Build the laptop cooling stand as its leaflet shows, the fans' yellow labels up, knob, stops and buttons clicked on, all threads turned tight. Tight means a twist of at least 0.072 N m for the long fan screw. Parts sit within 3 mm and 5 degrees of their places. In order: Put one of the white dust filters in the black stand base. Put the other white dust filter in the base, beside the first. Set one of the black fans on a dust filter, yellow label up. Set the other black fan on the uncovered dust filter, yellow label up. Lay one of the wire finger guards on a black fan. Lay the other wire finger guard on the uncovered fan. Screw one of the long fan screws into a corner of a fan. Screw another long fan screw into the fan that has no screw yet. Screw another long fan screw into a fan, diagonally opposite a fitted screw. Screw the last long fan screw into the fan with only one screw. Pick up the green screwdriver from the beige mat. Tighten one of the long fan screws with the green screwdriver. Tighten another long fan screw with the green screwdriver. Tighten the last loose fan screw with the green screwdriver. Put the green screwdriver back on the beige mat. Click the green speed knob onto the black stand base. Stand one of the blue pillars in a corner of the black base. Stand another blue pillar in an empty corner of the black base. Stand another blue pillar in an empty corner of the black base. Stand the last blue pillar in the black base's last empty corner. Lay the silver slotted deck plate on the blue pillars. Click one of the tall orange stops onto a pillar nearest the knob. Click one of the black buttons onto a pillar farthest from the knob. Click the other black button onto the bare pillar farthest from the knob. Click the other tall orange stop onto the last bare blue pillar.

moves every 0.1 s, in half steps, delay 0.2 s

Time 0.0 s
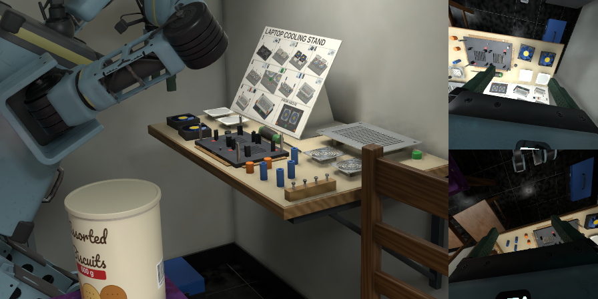C518 R456587637501600500462500593110e481548567 L465571732500600499462500592110e399540763

hold
B505499502
B517496507
B532491514
B544488519
B551487522
B550487521
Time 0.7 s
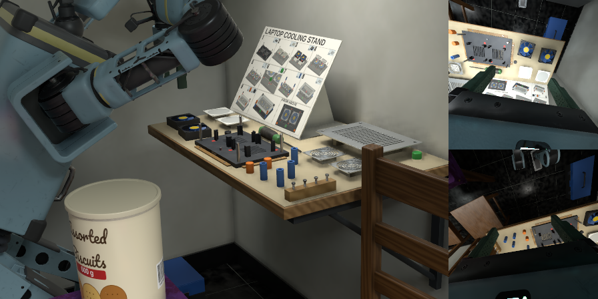C518 R468587642501600500459500591110e495548572 L473571737500600500458500591110e407540765

B543489519
B530492513
B515497507
hold
hold
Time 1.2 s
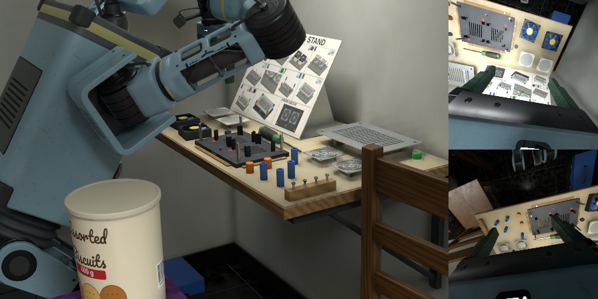C518 R489587651500600500454500589110e519548583 L489572747499600499453500588110e420540771

hold
hold
hold
hold
hold
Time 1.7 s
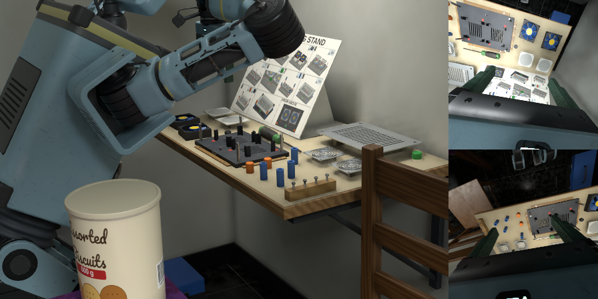C518 R488587651501600500454500589110e518548583 L488571746500600499453500588110e419540771

L497528516500500500488
L497558538500502500500
L494580554
L494588559500502500500
L494592559500504500500e476544531
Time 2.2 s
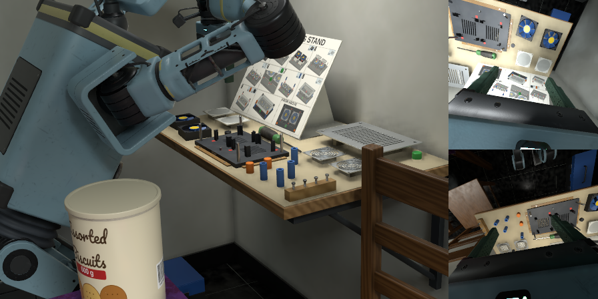C518 R487587651501600500454500589110e518548583 L487581753500600499454500589098e416546775

L494592559e475544528
L494592559500502500500e476542525
L494594560500502500500
L494592559
L494592559500502500500
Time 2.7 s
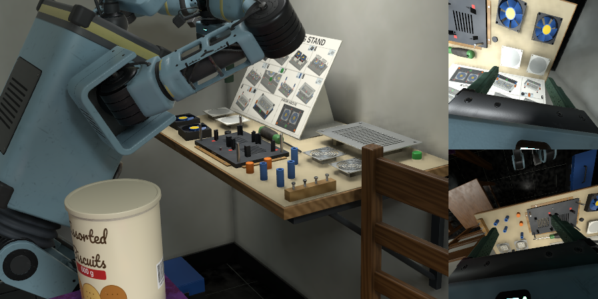C518 R487587651501600500454500589110e518548583 L485607769499600499456500590098e410558783

L494592559502504501500
L494590554
L495578537501502498500e495526507
L498560519e498518504
L500532504
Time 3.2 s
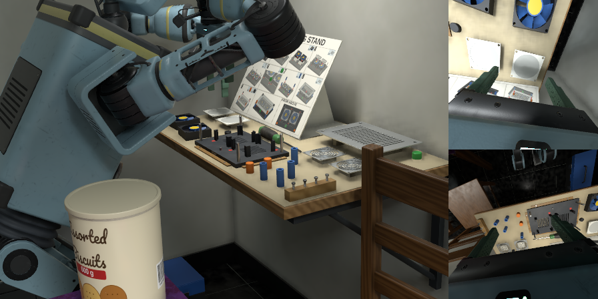C518 R487587651501600500454500589110e518548583 L483631783499600500458500591098e408569786

L500510500
hold
hold
L499516502
L499534502
L499540502
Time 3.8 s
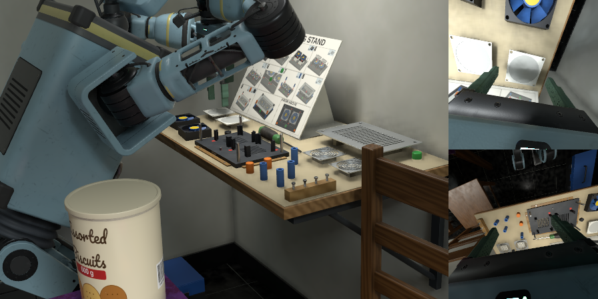C518 R487587651501600500454500589110e518548583 L483635784500600500458500591098e408571786

L499532502
L500518500
hold
hold
L500498500500500500473
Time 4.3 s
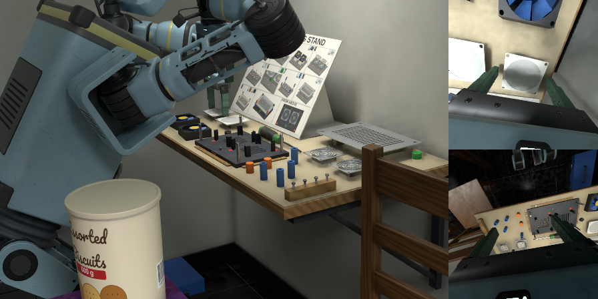C518 R487587651501600500454500589110e518548583 L483643784499600500458500591098e408574787

hold
hold
hold
R504502500500500500488 L500496500
R528516497 L500470500
R556530491 L502442496
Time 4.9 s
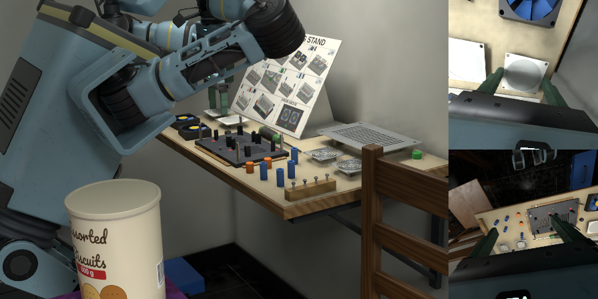C518 R487587651501600500454500589110e518549583 L483642784499600500458500591079e408574787

R577542487 L506432470500500500490
R589550486e508544462 L510438441
R594552484e505542463 L514462417499498502500
R596552485e503538468 L516486402
R595554486 L516500396500498500500
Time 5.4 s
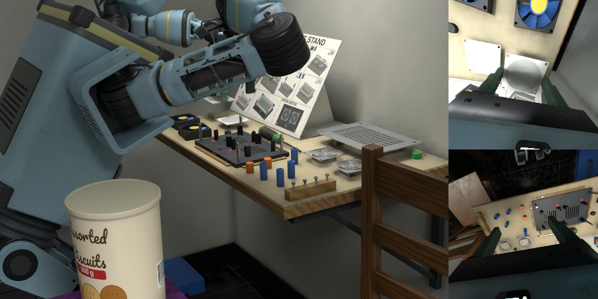C518 R505596649500600500454500589098e521560575 L485628776500600500458500591079e410568785

R595552486 L516500396500498500500e544486480
R593550486 L516500396500498500500e547486477
R593552486 L516500398498498499500e554486471
R595552486 L517500399498496499500
R594552488 L517500399
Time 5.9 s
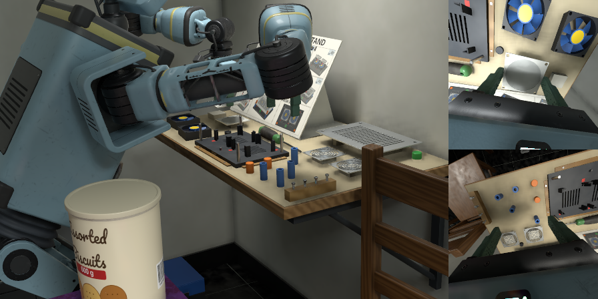C518 R530610645500600500454500589098e521569570 L489627748499600501456499590079e422564779

R595550486498502499500 L516502396
R593550486 L516502396500498500500e558490455
R591552487 L517506399e559488449
R585554489 L514514406500498500500
R560552493 L509530439
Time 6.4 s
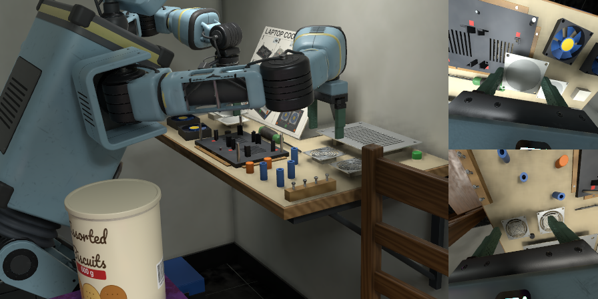C518 R555624641499600499454500589098e523576573 L494628721500600501454499589079e438562768

R530546500 L504540476
R512528503 L500530496
hold
hold
hold
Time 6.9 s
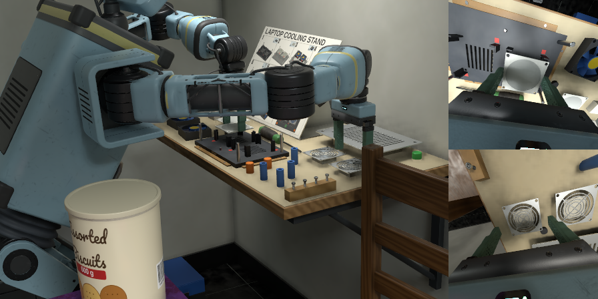C518 R566635640500600499454500589098e524580576 L496635710499600501453499588079e444565763

L499504502
L499506502501500498500
L500508500
L500508500
L500510500
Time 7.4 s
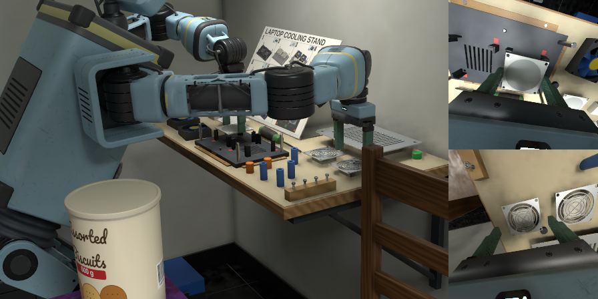C518 R566635640500600499454500589098e524580576 L496636710500600501453499588079e444565763

L500510500
hold
hold
hold
L502514501
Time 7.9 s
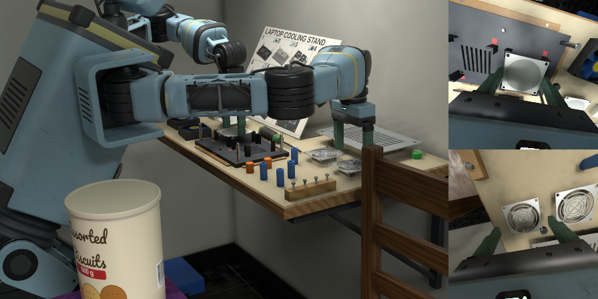C518 R566635640500600500454500589098e524580576 L496638710500600501453499588079e444566763

L502528501
L500532500
L500526500
L500516500
hold
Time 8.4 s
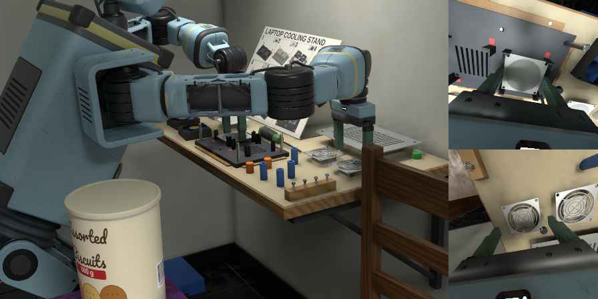C518 R566635640500600500454500589098e524580576 L496643710500600501453499588079e445570763

hold
L500502500500500500510
L500502500500500500509
hold
hold
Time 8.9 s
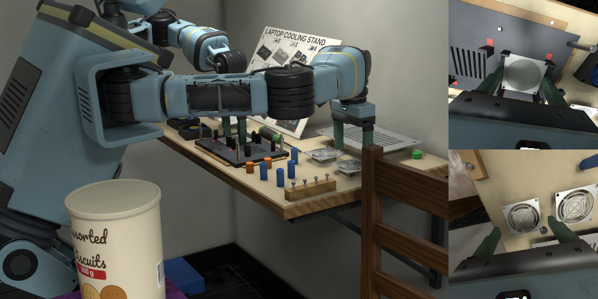C518 R566635640500600500454500589098e524580576 L496644710500600501453500588088e445570763

L500484500
L500456500
L500432511500500500510e485458504
L499422528
L500434555
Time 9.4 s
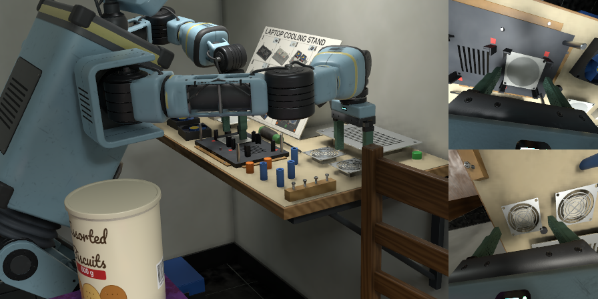C518 R566635640500600500454500589098e524580576 L496636710500600501453500588089e444565764

L499464582
L499488600
L498498601
L498498601e455506533
L498500601e454504530
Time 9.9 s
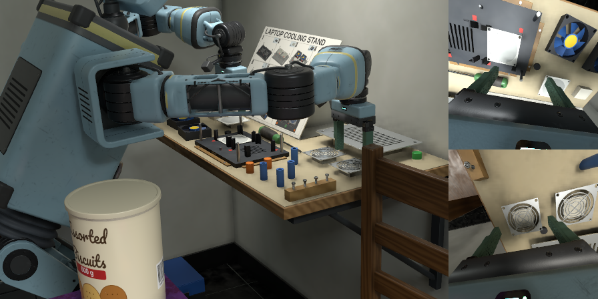C518 R566635640500600500454500589098e524580576 L495627732500600500453500588098e432563773

L498506601499500502500e460510527
L498518597
L500530572
L500542535
L501538509
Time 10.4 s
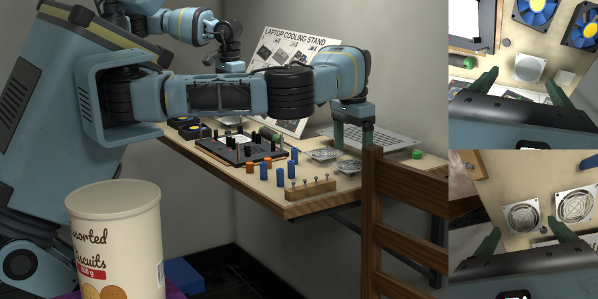C518 R566635640500600500454500589098e524580576 L495630757499600499453500588098e422567780

hold
hold
hold
hold
L500518500
L500534500
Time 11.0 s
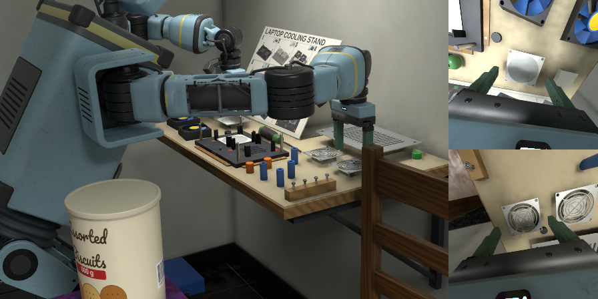C518 R566635640500600500454500589098e524580576 L495635758499600500453500588098e423569780

L500538500
L500530500
L500518500
hold
L500500500
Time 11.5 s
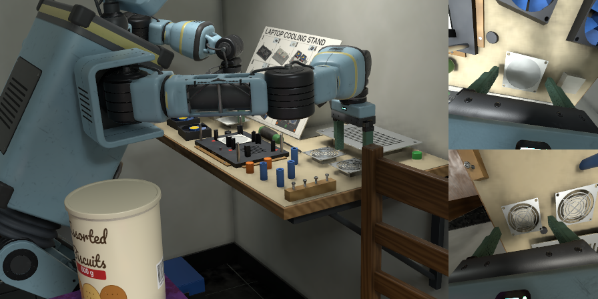C518 R566635640500600500454500589098e524580576 L495642758499600500453500588098e423573780

hold
L500498500501502498473
hold
L500500500500500500500
hold
L500496500
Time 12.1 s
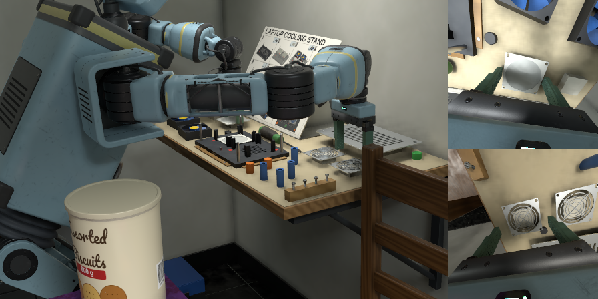C518 R566635640500600500454500589098e524580576 L495643758500600500454500589079e423573781

L500472500
L502444496e500470496
L505432474e504460491
L510438446
L514460421
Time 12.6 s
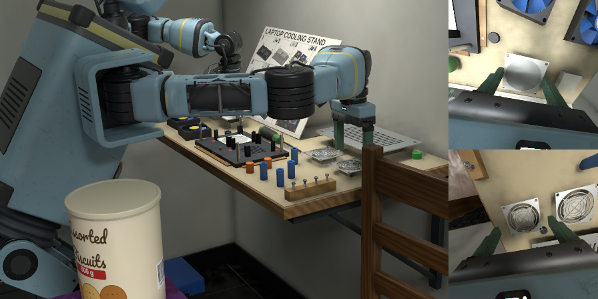C518 R566635640500600499454500589098e524580576 L495635757500600500454500589079e423568780

L516484407
L517498400
L518500401e552490459
L519500399e555490454
L519500399e554494451
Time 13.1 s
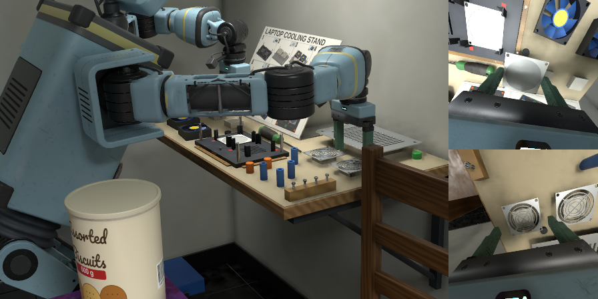C518 R566635640500600499454500589098e524580576 L499628734500600500454500589079e435564771

L517502400e554492445
L517500400
L518498401
L518502401
L518510403
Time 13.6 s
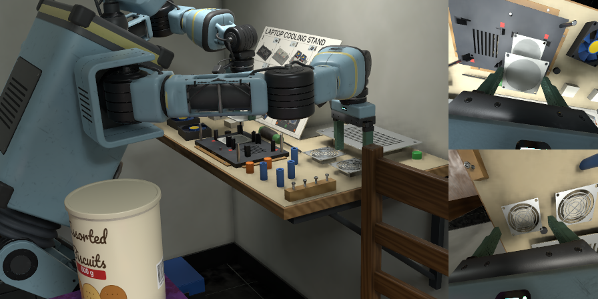C518 R566635640500600499454500589098e524580576 L504627707500600500454500589079e449562756

L516518411
L511532444500498500500
L503540477
L499528497498500499500
L500508500
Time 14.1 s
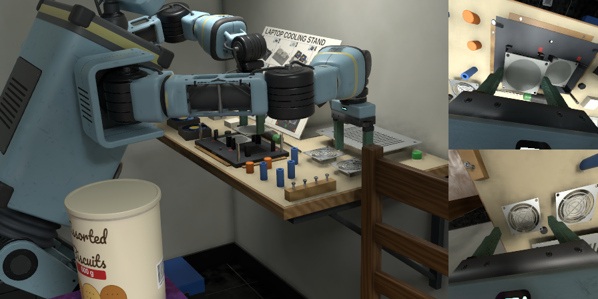C518 R566635640500600500454500589098e524580576 L508633687499600501453499588079e458566743

hold
L500500500
hold
hold
L500504500501500498500
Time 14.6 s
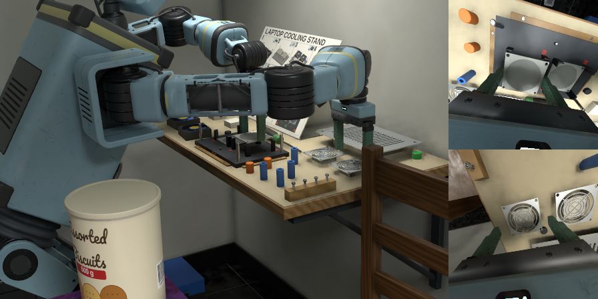C518 R566635640500600500454500589098e524580576 L508635687500600500453500588079e458567743

L500506500502500496500e497492501
L500508500
L500508500
L500510500
L500508500
L498506499
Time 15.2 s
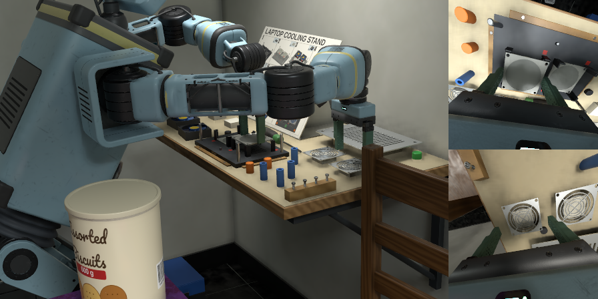C518 R566635640500600500454500589098e524580576 L508637687501600501453500588079e458567743

hold
hold
hold
L500514500
L500526500
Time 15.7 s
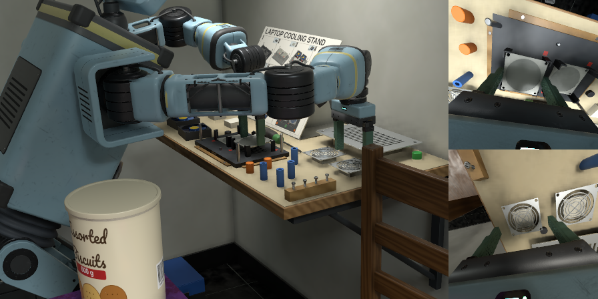C518 R566635640500600500454500589098e524580576 L508638687501600501453500588079e459567743

L500532500
L500526500
L500516500
hold
hold
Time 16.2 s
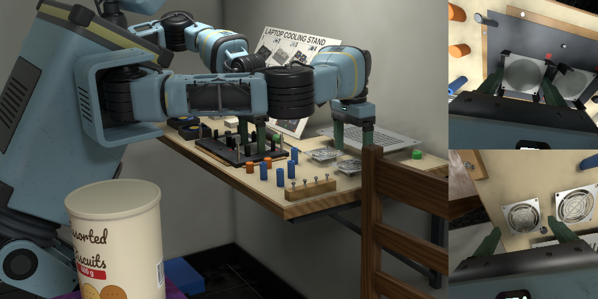C518 R566635640500600500454500589098e524580576 L508644687501600501453500588079e459571743

hold
L500504500501500498510
L500504500501500498509
hold
hold
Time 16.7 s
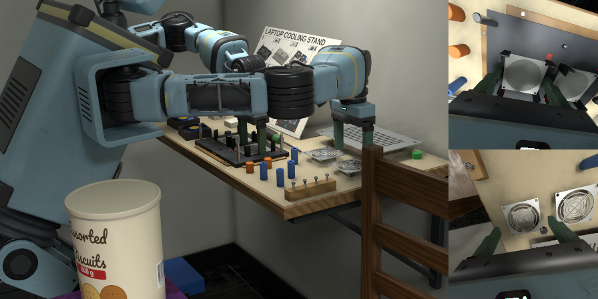C518 R566635640500600500454500589098e524580576 L508644687501600501453500588089e459571743

L500486500
L500456500
L492434514500502500510
L472432536
L454448556499504502500e455460559
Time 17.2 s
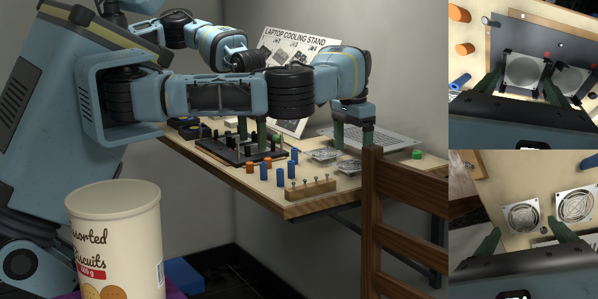C518 R566635640500600500454500589098e524580576 L507636688501600501454500589089e458566744

L441474571499506502500
L436494579499506502500
L434500583499506502500
L434500583499506502500
L435500581501506503500e423498567
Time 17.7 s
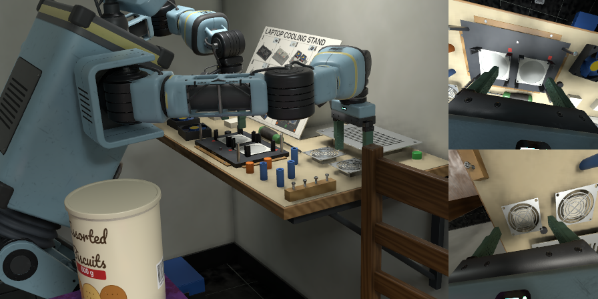C518 R566635640500600500454500589098e524580576 L492629706501600500458500591098e443561763

L434500583501506503500e417496562
L433500580501506503500
L433502580499506502500
L435504581499506502500
L448516565
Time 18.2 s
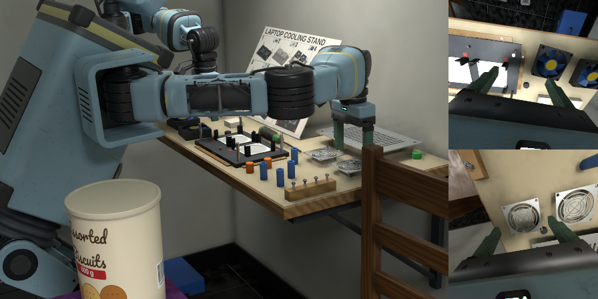C518 R566635640500600500454500589098e524580576 L474629728500600500463500593098e420563780

L471530538502502501500
L488532517e486512507
Le497500501
hold
hold
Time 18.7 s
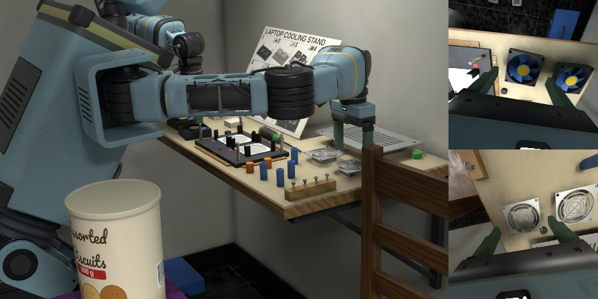C518 R566635640500600500454500589098e524580576 L466635737500600500465500594098e408567785

L500500500
L500512500
L500532500
L498544499
L500546500
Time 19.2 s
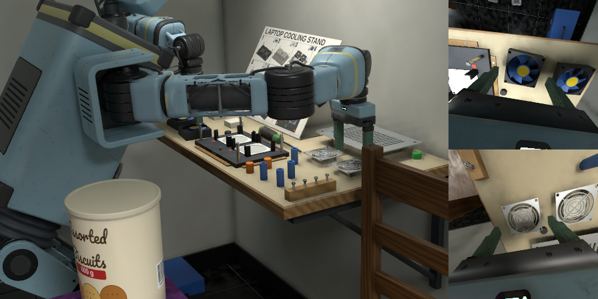C518 R566635640500600500454500589098e524580576 L466638737499600500465499594098e409568786

L500534500
hold
hold
hold
hold
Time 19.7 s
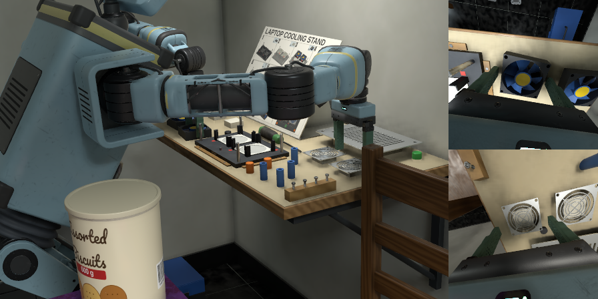C518 R566635640500600500454500589098e524580576 L466645738499600500465499594098e410571786

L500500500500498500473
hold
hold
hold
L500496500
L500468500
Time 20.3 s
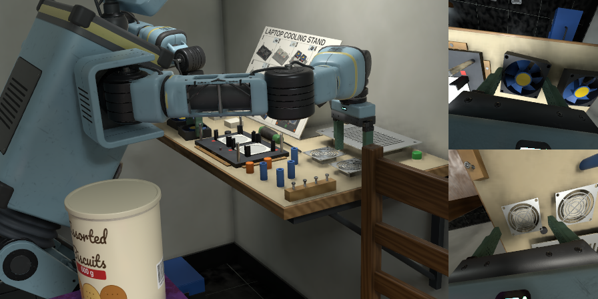C518 R566635640500600500454500589098e524580576 L466645738499600500464499593079e410571786

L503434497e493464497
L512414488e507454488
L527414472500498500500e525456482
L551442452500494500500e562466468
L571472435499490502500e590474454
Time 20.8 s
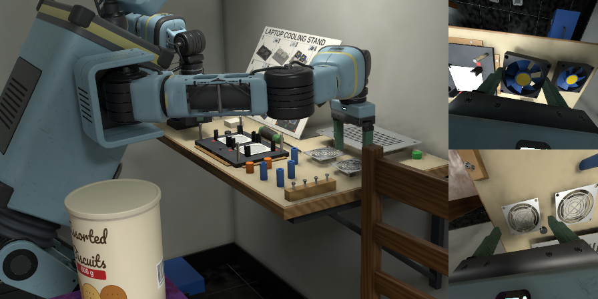C518 R566634640500600500454500589098e524580576 L469628735500600500464500593079e411563784

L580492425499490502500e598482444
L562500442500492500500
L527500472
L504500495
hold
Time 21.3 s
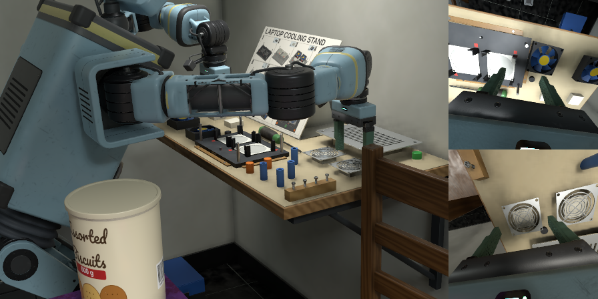C518 R566635640500600500454500589098e524580576 L485625720499600500457499590071e431559773

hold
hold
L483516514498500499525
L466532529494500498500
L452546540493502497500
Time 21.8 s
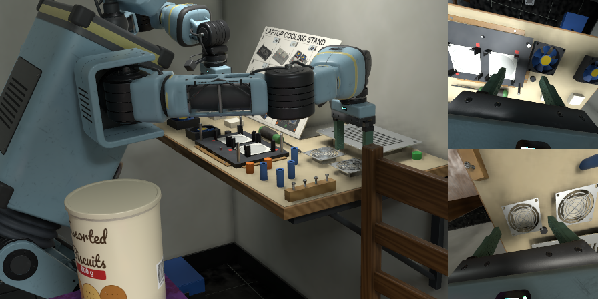C518 R566635640500600500454500589098e524580576 L483626721499600500458500591076e429560774

L449552543492502494500
L462554532
L480550517e479520513
L493544506
L499536502
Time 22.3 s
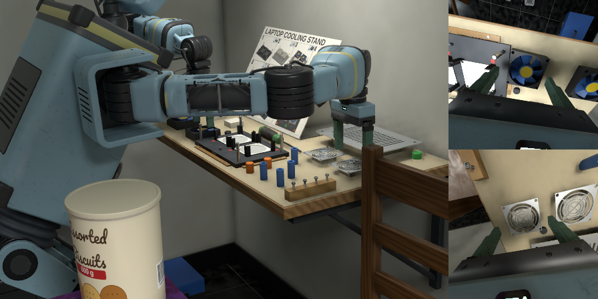C518 R566635640500600500454500589098e524580576 L473639730503600495458506591096e416568783

L499522502
hold
L500500500
hold
L500500500500500500475
hold
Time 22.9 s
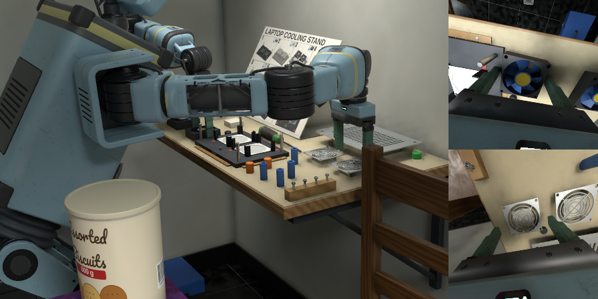C518 R566635640500600500454500589098e524580576 L473644730502600495458506591096e417571783

hold
hold
L500496500
L500472500
L501442498
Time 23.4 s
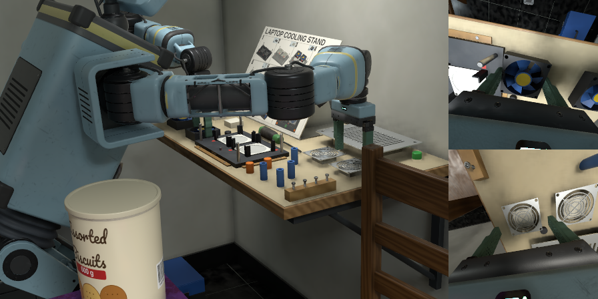C518 R566635640500600500454500589098e524580576 L473644730502600495458506591079e417570783

L503418497
L510412491e503456488
L532436470501498503500e538458473
L557466448503496503500
L573488438506494502500
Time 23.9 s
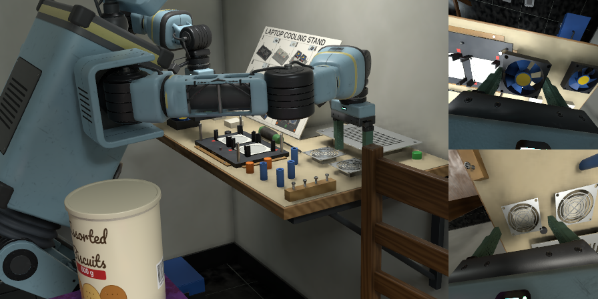C518 R566634640500600500454500589098e524580576 L476626728502600495458505590079e418561781

L575498436506494502500
L571512437504496502500e585496434
L561524444504496500500
L539538465
L514542487
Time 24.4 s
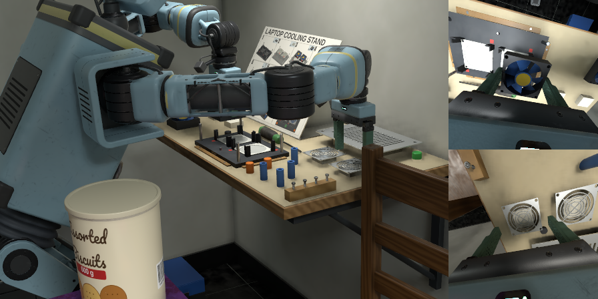C518 R566634640500600500454500589098e524580576 L494627711499600500454500589079e441559764

L502528501
L499510502
hold
hold
L497504501
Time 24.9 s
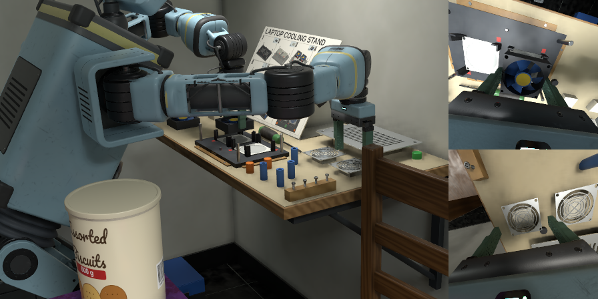C518 R566635640500600500454500589098e524580576 L496633709500600500453500588079e444563763

L497506501
L499508502
L500508500
L500508500
L500508500
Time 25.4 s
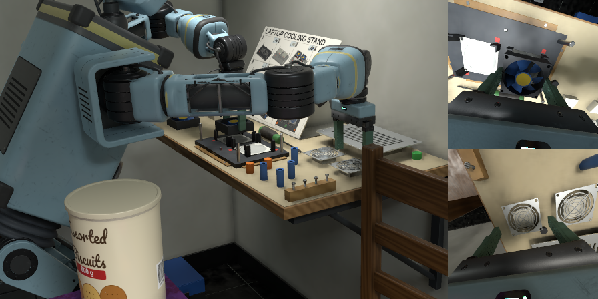C518 R566635640500600500454500589098e524580576 L496634710500600500453500588079e444564763

L500506500
hold
hold
L500512500
L500524500
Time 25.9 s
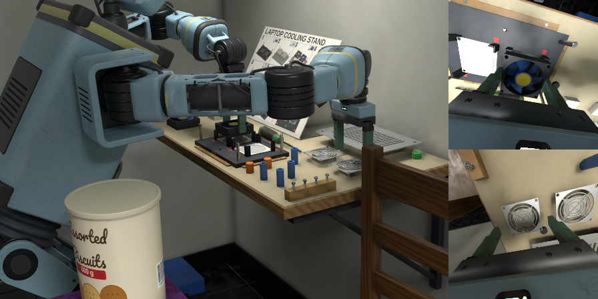C518 R566635640500600500454500589098e524580576 L496636710500600500453500588079e444564763

L500528500
L500522500
L500512500
hold
hold
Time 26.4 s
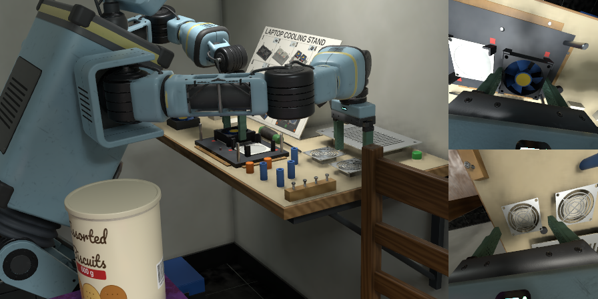C518 R566635640500600500454500589098e524580576 L496641710500600500453500588079e445567763

L500502500500500500510
L500502500500500500509
hold
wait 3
L497484501500500500510
L496456505
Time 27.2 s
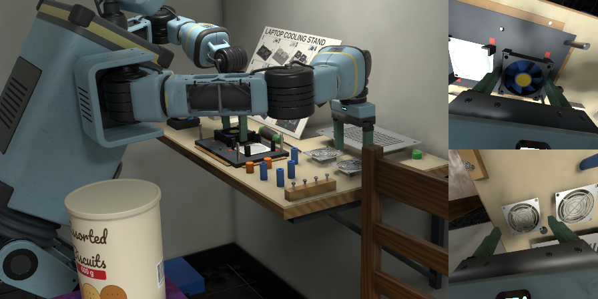C518 R566635640500600500454500589098e524580576 L496641710500600500453500588088e445568763

L483450525e473466517
L460470557
L446488579
L441494586
L441494586
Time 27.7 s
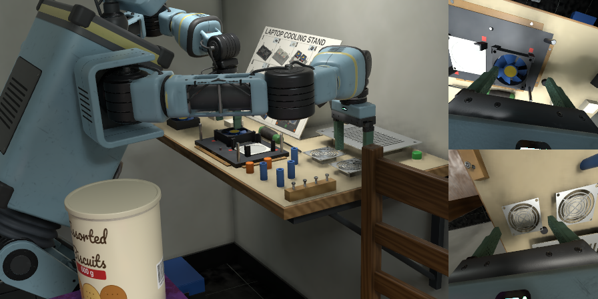C518 R566635640500600500454500589098e524580576 L489633720500600500453500588098e434563772

L441494586e411502549
L441494586e411498540
L441494586e405506538
L440494583e406512531
L440494583
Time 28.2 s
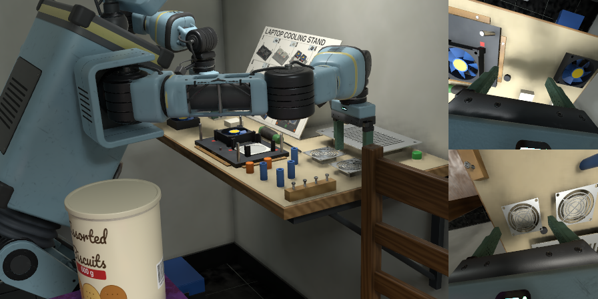C518 R566635640500600500454500589098e524580576 L473631743500600500453500588098e409564785

L442496584
L444498585
L453508569
L471524542
L488528519
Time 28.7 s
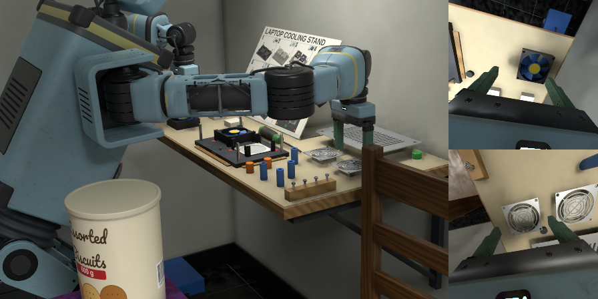C518 R566634640500600500454500589098e524580576 L457631764500600499453501588098e385570789

L497514507
L499504502
hold
hold
L501522498
L501542498e506502501
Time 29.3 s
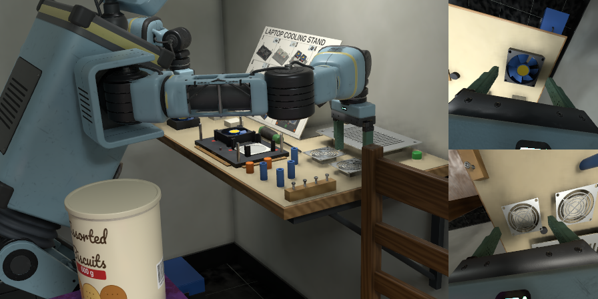C518 R566635640500600500454500589098e524580576 L456635767500600500453500588098e383572790

L498548499e513506499
L500538500502500501500
L498524499
L500508500
hold
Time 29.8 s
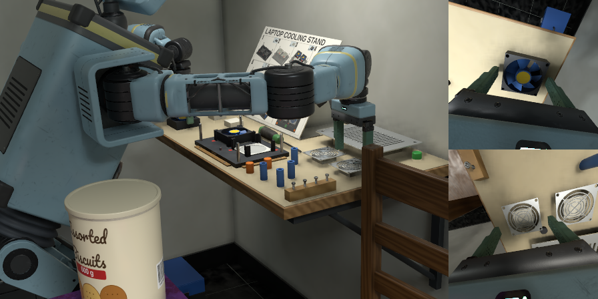C518 R566635640500600500454500589098e524580576 L456645767499600501453499588098e385574790

hold
L500500500500500500472
hold
hold
hold
hold
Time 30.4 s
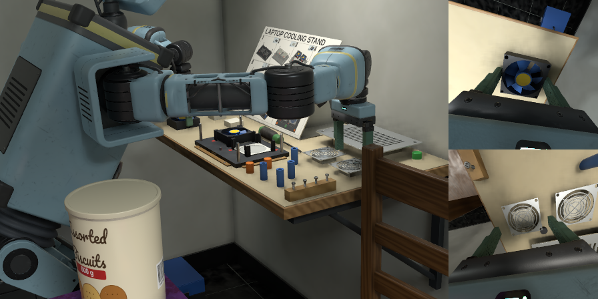C518 R566635640500600500454500589098e524580576 L456645767499600501453499588080e385574790

hold
L504484495
L508456486
L520444467
L539452440
L552468420e582466487
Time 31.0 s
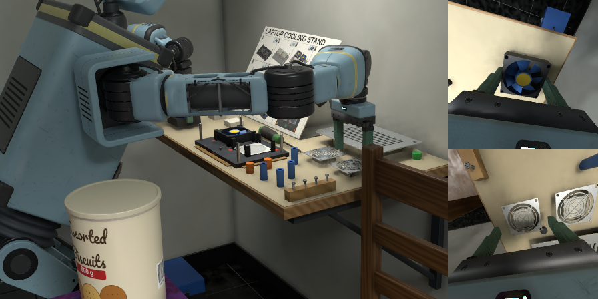C518 R566635640500600499454500589098e524580576 L457639765499600501453499588079e387571790

L557484413e593472481
L558490412e593478477
L556492411e597480467
L557492409e595480460
L558494410e593486455
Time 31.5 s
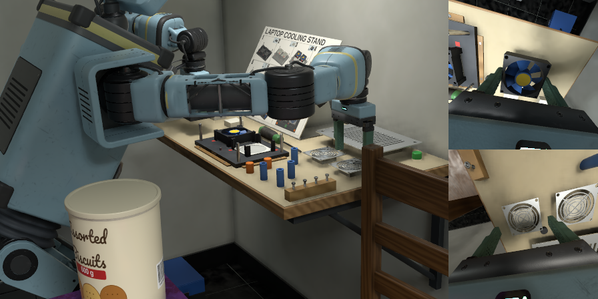C518 R566634640500600500454500589098e524580576 L471633743499600501453499588079e412564784

L558492412e589488449
L558492412e585488443
L558492412
L558490410
L557492409
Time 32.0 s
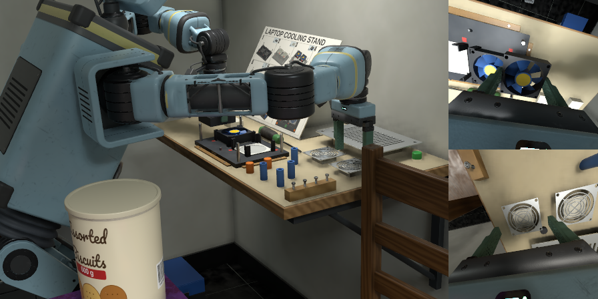C518 R566635640500600499454501589098e524580576 L487631719499600501453499588079e436561769

L556492411e567496424
L558494412500500500500e563498418
L558494412e558502416
L547508426
L530522454
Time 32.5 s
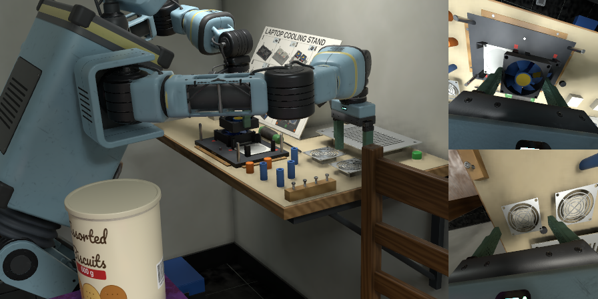C518 R566635640500600499454500589098e524580576 L503629695498600501453498588079e454561748

L512528481
L504514495
hold
hold
hold
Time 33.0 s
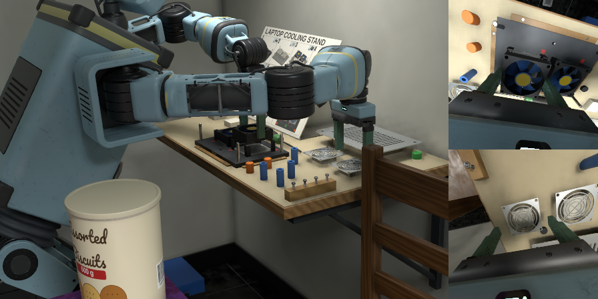C518 R566635640500600500454500589098e524580576 L508633686499600501453499588079e458564742

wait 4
L499504502
L499506502
L500508500
L500508500501500498500
L500508500
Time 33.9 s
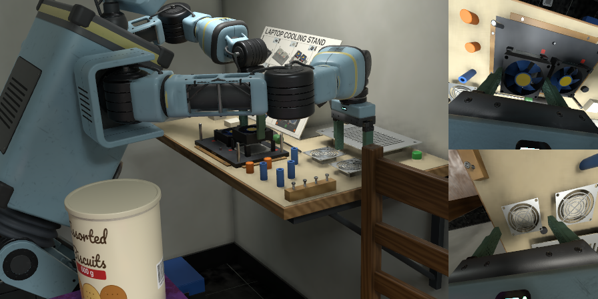C518 R566635640500600500454500589098e524580576 L508634687499600501453499588079e458565742

L500508500
L500506500
hold
hold
L500512500
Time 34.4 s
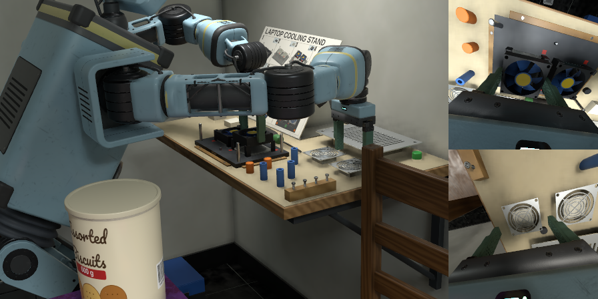C518 R566635640500600500454500589098e524580576 L508635687500600501453499588079e459565742

L500524500
L500528500
L500522500
L500514500
L500504500
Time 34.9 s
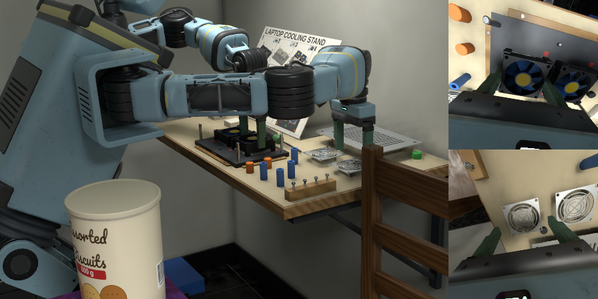C518 R566635640500600500454500589098e524580576 L508641687500600501453499588079e459568742

L500502500500500500500
hold
L500502500500500500510
L500502500500500500509
hold
hold
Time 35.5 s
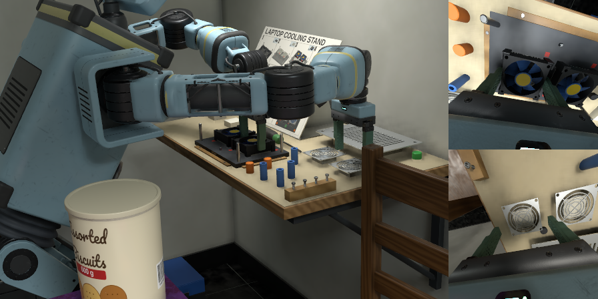C518 R566635640500600500454500589098e524580576 L508641687499600501453499588089e459569742

R500502500 L500494500
R498516499 L499470502
R496532498 L494446508
R496534498 L472446534e471460538
R497528501 L449460559
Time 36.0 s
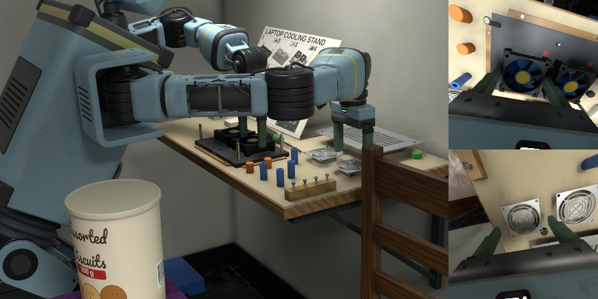C518 R566638640500600499454500589098e524581576 L508635687500600501453499588088e458566743

R499514502 L435476575
R499504502 L432484577
L433490580
L433490580e426488571
L431490579e418490569
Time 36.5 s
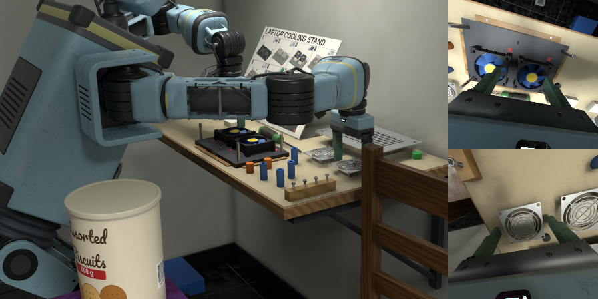C518 R566642640500600500454500589098e524583576 L492628706500600501453499588088e443560763

L432488577e417496562
L432490577e411504560
L433490580e405502553
L433490580
L434488578
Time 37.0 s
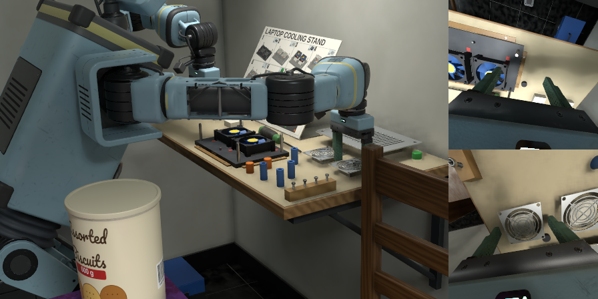C518 R566642640500600500454500589098e524583576 L473626727500600501453500588088e419559779

L434488578
L434488578e392518528
L434490578e392518519
L435490575
L448492560499498502500
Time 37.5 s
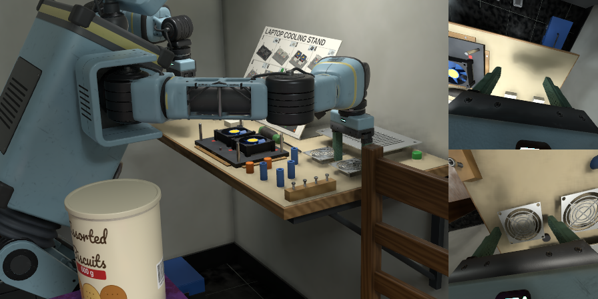C518 R566642640500600500454500589098e524583576 L455622748500600500453500588088e390564788

L464492543
L482496523
L494500508
hold
hold
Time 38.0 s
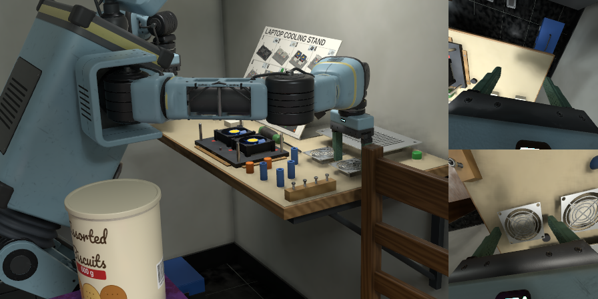C518 R566642640500600500454500589098e524583576 L446621758499600500453500588088e377569789

R500500500502500501473 L500500500
hold
hold
hold
R500496500
R500470500
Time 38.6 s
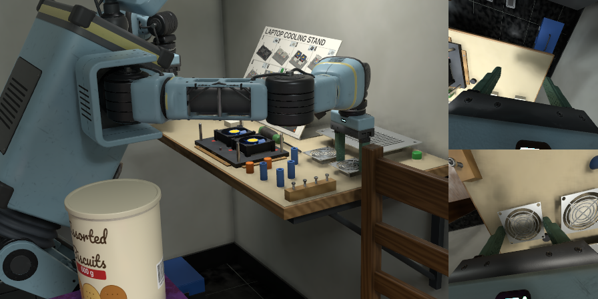C518 R566642640500600500454499589079e524583576 L446621758499600500453500588088e377569789

R498442504500500500490
R480430522
R458438543
R440462559
R431486569e505486533
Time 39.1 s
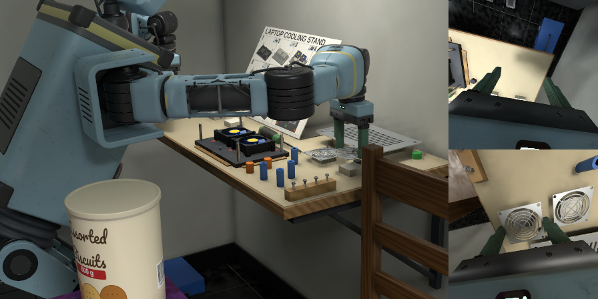C518 R563630643500600501454499589079e524578577 L446621758499600500453500588088e377569789

R427498573
R426500575
R424500576500500500500
R425500574
R425500574
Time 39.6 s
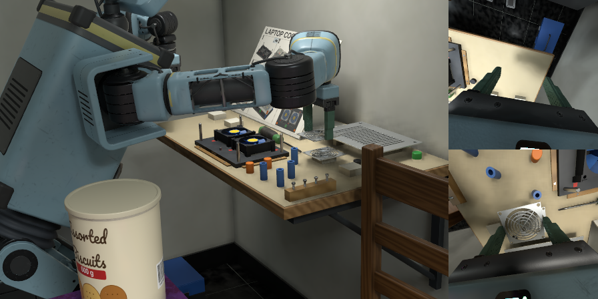C518 R544627661500600500454500589079e526576589 L446621758499600500453500588088e377569789

R427500573
R427500573e495492572
R427500573e492488570
R425500574e488494573
R425500572
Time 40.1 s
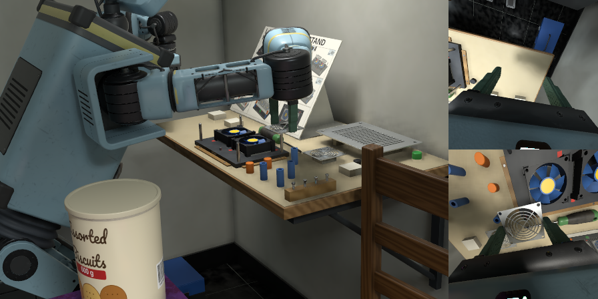C518 R524627681500600500454500589079e525575607 L446621758499600500453500588088e377568789

R425500572
R427502573500500500500
R428508571
R433516565
R458532543
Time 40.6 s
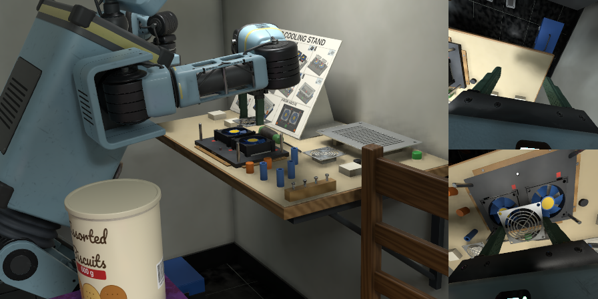C518 R504627701500600499455501589079e519575629 L446621758499600500453500588088e377568789

R483540519
R497530503500500500500
hold
hold
hold
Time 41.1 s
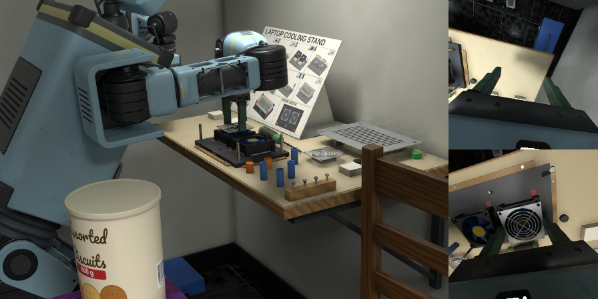C518 R497634708500600499455501589079e516579635 L446621758499600500453500588088e377568789

R501504498
R499506497503500499500
R499508497
R499508497502500501500
R500508500
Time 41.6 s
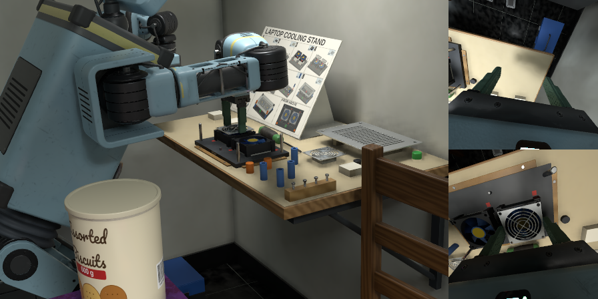C518 R496635708501600500454500589079e517579634 L446621758499600500453500588088e377569789

R500504500
R500502500
hold
hold
R500502500500500500510
R500502500500500500509
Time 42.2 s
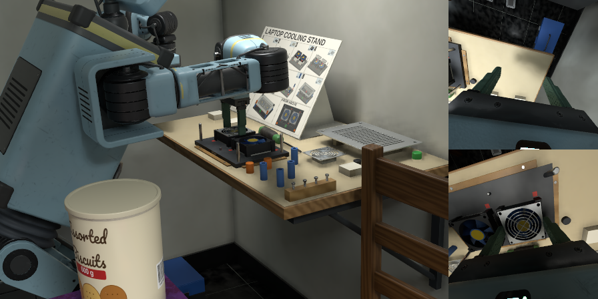C518 R496636708500600500454500589079e517580634 L446621758499600500453500588088e377569789

hold
hold
R505484498
R513456490
R533446475500500500510
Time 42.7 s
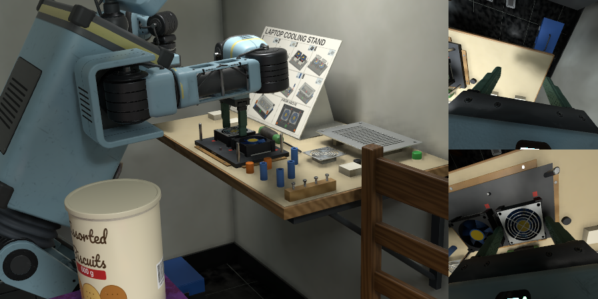C518 R496636708500600500454500589088e517580634 L446621758499600500453500588088e377569789

R558458455
R577478442e527484433
R583492438
R584498436
R587500435
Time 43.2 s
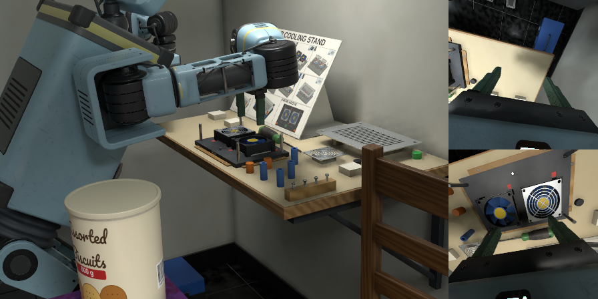C518 R512626696500600501454500589098e522575620 L446621758499600500453500588088e377569789

R587500435
R586502437500500500500
R584502436
R585500434
R584504436
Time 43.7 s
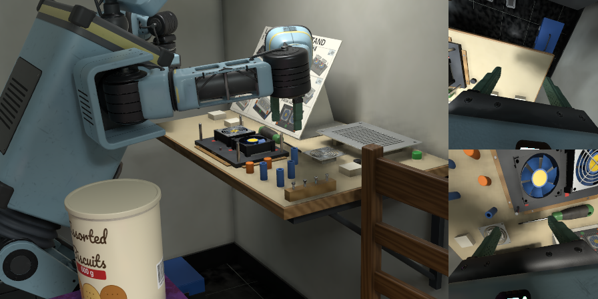C518 R535627679500600501454499589098e526576602 L446621758499600500453500588088e377569789

R582512440e500500459
R564526453
R533538473
R510540491
hold
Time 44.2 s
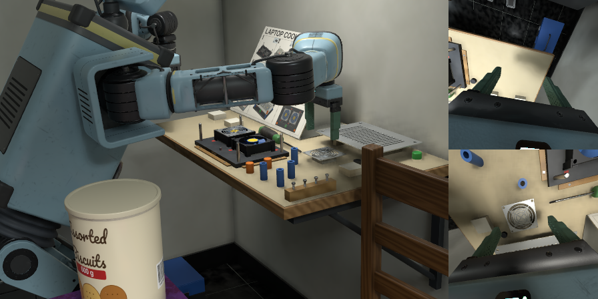C518 R553632665500600501454499589098e526578593 L446621758499600500453500588088e377568789

hold
R498500499
hold
hold
R499516502
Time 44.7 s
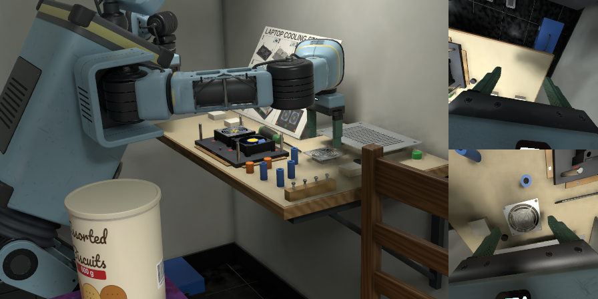C518 R553634665500600501454500589098e526580593 L446621758499600500453500588088e377568789

R499534502
R500538500
R500530500
R500516500
hold
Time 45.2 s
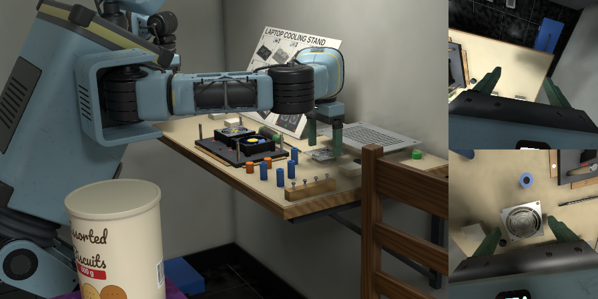C518 R553641665500600500454500589098e526583593 L446621758499600500453500588088e377568789

hold
R500500500499498502473
hold
R499500502500500500500
hold
R500500500
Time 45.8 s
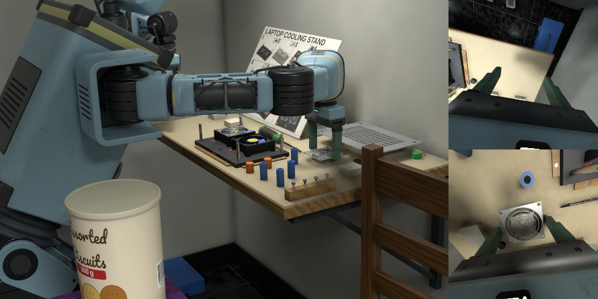C518 R553642665499600500454499589080e526583594 L446621758499600500453500588088e377568789

hold
R500496500
R500470500
R497442501
R484430506
R465436515
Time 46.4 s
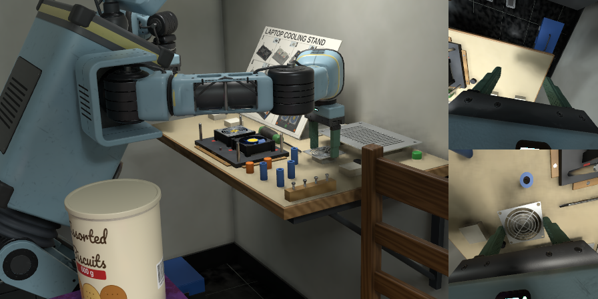C518 R553637665500600501454499589079e526581593 L446621758499600500453500588088e377568789

R438458528
R416486538
R408500543
R406500542e499494528
R406500542e498490536
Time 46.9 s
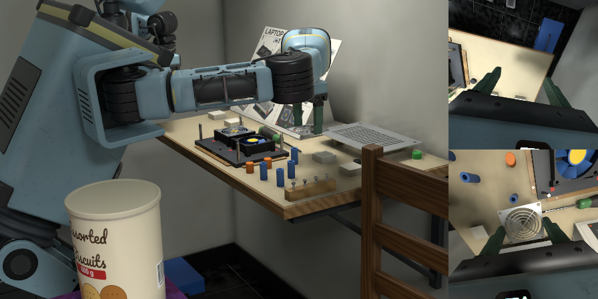C518 R538627672500600500454500589079e526576597 L446621758499600500453500588088e377568789

R406502542
R409508539500500500500
R417518536
R447532523
R478540510
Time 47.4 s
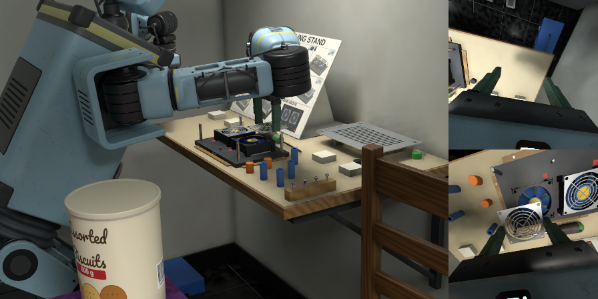C518 R513628683500600500454500589079e525576608 L446621758499600500453500588088e377569789

R497528503
hold
R500500500
hold
hold
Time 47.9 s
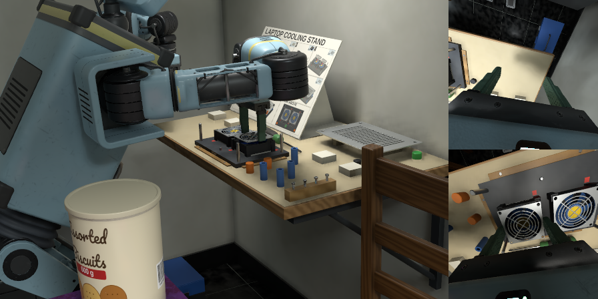C518 R508634685500600500454500589079e525579610 L446621758499600500453500588088e377569789

R500504500
R498508499
R498510499
R500510500
hold
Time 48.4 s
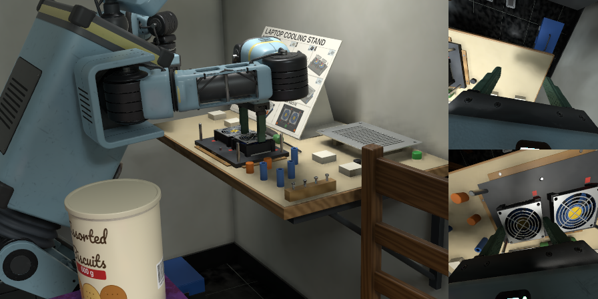C518 R508635685500600500454500589079e525580610 L446621758499600500453500588088e377569789

R500504500
hold
hold
R500502500500500500510
R500502500500500500509
hold
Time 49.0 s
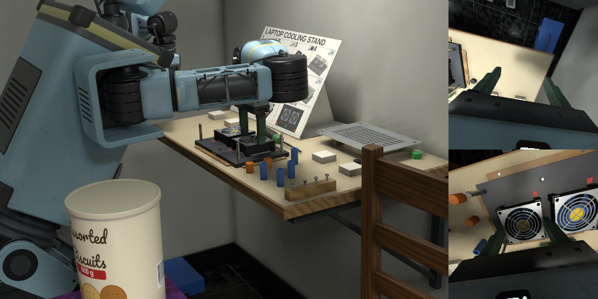C518 R508636685500600500454500589079e525580610 L446621758499600500453500588088e377569789

hold
R502484496501500498460
R504458486501500498460
R509452463500500500490
R516470428499500502490e507482429
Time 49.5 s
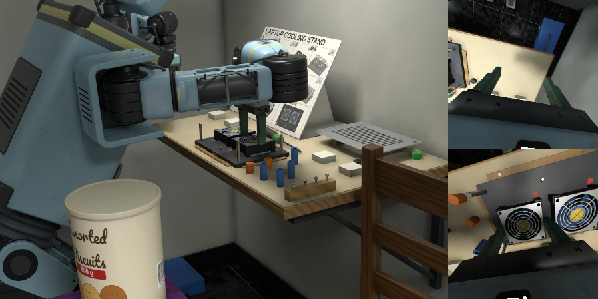C518 R508634684501600501454500589079e525578609 L446621758499600500453500588088e377569789

R522490403499500502490e505490402
R523498395
R523498397
R522496398
R524498397
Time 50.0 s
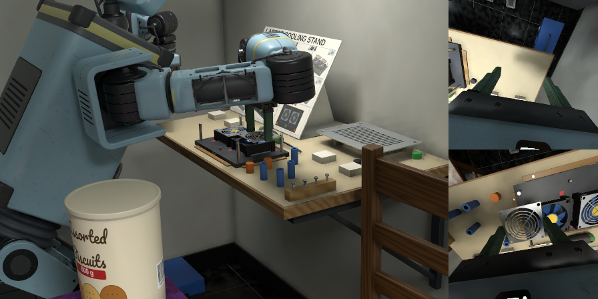C518 R513629663500600501454499589079e525576584 L446621758499600500453500588088e377569789

R525498395e469502395
R523498397e461500394
R523498397e454504400
R523498397e448506408
R524498397e442506408
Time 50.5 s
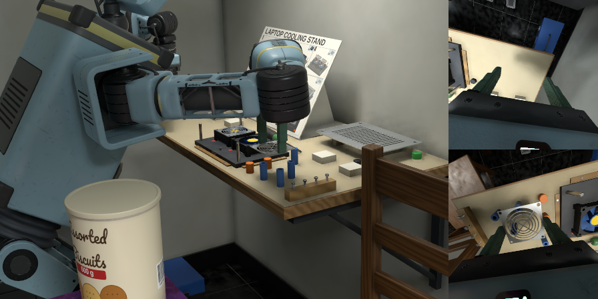C518 R519628635500600501454499589079e516577555 L446621758499600500453500588088e377568789

R524498397
R522502398
R518512416498500499500
R511528448
R506528476
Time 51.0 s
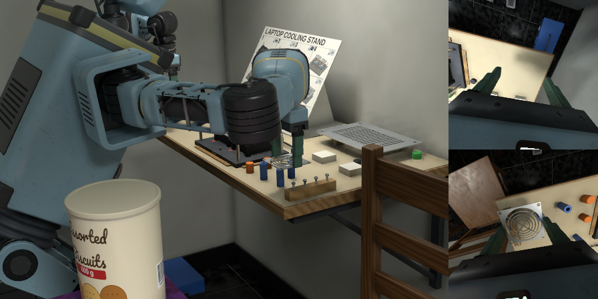C518 R525628608500600501454499589079e500580534 L446621758499600500453500588088e377569789

R503514493
hold
R500500500
hold
R497490512
R494470530
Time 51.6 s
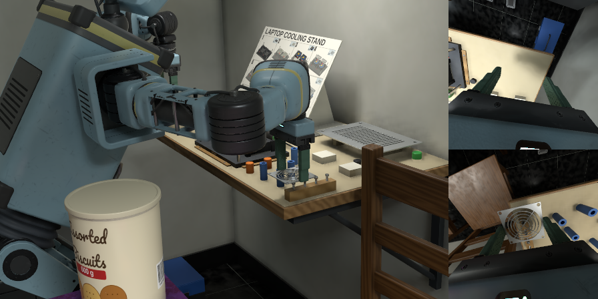C518 R526632603500600500454500589079e497581532 L446621758499600500453500588088e377569789

R486466557
R482478584
R477492599e565484576
R477498603e562480583
R477498603
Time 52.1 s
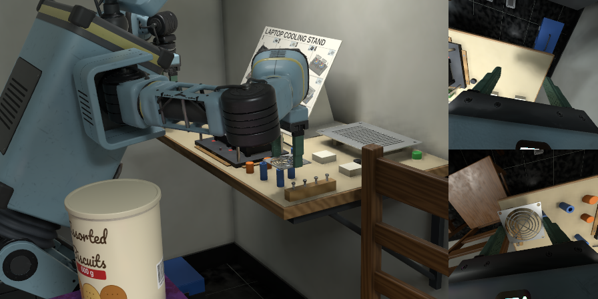C518 R523627617501600500454500589079e509578545 L446621758499600500453500588088e377569789

R476500603
R476500603
R476500603
R476500603e530494602
R476500603e522488601
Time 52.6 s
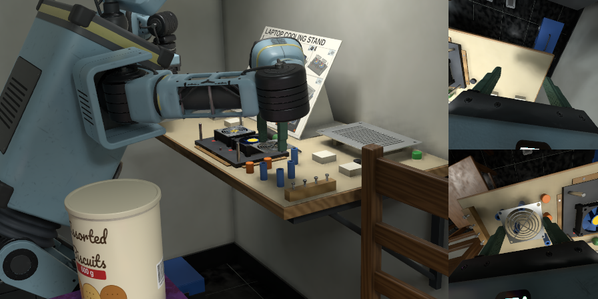C518 R517627644500600500454501589079e523576571 L446621758499600500453500588088e377568789

R478500602
R478500602
R477506599
R477512599
R482524577503498499500
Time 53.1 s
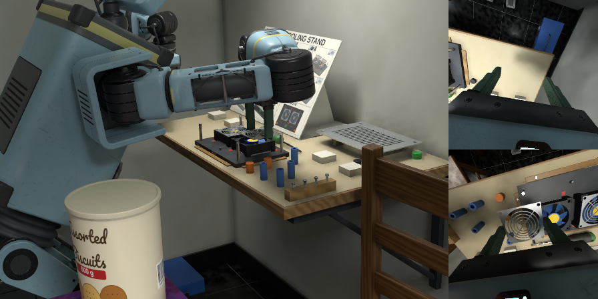C518 R511627672500600500454500589079e526575600 L446621758499600500453500588088e377568789

R490538539
R498536510
R500518500
R500504500
hold
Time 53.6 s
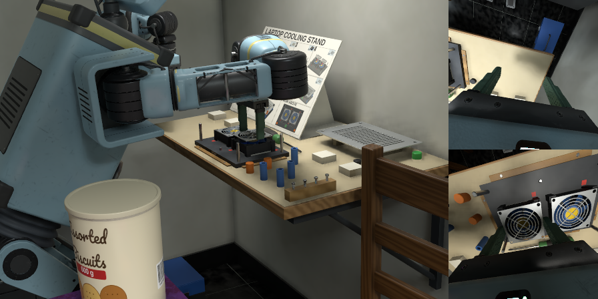C518 R508634685500600501453500588079e525579610 L446621758499600500453500588088e377568789

hold
R503504499
R503508499498502499500
R501510498
R500508500e500496500
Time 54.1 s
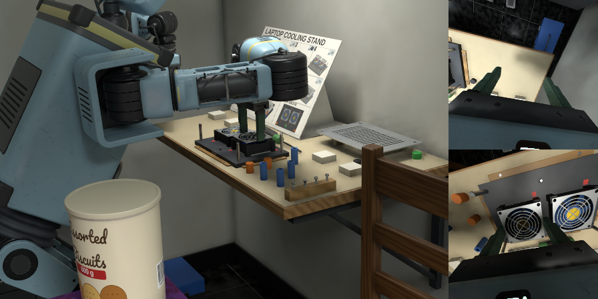C518 R508635685500600501453500588079e525579610 L446621758499600500453500588088e377568789

R500506500
R500504500
hold
hold
R500502500501500498510
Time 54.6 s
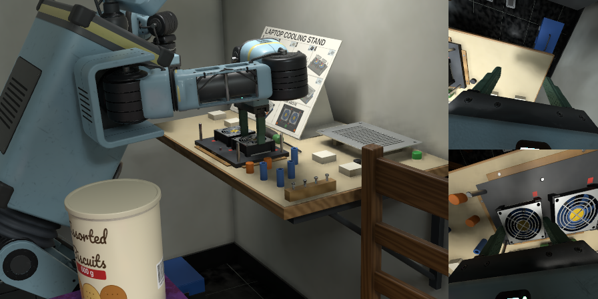C518 R508636685501600500454500589079e525579610 L446621758499600500453500588088e377568789

R500502500501500498509
R500502500500500500500
hold
R501494498
R501472492
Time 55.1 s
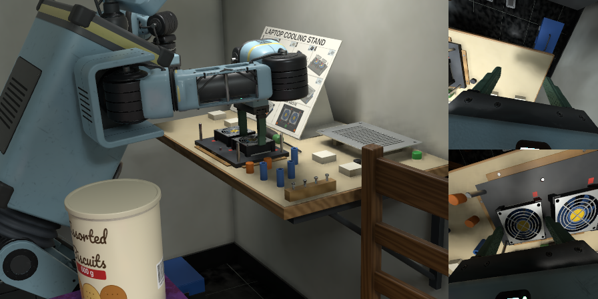C518 R508637685501600500454500589088e525579610 L446621758499600500453500588088e377568789

R505452478500500500460
R513460445500500500460
R520480413500500500460
R524494397499500502463
R524498397
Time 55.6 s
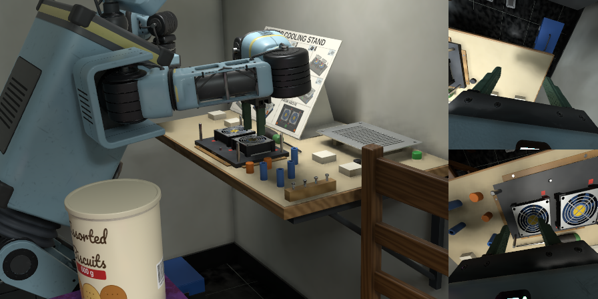C518 R510629674501600501454500589048e526576599 L446621758499600500453500588088e377568789

R522498398e488496395
R523498397
R524498397
R524498397
R523498397
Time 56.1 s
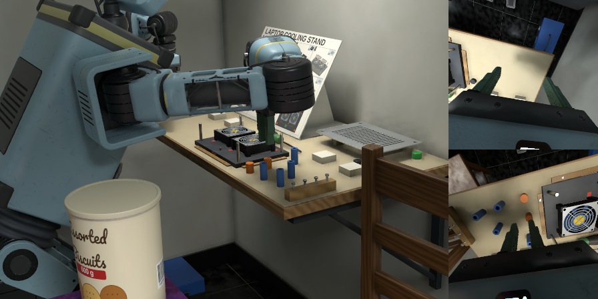C518 R516628646501600501454500589022e522577570 L446621758499600500453500588088e377569789

R523498397
R524498397e444502406
R524498397
R524500399
R519506404
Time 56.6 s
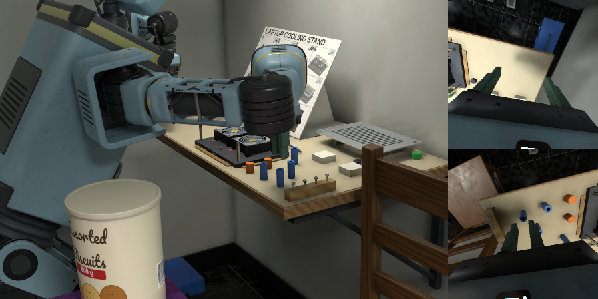C518 R523628618501600501454500589022e508578543 L446621758499600500453500588088e377568789

R515518430
R509530463
R504524486
hold
hold
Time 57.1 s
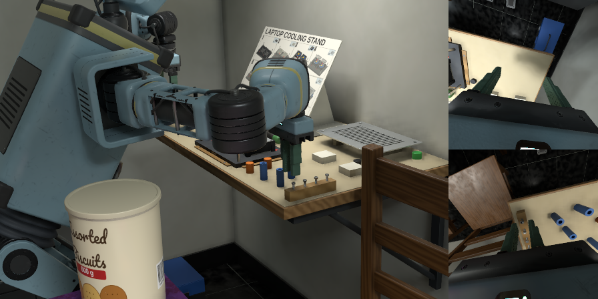C518 R526632603501600500454500589022e498581532 L446621758499600500453500588088e377568789

hold
R501520498
R503536499
R501528498499498502500
R500510500
hold
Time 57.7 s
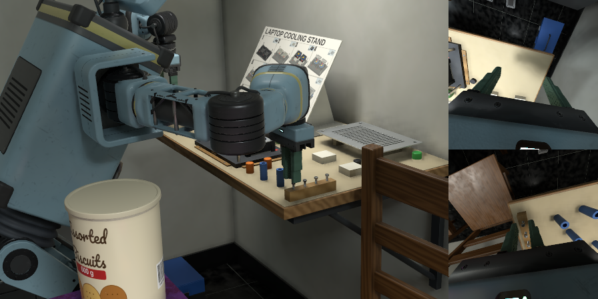C518 R526637603500600500454500589022e498582532 L446621758499600500453500588088e377568789

hold
R500500500501500498478
hold
hold
hold
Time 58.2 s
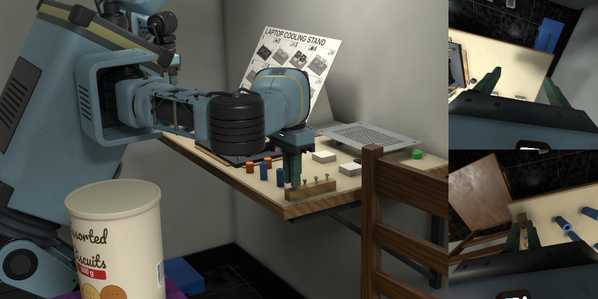C518 R526638603501600500453500588008e497582532 L446621758499600500453500588088e377568789

R500496500
R500480500
R500462500
R500460500
R501464503
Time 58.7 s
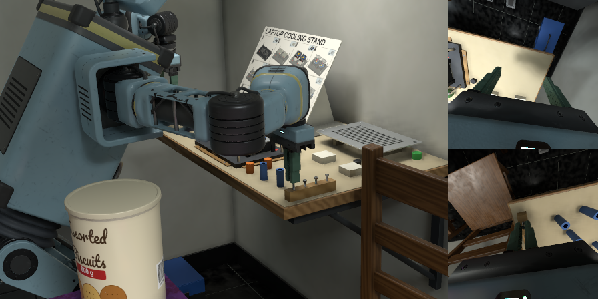C518 R526633603501600500453500588008e497581532 L446621758499600500453500588088e377568789

R495464517499496502500
R486462538499492502500
R475472563500482500500e543482542
R468486584500472500500e555482559
R463494595500468500500e562484574
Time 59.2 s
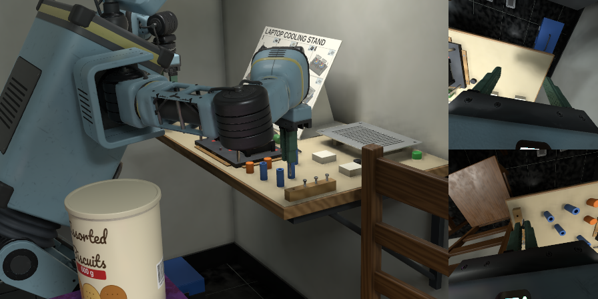C518 R523624610500600500447500585008e503579537 L446621758499600500453500588088e377568789

R462496599502470501500e560488584
R462496599502470501500e555486589
R460498598502470501500e550486597
R460498598500470500500
R461496596500470500500
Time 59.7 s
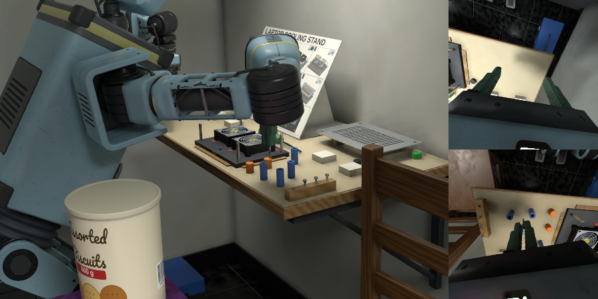C518 R513623636500600500425500566008e518575560 L446621758499600500453500588088e377568789

R463496597502470501500
R463496597502470501500e521492609
R461498596500470500500e513490612
R460498598500470500500e505488611
R463496597502470501500
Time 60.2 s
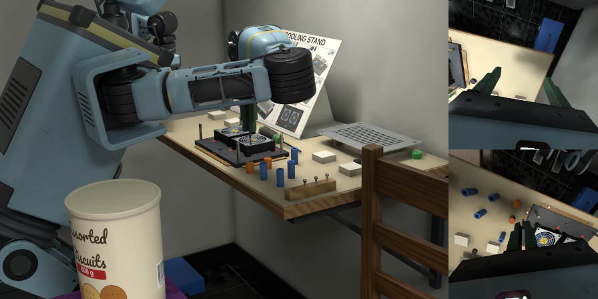C518 R503622662500600499409500542008e526572590 L446621758499600500453500588088e377569789

R463496597502470501500
R461498596502470501500
R461498596503470499500
R463496597501470498500
R463496595500472500500e463496597
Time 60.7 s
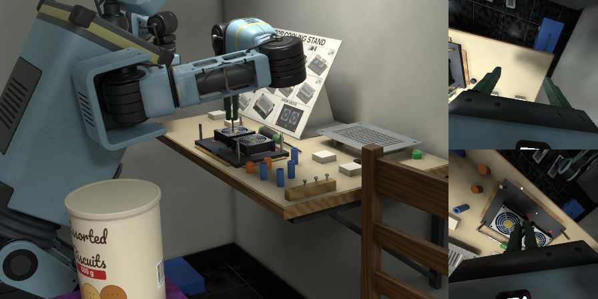C518 R493621689500600500401500515008e522572618 L446621758499600500453500588088e377569789

R465500592500470500500e458492587
R470506581503470499500e461500575
R478518556503482499500
R487532529
R497518512
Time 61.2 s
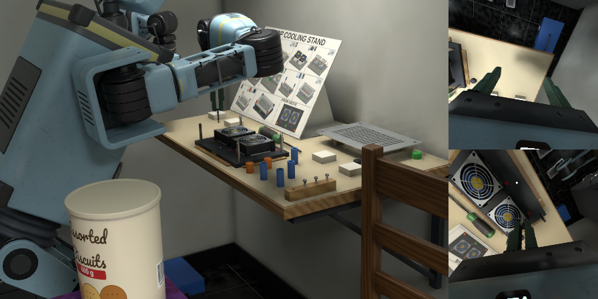C518 R484623710500600499400500491008e513572640 L446622758499600500453500588088e377569789

hold
hold
hold
hold
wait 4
R502506501
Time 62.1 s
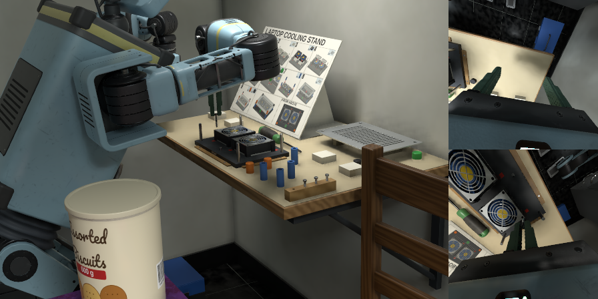C518 R484625712500600500400500491008e512574641 L446621758499600500453500588088e377569789

R503510499
R503510499
R501508498
R500508500
R500508500
R500510500
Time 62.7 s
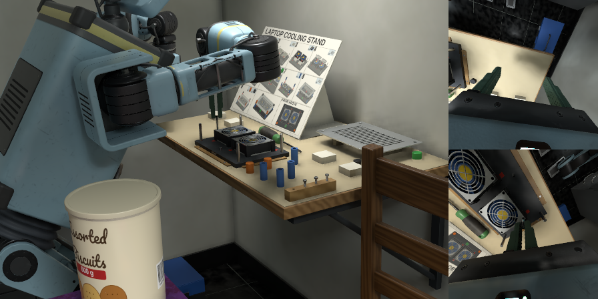C518 R484627712500600500400500491008e512575641 L446621758499600500453500588088e377569789

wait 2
R500504500
R500502500
R502500501
hold
R501500503
R497500503
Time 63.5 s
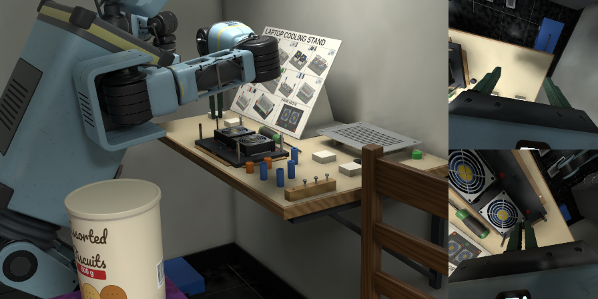C518 R484627712500600500400500491008e512575641 L446621758499600500453500588088e377569789

hold
R496500498
hold
R500500496
hold
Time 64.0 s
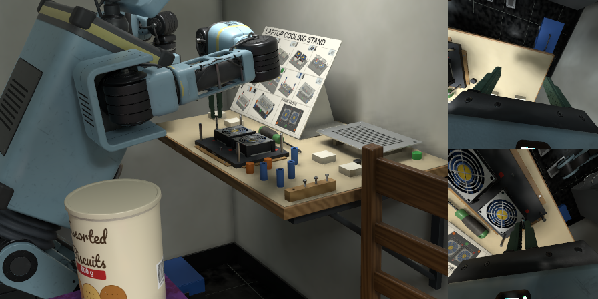C518 R484627712500600500400500491008e512575641 L446621758499600500453500588088e377569789

R503500497
hold
R504502502
hold
R500500504
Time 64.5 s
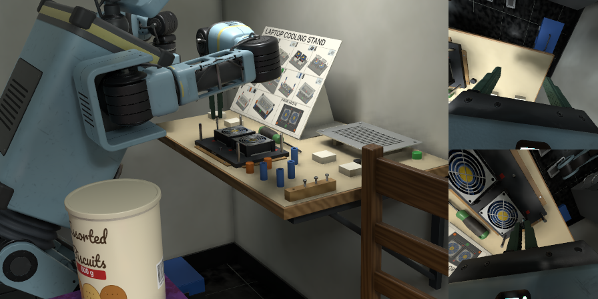C518 R484627712500600500400500491008e513575641 L446621758499600500453500588088e377569789

R498502504
hold
R498506499
R500508500
R500506500
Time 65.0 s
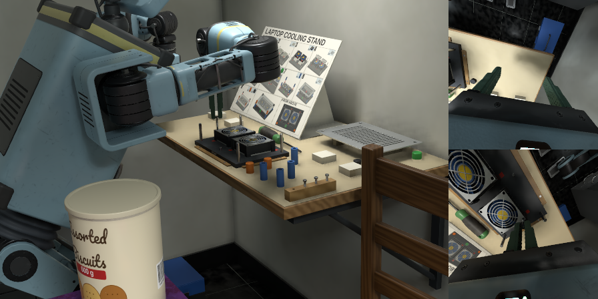C518 R484627712500600499400500491008e512575641 L446621758499600500453500588088e377569789

R500502500
hold
hold
R500520500
R500538500
R500536500
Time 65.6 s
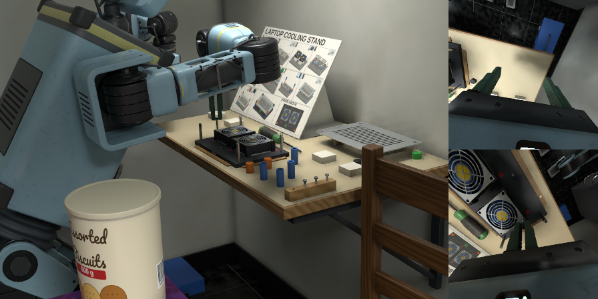C518 R484630712500600500400500491008e512576641 L446621758499600500453500588088e377569789

R500522500
R500510500
R499504502
hold
hold
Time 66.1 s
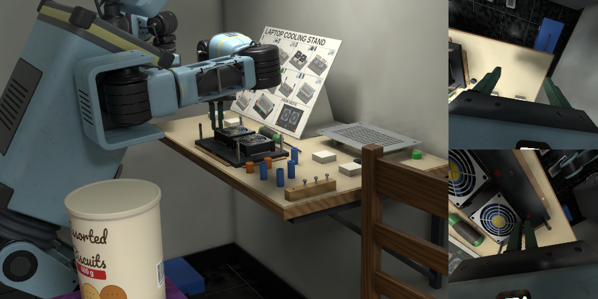C518 R484635712500600500400500491008e513579641 L446621758499600500453500588088e377569789

R499500502500548500500
R499500502500596500500
R499500502500616500500
R499500502500620500500
R500500500500620500500e501490498
R502500501500618500500
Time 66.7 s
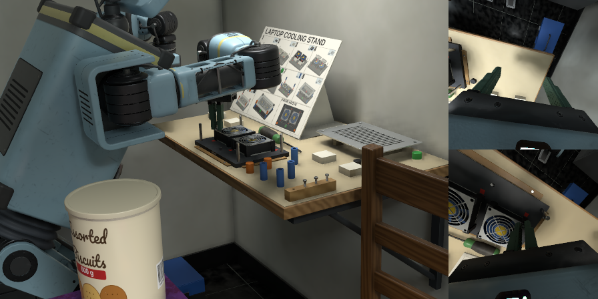C518 R484635712500600499416500555008e513579641 L446621758499600500453500588088e377569789

R502500501498618499500
R502500501498618499500
R502500501500618500500
R502500501501620498500e501490498
R502500501498618499500
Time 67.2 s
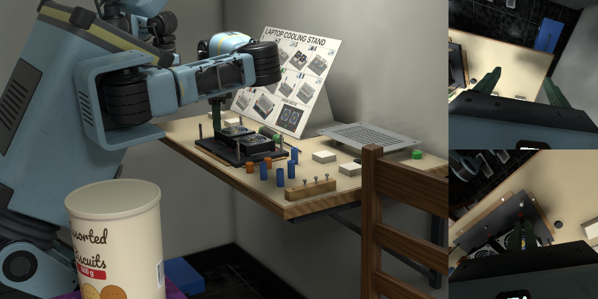C518 R484635712499600500511500599008e513577641 L446621758499600500453500588088e377569789

R503500499498618499500
R503500499498618499500
R503500499498618499500e499486497
R503500499499618497500
R501500498499618497500
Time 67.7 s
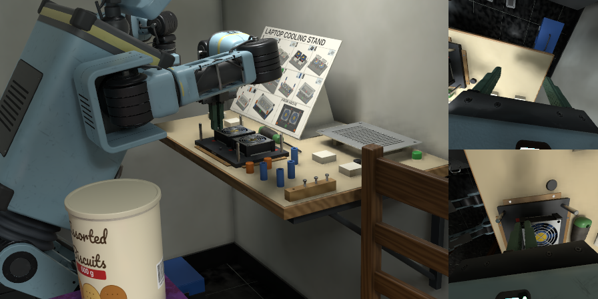C518 R484635712499600500593501536008e512575641 L446621758499600500453500588088e377570789

R501500498498618499500
R501500498500618500500
R501500498500618500500e497484503
R501500498498618499500
R501498498498618499500
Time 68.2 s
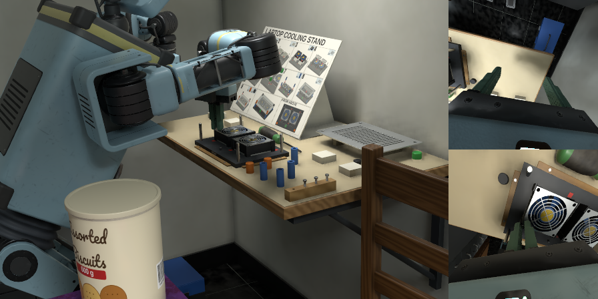C518 R484635712500600501575501433008e512572641 L446621758499600500453500588088e377569789

R500498500500618500500
R500498500500618500500
R500498500500618500500
R500498500500620500500e491476505
R500498500500612500500
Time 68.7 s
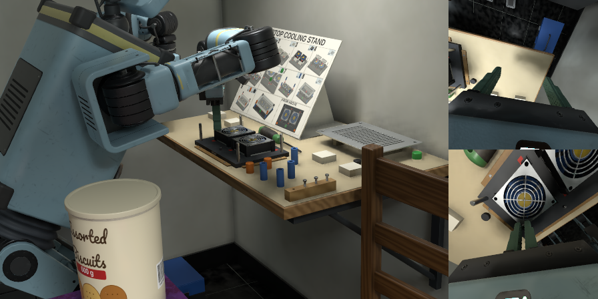C518 R484635712500600501475501403008e511568641 L446621758499600500453500588088e377569789

R500498500500570500500
hold
hold
R500498500500500500500
hold
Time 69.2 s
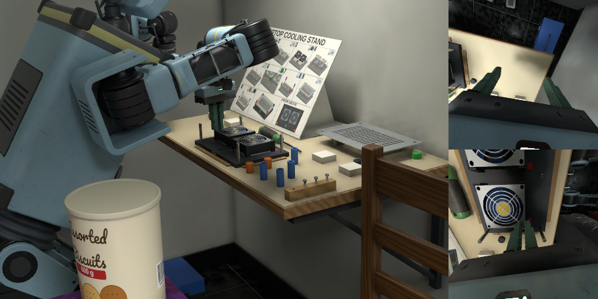C518 R484636712500600500422500437008e510565642 L446621758499600500453500588088e377570789

R500498500500500500510
R500498500500500500507
hold
hold
R500500500499492502500
R500500500499450502500
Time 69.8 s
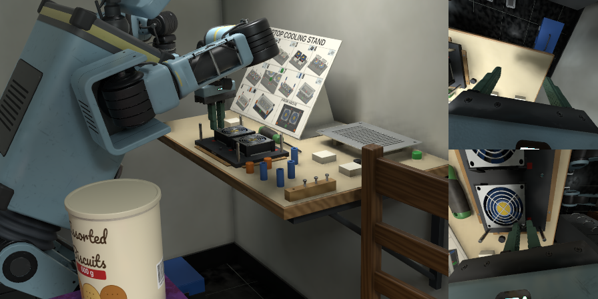C518 R484635712501600500422501438015e510565641 L446621758499600500453500588088e377570789

R500498500500406500500
R500498500501384498500
R499500502500380500500
R500500500500380500500
R500500500500378500500
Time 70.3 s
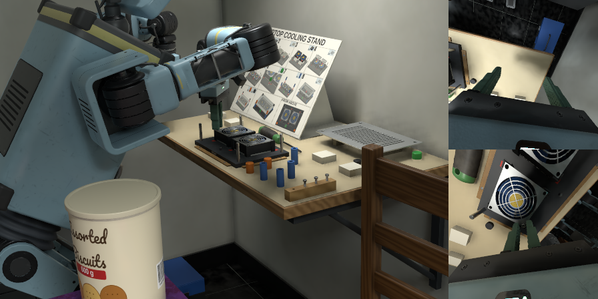C518 R484635712500600500490500400015e511569641 L446621758499600500453500588088e377570789

R500500500500378500500
R499500502502380501500e503510497
R500500500502380501500
R500500500500380500500
R500500500500382500500
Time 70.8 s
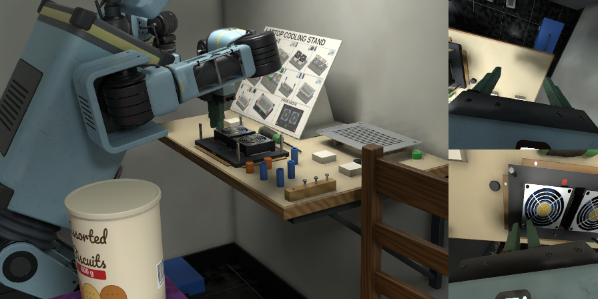C518 R484635712500600501585501448015e512572641 L446621758499600500453500588088e377570789

R500500500500384500500
R501502498500386500500e500502500
R500500500502386501500
R499500502502386501500
R500502500500386500500
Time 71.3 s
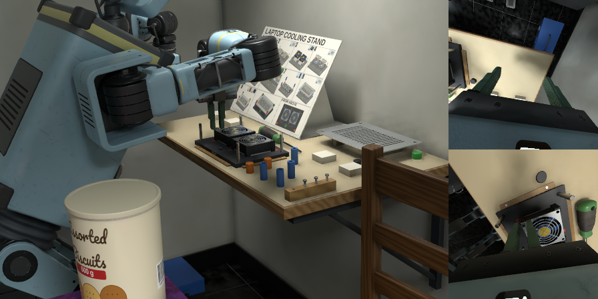C518 R484635712499600500586500550015e512574641 L446621758499600500453500588088e377569789

R500500500500384500500
R500500500500384500500
R500500500500384500500
R500500500500382500500
R500500500500380500500
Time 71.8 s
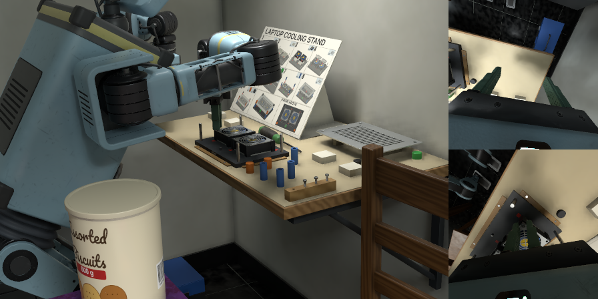C518 R484635712500600500497500600015e513577641 L446621758499600500453500588088e377569789

R498500499500380500500
R498500499499380502500
R500502500499380502500
R502502501502380501500
R500502500502380501500
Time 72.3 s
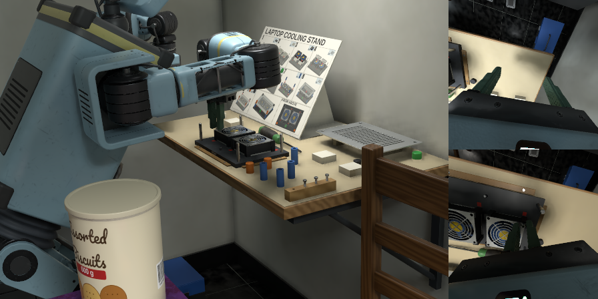C518 R484635712500600499409500542015e512579641 L446621758499600500453500588088e377569789

R500500500500410500500e500496500
R500500500500458500500
hold
hold
R500500500500502500485
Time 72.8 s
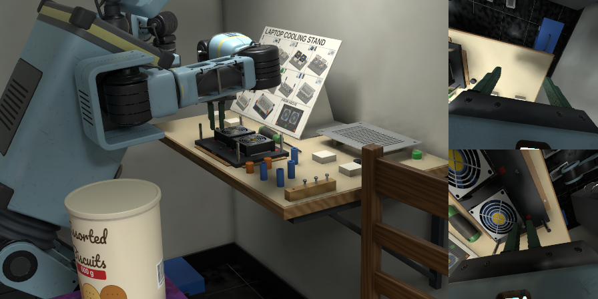C518 R484635712500600500402500479015e513579641 L446621758499600500453500588088e377569789

hold
hold
hold
hold
R500500500500530500500
R500500500500578500500
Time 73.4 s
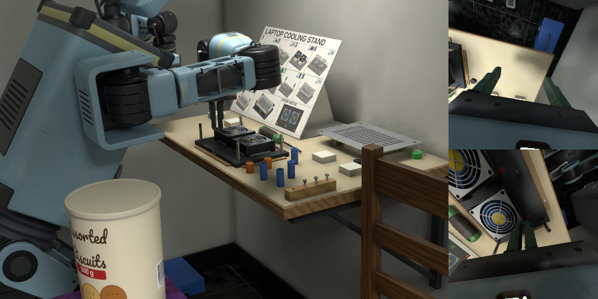C518 R484635712500600500402500480007e513579641 L446621758499600500453500588088e377569789

R500500500498610499500
R500500500498620499500
R500500500500620500500
R500500500500620500500e501492498
R500500500498620499500
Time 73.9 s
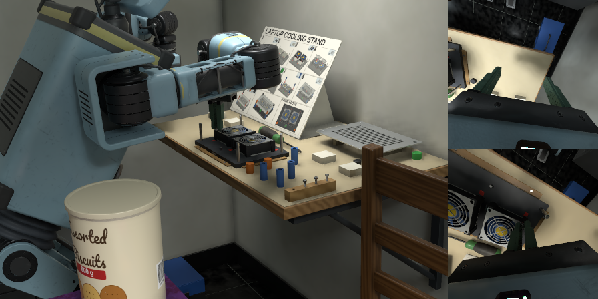C518 R484635712499600499419500558007e513579641 L446621758499600500453500588088e377569789

R500500500498620499500
R500500500500620500500
R500500500501618498500
R500500500498616499500e498486499
R500500500498614499500
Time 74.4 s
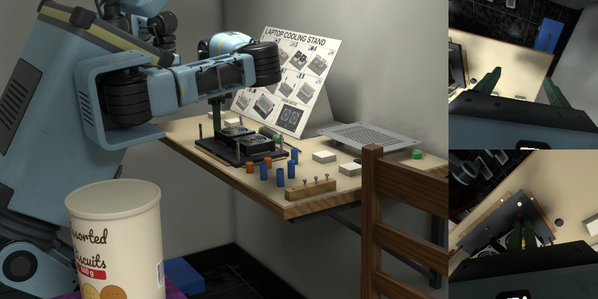C518 R484635712499600500516500599007e513577641 L446621758499600500453500588088e377569789

R500500500500614500500
R500500500500614500500
R500500500500616500500
R500500500498614499500
R500500500498614499500
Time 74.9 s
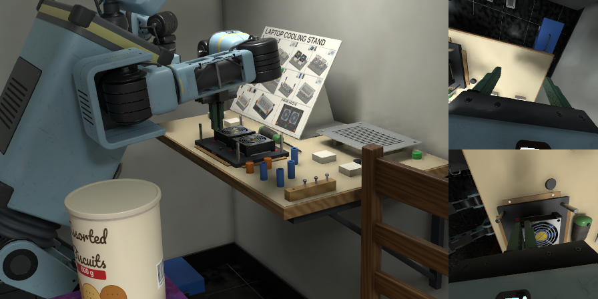C518 R484635712499600501594501534007e513575641 L446621758499600500453500588088e377569789

R500500500498614499500e498482499
R500500500500616500500
R500500500500618500500
R500500500498620499500
R500498500498620499500
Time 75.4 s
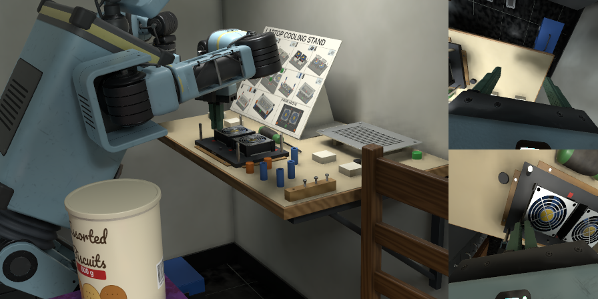C518 R484635712499600501575501434007e512572641 L446621758499600500453500588088e377569789

R500498500498620499500
R500498500500622500500
R502498501500620500500
R502498501498620499500
R502498501498610499500e492476503
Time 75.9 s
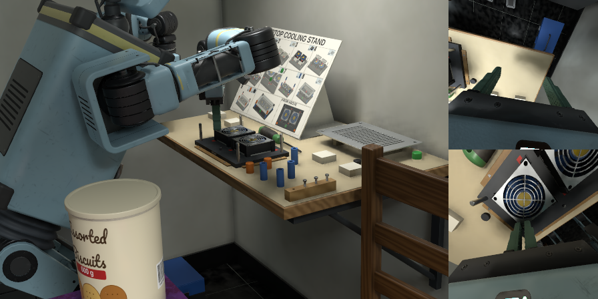C518 R484635712500600500474500404007e511569641 L446621758499600500453500588088e377569789

R502498501501568498500
hold
hold
R500498500500500500510
R502498501500500500508
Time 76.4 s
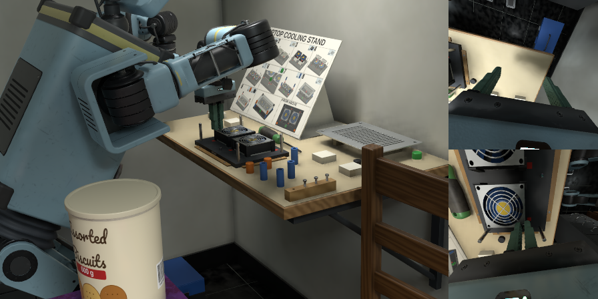C518 R484635712500600500422500438007e510566642 L446621758499600500453500588088e377569789

hold
R500500500500468500500
R498500499500420500500
R498500499500390500500
R500500500500382500500
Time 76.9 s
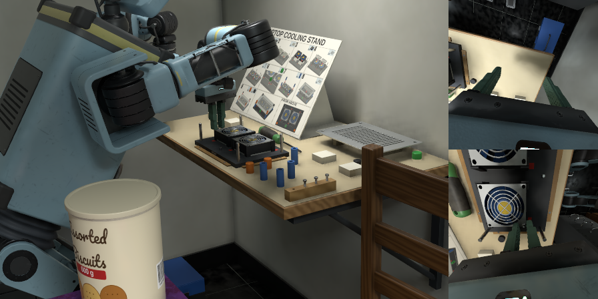C518 R484635712500600500434500425015e511567642 L446621758499600500453500588088e377569789

R500500500500380500500
R500500500500378500500
R500500500500378500500
R500500500502380501500
R500500500502382501500
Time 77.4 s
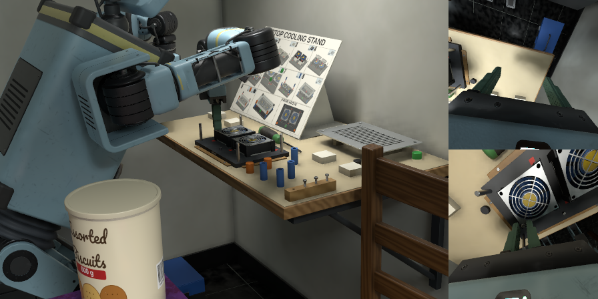C518 R484635712500600500537500407015e512571641 L446621758499600500453500588088e377569789

R500500500500382500500
R498500499500384500500
R500500500500386500500
R500500500500386500500e500502500
R500500500500386500500
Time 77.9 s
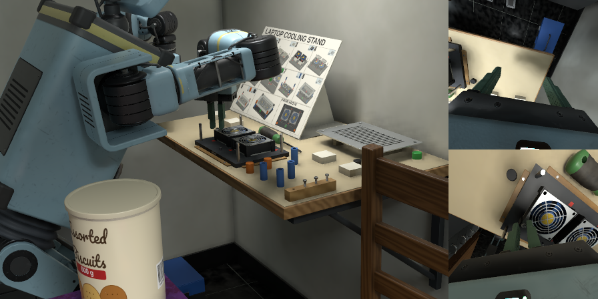C518 R484635712500600500599500489015e512575641 L446621758499600500453500588088e377569789

R500500500502386501500
R500500500502386501500
R500500500500386500500
R500500500500384500500
R500500500500384500500
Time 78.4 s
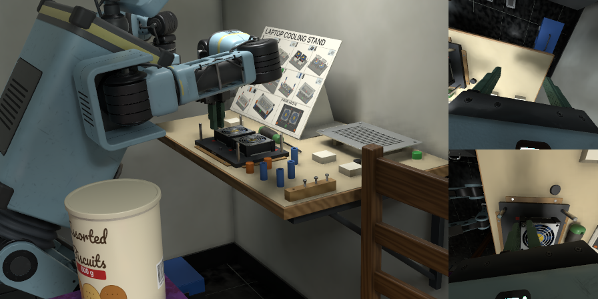C518 R484635712499600501558500581015e513577641 L446621758499600500453500588088e377569789

R500500500500382500500
R500502500500380500500
R500502500500380500500
R500500500500380500500
R500500500500380500500e499500502
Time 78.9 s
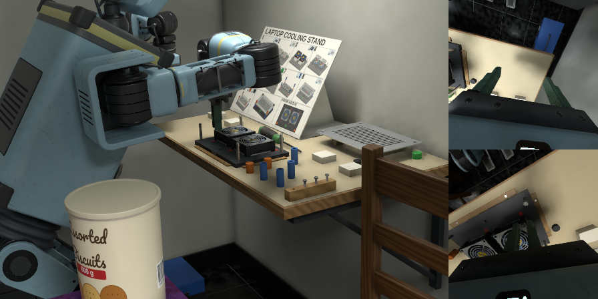C518 R484635712500600500454500589015e513579641 L446621758499600500453500588088e377569789

R500502500500380500500
R500502500500380500500
R500500500500390500500
R500500500500434500500
R500500500500476500500
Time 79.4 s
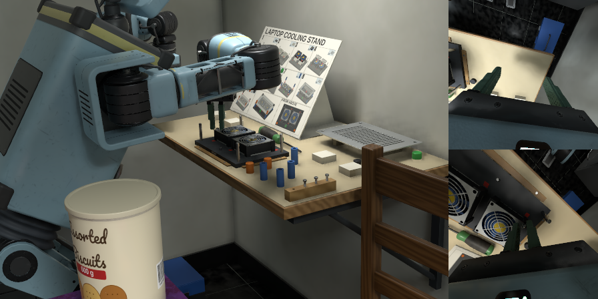C518 R484635712500600500400500499015e513580641 L446621758499600500453500588088e377569789

hold
hold
R500500500500502500485
hold
hold
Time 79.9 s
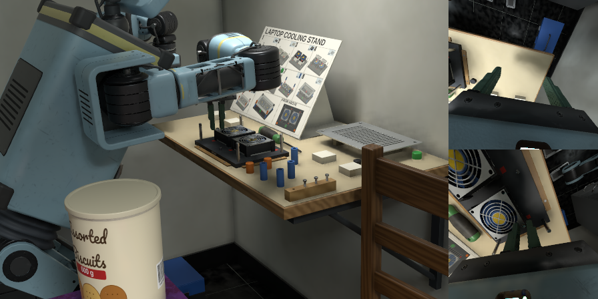C518 R484635712500600500402500480015e513580641 L446621758499600500453500588088e377569789

hold
R500500500500512500500
R500500500500554500500
R500500500500596500500e500494500
R500500500500616500500
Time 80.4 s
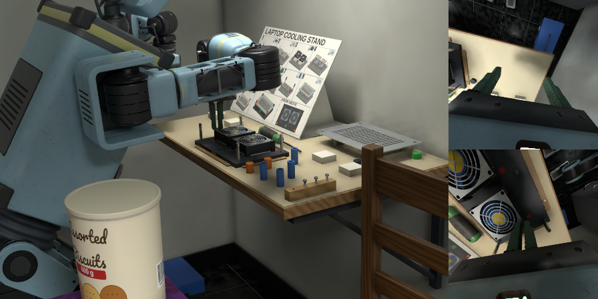C518 R484635712500600500401500488007e513580641 L446621758499600500453500588088e377569789

R500500500500620500500
R500500500500622500500
R500500500500620500500
R500500500500618500500e501492498
R500500500498616499500
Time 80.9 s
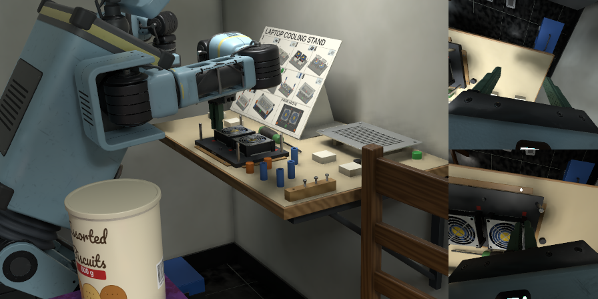C518 R484635712500600500443500582007e513579641 L446621758499600500453500588088e377569789

R500500500498614499500
R500500500500614500500
R500500500500614500500e499486497
R500500500500616500500
R500500500498616499500
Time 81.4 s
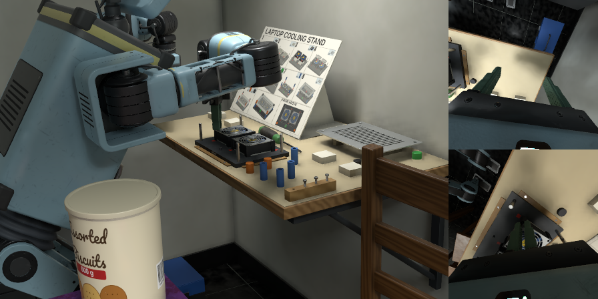C518 R484635712499600500544500590007e513577641 L446621758499600500453500588088e377569789

R500500500498614499500
R500500500500614500500
R500500500500614500500
R500500500500614500500
R500500500500614500500e497482503
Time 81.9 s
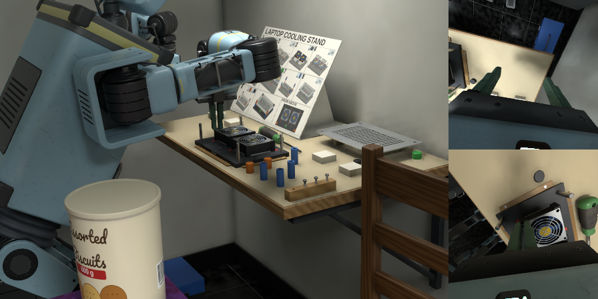C518 R484635712500600501600500505007e512575641 L446621758499600500453500588088e377568789

R500498500500616500500
R500498500500620500500
R500498500498620499500
R500498500498620499500
R500498500500620500500
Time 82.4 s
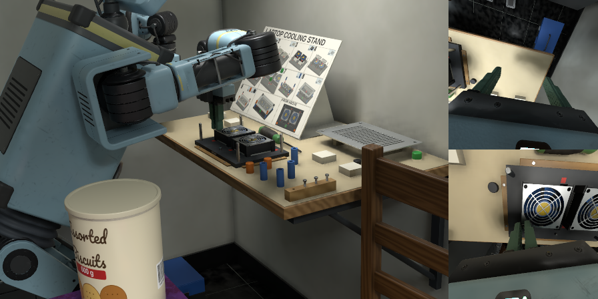C518 R484635712500600501551501414008e512572641 L446621758499600500453500588088e377568789

R500498500500620500500
R500498500500620500500e495480502 Le498500499
R500498500500622500500
R500498500500594500500
R500498500500546500500
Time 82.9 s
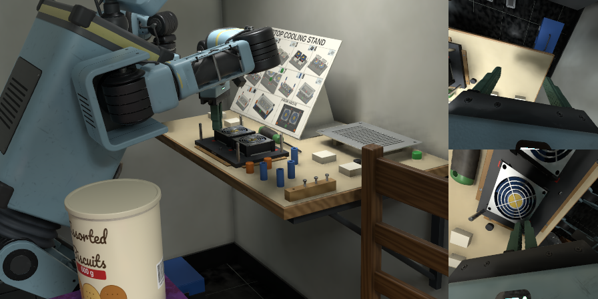C518 R484635712500600500446500416007e511568641 L446621758499600500453500588088e377569789

hold
hold
hold
hold
hold
R500496500
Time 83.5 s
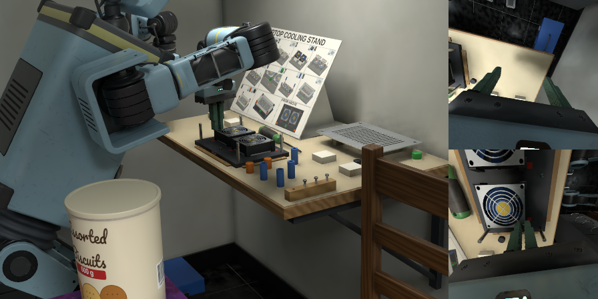C518 R484635712500600500422500437007e511567641 L446621758499600500453500588088e377568789

hold
hold
R500496500500500500510
R500496500500500500507
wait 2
R500500500500474500500
R500500500500426500500
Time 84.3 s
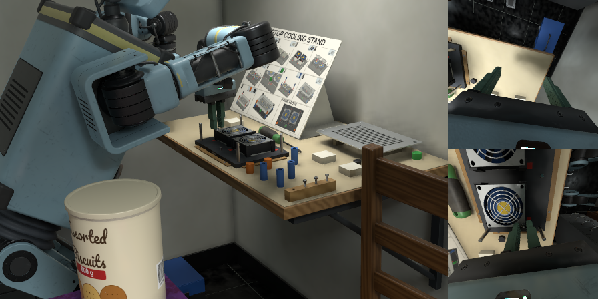C518 R484635712500600500422500437014e511567641 L446621758499600500453500588088e377568789

R500500500500392500500
R500500500500382500500
R500500500500380500500
R500500500500380500500
R500500500500380500500
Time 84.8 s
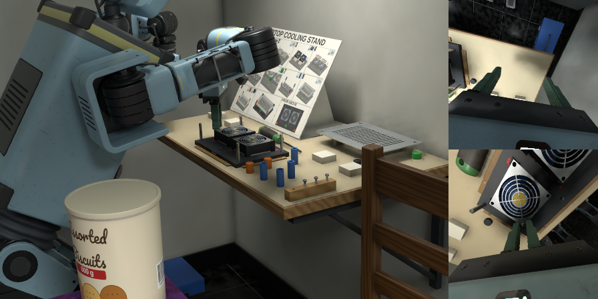C518 R484635712500600500502500400014e512571641 L446621758499600500453500588088e377568789

R500502500500380500500
R500500500502380501500e503508497
R500500500502382501500
R500500500502384501500
R500500500500386500500
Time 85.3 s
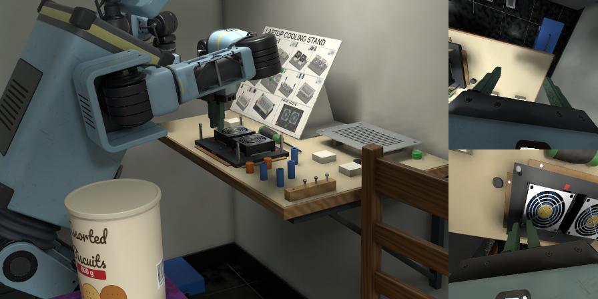C518 R484635712500600501590501457014e512574641 L446621758499600500453500588088e377569789

R500500500500386500500
R499500502500384500500
R500500500502384501500e501500498
R498500499502386501500 Le499506502
R501500498500386500500
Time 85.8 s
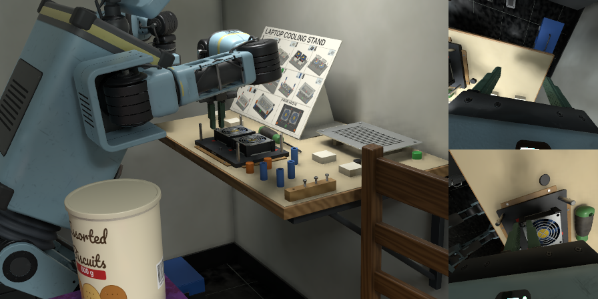C518 R484635712499600500581501558014e513576641 L446621758499600500453500588088e377568789

R500502500500386500500
R500500500500386500500
R500500500500386500500
R500500500500384500500
R500500500500382500500
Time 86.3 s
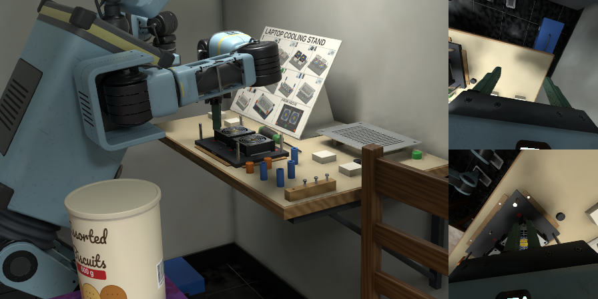C518 R484635712499600500489500599014e513578641 L446621758499600500453500588088e377569789

R500500500500382500500
R500502500500380500500
R500502500500380500500
R500502500499380502500e500500500
R500500500499384502500
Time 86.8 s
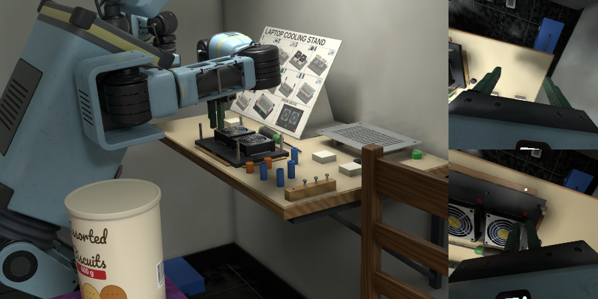C518 R484635712500600499407500536014e513580641 L446621758499600500453500588088e377569789

R500500500502424501500
R500500500502470501500
R500500500
hold
hold
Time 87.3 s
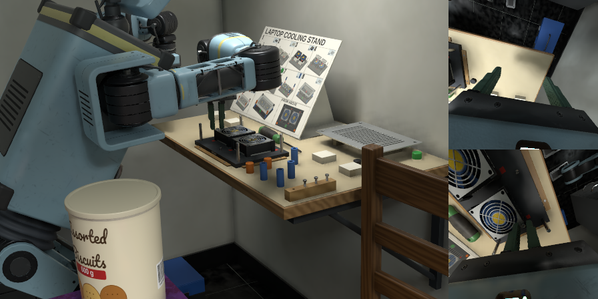C518 R484635712500600500402500480014e513580641 L446621758499600500453500588088e377569789

hold
hold
R500502500
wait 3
R500500500500500500485
hold
hold
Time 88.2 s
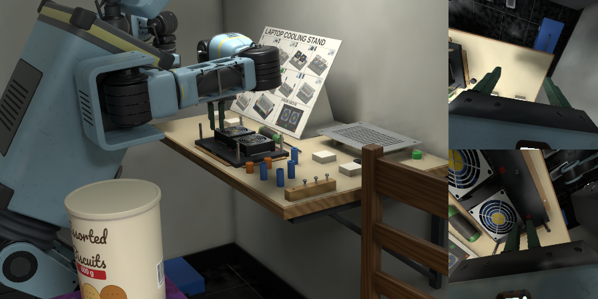C518 R484635712500600500402500480014e513580641 L446621758499600500453500588088e377570789

hold
R500500500500522500500
R500500500498570499500
R498500499498606499500
R498500499500618500500
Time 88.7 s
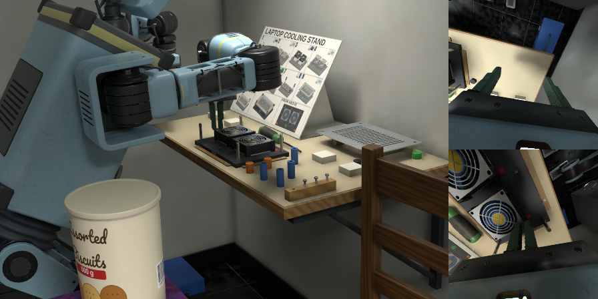C518 R484635712500600500400500493007e513580641 L446621758499600500453500588088e377570789

R498500499500620500500
R498500499500620500500e501492498
R498500499498620499500
R498500499498618499500
R498500499500616500500
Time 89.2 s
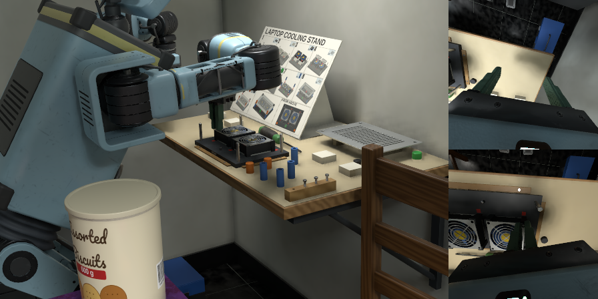C518 R484635712500600500448500585007e513579641 L446621758499600500453500588088e377570789

R500500500500614500500
R500500500500614500500
R500500500500614500500e497486501
R500500500500614500500
R500500500500616500500
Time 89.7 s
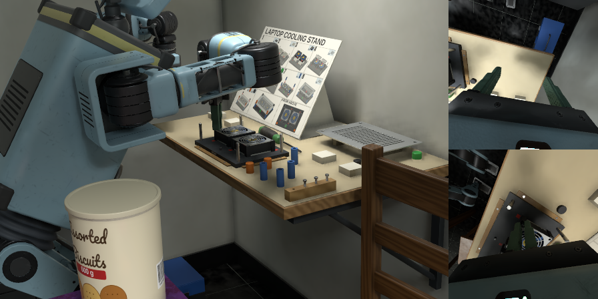C518 R484635712500600500550500587007e513577641 L446621758499600500453500588088e377569789

R500500500500614500500
R500500500500616500500
R500500500500616500500
R500498500500614500500e499490502
R500498500499614502500
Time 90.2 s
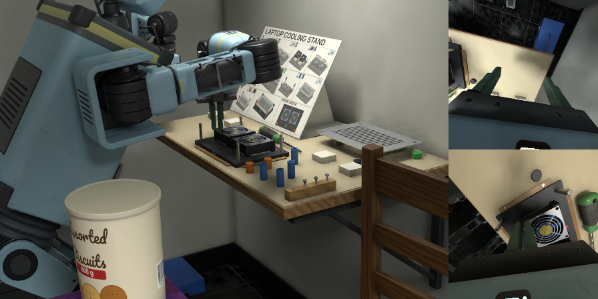C518 R484635712500600501600500498007e513575641 L446621758499600500453500588088e377568789

R500498500499618502500
R500498500498620499500
R500498500498620499500e496480500
R500498500500620500500
R500498500500620500500
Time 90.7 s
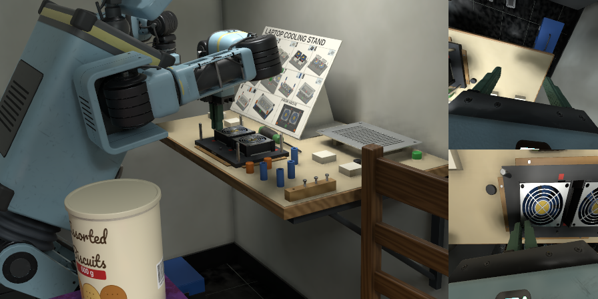C518 R484635712500600500545500411007e512572641 L446621758499600500453500588088e377570789

R500498500500620500500
R500498500498620499500
R500498500498618499500
R500498500500580500500
R500498500500532500500
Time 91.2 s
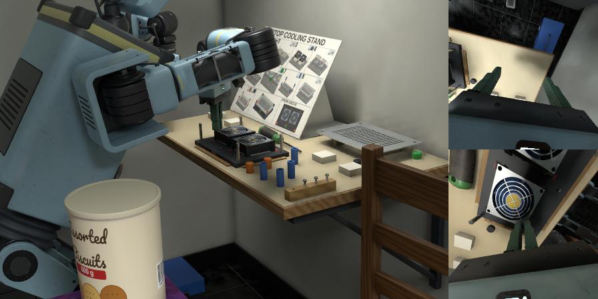C518 R484635712500600500440500420007e511569642 L446621758499600500453500588088e377569789

hold
hold
R500498500500500500500
R500498500500500500510
R500498500500500500508
hold
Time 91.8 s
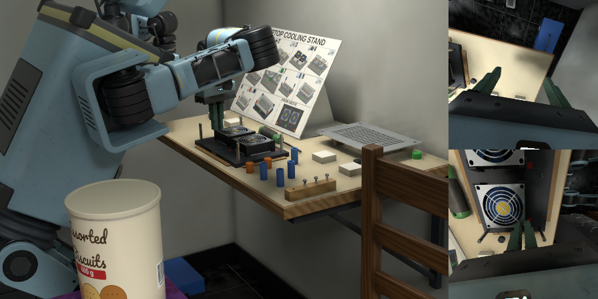C518 R484635712500600500422500437007e511569642 L446621758499600500453500588088e377569789

hold
R501500498500500500507
R505482489500496500500
R511460479500488500500
R518460462500460500500
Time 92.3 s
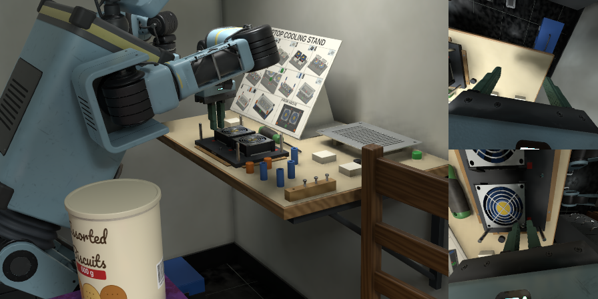C518 R484635712500600500422500437022e511568641 L446621758499600500453500588088e377569789

R526476446500424500500
R531490433500404500500
R536496422500400500500
R537498420500400500500e532506420
R537500418500400500500e527504416 Le500500500
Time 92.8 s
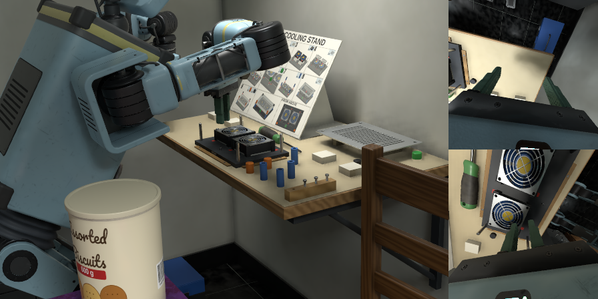C518 R490628698501600500470501405022e519567625 L446621758499600500453500588088e377569789

R539500419500398500500
R537502418497398501500
R538496421500400500500
R537500418500400500500
R537500418500398500500e501512411
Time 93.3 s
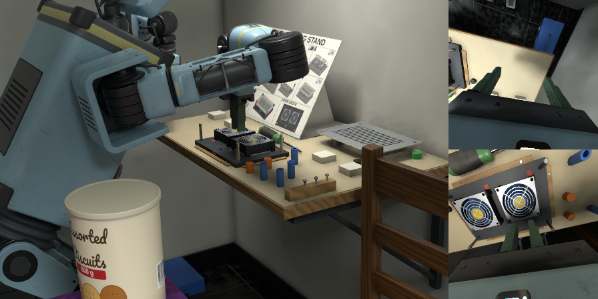C518 R501628676500600501558500419022e525570601 L446621758499600500453500588088e377569789

R537500418500398500500e495508411
R537500420500400500500e490508411
R536500422500404500500
R537500424498406499500
R537500424498406499500
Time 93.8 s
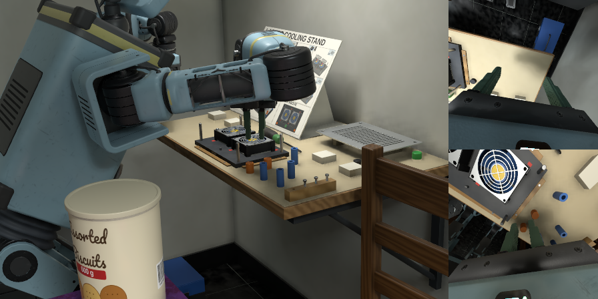C518 R510627655500600501600500498022e524573576 L446621758499600500453500588088e377569789

R533498427500408500500
R533498427500408500500
R534500425500408500500e467506429
R534500425500408500500e464504432
R533500427500408500500e462508436
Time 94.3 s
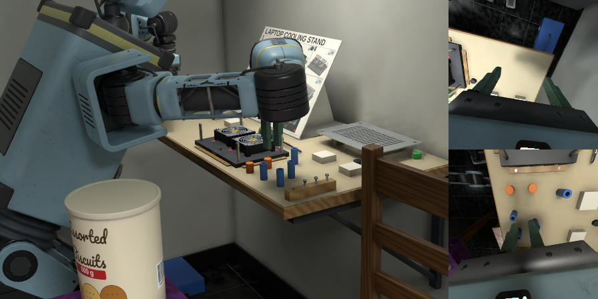C518 R520627635500600501567500574022e516577556 L446621758499600500453500588088e377569789

R533500427500410500500e462510442
R534500430500410500500e463508449
R532502435499410497500e466506457
R527504442499410497500
R520516454500434500500
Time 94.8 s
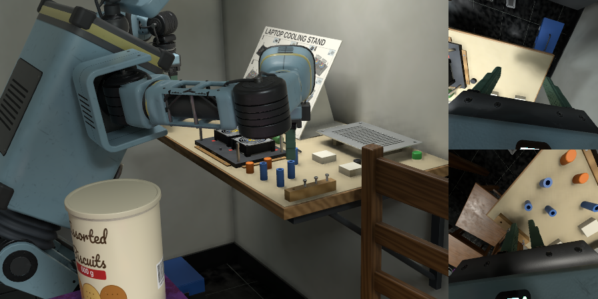C518 R529627615500600501489499599022e506579541 L446621758499600500453500588088e377569789

R513530469500470500500
R508526482
R503512493
hold
hold
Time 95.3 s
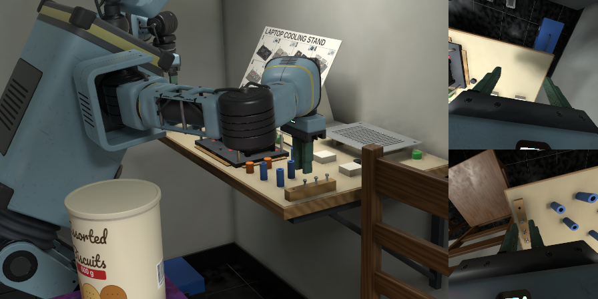C518 R533632606500600501453500588022e502581536 L446621758499600500453500588088e377569789

R501510503
R504522502
R502526501
R500522500
hold
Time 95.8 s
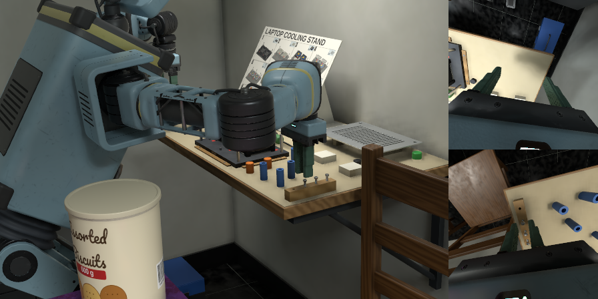C518 R533635606500600500453500588022e502582536 L446621758499600500453500588088e377569789

hold
hold
R500500500500500500478
hold
hold
hold
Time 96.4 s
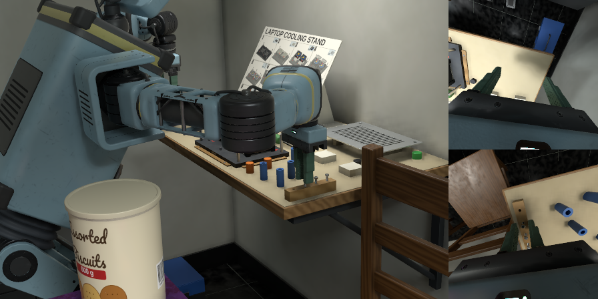C518 R533637606500600500453500588014e502582536 L446621758499600500453500588088e377569789

hold
hold
R501490503
R501472503
R500460500
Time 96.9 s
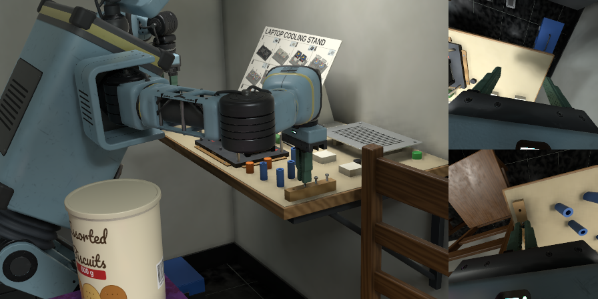C518 R533637607500600500453500588008e502582536 L446621758499600500453500588088e377569789

R500462500
R497464507499498502500
R490462524499494502500
R481466544500484500500
R471478564500472500500e537482540
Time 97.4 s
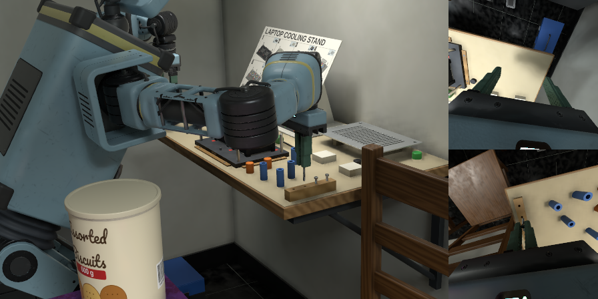C518 R532626609500600500451500587008e504580538 L446621758499600500453500588088e377569789

R463490580500466500500e544482556
R460496589500464500500e547486568
R458496593500462500500e549488578
R457496595502462501500e544488584
R457496595502462501500e541488587
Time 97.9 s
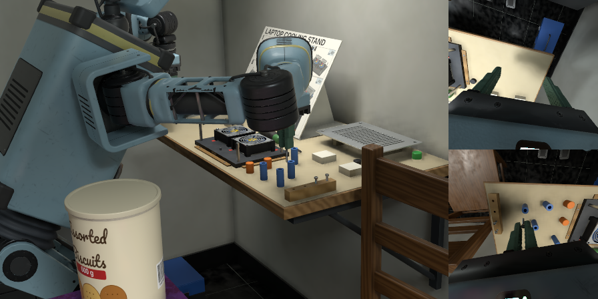C518 R523623630500600499427501569008e515576554 L446621758499600500453500588088e377569789

R455496594502462501500
R455496594502462501500
R457496595500462500500
R457496595500462500500e519486604
R455496594502462501500
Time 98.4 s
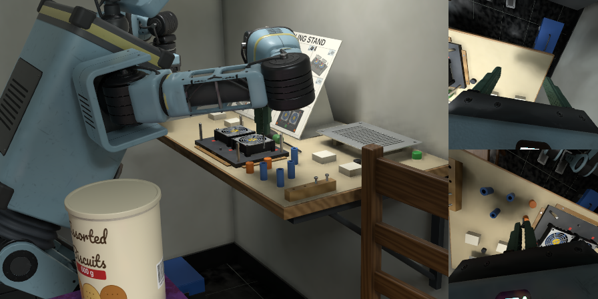C518 R511622655500600500408500539008e525574580 L446621758499600500453500588088e377569789

R456496592502462501500
R458496593500464500500
R460498587501464498500
R465502576503464499500
R473512558502472501500e489500556
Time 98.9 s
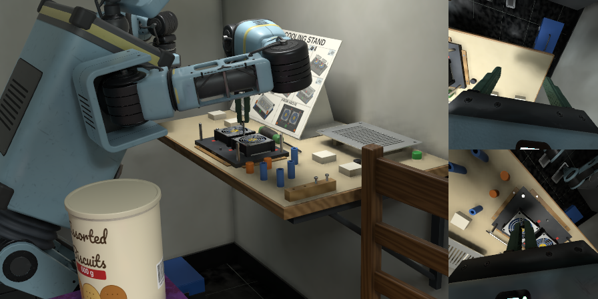C518 R500621680500600499400500505008e525572608 L446621758499600500453500588088e377569789

R482526536e492510540
R492526518e497510518
R497516507e499510506
hold
hold
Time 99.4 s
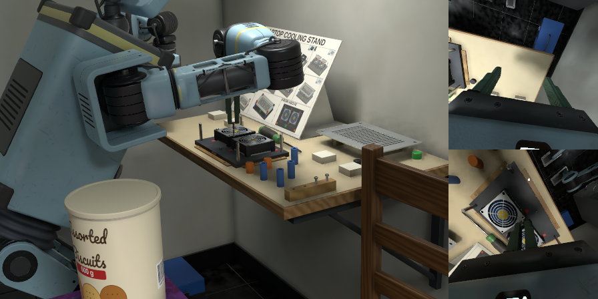C518 R496625689500600500400500493008e523574617 L446621758499600500453500588088e377569789

R501500498
hold
hold
R501500498
hold
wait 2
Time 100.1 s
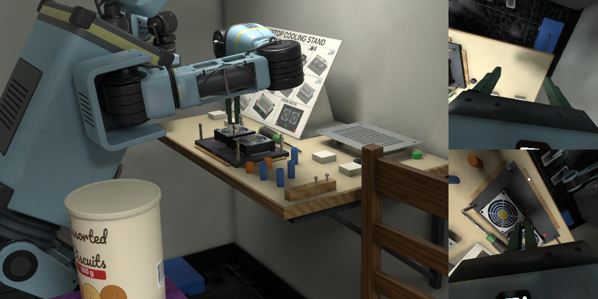C518 R496625689500600500400500493008e523574617 L446621758499600500453500588088e377569789

R502504501
R501508503
R501510503
R500508500
R500508500
R500508500
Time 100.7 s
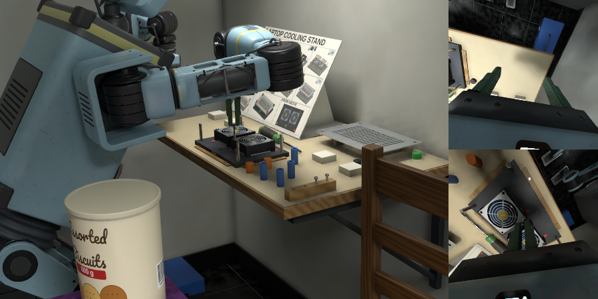C518 R496627689500600500400500493008e523575617 L446621758499600500453500588088e377569789

R500506500
hold
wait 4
R499498502
hold
hold
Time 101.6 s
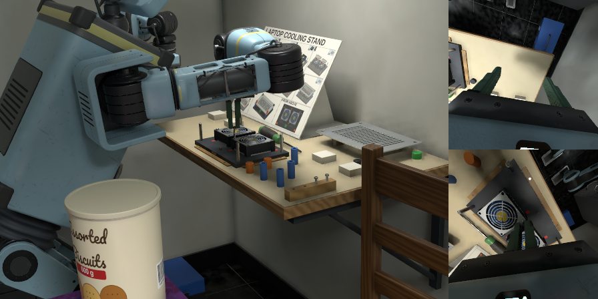C518 R496628689500600500400500493008e523576617 L446621758499600500453500588088e377569789

hold
R500520500
R500538500
R500538500
R500524500
R498510499
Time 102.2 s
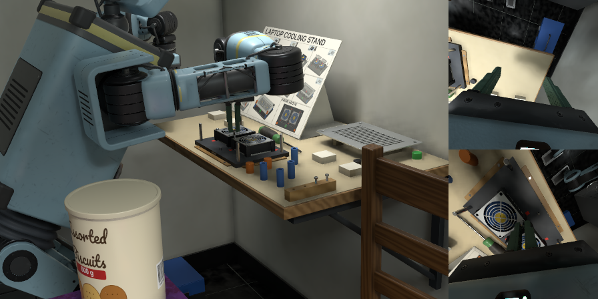C518 R496633689500600500400500493008e523579618 L446621758499600500453500588088e377569789

R499502502503500499500
hold
hold
R500502500500548500500
R500502500500596500500e499496502
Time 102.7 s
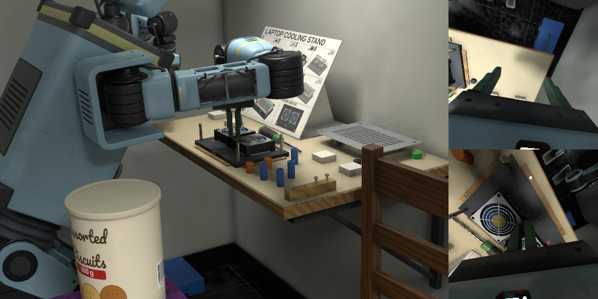C518 R496635689500600500400500493008e523579618 L446621758499600500453500588088e377569789

R500502500500616500500
R499502502500620500500
R499502502498620499500e498492504
R499502502498618499500
R499502502500618500500
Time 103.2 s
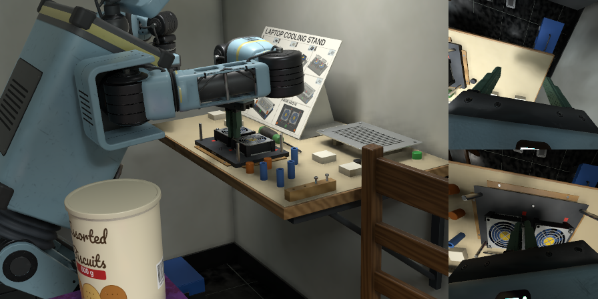C518 R496635689500600500440500580008e523578618 L446621758499600500453500588088e377569789

R499502502500620500500
R499502502500620500500e498494504
R499502502500618500500
R499502502500620500500
R499502502500620500500e498492504
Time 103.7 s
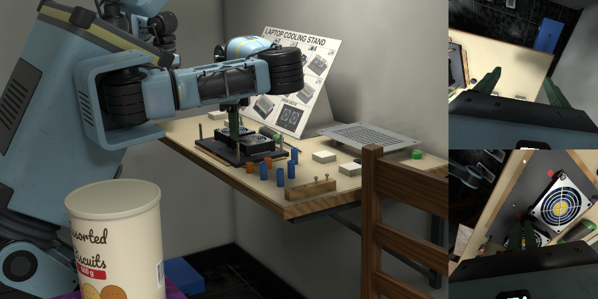C518 R496635689500600500543500590008e523577618 L446621758499600500453500588088e377569789

R499502502500618500500
R499502502500618500500
R499502502500620500500
R499502502498620499500e498490506
R499502502498618499500 Le500496500
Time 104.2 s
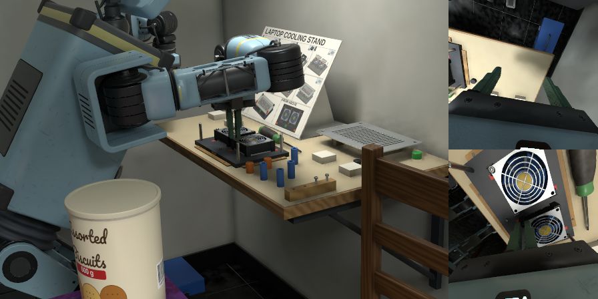C518 R496635689499600500600501502008e523576617 L446621758499600500453500588088e377570789

R501502503500618500500
R501502503501618498500
R501502503501618498500
R501502503500618500500
R501502503500620500500
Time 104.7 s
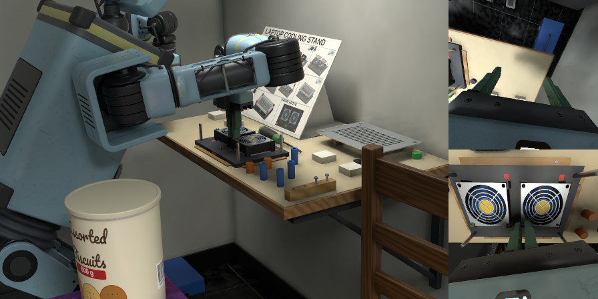C518 R496635689500600500548500412008e523572618 L446621758499600500453500588088e377569789

R501502503500620500500
R501502503500618500500e498486504
R502502501500618500500
R502502501498610499500
R502502501498568499500
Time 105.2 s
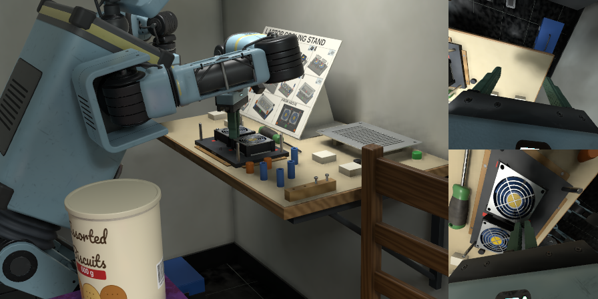C518 R496635689500600501443500418008e522570618 L446621758499600500453500588088e377569789

R502500501500526500500
hold
hold
R502500501500498500510
R502500501500498500507
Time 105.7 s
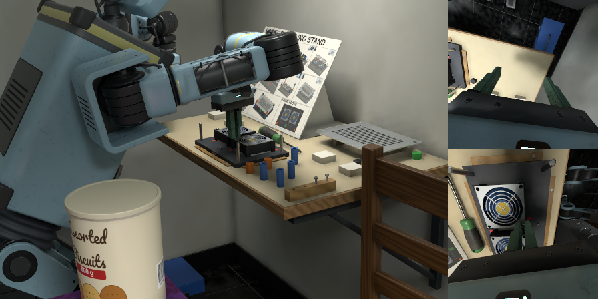C518 R496635689500600500421500439008e522569618 L446621758499600500453500588088e377569789

hold
hold
R500500500500492500500
R500498500500450500500
R500496500500406500500
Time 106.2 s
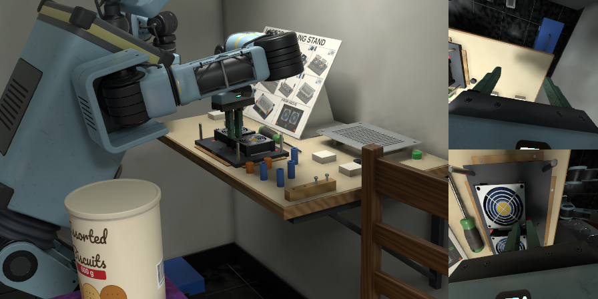C518 R496635689500600500422500437015e522570618 L446621758499600500453500588088e377569789

R500496500500384500500e502502501
R497498501500380500500
R497498501500380500500
R500500500502380501500
R501502498502380501500
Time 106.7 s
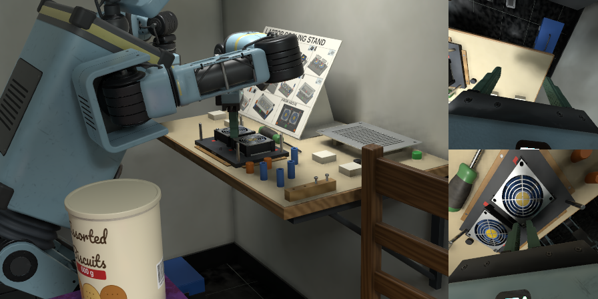C518 R496634689500600500511500401015e522572618 L446621758499600500453500588088e377569789

R500500500500380500500
R500500500500378500500e500502500
R500500500500378500500
R500500500500380500500
R500502500500380500500
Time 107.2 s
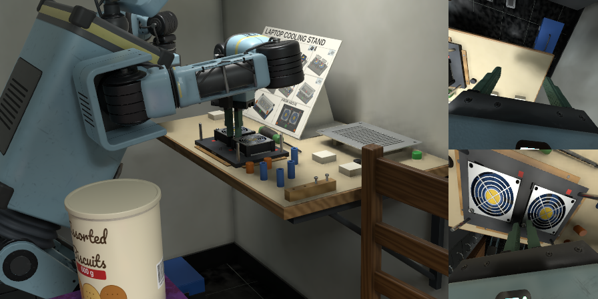C518 R496634689500600500594500466015e523574618 L446621758499600500453500588088e377568789

R500500500502380501500
R500500500501380503500
R500500500500380500500
R500500500500380500500e500498500
R500500500500380500500
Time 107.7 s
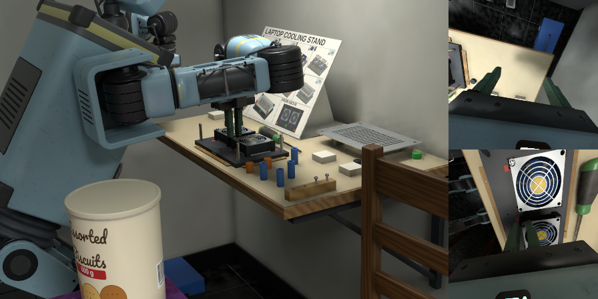C518 R496634689500600500572500570015e523577618 L446621758499600500453500588088e377569789

R500500500500380500500
R500500500499378502500
R500500500499380502500
R500500500502382501500
R500500500502384501500
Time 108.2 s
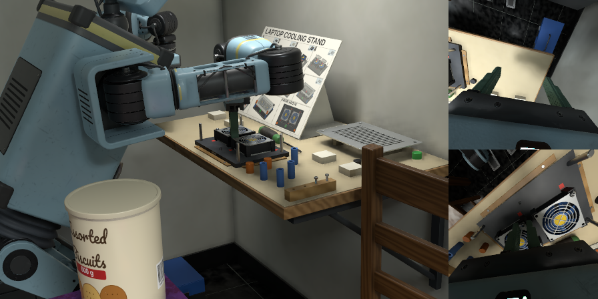C518 R496634689500600499469501595015e523578618 L446621758499600500453500588088e377569789

R500502500500384500500e501498498
R500502500500386500500
R500502500500386500500
R500500500500388500500
R500500500500420500500
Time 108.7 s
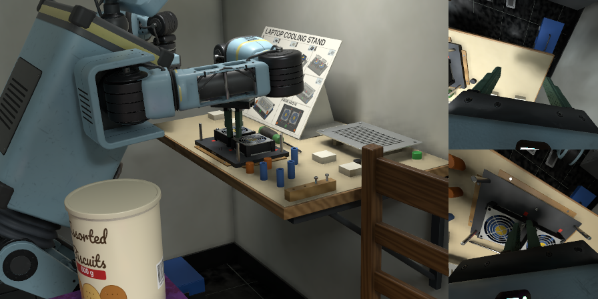C518 R496635689500600500402500518015e523579618 L446621758499600500453500588088e377569789

R500500500500464500500
hold
hold
R500500500500502500485
hold
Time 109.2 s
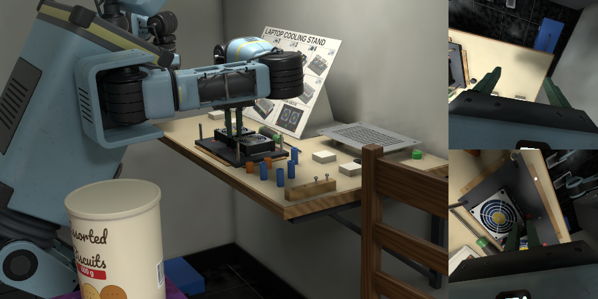C518 R496635689500600500402500481015e523580618 L446621758499600500453500588088e377569789

hold
hold
hold
R500500500500534500500
R500500500500580500500
R500500500500606500500e500492500
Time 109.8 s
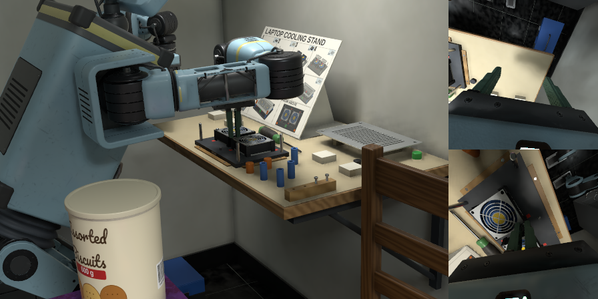C518 R496635689500600500401500485007e523580618 L446621758499600500453500588088e377569789

R500500500500612500500
R500500500500614500500
R500500500500616500500
R500500500498614499500e499492502
R499500502498614499500
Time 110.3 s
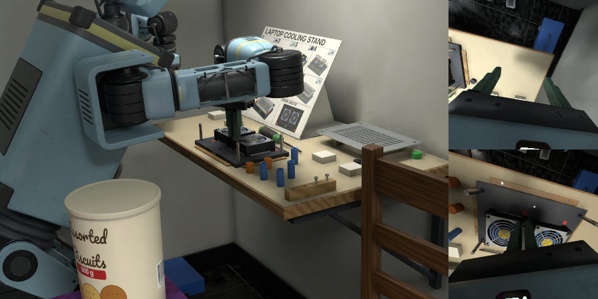C518 R496635689500600500433500574007e523579617 L446621758499600500453500588088e377569789

R499500502500616500500
R499500502500618500500
R499500502500620500500e499492502
R499500502500620500500
R499500502501620498500
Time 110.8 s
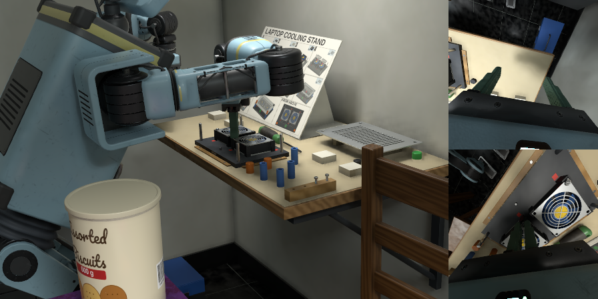C518 R496635689500600499534501594007e523577618 L446621758499600500453500588088e377569789

R499500502501620498500
R499500502500620500500e498486499
R499500502500620500500
R499500502500620500500
R501500503501620498500
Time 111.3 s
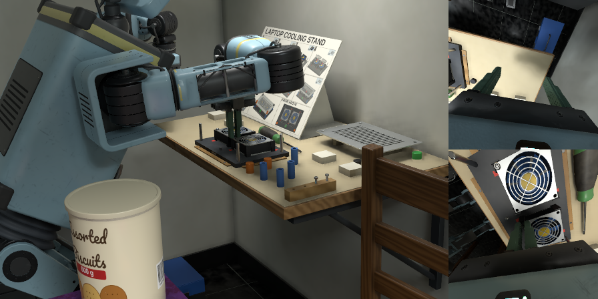C518 R496635689499600499599501511007e523575618 L446621758499600500453500588088e377568789

R501500503501620498500
R501498503500622500500e498490504
R501498503500620500500
R501498503498620499500
R501498503499620497500
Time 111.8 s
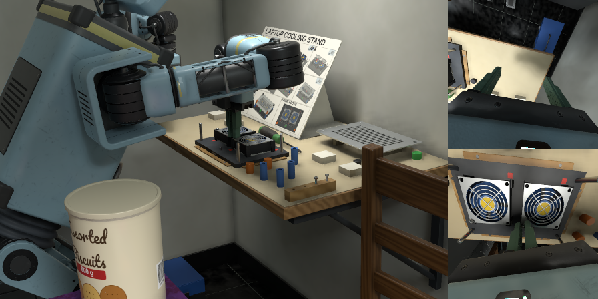C518 R496635689499600500554500416007e523573618 L446621758499600500453500588088e377570789

R501498503501622498500e497484501
R501498503501620498500
R502498501500620500500
R502498501500602500500
R502498501500556500500
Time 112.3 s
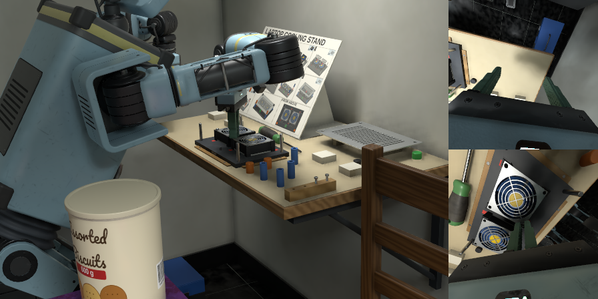C518 R496635689500600500448500415007e522571618 L446621758499600500453500588088e377569789

R502498501500518500500
hold
hold
R502498501500500500510
R502498501500500500508
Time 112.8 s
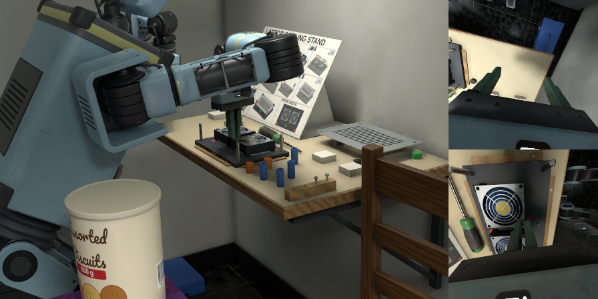C518 R496635689499600500421500439007e522570618 L446621758499600500453500588088e377569789

hold
hold
R500500500500480500500
R500500500500434500500e502500501
R500498500500396500500
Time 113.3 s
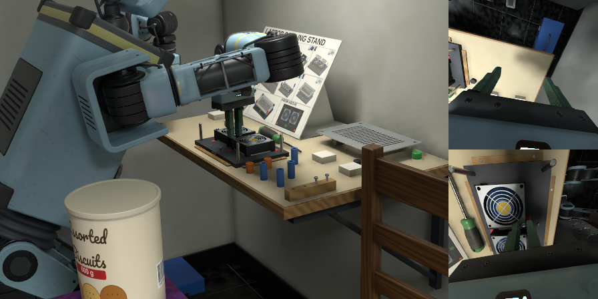C518 R496635689499600500424500435015e522570618 L446621758499600500453500588088e377569789

R498498499500382500500
R498500499502380501500
R500502500502380501500e502506496
R500500500500380500500
R500500500500380500500
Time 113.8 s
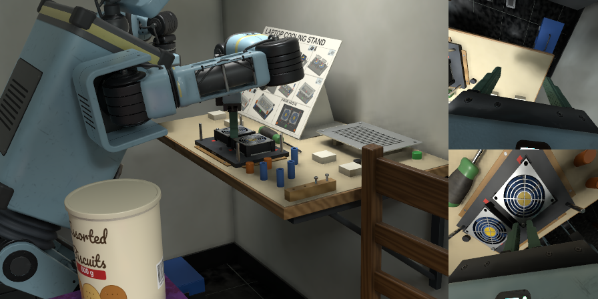C518 R496634689499600500518500402015e523572618 L446621758499600500453500588088e377569789

R500502500500380500500
R500500500502380501500
R500500500502380501500
R500500500500380500500
R500500500500380500500
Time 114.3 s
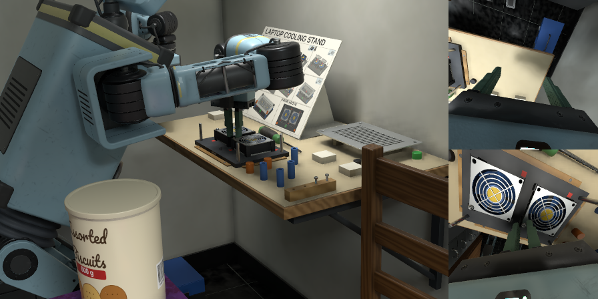C518 R496635689499600500596500473015e523575618 L446621758499600500453500588088e377568789

R500500500500380500500e501500498
R500500500502380501500
R500500500502380501500
R500500500500380500500
R500500500500378500500
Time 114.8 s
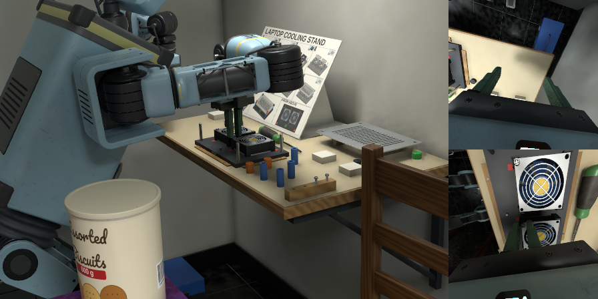C518 R496634689500600500567500574015e523577618 L446621758499600500453500588088e377568789

R500500500500380500500
R500500500500382500500
R500500500500384500500e501498498
R500500500500386500500
R500500500500386500500
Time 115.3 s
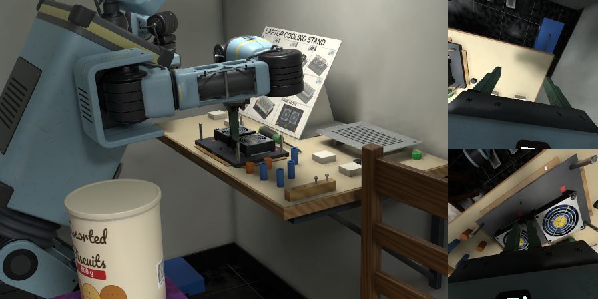C518 R496635689500600500464500593015e523578618 L446621758499600500453500588088e377569789

R500502500499386502500
R500502500499386502500
R500502500500386500500
R500500500502390501500
R500500500500428500500
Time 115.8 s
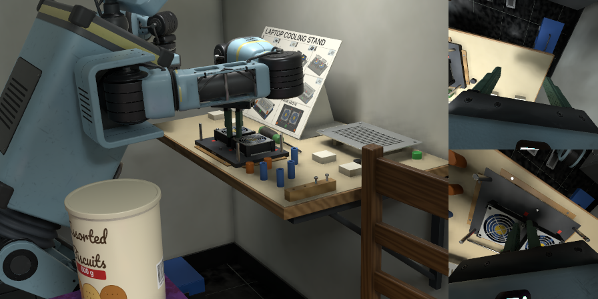C518 R496635689500600500401500514015e523580618 L446621758499600500453500588088e377569789

R500500500500472500500
hold
hold
R500500500500500500485
hold
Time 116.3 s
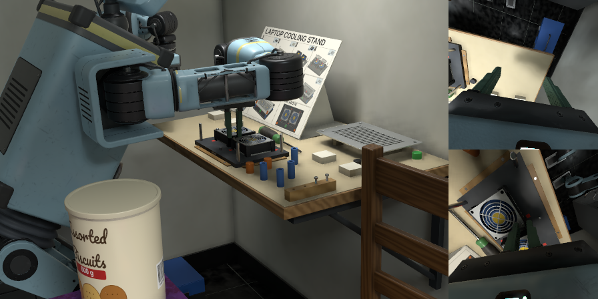C518 R496635689500600500402500482015e523581618 L446621758499600500453500588088e377569789

hold
hold
R500500500500506500500
R500500500500544500500e501488498
R500500500500586500500
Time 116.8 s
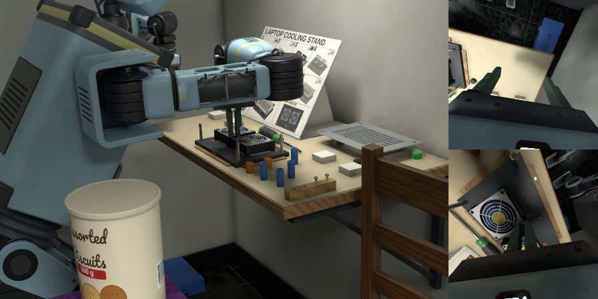C518 R496635689500600500401500483007e523581618 L446621758499600500453500588088e377569789

R500500500498608499500
R500500500498614499500
R500500500500614500500
R500500500501616498500
R498500499500616500500e499494502
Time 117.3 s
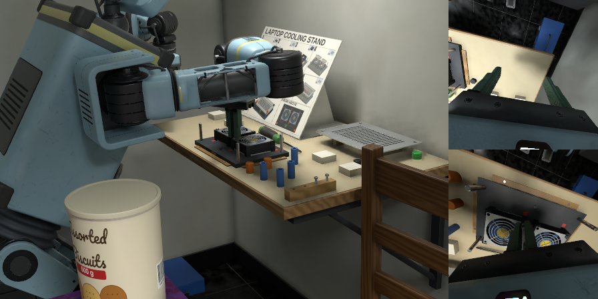C518 R496635689500600500428500570007e523579618 L446621758499600500453500588088e377569789

R497500501500614500500
R497498501500614500500
R497498501500618500500e498494504
R499498502500620500500
R499498502500620500500
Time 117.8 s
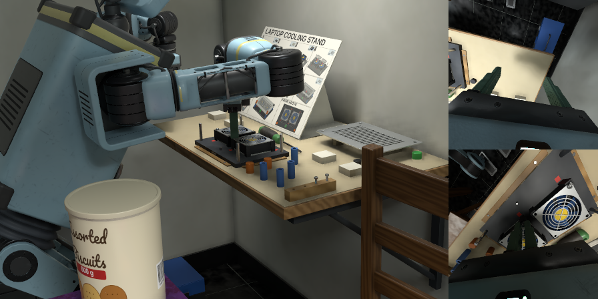C518 R496635689500600500527500596007e523578618 L446621758499600500453500588088e377569789

R499498502500620500500e499492502
R499498502500622500500
R499498502500622500500
R498498504501620498500e499486497
R498498504501620498500
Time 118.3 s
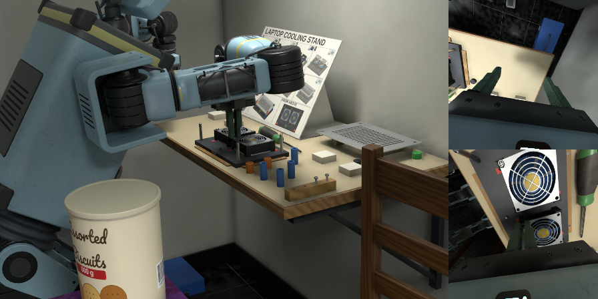C518 R496635689499600499598501518007e523577618 L446621758499600500453500588088e377570789

R501498503501620498500
R501498503500620500500
R501498503500620500500e499492502
R501498503501622498500
R501498503501622498500
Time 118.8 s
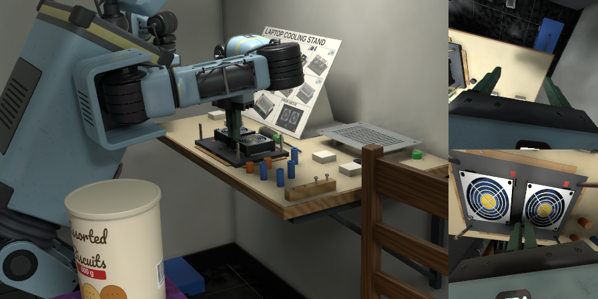C518 R496635689499600500559500420007e523574618 L446621758499600500453500588088e377569789

R501498503500620500500
R502498501500620500500e497486501
R502498501498620499500
R502498501498622499500
R502498501500594500500
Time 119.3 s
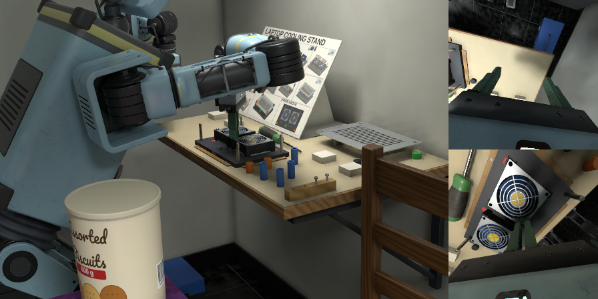C518 R496635689499600500454500411007e523572618 L446621758499600500453500588088e377569789

R502498501501546498500
hold
hold
hold
R502498501500500500510
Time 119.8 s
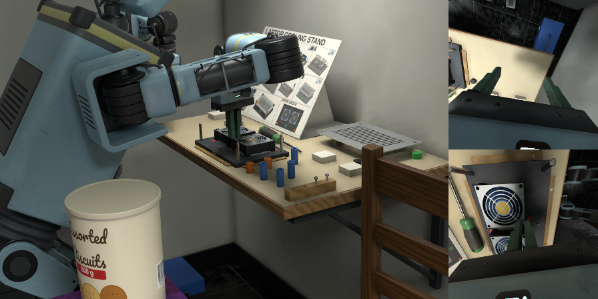C518 R496635689500600500421500439007e523571618 L446621758499600500453500588088e377569789

R502498501500500500508
hold
hold
R498500499500472500500
R498498499500424500500e500500500
R500498500500392500500
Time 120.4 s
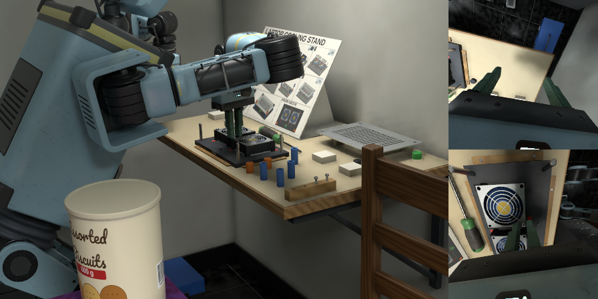C518 R496635689500600500422500437015e523571618 L446621758499600500453500588088e377569789

R500500500500382500500
R500502500500380500500
R500500500500378500500
R500500500500380500500e501502498
R500500500500380500500
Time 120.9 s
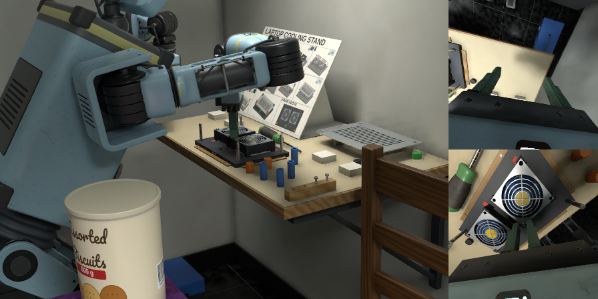C518 R496635689500600500511500401015e523574618 L446621758499600500453500588088e377569789

R500500500502380501500
R500500500501380503500
R500500500500380500500
R500500500500378500500
R500500500500378500500
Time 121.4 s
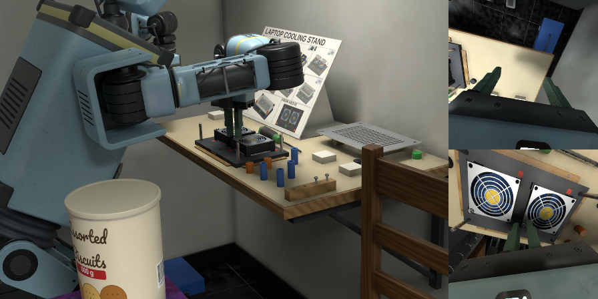C518 R496634689499600500594501466015e523576618 L446621758499600500453500588088e377569789

R500500500502380501500e502500496
R500500500502380501500
R500500500500380500500
R500500500500380500500
R500500500500380500500
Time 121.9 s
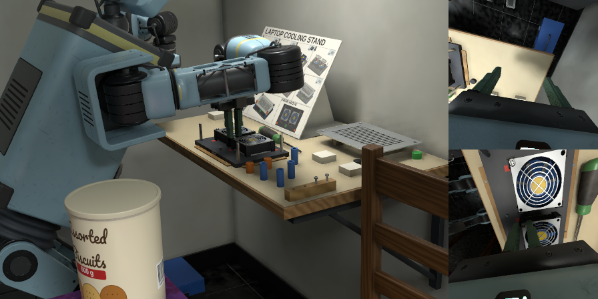C518 R496635689500600500572500570015e523577618 L446621758499600500453500588088e377569789

R500500500500380500500
R500500500499382502500e500500500
R500500500499384502500
R500500500502386501500
R500502500502386501500
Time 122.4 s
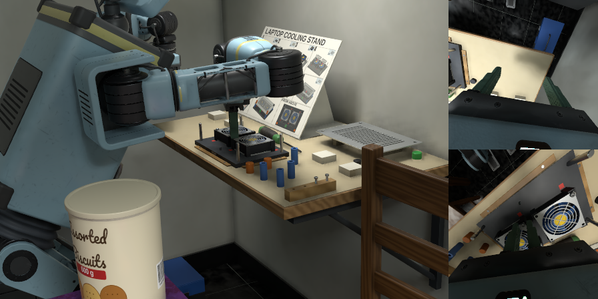C518 R496634689500600500470500595015e523578618 L446621758499600500453500588088e377569789

R502502501500386500500
R500502500500386500500e500498500
R498502499500384500500
R500500500500396500500
R500500500500438500500
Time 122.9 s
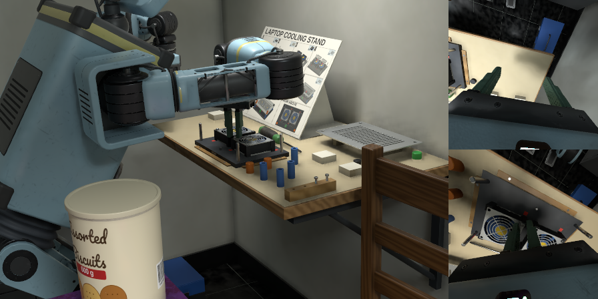C518 R496635689500600500402500520015e523579618 L446621758499600500453500588088e377569789

R500500500500478500500
hold
hold
R500500500500502500485
hold
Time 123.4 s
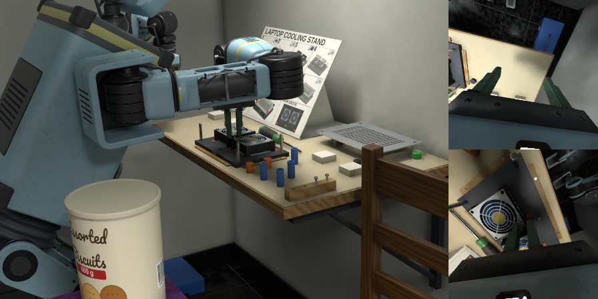C518 R496635689500600500402500481015e523580618 L446621758499600500453500588088e377569789

hold
hold
R500500500500510500500
R500500500500552500500
R500500500500592500500
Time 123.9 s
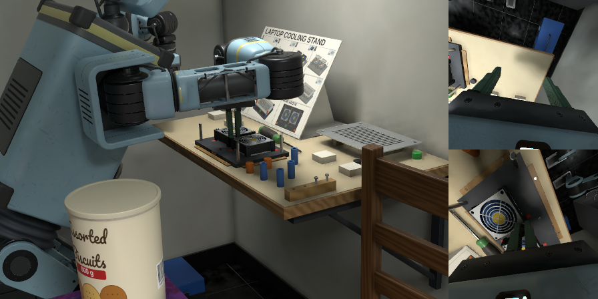C518 R496635689500600500401500483008e523580618 L446621758499600500453500588088e377569789

R500500500500610500500e500494500
R500500500500614500500
R500500500500616500500
R500498500500614500500
R500500500500616500500e498494504
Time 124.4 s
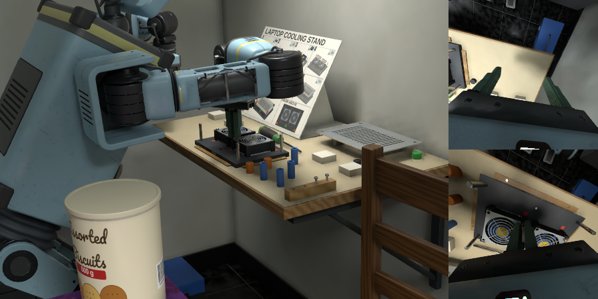C518 R496635689500600500424500565008e523579618 L446621758499600500453500588088e377569789

R499500502500616500500
R500502500500616500500
R500500500500582500500
R501500498498534499500
hold
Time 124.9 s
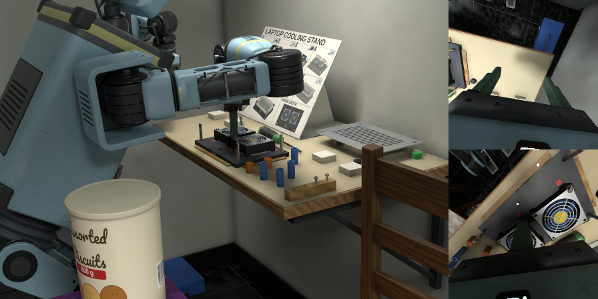C518 R496635689500600500518500598000e523578618 L446621758499600500453500588088e377569789

R500500500500500500500
hold
R500500500500500500515
hold
hold
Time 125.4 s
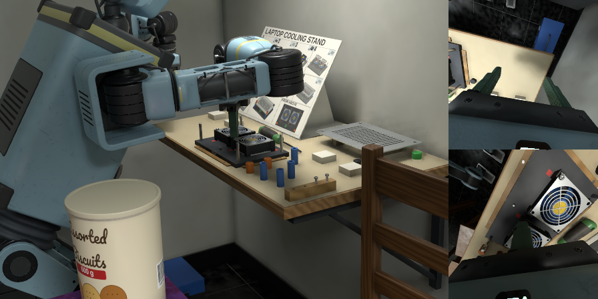C518 R496635689500600500525500597006e523578618 L446621758499600500453500588088e377569789

hold
R500500500500492500500
R500500500500454500500
R500500500500412500500
R500500500500392500500
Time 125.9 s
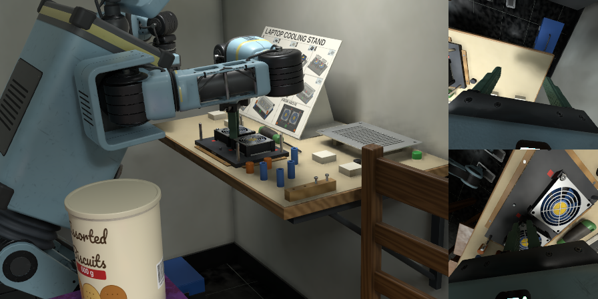C518 R496635689500600499511501599015e523579618 L446621758499600500453500588088e377569789

R500500500500388500500
R500500500500386500500e501500498
R500502500500386500500
R500502500500386500500
R500502500499388502500
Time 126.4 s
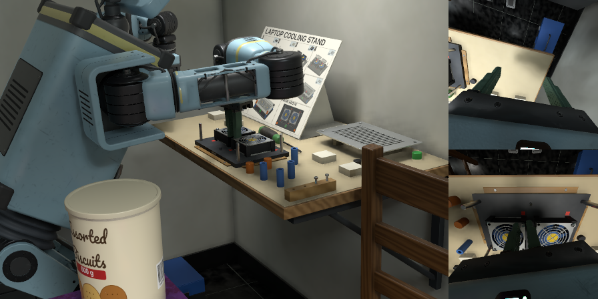C518 R496635689501600500421501561015e523580618 L446621758499600500453500588088e377569789

R500502500499388502500
R500502500500396500500e500500500
R500500500500434500500
R500498500500476500500
R500500500
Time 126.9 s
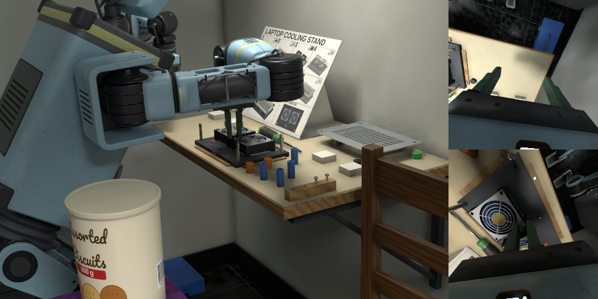C518 R496635689501600500403501475015e523581618 L446621758499600500453500588088e377569789

hold
R501500498500500500500
hold
R500500500500500500485
hold
hold
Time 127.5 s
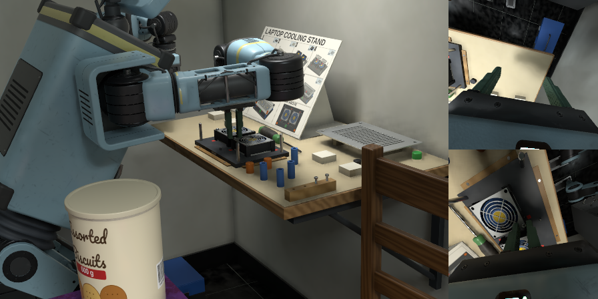C518 R496635689500600500404500473009e523581617 L446621758499600500453500588088e377569789

hold
R502500501500524500500
R502500501500568500500
R502500501500600500500
R502500501501612498500e498494504
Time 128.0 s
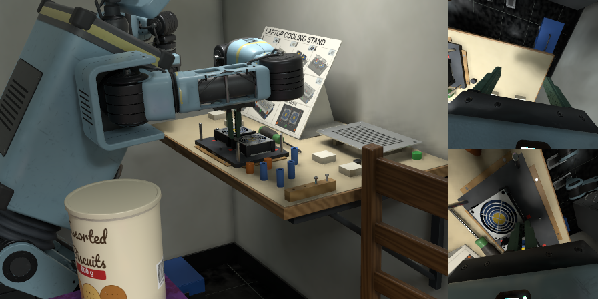C518 R496635689500600500400500495007e523581618 L446621758499600500453500588088e377569789

R502500501501612498500
R502500501500612500500
R502500501500612500500e498496504
R502500501500612500500
R502500501501612498500
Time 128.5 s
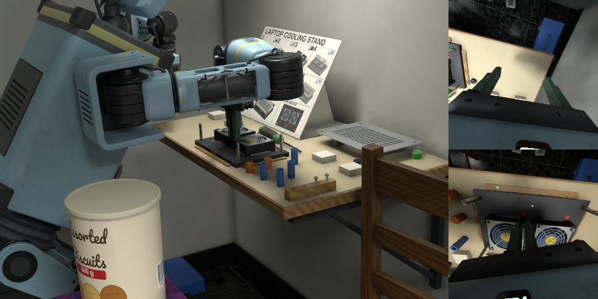C518 R496635689500600500444500583007e523580618 L446621758499600500453500588088e377569789

R502500501499612497500e499492502
R502500501498612499500
R502500501500612500500
R502500501501612498500
R502500501501612498500e500494500
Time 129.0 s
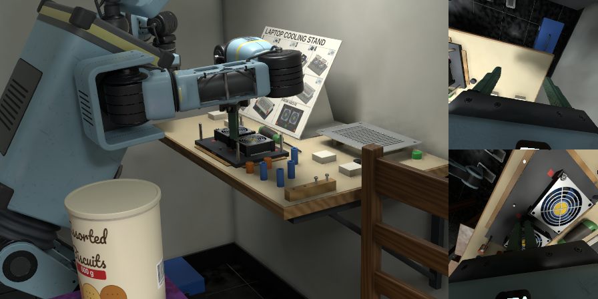C518 R496635689500600499543501590007e523579618 L446621758499600500453500588088e377569789

R500500500501612498500
R500500500500612500500
R500500500500610500500e499488497
R500500500498610499500
R500500500498610499500
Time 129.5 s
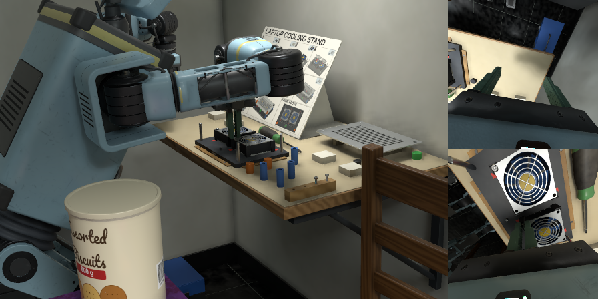C518 R496635689499600500600501509007e523578618 L446621758499600500453500588088e377569789

R501500498500612500500
R500500500500612500500
R500500500498612499500
R500500500498612499500e498488504
R500500500500610500500
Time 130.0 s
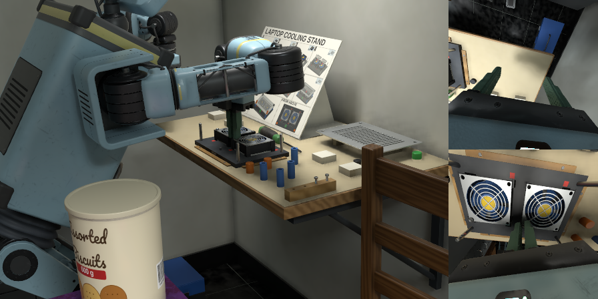C518 R496635689499600500558500419007e523577617 L446621758499600500453500588088e377569789

R500500500500610500500
R500498500500610500500
R500498500500588500500
R500498500500544500500
hold
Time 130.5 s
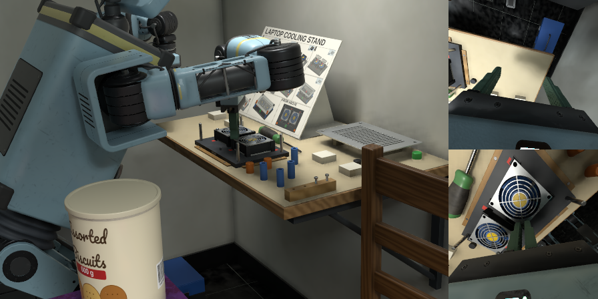C518 R496635689500600501467501406007e523575617 L446621758499600500453500588088e377569789

hold
R499498502500500500510
R499498502500500500508
R500500500
hold
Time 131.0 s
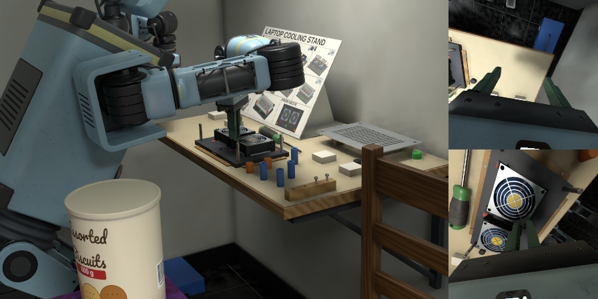C518 R496635689500600501462501408016e523575617 L446621758499600500453500588088e377569789

R501498498500496500507
R507480490500484500500
R515464476500466500500
R523472456500436500500e509484454
R533490438500410500500e511496433
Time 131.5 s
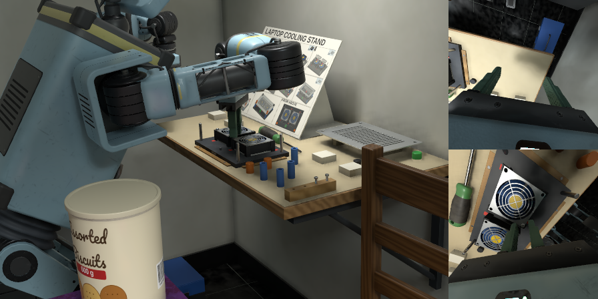C518 R497631687500600501474501403022e524573614 L446621758499600500453500588088e377569789

R539496430500398500500e511508424
R542496429500396500500e508510421
R539500430500398500500e503508421
R536500431500400500500
R538496431500400500500
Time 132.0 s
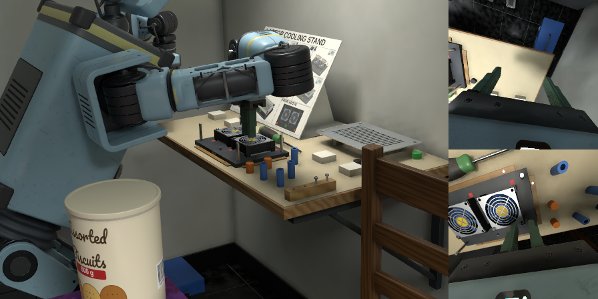C518 R507630669500600501559501419022e526574594 L446621758499600500453500588088e377569789

R538498431498400499500
R537498433500402500500
R537498435500404500500e485502433
R537498435500406500500
R537496435500406500500
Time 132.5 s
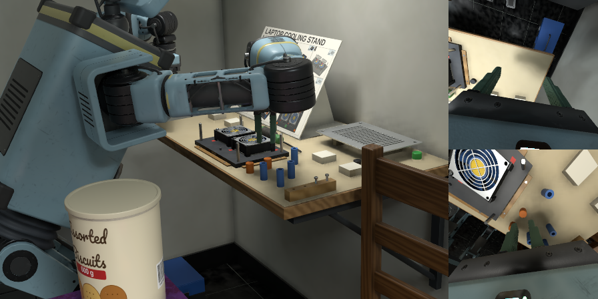C518 R517629651500600500600500497022e524577574 L446621758499600500453500588088e377569789

R537496435500404500500
R537498435500404500500
R536498437500406500500
R536498437500408500500e473498447
R533498438500408500500
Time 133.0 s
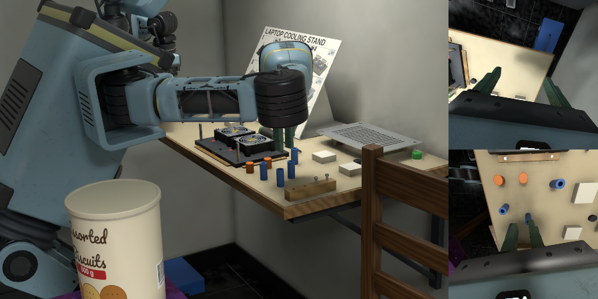C518 R527628633500600500566500575022e517579557 L446621758499600500453500588088e377569789

R533498438500408500500
R533498438498408499500
R533500444500408500500
R530502450500404500500
R523512456500422500500
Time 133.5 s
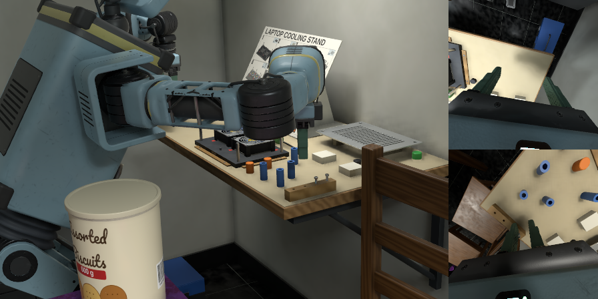C518 R536628617500600500487500599022e510580545 L446621758499600500453500588088e377569789

R517526466500460500500
R511528481
R505514493
hold
R500500500
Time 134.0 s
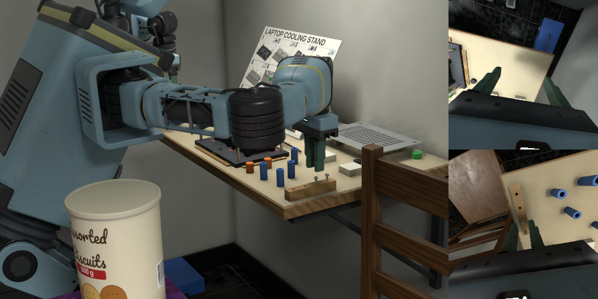C518 R540632610500600500453500588022e506582541 L446621758499600500453500588088e377569789

hold
R500508500
R500518500
R502524501
R502524501
R500516500e499496497
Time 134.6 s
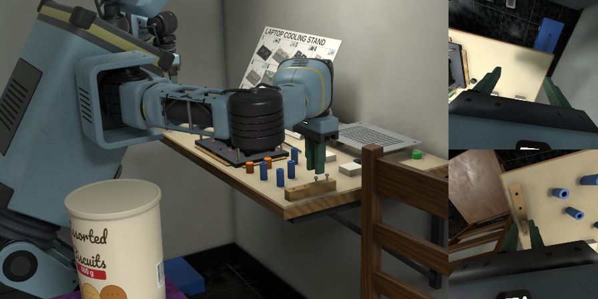C518 R540635610500600500453500589022e506583541 L446621758499600500453500588088e377569789

hold
R500500500
hold
hold
R500500500500500500478
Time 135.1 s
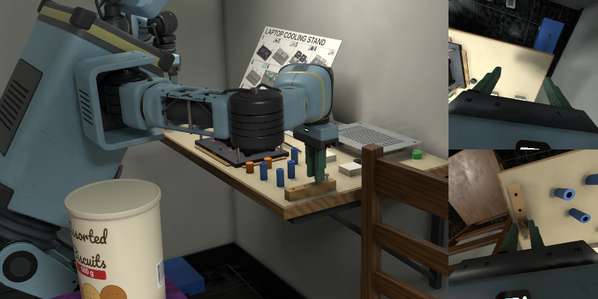C518 R540637610500600500454500589022e506583541 L446621758499600500453500588088e377569789

hold
hold
hold
R500490500
R500472500
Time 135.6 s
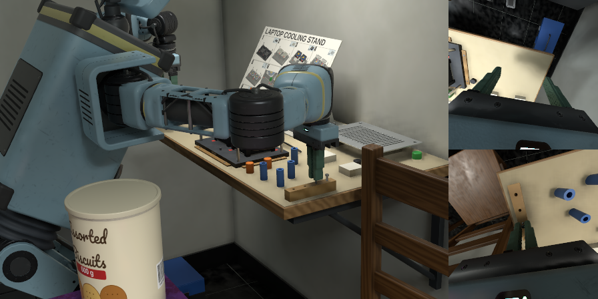C518 R540637610500600500454500589008e506583541 L446621758499600500453500588088e377569789

R500460500
R500460500
R497468512500496500500
R492472534498490499500
R484478558500482500500
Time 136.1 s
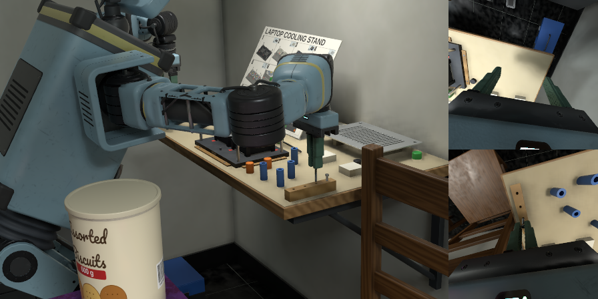C518 R540629610500600501453500588008e507581541 L446621758499600500453500588088e377569789

R476484581500472500500
R472488595500464500500e546488574
R471490603500462500500e545486578
R470492605502464501500e542490585
R470492605502464501500e538490595
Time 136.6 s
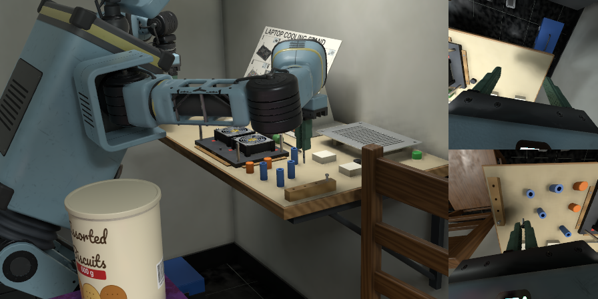C518 R534624632501600500431501573008e517578558 L446621758499600500453500588088e377569789

R470492605500464500500e533492597
R470490605500464500500e525488598
R470492605500464500500
R470492605503464499500
R472496597502464501500
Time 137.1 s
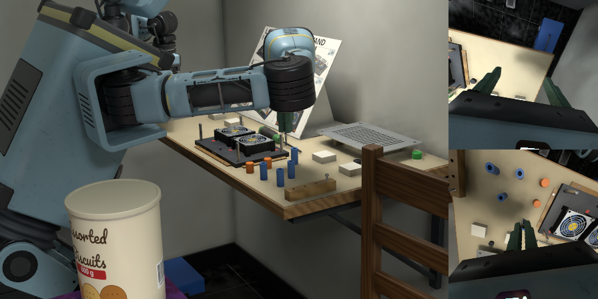C518 R526622660500600500411500546008e525575584 L446621758499600500453500588088e377569789

R474496585502464501500
R481508566500474500500
R488524543501488498500
R495526522
R498514506
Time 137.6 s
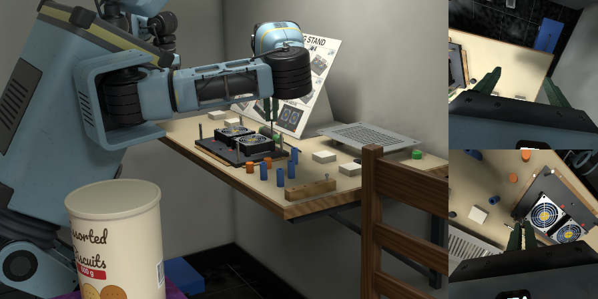C518 R520624680500600500402500521008e526576604 L446621758499600500453500588088e377569789

hold
hold
hold
R502502501
R502506501
R500508500
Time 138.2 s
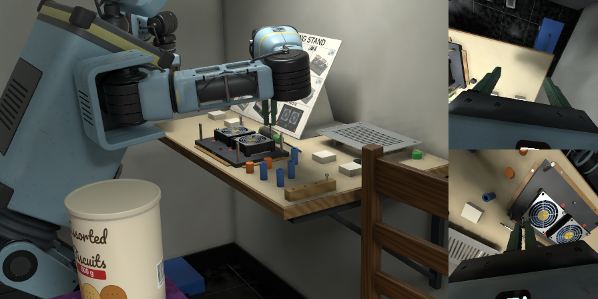C518 R520625681500600500402500521008e526577605 L446621758499600500453500588088e377569789

R500508500
R500508500
R500508500
R500506500
R500502500
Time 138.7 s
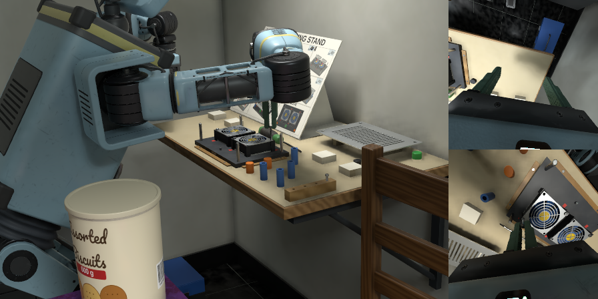C518 R520628681500600500402500521008e526579605 L446621758499600500453500588088e377569789

hold
hold
R500518500
R500538500e501510498
R500538500e501510498
R500522500e501510498
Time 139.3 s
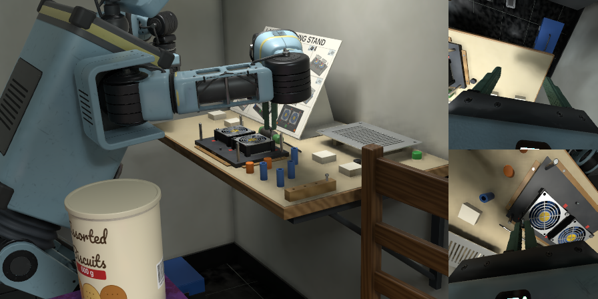C518 R520631681500600500402500521008e526580605 L446621758499600500453500588088e377569789

R500510500
hold
hold
R500500500500548500500
R500500500500598500500
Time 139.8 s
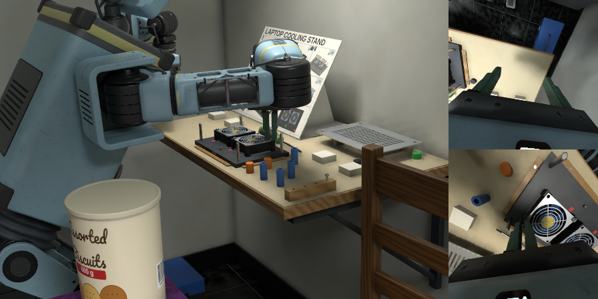C518 R520635681500600500402500521008e526581605 L446621758499600500453500588088e377569789

R500500500498616499500
R499500502498618499500e499494502
R499500502500618500500
R499500502501618498500
R500498500498618499500
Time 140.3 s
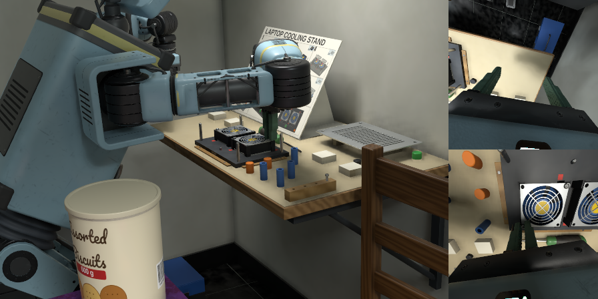C518 R520635681500600500456500590008e526581605 L446621758499600500453500588088e377569789

R502498501500618500500e500492500
R501498503500618500500
R501498503501618498500
R502498501501618498500
R502498501500618500500
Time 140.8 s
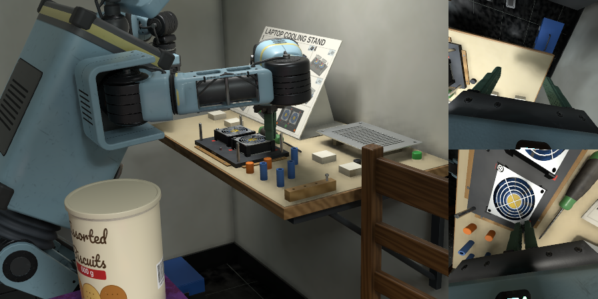C518 R520635681499600500559501581008e526580605 L446621758499600500453500588088e377569789

R502498501498618499500
R502498501499618497500e499488502
R502498501501618498500
R502498501501618498500
R502498501500618500500
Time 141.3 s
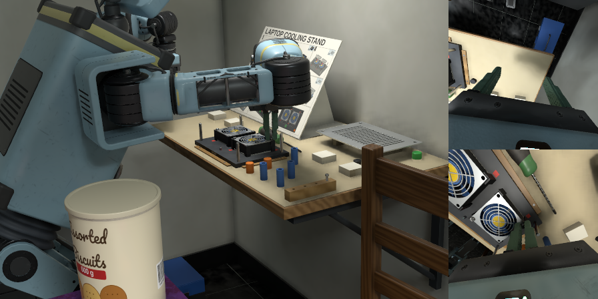C518 R520635681500600500599500485008e526579605 L446621758499600500453500588088e377569789

R502498501500618500500
R502498501498620499500e500494500
R502498501498620499500
R502498501499618497500
R500498500499618497500e499492502
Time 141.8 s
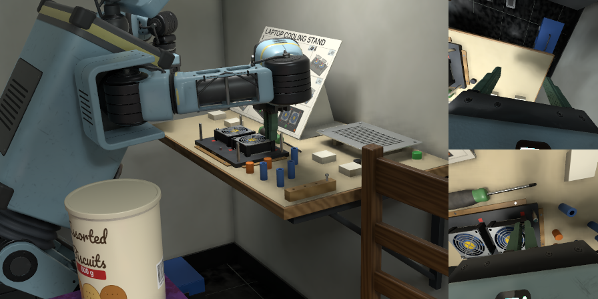C518 R520635681499600500531500405008e526579605 L446621758499600500453500588088e377570789

R500498500500618500500
R500498500500618500500
R500498500500618500500e499490502
R500498500500610500500
R500498500500570500500
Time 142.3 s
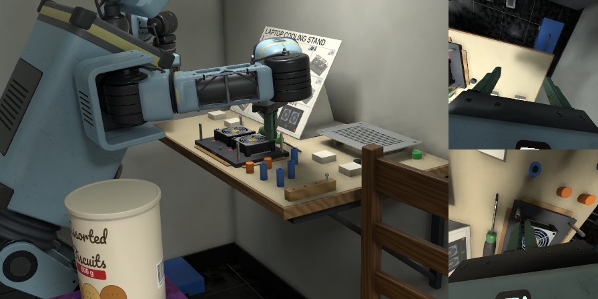C518 R520635681500600500430500429008e526578605 L446621758499600500453500588088e377569789

hold
R500498500500504500500
hold
hold
R500498500500500500510
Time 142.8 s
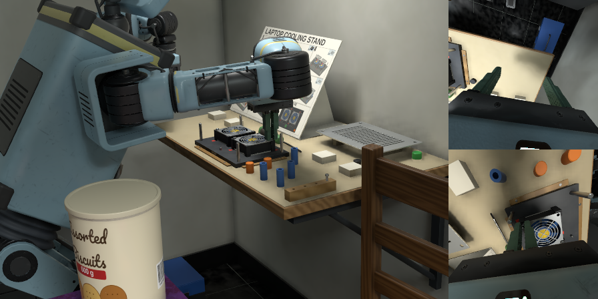C518 R520635681500600500407500464008e526577605 L446621758499600500453500588088e377569789

R500498500500500500507
hold
hold
R500500500498492499500
R500500500500454500500
R500498500500410500500
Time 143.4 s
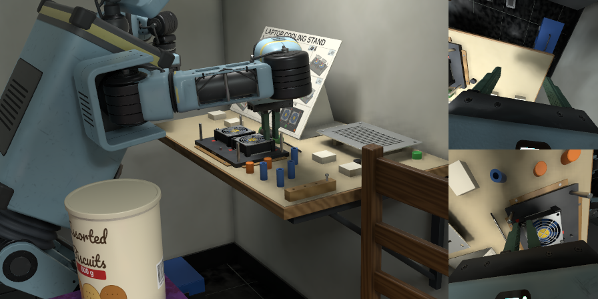C518 R520635681500600500407500463015e526577605 L446621758499600500453500588088e377569789

R500498500500390500500
R499498502500386500500
R500500500500386500500e500500500
R500500500500384500500
R500500500500384500500
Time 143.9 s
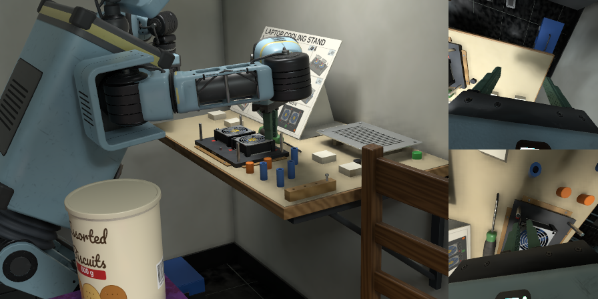C518 R520634681500600500467500406015e526578605 L446621758499600500453500588088e377569789

R500502500499384502500
R500500500501386503500
R500500500502386501500e500498500
R500500500500386500500
R500500500500386500500
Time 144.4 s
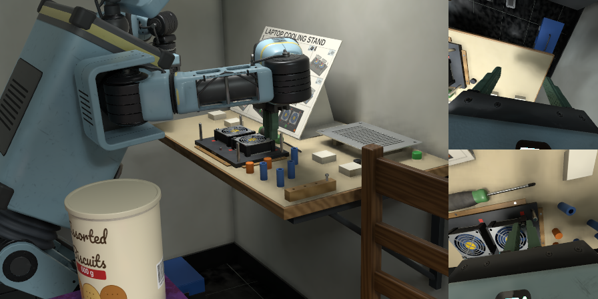C518 R520635681499600500567501426015e526579605 L446621758499600500453500588088e377569789

R500500500502386501500
R500500500502384501500
R500500500500384500500
R500500500500382500500e500498500
R500500500500380500500
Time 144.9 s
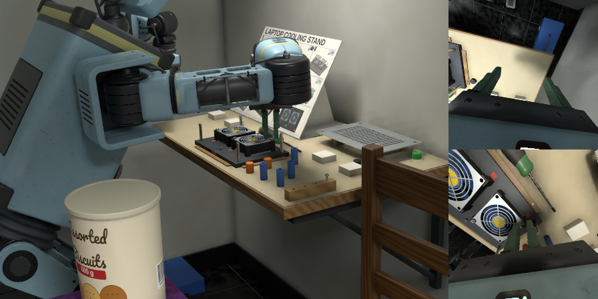C518 R520635681500600500597500522015e526581605 L446621758499600500453500588088e377569789

R500500500500380500500
R500500500499380502500
R500500500499382502500
R500500500502384501500e500498500
R500500500502386501500
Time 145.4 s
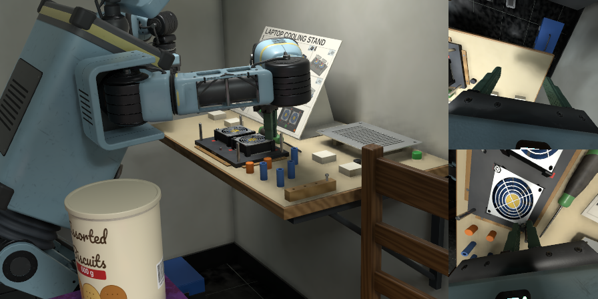C518 R520634681500600499524501597015e526581605 L446621758499600500453500588088e377569789

R500500500500386500500
R500502500500386500500
R500502500500386500500
R500502500500386500500
R500500500500390500500e500496500
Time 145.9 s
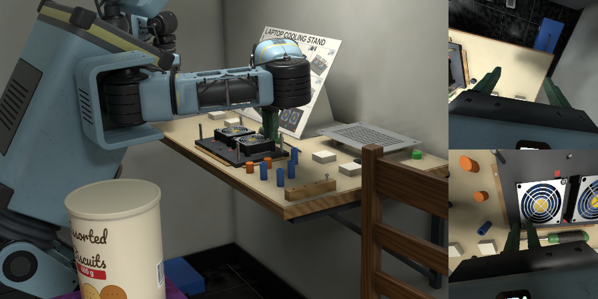C518 R520635681500600500427500568015e526582605 L446621758499600500453500588088e377569789

R500500500500426500500
hold
hold
R500500500500500500500
hold
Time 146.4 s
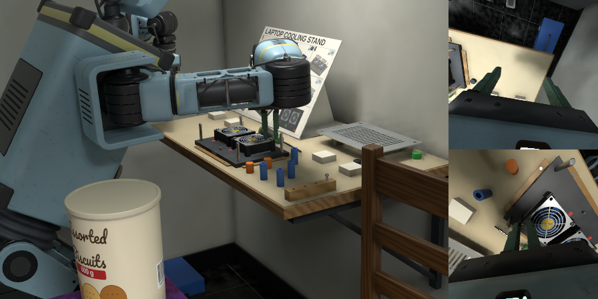C518 R520635681500600500401500510015e526582605 L446621758499600500453500588088e377569789

R500500500500500500485
hold
hold
hold
R500500500500506500500
R500500500500544500500
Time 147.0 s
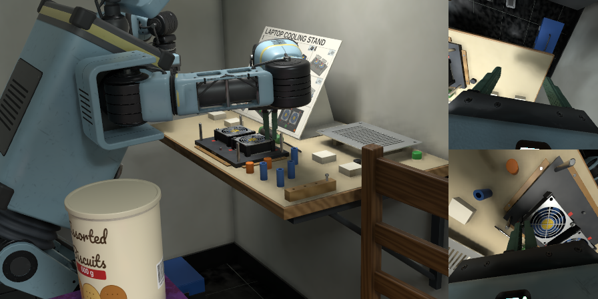C518 R520635681500600500401500510007e526582605 L446621758499600500453500588088e377569789

R500500500500586500500
R500500500500608500500
R500500500500614500500e500494500
R500500500500614500500
R500500500498614499500
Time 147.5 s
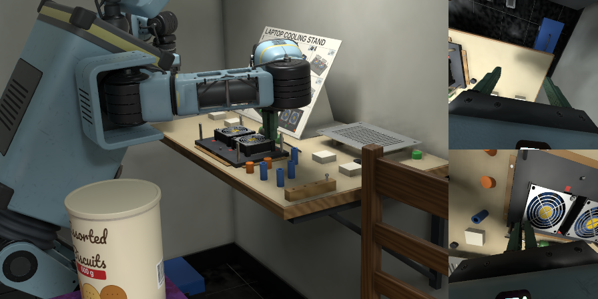C518 R520635681500600500434500575007e526581605 L446621758499600500453500588088e377569789

R500500500498616499500
R500500500500620500500
R500500500500620500500e500494500
R500500500500620500500
R500500500500620500500
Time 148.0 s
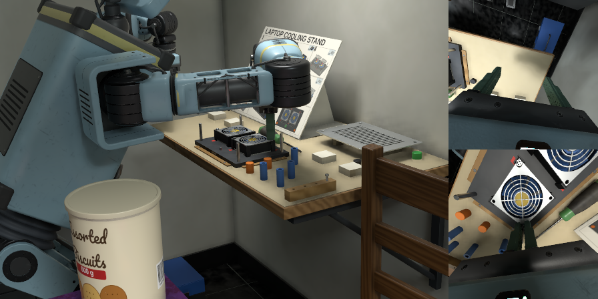C518 R520635681500600500535500594007e526581605 L446621758499600500453500588088e377569789

R500500500498620499500
R500500500498620499500
R500500500498618499500e499490502
R500500500501616498500
R500500500499614497500
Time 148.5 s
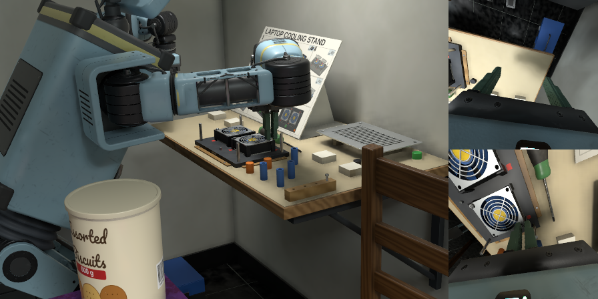C518 R520635681499600500599501510007e526580605 L446621758499600500453500588088e377569789

R500500500498614499500
R500500500500614500500
R500500500501614498500
R500500500500614500500e500494500
R500500500500616500500
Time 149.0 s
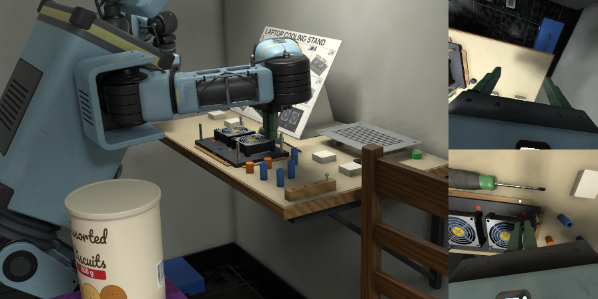C518 R520635681500600500558500418007e526580605 L446621758499600500453500588088e377569789

R500498500498616499500
R500498500498614499500
R500498500500614500500e499492502
R502498501500616500500
R502498501500616500500
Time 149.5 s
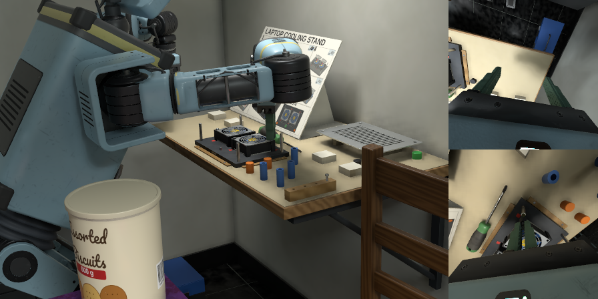C518 R520635681500600500457500410007e526578605 L446621758499600500453500588088e377569789

R502498501500610500500
R502498501500570500500
R500498500500528500500
hold
hold
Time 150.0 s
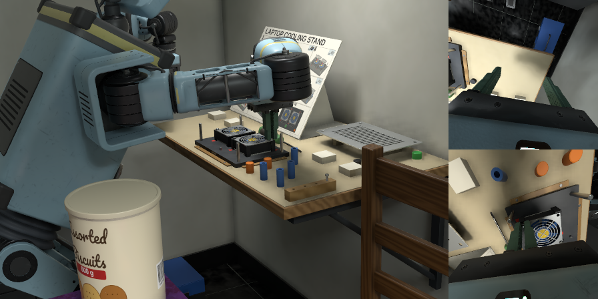C518 R520635681500600500407500464007e526578605 L446621758499600500453500588088e377569789

R502498501500500500510
R502498501500500500508
hold
hold
R498502499500494500500
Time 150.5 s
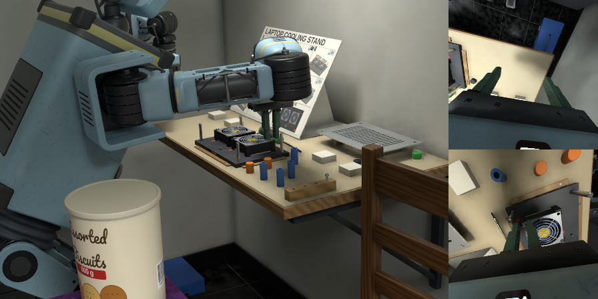C518 R520635681500600501407500464015e526578605 L446621758499600500453500588088e377569789

R498500499500456500500
R500498500500414500500e500498500
R500498500500392500500
R500500500500386500500
R500500500500384500500
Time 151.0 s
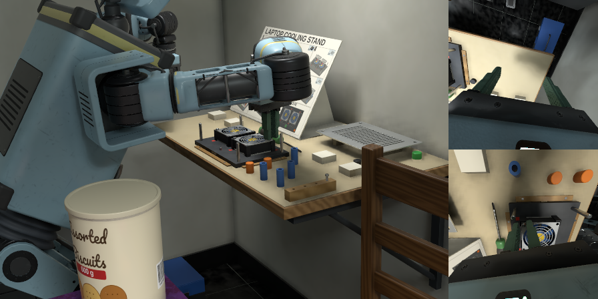C518 R520635681500600500438500422015e526578605 L446621758499600500453500588088e377570789

R500500500500384500500e500502500
R500500500500386500500
R500500500502386501500
R500500500502386501500
R500500500500384500500e500500500
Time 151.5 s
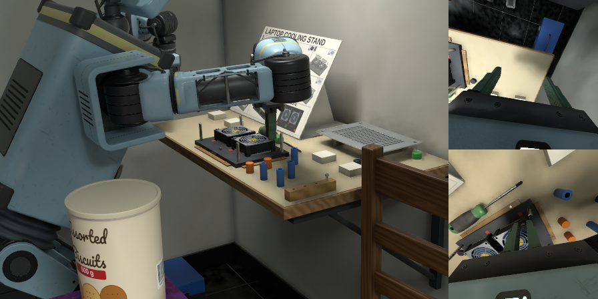C518 R520635681500600500538500408015e526580605 L446621758499600500453500588088e377569789

R500500500500384500500
R500500500500386500500
R500500500500386500500
R500500500500386500500e500500500
R500500500501384503500
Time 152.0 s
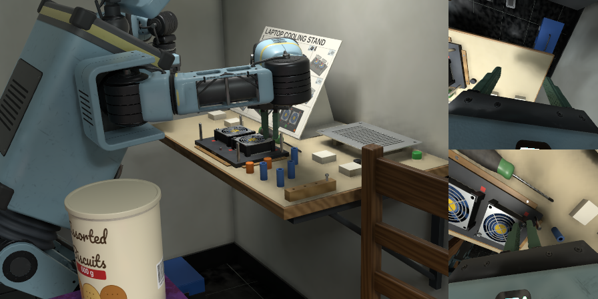C518 R520635681500600500599500489015e526580605 L446621758499600500453500588088e377569789

R500500500501382503500
R500500500500380500500e500500500
R500500500500380500500
R500500500500380500500
R500500500502384501500
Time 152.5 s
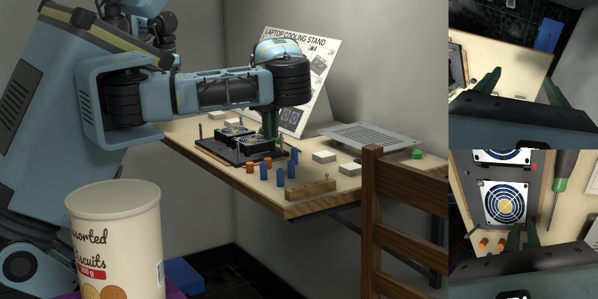C518 R520635681500600500555500583015e526581605 L446621758499600500453500588088e377570789

R500500500500386500500e500498500
R500500500500386500500
R500500500499384502500
R500502500499386502500
R500502500500386500500
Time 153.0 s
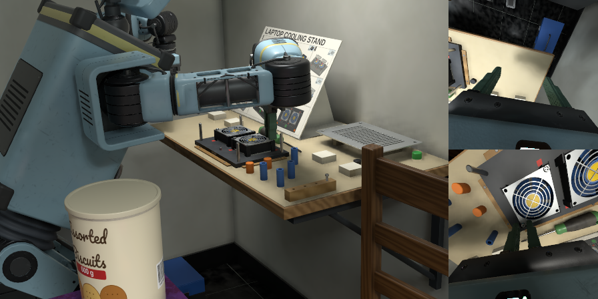C518 R520635681500600500453500588015e526581605 L446621758499600500453500588088e377570789

R500502500502386501500e500498500
R500500500502388501500
R502500501500422500500
R500500500500468500500
R500500500
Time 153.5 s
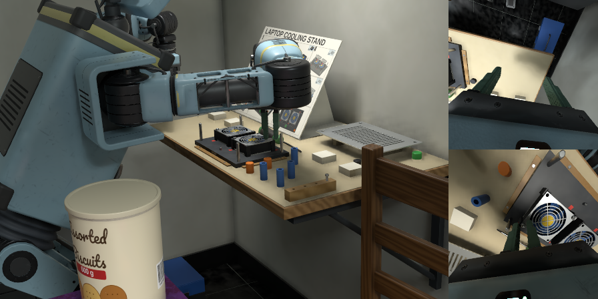C518 R520635681500600500401500513015e526582605 L446621758499600500453500588088e377570789

hold
R500500500500502500485
hold
hold
hold
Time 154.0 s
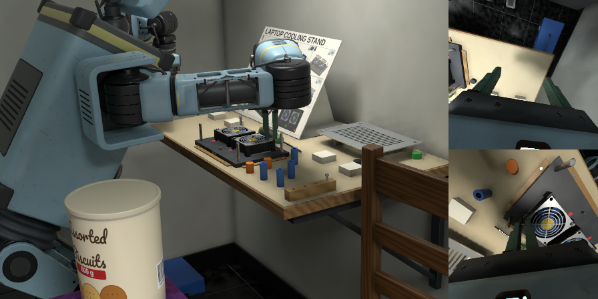C518 R520635681500600500401500510007e526582605 L446621758499600500453500588088e377570789

R500500500500502500500
R500500500500538500500
R500500500498582499500
R500500500498608499500
R500500500500614500500e499494502
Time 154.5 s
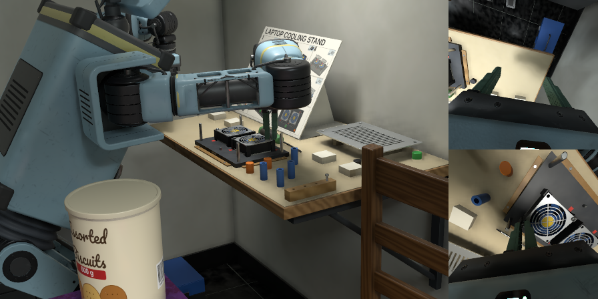C518 R520635681500600500408500539007e526582605 L446621758499600500453500588088e377570789

R500500500501614498500
R500500500501614498500
R500500500500616500500
R500500500500616500500e500494500
R500500500498616499500
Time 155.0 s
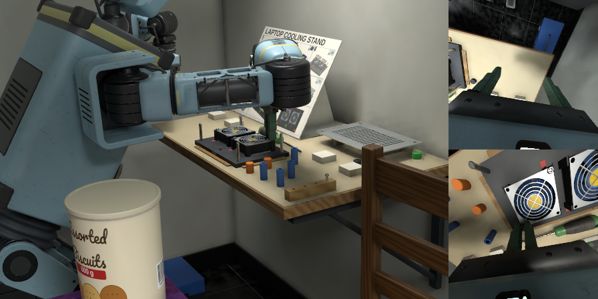C518 R520635681500600500489500599007e526582605 L446621758499600500453500588088e377569789

R500500500498618499500
R500500500500618500500
R500500500500616500500
R500500500500616500500e500494500
R500500500500614500500
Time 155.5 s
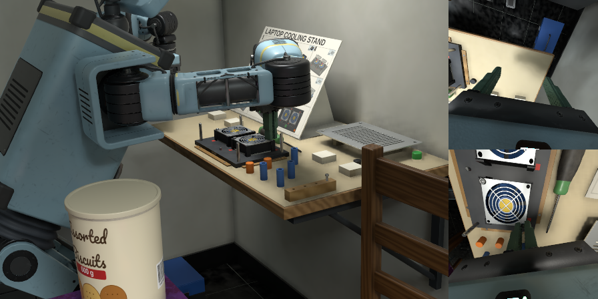C518 R520635681500600500583500556007e526581605 L446621758499600500453500588088e377569789

R500500500498614499500
R500500500498614499500
R500500500499614497500
R500500500501616498500e500494500
R500500500500616500500
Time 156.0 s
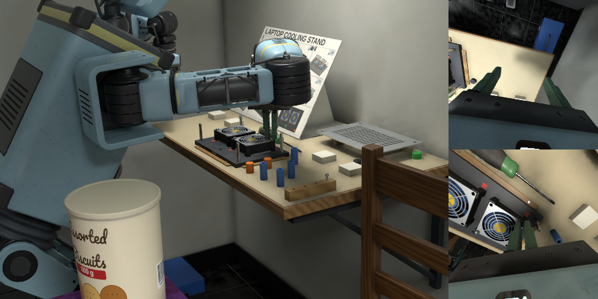C518 R520635681500600500589500455007e526581605 L446621758499600500453500588088e377569789

R500500500500614500500
R500500500500614500500
R500498500498616499500e499490502
R500498500498616499500
R500498500500616500500
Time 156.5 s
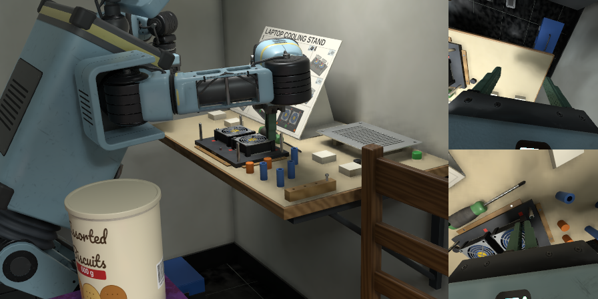C518 R520635681500600500504500400007e526579605 L446621758499600500453500588088e377569789

R500498500500614500500
R500498500500614500500
R500498500498614499500e499490502
R500498500498584499500
R500498500500540500500
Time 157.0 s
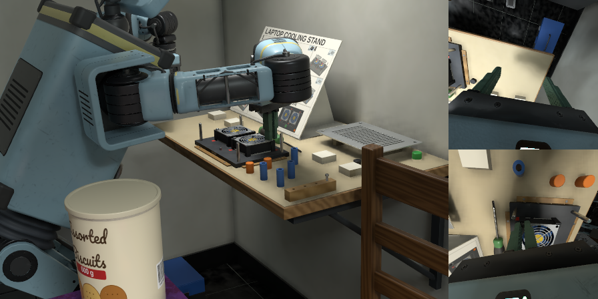C518 R520635681500600500415500448007e526578605 L446621758499600500453500588088e377569789

hold
hold
R502498501500500500510
R502498501500500500507
hold
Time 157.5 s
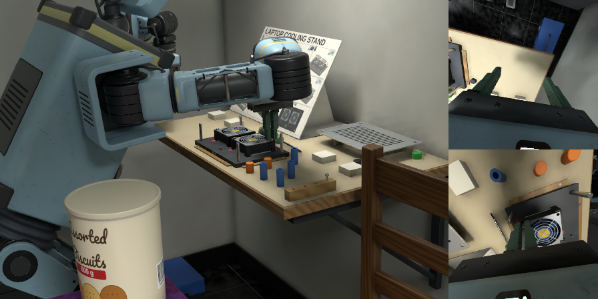C518 R520635681500600500407500464011e526578605 L446621758499600500453500588088e377569789

R498500499500470500500
R498500499500424500500
R500500500500394500500
R500500500500388500500
R500500500500386500500
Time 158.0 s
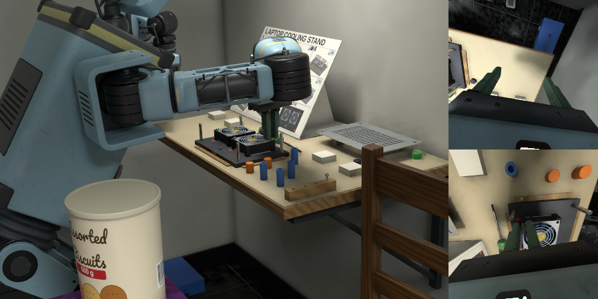C518 R520635681500600500433500426014e526579605 L446621758499600500453500588088e377569789

R500500500500384500500e500498500
R500500500500384500500
R500500500502386501500
R500500500502386501500
R500500500500386500500
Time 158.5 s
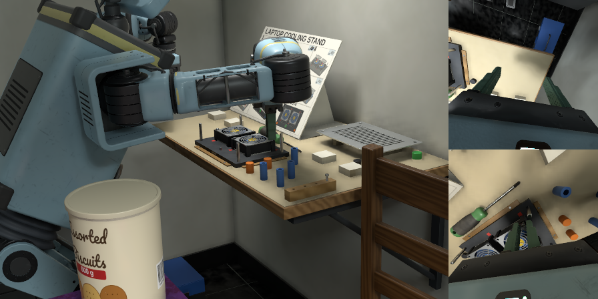C518 R520635681500600500532500405014e526579605 L446621758499600500453500588088e377569789

R500500500500386500500e500500500
R500500500500386500500
R500500500500384500500
R500500500500384500500
R500500500499386502500e500500500
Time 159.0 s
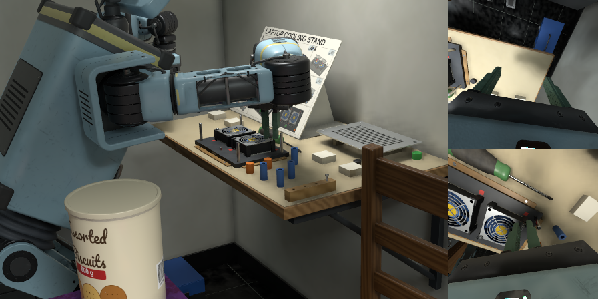C518 R520635681500600500598500482014e526580605 L446621758499600500453500588088e377569789

R500500500499386502500
R500500500502384501500
R500500500502382501500
R500500500500382500500e500500500
R500500500500382500500
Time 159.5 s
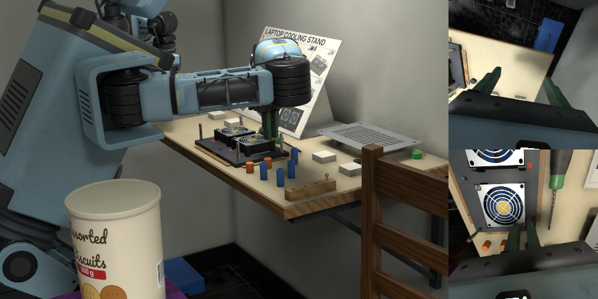C518 R520635681500600500563500578014e526581605 L446621758499600500453500588088e377570789

R500500500500384500500
R500500500499384502500
R500500500499384502500e499496502
R500500500500386500500
R500502500502386501500
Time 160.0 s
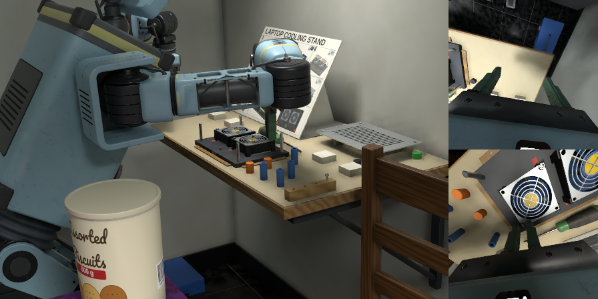C518 R520635681500600500461500592014e526581605 L446621758499600500453500588088e377569789

R500504500500386500500
R502500501500386500500
R500500500500406500500
R500500500500450500500
hold
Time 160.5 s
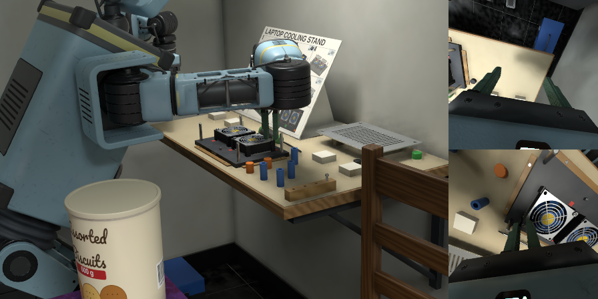C518 R520635681500600500401500516014e526582605 L446621758499600500453500588088e377569789

hold
R500500500500502500485
hold
hold
hold
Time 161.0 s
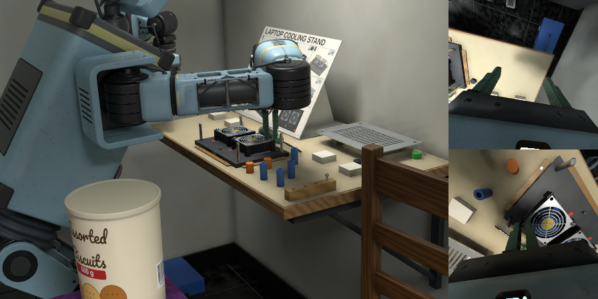C518 R520635681501600500401500510008e526582605 L446621758499600500453500588088e377569789

R500500500500504500500
R500500500500542500500e500494500
R500500500500586500500
R500500500500610500500
R500500500500614500500
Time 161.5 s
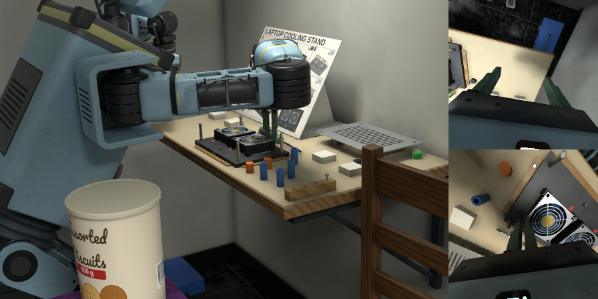C518 R520635681500600500409500541008e526582605 L446621758499600500453500588088e377569789

R500500500500614500500e500494500
R500500500500614500500
R500500500500616500500
R500500500500616500500
R500500500498616499500
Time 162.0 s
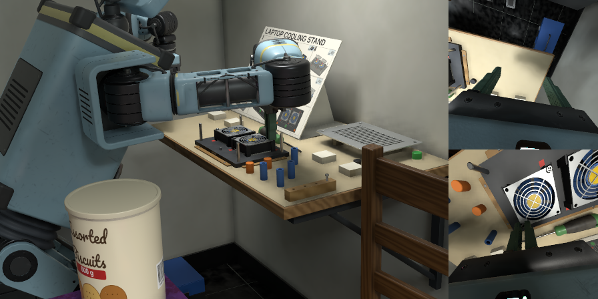C518 R520635681500600500491500600008e526581605 L446621758499600500453500588088e377569789

R500500500498618499500e500496500
R500500500500618500500
R500500500501616498500
R500500500501616498500e500494500
R500500500500614500500
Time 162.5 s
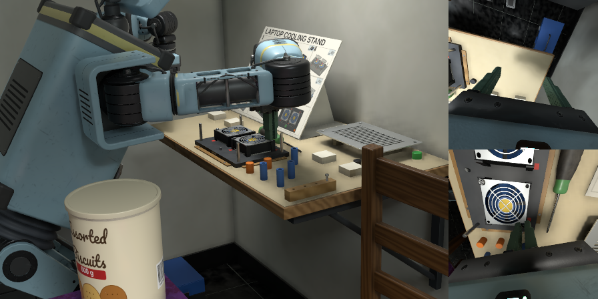C518 R520635681500600500584500554008e526581605 L446621758499600500453500588088e377569789

R500500500500616500500
R500500500498616499500
R500500500498614499500e499492502
R500500500500614500500
R500500500500614500500
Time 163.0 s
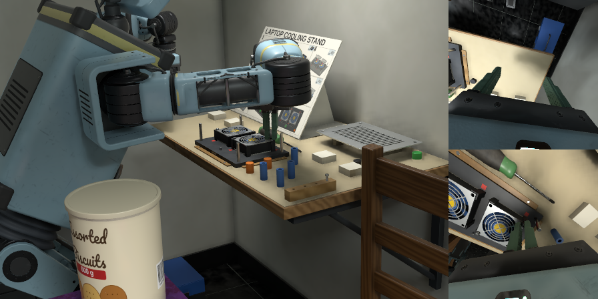C518 R520635681500600500588500453008e526580605 L446621758499600500453500588088e377569789

R500500500500616500500
R500500500498614499500
R502500501498614499500e500494500
R502500501498614499500
R502500501499616497500
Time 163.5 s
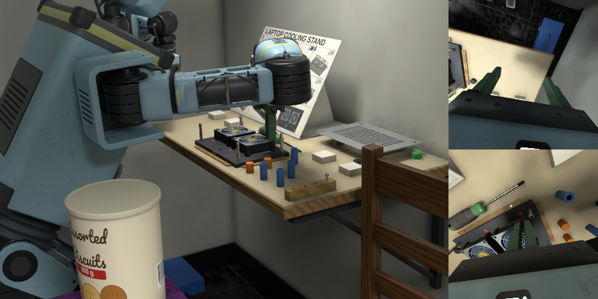C518 R520635681499600500502500400008e526580605 L446621758499600500453500588088e377569789

R502500501501616498500
R500500500500614500500e499490502
R500498500500612500500
R500498500498580499500
R500498500500536500500
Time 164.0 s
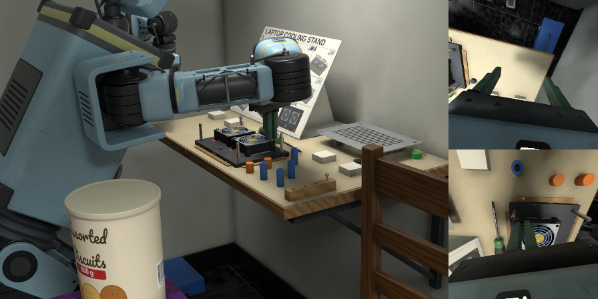C518 R520635681500600500414500449008e526578605 L446621758499600500453500588088e377569789

hold
hold
hold
R500502500500500500515
hold
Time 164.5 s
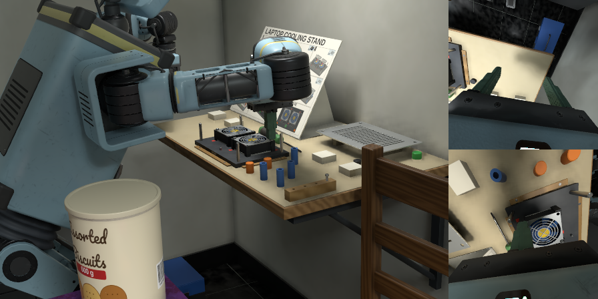C518 R520635681500600500407500464000e526578605 L446621758499600500453500588088e377569789

hold
hold
R500500500500498500500
R500498500500466500500
R500498500500420500500
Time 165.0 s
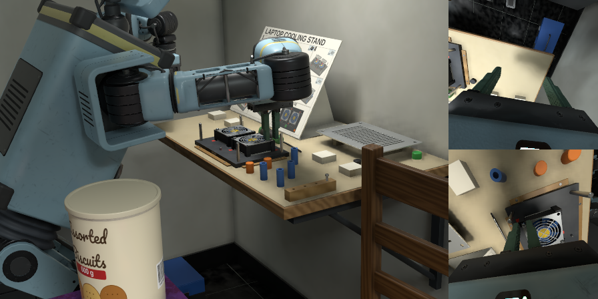C518 R520635681500600500407500463015e526578605 L446621758499600500453500588088e377569789

R500500500500394500500
R500500500500386500500
R500500500500384500500
R500500500500386500500e500498500
R500500500500386500500
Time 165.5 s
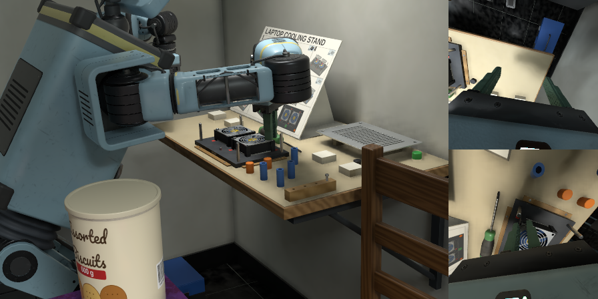C518 R520635681500600500472500404015e526580605 L446621758499600500453500588088e377569789

R500498500500384500500
R500500500501384503500
R500500500501386503500
R500500500500386500500
R500500500501386498500e499494502
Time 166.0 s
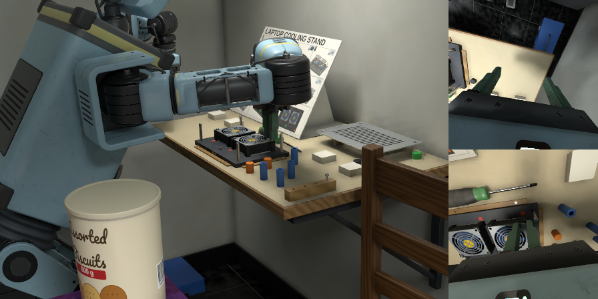C518 R520635681499600500570501429015e526580605 L446621758499600500453500588088e377569789

R500502500500386500500
R500500500501386503500
R500502500501384503500
R500500500500384500500
R500500500500386500500
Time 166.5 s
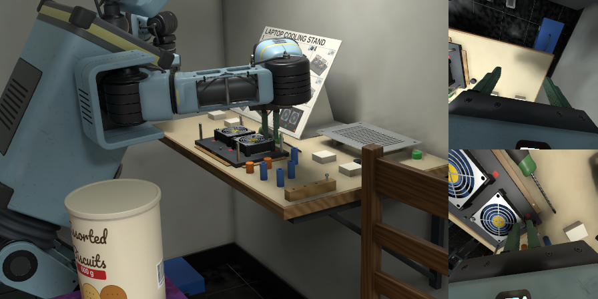C518 R520635681499600500596501527015e526581605 L446621758499600500453500588088e377569789

R500498500502384501500
R500500500502380501500e500494500
R500500500500382500500
R500500500500384500500
R500500500500386500500
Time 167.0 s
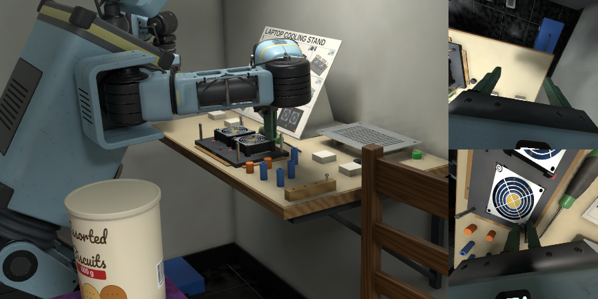C518 R520635681500600500521500598015e526581605 L446621758499600500453500588088e377569789

R500500500500386500500
R500500500500386500500
R500502500500386500500
R500502500499386502500
R500502500499384502500e500498500
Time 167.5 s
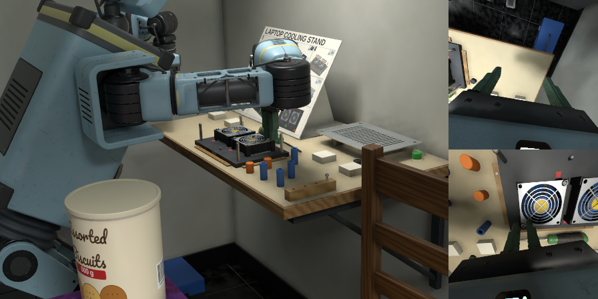C518 R520635681501600500425501566015e526582605 L446621758499600500453500588088e377569789

R500500500500410500500
R500500500500456500500
hold
hold
hold
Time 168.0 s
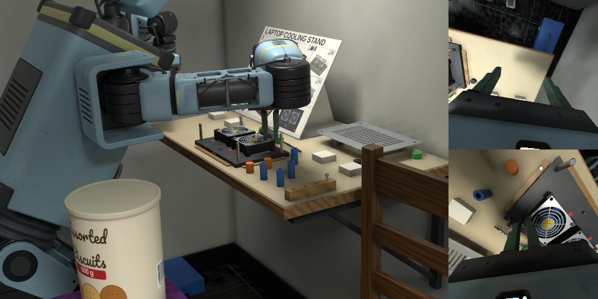C518 R520635681500600500400500510015e526582605 L446621758499600500453500588088e377569789

R500500500500500500485
hold
hold
hold
R500500500500526500500
R500500500500572500500
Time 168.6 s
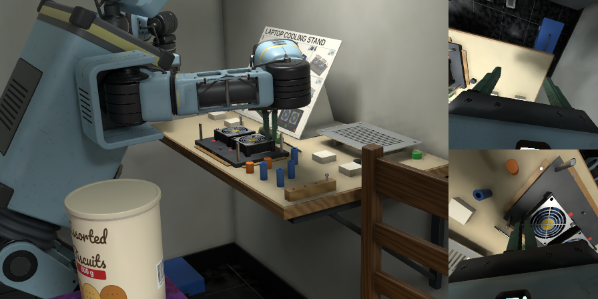C518 R520635681500600500400500510007e526582605 L446621758499600500453500588088e377569789

R500500500501602498500
R500500500501612498500e500494500
R500500500500614500500
R500500500500616500500
R500500500500616500500
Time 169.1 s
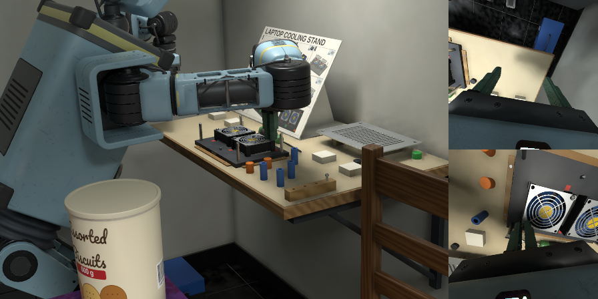C518 R520635681501600500435500576007e526582605 L446621758499600500453500588088e377569789

R500500500500614500500
R500500500500614500500e500492500
R500500500500618500500
R500500500498620499500
R500498500498618499500
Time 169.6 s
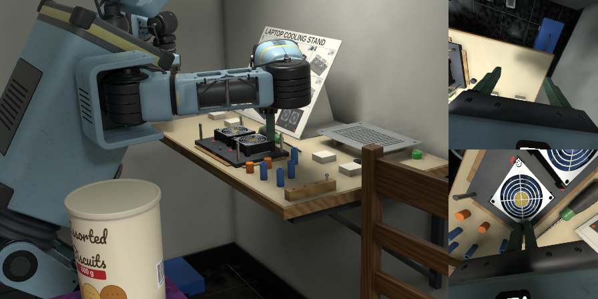C518 R520635681500600500535500594007e526581605 L446621758499600500453500588088e377569789

R500498500500614500500
R500498500500614500500
R500498500500616500500e500492500
R501498503501616498500
R501498503499616497500
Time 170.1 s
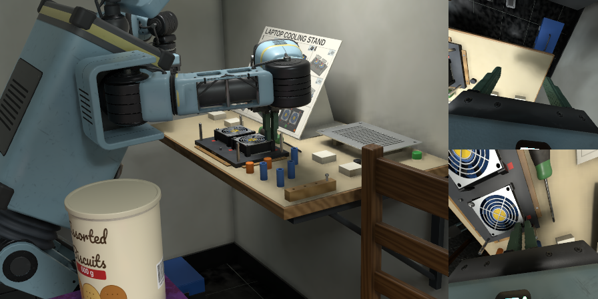C518 R520635681499600500599501513007e526581605 L446621758499600500453500588088e377569789

R502498501498616499500
R500498500500616500500
R500500500500614500500e500496500
R498500499498614499500
R500504500498616499500
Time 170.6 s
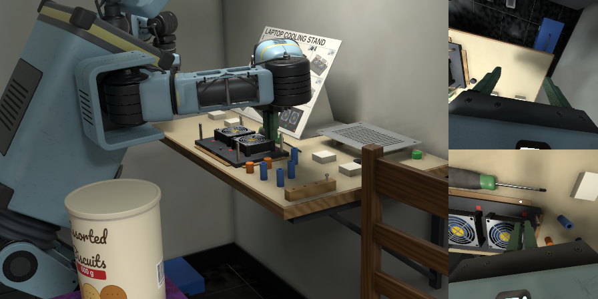C518 R520635682500600500559501419001e526580605 L446621758499600500453500588088e377569789

R500502500500586500500
R501502498500538500500
hold
hold
R500500500500500500515
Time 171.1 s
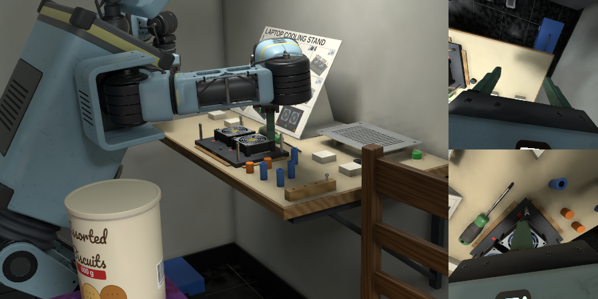C518 R520635681500600500493500400000e526580605 L446621758499600500453500588088e377569789

hold
hold
hold
R500500500500494500500
R500500500500456500500
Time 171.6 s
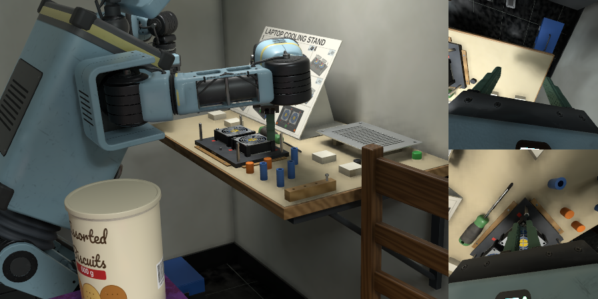C518 R520635681500600500493500400015e526580605 L446621758499600500453500588088e377570789

R500500500500412500500
R500500500500388500500
R500502500500384500500
R498502499499384502500
R498500499499384502500e500498500
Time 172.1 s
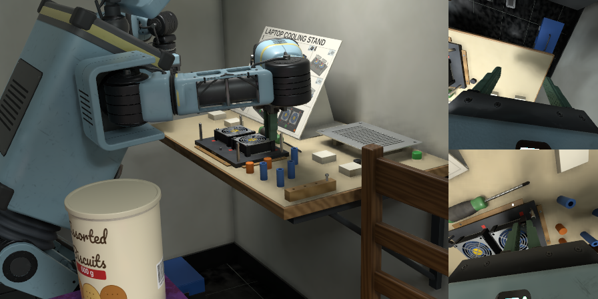C518 R520635681500600500555500416015e526581605 L446621758499600500453500588088e377570789

R500500500502382501500
R500500500502382501500
R500500500500384500500
R500500500500384500500
R500500500499384502500e500498500
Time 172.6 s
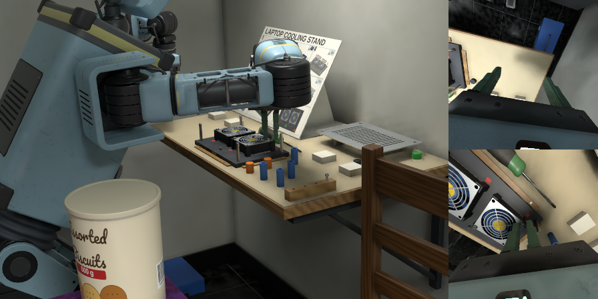C518 R520635681500600500600500509015e526582605 L446621758499600500453500588088e377570789

R500500500499382502500
R502500501502382501500
R500500500502384501500
R500500500500384500500e499496502
R500500500500382500500
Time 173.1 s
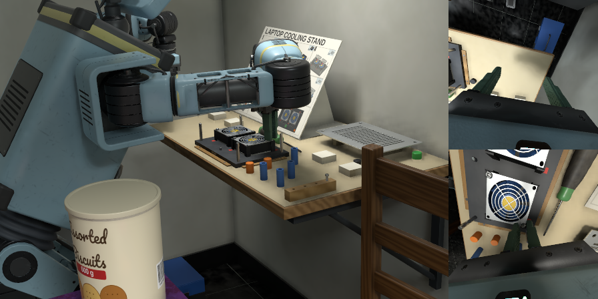C518 R520635681500600500539500592015e526582605 L446621758499600500453500588088e377570789

R502500501500384500500
R500502500500384500500
R500500500500382500500
R500502500499382502500
R500502500499384502500
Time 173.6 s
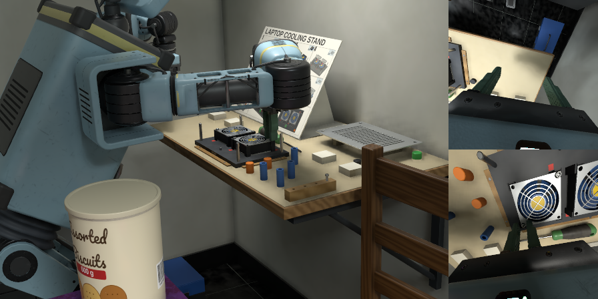C518 R520635681501600500437501578015e526583605 L446621758499600500453500588088e377569789

R500502500500390500500e501496498
R500500500500426500500
R500498500500472500500
hold
R500500500
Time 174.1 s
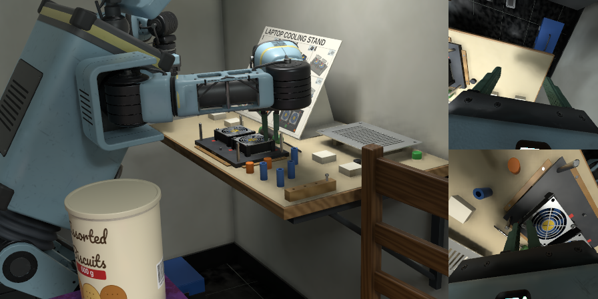C518 R520636681500600500400500502015e526583605 L446621758499600500453500588088e377570789

R500500500500500500485
hold
hold
hold
R500500500500506500500
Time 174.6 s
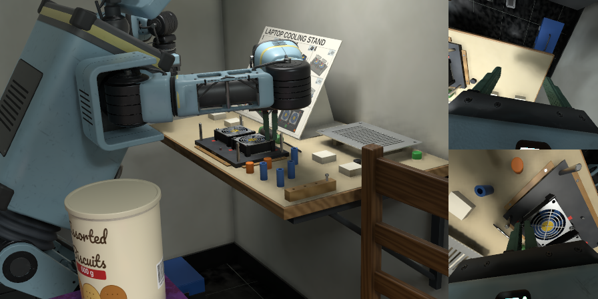C518 R520635681500600500400500502007e526582605 L446621758499600500453500588088e377570789

R500500500500538500500
R500500500500578500500
R500500500500600500500
R500500500500604500500
R500500500500604500500e499494502
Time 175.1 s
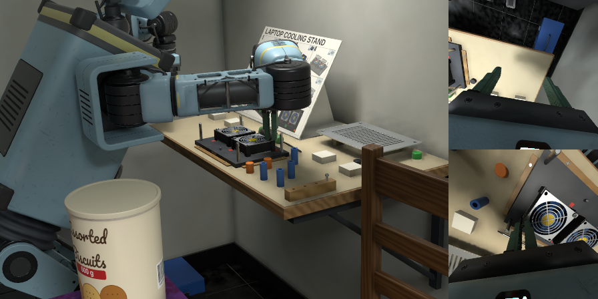C518 R520635681500600500412500547008e526583605 L446621758499600500453500588088e377570789

R500500500500604500500
R500500500500604500500
R500500500500604500500
R498500499498604499500
R497500501498604499500
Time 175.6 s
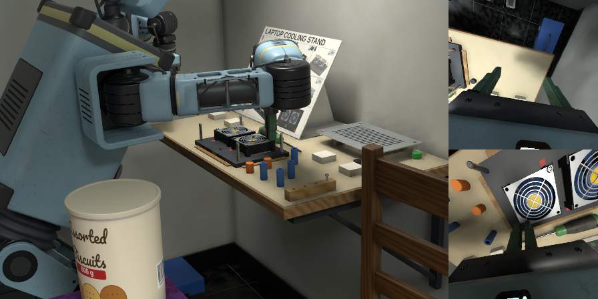C518 R520635681500600500488500599007e526582605 L446621758499600500453500588088e377569789

R497500501500604500500e500494500
R497500501502604501500
R500500500500604500500
R500500500500598500500
R500500500500564500500
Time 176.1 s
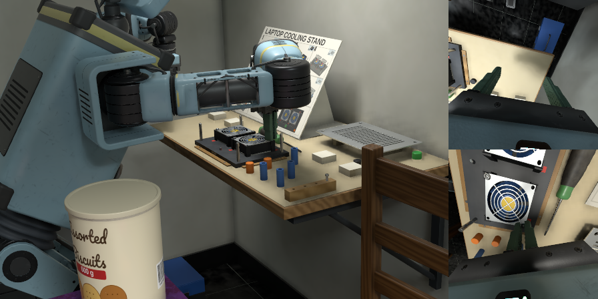C518 R520635681500600499575501567008e526582605 L446621758499600500453500588088e377569789

R500500500500526500500
hold
hold
R500500500500500500510
R500500500500500500507
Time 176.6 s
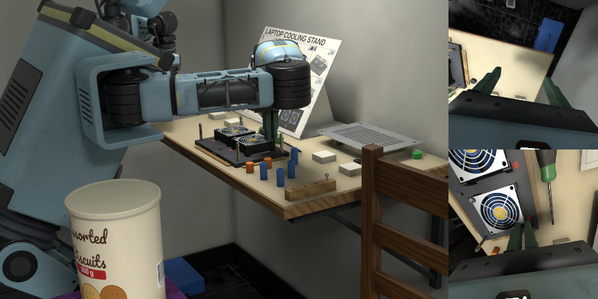C518 R520635681499600500591501542007e526582605 L446621758499600500453500588088e377569789

hold
hold
R500498500
R502472496
R505442489500496500508
R516446457500472500500
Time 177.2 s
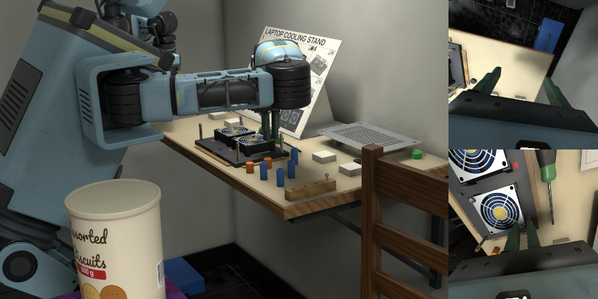C518 R520635681499600500591501542014e526581605 L446621758499600500453500588088e377569789

R531472422500444500500
R541490400500430500500e500496404
R542496396500428500500e493496399
R540498396500428500500
R540500397500428500500
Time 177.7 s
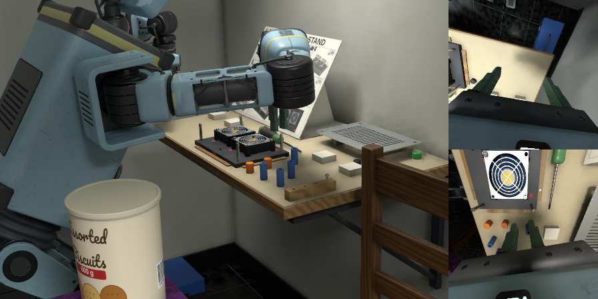C518 R527625664500600500566500575022e526578585 L446621758499600500453500588088e377569789

R540502397500430500500
R542500396500430500500
R542500396500428500500
R540500397498428499500
R539504399498426499500
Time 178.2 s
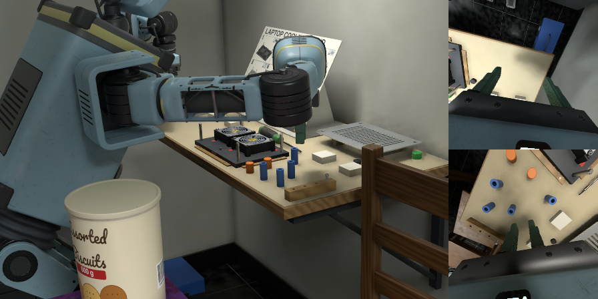C518 R538625636501600501507499600022e519581560 L446621758499600500453500588088e377569789

R538510407500428500500
R526526435499452502500
R512540466
R505532489e496502494
hold
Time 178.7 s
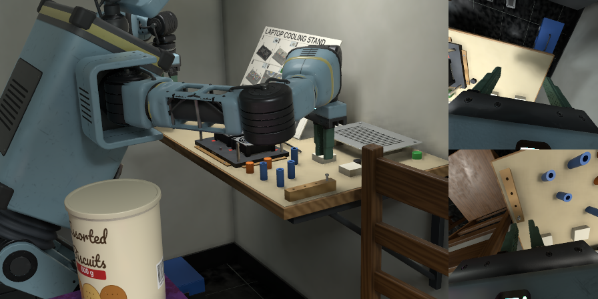C518 R546629614500600501454500589022e511583546 L446621758499600500453500588088e377569789

R500500500501500498500
hold
R500500500
Re501490503 Le500490500
R500510500
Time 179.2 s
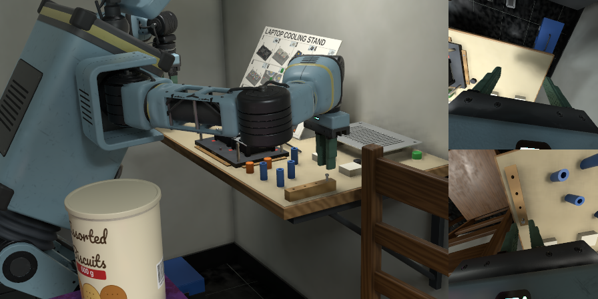C518 R547632613501600501453500588022e510583546 L446621758499600500453500588088e377570789

R500524500
R500530500
R502520501
R500512500
R500504500
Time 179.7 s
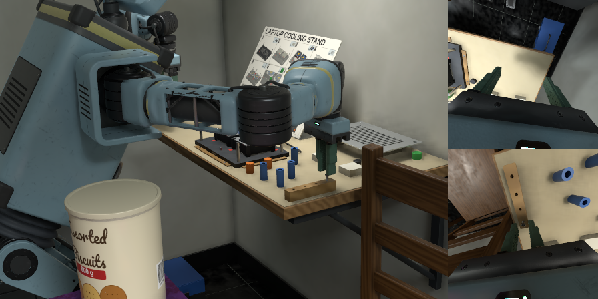C518 R547636613500600500453500588022e510583546 L446621758499600500453500588088e377568789

hold
hold
R500500500500500500478
hold
hold
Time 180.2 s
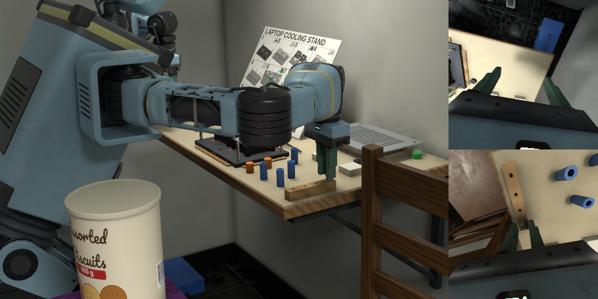C518 R547637613501600501453500588014e510583546 L446621758499600500453500588088e377568789

hold
R500490500
R500472500
R499460502
R499462502
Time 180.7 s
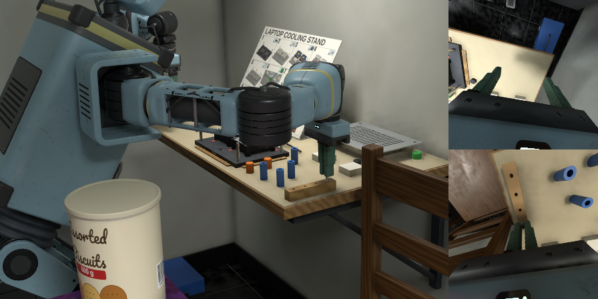C518 R547635613501600501453500588008e510583546 L446621758499600500453500588088e377568789

R495468511499498502500
R488472532500492500500
R477478560500484500500
R465486581498476499500e534490554
R460490594500470500500e536488563
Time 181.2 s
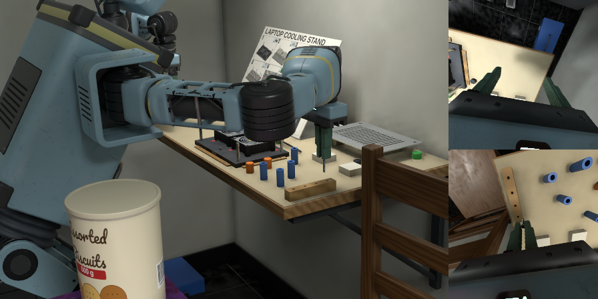C518 R544626620500600500448500585008e513581550 L446621758499600500453500588088e377568789

R458492597500470500500
R457492599502470501500
R457494599502472501500
R457494599500472500500
R458494597500472500500e521488594
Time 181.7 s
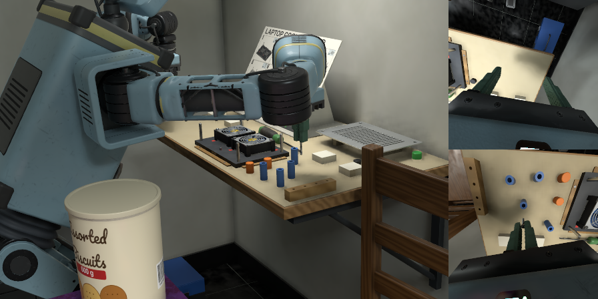C518 R533624646500600500427500568008e523579570 L446621758499600500453500588088e377569789

R460494598500470500500
R460494598502470501500
R458496597502472501500
R458492597502472501500
R458492597501470498500
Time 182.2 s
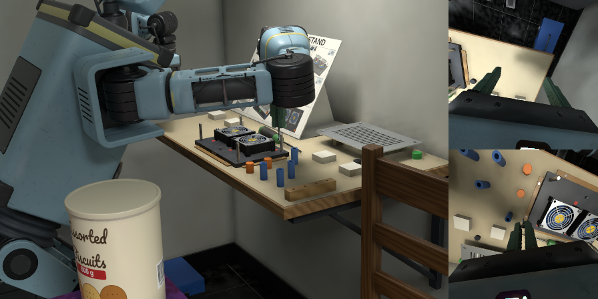C518 R522623672500600500411500546008e526577596 L446621758499600500453500588088e377568789

R458494597501470498500
R459496596500470500500e478488597
R461498590502470501500
R468506574503476499500
R479522548
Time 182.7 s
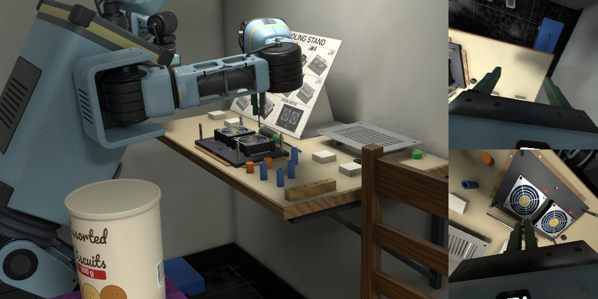C518 R511621698500600500402500520008e521575622 L446621758499600500453500588088e377569789

R491528522500496500500
R497518507
hold
hold
hold
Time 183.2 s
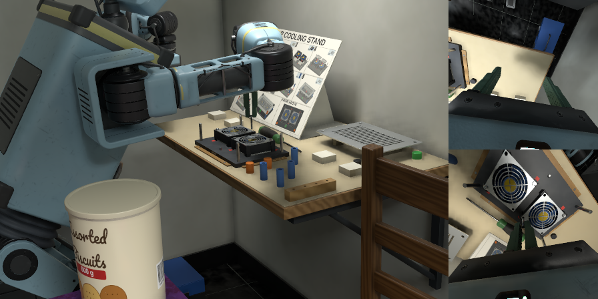C518 R508625705500600500401500514008e519577629 L446621758499600500453500588088e377569789

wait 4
R500502500
R500506500
R500508500
R500508500
R501510498
R501510498
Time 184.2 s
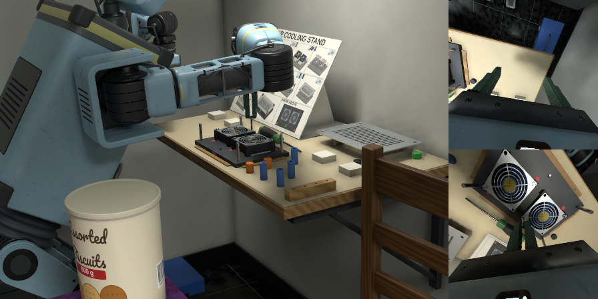C518 R508627705500600500401500514008e519578629 L446621758499600500453500588088e377569789

R500506500
hold
hold
hold
R500520500
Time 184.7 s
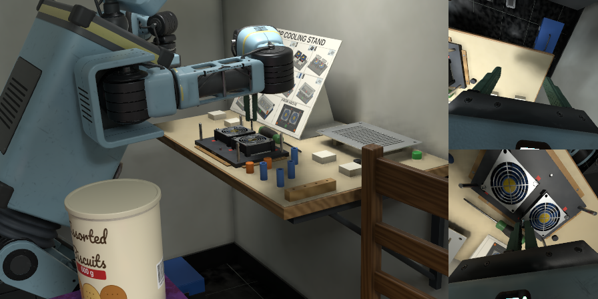C518 R508628704500600500401500514008e519579629 L446621758499600500453500588088e377569789

R500538500
R500536500
R500522500
hold
R500504500
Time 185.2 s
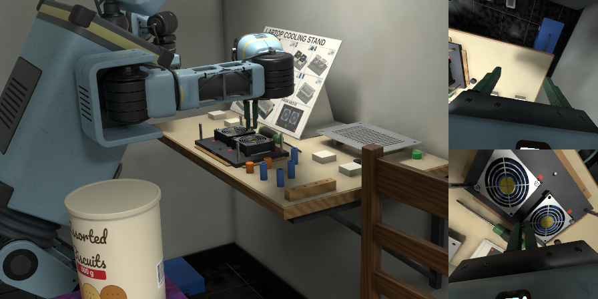C518 R508635704500600500401500514008e519582629 L446621758499600500453500588088e377569789

hold
hold
R500500500501548498500
R500500500501598498500
R500500500500618500500
R500500500500618500500
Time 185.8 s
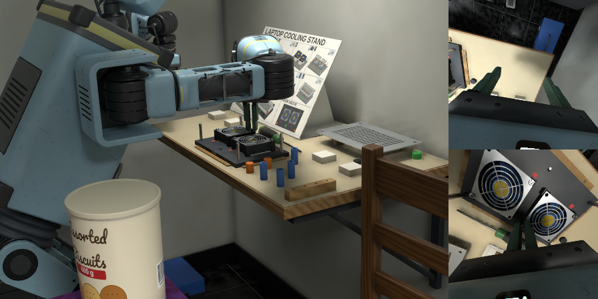C518 R508635704501600500412500547008e519583628 L446621758499600500453500588088e377569789

R500500500500618500500
R500500500500618500500e500494500
R500500500498618499500
R500500500498618499500
R500500500500618500500
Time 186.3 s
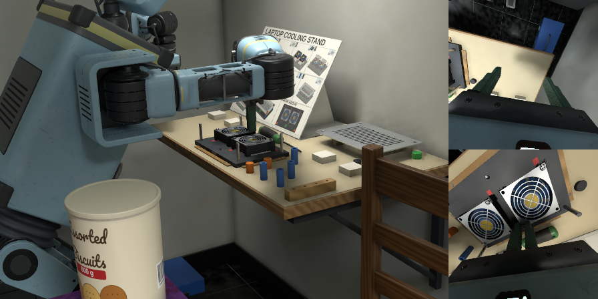C518 R508635704500600500501500600008e519582629 L446621758499600500453500588088e377569789

R500500500500616500500
R500500500500618500500
R500500500500618500500
R500500500498618499500
R500500500498618499500
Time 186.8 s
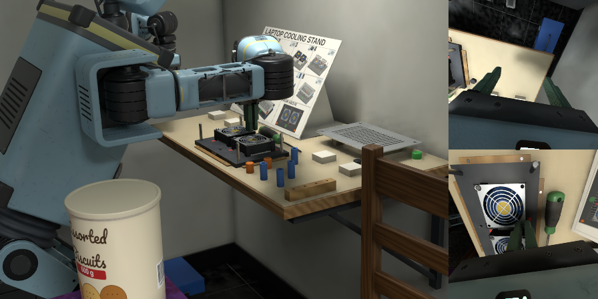C518 R508635705500600500589501545008e519583629 L446621758499600500453500588088e377569789

R500500500501618498500
R500500500501618498500e501494498
R500500500500618500500
R500500500498618499500
R500500500498620499500
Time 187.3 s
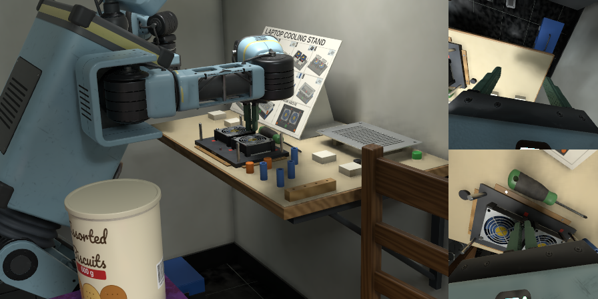C518 R508635705499600500581501441008e519583629 L446621758499600500453500588088e377568789

R500500500500620500500
R500500500500618500500
R500500500500618500500
R500498500500618500500
R500498500498618499500e500494500
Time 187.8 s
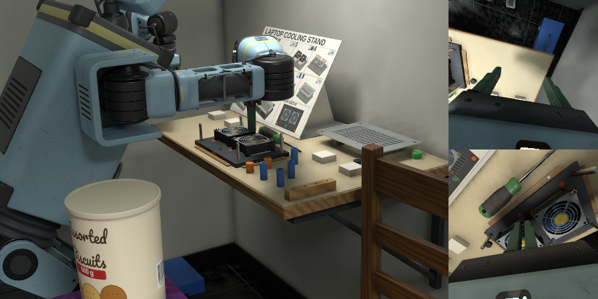C518 R508635704500600501484501401008e519583628 L446621758499600500453500588088e377568789

R500498500498618499500
R500498500500610500500
R500498500500570500500
R500498500500526500500
hold
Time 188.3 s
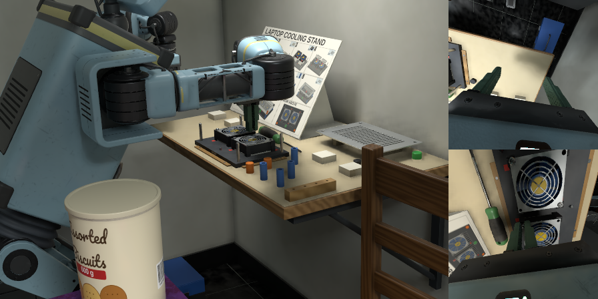C518 R508635704500600500410500456008e519583628 L446621758499600500453500588088e377569789

hold
R500498500500500500510
R500498500500500500507
hold
hold
R500502500500492500500
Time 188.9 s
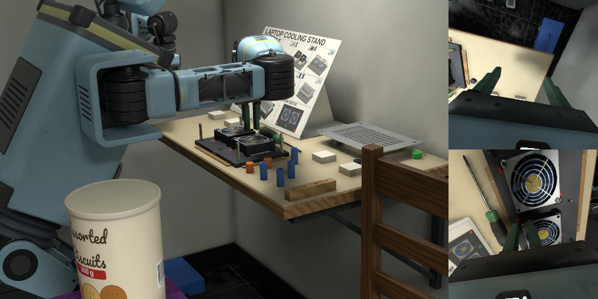C518 R508635704500600501409500458015e519583628 L446621758499600500453500588088e377569789

R500500500500454500500
R500498500500410500500
R499498502500390500500
R499500502500386500500
R500500500500384500500
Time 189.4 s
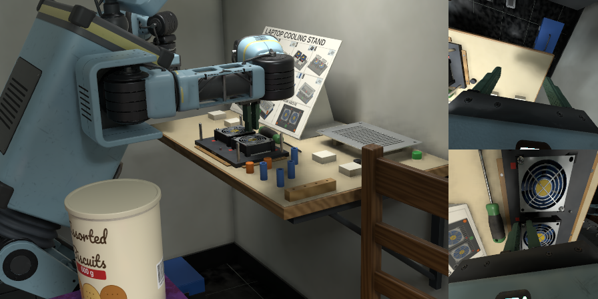C518 R508635704500600500436500423015e519583629 L446621758499600500453500588088e377569789

R500500500500386500500
R500500500500386500500
R500500500502386501500
R500500500501384503500
R500500500500384500500e499492502
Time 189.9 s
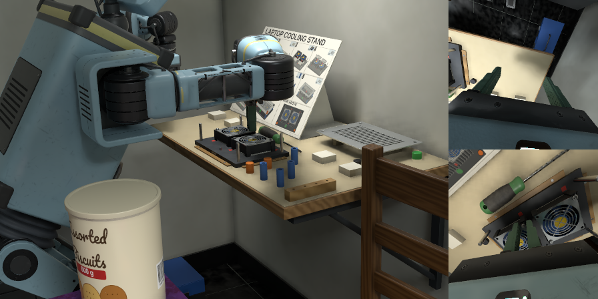C518 R508635705500600500536500407015e519583629 L446621758499600500453500588088e377569789

R500500500500386500500
R500498500500386500500
R500500500500386500500
R500500500500384500500
R500500500499384502500
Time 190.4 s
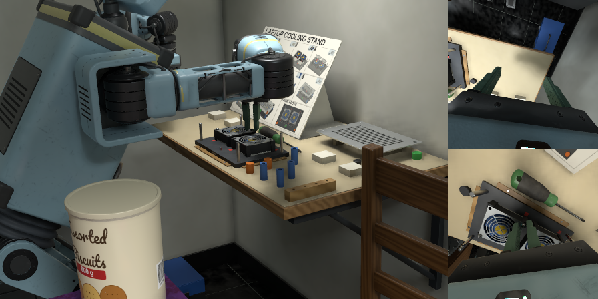C518 R508635705500600500599500487015e519582629 L446621758499600500453500588088e377569789

R500500500501382503500
R500500500502380501500
R501500498500380500500
R500500500500380500500
R500500500500380500500
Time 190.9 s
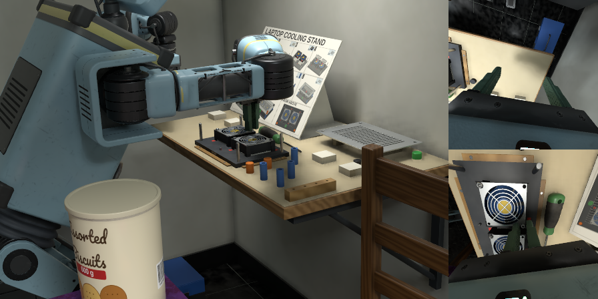C518 R508635705500600500558500582015e519583629 L446621758499600500453500588088e377569789

R500500500500380500500
R500500500500382500500
R500500500500384500500
R500502500499386502500
R500502500499386502500
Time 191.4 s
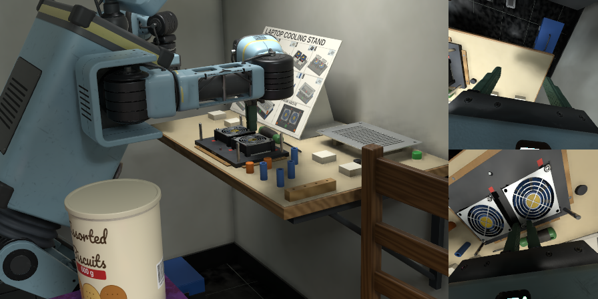C518 R508635705501600500453500588015e519583629 L446621758499600500453500588088e377569789

R500502500500386500500
R500502500502392501500
R500500500500432500500
R500500500500476500500
hold
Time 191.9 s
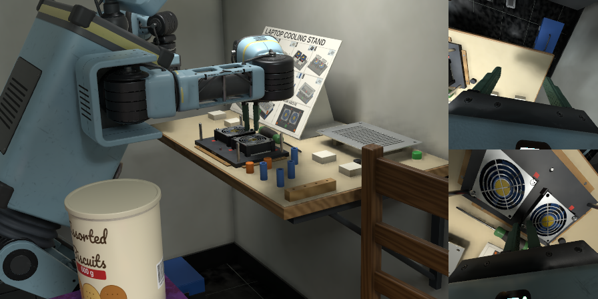C518 R508635704500600501400500508015e519583629 L446621758499600500453500588088e377569789

hold
R500500500500500500485
hold
hold
hold
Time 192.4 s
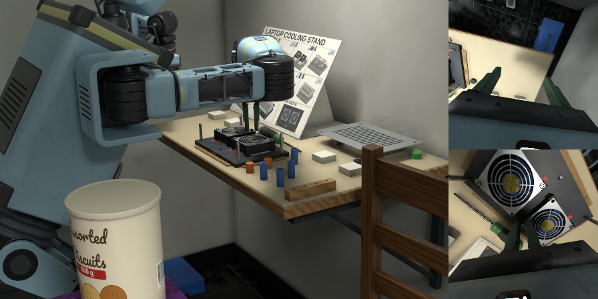C518 R508635704500600501400500504009e519583629 L446621758499600500453500588088e377569789

R500500500500508500500
R500500500500548500500e500492500
R500500500500590500500
R500500500500610500500
R500500500500614500500
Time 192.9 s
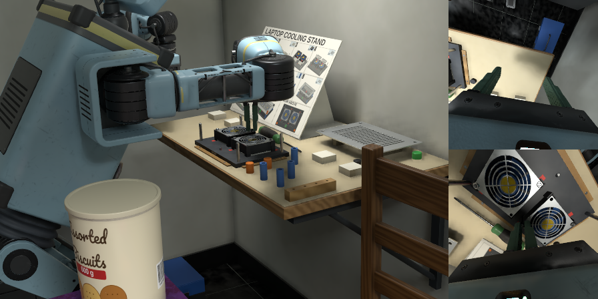C518 R508635704500600500404500527008e519582629 L446621758499600500453500588088e377568789

R500500500498616499500
R500500500498618499500
R500500500500620500500
R500500500500622500500
R500500500500622500500
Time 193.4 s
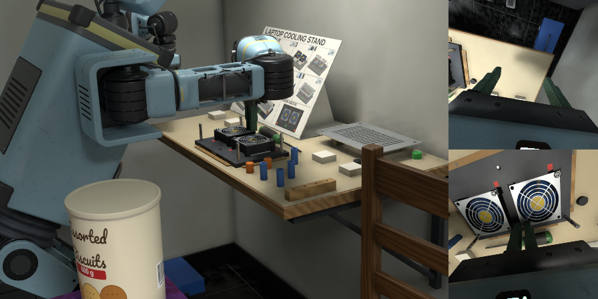C518 R508635704500600499478501597008e519583629 L446621758499600500453500588088e377568789

R500500500501620498500e501494498
R500500500501620498500
R500500500500620500500
R500498500500620500500
R500498500498620499500
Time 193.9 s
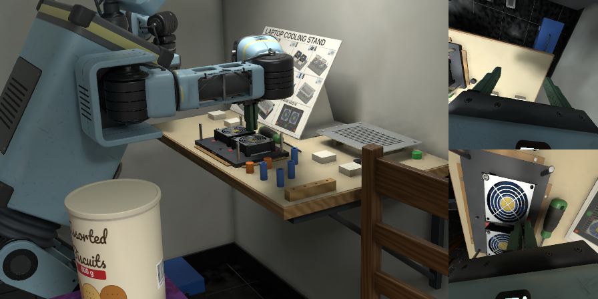C518 R508635704500600500578500562008e519583629 L446621758499600500453500588088e377568789

R500498500498620499500
R500498500500616500500
R500498500501614498500
R500498500501614498500e501494498
R500498500500614500500
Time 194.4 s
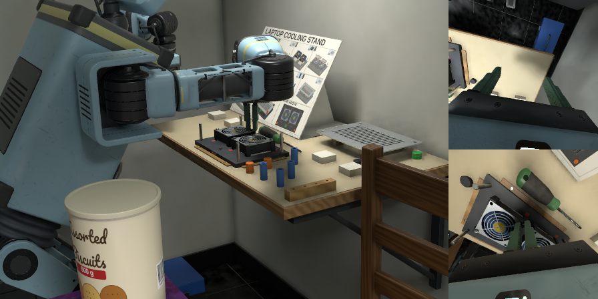C518 R508635704499600500591501459008e519583629 L446621758499600500453500588088e377568789

R500498500500614500500
R500498500498616499500
R500498500498616499500
R500498500500614500500
R500498500500614500500
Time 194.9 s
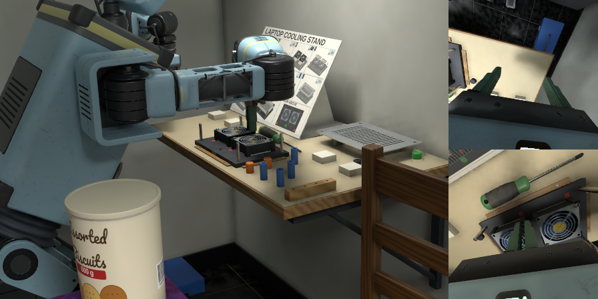C518 R508635704500600500508500400008e519583629 L446621758499600500453500588088e377568789

R500498500500616500500e501494498
R500498500500616500500
R500498500498600499500
R500498500498558499500
hold
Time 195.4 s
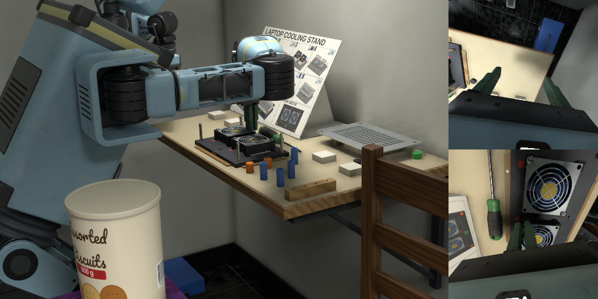C518 R508635704500600501417500444008e519583629 L446621758499600500453500588088e377568789

R500498500500502500500
hold
R500498500500500500510
R500498500500500500507
hold
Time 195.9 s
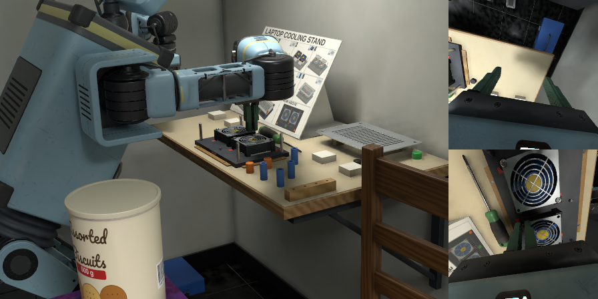C518 R508635704500600500409500458010e519583629 L446621758499600500453500588088e377568789

hold
R500500500500486500500
R500500500500444500500
R500498500502404501500
R500498500502388501500
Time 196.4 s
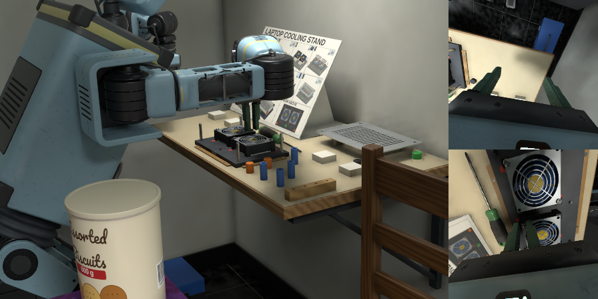C518 R508635705500600500418500442015e519583629 L446621758499600500453500588088e377568789

R500500500500386500500
R500502500500386500500
R500500500500384500500
R500500500500386500500
R500500500500386500500
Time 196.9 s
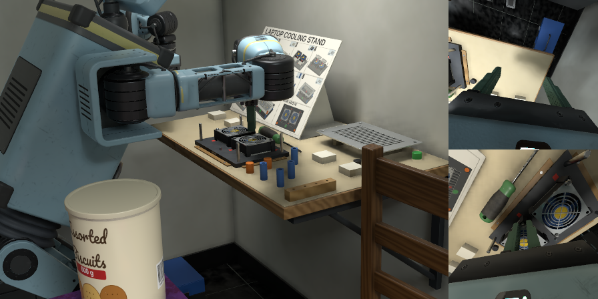C518 R508635704500600500510500400015e519583629 L446621758499600500453500588088e377568789

R500500500500384500500
R500500500500384500500
R500500500500386500500
R500500500502386501500
R500500500501386503500
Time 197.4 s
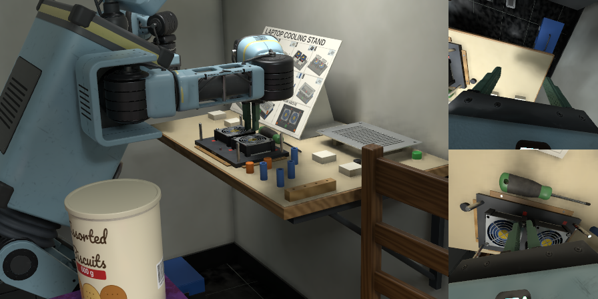C518 R508635704500600500592500460015e519583629 L446621758499600500453500588088e377568789

R500500500500384500500
R500500500500384500500
R500500500500382500500
R500500500500380500500
R500500500500380500500
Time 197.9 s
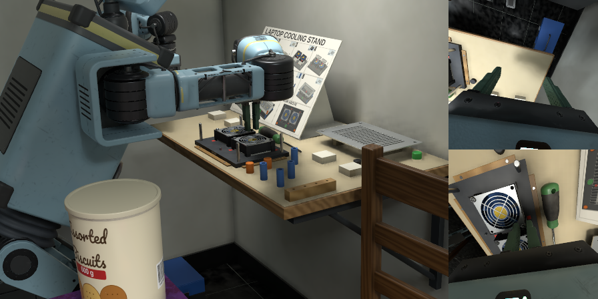C518 R508635704500600499579500562015e519583629 L446621758499600500453500588088e377568789

R500500500499380502500e500492500
R500500500499380502500
R500500500500380500500
R500500500502382501500
R500500500500384500500
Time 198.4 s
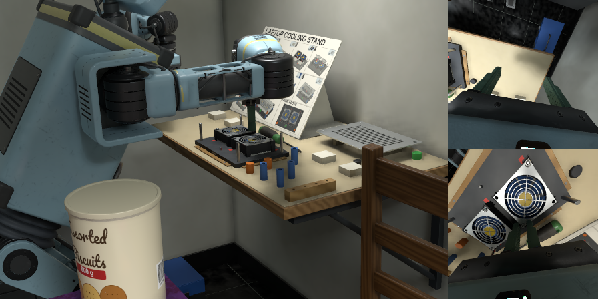C518 R508635704501600500479501598015e519582629 L446621758499600500453500588088e377568789

R500502500500386500500
R500502500500386500500
R502500501500386500500
R500500500500400500500
R500500500500442500500
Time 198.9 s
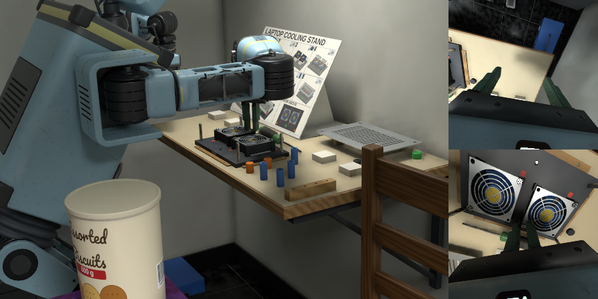C518 R508635705501600500404500529015e519583629 L446621758499600500453500588088e377568789

hold
hold
R500500500500500500485
hold
hold
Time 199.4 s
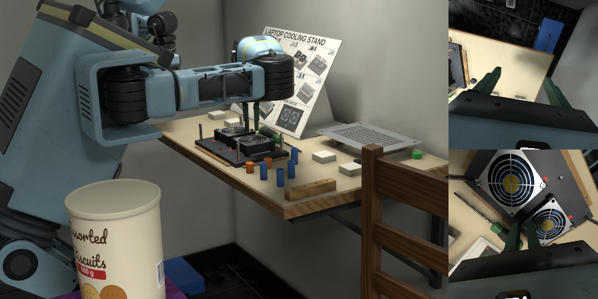C518 R508635705501600501400501503012e519583629 L446621758499600500453500588088e377568789

hold
R500500500500502500500
R500500500500534500500
R500500500500580500500
R500500500500606500500
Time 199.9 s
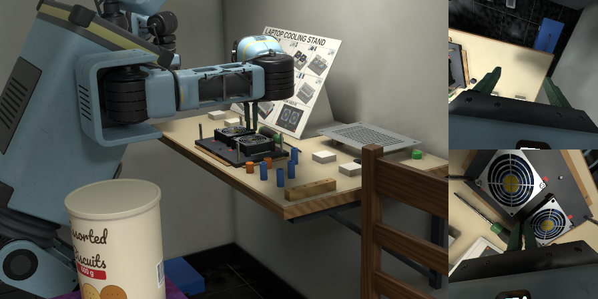C518 R508635705500600501401500513007e519583629 L446621758499600500453500588088e377568789

R500500500500614500500e500494500
R500500500500614500500
R500500500498614499500
R500500500498616499500
R500500500500618500500
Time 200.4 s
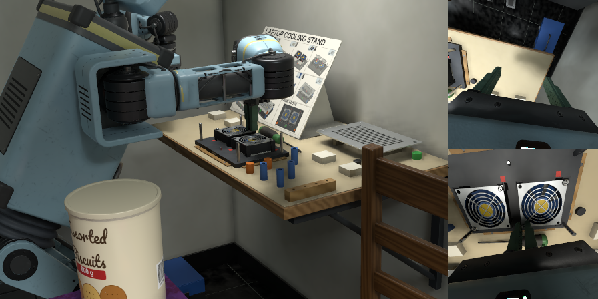C518 R508635704500600500460500592007e519582629 L446621758499600500453500588088e377569789

R500500500500620500500
R500500500500622500500
R500500500500620500500
R500500500498620499500
R500500500498620499500
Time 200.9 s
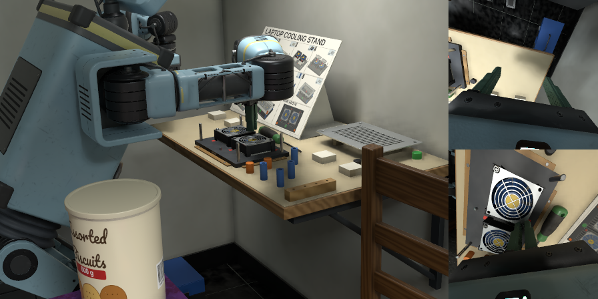C518 R508635704500600500564500577008e519583629 L446621758499600500453500588088e377569789

R500500500501616498500e501494498
R499500502501616498500
R499500502500616500500
R500500500500614500500
R500500500500614500500
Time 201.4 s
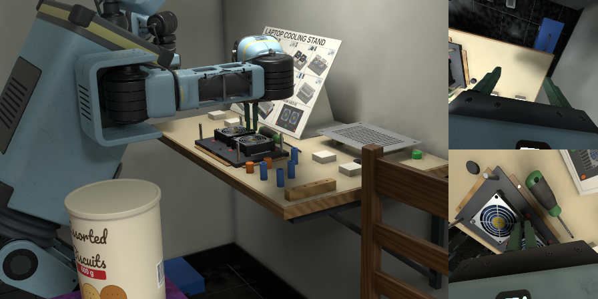C518 R508635704499600500598500479007e519583629 L446621758499600500453500588088e377568789

R500500500498614499500
R500500500498614499500
R500500500500616500500
R500500500500616500500
R500500500498614499500e500492500
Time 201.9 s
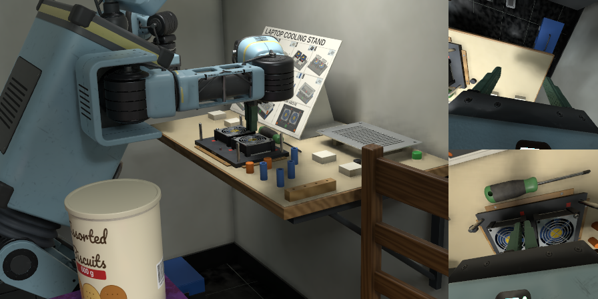C518 R508635704499600500529501404007e519584628 L446621758499600500453500588088e377568789

R502500501498614499500
R500500500498614499500
R500500500500614500500
R500500500500614500500
R500500500500582500500
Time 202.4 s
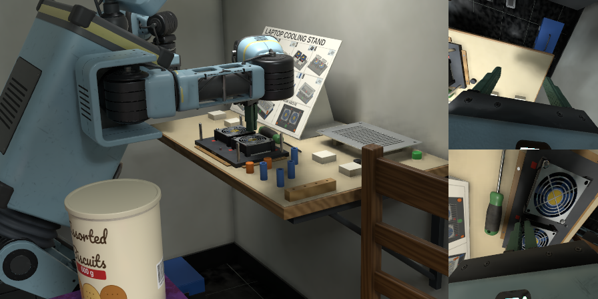C518 R508635704500600501431500428007e519583628 L446621758499600500453500588088e377569789

R500500500498536499500
hold
R500498500500500500500
R500498500500500500510
R500498500500500500507
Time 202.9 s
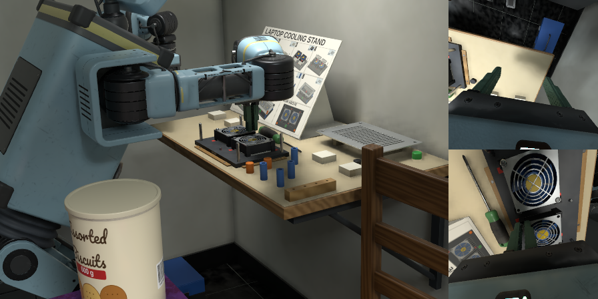C518 R508635705500600500409500458007e519583629 L446621758499600500453500588088e377569789

hold
hold
R500502500500498500500
R500500500500466500500
R500498500500420500500
R500498500502392501500
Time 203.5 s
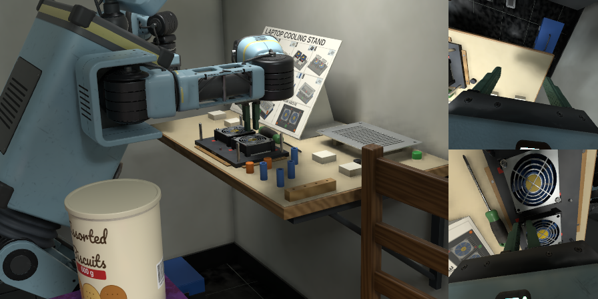C518 R508635705500600500411500455014e519583629 L446621758499600500453500588088e377569789

R500500500502386501500
R500500500500386500500
R500500500500386500500
R500500500500386500500
R500500500500386500500
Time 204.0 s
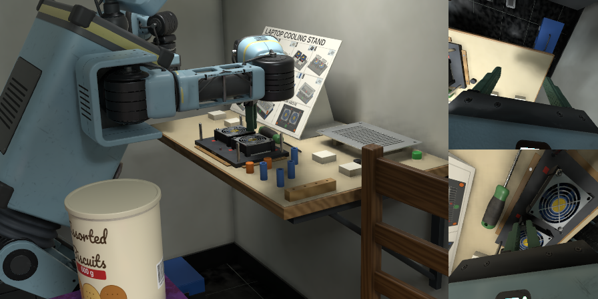C518 R508635705500600500488500401014e519583629 L446621758499600500453500588088e377569789

R500500500500384500500
R500500500500384500500
R500500500502386501500
R500500500502386501500
R500500500500384500500
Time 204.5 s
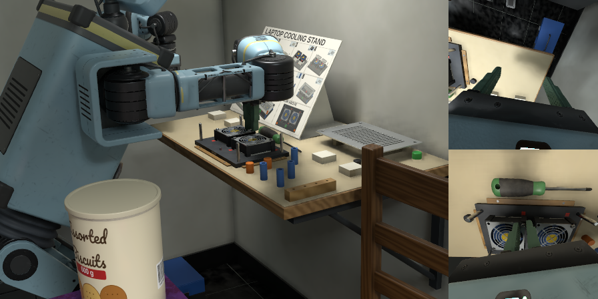C518 R508635704500600500581500442014e519583629 L446621758499600500453500588088e377569789

R500500500500386500500
R500500500500386500500
R500500500500382500500e500492500
R500500500500380500500
R500500500499380502500
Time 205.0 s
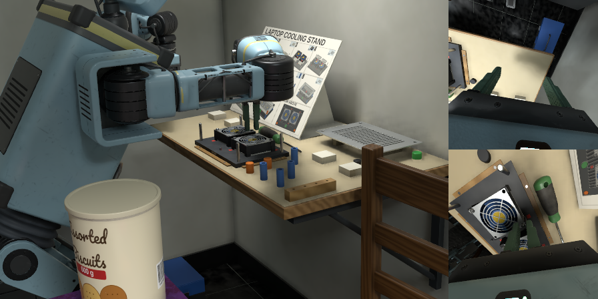C518 R508635704500600500590500543014e519583629 L446621758499600500453500588088e377569789

R500500500499380502500
R500500500500380500500
R500500500500380500500
R500500500500382500500
R500500500500384500500
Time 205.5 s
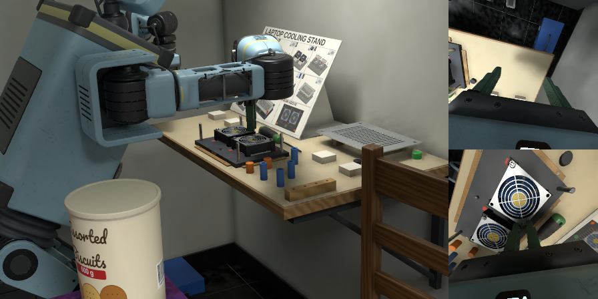C518 R508635704501600500501500600014e519583629 L446621758499600500453500588088e377569789

R502502501500386500500
R502502501499386502500
R500502500499386502500
R498500499500386500500
R500500500502418501500
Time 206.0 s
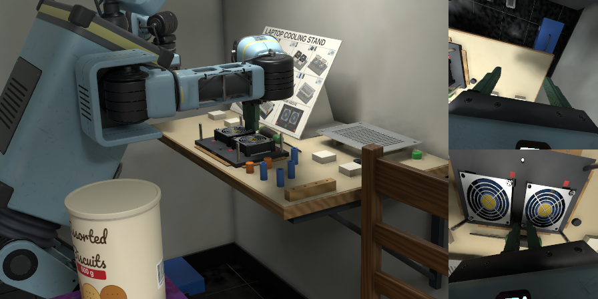C518 R508635705500600500413500549014e519583629 L446621758499600500453500588088e377569789

R500500500500464500500
hold
hold
R500500500500502500485
hold
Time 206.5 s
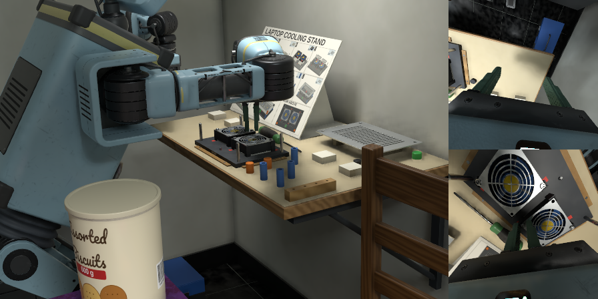C518 R508635705500600500400500503014e519583629 L446621758499600500453500588088e377569789

hold
hold
hold
R500500500500534500500
R500500500500580500500
R500500500500606500500e500494500
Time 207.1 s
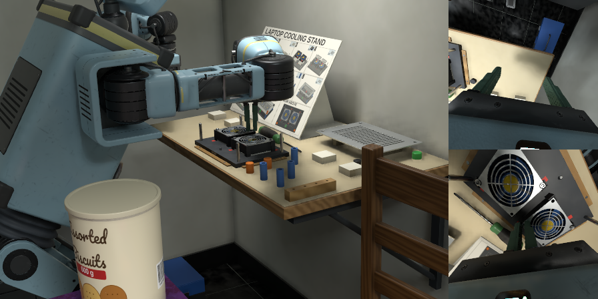C518 R508635705500600500400500507008e519583629 L446621758499600500453500588088e377569789

R500500500500612500500
R500500500500614500500
R500500500500614500500
R500500500500616500500
R500500500498618499500
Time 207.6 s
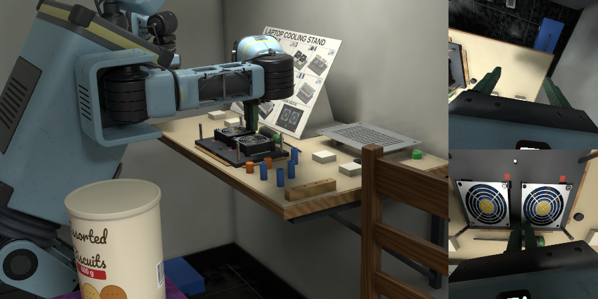C518 R508635704500600500450500587008e519583629 L446621758499600500453500588088e377568789

R500500500498620499500
R500500500498622499500
R500500500501620498500
R500500500501620498500e502494496
R500500500500620500500
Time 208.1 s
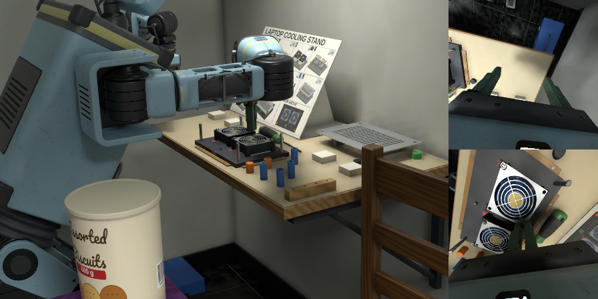C518 R508635704500600499555501583008e519583629 L446621758499600500453500588088e377568789

R500500500500618500500
R500500500500616500500
R499500502500614500500
R499500502498614499500
R500500500498616499500
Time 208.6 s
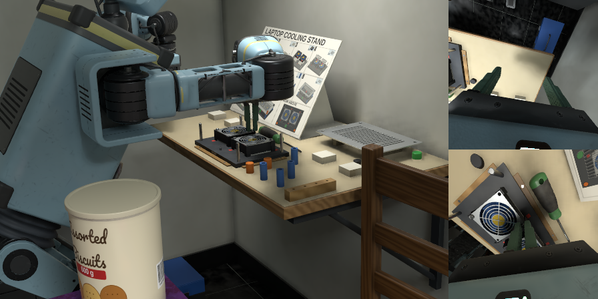C518 R508635704499600500599501490008e519583629 L446621758499600500453500588088e377569789

R500500500501614498500
R500500500501614498500
R500498500500614500500
R500498500500616500500e500494500
R500498500498616499500
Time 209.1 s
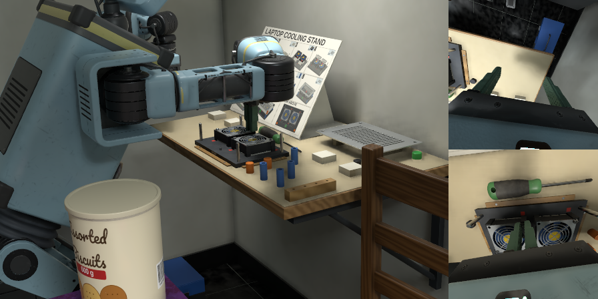C518 R508635704500600500539501408008e519584628 L446621758499600500453500588088e377569789

R502498501498614499500
R502498501500614500500
R500498500500614500500
R500498500500614500500
R500498500500582500500
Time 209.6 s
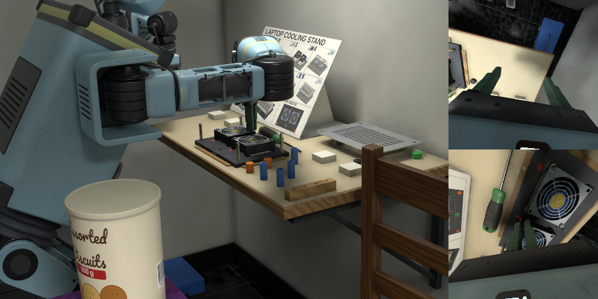C518 R508635704500600501439500421008e519584628 L446621758499600500453500588088e377568789

R500498500500536500500
hold
hold
R500498500500500500510
R500498500500500500507
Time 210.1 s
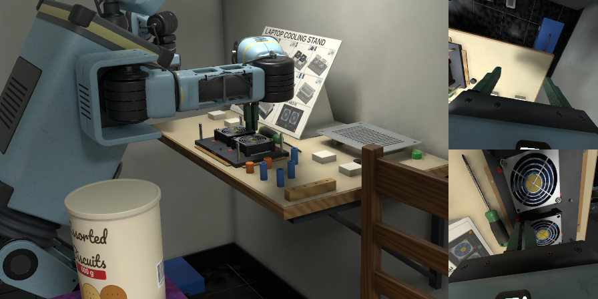C518 R508635705500600501409500458008e519584628 L446621758499600500453500588088e377568789

hold
hold
R502498501500492500527
R506488501500470500500
R513482501500444500500
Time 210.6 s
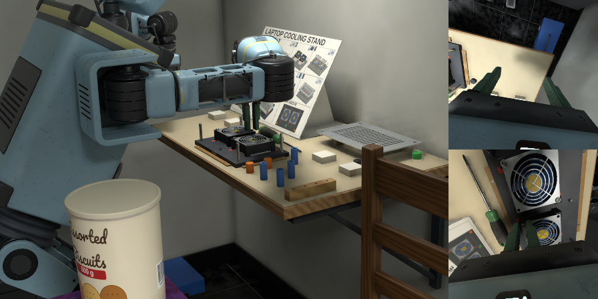C518 R508635705500600501410500457015e519584628 L446621758499600500453500588088e377568789

R515486500500422500500
R517492501500408500500
R520494500500402500500
R520496500500402500500
R522496501501402498500
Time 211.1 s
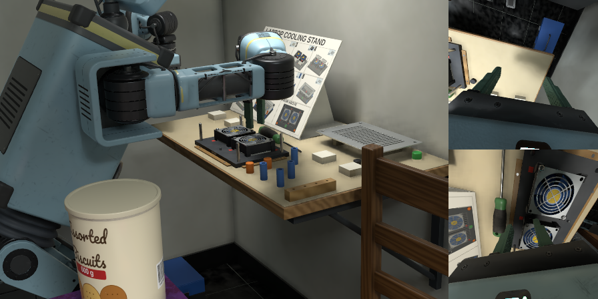C518 R512632705500600501453500412042e519582628 L446621758499600500453500588088e377568789

R521496502501402498500
R519494502500402500500
R519494502500402500500
R519496502500400500500
R520496500500402500500
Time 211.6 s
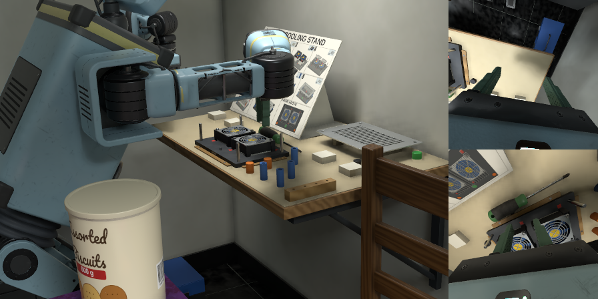C518 R517630705500600500541500409042e519581629 L446621758499600500453500588088e377568789

R520496500500402500500
R521496502501402498500
R519496502502400501500
R517498501500400500500
R515500500500402500500
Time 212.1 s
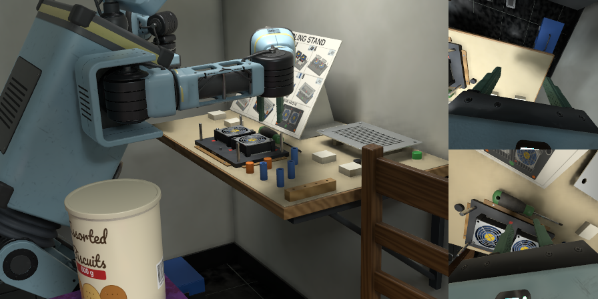C518 R522629705501600500597500477042e519581629 L446621758499600500453500588088e377568789

R513504501500412500500
R513518501500444500500
R511530500500474500500
hold
R503506499
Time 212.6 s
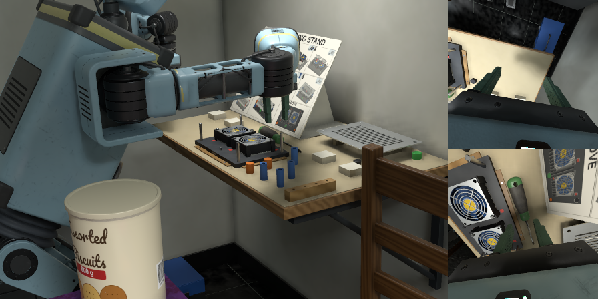C518 R526632706500600500589500546042e519582629 L446621758499600500453500588088e377568789

R500500500
hold
R500504500
R498520499
R497534501
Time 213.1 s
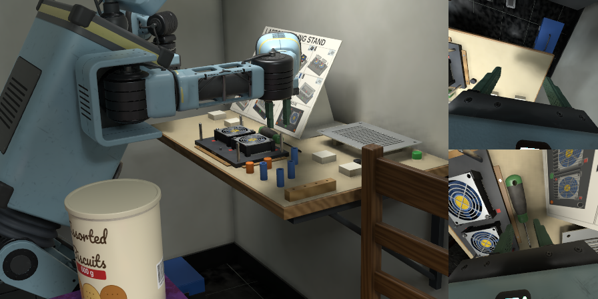C518 R527634705500600500588500548042e519583629 L446621758499600500453500588088e377568789

R499540502
R500536500
R500532500
R500526500
R500514500
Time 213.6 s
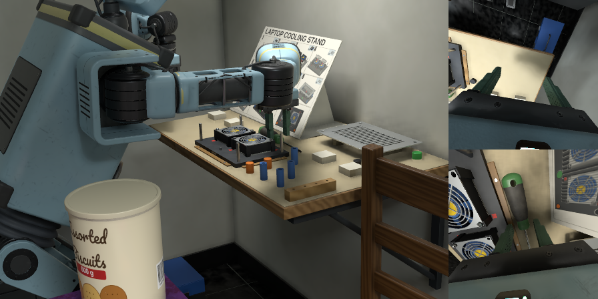C518 R527643706500600500588500547042e519588629 L446621758499600500453500588088e377568789

hold
hold
R500500500500500500460
R500500500500500500460
R500500500500500500461
hold
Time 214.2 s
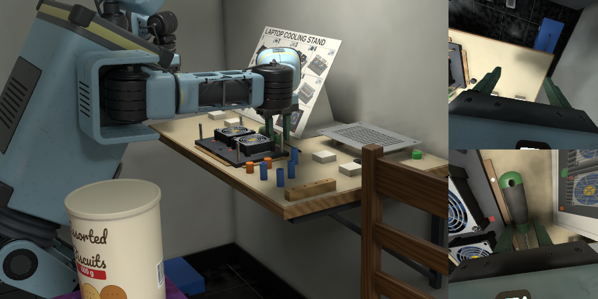C518 R527645706500600500588500547032e519589629 L446621758499600500453500588088e377568789

R500490500
R500462500
R498434499502500501500
R491424496506500502500
R483434493512500507500 L505494493500496500462
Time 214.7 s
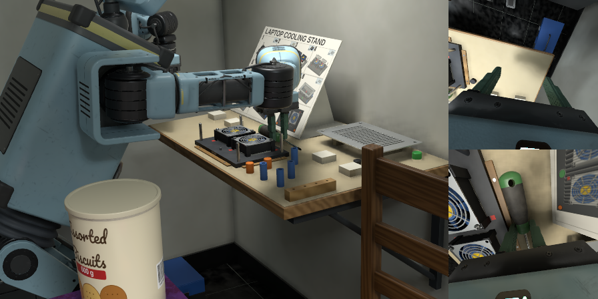C518 R527639706500600500588500548026e519585629 L446621758499600500453500588088e377568789

R478448495528500516500e521494446 L522480475500482500500
R477458499544500523500e526514424 L540464456500468500500
R473460497552500527500 L556450441500456500500
R469460496551500528500 L563444435500450500500
R465458496551500528500 L561444433500450500500e593458477
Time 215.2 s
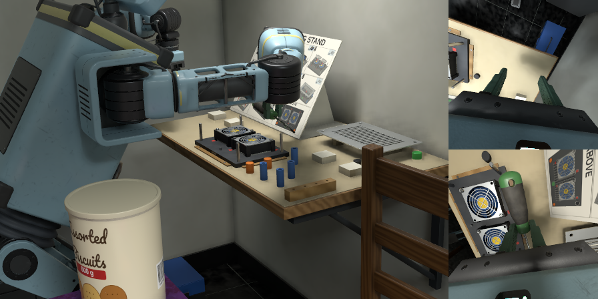C518 R521624705488596525588499548026e524585613 L452616751499600500439500579051e388562788

R466456494551500528500 L561444433500450500500
R466454492551500528500 L561444433500448500500
R467452490553500529500 L563444434500448500500
R467452490553500529500 L563444434500450500500e579464453
R468452488552500527500 L563444434500450500500e577468448
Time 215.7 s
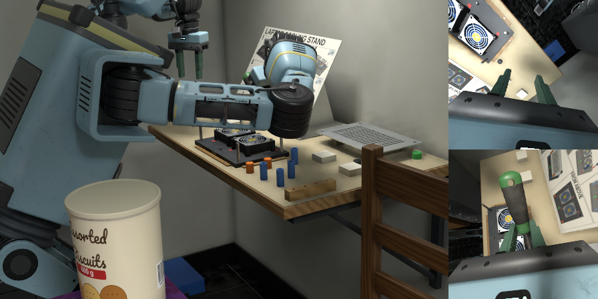C518 R512612703466569565588499547026e524600592 L469600733499600500409499542050e412549779

R468450488552500527500 L564444432498448499500e569462440
R469450487551500528500 L561444433501448498500e561454433
R471454486547500527500 L561444433501450498500e556454426
R477462488539500521500 L563444434501450498500e554458421
R489478495523500512500 L563444434500450500500e551464417
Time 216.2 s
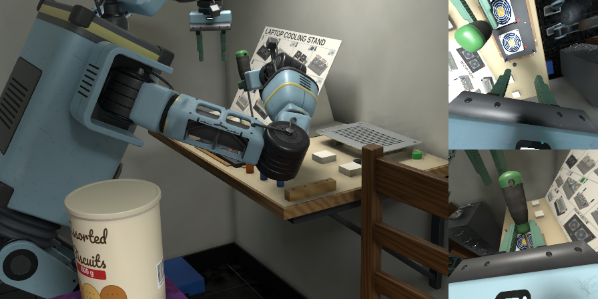C518 R503599699454522586588499547026e517617580 L486585715499600500400499495050e430538762

R496492498 L559448438500452500500e542468418
L547460451499462497500
L532472466501474498500
L516484483501486498500
hold
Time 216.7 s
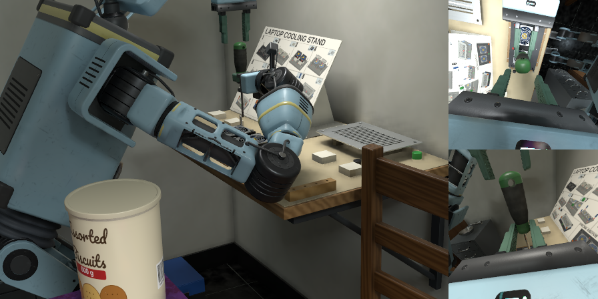C518 R501595698453505588588499547026e514622580 L501572700499600499410499456050e441531742

hold
hold
hold
hold
hold
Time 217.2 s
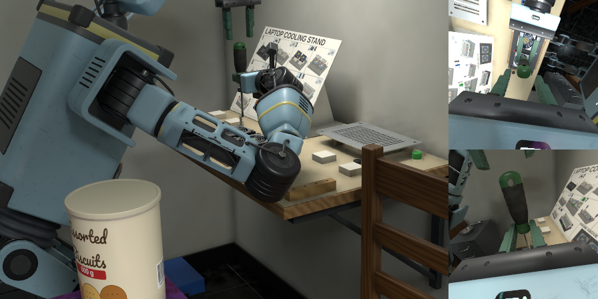C518 R501595698453506588588499547026e514622580 L503570699500600500412499452050e441531741

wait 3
L498522499
L499544497501500503500
L500554500
L500554500
L499550502
L500542500
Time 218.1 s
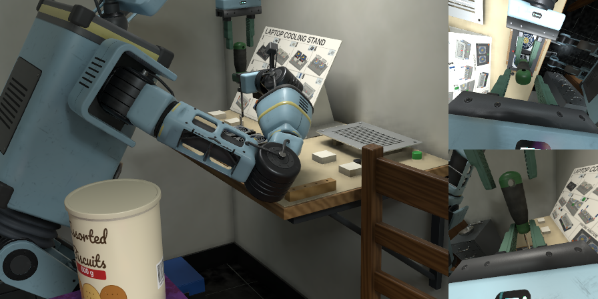C518 R501595698453506588588499547026e514622580 L503579698498600500412499452050e443535744

L500524500
hold
hold
L498498499500500500460
L500498500500500500460
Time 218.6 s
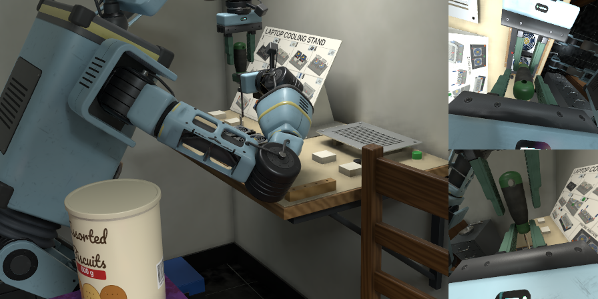C518 R501595698453506588588499547026e514622580 L502587698498600500412499452050e443537746

L500500500500500500460
L500500500500500500466
hold
hold
R500500500500500500522
hold
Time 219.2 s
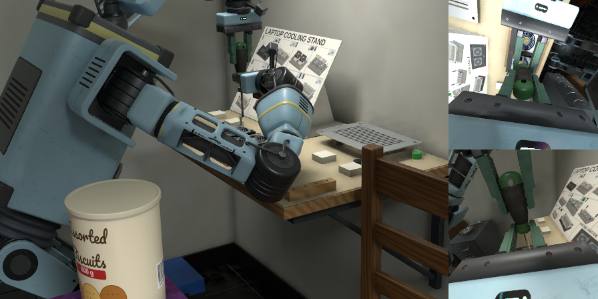C518 R501595698453506588588499547026e514622580 L502587698498600500412499452033e443537746

hold
hold
R509498484 L497502503500482500500e498502506
R523496456 L490504509500448500500e492502514
R538498427 L484506513500420500500e491508522
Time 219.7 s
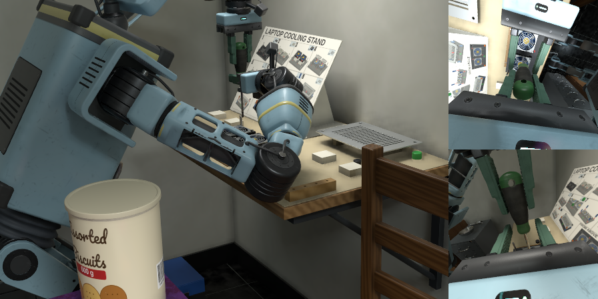C518 R502595697453506588588499547048e514622579 L502587699498600500415499448033e443537746

R548502409 L481508514502408501500e486504522
R552508400 L481508514502404501500e488508523
R552514398 L482508512500404500500e487504520
R552518400 L482508512500404500500e488508523
R553518403 L484508513500404500500e488502519
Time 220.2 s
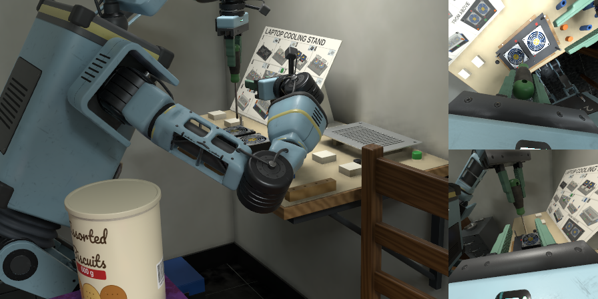C518 R514596673454506588588499547048e508621560 L497589702498600499480499402032e440538752

R547516411 L482508516500402500500e486508522
R536514431 L478508517502402501500e483506523
R523510456 L474510519501402503500e484514528
R511504481500500500500 L474510519500404500500e480508526
L476512520500404500500e479512528
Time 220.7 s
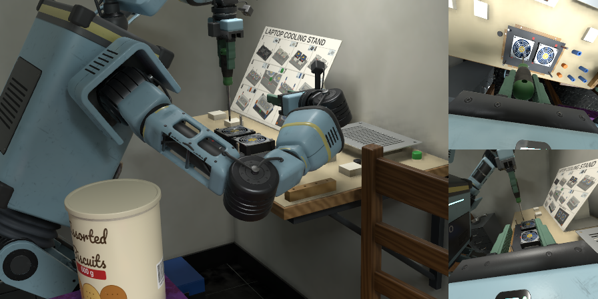C518 R524600653453506588588498547048e502618548 L492591706499600499564500424032e436540758

L480510517500404500500e481504520
L483510514500402500500e486508518
L484508513502402501500e486502513
L484508513502416501500
L485510511500438500500
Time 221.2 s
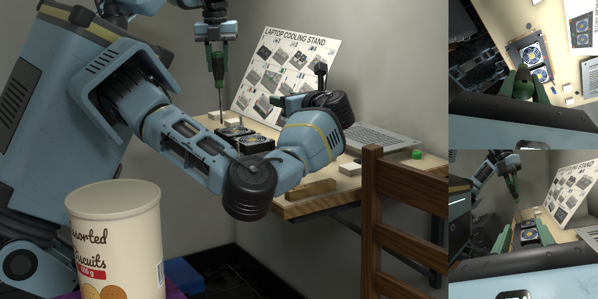C518 R525600653453506588588499547048e502618548 L486594711500600499600500503032e431542764

L488508508500462500500
L494504504500482500500
hold
L500500500
hold
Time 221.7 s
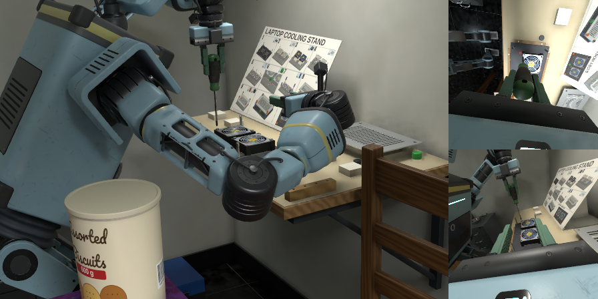C518 R525600653453506588588499547048e502618548 L484596712500600500594500535032e428541765

L501502503
L502506505502500501500
L502510505
L501510503
L502510501
L500510500
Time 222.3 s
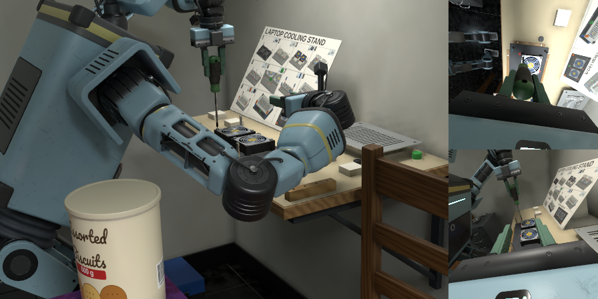C518 R525600653453506588588499547048e502618548 L484598713500600500594500535032e429542765

L500508500
hold
hold
L500506500500542500500
L500506500500584500500
L500506500500600500500
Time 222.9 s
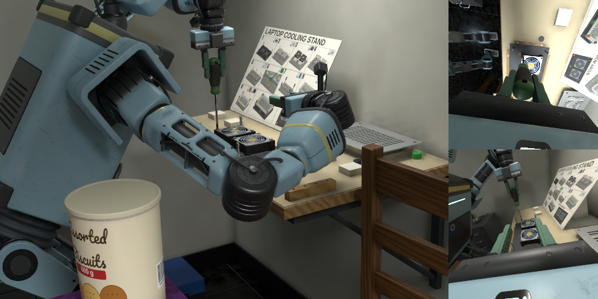C518 R525600652453506588588499547048e502618548 L484599713500600500595500532032e429543766

L500506500500602500500e507522509
L499506502500602500500
L499506502500602500500
L499506502498602499500
L499506502498602499500
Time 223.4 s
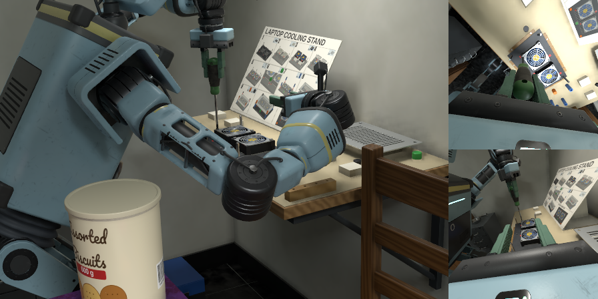C518 R525600652453506588588499547048e502618548 L484599713500600500583500444032e431549768

L500506500500602500500e504520506
L500506500500602500500
L500504500498602499500
L502504501498602499500
L502504501498604499500e507524505
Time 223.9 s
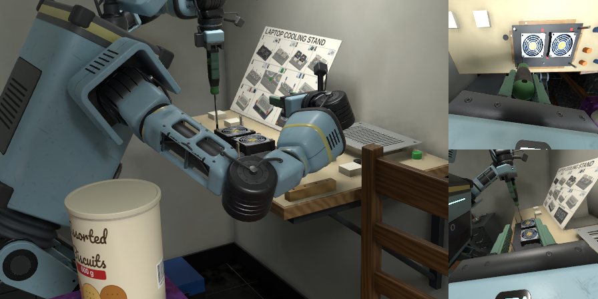C518 R525600652453506588588499547048e502618548 L484599713500600500505500400032e433555769

L502504501498596499500
L500504500498562499500
hold
L501504498
L501504498498504499500
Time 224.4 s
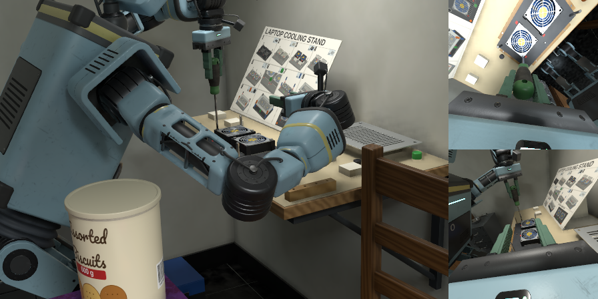C518 R525600653453506588588499547048e502618548 L484599714499600500437500422032e434559770

hold
hold
L501504498498490499500
L503500499498478499500
L508482497498480499500
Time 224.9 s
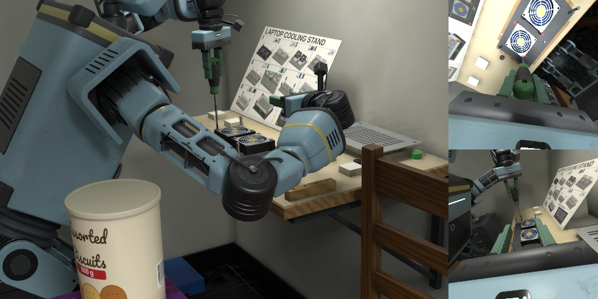C518 R525600653453506588588499547048e502618548 L484599714499600500437500422032e434559770

L513464495498482499500e503476488
L518470493499456497500e504472485
L520488493500422500500e507476483
L525498491500408500500e508476482
L528498490500406500500
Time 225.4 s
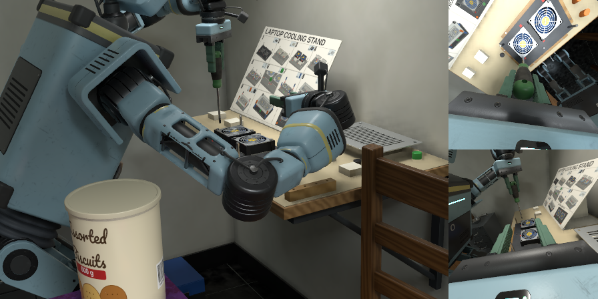C518 R525600652453506588588499547048e502618548 L487594713500600499465499406032e436554767

L529498488500406500500
L530498491500404500500
L530500491500404500500
L531500489500406500500
L531500489500406500500e512476472
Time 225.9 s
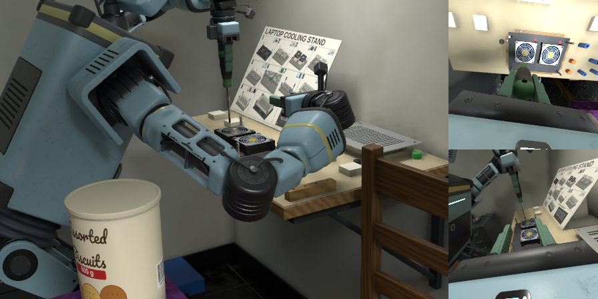C518 R525600653453506588588499547048e502618548 L494593710500600499550499413032e439549761

L530500491500404500500
L525500491500404500500
L523500492500406500500
L522500494500406500500
L520502493500410500500
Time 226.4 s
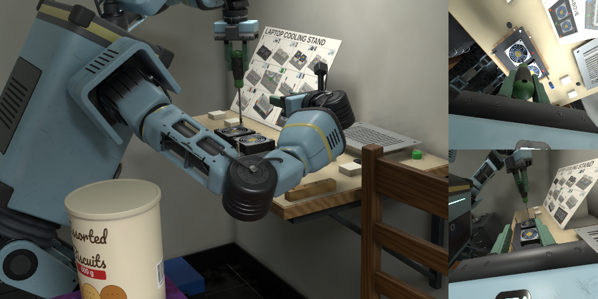C518 R525600653453506588588499547048e502618548 L502594708500600499599500484032e442544754

L522510494500438500500
L523514492500472500500
L516512494500490500500
hold
hold
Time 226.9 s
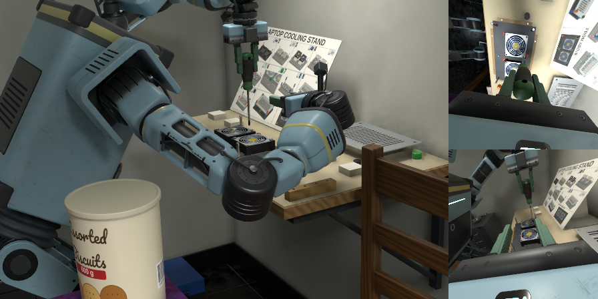C518 R525600653453506588588499547048e502618548 L508596706500600500592500538032e445543749

hold
hold
L501504498502500501500
L502508496
L502510496503500499500
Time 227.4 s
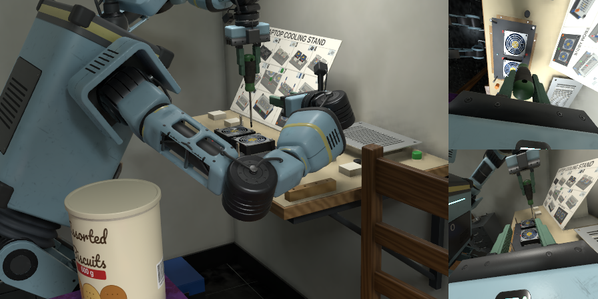C518 R525600653453506588588499547048e502618548 L508596706500600500592500539032e445543749

L501508498
L500508500
L500510500
hold
hold
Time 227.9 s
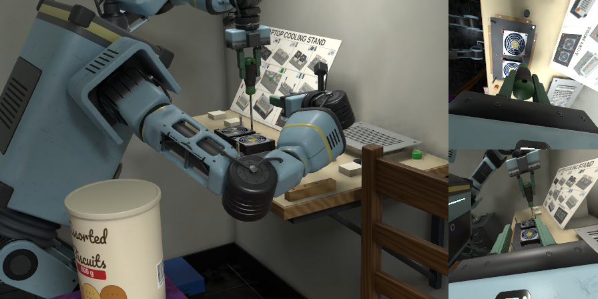C518 R525600653453506588588499547048e502618548 L508599705500600501592499539032e446543749

hold
L500504500500542500500
L498504499500584500500e502514510
L497504501499600502500
L497504501499602502500
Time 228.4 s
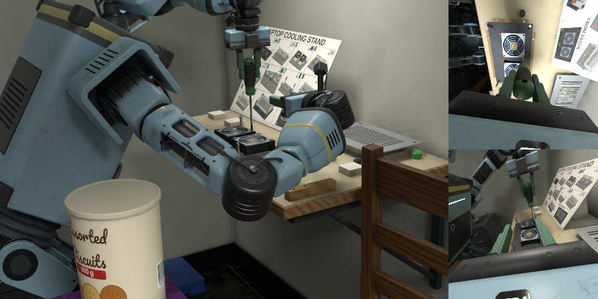C518 R525600652453506588588499547048e502618548 L508599705501600501599499510032e446545750

L497504501500602500500
L497504501500602500500
L498504504500602500500
L498504504499602502500e502520510
L501504503499602502500
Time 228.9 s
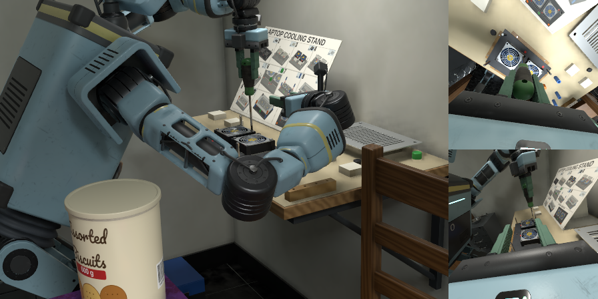C518 R525600653453506588588499547048e502618548 L507599705501600501568500426032e447550753

L501504503500602500500
L501504503500602500500
L501504503498602499500
L501504503498602499500e502514505
L501504503498594499500
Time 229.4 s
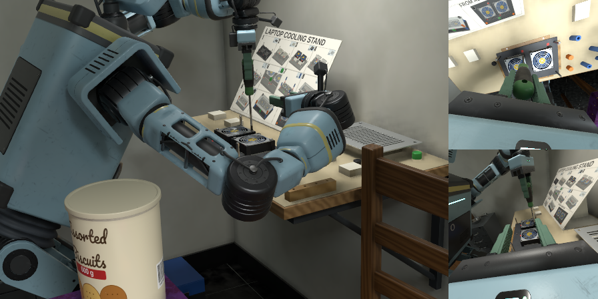C518 R525600653453506588588499547048e502618548 L507599706500600500481500402032e448555754

L502504501500560500500
L502504501500524500500
hold
hold
L500502500498490499500
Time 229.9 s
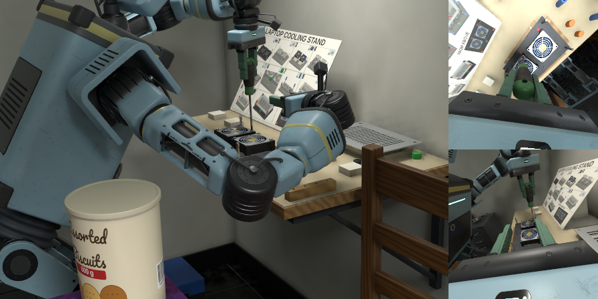C518 R525600652453506588588499547048e502618548 L507599706500600499440499420032e449557754

L501498498498480499500
L496482494500480500500
L494464489500478500500
L489468485498452499500
L487486484498422499500
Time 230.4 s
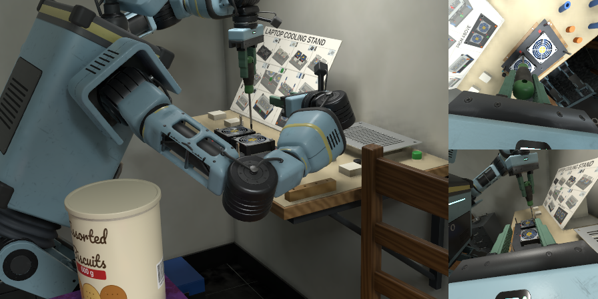C518 R525600653453506588588499547048e502618548 L507595705500600499453499412032e448554753

L487498484500406500500
L485500480499402502500e492472492
L483498478499402502500
L482498477499402502500
L482500475500402500500
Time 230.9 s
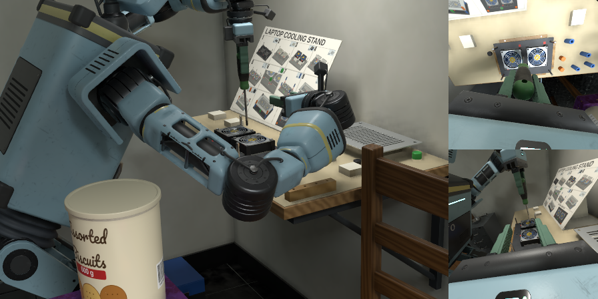C518 R525600653453506588588499547048e502618548 L503593700501600499533499405032e446548752

L483500478500404500500
L485500480499404502500
L486500481499402502500
L487500484500402500500e487466484
L489502485500408500500e487468484
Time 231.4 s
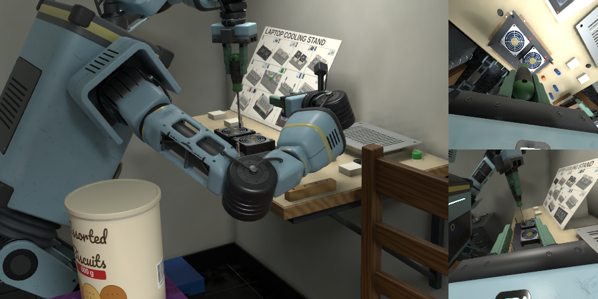C518 R525600653453506588588499547048e502618548 L499593694500600500594499467032e445541749

L487508484500436500500e492478488
L486514483500466500500
L490512487500486500500
hold
hold
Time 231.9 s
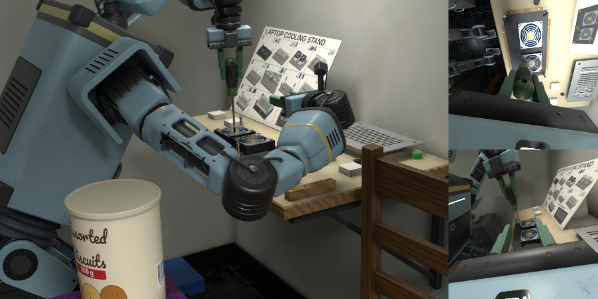C518 R525600653453506588588499547048e502618548 L496596690501600500599499517032e443536746

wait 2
L502502501
L504508502499500502500
L504510502
L502510501
L501510498
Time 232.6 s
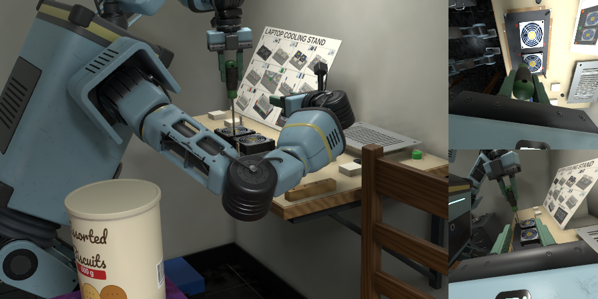C518 R525600653453506588588499547048e502618548 L496597690500600500599500517032e444537746

L498508499
L500506500
hold
hold
L500504500500546500500
L498504499500592500500
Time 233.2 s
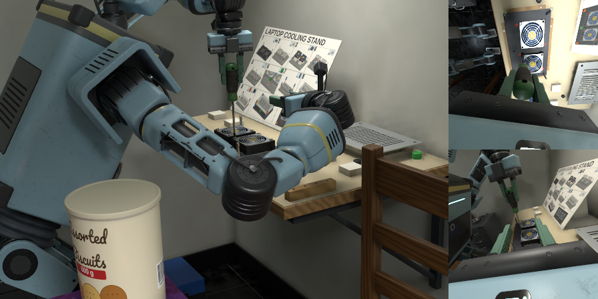C518 R525600653453506588588499547048e502618548 L496598690500600500599500517032e444538746

L498504499500610500500
L498502499500612500500
L500502500500614500500
L499502502497612501500e509526510
L499502502498612499500
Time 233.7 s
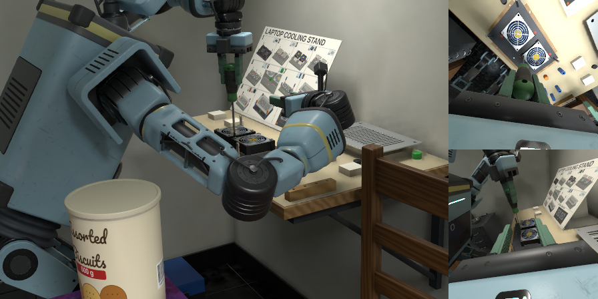C518 R525600653453506588588499547048e502618548 L496599690500600500578500438032e447546749

L500502500498604499500
L500502500500566500500
hold
hold
L501502498500502500500
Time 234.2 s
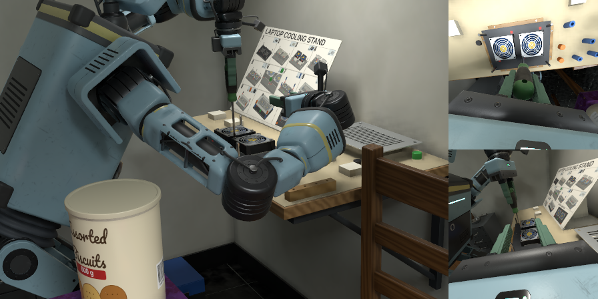C518 R525600653453506588588499547048e502618548 L496599690500600500509500400032e449550750

hold
hold
L500502500498536499500
L500502500498574499500
L500502500498590499500
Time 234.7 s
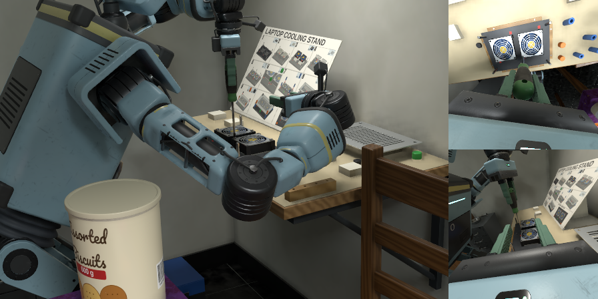C518 R525600653453506588588499547048e502618548 L496599690499600500505500400032e449551750

L500502500498584499500
L500502500498554499500
hold
hold
hold
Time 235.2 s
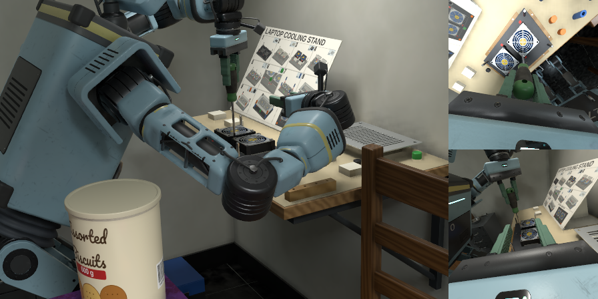C518 R525600653453506588588499547048e502618548 L496599691500600500446500416032e450555751

L501500498500490500500
L503498497500478500500
L508480497498476499500
L513462495498474499500e497474486
L520468493499446497500e498468480
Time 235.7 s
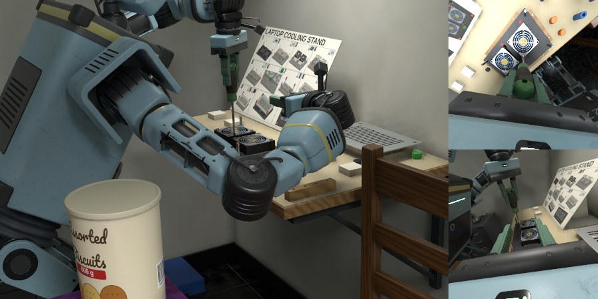C518 R525600653453506588588499547048e502618548 L496598690499600500454500411032e450554750

L525488491500414500500e501474477
L528498490500400500500
L533500490500398500500
L533500488500396500500
L536500487500396500500
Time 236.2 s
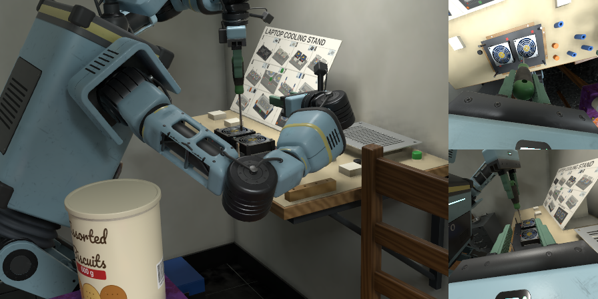C518 R525600653453506588588499547048e502618548 L502593688500600499519500402032e451547744

L535498489501398498500
L533500488499396497500
L531500489498396499500
L528500490500396500500
L525500491500396500500e502480464
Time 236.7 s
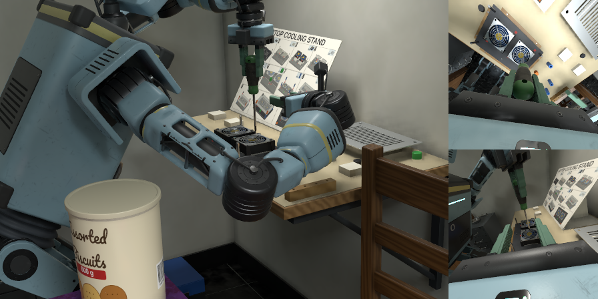C518 R525600653453506588588499547048e502618548 L511593685501600499592499460032e454544735

L523502492500402500500
L525508493500432500500
L525514491501464498500
L518512494501486498500
hold
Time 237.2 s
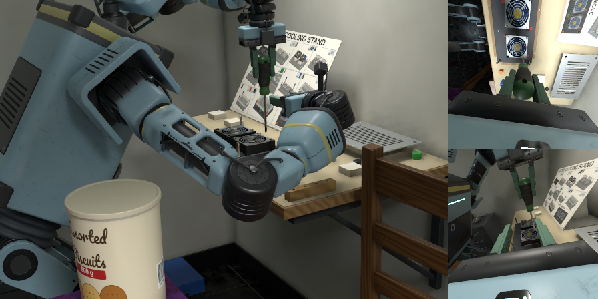C518 R525600653453506588588499547048e502618548 L518595683500600500593500537032e456542726

hold
hold
hold
L501504498499500502500
L503510497501498503500
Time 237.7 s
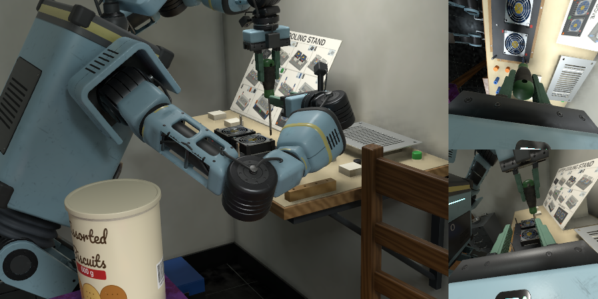C518 R525600653453506588588499547048e502618548 L520596682501600500592499540032e456542726

L503512497
L501510498
L500510500
L499510502
hold
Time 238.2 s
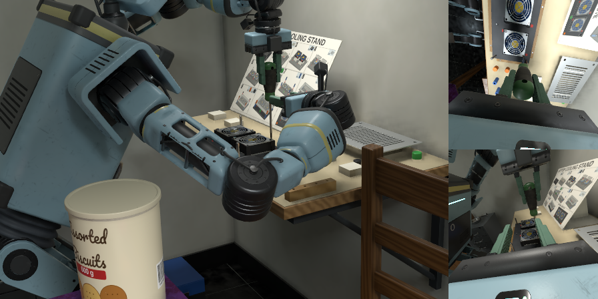C518 R525600653453506588588499547048e502618548 L520598682500600501591500541032e457544725

hold
hold
L501506498500544500500
L498506499500586500500
L498506499500602500500
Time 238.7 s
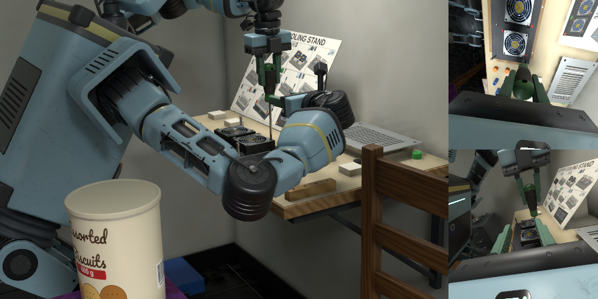C518 R525600653453506588588499547048e502618548 L520598682500600501595500530032e457544725

L498506499500602500500
L497506501500602500500
L499506502497596501500
L499506502497562501500
L500504500
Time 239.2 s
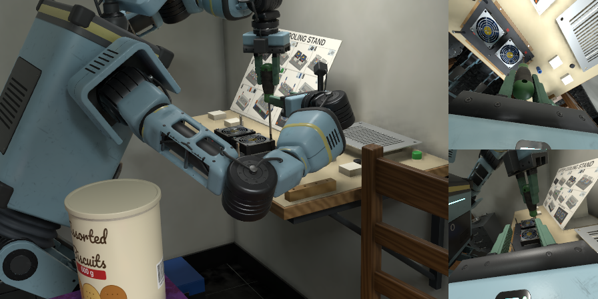C518 R525600652453506588588499547048e502618548 L519599682501600500582500443032e458549728

L501504498500504500500
hold
L500504500500508500500
L500504500500540500500
L500504500500574500500
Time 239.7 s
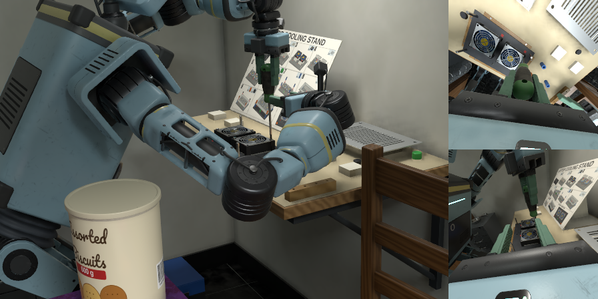C518 R525600653453506588588499547048e502618548 L520599682501600500574500433032e459549729

L499504502498592499500
L499502502498590499500
L500502500498558499500
L501502498500524500500
hold
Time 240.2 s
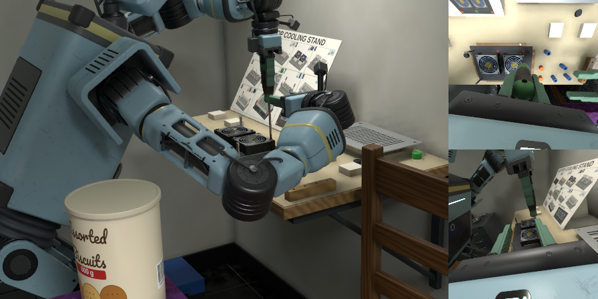C518 R525600653453506588588499547048e502618548 L519599683501600500519499402032e459552730

hold
L500502500498490499500
L499498502498478499500
L493478506498480499500
R498500506 L486456513500498500500
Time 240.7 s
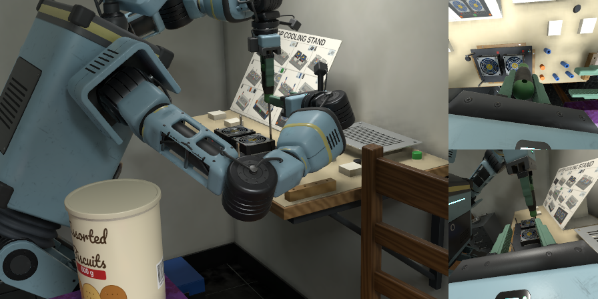C518 R525600653453506588588499547048e502618548 L519599683501600500524499403032e459552730

R484494528 L478458521500538500500
R470490555 L474476526501576503500e485494530
R462486577 L469486532501594503500e483498539
R455484590 L463486534501598503500
R451482594 L460484537499600502500
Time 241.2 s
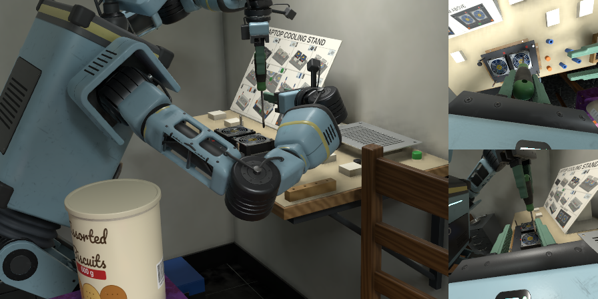C518 R520598663453506588588499547048e505620554 L513591689500600500482500402032e455549737

R452484592 L459484539499598502500
R456488581 L463486536502586501500
R460494572e522498551 L470488529502572501500
R466498564e520496545 L483492514499542502500
R471502557 L493498506499514502500
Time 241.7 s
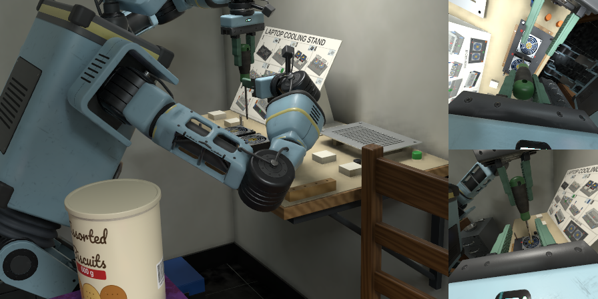C518 R507595686453506588588499547048e512622570 L503587698499600500415500447032e450551749

R474504550 L500500500500502500500
R477502543500500500460
R486502527500500500460
R496500509500500500460
hold
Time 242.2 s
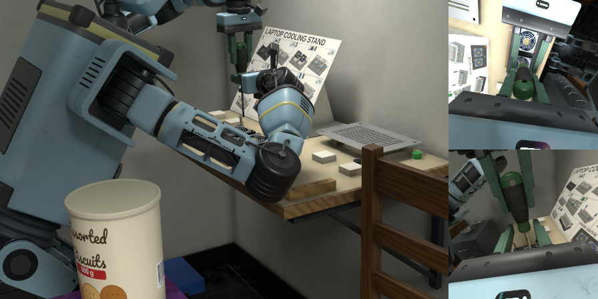C518 R501595698453505588588499547027e515622580 L502587699499600500412499453032e450552749

hold
hold
L502500501500500500518
hold
hold
hold
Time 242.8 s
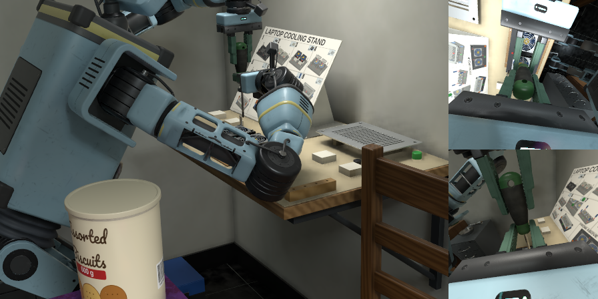C518 R501595698453506588588499547026e515622580 L503587699499600500412499453041e450552749

L496500505
L484500528
L472502555500502500500e460490548
L460512579500516500500e442488564
R501504503496500498500 L452522586500530500500e438508574
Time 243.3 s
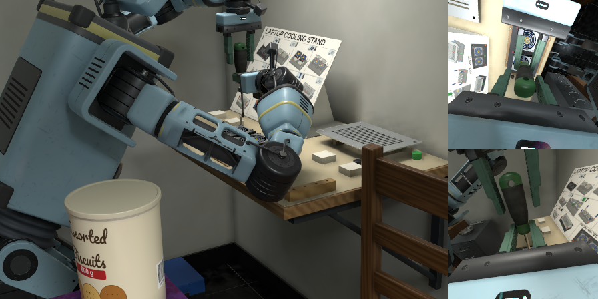C518 R501595698453506588588499547026e515622580 L501587702499600500412499453050e446551755

R512520507481500489500 L450534587500544500500e440530574
R524538515463500480500 L452542586500554500500
R532548516452500475500 L455546585499560502500
R535548515448500473500 L453544584499560502500
R535548515449500472500 L453544584499558502500
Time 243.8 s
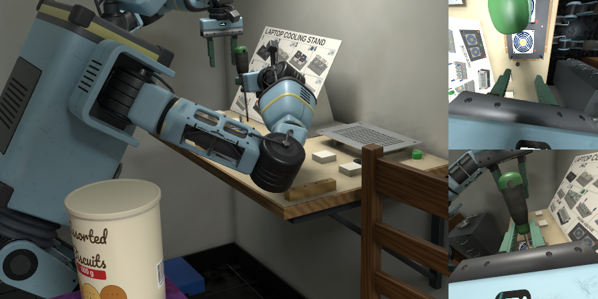C518 R504601700455526585588499547026e520612583 L488595725500600500401500488050e429559774

R534546512451500472500 L453544584500558500500e423538547
R535546511450500474500 L453546584500560500500e422534540
R536546511450500474500 L454544582500560500500
R536544511451500472500 L453544584500558500500
R535544509451500472500 L453544584500558500500
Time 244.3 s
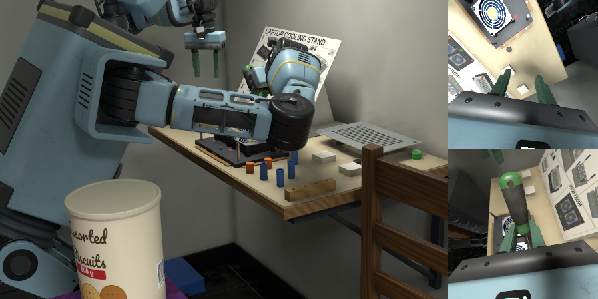C518 R514614704467571562588500547026e525595598 L475607748500600500409500542050e409570786

R536540507451500472500 L453544584500560500500
R534538506448500473500 L456544581500558500500
R533538505450500474500 L465536566500546500500
R529538504453500473500 L473526547502534501500
R525544502467500481500 L484512526502518501500
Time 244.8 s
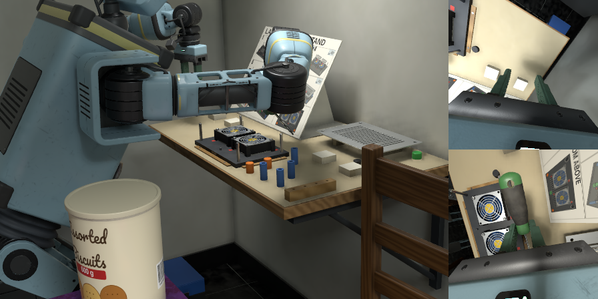C518 R524625706488597522588500547026e522583621 L463619770500600499442500582050e389578790

R520552504482500490500
R512564503493500495500
R503564503
R499548502
R500528500
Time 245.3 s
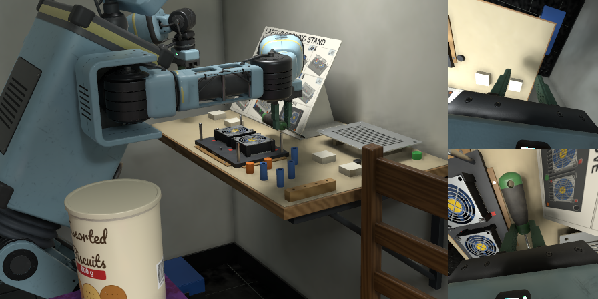C518 R529639707500600500588500547026e518586631 L460621774499600500452500588050e387579790

R498514499
hold
hold
R500498500500500500516
hold
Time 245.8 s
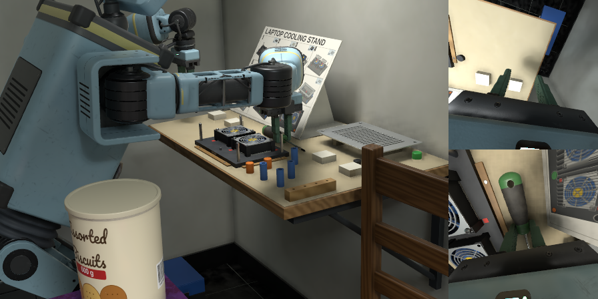C518 R529645707500600501588499547026e518588631 L460621774499600500452500588050e387579790

hold
hold
R500496500
R505474493500496500500 L500500500500502500500
R514452482498490499493
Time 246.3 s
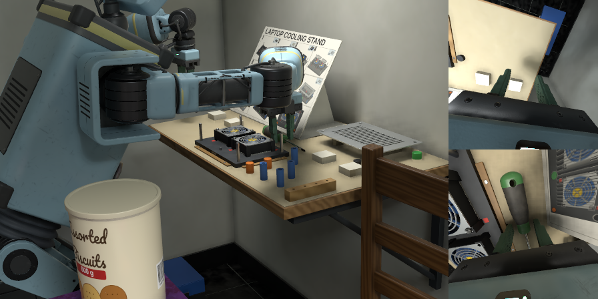C518 R529644707500600501588499547042e518588631 L460621774499600500452500588050e387579790

R536458457497474492500
R558478431496454485500
R569490416496446485500
R569492416496446485500
R568494418494446484500
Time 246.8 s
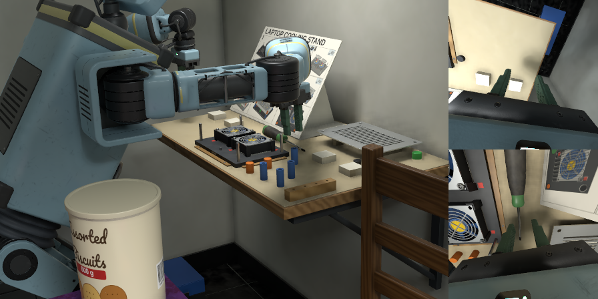C518 R540636694509600500570494571035e523582618 L460621774499600500453500588050e387579790

R568494418494446484500e513486419
R568494418494446484500e508486414
R570494419494446484500e504488419
R568494418496448485500
R567494420496448485500
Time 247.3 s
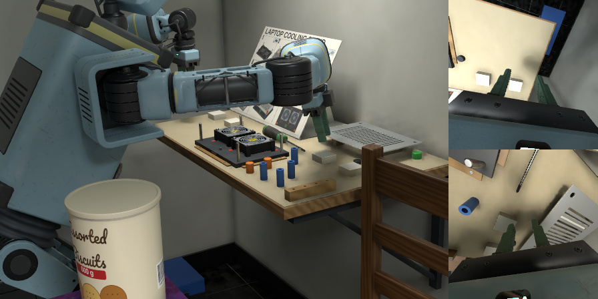C518 R558634672524597503526491596035e526579596 L460621774499600500453500588050e387579790

R567494420494446484500 L500502500
R567492420494446484500
R565494419496446485500
R563494425496448485500
R551494437497458488500
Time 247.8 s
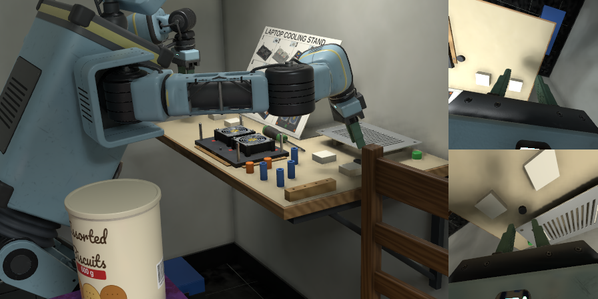C518 R576633650533593513476495597035e524580574 L460622774499600500453500588050e387579790

R537496455498470490500
R521498476498484495500
hold
hold
hold
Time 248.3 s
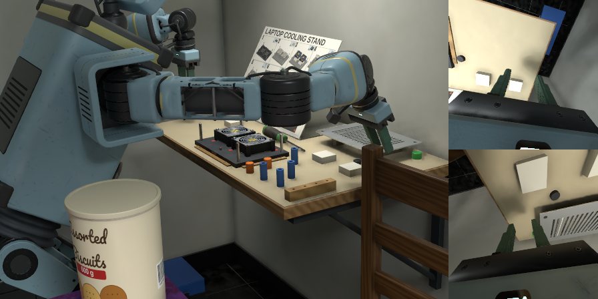C518 R585632640536591520453500588035e521581566 L460621774499600500453500588050e386579790

B501500500
B510500500
B525501500
B538501500
B544501500
B541501500
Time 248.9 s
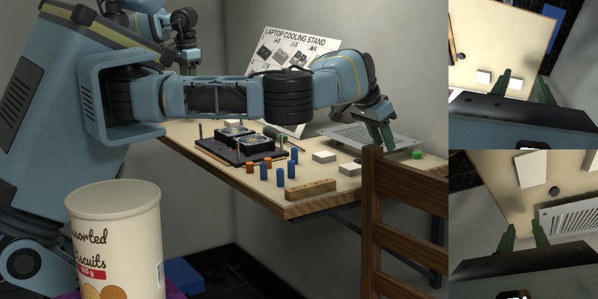C518 R590631643537591520453500589035e529580571 L465621777500600500453500588050e394579795

B528501500
hold
hold
hold
hold
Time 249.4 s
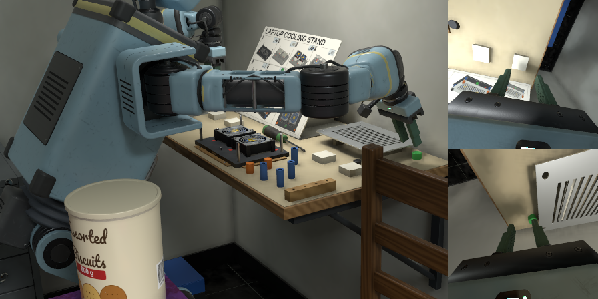C518 R604632651536591519453500589035e540580577 L479622785499600500453500588050e405579801

hold
hold
hold
hold
hold
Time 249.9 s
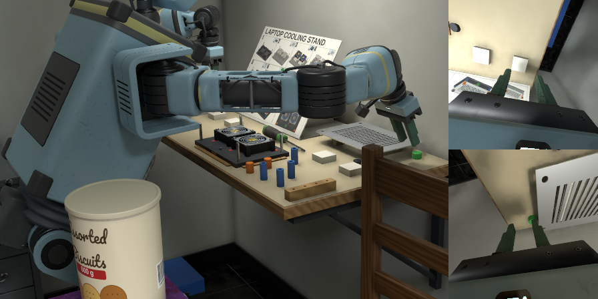C518 R603632650536591519454500589035e540580577 L478622784499600500453500588050e405579800

R506522502493500510497
R509544504489500521500
R508554506490500518500
R503548503495500511500
R498534504
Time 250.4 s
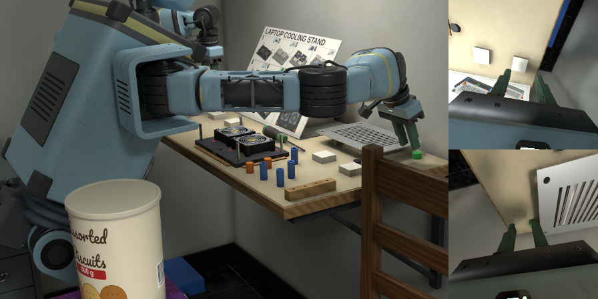C518 R604638651527595515453500589032e542583584 L478621784499600500453500588050e405579800

R494522508
R493510517
R491502520
R489500519
R490500518
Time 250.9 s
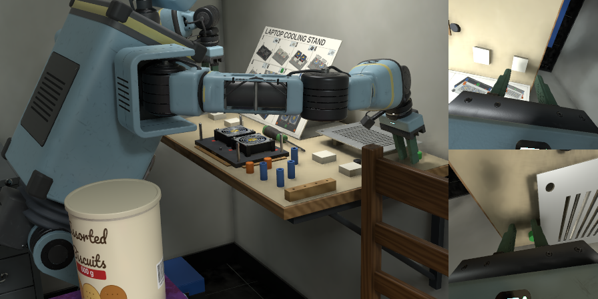C518 R603644654524596514454499589032e543585587 L478621784499600500453500588050e405579800

R493500512
hold
hold
hold
R514500504
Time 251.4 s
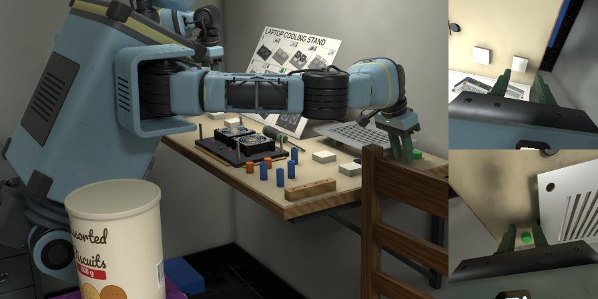C518 R602644656525596514453499589032e543585588 L478621784499600500453500588050e405579801

R527500509
R533500514
R533500514
R529500513
R525500513
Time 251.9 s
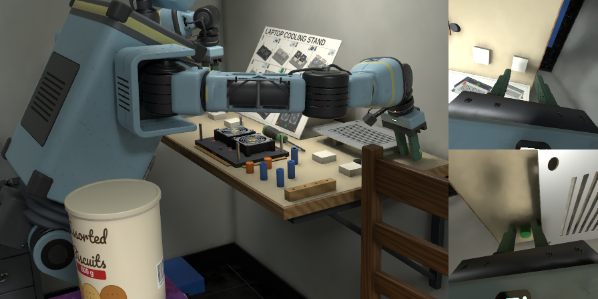C518 R608644659524596514453499588032e544586594 L478622784499600500453500588050e405579801

R516500509
hold
hold
hold
hold
R500500500498500499483
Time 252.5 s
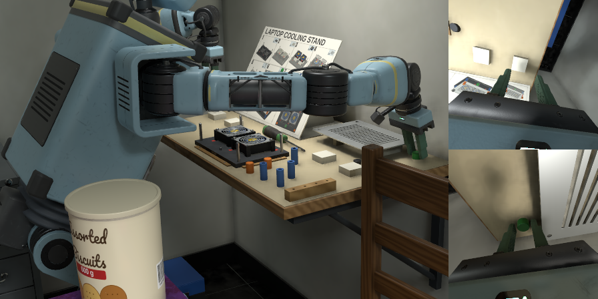C518 R612644661524596514453499588032e544586599 L478621784499600500453500588050e405579801

hold
hold
hold
R500496500
R500472500
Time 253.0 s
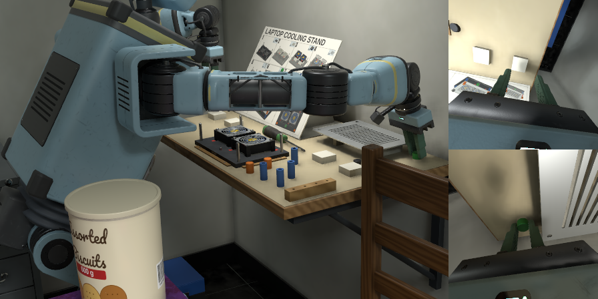C518 R612644661525596513453500588023e544586599 L478621784499600500453500588050e405579801

R500446500500500500490
R500438500
R500450500
R500472500
hold
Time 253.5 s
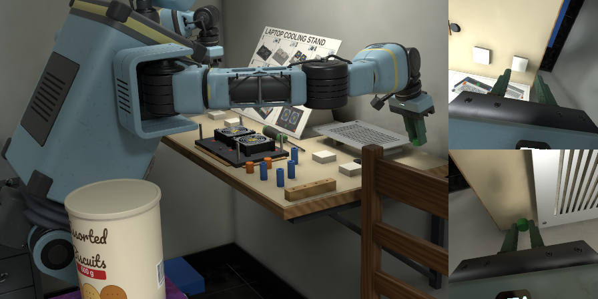C518 R611633661525596513453500588023e544581599 L478621784499600500453500588050e405579800

hold
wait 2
B495500500
B483500500
B468501500
B458501500
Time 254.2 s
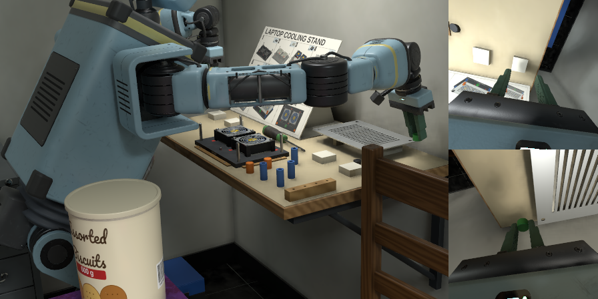C518 R610633660524596513453500588023e542580597 L477622784499600500453500588050e402579799

B459501500
B471501500
B488500500
hold
hold
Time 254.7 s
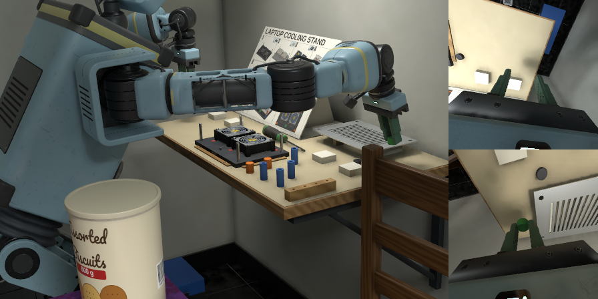C518 R593631652525596513453500588023e527580590 L460621775500600500453500588050e387579792

hold
hold
hold
hold
hold
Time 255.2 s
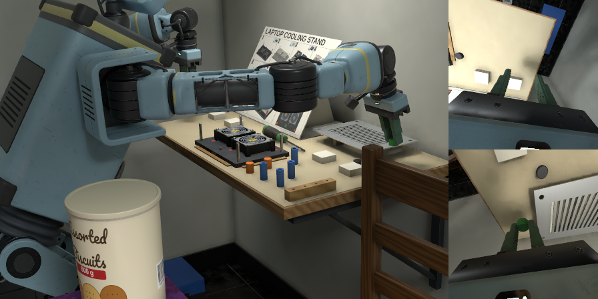C518 R594632652525596513453500588023e527580590 L461621776499600500453500588050e388579792

hold
R482478506
R461460514
R433466524
R411486529
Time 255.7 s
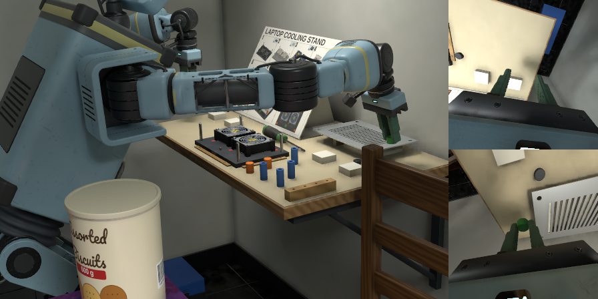C518 R591628654525596513453500588023e527578588 L461622776499600500453500588050e388579792

R403496534
R401500534
R400502535
R400502535
R400500535
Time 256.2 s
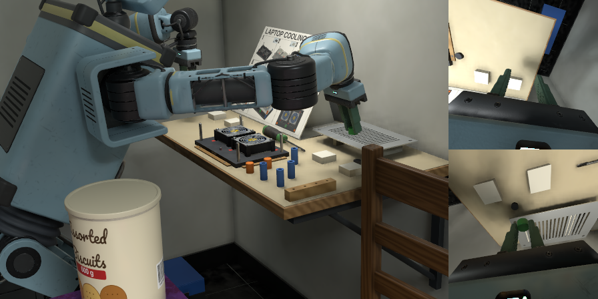C518 R565626662526596513453501589023e526577583 L461622776499600500453500588050e388579792

R401500534
R401500534e502488520
R400500535501500503500
R398500535
R399502533
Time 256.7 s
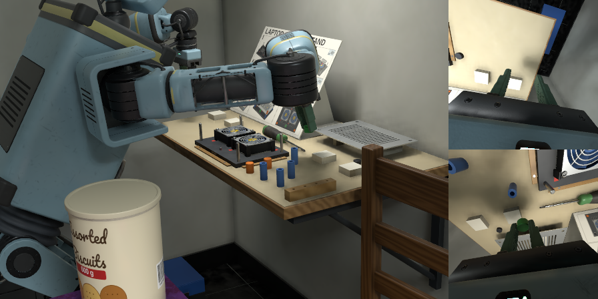C518 R538626671525596513454500589023e527575587 L461621776499600500453500588050e388578792

R400500535
R400500535
R400500535
R401500534e493486573
R401502534
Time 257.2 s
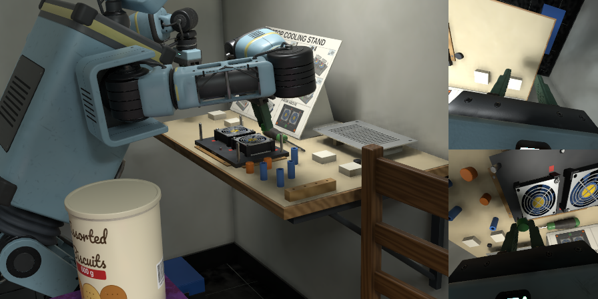C518 R511626680525596513454500589023e527574602 L461622776499600500453500588050e388578792

R403506533
R414528528
R431548523
R462558512
R488552503
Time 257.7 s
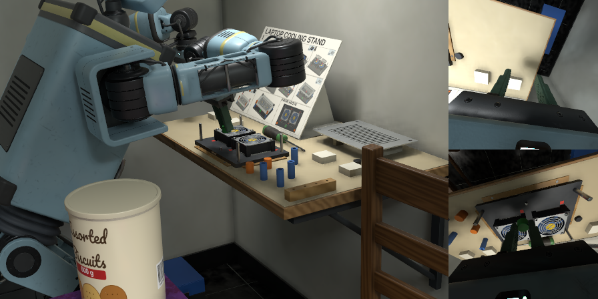C518 R488632688525596513454500589023e523575622 L461622776499600500453500588050e388578792

R500530500
R500510500
hold
hold
R502502501
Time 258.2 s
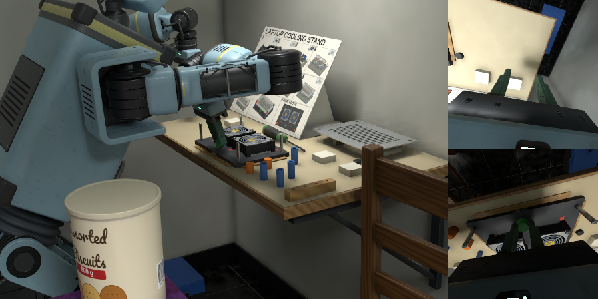C518 R486639689524596513454499589023e523579624 L461621776499600500453500588050e388578792

R504504502
R504506502
R502506501
R500506500
R500506500
hold
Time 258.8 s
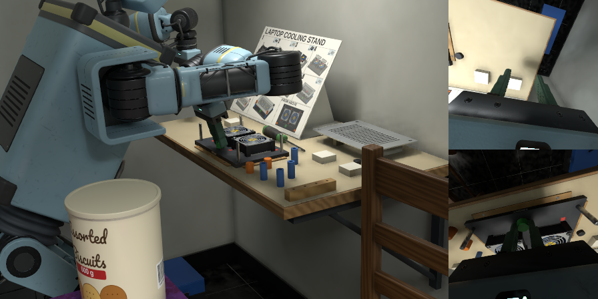C518 R487640689524596513454500589023e523580624 L461621776499600500453500588050e388578792

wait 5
R502500501
hold
hold
R502506501
R502514501
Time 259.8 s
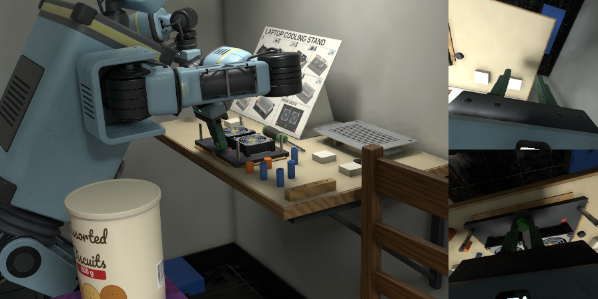C518 R487641689524596513454500589023e523581624 L461621776499600500453500588050e388578792

R502518501
R502520501
hold
hold
R504514502
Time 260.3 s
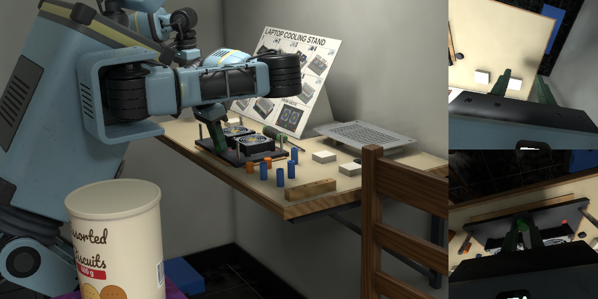C518 R487642689525596514454499589023e523581624 L461621776499600500453500588050e388578792

R504508502
R504502502
R504498502
R504496502
hold
hold
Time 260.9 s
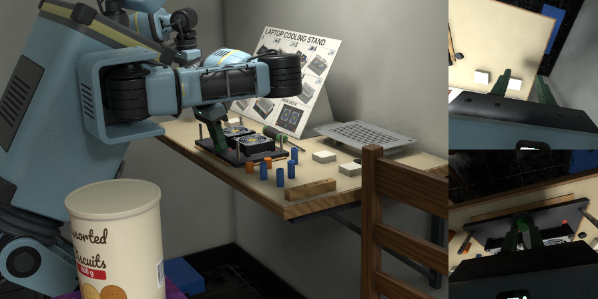C518 R487642689524596513454499589022e523581624 L461621776499600500453500588050e388578792

R504496502501502498513
hold
R502498501500500500500
hold
R498484499
R500452500
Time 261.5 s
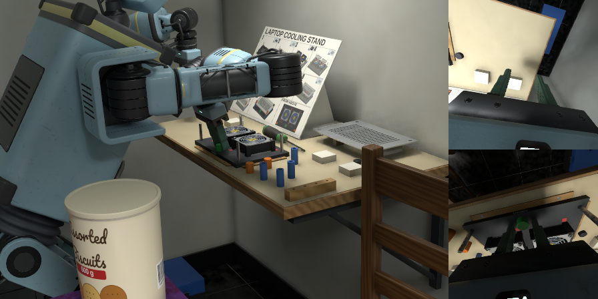C518 R487641689524596513454499589035e523581623 L461621776499600500453500588050e388578792

R511436481499500502500
R525442447497500507500
R538460423493500510500
R546480409493500512500e518490388
R545492404492500514500e511494378
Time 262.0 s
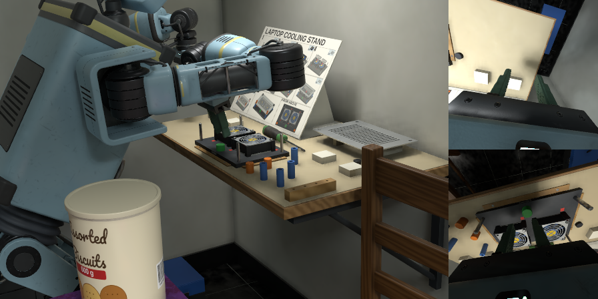C518 R491629682521597512454499589035e526574611 L461622776499600500453500588050e388578792

R545494404492500514500e501504381
R547492405493500512500e491508383
R546494402493500512500e482508385
R546494402492500514500e474506389
R545498404491500516500e468510397
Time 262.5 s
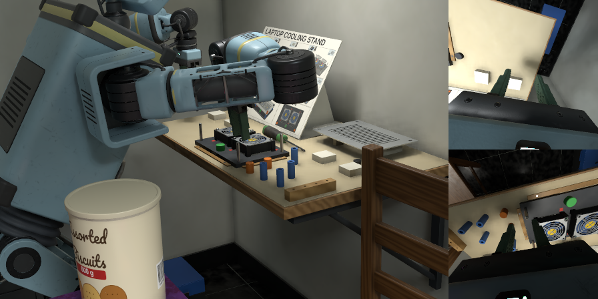C518 R503626656510599506454499589035e525575579 L461621776499600500453500588050e388578792

R538508423493500512500e470510422
R523524451
R512526477
R506514492498500499500
hold
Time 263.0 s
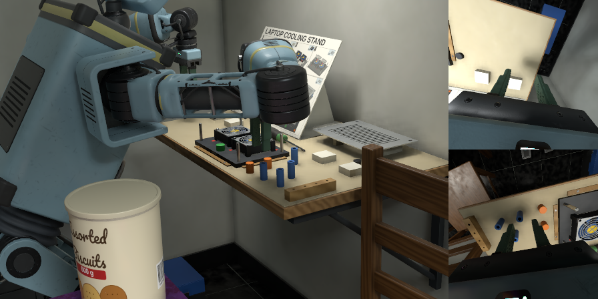C518 R512629637500600501454499589035e519578560 L461621776499600500453500588050e388578792

hold
hold
R498520499
R498538499
R498542499
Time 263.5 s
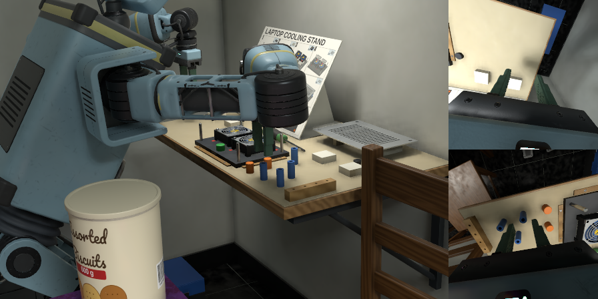C518 R512631636501600500454500589035e519579560 L461621776499600500453500588050e388578792

R498534499
R498520499
hold
hold
hold
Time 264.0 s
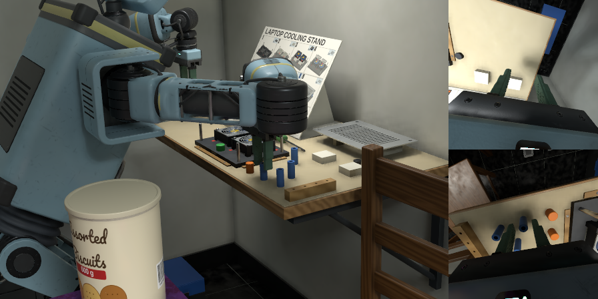C518 R512639636501600500454500589035e519582560 L461621776499600500453500588050e388578792

R500500500500500500474
hold
hold
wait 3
R497488507
R493468517
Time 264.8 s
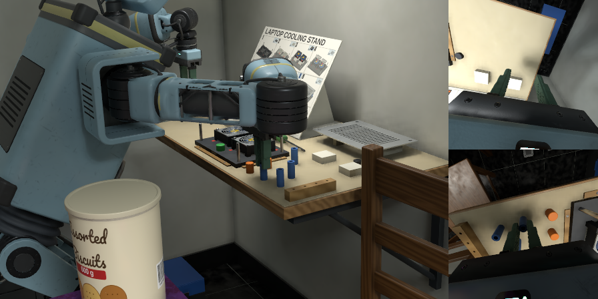C518 R512639636501600500454500589017e519582560 L461621776499600500453500588050e388578792

R483452534
R471446553e524466560
R463448565
R461452570
R460456572
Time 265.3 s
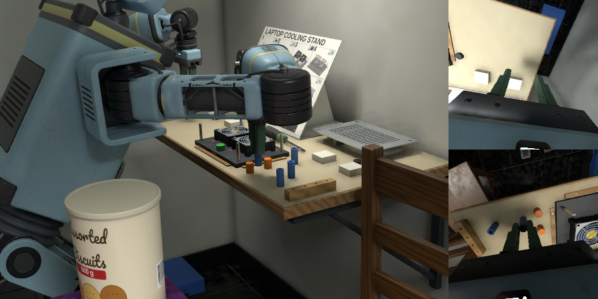C518 R507628645501600500454500589017e524576572 L461622776499600500453500588050e388578792

R460460572
R468476558500502500500
R481504535
R491518516
hold
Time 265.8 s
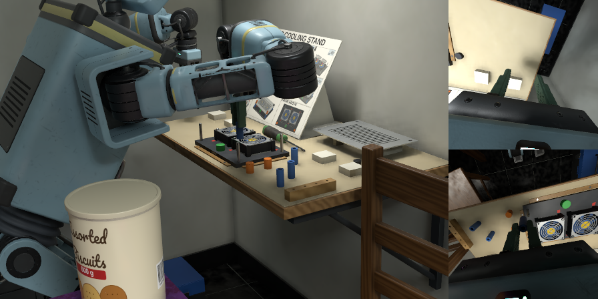C518 R498619662501600499454501589017e527572592 L461622776499600500453500588050e388578792

hold
hold
R501504498
R501508498
R501508498
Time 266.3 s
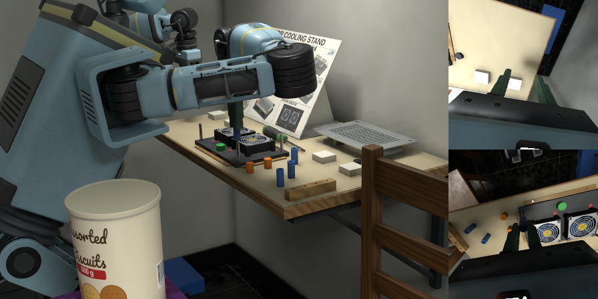C518 R497622663501600500454500589017e527573593 L461621776499600500453500588050e388578792

R500508500
R500508500e500498500
R500508500e499498502
Re500500500
Le498492499
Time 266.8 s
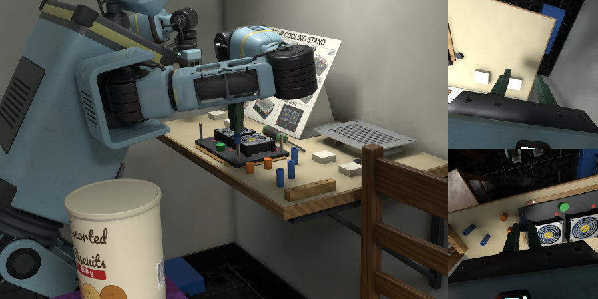C518 R497624663501600500454501589017e527573593 L461622776499600500453500588050e388579792

hold
hold
hold
hold
R500524500
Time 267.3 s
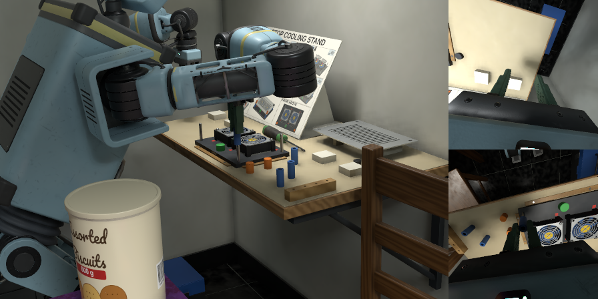C518 R497624663501600500454500589017e527572592 L461622776499600500453500588050e388578792

R500548500
R500556500
R500548500
R498530499
hold
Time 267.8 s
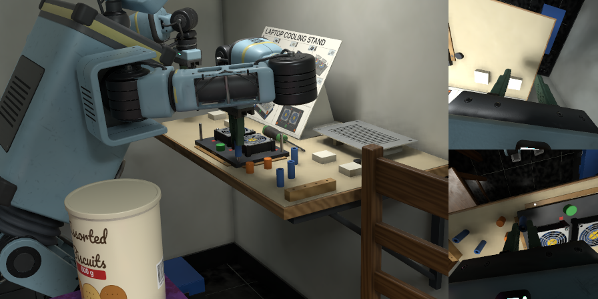C518 R498634663501600500454500589017e527578593 L461621776499600500453500588050e388578792

R500500500
hold
R500500500500500500511
hold
hold
hold
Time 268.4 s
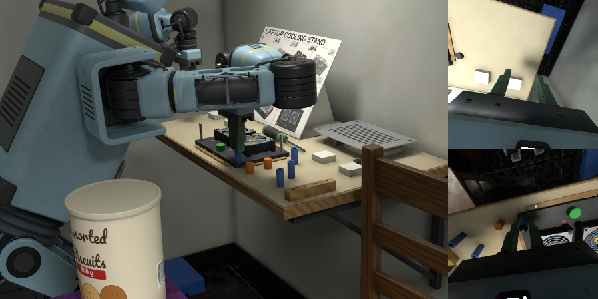C518 R497636663501600500454500589028e527579593 L461621776499600500453500588050e388578792

R501494498
R505466498
R513440490500500500508
R541448465
R571474441
R585492428500498500500
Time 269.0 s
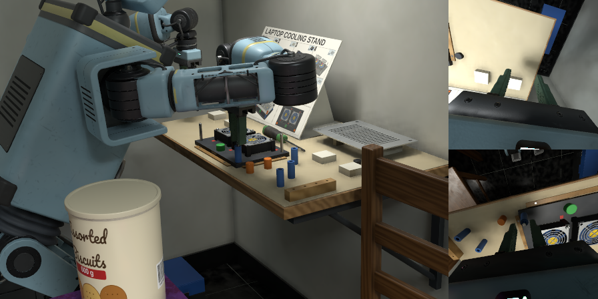C518 R500627661501600500454500589036e527575587 L461622776499600500453500588050e388578792

R588498427
R588500427e474506413
R582506431e473504425
R559520449
R534530471
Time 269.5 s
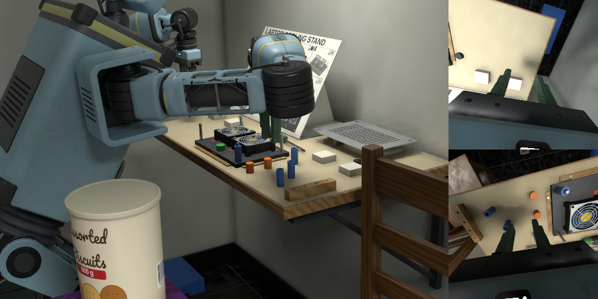C518 R522626642501600500453500589036e521577564 L461622776499600500453500588050e388579792

R514526487
R505508498500498500500
hold
hold
hold
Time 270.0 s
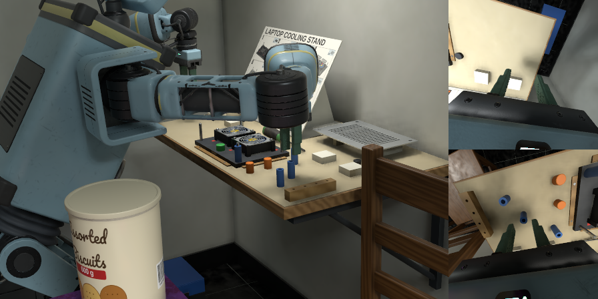C518 R529630637500600500453500588036e519579561 L461622776499600500453500588050e388578792

hold
R497520501
R497538501500502500500
R500542500
R500534500
R500520500
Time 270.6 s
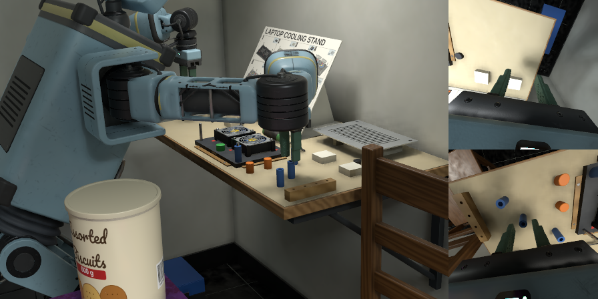C518 R529636637500600500454500589036e519582561 L461621776499600500453500588050e388578792

hold
R500500500
hold
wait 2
R500500500500500500473
hold
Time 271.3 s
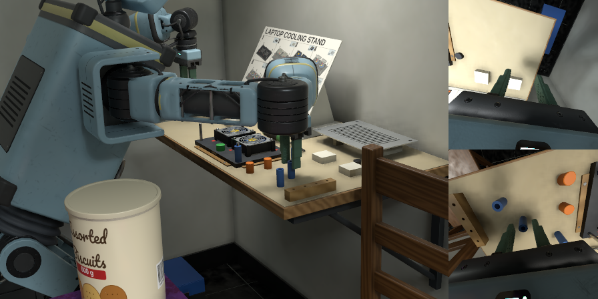C518 R529639637500600500454500589036e519583561 L461621776499600500453500588050e388578792

hold
hold
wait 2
R499488513
R498468536
R497454564e525476563
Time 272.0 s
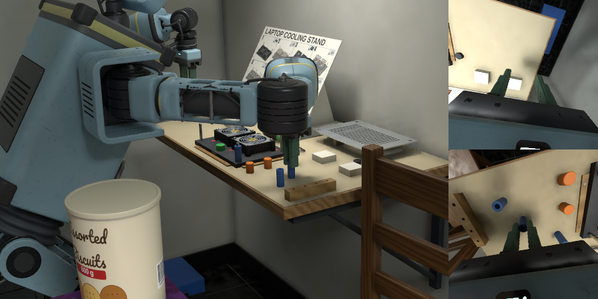C518 R529638637500600500454500589016e520582561 L461621776499600500453500588050e388578792

R496452585e529472584
R496452596e527476594
R494452600e521478598
R494454600e514476600
R494456600e507474596
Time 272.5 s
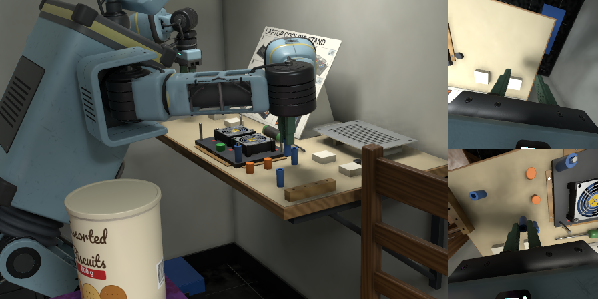C518 R528627657500600500453500589016e526576583 L461622776499600500453500588050e388579792

R495474583501502498500e501480579
R496504555
R499516528
R501512509
hold
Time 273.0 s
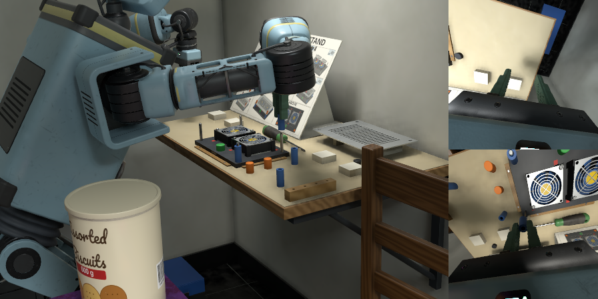C518 R526621678501600500454501589016e527573602 L461622776499600500453500588050e388579792

hold
hold
R500502500
R500504500501500503500
R498506499
R501506498
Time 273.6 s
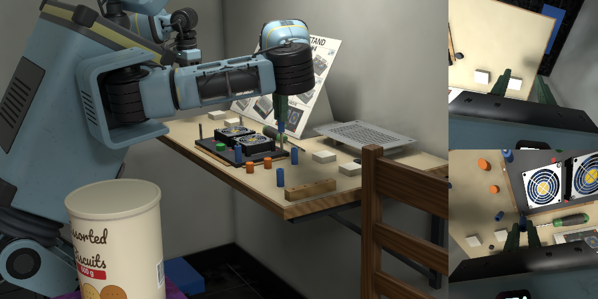C518 R526622678501600500454500589016e527574602 L461621776499600500453500588050e388579792

R501508498
R500508500
hold
hold
hold
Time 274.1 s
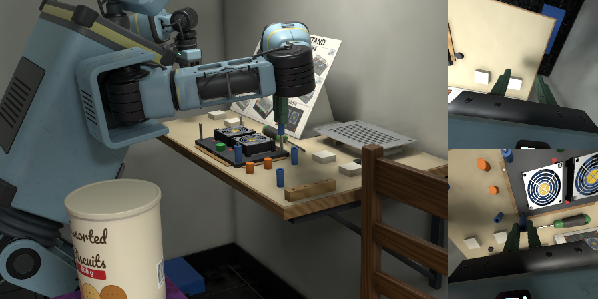C518 R526624678500600501454499589016e527575601 L461621776499600500453500588050e388579792

R500526500
R500550500
R500556500
R500546500
R500528500
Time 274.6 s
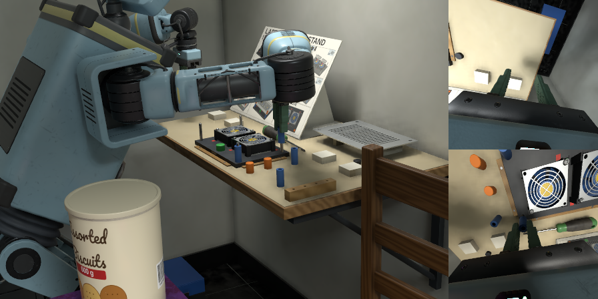C518 R526632678499600500454499589016e528579601 L461622776499600500453500588050e388579792

hold
R500500500
hold
R500500500500500500512
hold
hold
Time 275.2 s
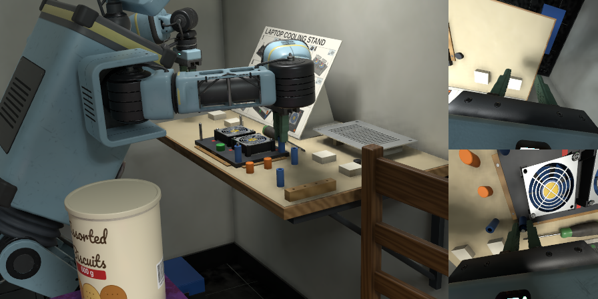C518 R526635678500600501454499589018e528581601 L461621776499600500453500588050e388579792

hold
R500496500
R500474500
R502454494500500500508
R513452471
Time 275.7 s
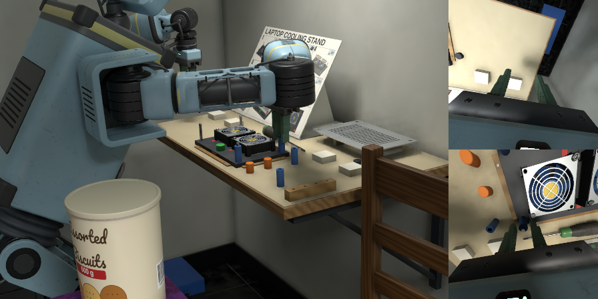C518 R526633678500600501454499589028e528580601 L461622776499600500453500588050e388579792

R524462445
R528480429500498500500
R528502429e494494432
R521520452498498499500e496504455
R509528478
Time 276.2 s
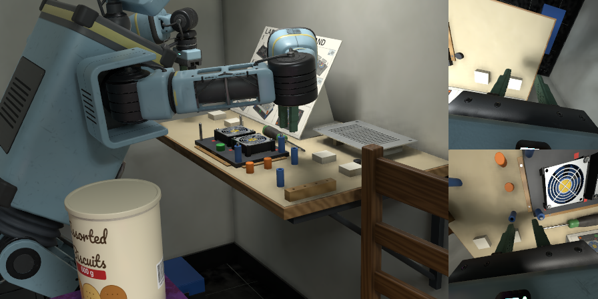C518 R532626664500600501453499589036e527576588 L461621776499600500453500588050e388579792

R501524494
hold
hold
hold
R502520501
R502538501
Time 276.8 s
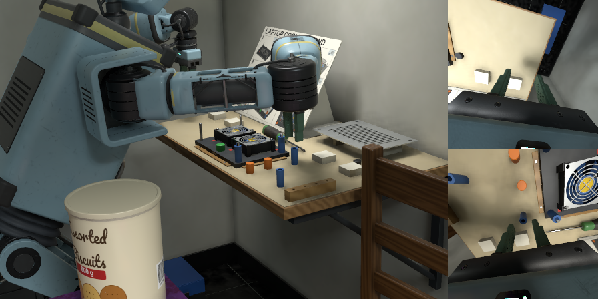C518 R533630661500600500453500588036e527578585 L461621776499600500453500588050e388579792

R500542500
R500534500
R500520500
hold
hold
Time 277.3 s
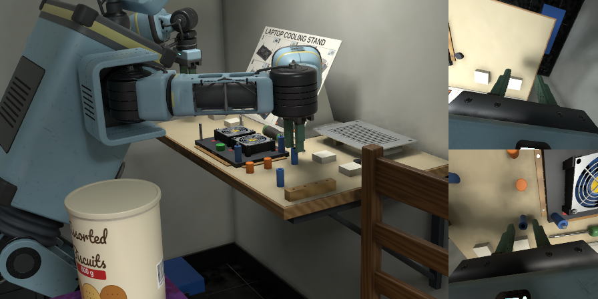C518 R533638661500600500453500588036e527582585 L461621776499600500453500588050e388579792

hold
R500500500500500500473
hold
hold
hold
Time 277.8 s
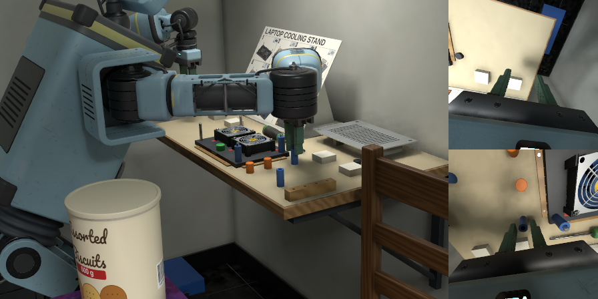C518 R533638662500600500453500588017e527582585 L461621776499600500453500588050e388579792

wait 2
R500484500
R500454500
R496428509
R487420525e501456524
R474432550500500500500
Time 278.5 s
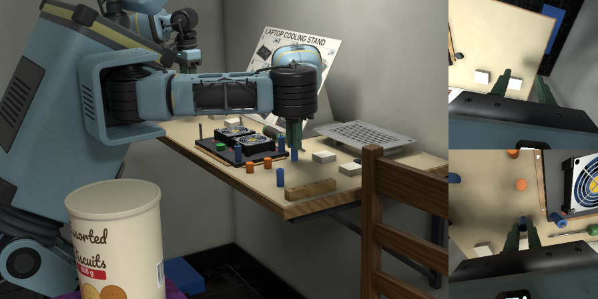C518 R533632662500600500453500588016e527579586 L461621776499600500453500588050e388579792

R463460576
R458484588
R455490594
R453492593
R453494593
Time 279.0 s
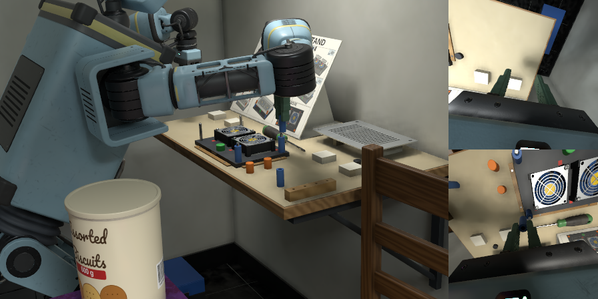C518 R525620679500600500453500588016e527573605 L461622776499600500453500588050e388578792

R455494594500502500500e476486592
R455494594
R456492592
R454494591
R454496591
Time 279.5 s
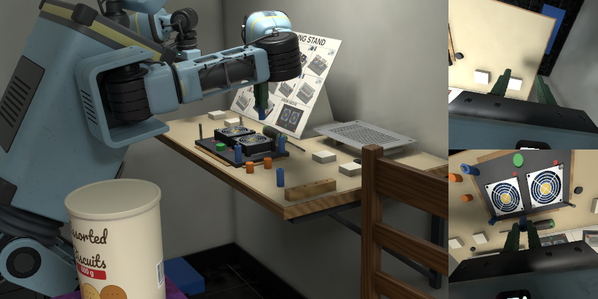C518 R513618704500600499454501589016e519570631 L461622776499600500453500588050e388579792

R454498591
R463508576
R478524547
R491526520
R499514506
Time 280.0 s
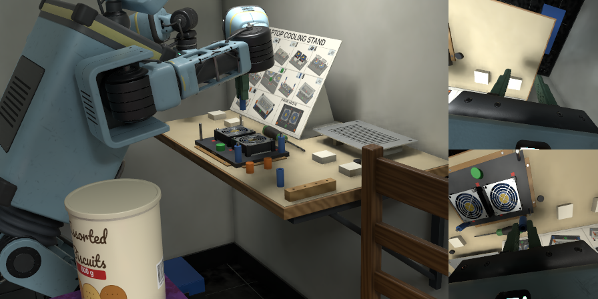C518 R502618726500600499454501589016e507571651 L461622776499600500453500588050e388579792

hold
hold
R499504497
R499506497502500501500
R501508498
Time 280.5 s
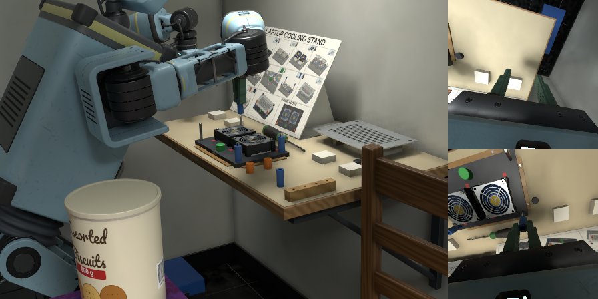C518 R501621728500600500454500589016e506572652 L461621776499600500453500588050e388579792

R500506500
R500508500
R500508500
hold
hold
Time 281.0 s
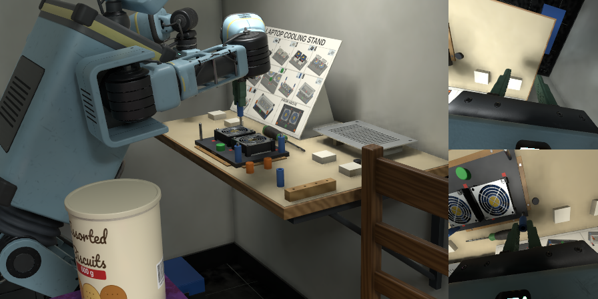C518 R501623728500600501454499589016e507573651 L461622776499600500453500588050e388579792

hold
R500524500
R500548500
R500556500
R500548500
R500528500
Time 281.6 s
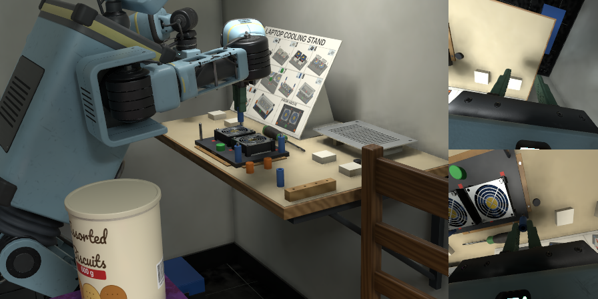C518 R501630728499600500454499589016e508578651 L461622776499600500453500588050e388579792

R500510500
hold
hold
R500500500500500500512
hold
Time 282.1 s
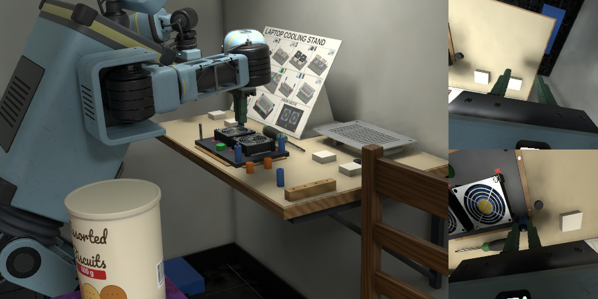C518 R501635728499600501454499589016e508580651 L461621776499600500453500588050e388579792

hold
hold
R501484498500500500508
R501456492
R505450467
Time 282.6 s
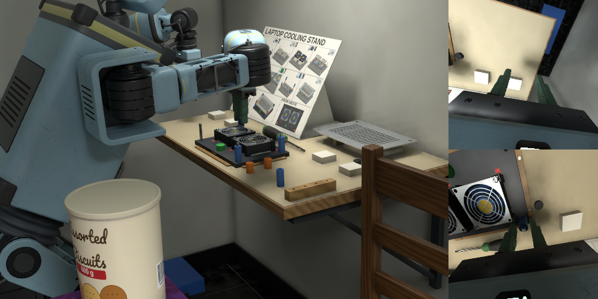C518 R501634728499600501454499589036e508579651 L461622776499600500453500588050e388579792

R513472429
R519492404
R521498396
R521498396
R521498396e538490401
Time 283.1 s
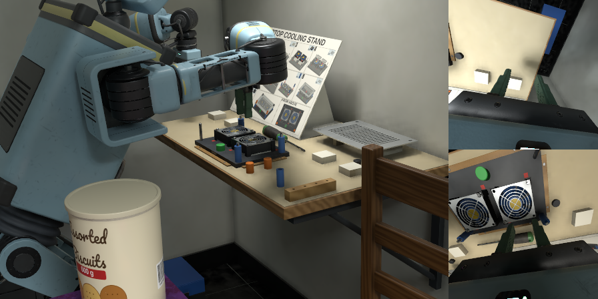C518 R505627709500600501454499589036e519575633 L461621776499600500453500588050e388579792

R519498395e531490398
R519498395
R521498396
R521500396
R521498396
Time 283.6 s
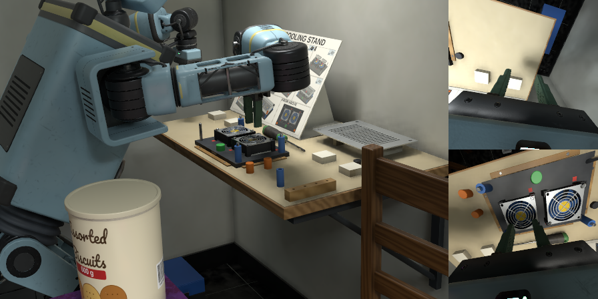C518 R510627681500600501454499589036e527574606 L461622776499600500453500588050e388578792

R521498396
R521498396
R521498396
R521498396498500499500e472496397
R519498395
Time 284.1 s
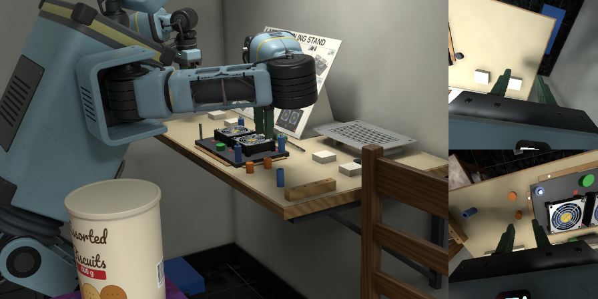C518 R516626653500600501454499589036e525576577 L461622776499600500453500588050e388578792

R518498397
R520500398
R517512416
R511526448
R506528476
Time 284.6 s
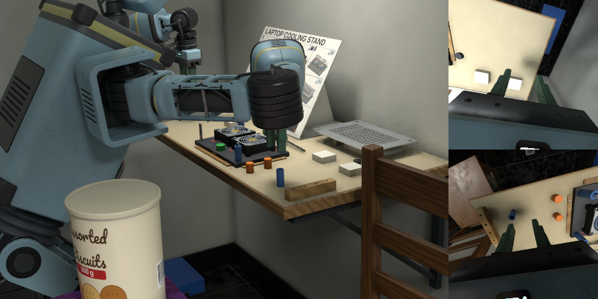C518 R520627627501600501454499589036e513578550 L461621776499600500453500588050e388579792

hold
hold
hold
R500500500500498500500
R500504500
R500520500
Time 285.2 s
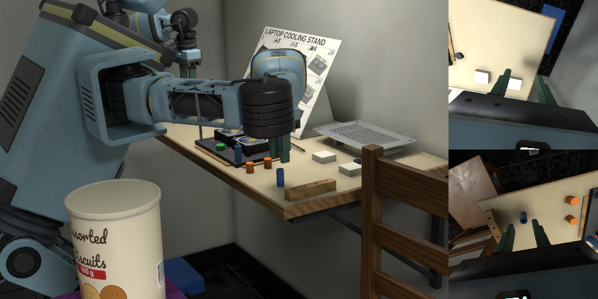C518 R521630624501600500454500589036e511579547 L461621776499600500453500588050e388579792

R499536502
R499540502
R502534501
R500520500
hold
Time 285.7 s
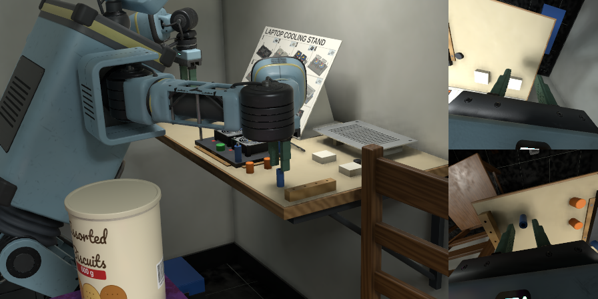C518 R521637624500600500453500588036e512582548 L461622776499600500453500588050e388579792

hold
R500500500
R500500500500500500473
hold
hold
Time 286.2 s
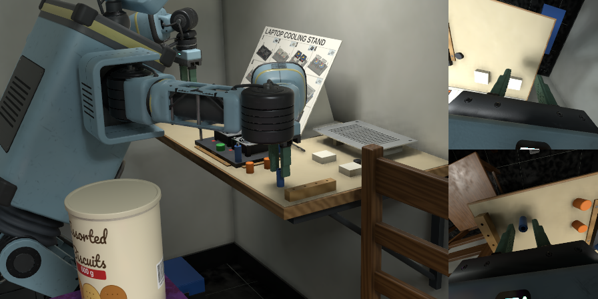C518 R521639624501600501453500588027e512583548 L461621776499600500453500588050e388579792

hold
R500494500
R500468500500500500493
R498438504e502472501
R489422521
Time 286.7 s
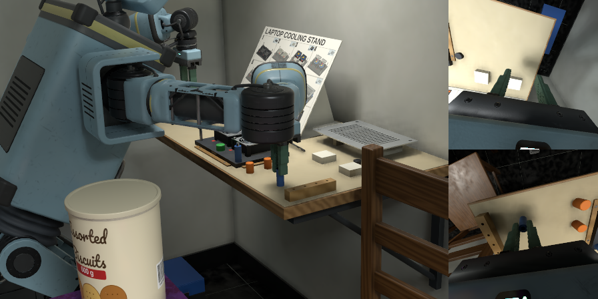C518 R521636624501600501453500588016e512582548 L461622776499600500453500588050e388579792

R477422544
R462448569
R452476586
R449492593e545482598
R448494595e536478605
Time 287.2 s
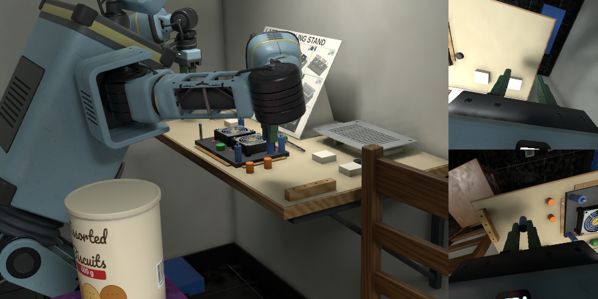C518 R514621637501600500453500588016e519574561 L461621776499600500453500588050e388579792

R446494595e530482608
R446496595e521486613
R446496595e513484612
R446494595
R446494595
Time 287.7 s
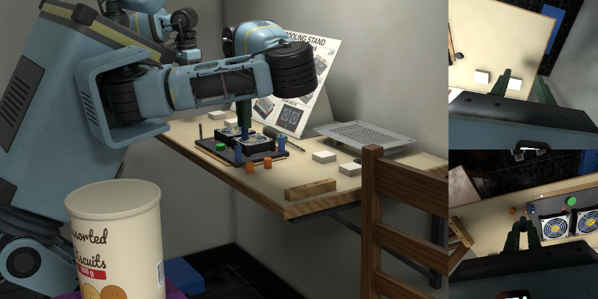C518 R500619663501600500453500588016e527569591 L461621776499600500453500588050e388579792

R448496595
R448496595502502501500e481490605
R447496593e471484603
R447494593
R448494595
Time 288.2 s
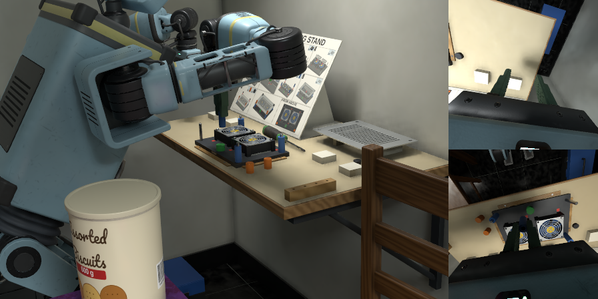C518 R485618688500600500454500589016e522566621 L461622776499600500453500588050e388579792

R448496595
R451504588
R464518563
R481530533
R494522513
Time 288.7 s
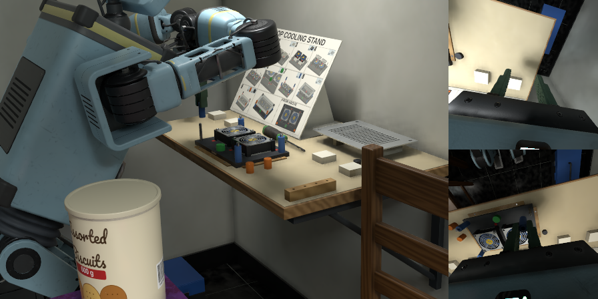C518 R472619711500600500454500589016e511567645 L461622776499600500453500588050e388579792

R501508503
hold
hold
R501504498
R503506499
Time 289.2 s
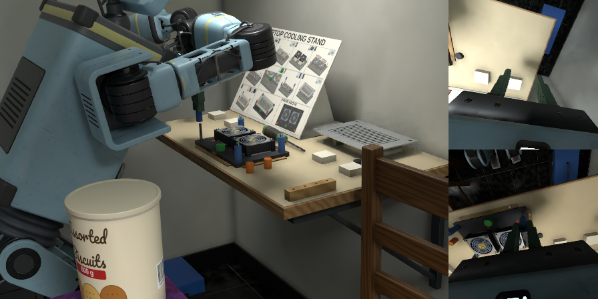C518 R472621713500600501454499589016e510568646 L461621776499600500453500588050e388579792

R502508501
R500506500
R498508499
R500508500
hold
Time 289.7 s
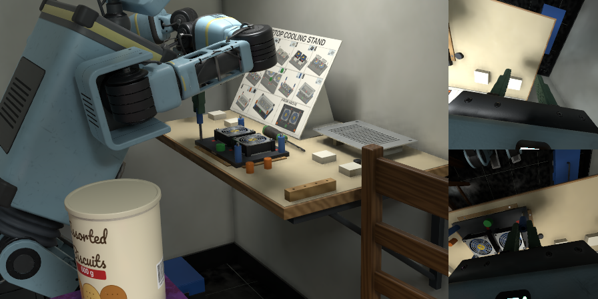C518 R472623713500600501454499589016e510569646 L461621776499600500453500588050e388579792

hold
hold
R500524500
R500548500
R500556500
R500548500
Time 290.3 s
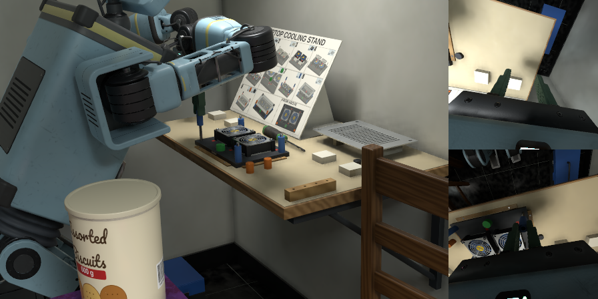C518 R472627713500600501454499589016e511572646 L461621776499600500453500588050e388579792

R500528500
hold
R500500500
hold
R500500500500500500512
hold
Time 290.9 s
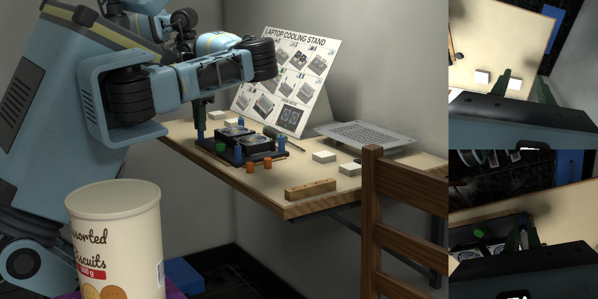C518 R472635713500600501454499589016e511576647 L461621776499600500453500588050e388579792

hold
hold
R500496500
R500480500
R500462500
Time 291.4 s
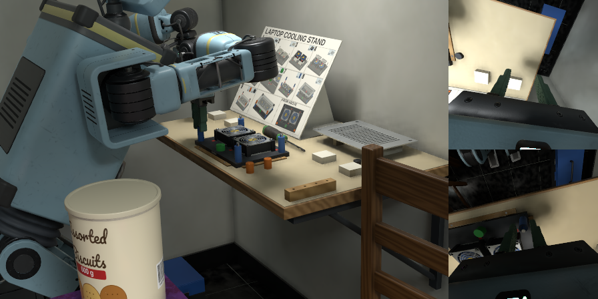C518 R472635713500600501454499589028e511576647 L461622776499600500453500588050e388579792

R500458500
R500464500
R500480500
hold
R501500498
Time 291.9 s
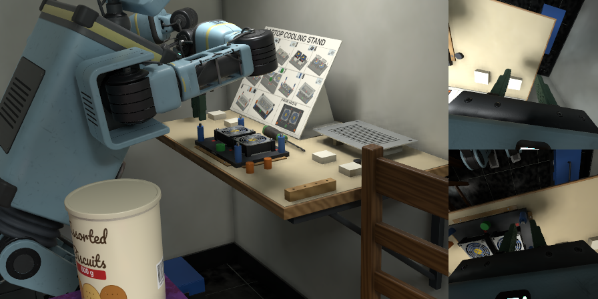C518 R472626713500600501454499589028e511571646 L461621776499600500453500588050e388579792

hold
R500500500 B501499500
B506496500
B515488500
B526480500
B534474500
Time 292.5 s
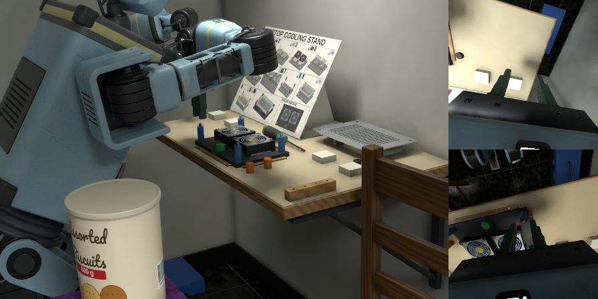C518 R473626712500600501454500589028e514571646 L463621776500600500453500588050e391579791

B538470500
B539469500
B536472500
B530477500
B521483500
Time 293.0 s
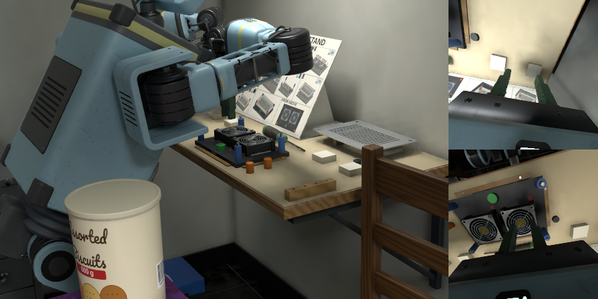C518 R498627708500600501454499589028e538571641 L487621771499600500453500588050e416579787

B510492500
hold
hold
hold
hold
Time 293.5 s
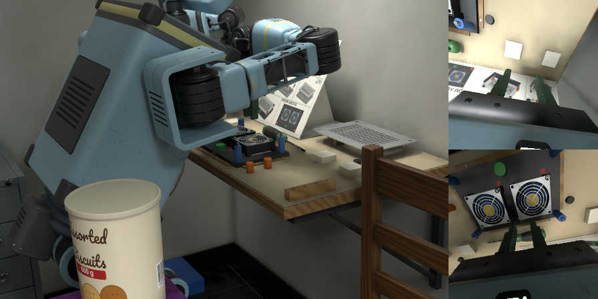C518 R507626706500600501454499589028e545571640 L496621769499600500453500588050e423579786

hold
hold
hold
R525500487500512500540
R553502473500526500540
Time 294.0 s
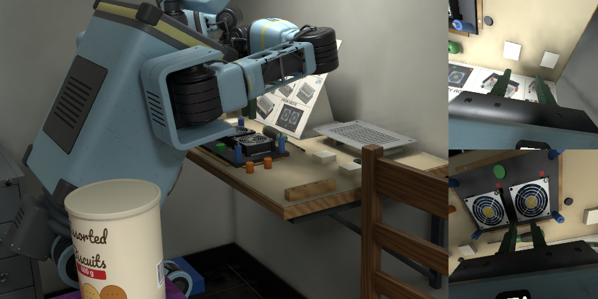C518 R507626706500600501454499589028e545571640 L496621770499600500453500588050e423579786

R570502465501534503540
R570502463501534503531
R572500464499536502500
R573500462499536502500 L502500496500500500540
R573502462500536500500 L520502474501500498540
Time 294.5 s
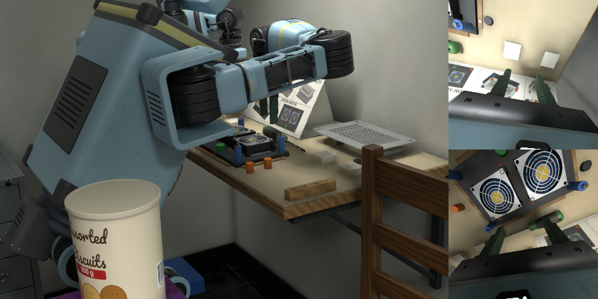C518 R524627698499600501481498598080e554572626 L496621769499600500453500588050e423579786

R573502462500536500500 L540502447499500497540
R575500462499536502500 L553504427499500497540
R575500462499536502500 L561504418500500496529
R573502462500536500500e512496451 L566504413498502495500e583496483
R573502462500536500500 L566504411498502495500e583492479
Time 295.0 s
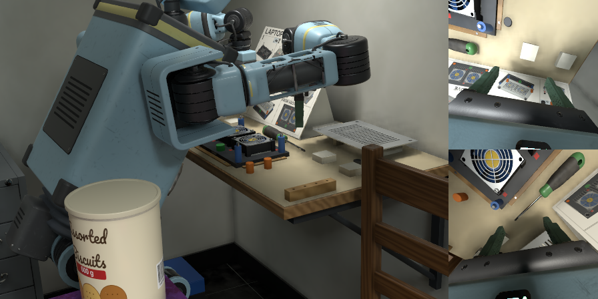C518 R543627687498600502515498599080e559573611 L507622755502600500453501588110e436580784

R573500462500536500500 L564504412500500496500
R572502464499536502500 L564504412501500494500
R573502462499536502500 L564506412499502493500
R573502462500536500500 L566506413
R573500462500536500500 L566504413498500495500
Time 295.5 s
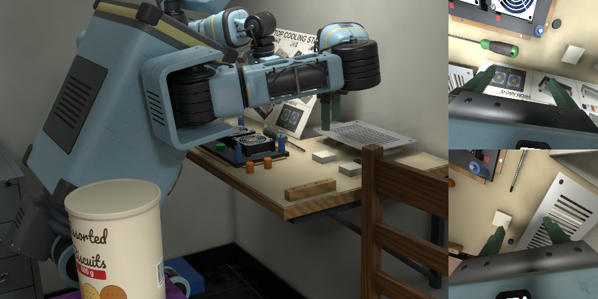C518 R563627677497600502547499588080e561573599 L525623732507600499454504589110e459579776

R575502462502536501500 L564504412499500493500e575496447
R575502462502536501500 L564504412e574492440
R572502464500534500500 L566504413500502496500
R570500465500534500500 L572504418499502493500
R568502464500536500500 L578508429499500493500
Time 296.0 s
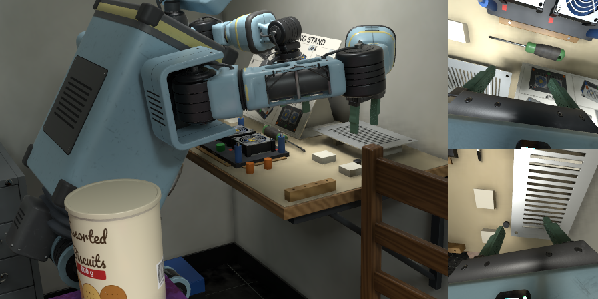C518 R583628667497600504573499568080e562575592 L542625708510599499455506589110e481578760

R559504469500534500500 L590510454
R550510476500528500500 L598514484500500496500
R536522483500516500500 L600516515
R522530490500506500500 L593518538
R509522495 L570522539
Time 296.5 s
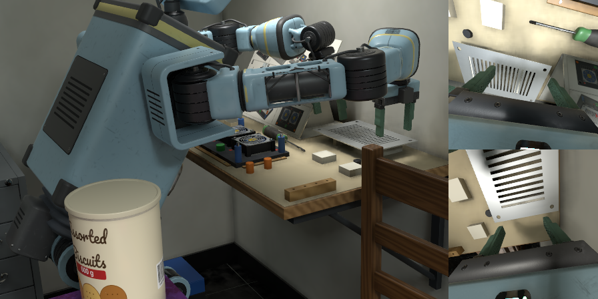C518 R597630660498600505589500546080e562577590 L567628699514599498455508589110e495580741

L546524529
L522516516
hold
L501500503
hold
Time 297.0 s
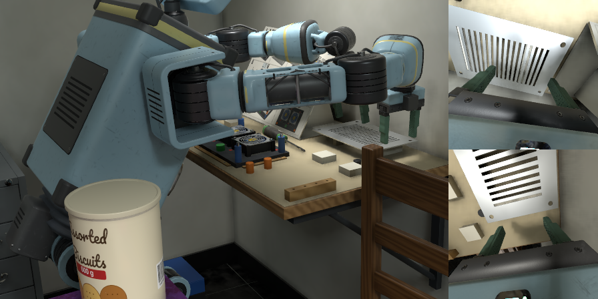C518 R598633659498600505589500546080e562578589 L577632705514599498455508589110e498582734

hold
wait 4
R497518501 L492516514
R496534500e501510498 L484532526499500502500
R497532501e500506500 L488532523
R499518502 L497520507
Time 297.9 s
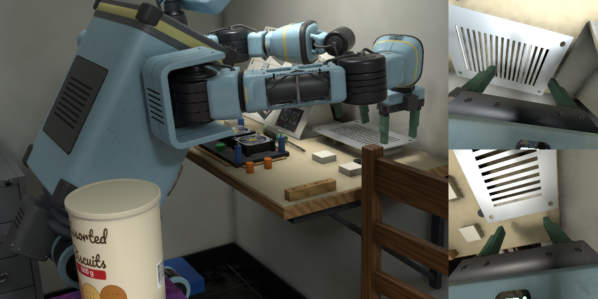C518 R598635659498600505589500546080e562579589 L576634707514599498455508589110e497584737

R500512500 L501512498
R498514499 L501512498
R498508504 L503508499
R498504506 L502504496
R498500506 L503500493
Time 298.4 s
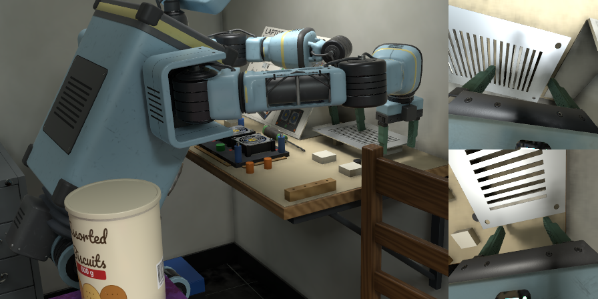C518 R598640659498600505589500546080e562580590 L575639708514599498455508589110e496586737

R498500506 L503500493
R497500507 L503500493
R496500509 L504498491
hold
hold
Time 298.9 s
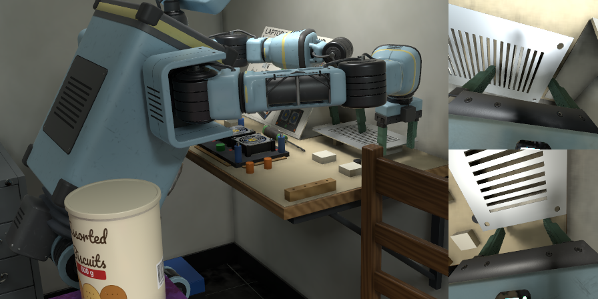C518 R597640660498600504589500545080e562580590 L576640708513599499454507589110e497585736

hold
R501484498 L509482480
R504466491 L513464471
R498442490 L504440471
R481430494 L490430474
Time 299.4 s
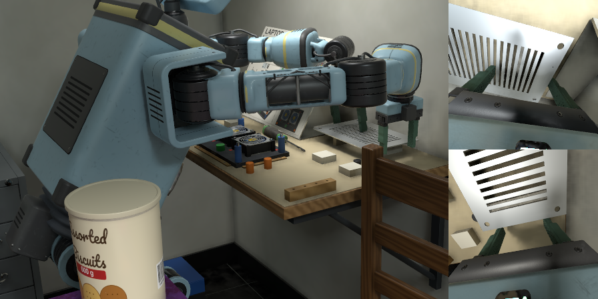C518 R599638658498600504589500545080e562579589 L577636706513599499454507589110e498584734

R454444487 L460444467
R426468475 L433470454
R411486464 L419488446
R407492462 L416494442
R407496462e486492437 L413496443
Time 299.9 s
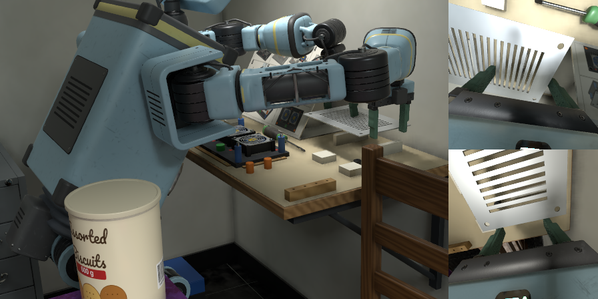C518 R586627651499600504589499545080e561574576 L565626699514599499454507589110e494578742

R408496465 L413498443
R410496466 L417498445
R416498468 L423498447
R432498475 L438498456
R450498485 L456498466
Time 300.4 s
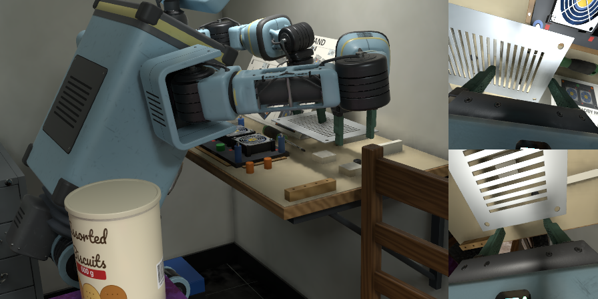C518 R564627639499600504589499545080e556574561 L543625687514599500454506589110e490578748

R471498496 L477498477
hold
hold
R494498508
hold
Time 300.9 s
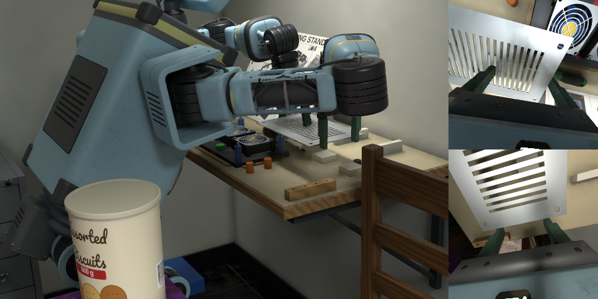C518 R558627636499600504589499545080e555574557 L536625684513599500454506589110e490578749

B499501500
B498502500
B497502500
B496503500
B495504500
B494505500
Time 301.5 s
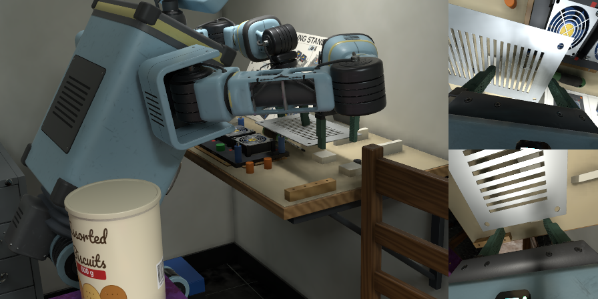C518 R556627636499600503589500545080e554574557 L535625684513599500454506589110e488578749

B493506500
B492506500
B492506500
B492506500
B492506500
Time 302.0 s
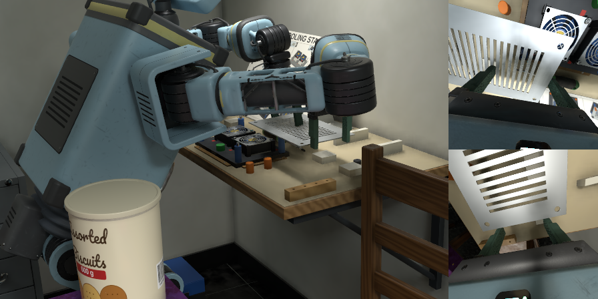C518 R551627637499600503589500545080e549574558 L530625685513599500454506589110e484578750

B492506500
B492506500
B493506500
B494505500
B495504500
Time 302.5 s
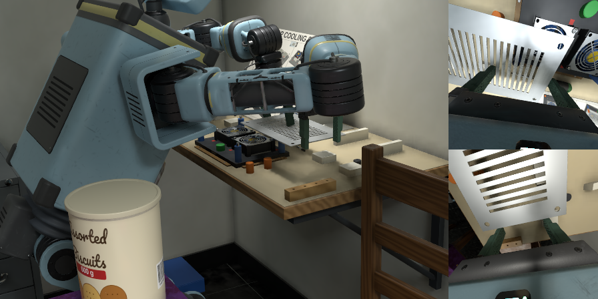C518 R546627638499600503589499545080e544574559 L525625686513599500454506589110e478578751

B496503500
B497503500
B498502500
hold
B499500500
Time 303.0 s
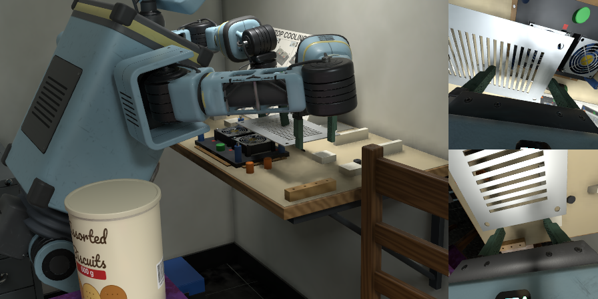C518 R543627638499600503589500545080e541574560 L522625686513599500454506589110e476578752

B499501500
B498502500
B496503500
B495503500
B495504500
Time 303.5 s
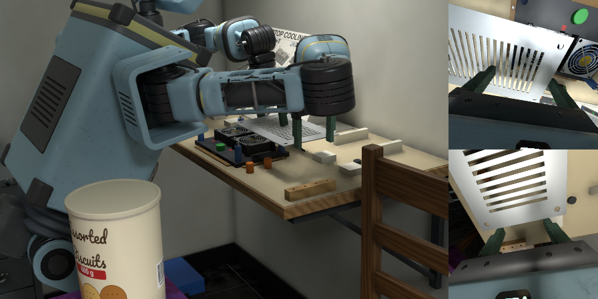C518 R542627639499600503589500545080e540574560 L521625687513599500454506589110e475578752

B495504500
B494505500
B493506500
B492506500
B492506500
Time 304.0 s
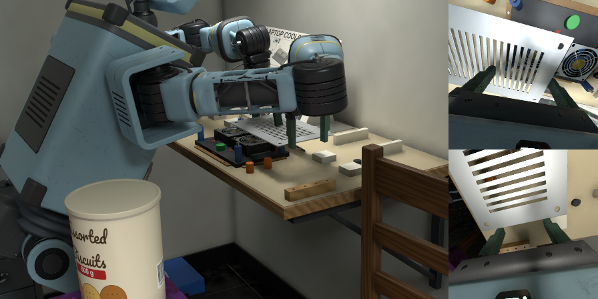C518 R538627639499600503589500545080e536574561 L517625687513599500454506589110e471578753

B492506500
B492507500
B491507500
B491507500
B492506500
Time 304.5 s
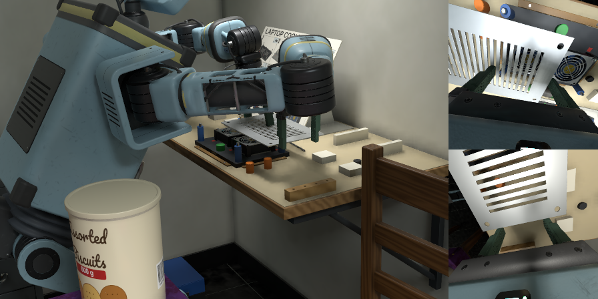C518 R533627640499600503589500545080e530574562 L512625688513599500454506589110e465578754

B492506500
B493506500
B493506500
B493505499
B494505499
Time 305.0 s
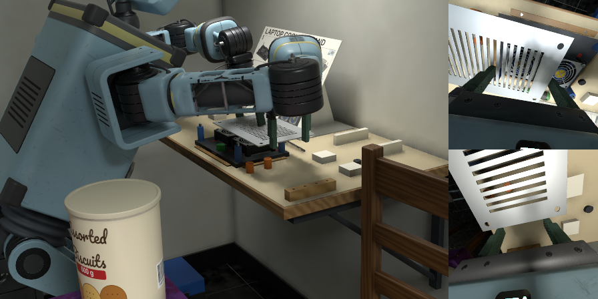C518 R527627641499600503589500545080e525574563 L506625689513599500454506589110e460578755

B495504500
B496503501
B496503500
hold
B498501500
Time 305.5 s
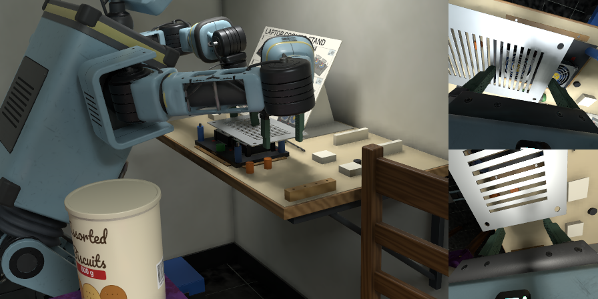C518 R524627642499600503589500545080e522574563 L503625690513599500454506589110e456578755

hold
hold
R487498531 L493498512
R477498558 L483498539
R468496580 L476498561
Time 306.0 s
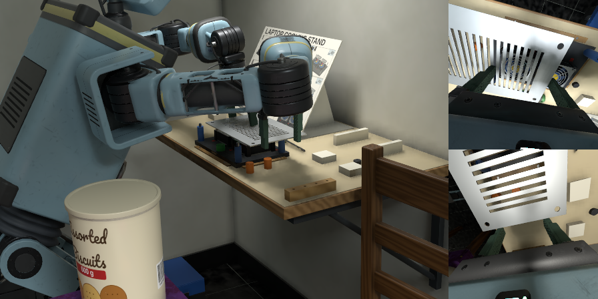C518 R523627643499600504589500545080e522574565 L502625691513599500454506589110e455578757

R464496589 L472498571496500498500
R464500589504498502500e519488587 L470500570
R467504582e514492580 L474504561
R478514556 L484514537
R487524531 L493524510
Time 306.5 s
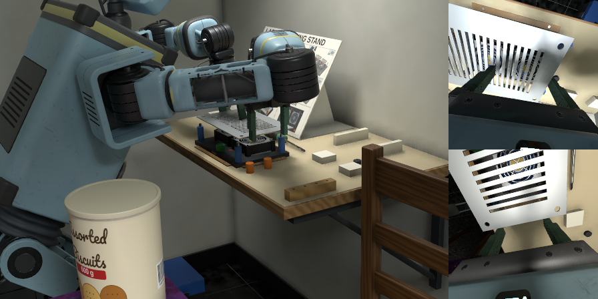C518 R516627663499600503589500546080e527572585 L494626711513599500454506589110e441580772

R492518514 L500518496
hold
hold
hold
hold
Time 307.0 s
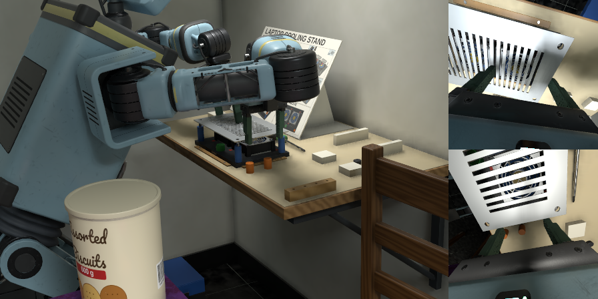C518 R514631666498600503589500546080e528574588 L493630714513599500454506588110e439582774

hold
R496500509 L502502490
R496504509504498502500 L502506490
R496506509 L502506490496500498500
R496506509 L504506491
R494504508 L502506490
R494504508 L502506490
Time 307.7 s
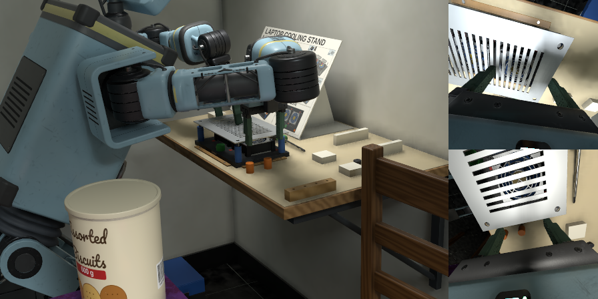C518 R515632666498600503589500546080e528575588 L493631714513599500453506588110e439583774

hold
hold
hold
R493502510 L504502491
R493506510 L504504491
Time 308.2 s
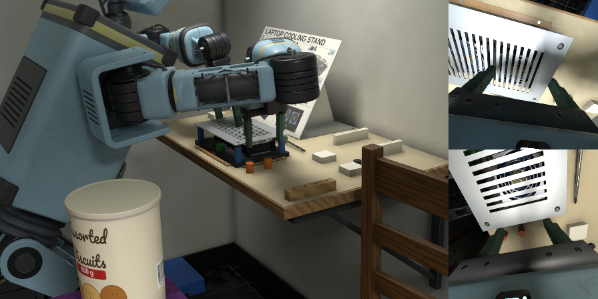C518 R515633666498600503589500546080e528575588 L493632713513599500453506588110e439583774

R495506511 L502506490
R496504509 L501504492
R497500507 L501500494
R499500502 L499498497
R501500498 L497498503
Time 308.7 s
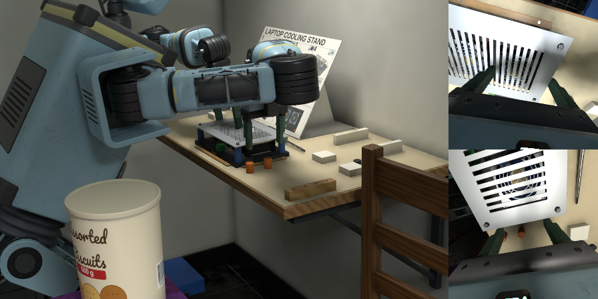C518 R515635666498600504589500546080e528576588 L493633713513599500454506588110e439584774

R503500493 L496500509
L497500507
hold
hold
hold
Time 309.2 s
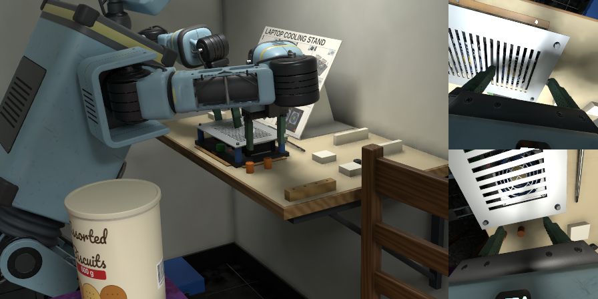C518 R515635665498600505589500547080e528576586 L492633715514599498454508588110e437584775

R497478497500490500460 L501480509
R493460491501476498460 L500462520500494500460
R486468481499446497460 L500468526499464502460
R480488472499418497465e496494483 L498488530495432507460
R478498469499404497500e496498479 L499498532494414508460e494492504
R477500468499400497500e496500479 L499500537494410508461e491492507
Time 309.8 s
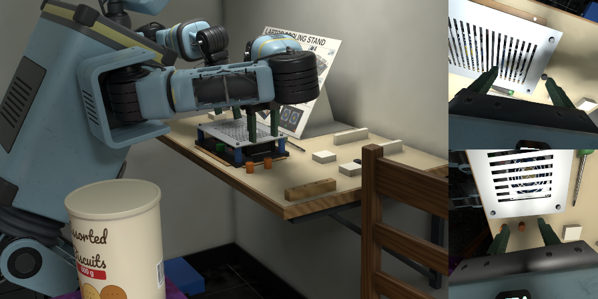C518 R513629662498600504571499570044e527574584 L492628719513599500439508579085e435582777

R478502469499400497500e496506483 L499500539495410507500
R480502472499400497500e496502483 L498500540495408507500
R482502475497400497500 L497500538494408508500
R485506478500408496500 L498506534494410508500
R486520481499442497500 L498512534495420507500
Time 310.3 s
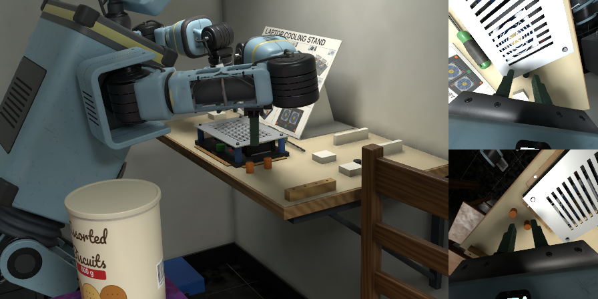C518 R507629654499600501487499599031e526575579 L491627729505600502400505506038e432580779

R487530484500476500500 L498516534498436506500
R491524490 L499530523498464504500
L501538509
L501528503
hold
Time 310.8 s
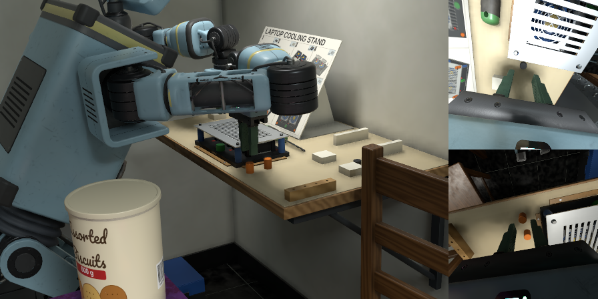C518 R504634650500600501453500588031e526578576 L491633736499600500412499453038e429584780

hold
hold
R500524500
R501546498498500499500
R501552498
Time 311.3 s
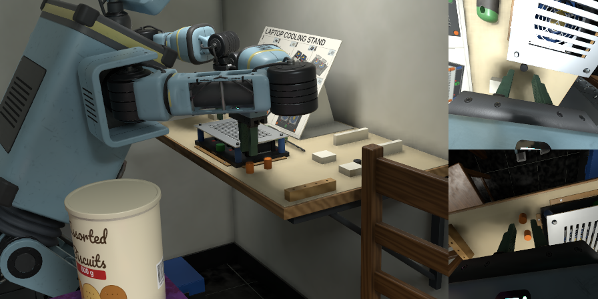C518 R504636650500600501453500588031e526579576 L491635736499600500412499453038e429585780

R500544500e501516503
R500526500
hold
R500500500
hold
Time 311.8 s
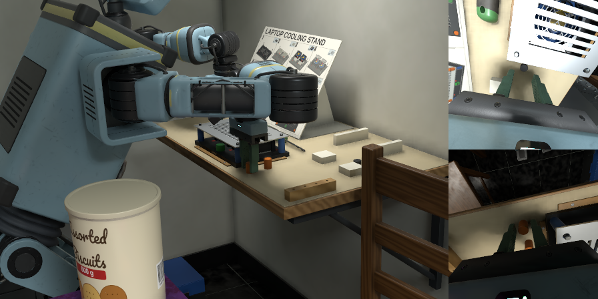C518 R504645649500600500453500588031e526583577 L491635736499600500412499453038e429585780

R500500500500500500479
hold
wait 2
R500496500
R500474500
R498448504
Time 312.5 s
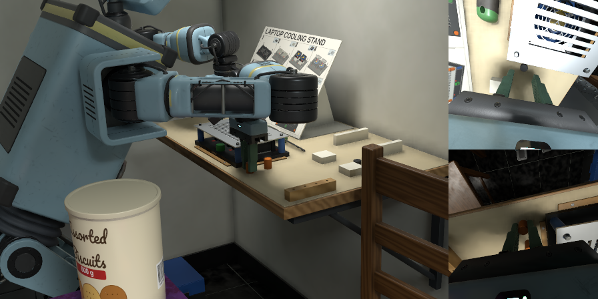C518 R504645649500600500453500588019e526583576 L491635736499600500412499453038e429585780

R490430518
R482424536
R474434554e509456565 L499500502500498500500
R470454561
R476486546500502500500
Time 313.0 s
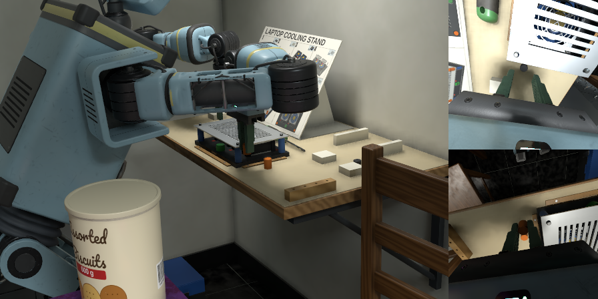C518 R502629655501600500453500588019e527574585 L491635736499600500412499453038e429585780

R487514525
R496518509 L501500498
hold
hold
hold
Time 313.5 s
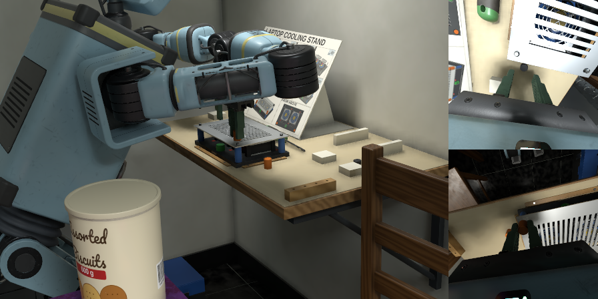C518 R498628663501600500454501589019e528573593 L491635737499600500412499452038e429585780

R501502498
R501506498
R500508500
R500506500
R500506500
R500506500
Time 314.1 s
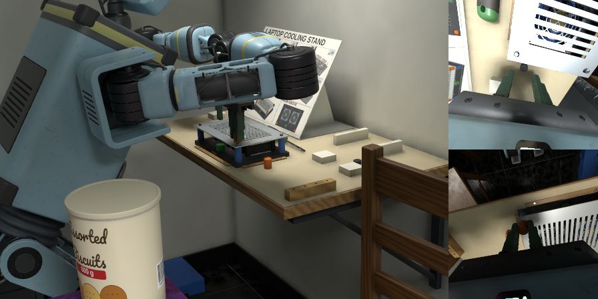C518 R498629663501600500454500589019e528574593 L491635737499600500412499452038e429585780

hold
hold
hold
R500504500
R500510500
R500512500
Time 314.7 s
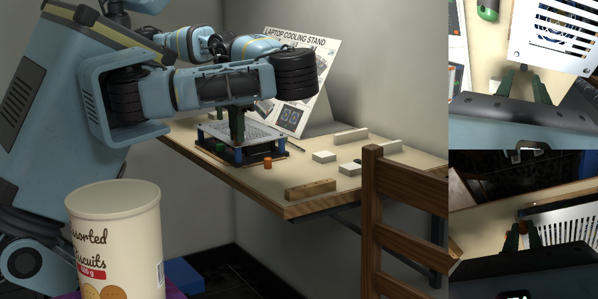C518 R498630663501600500454500589019e528574593 L491635737499600500412499452038e429585780

R500514500
hold
R500514500
R500514500497500501500
hold
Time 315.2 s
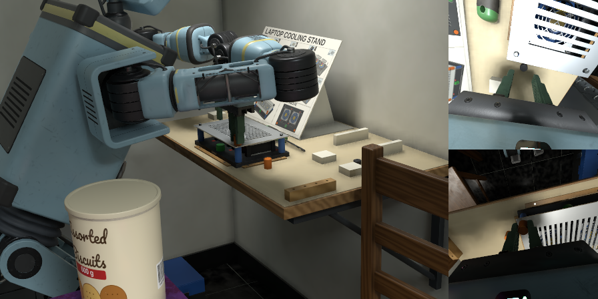C518 R498631663501600500454500589019e528575593 L491635736499600500412499452038e429585780

hold
R500504500
R500498500
R500496500
R500496500500500500500
hold
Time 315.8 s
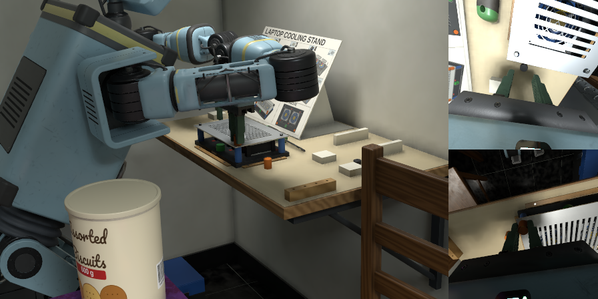C518 R498631663500600499454501589019e528575593 L491635737499600500412499452038e429585780

hold
R500496500500500500513
hold
hold
hold
R503486499498500499506 L498516499
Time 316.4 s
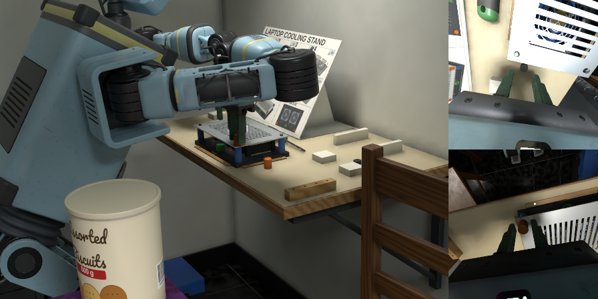C518 R498630663500600500454500589032e528575593 L491635737499600500412499452038e429585780

R509458499 L499540497
R534452497500500500500 L497554497
R569470492e496486468 L498550499
R593490490e498496464 L500536500
R602496490
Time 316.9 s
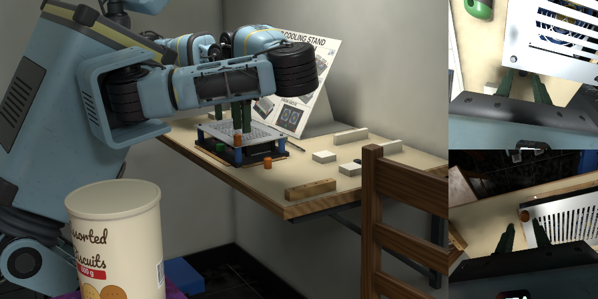C518 R505622662501600499454501589038e527571589 L490645736499600500412499452038e429590780

R604500490 L500504500
R604500490
R603502488 L500500500
R602502490
R602500491
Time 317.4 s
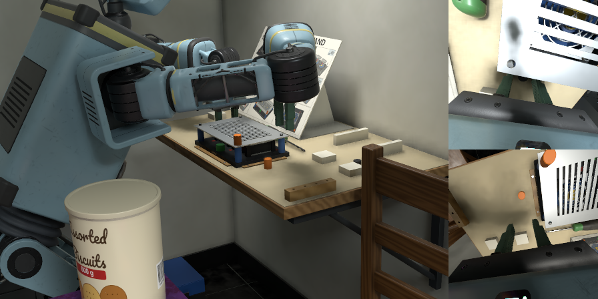C518 R533622659500600499454500589038e527573584 L490647736499600500412499452038e429591780

R602500491501498498500e502498512
R602500490e503496519 Le503494499
R604500490e503496529
R595516493e504510532
R579542495e503520529
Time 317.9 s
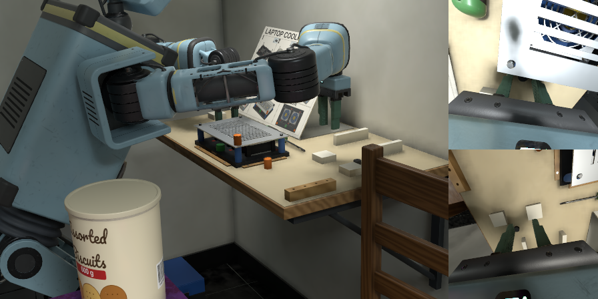C518 R560622657500600500453500588038e528574588 L491646736499600500412499452038e429589780

R552558496
R524552499
R504546500
hold
hold
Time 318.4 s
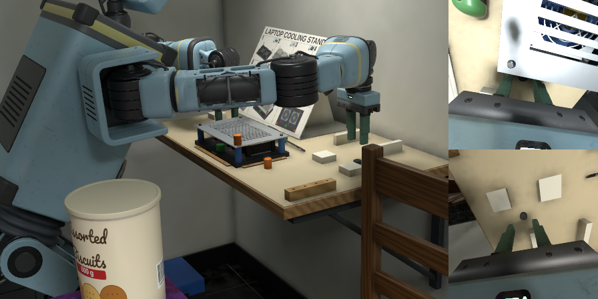C518 R572634656500600500453500588038e528579593 L490647736499600500412499452038e429590780

hold
R500500500 L500500500500500500472
hold
hold
hold
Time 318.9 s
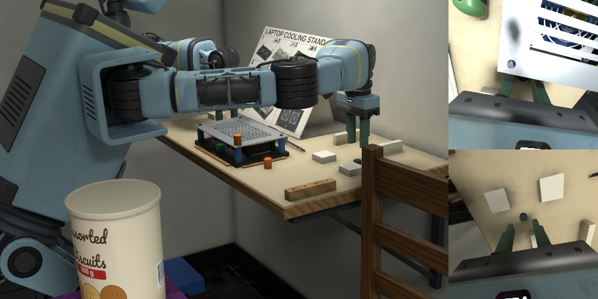C518 R572634656500600500453500588038e528579593 L491647736499600500412499452020e429590780

hold
hold
L500484500
L500454500
L503432499500508500500
L506428496500518500500
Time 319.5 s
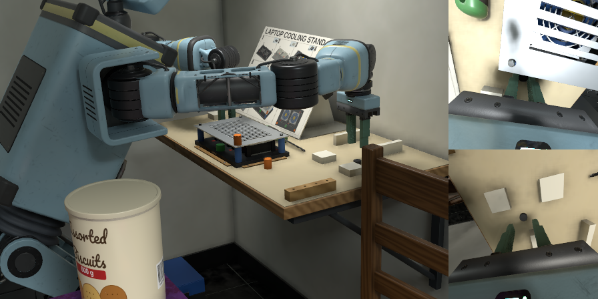C518 R572634656500600500453500588038e528579593 L491642736499600500412499452019e429588780

L509444493500542500500
L515464489500570500500
L521480487500590500500
L521486487500596500500
L521486487500596500500
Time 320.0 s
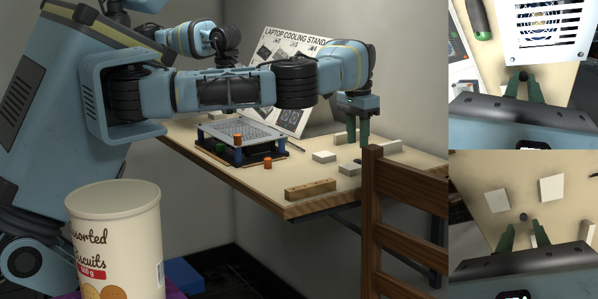C518 R572634656500600500453500588038e528579593 L494629734499600500400499499019e433582778

L519488486500596500500
L518490488500594500500e515490489
L515494489502596501500e515490489
L515502491502578501500
L513518490500542500500
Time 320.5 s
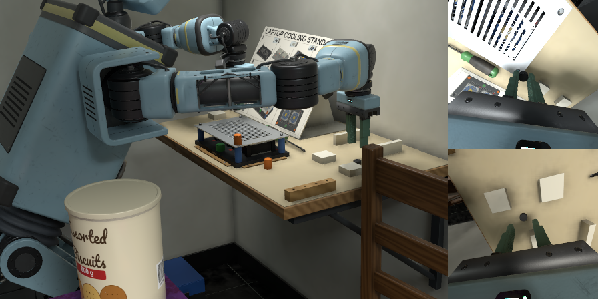C518 R572634656500600500453500588038e528580593 L499627731499600501436499577019e438580775

L509522495500516500500
L505514498
hold
hold
hold
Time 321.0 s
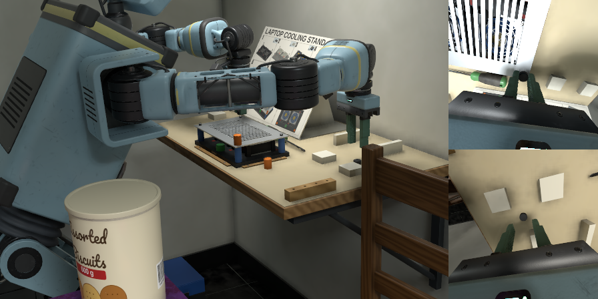C518 R572634656500600500453500588038e528580593 L501630729499600501453499588019e440582773

L498502499
L500504500
L499506502
L500508500
L500508500
L500506500
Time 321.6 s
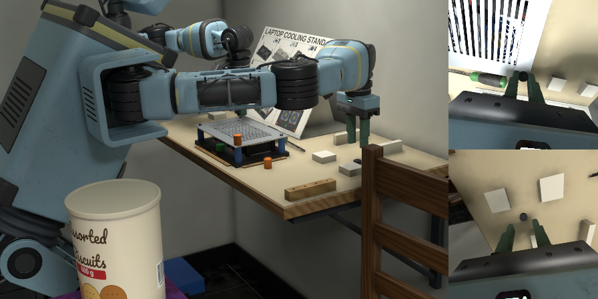C518 R572634656500600500453500588038e528580593 L501631730499600501453499588019e439583773

hold
hold
hold
L500506500
L500510500
L500512500
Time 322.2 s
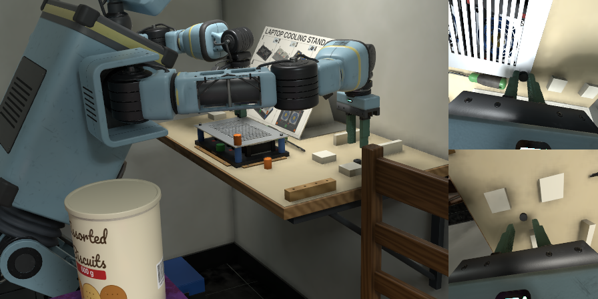C518 R572634656500600500453500588038e528580593 L501632730499600501453499588019e439583773

L500516500
hold
hold
L500506500
L500498500
hold
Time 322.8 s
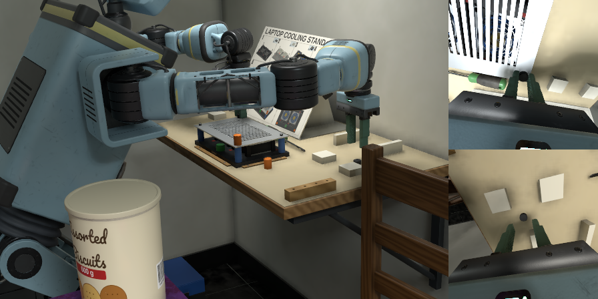C518 R572634656500600500453500588038e528580593 L501632730499600501453499588019e439584773

hold
hold
hold
L500496500500500500513
hold
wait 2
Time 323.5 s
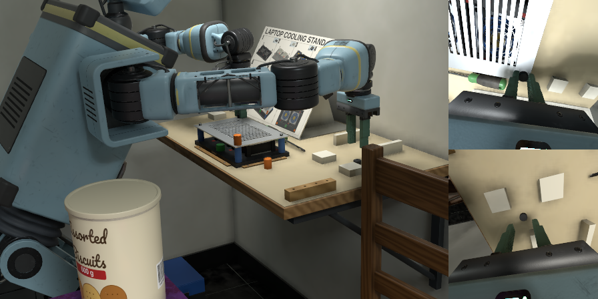C518 R572634656500600500453500588038e528580593 L501632730499600501453499588029e439583774

R500506500 L497496501
R500528500 L493472506
R500550500 L487450516
R500554500 L464458543
R500544500 L439480572
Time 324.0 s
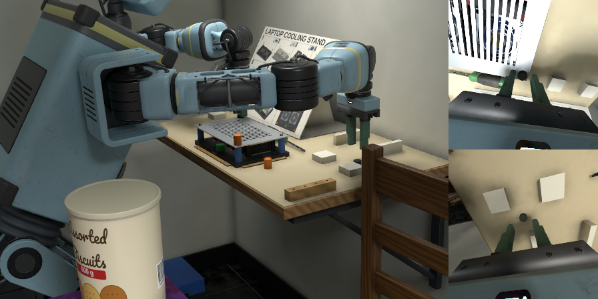C518 R572638656500600500453500588038e528583593 L500628730499600501453499588032e438581775

R499524502 L427492584
R497508501 L427494584e403498550
R500500500 L427494584e405496540
L427494584e401496534
L429494585
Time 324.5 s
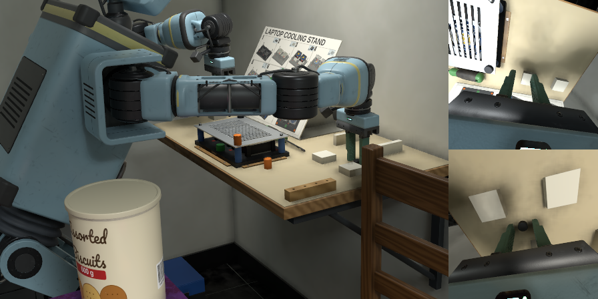C518 R572646656500600500453500588038e528585593 L483623750500600501453499588032e415580787

L430496581
L441496566
L457496549500498500500
L478498525
L494498508
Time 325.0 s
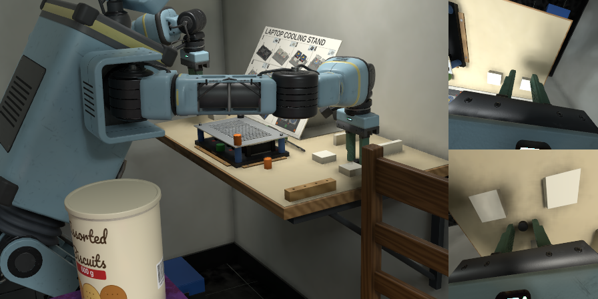C518 R572646656500600500453500588038e528585593 L465622770500600501453499588032e392580792

hold
hold
R500500500502500501473
hold
hold
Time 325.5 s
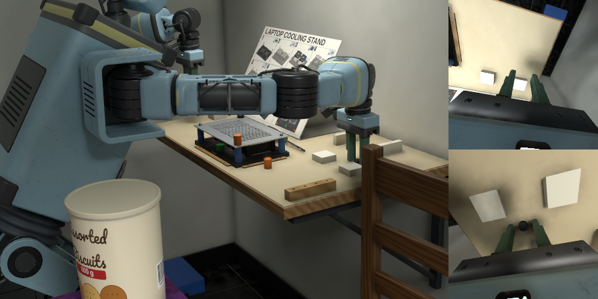C518 R572646656500600500453500588038e528585593 L464621772500600501452499588032e391580792

hold
R497496501
R483478508
R464456517
R439450530
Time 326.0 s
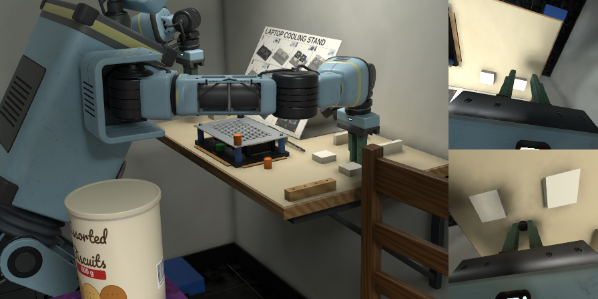C518 R572645656500600501453499588019e528584593 L464621772499600501452499588032e391580792

R420458540
R411464545
R409466546e501476513
R409466546499502502500
R409466544
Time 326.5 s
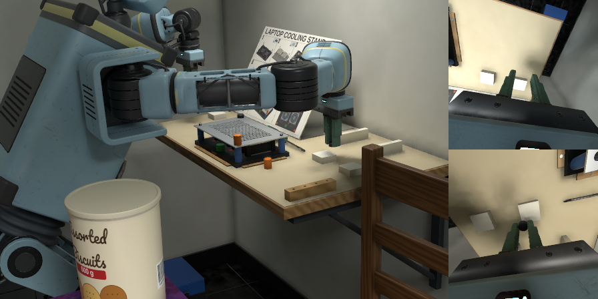C518 R553633665501600501453500588019e528578593 L464621772500600501452499588032e391580792

R409468544
R415476542500500500500
R436496531
R464518517
R486520507499500502500
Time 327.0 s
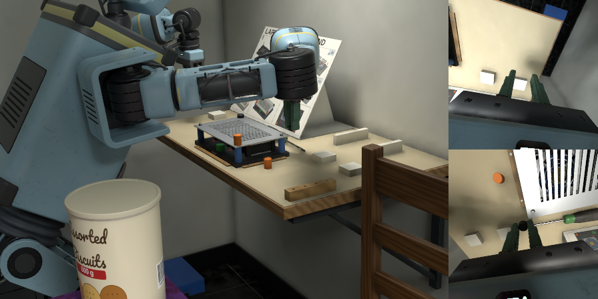C518 R529626677501600500454500589019e528575601 L464621772500600501452499588032e392580792

hold
hold
R500500500
hold
R500504500
R500506500
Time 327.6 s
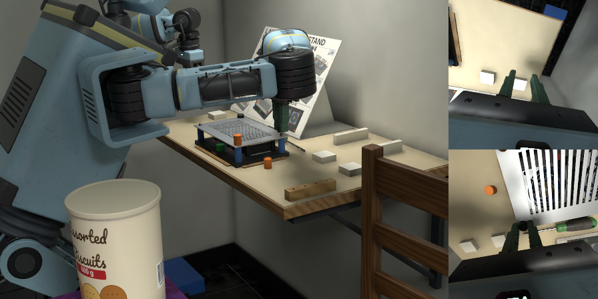C518 R526629678500600500454500589019e528576602 L464621772500600501452499588032e392581792

R500506500
R500506500
R500508500
R500506500
R500504500
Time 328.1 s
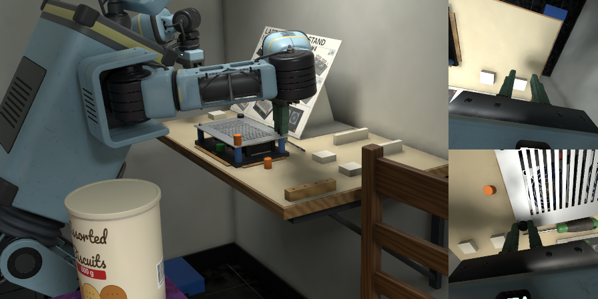C518 R526630678500600500454500589019e528577602 L464621772500600501452499588032e392581792

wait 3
R500504500
R500508500
R500512500
R500516500
R500516500
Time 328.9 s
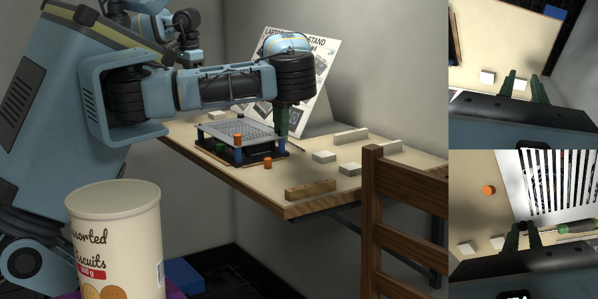C518 R527631678500600500454500589019e528577602 L463621772500600501452499588032e392580792

R500516500
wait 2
R500512500
R500506500
R500502500
R499498502
R499496502
hold
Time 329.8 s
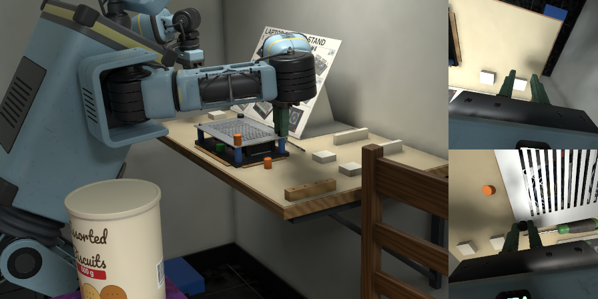C518 R527631678500600500454500589019e528578602 L464621772499600501452499588032e392581792

hold
R500496500500500500513
hold
R500498500
L500502500
R498486495
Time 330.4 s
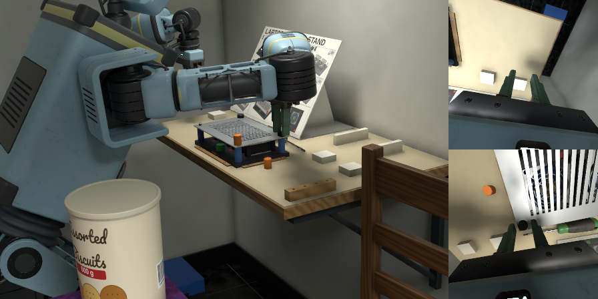C518 R527631678500600500454500589032e528577602 L464621772500600501452499588032e392580792

R495460487
R483456464
R466476431e498480434
R457504412500498500500
R456524409
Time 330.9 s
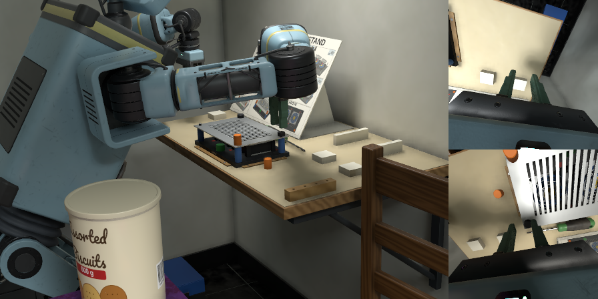C518 R523624670500600500454500589032e528573594 L464621772500600500452499588032e391581792

R466540431 L500500500
R485550465
R495544491
hold
R500504500
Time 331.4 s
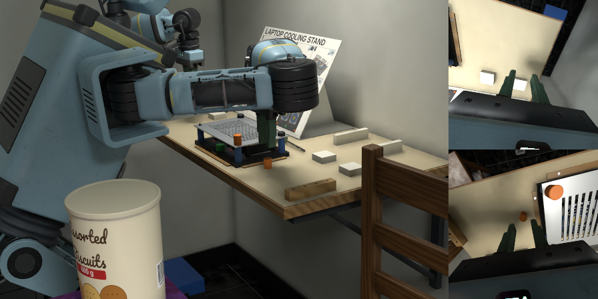C518 R516633656501600500453500588032e527578580 L464621772500600501452499588032e391580792

hold
hold
R500524500502500501500
R500546500
R500554500
R502544501
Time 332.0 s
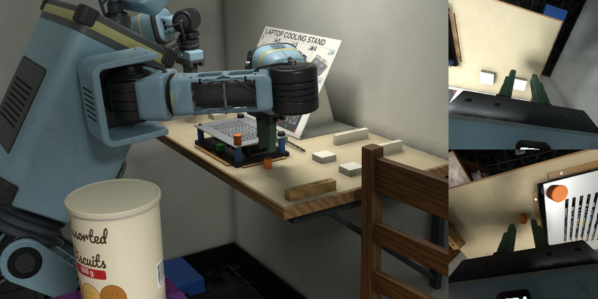C518 R516637656500600501453500588032e527581580 L463621772500600501452499588032e391580792

R500526500
hold
hold
hold
R500500500500500500478
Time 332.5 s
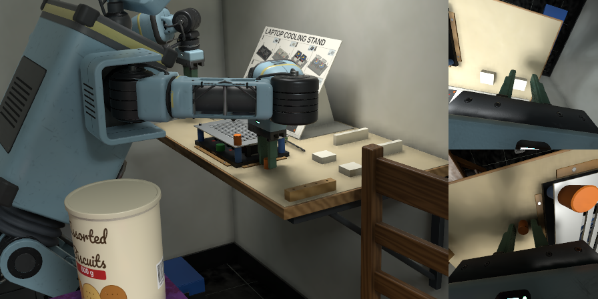C518 R516645656500600501453499588032e527584580 L464621772500600501452499588032e391580792

hold
hold
hold
R500494500
R500466500e500476500
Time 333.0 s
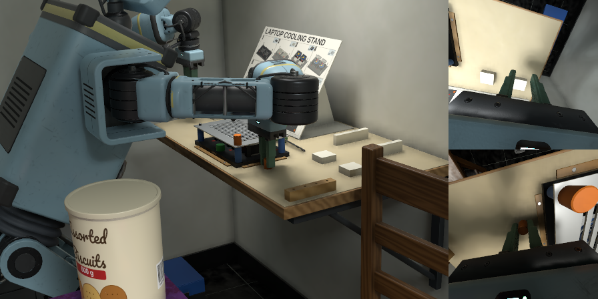C518 R516645656500600501453499588019e527584580 L464621772500600501452499588032e391580792

R498434504
R483418523
R465424546
R447448569
R436476583e504478602
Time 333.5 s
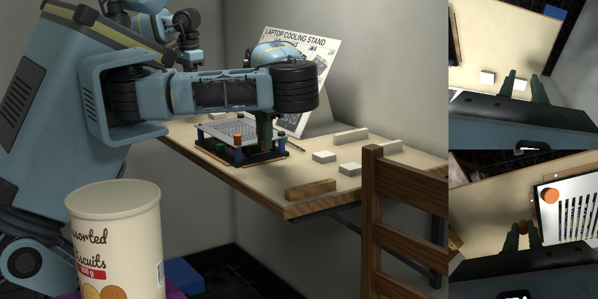C518 R512629661500600501453499588019e527576585 L464621772500600501452499588032e391580792

R431490590e498484612
R430492592e490488609 Le500492500
R431492590e483488606
R431492590
R431494590
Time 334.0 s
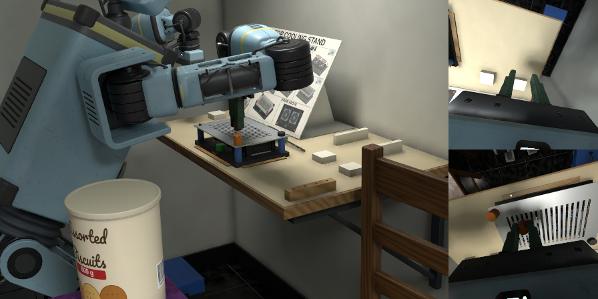C518 R494625684500600500453500588018e526572614 L464621772500600501452499588032e391579792

R429494589
R431496590502502501500
R435500585
R452516562
R472528536
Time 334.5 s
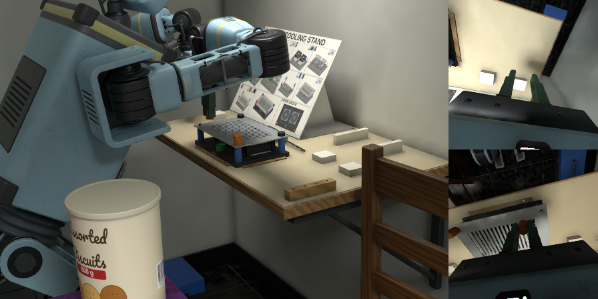C518 R476624708500600500454500589018e514571642 L464621772499600501452499588032e391579792

R490522513
R498508504
hold
hold
R503502499
R503506497
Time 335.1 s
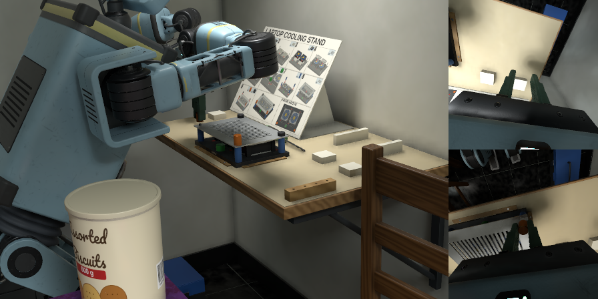C518 R472628713500600501454499589018e511573647 L464621772500600501452499588032e391579792

R501508498
R500508500
R500506500
R500504500
R500504500
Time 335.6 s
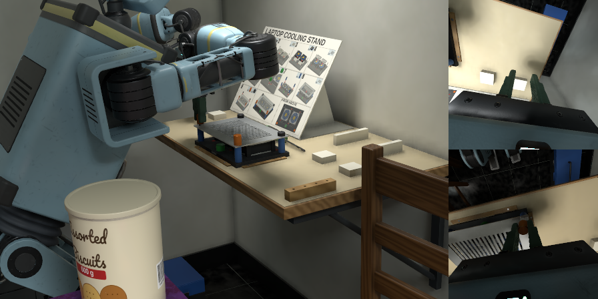C518 R473629713500600501454499589018e512574646 L464621772500600501452499588032e391579792

hold
hold
hold
R501504498
R501510498
R502512501
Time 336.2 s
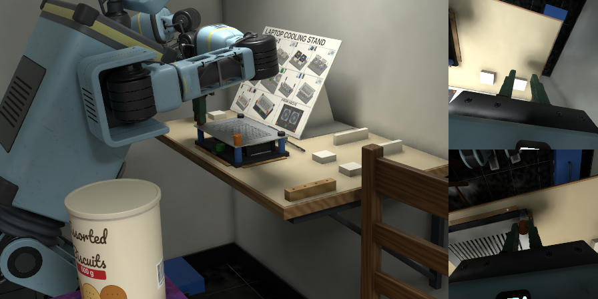C518 R472630713500600501454499589018e512575646 L463621772500600501452499588032e391579792

R502516501
hold
hold
R503506499
R503498499
hold
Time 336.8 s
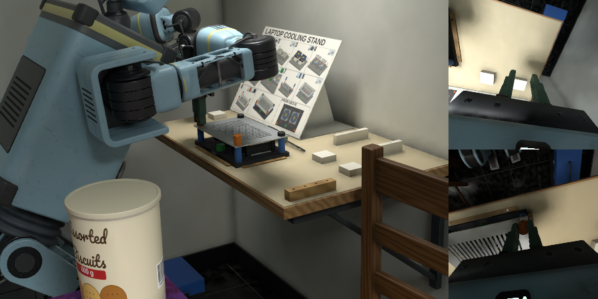C518 R472630713500600501454499589018e512575646 L463621772500600501452499588032e391579792

R503496499
hold
hold
R503496499500500500513
hold
hold
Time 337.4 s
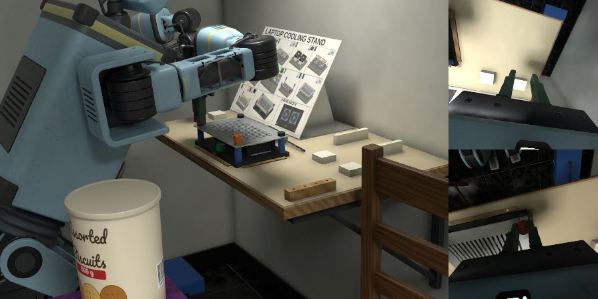C518 R472630713500600501454499589019e512575646 L463621772500600501452499588032e391579792

hold
R504488495500500500528
R511466485e509474484
R528454466
R546460444
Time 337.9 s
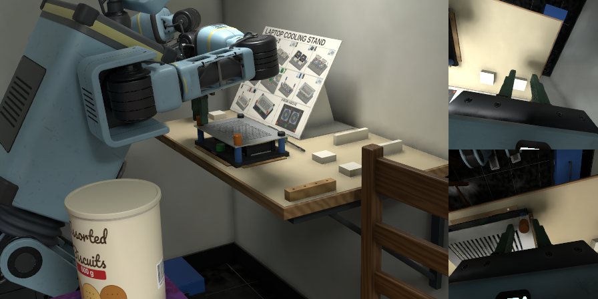C518 R473628712500600501454499589053e513572645 L464621772500600501452499588032e391580792

R560466430
R563472425
R565470425498500499500
R565470425
R563472425e523488412
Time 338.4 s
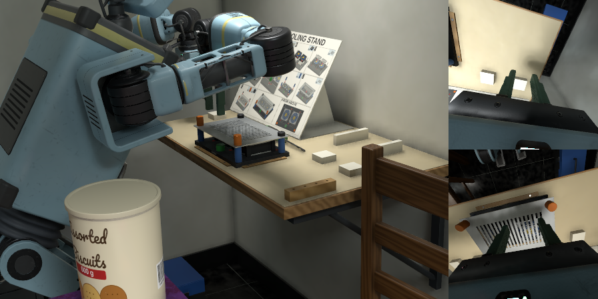C518 R487618695500600501454499589059e522568624 L464621772500600501452499588032e391580792

R564470423e518488408
R563470425e513492410
R563472425e507496412
R565470425498498499500e502496414
R565470425e498498414
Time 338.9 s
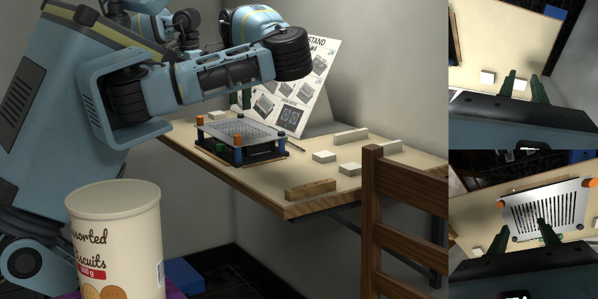C518 R504610675500600501454499589059e527566600 L464621772500600500452499588032e391579792

R556474435e495498426
R544480449
R526488470
R510496487500500500500
hold
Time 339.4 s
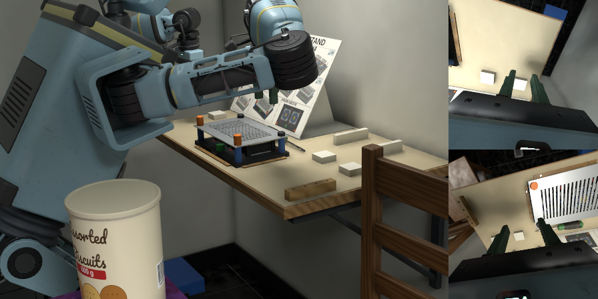C518 R518603658501600501453500588059e526566583 L464621772500600501452499588032e391580792

hold
hold
hold
hold
hold
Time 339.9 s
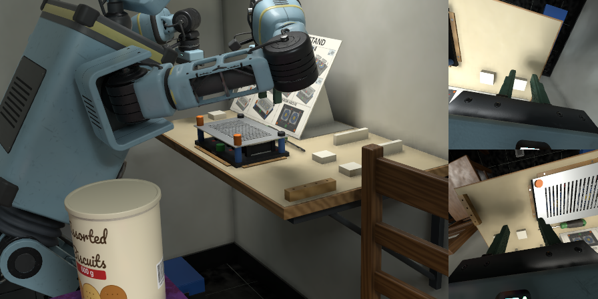C518 R519603657501600501453500588059e526566583 L464621772500600501452499588032e391580792

hold
hold
hold
hold
hold
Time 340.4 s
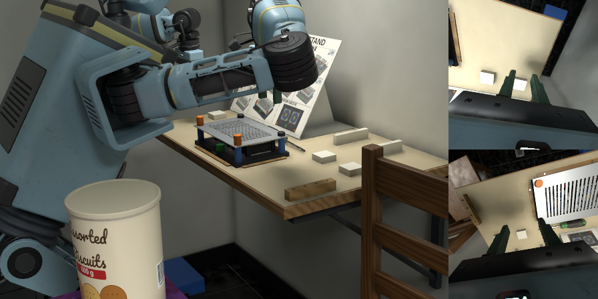C518 R519603657501600501453500588059e526566583 L464621772500600501452499588032e391580792

done
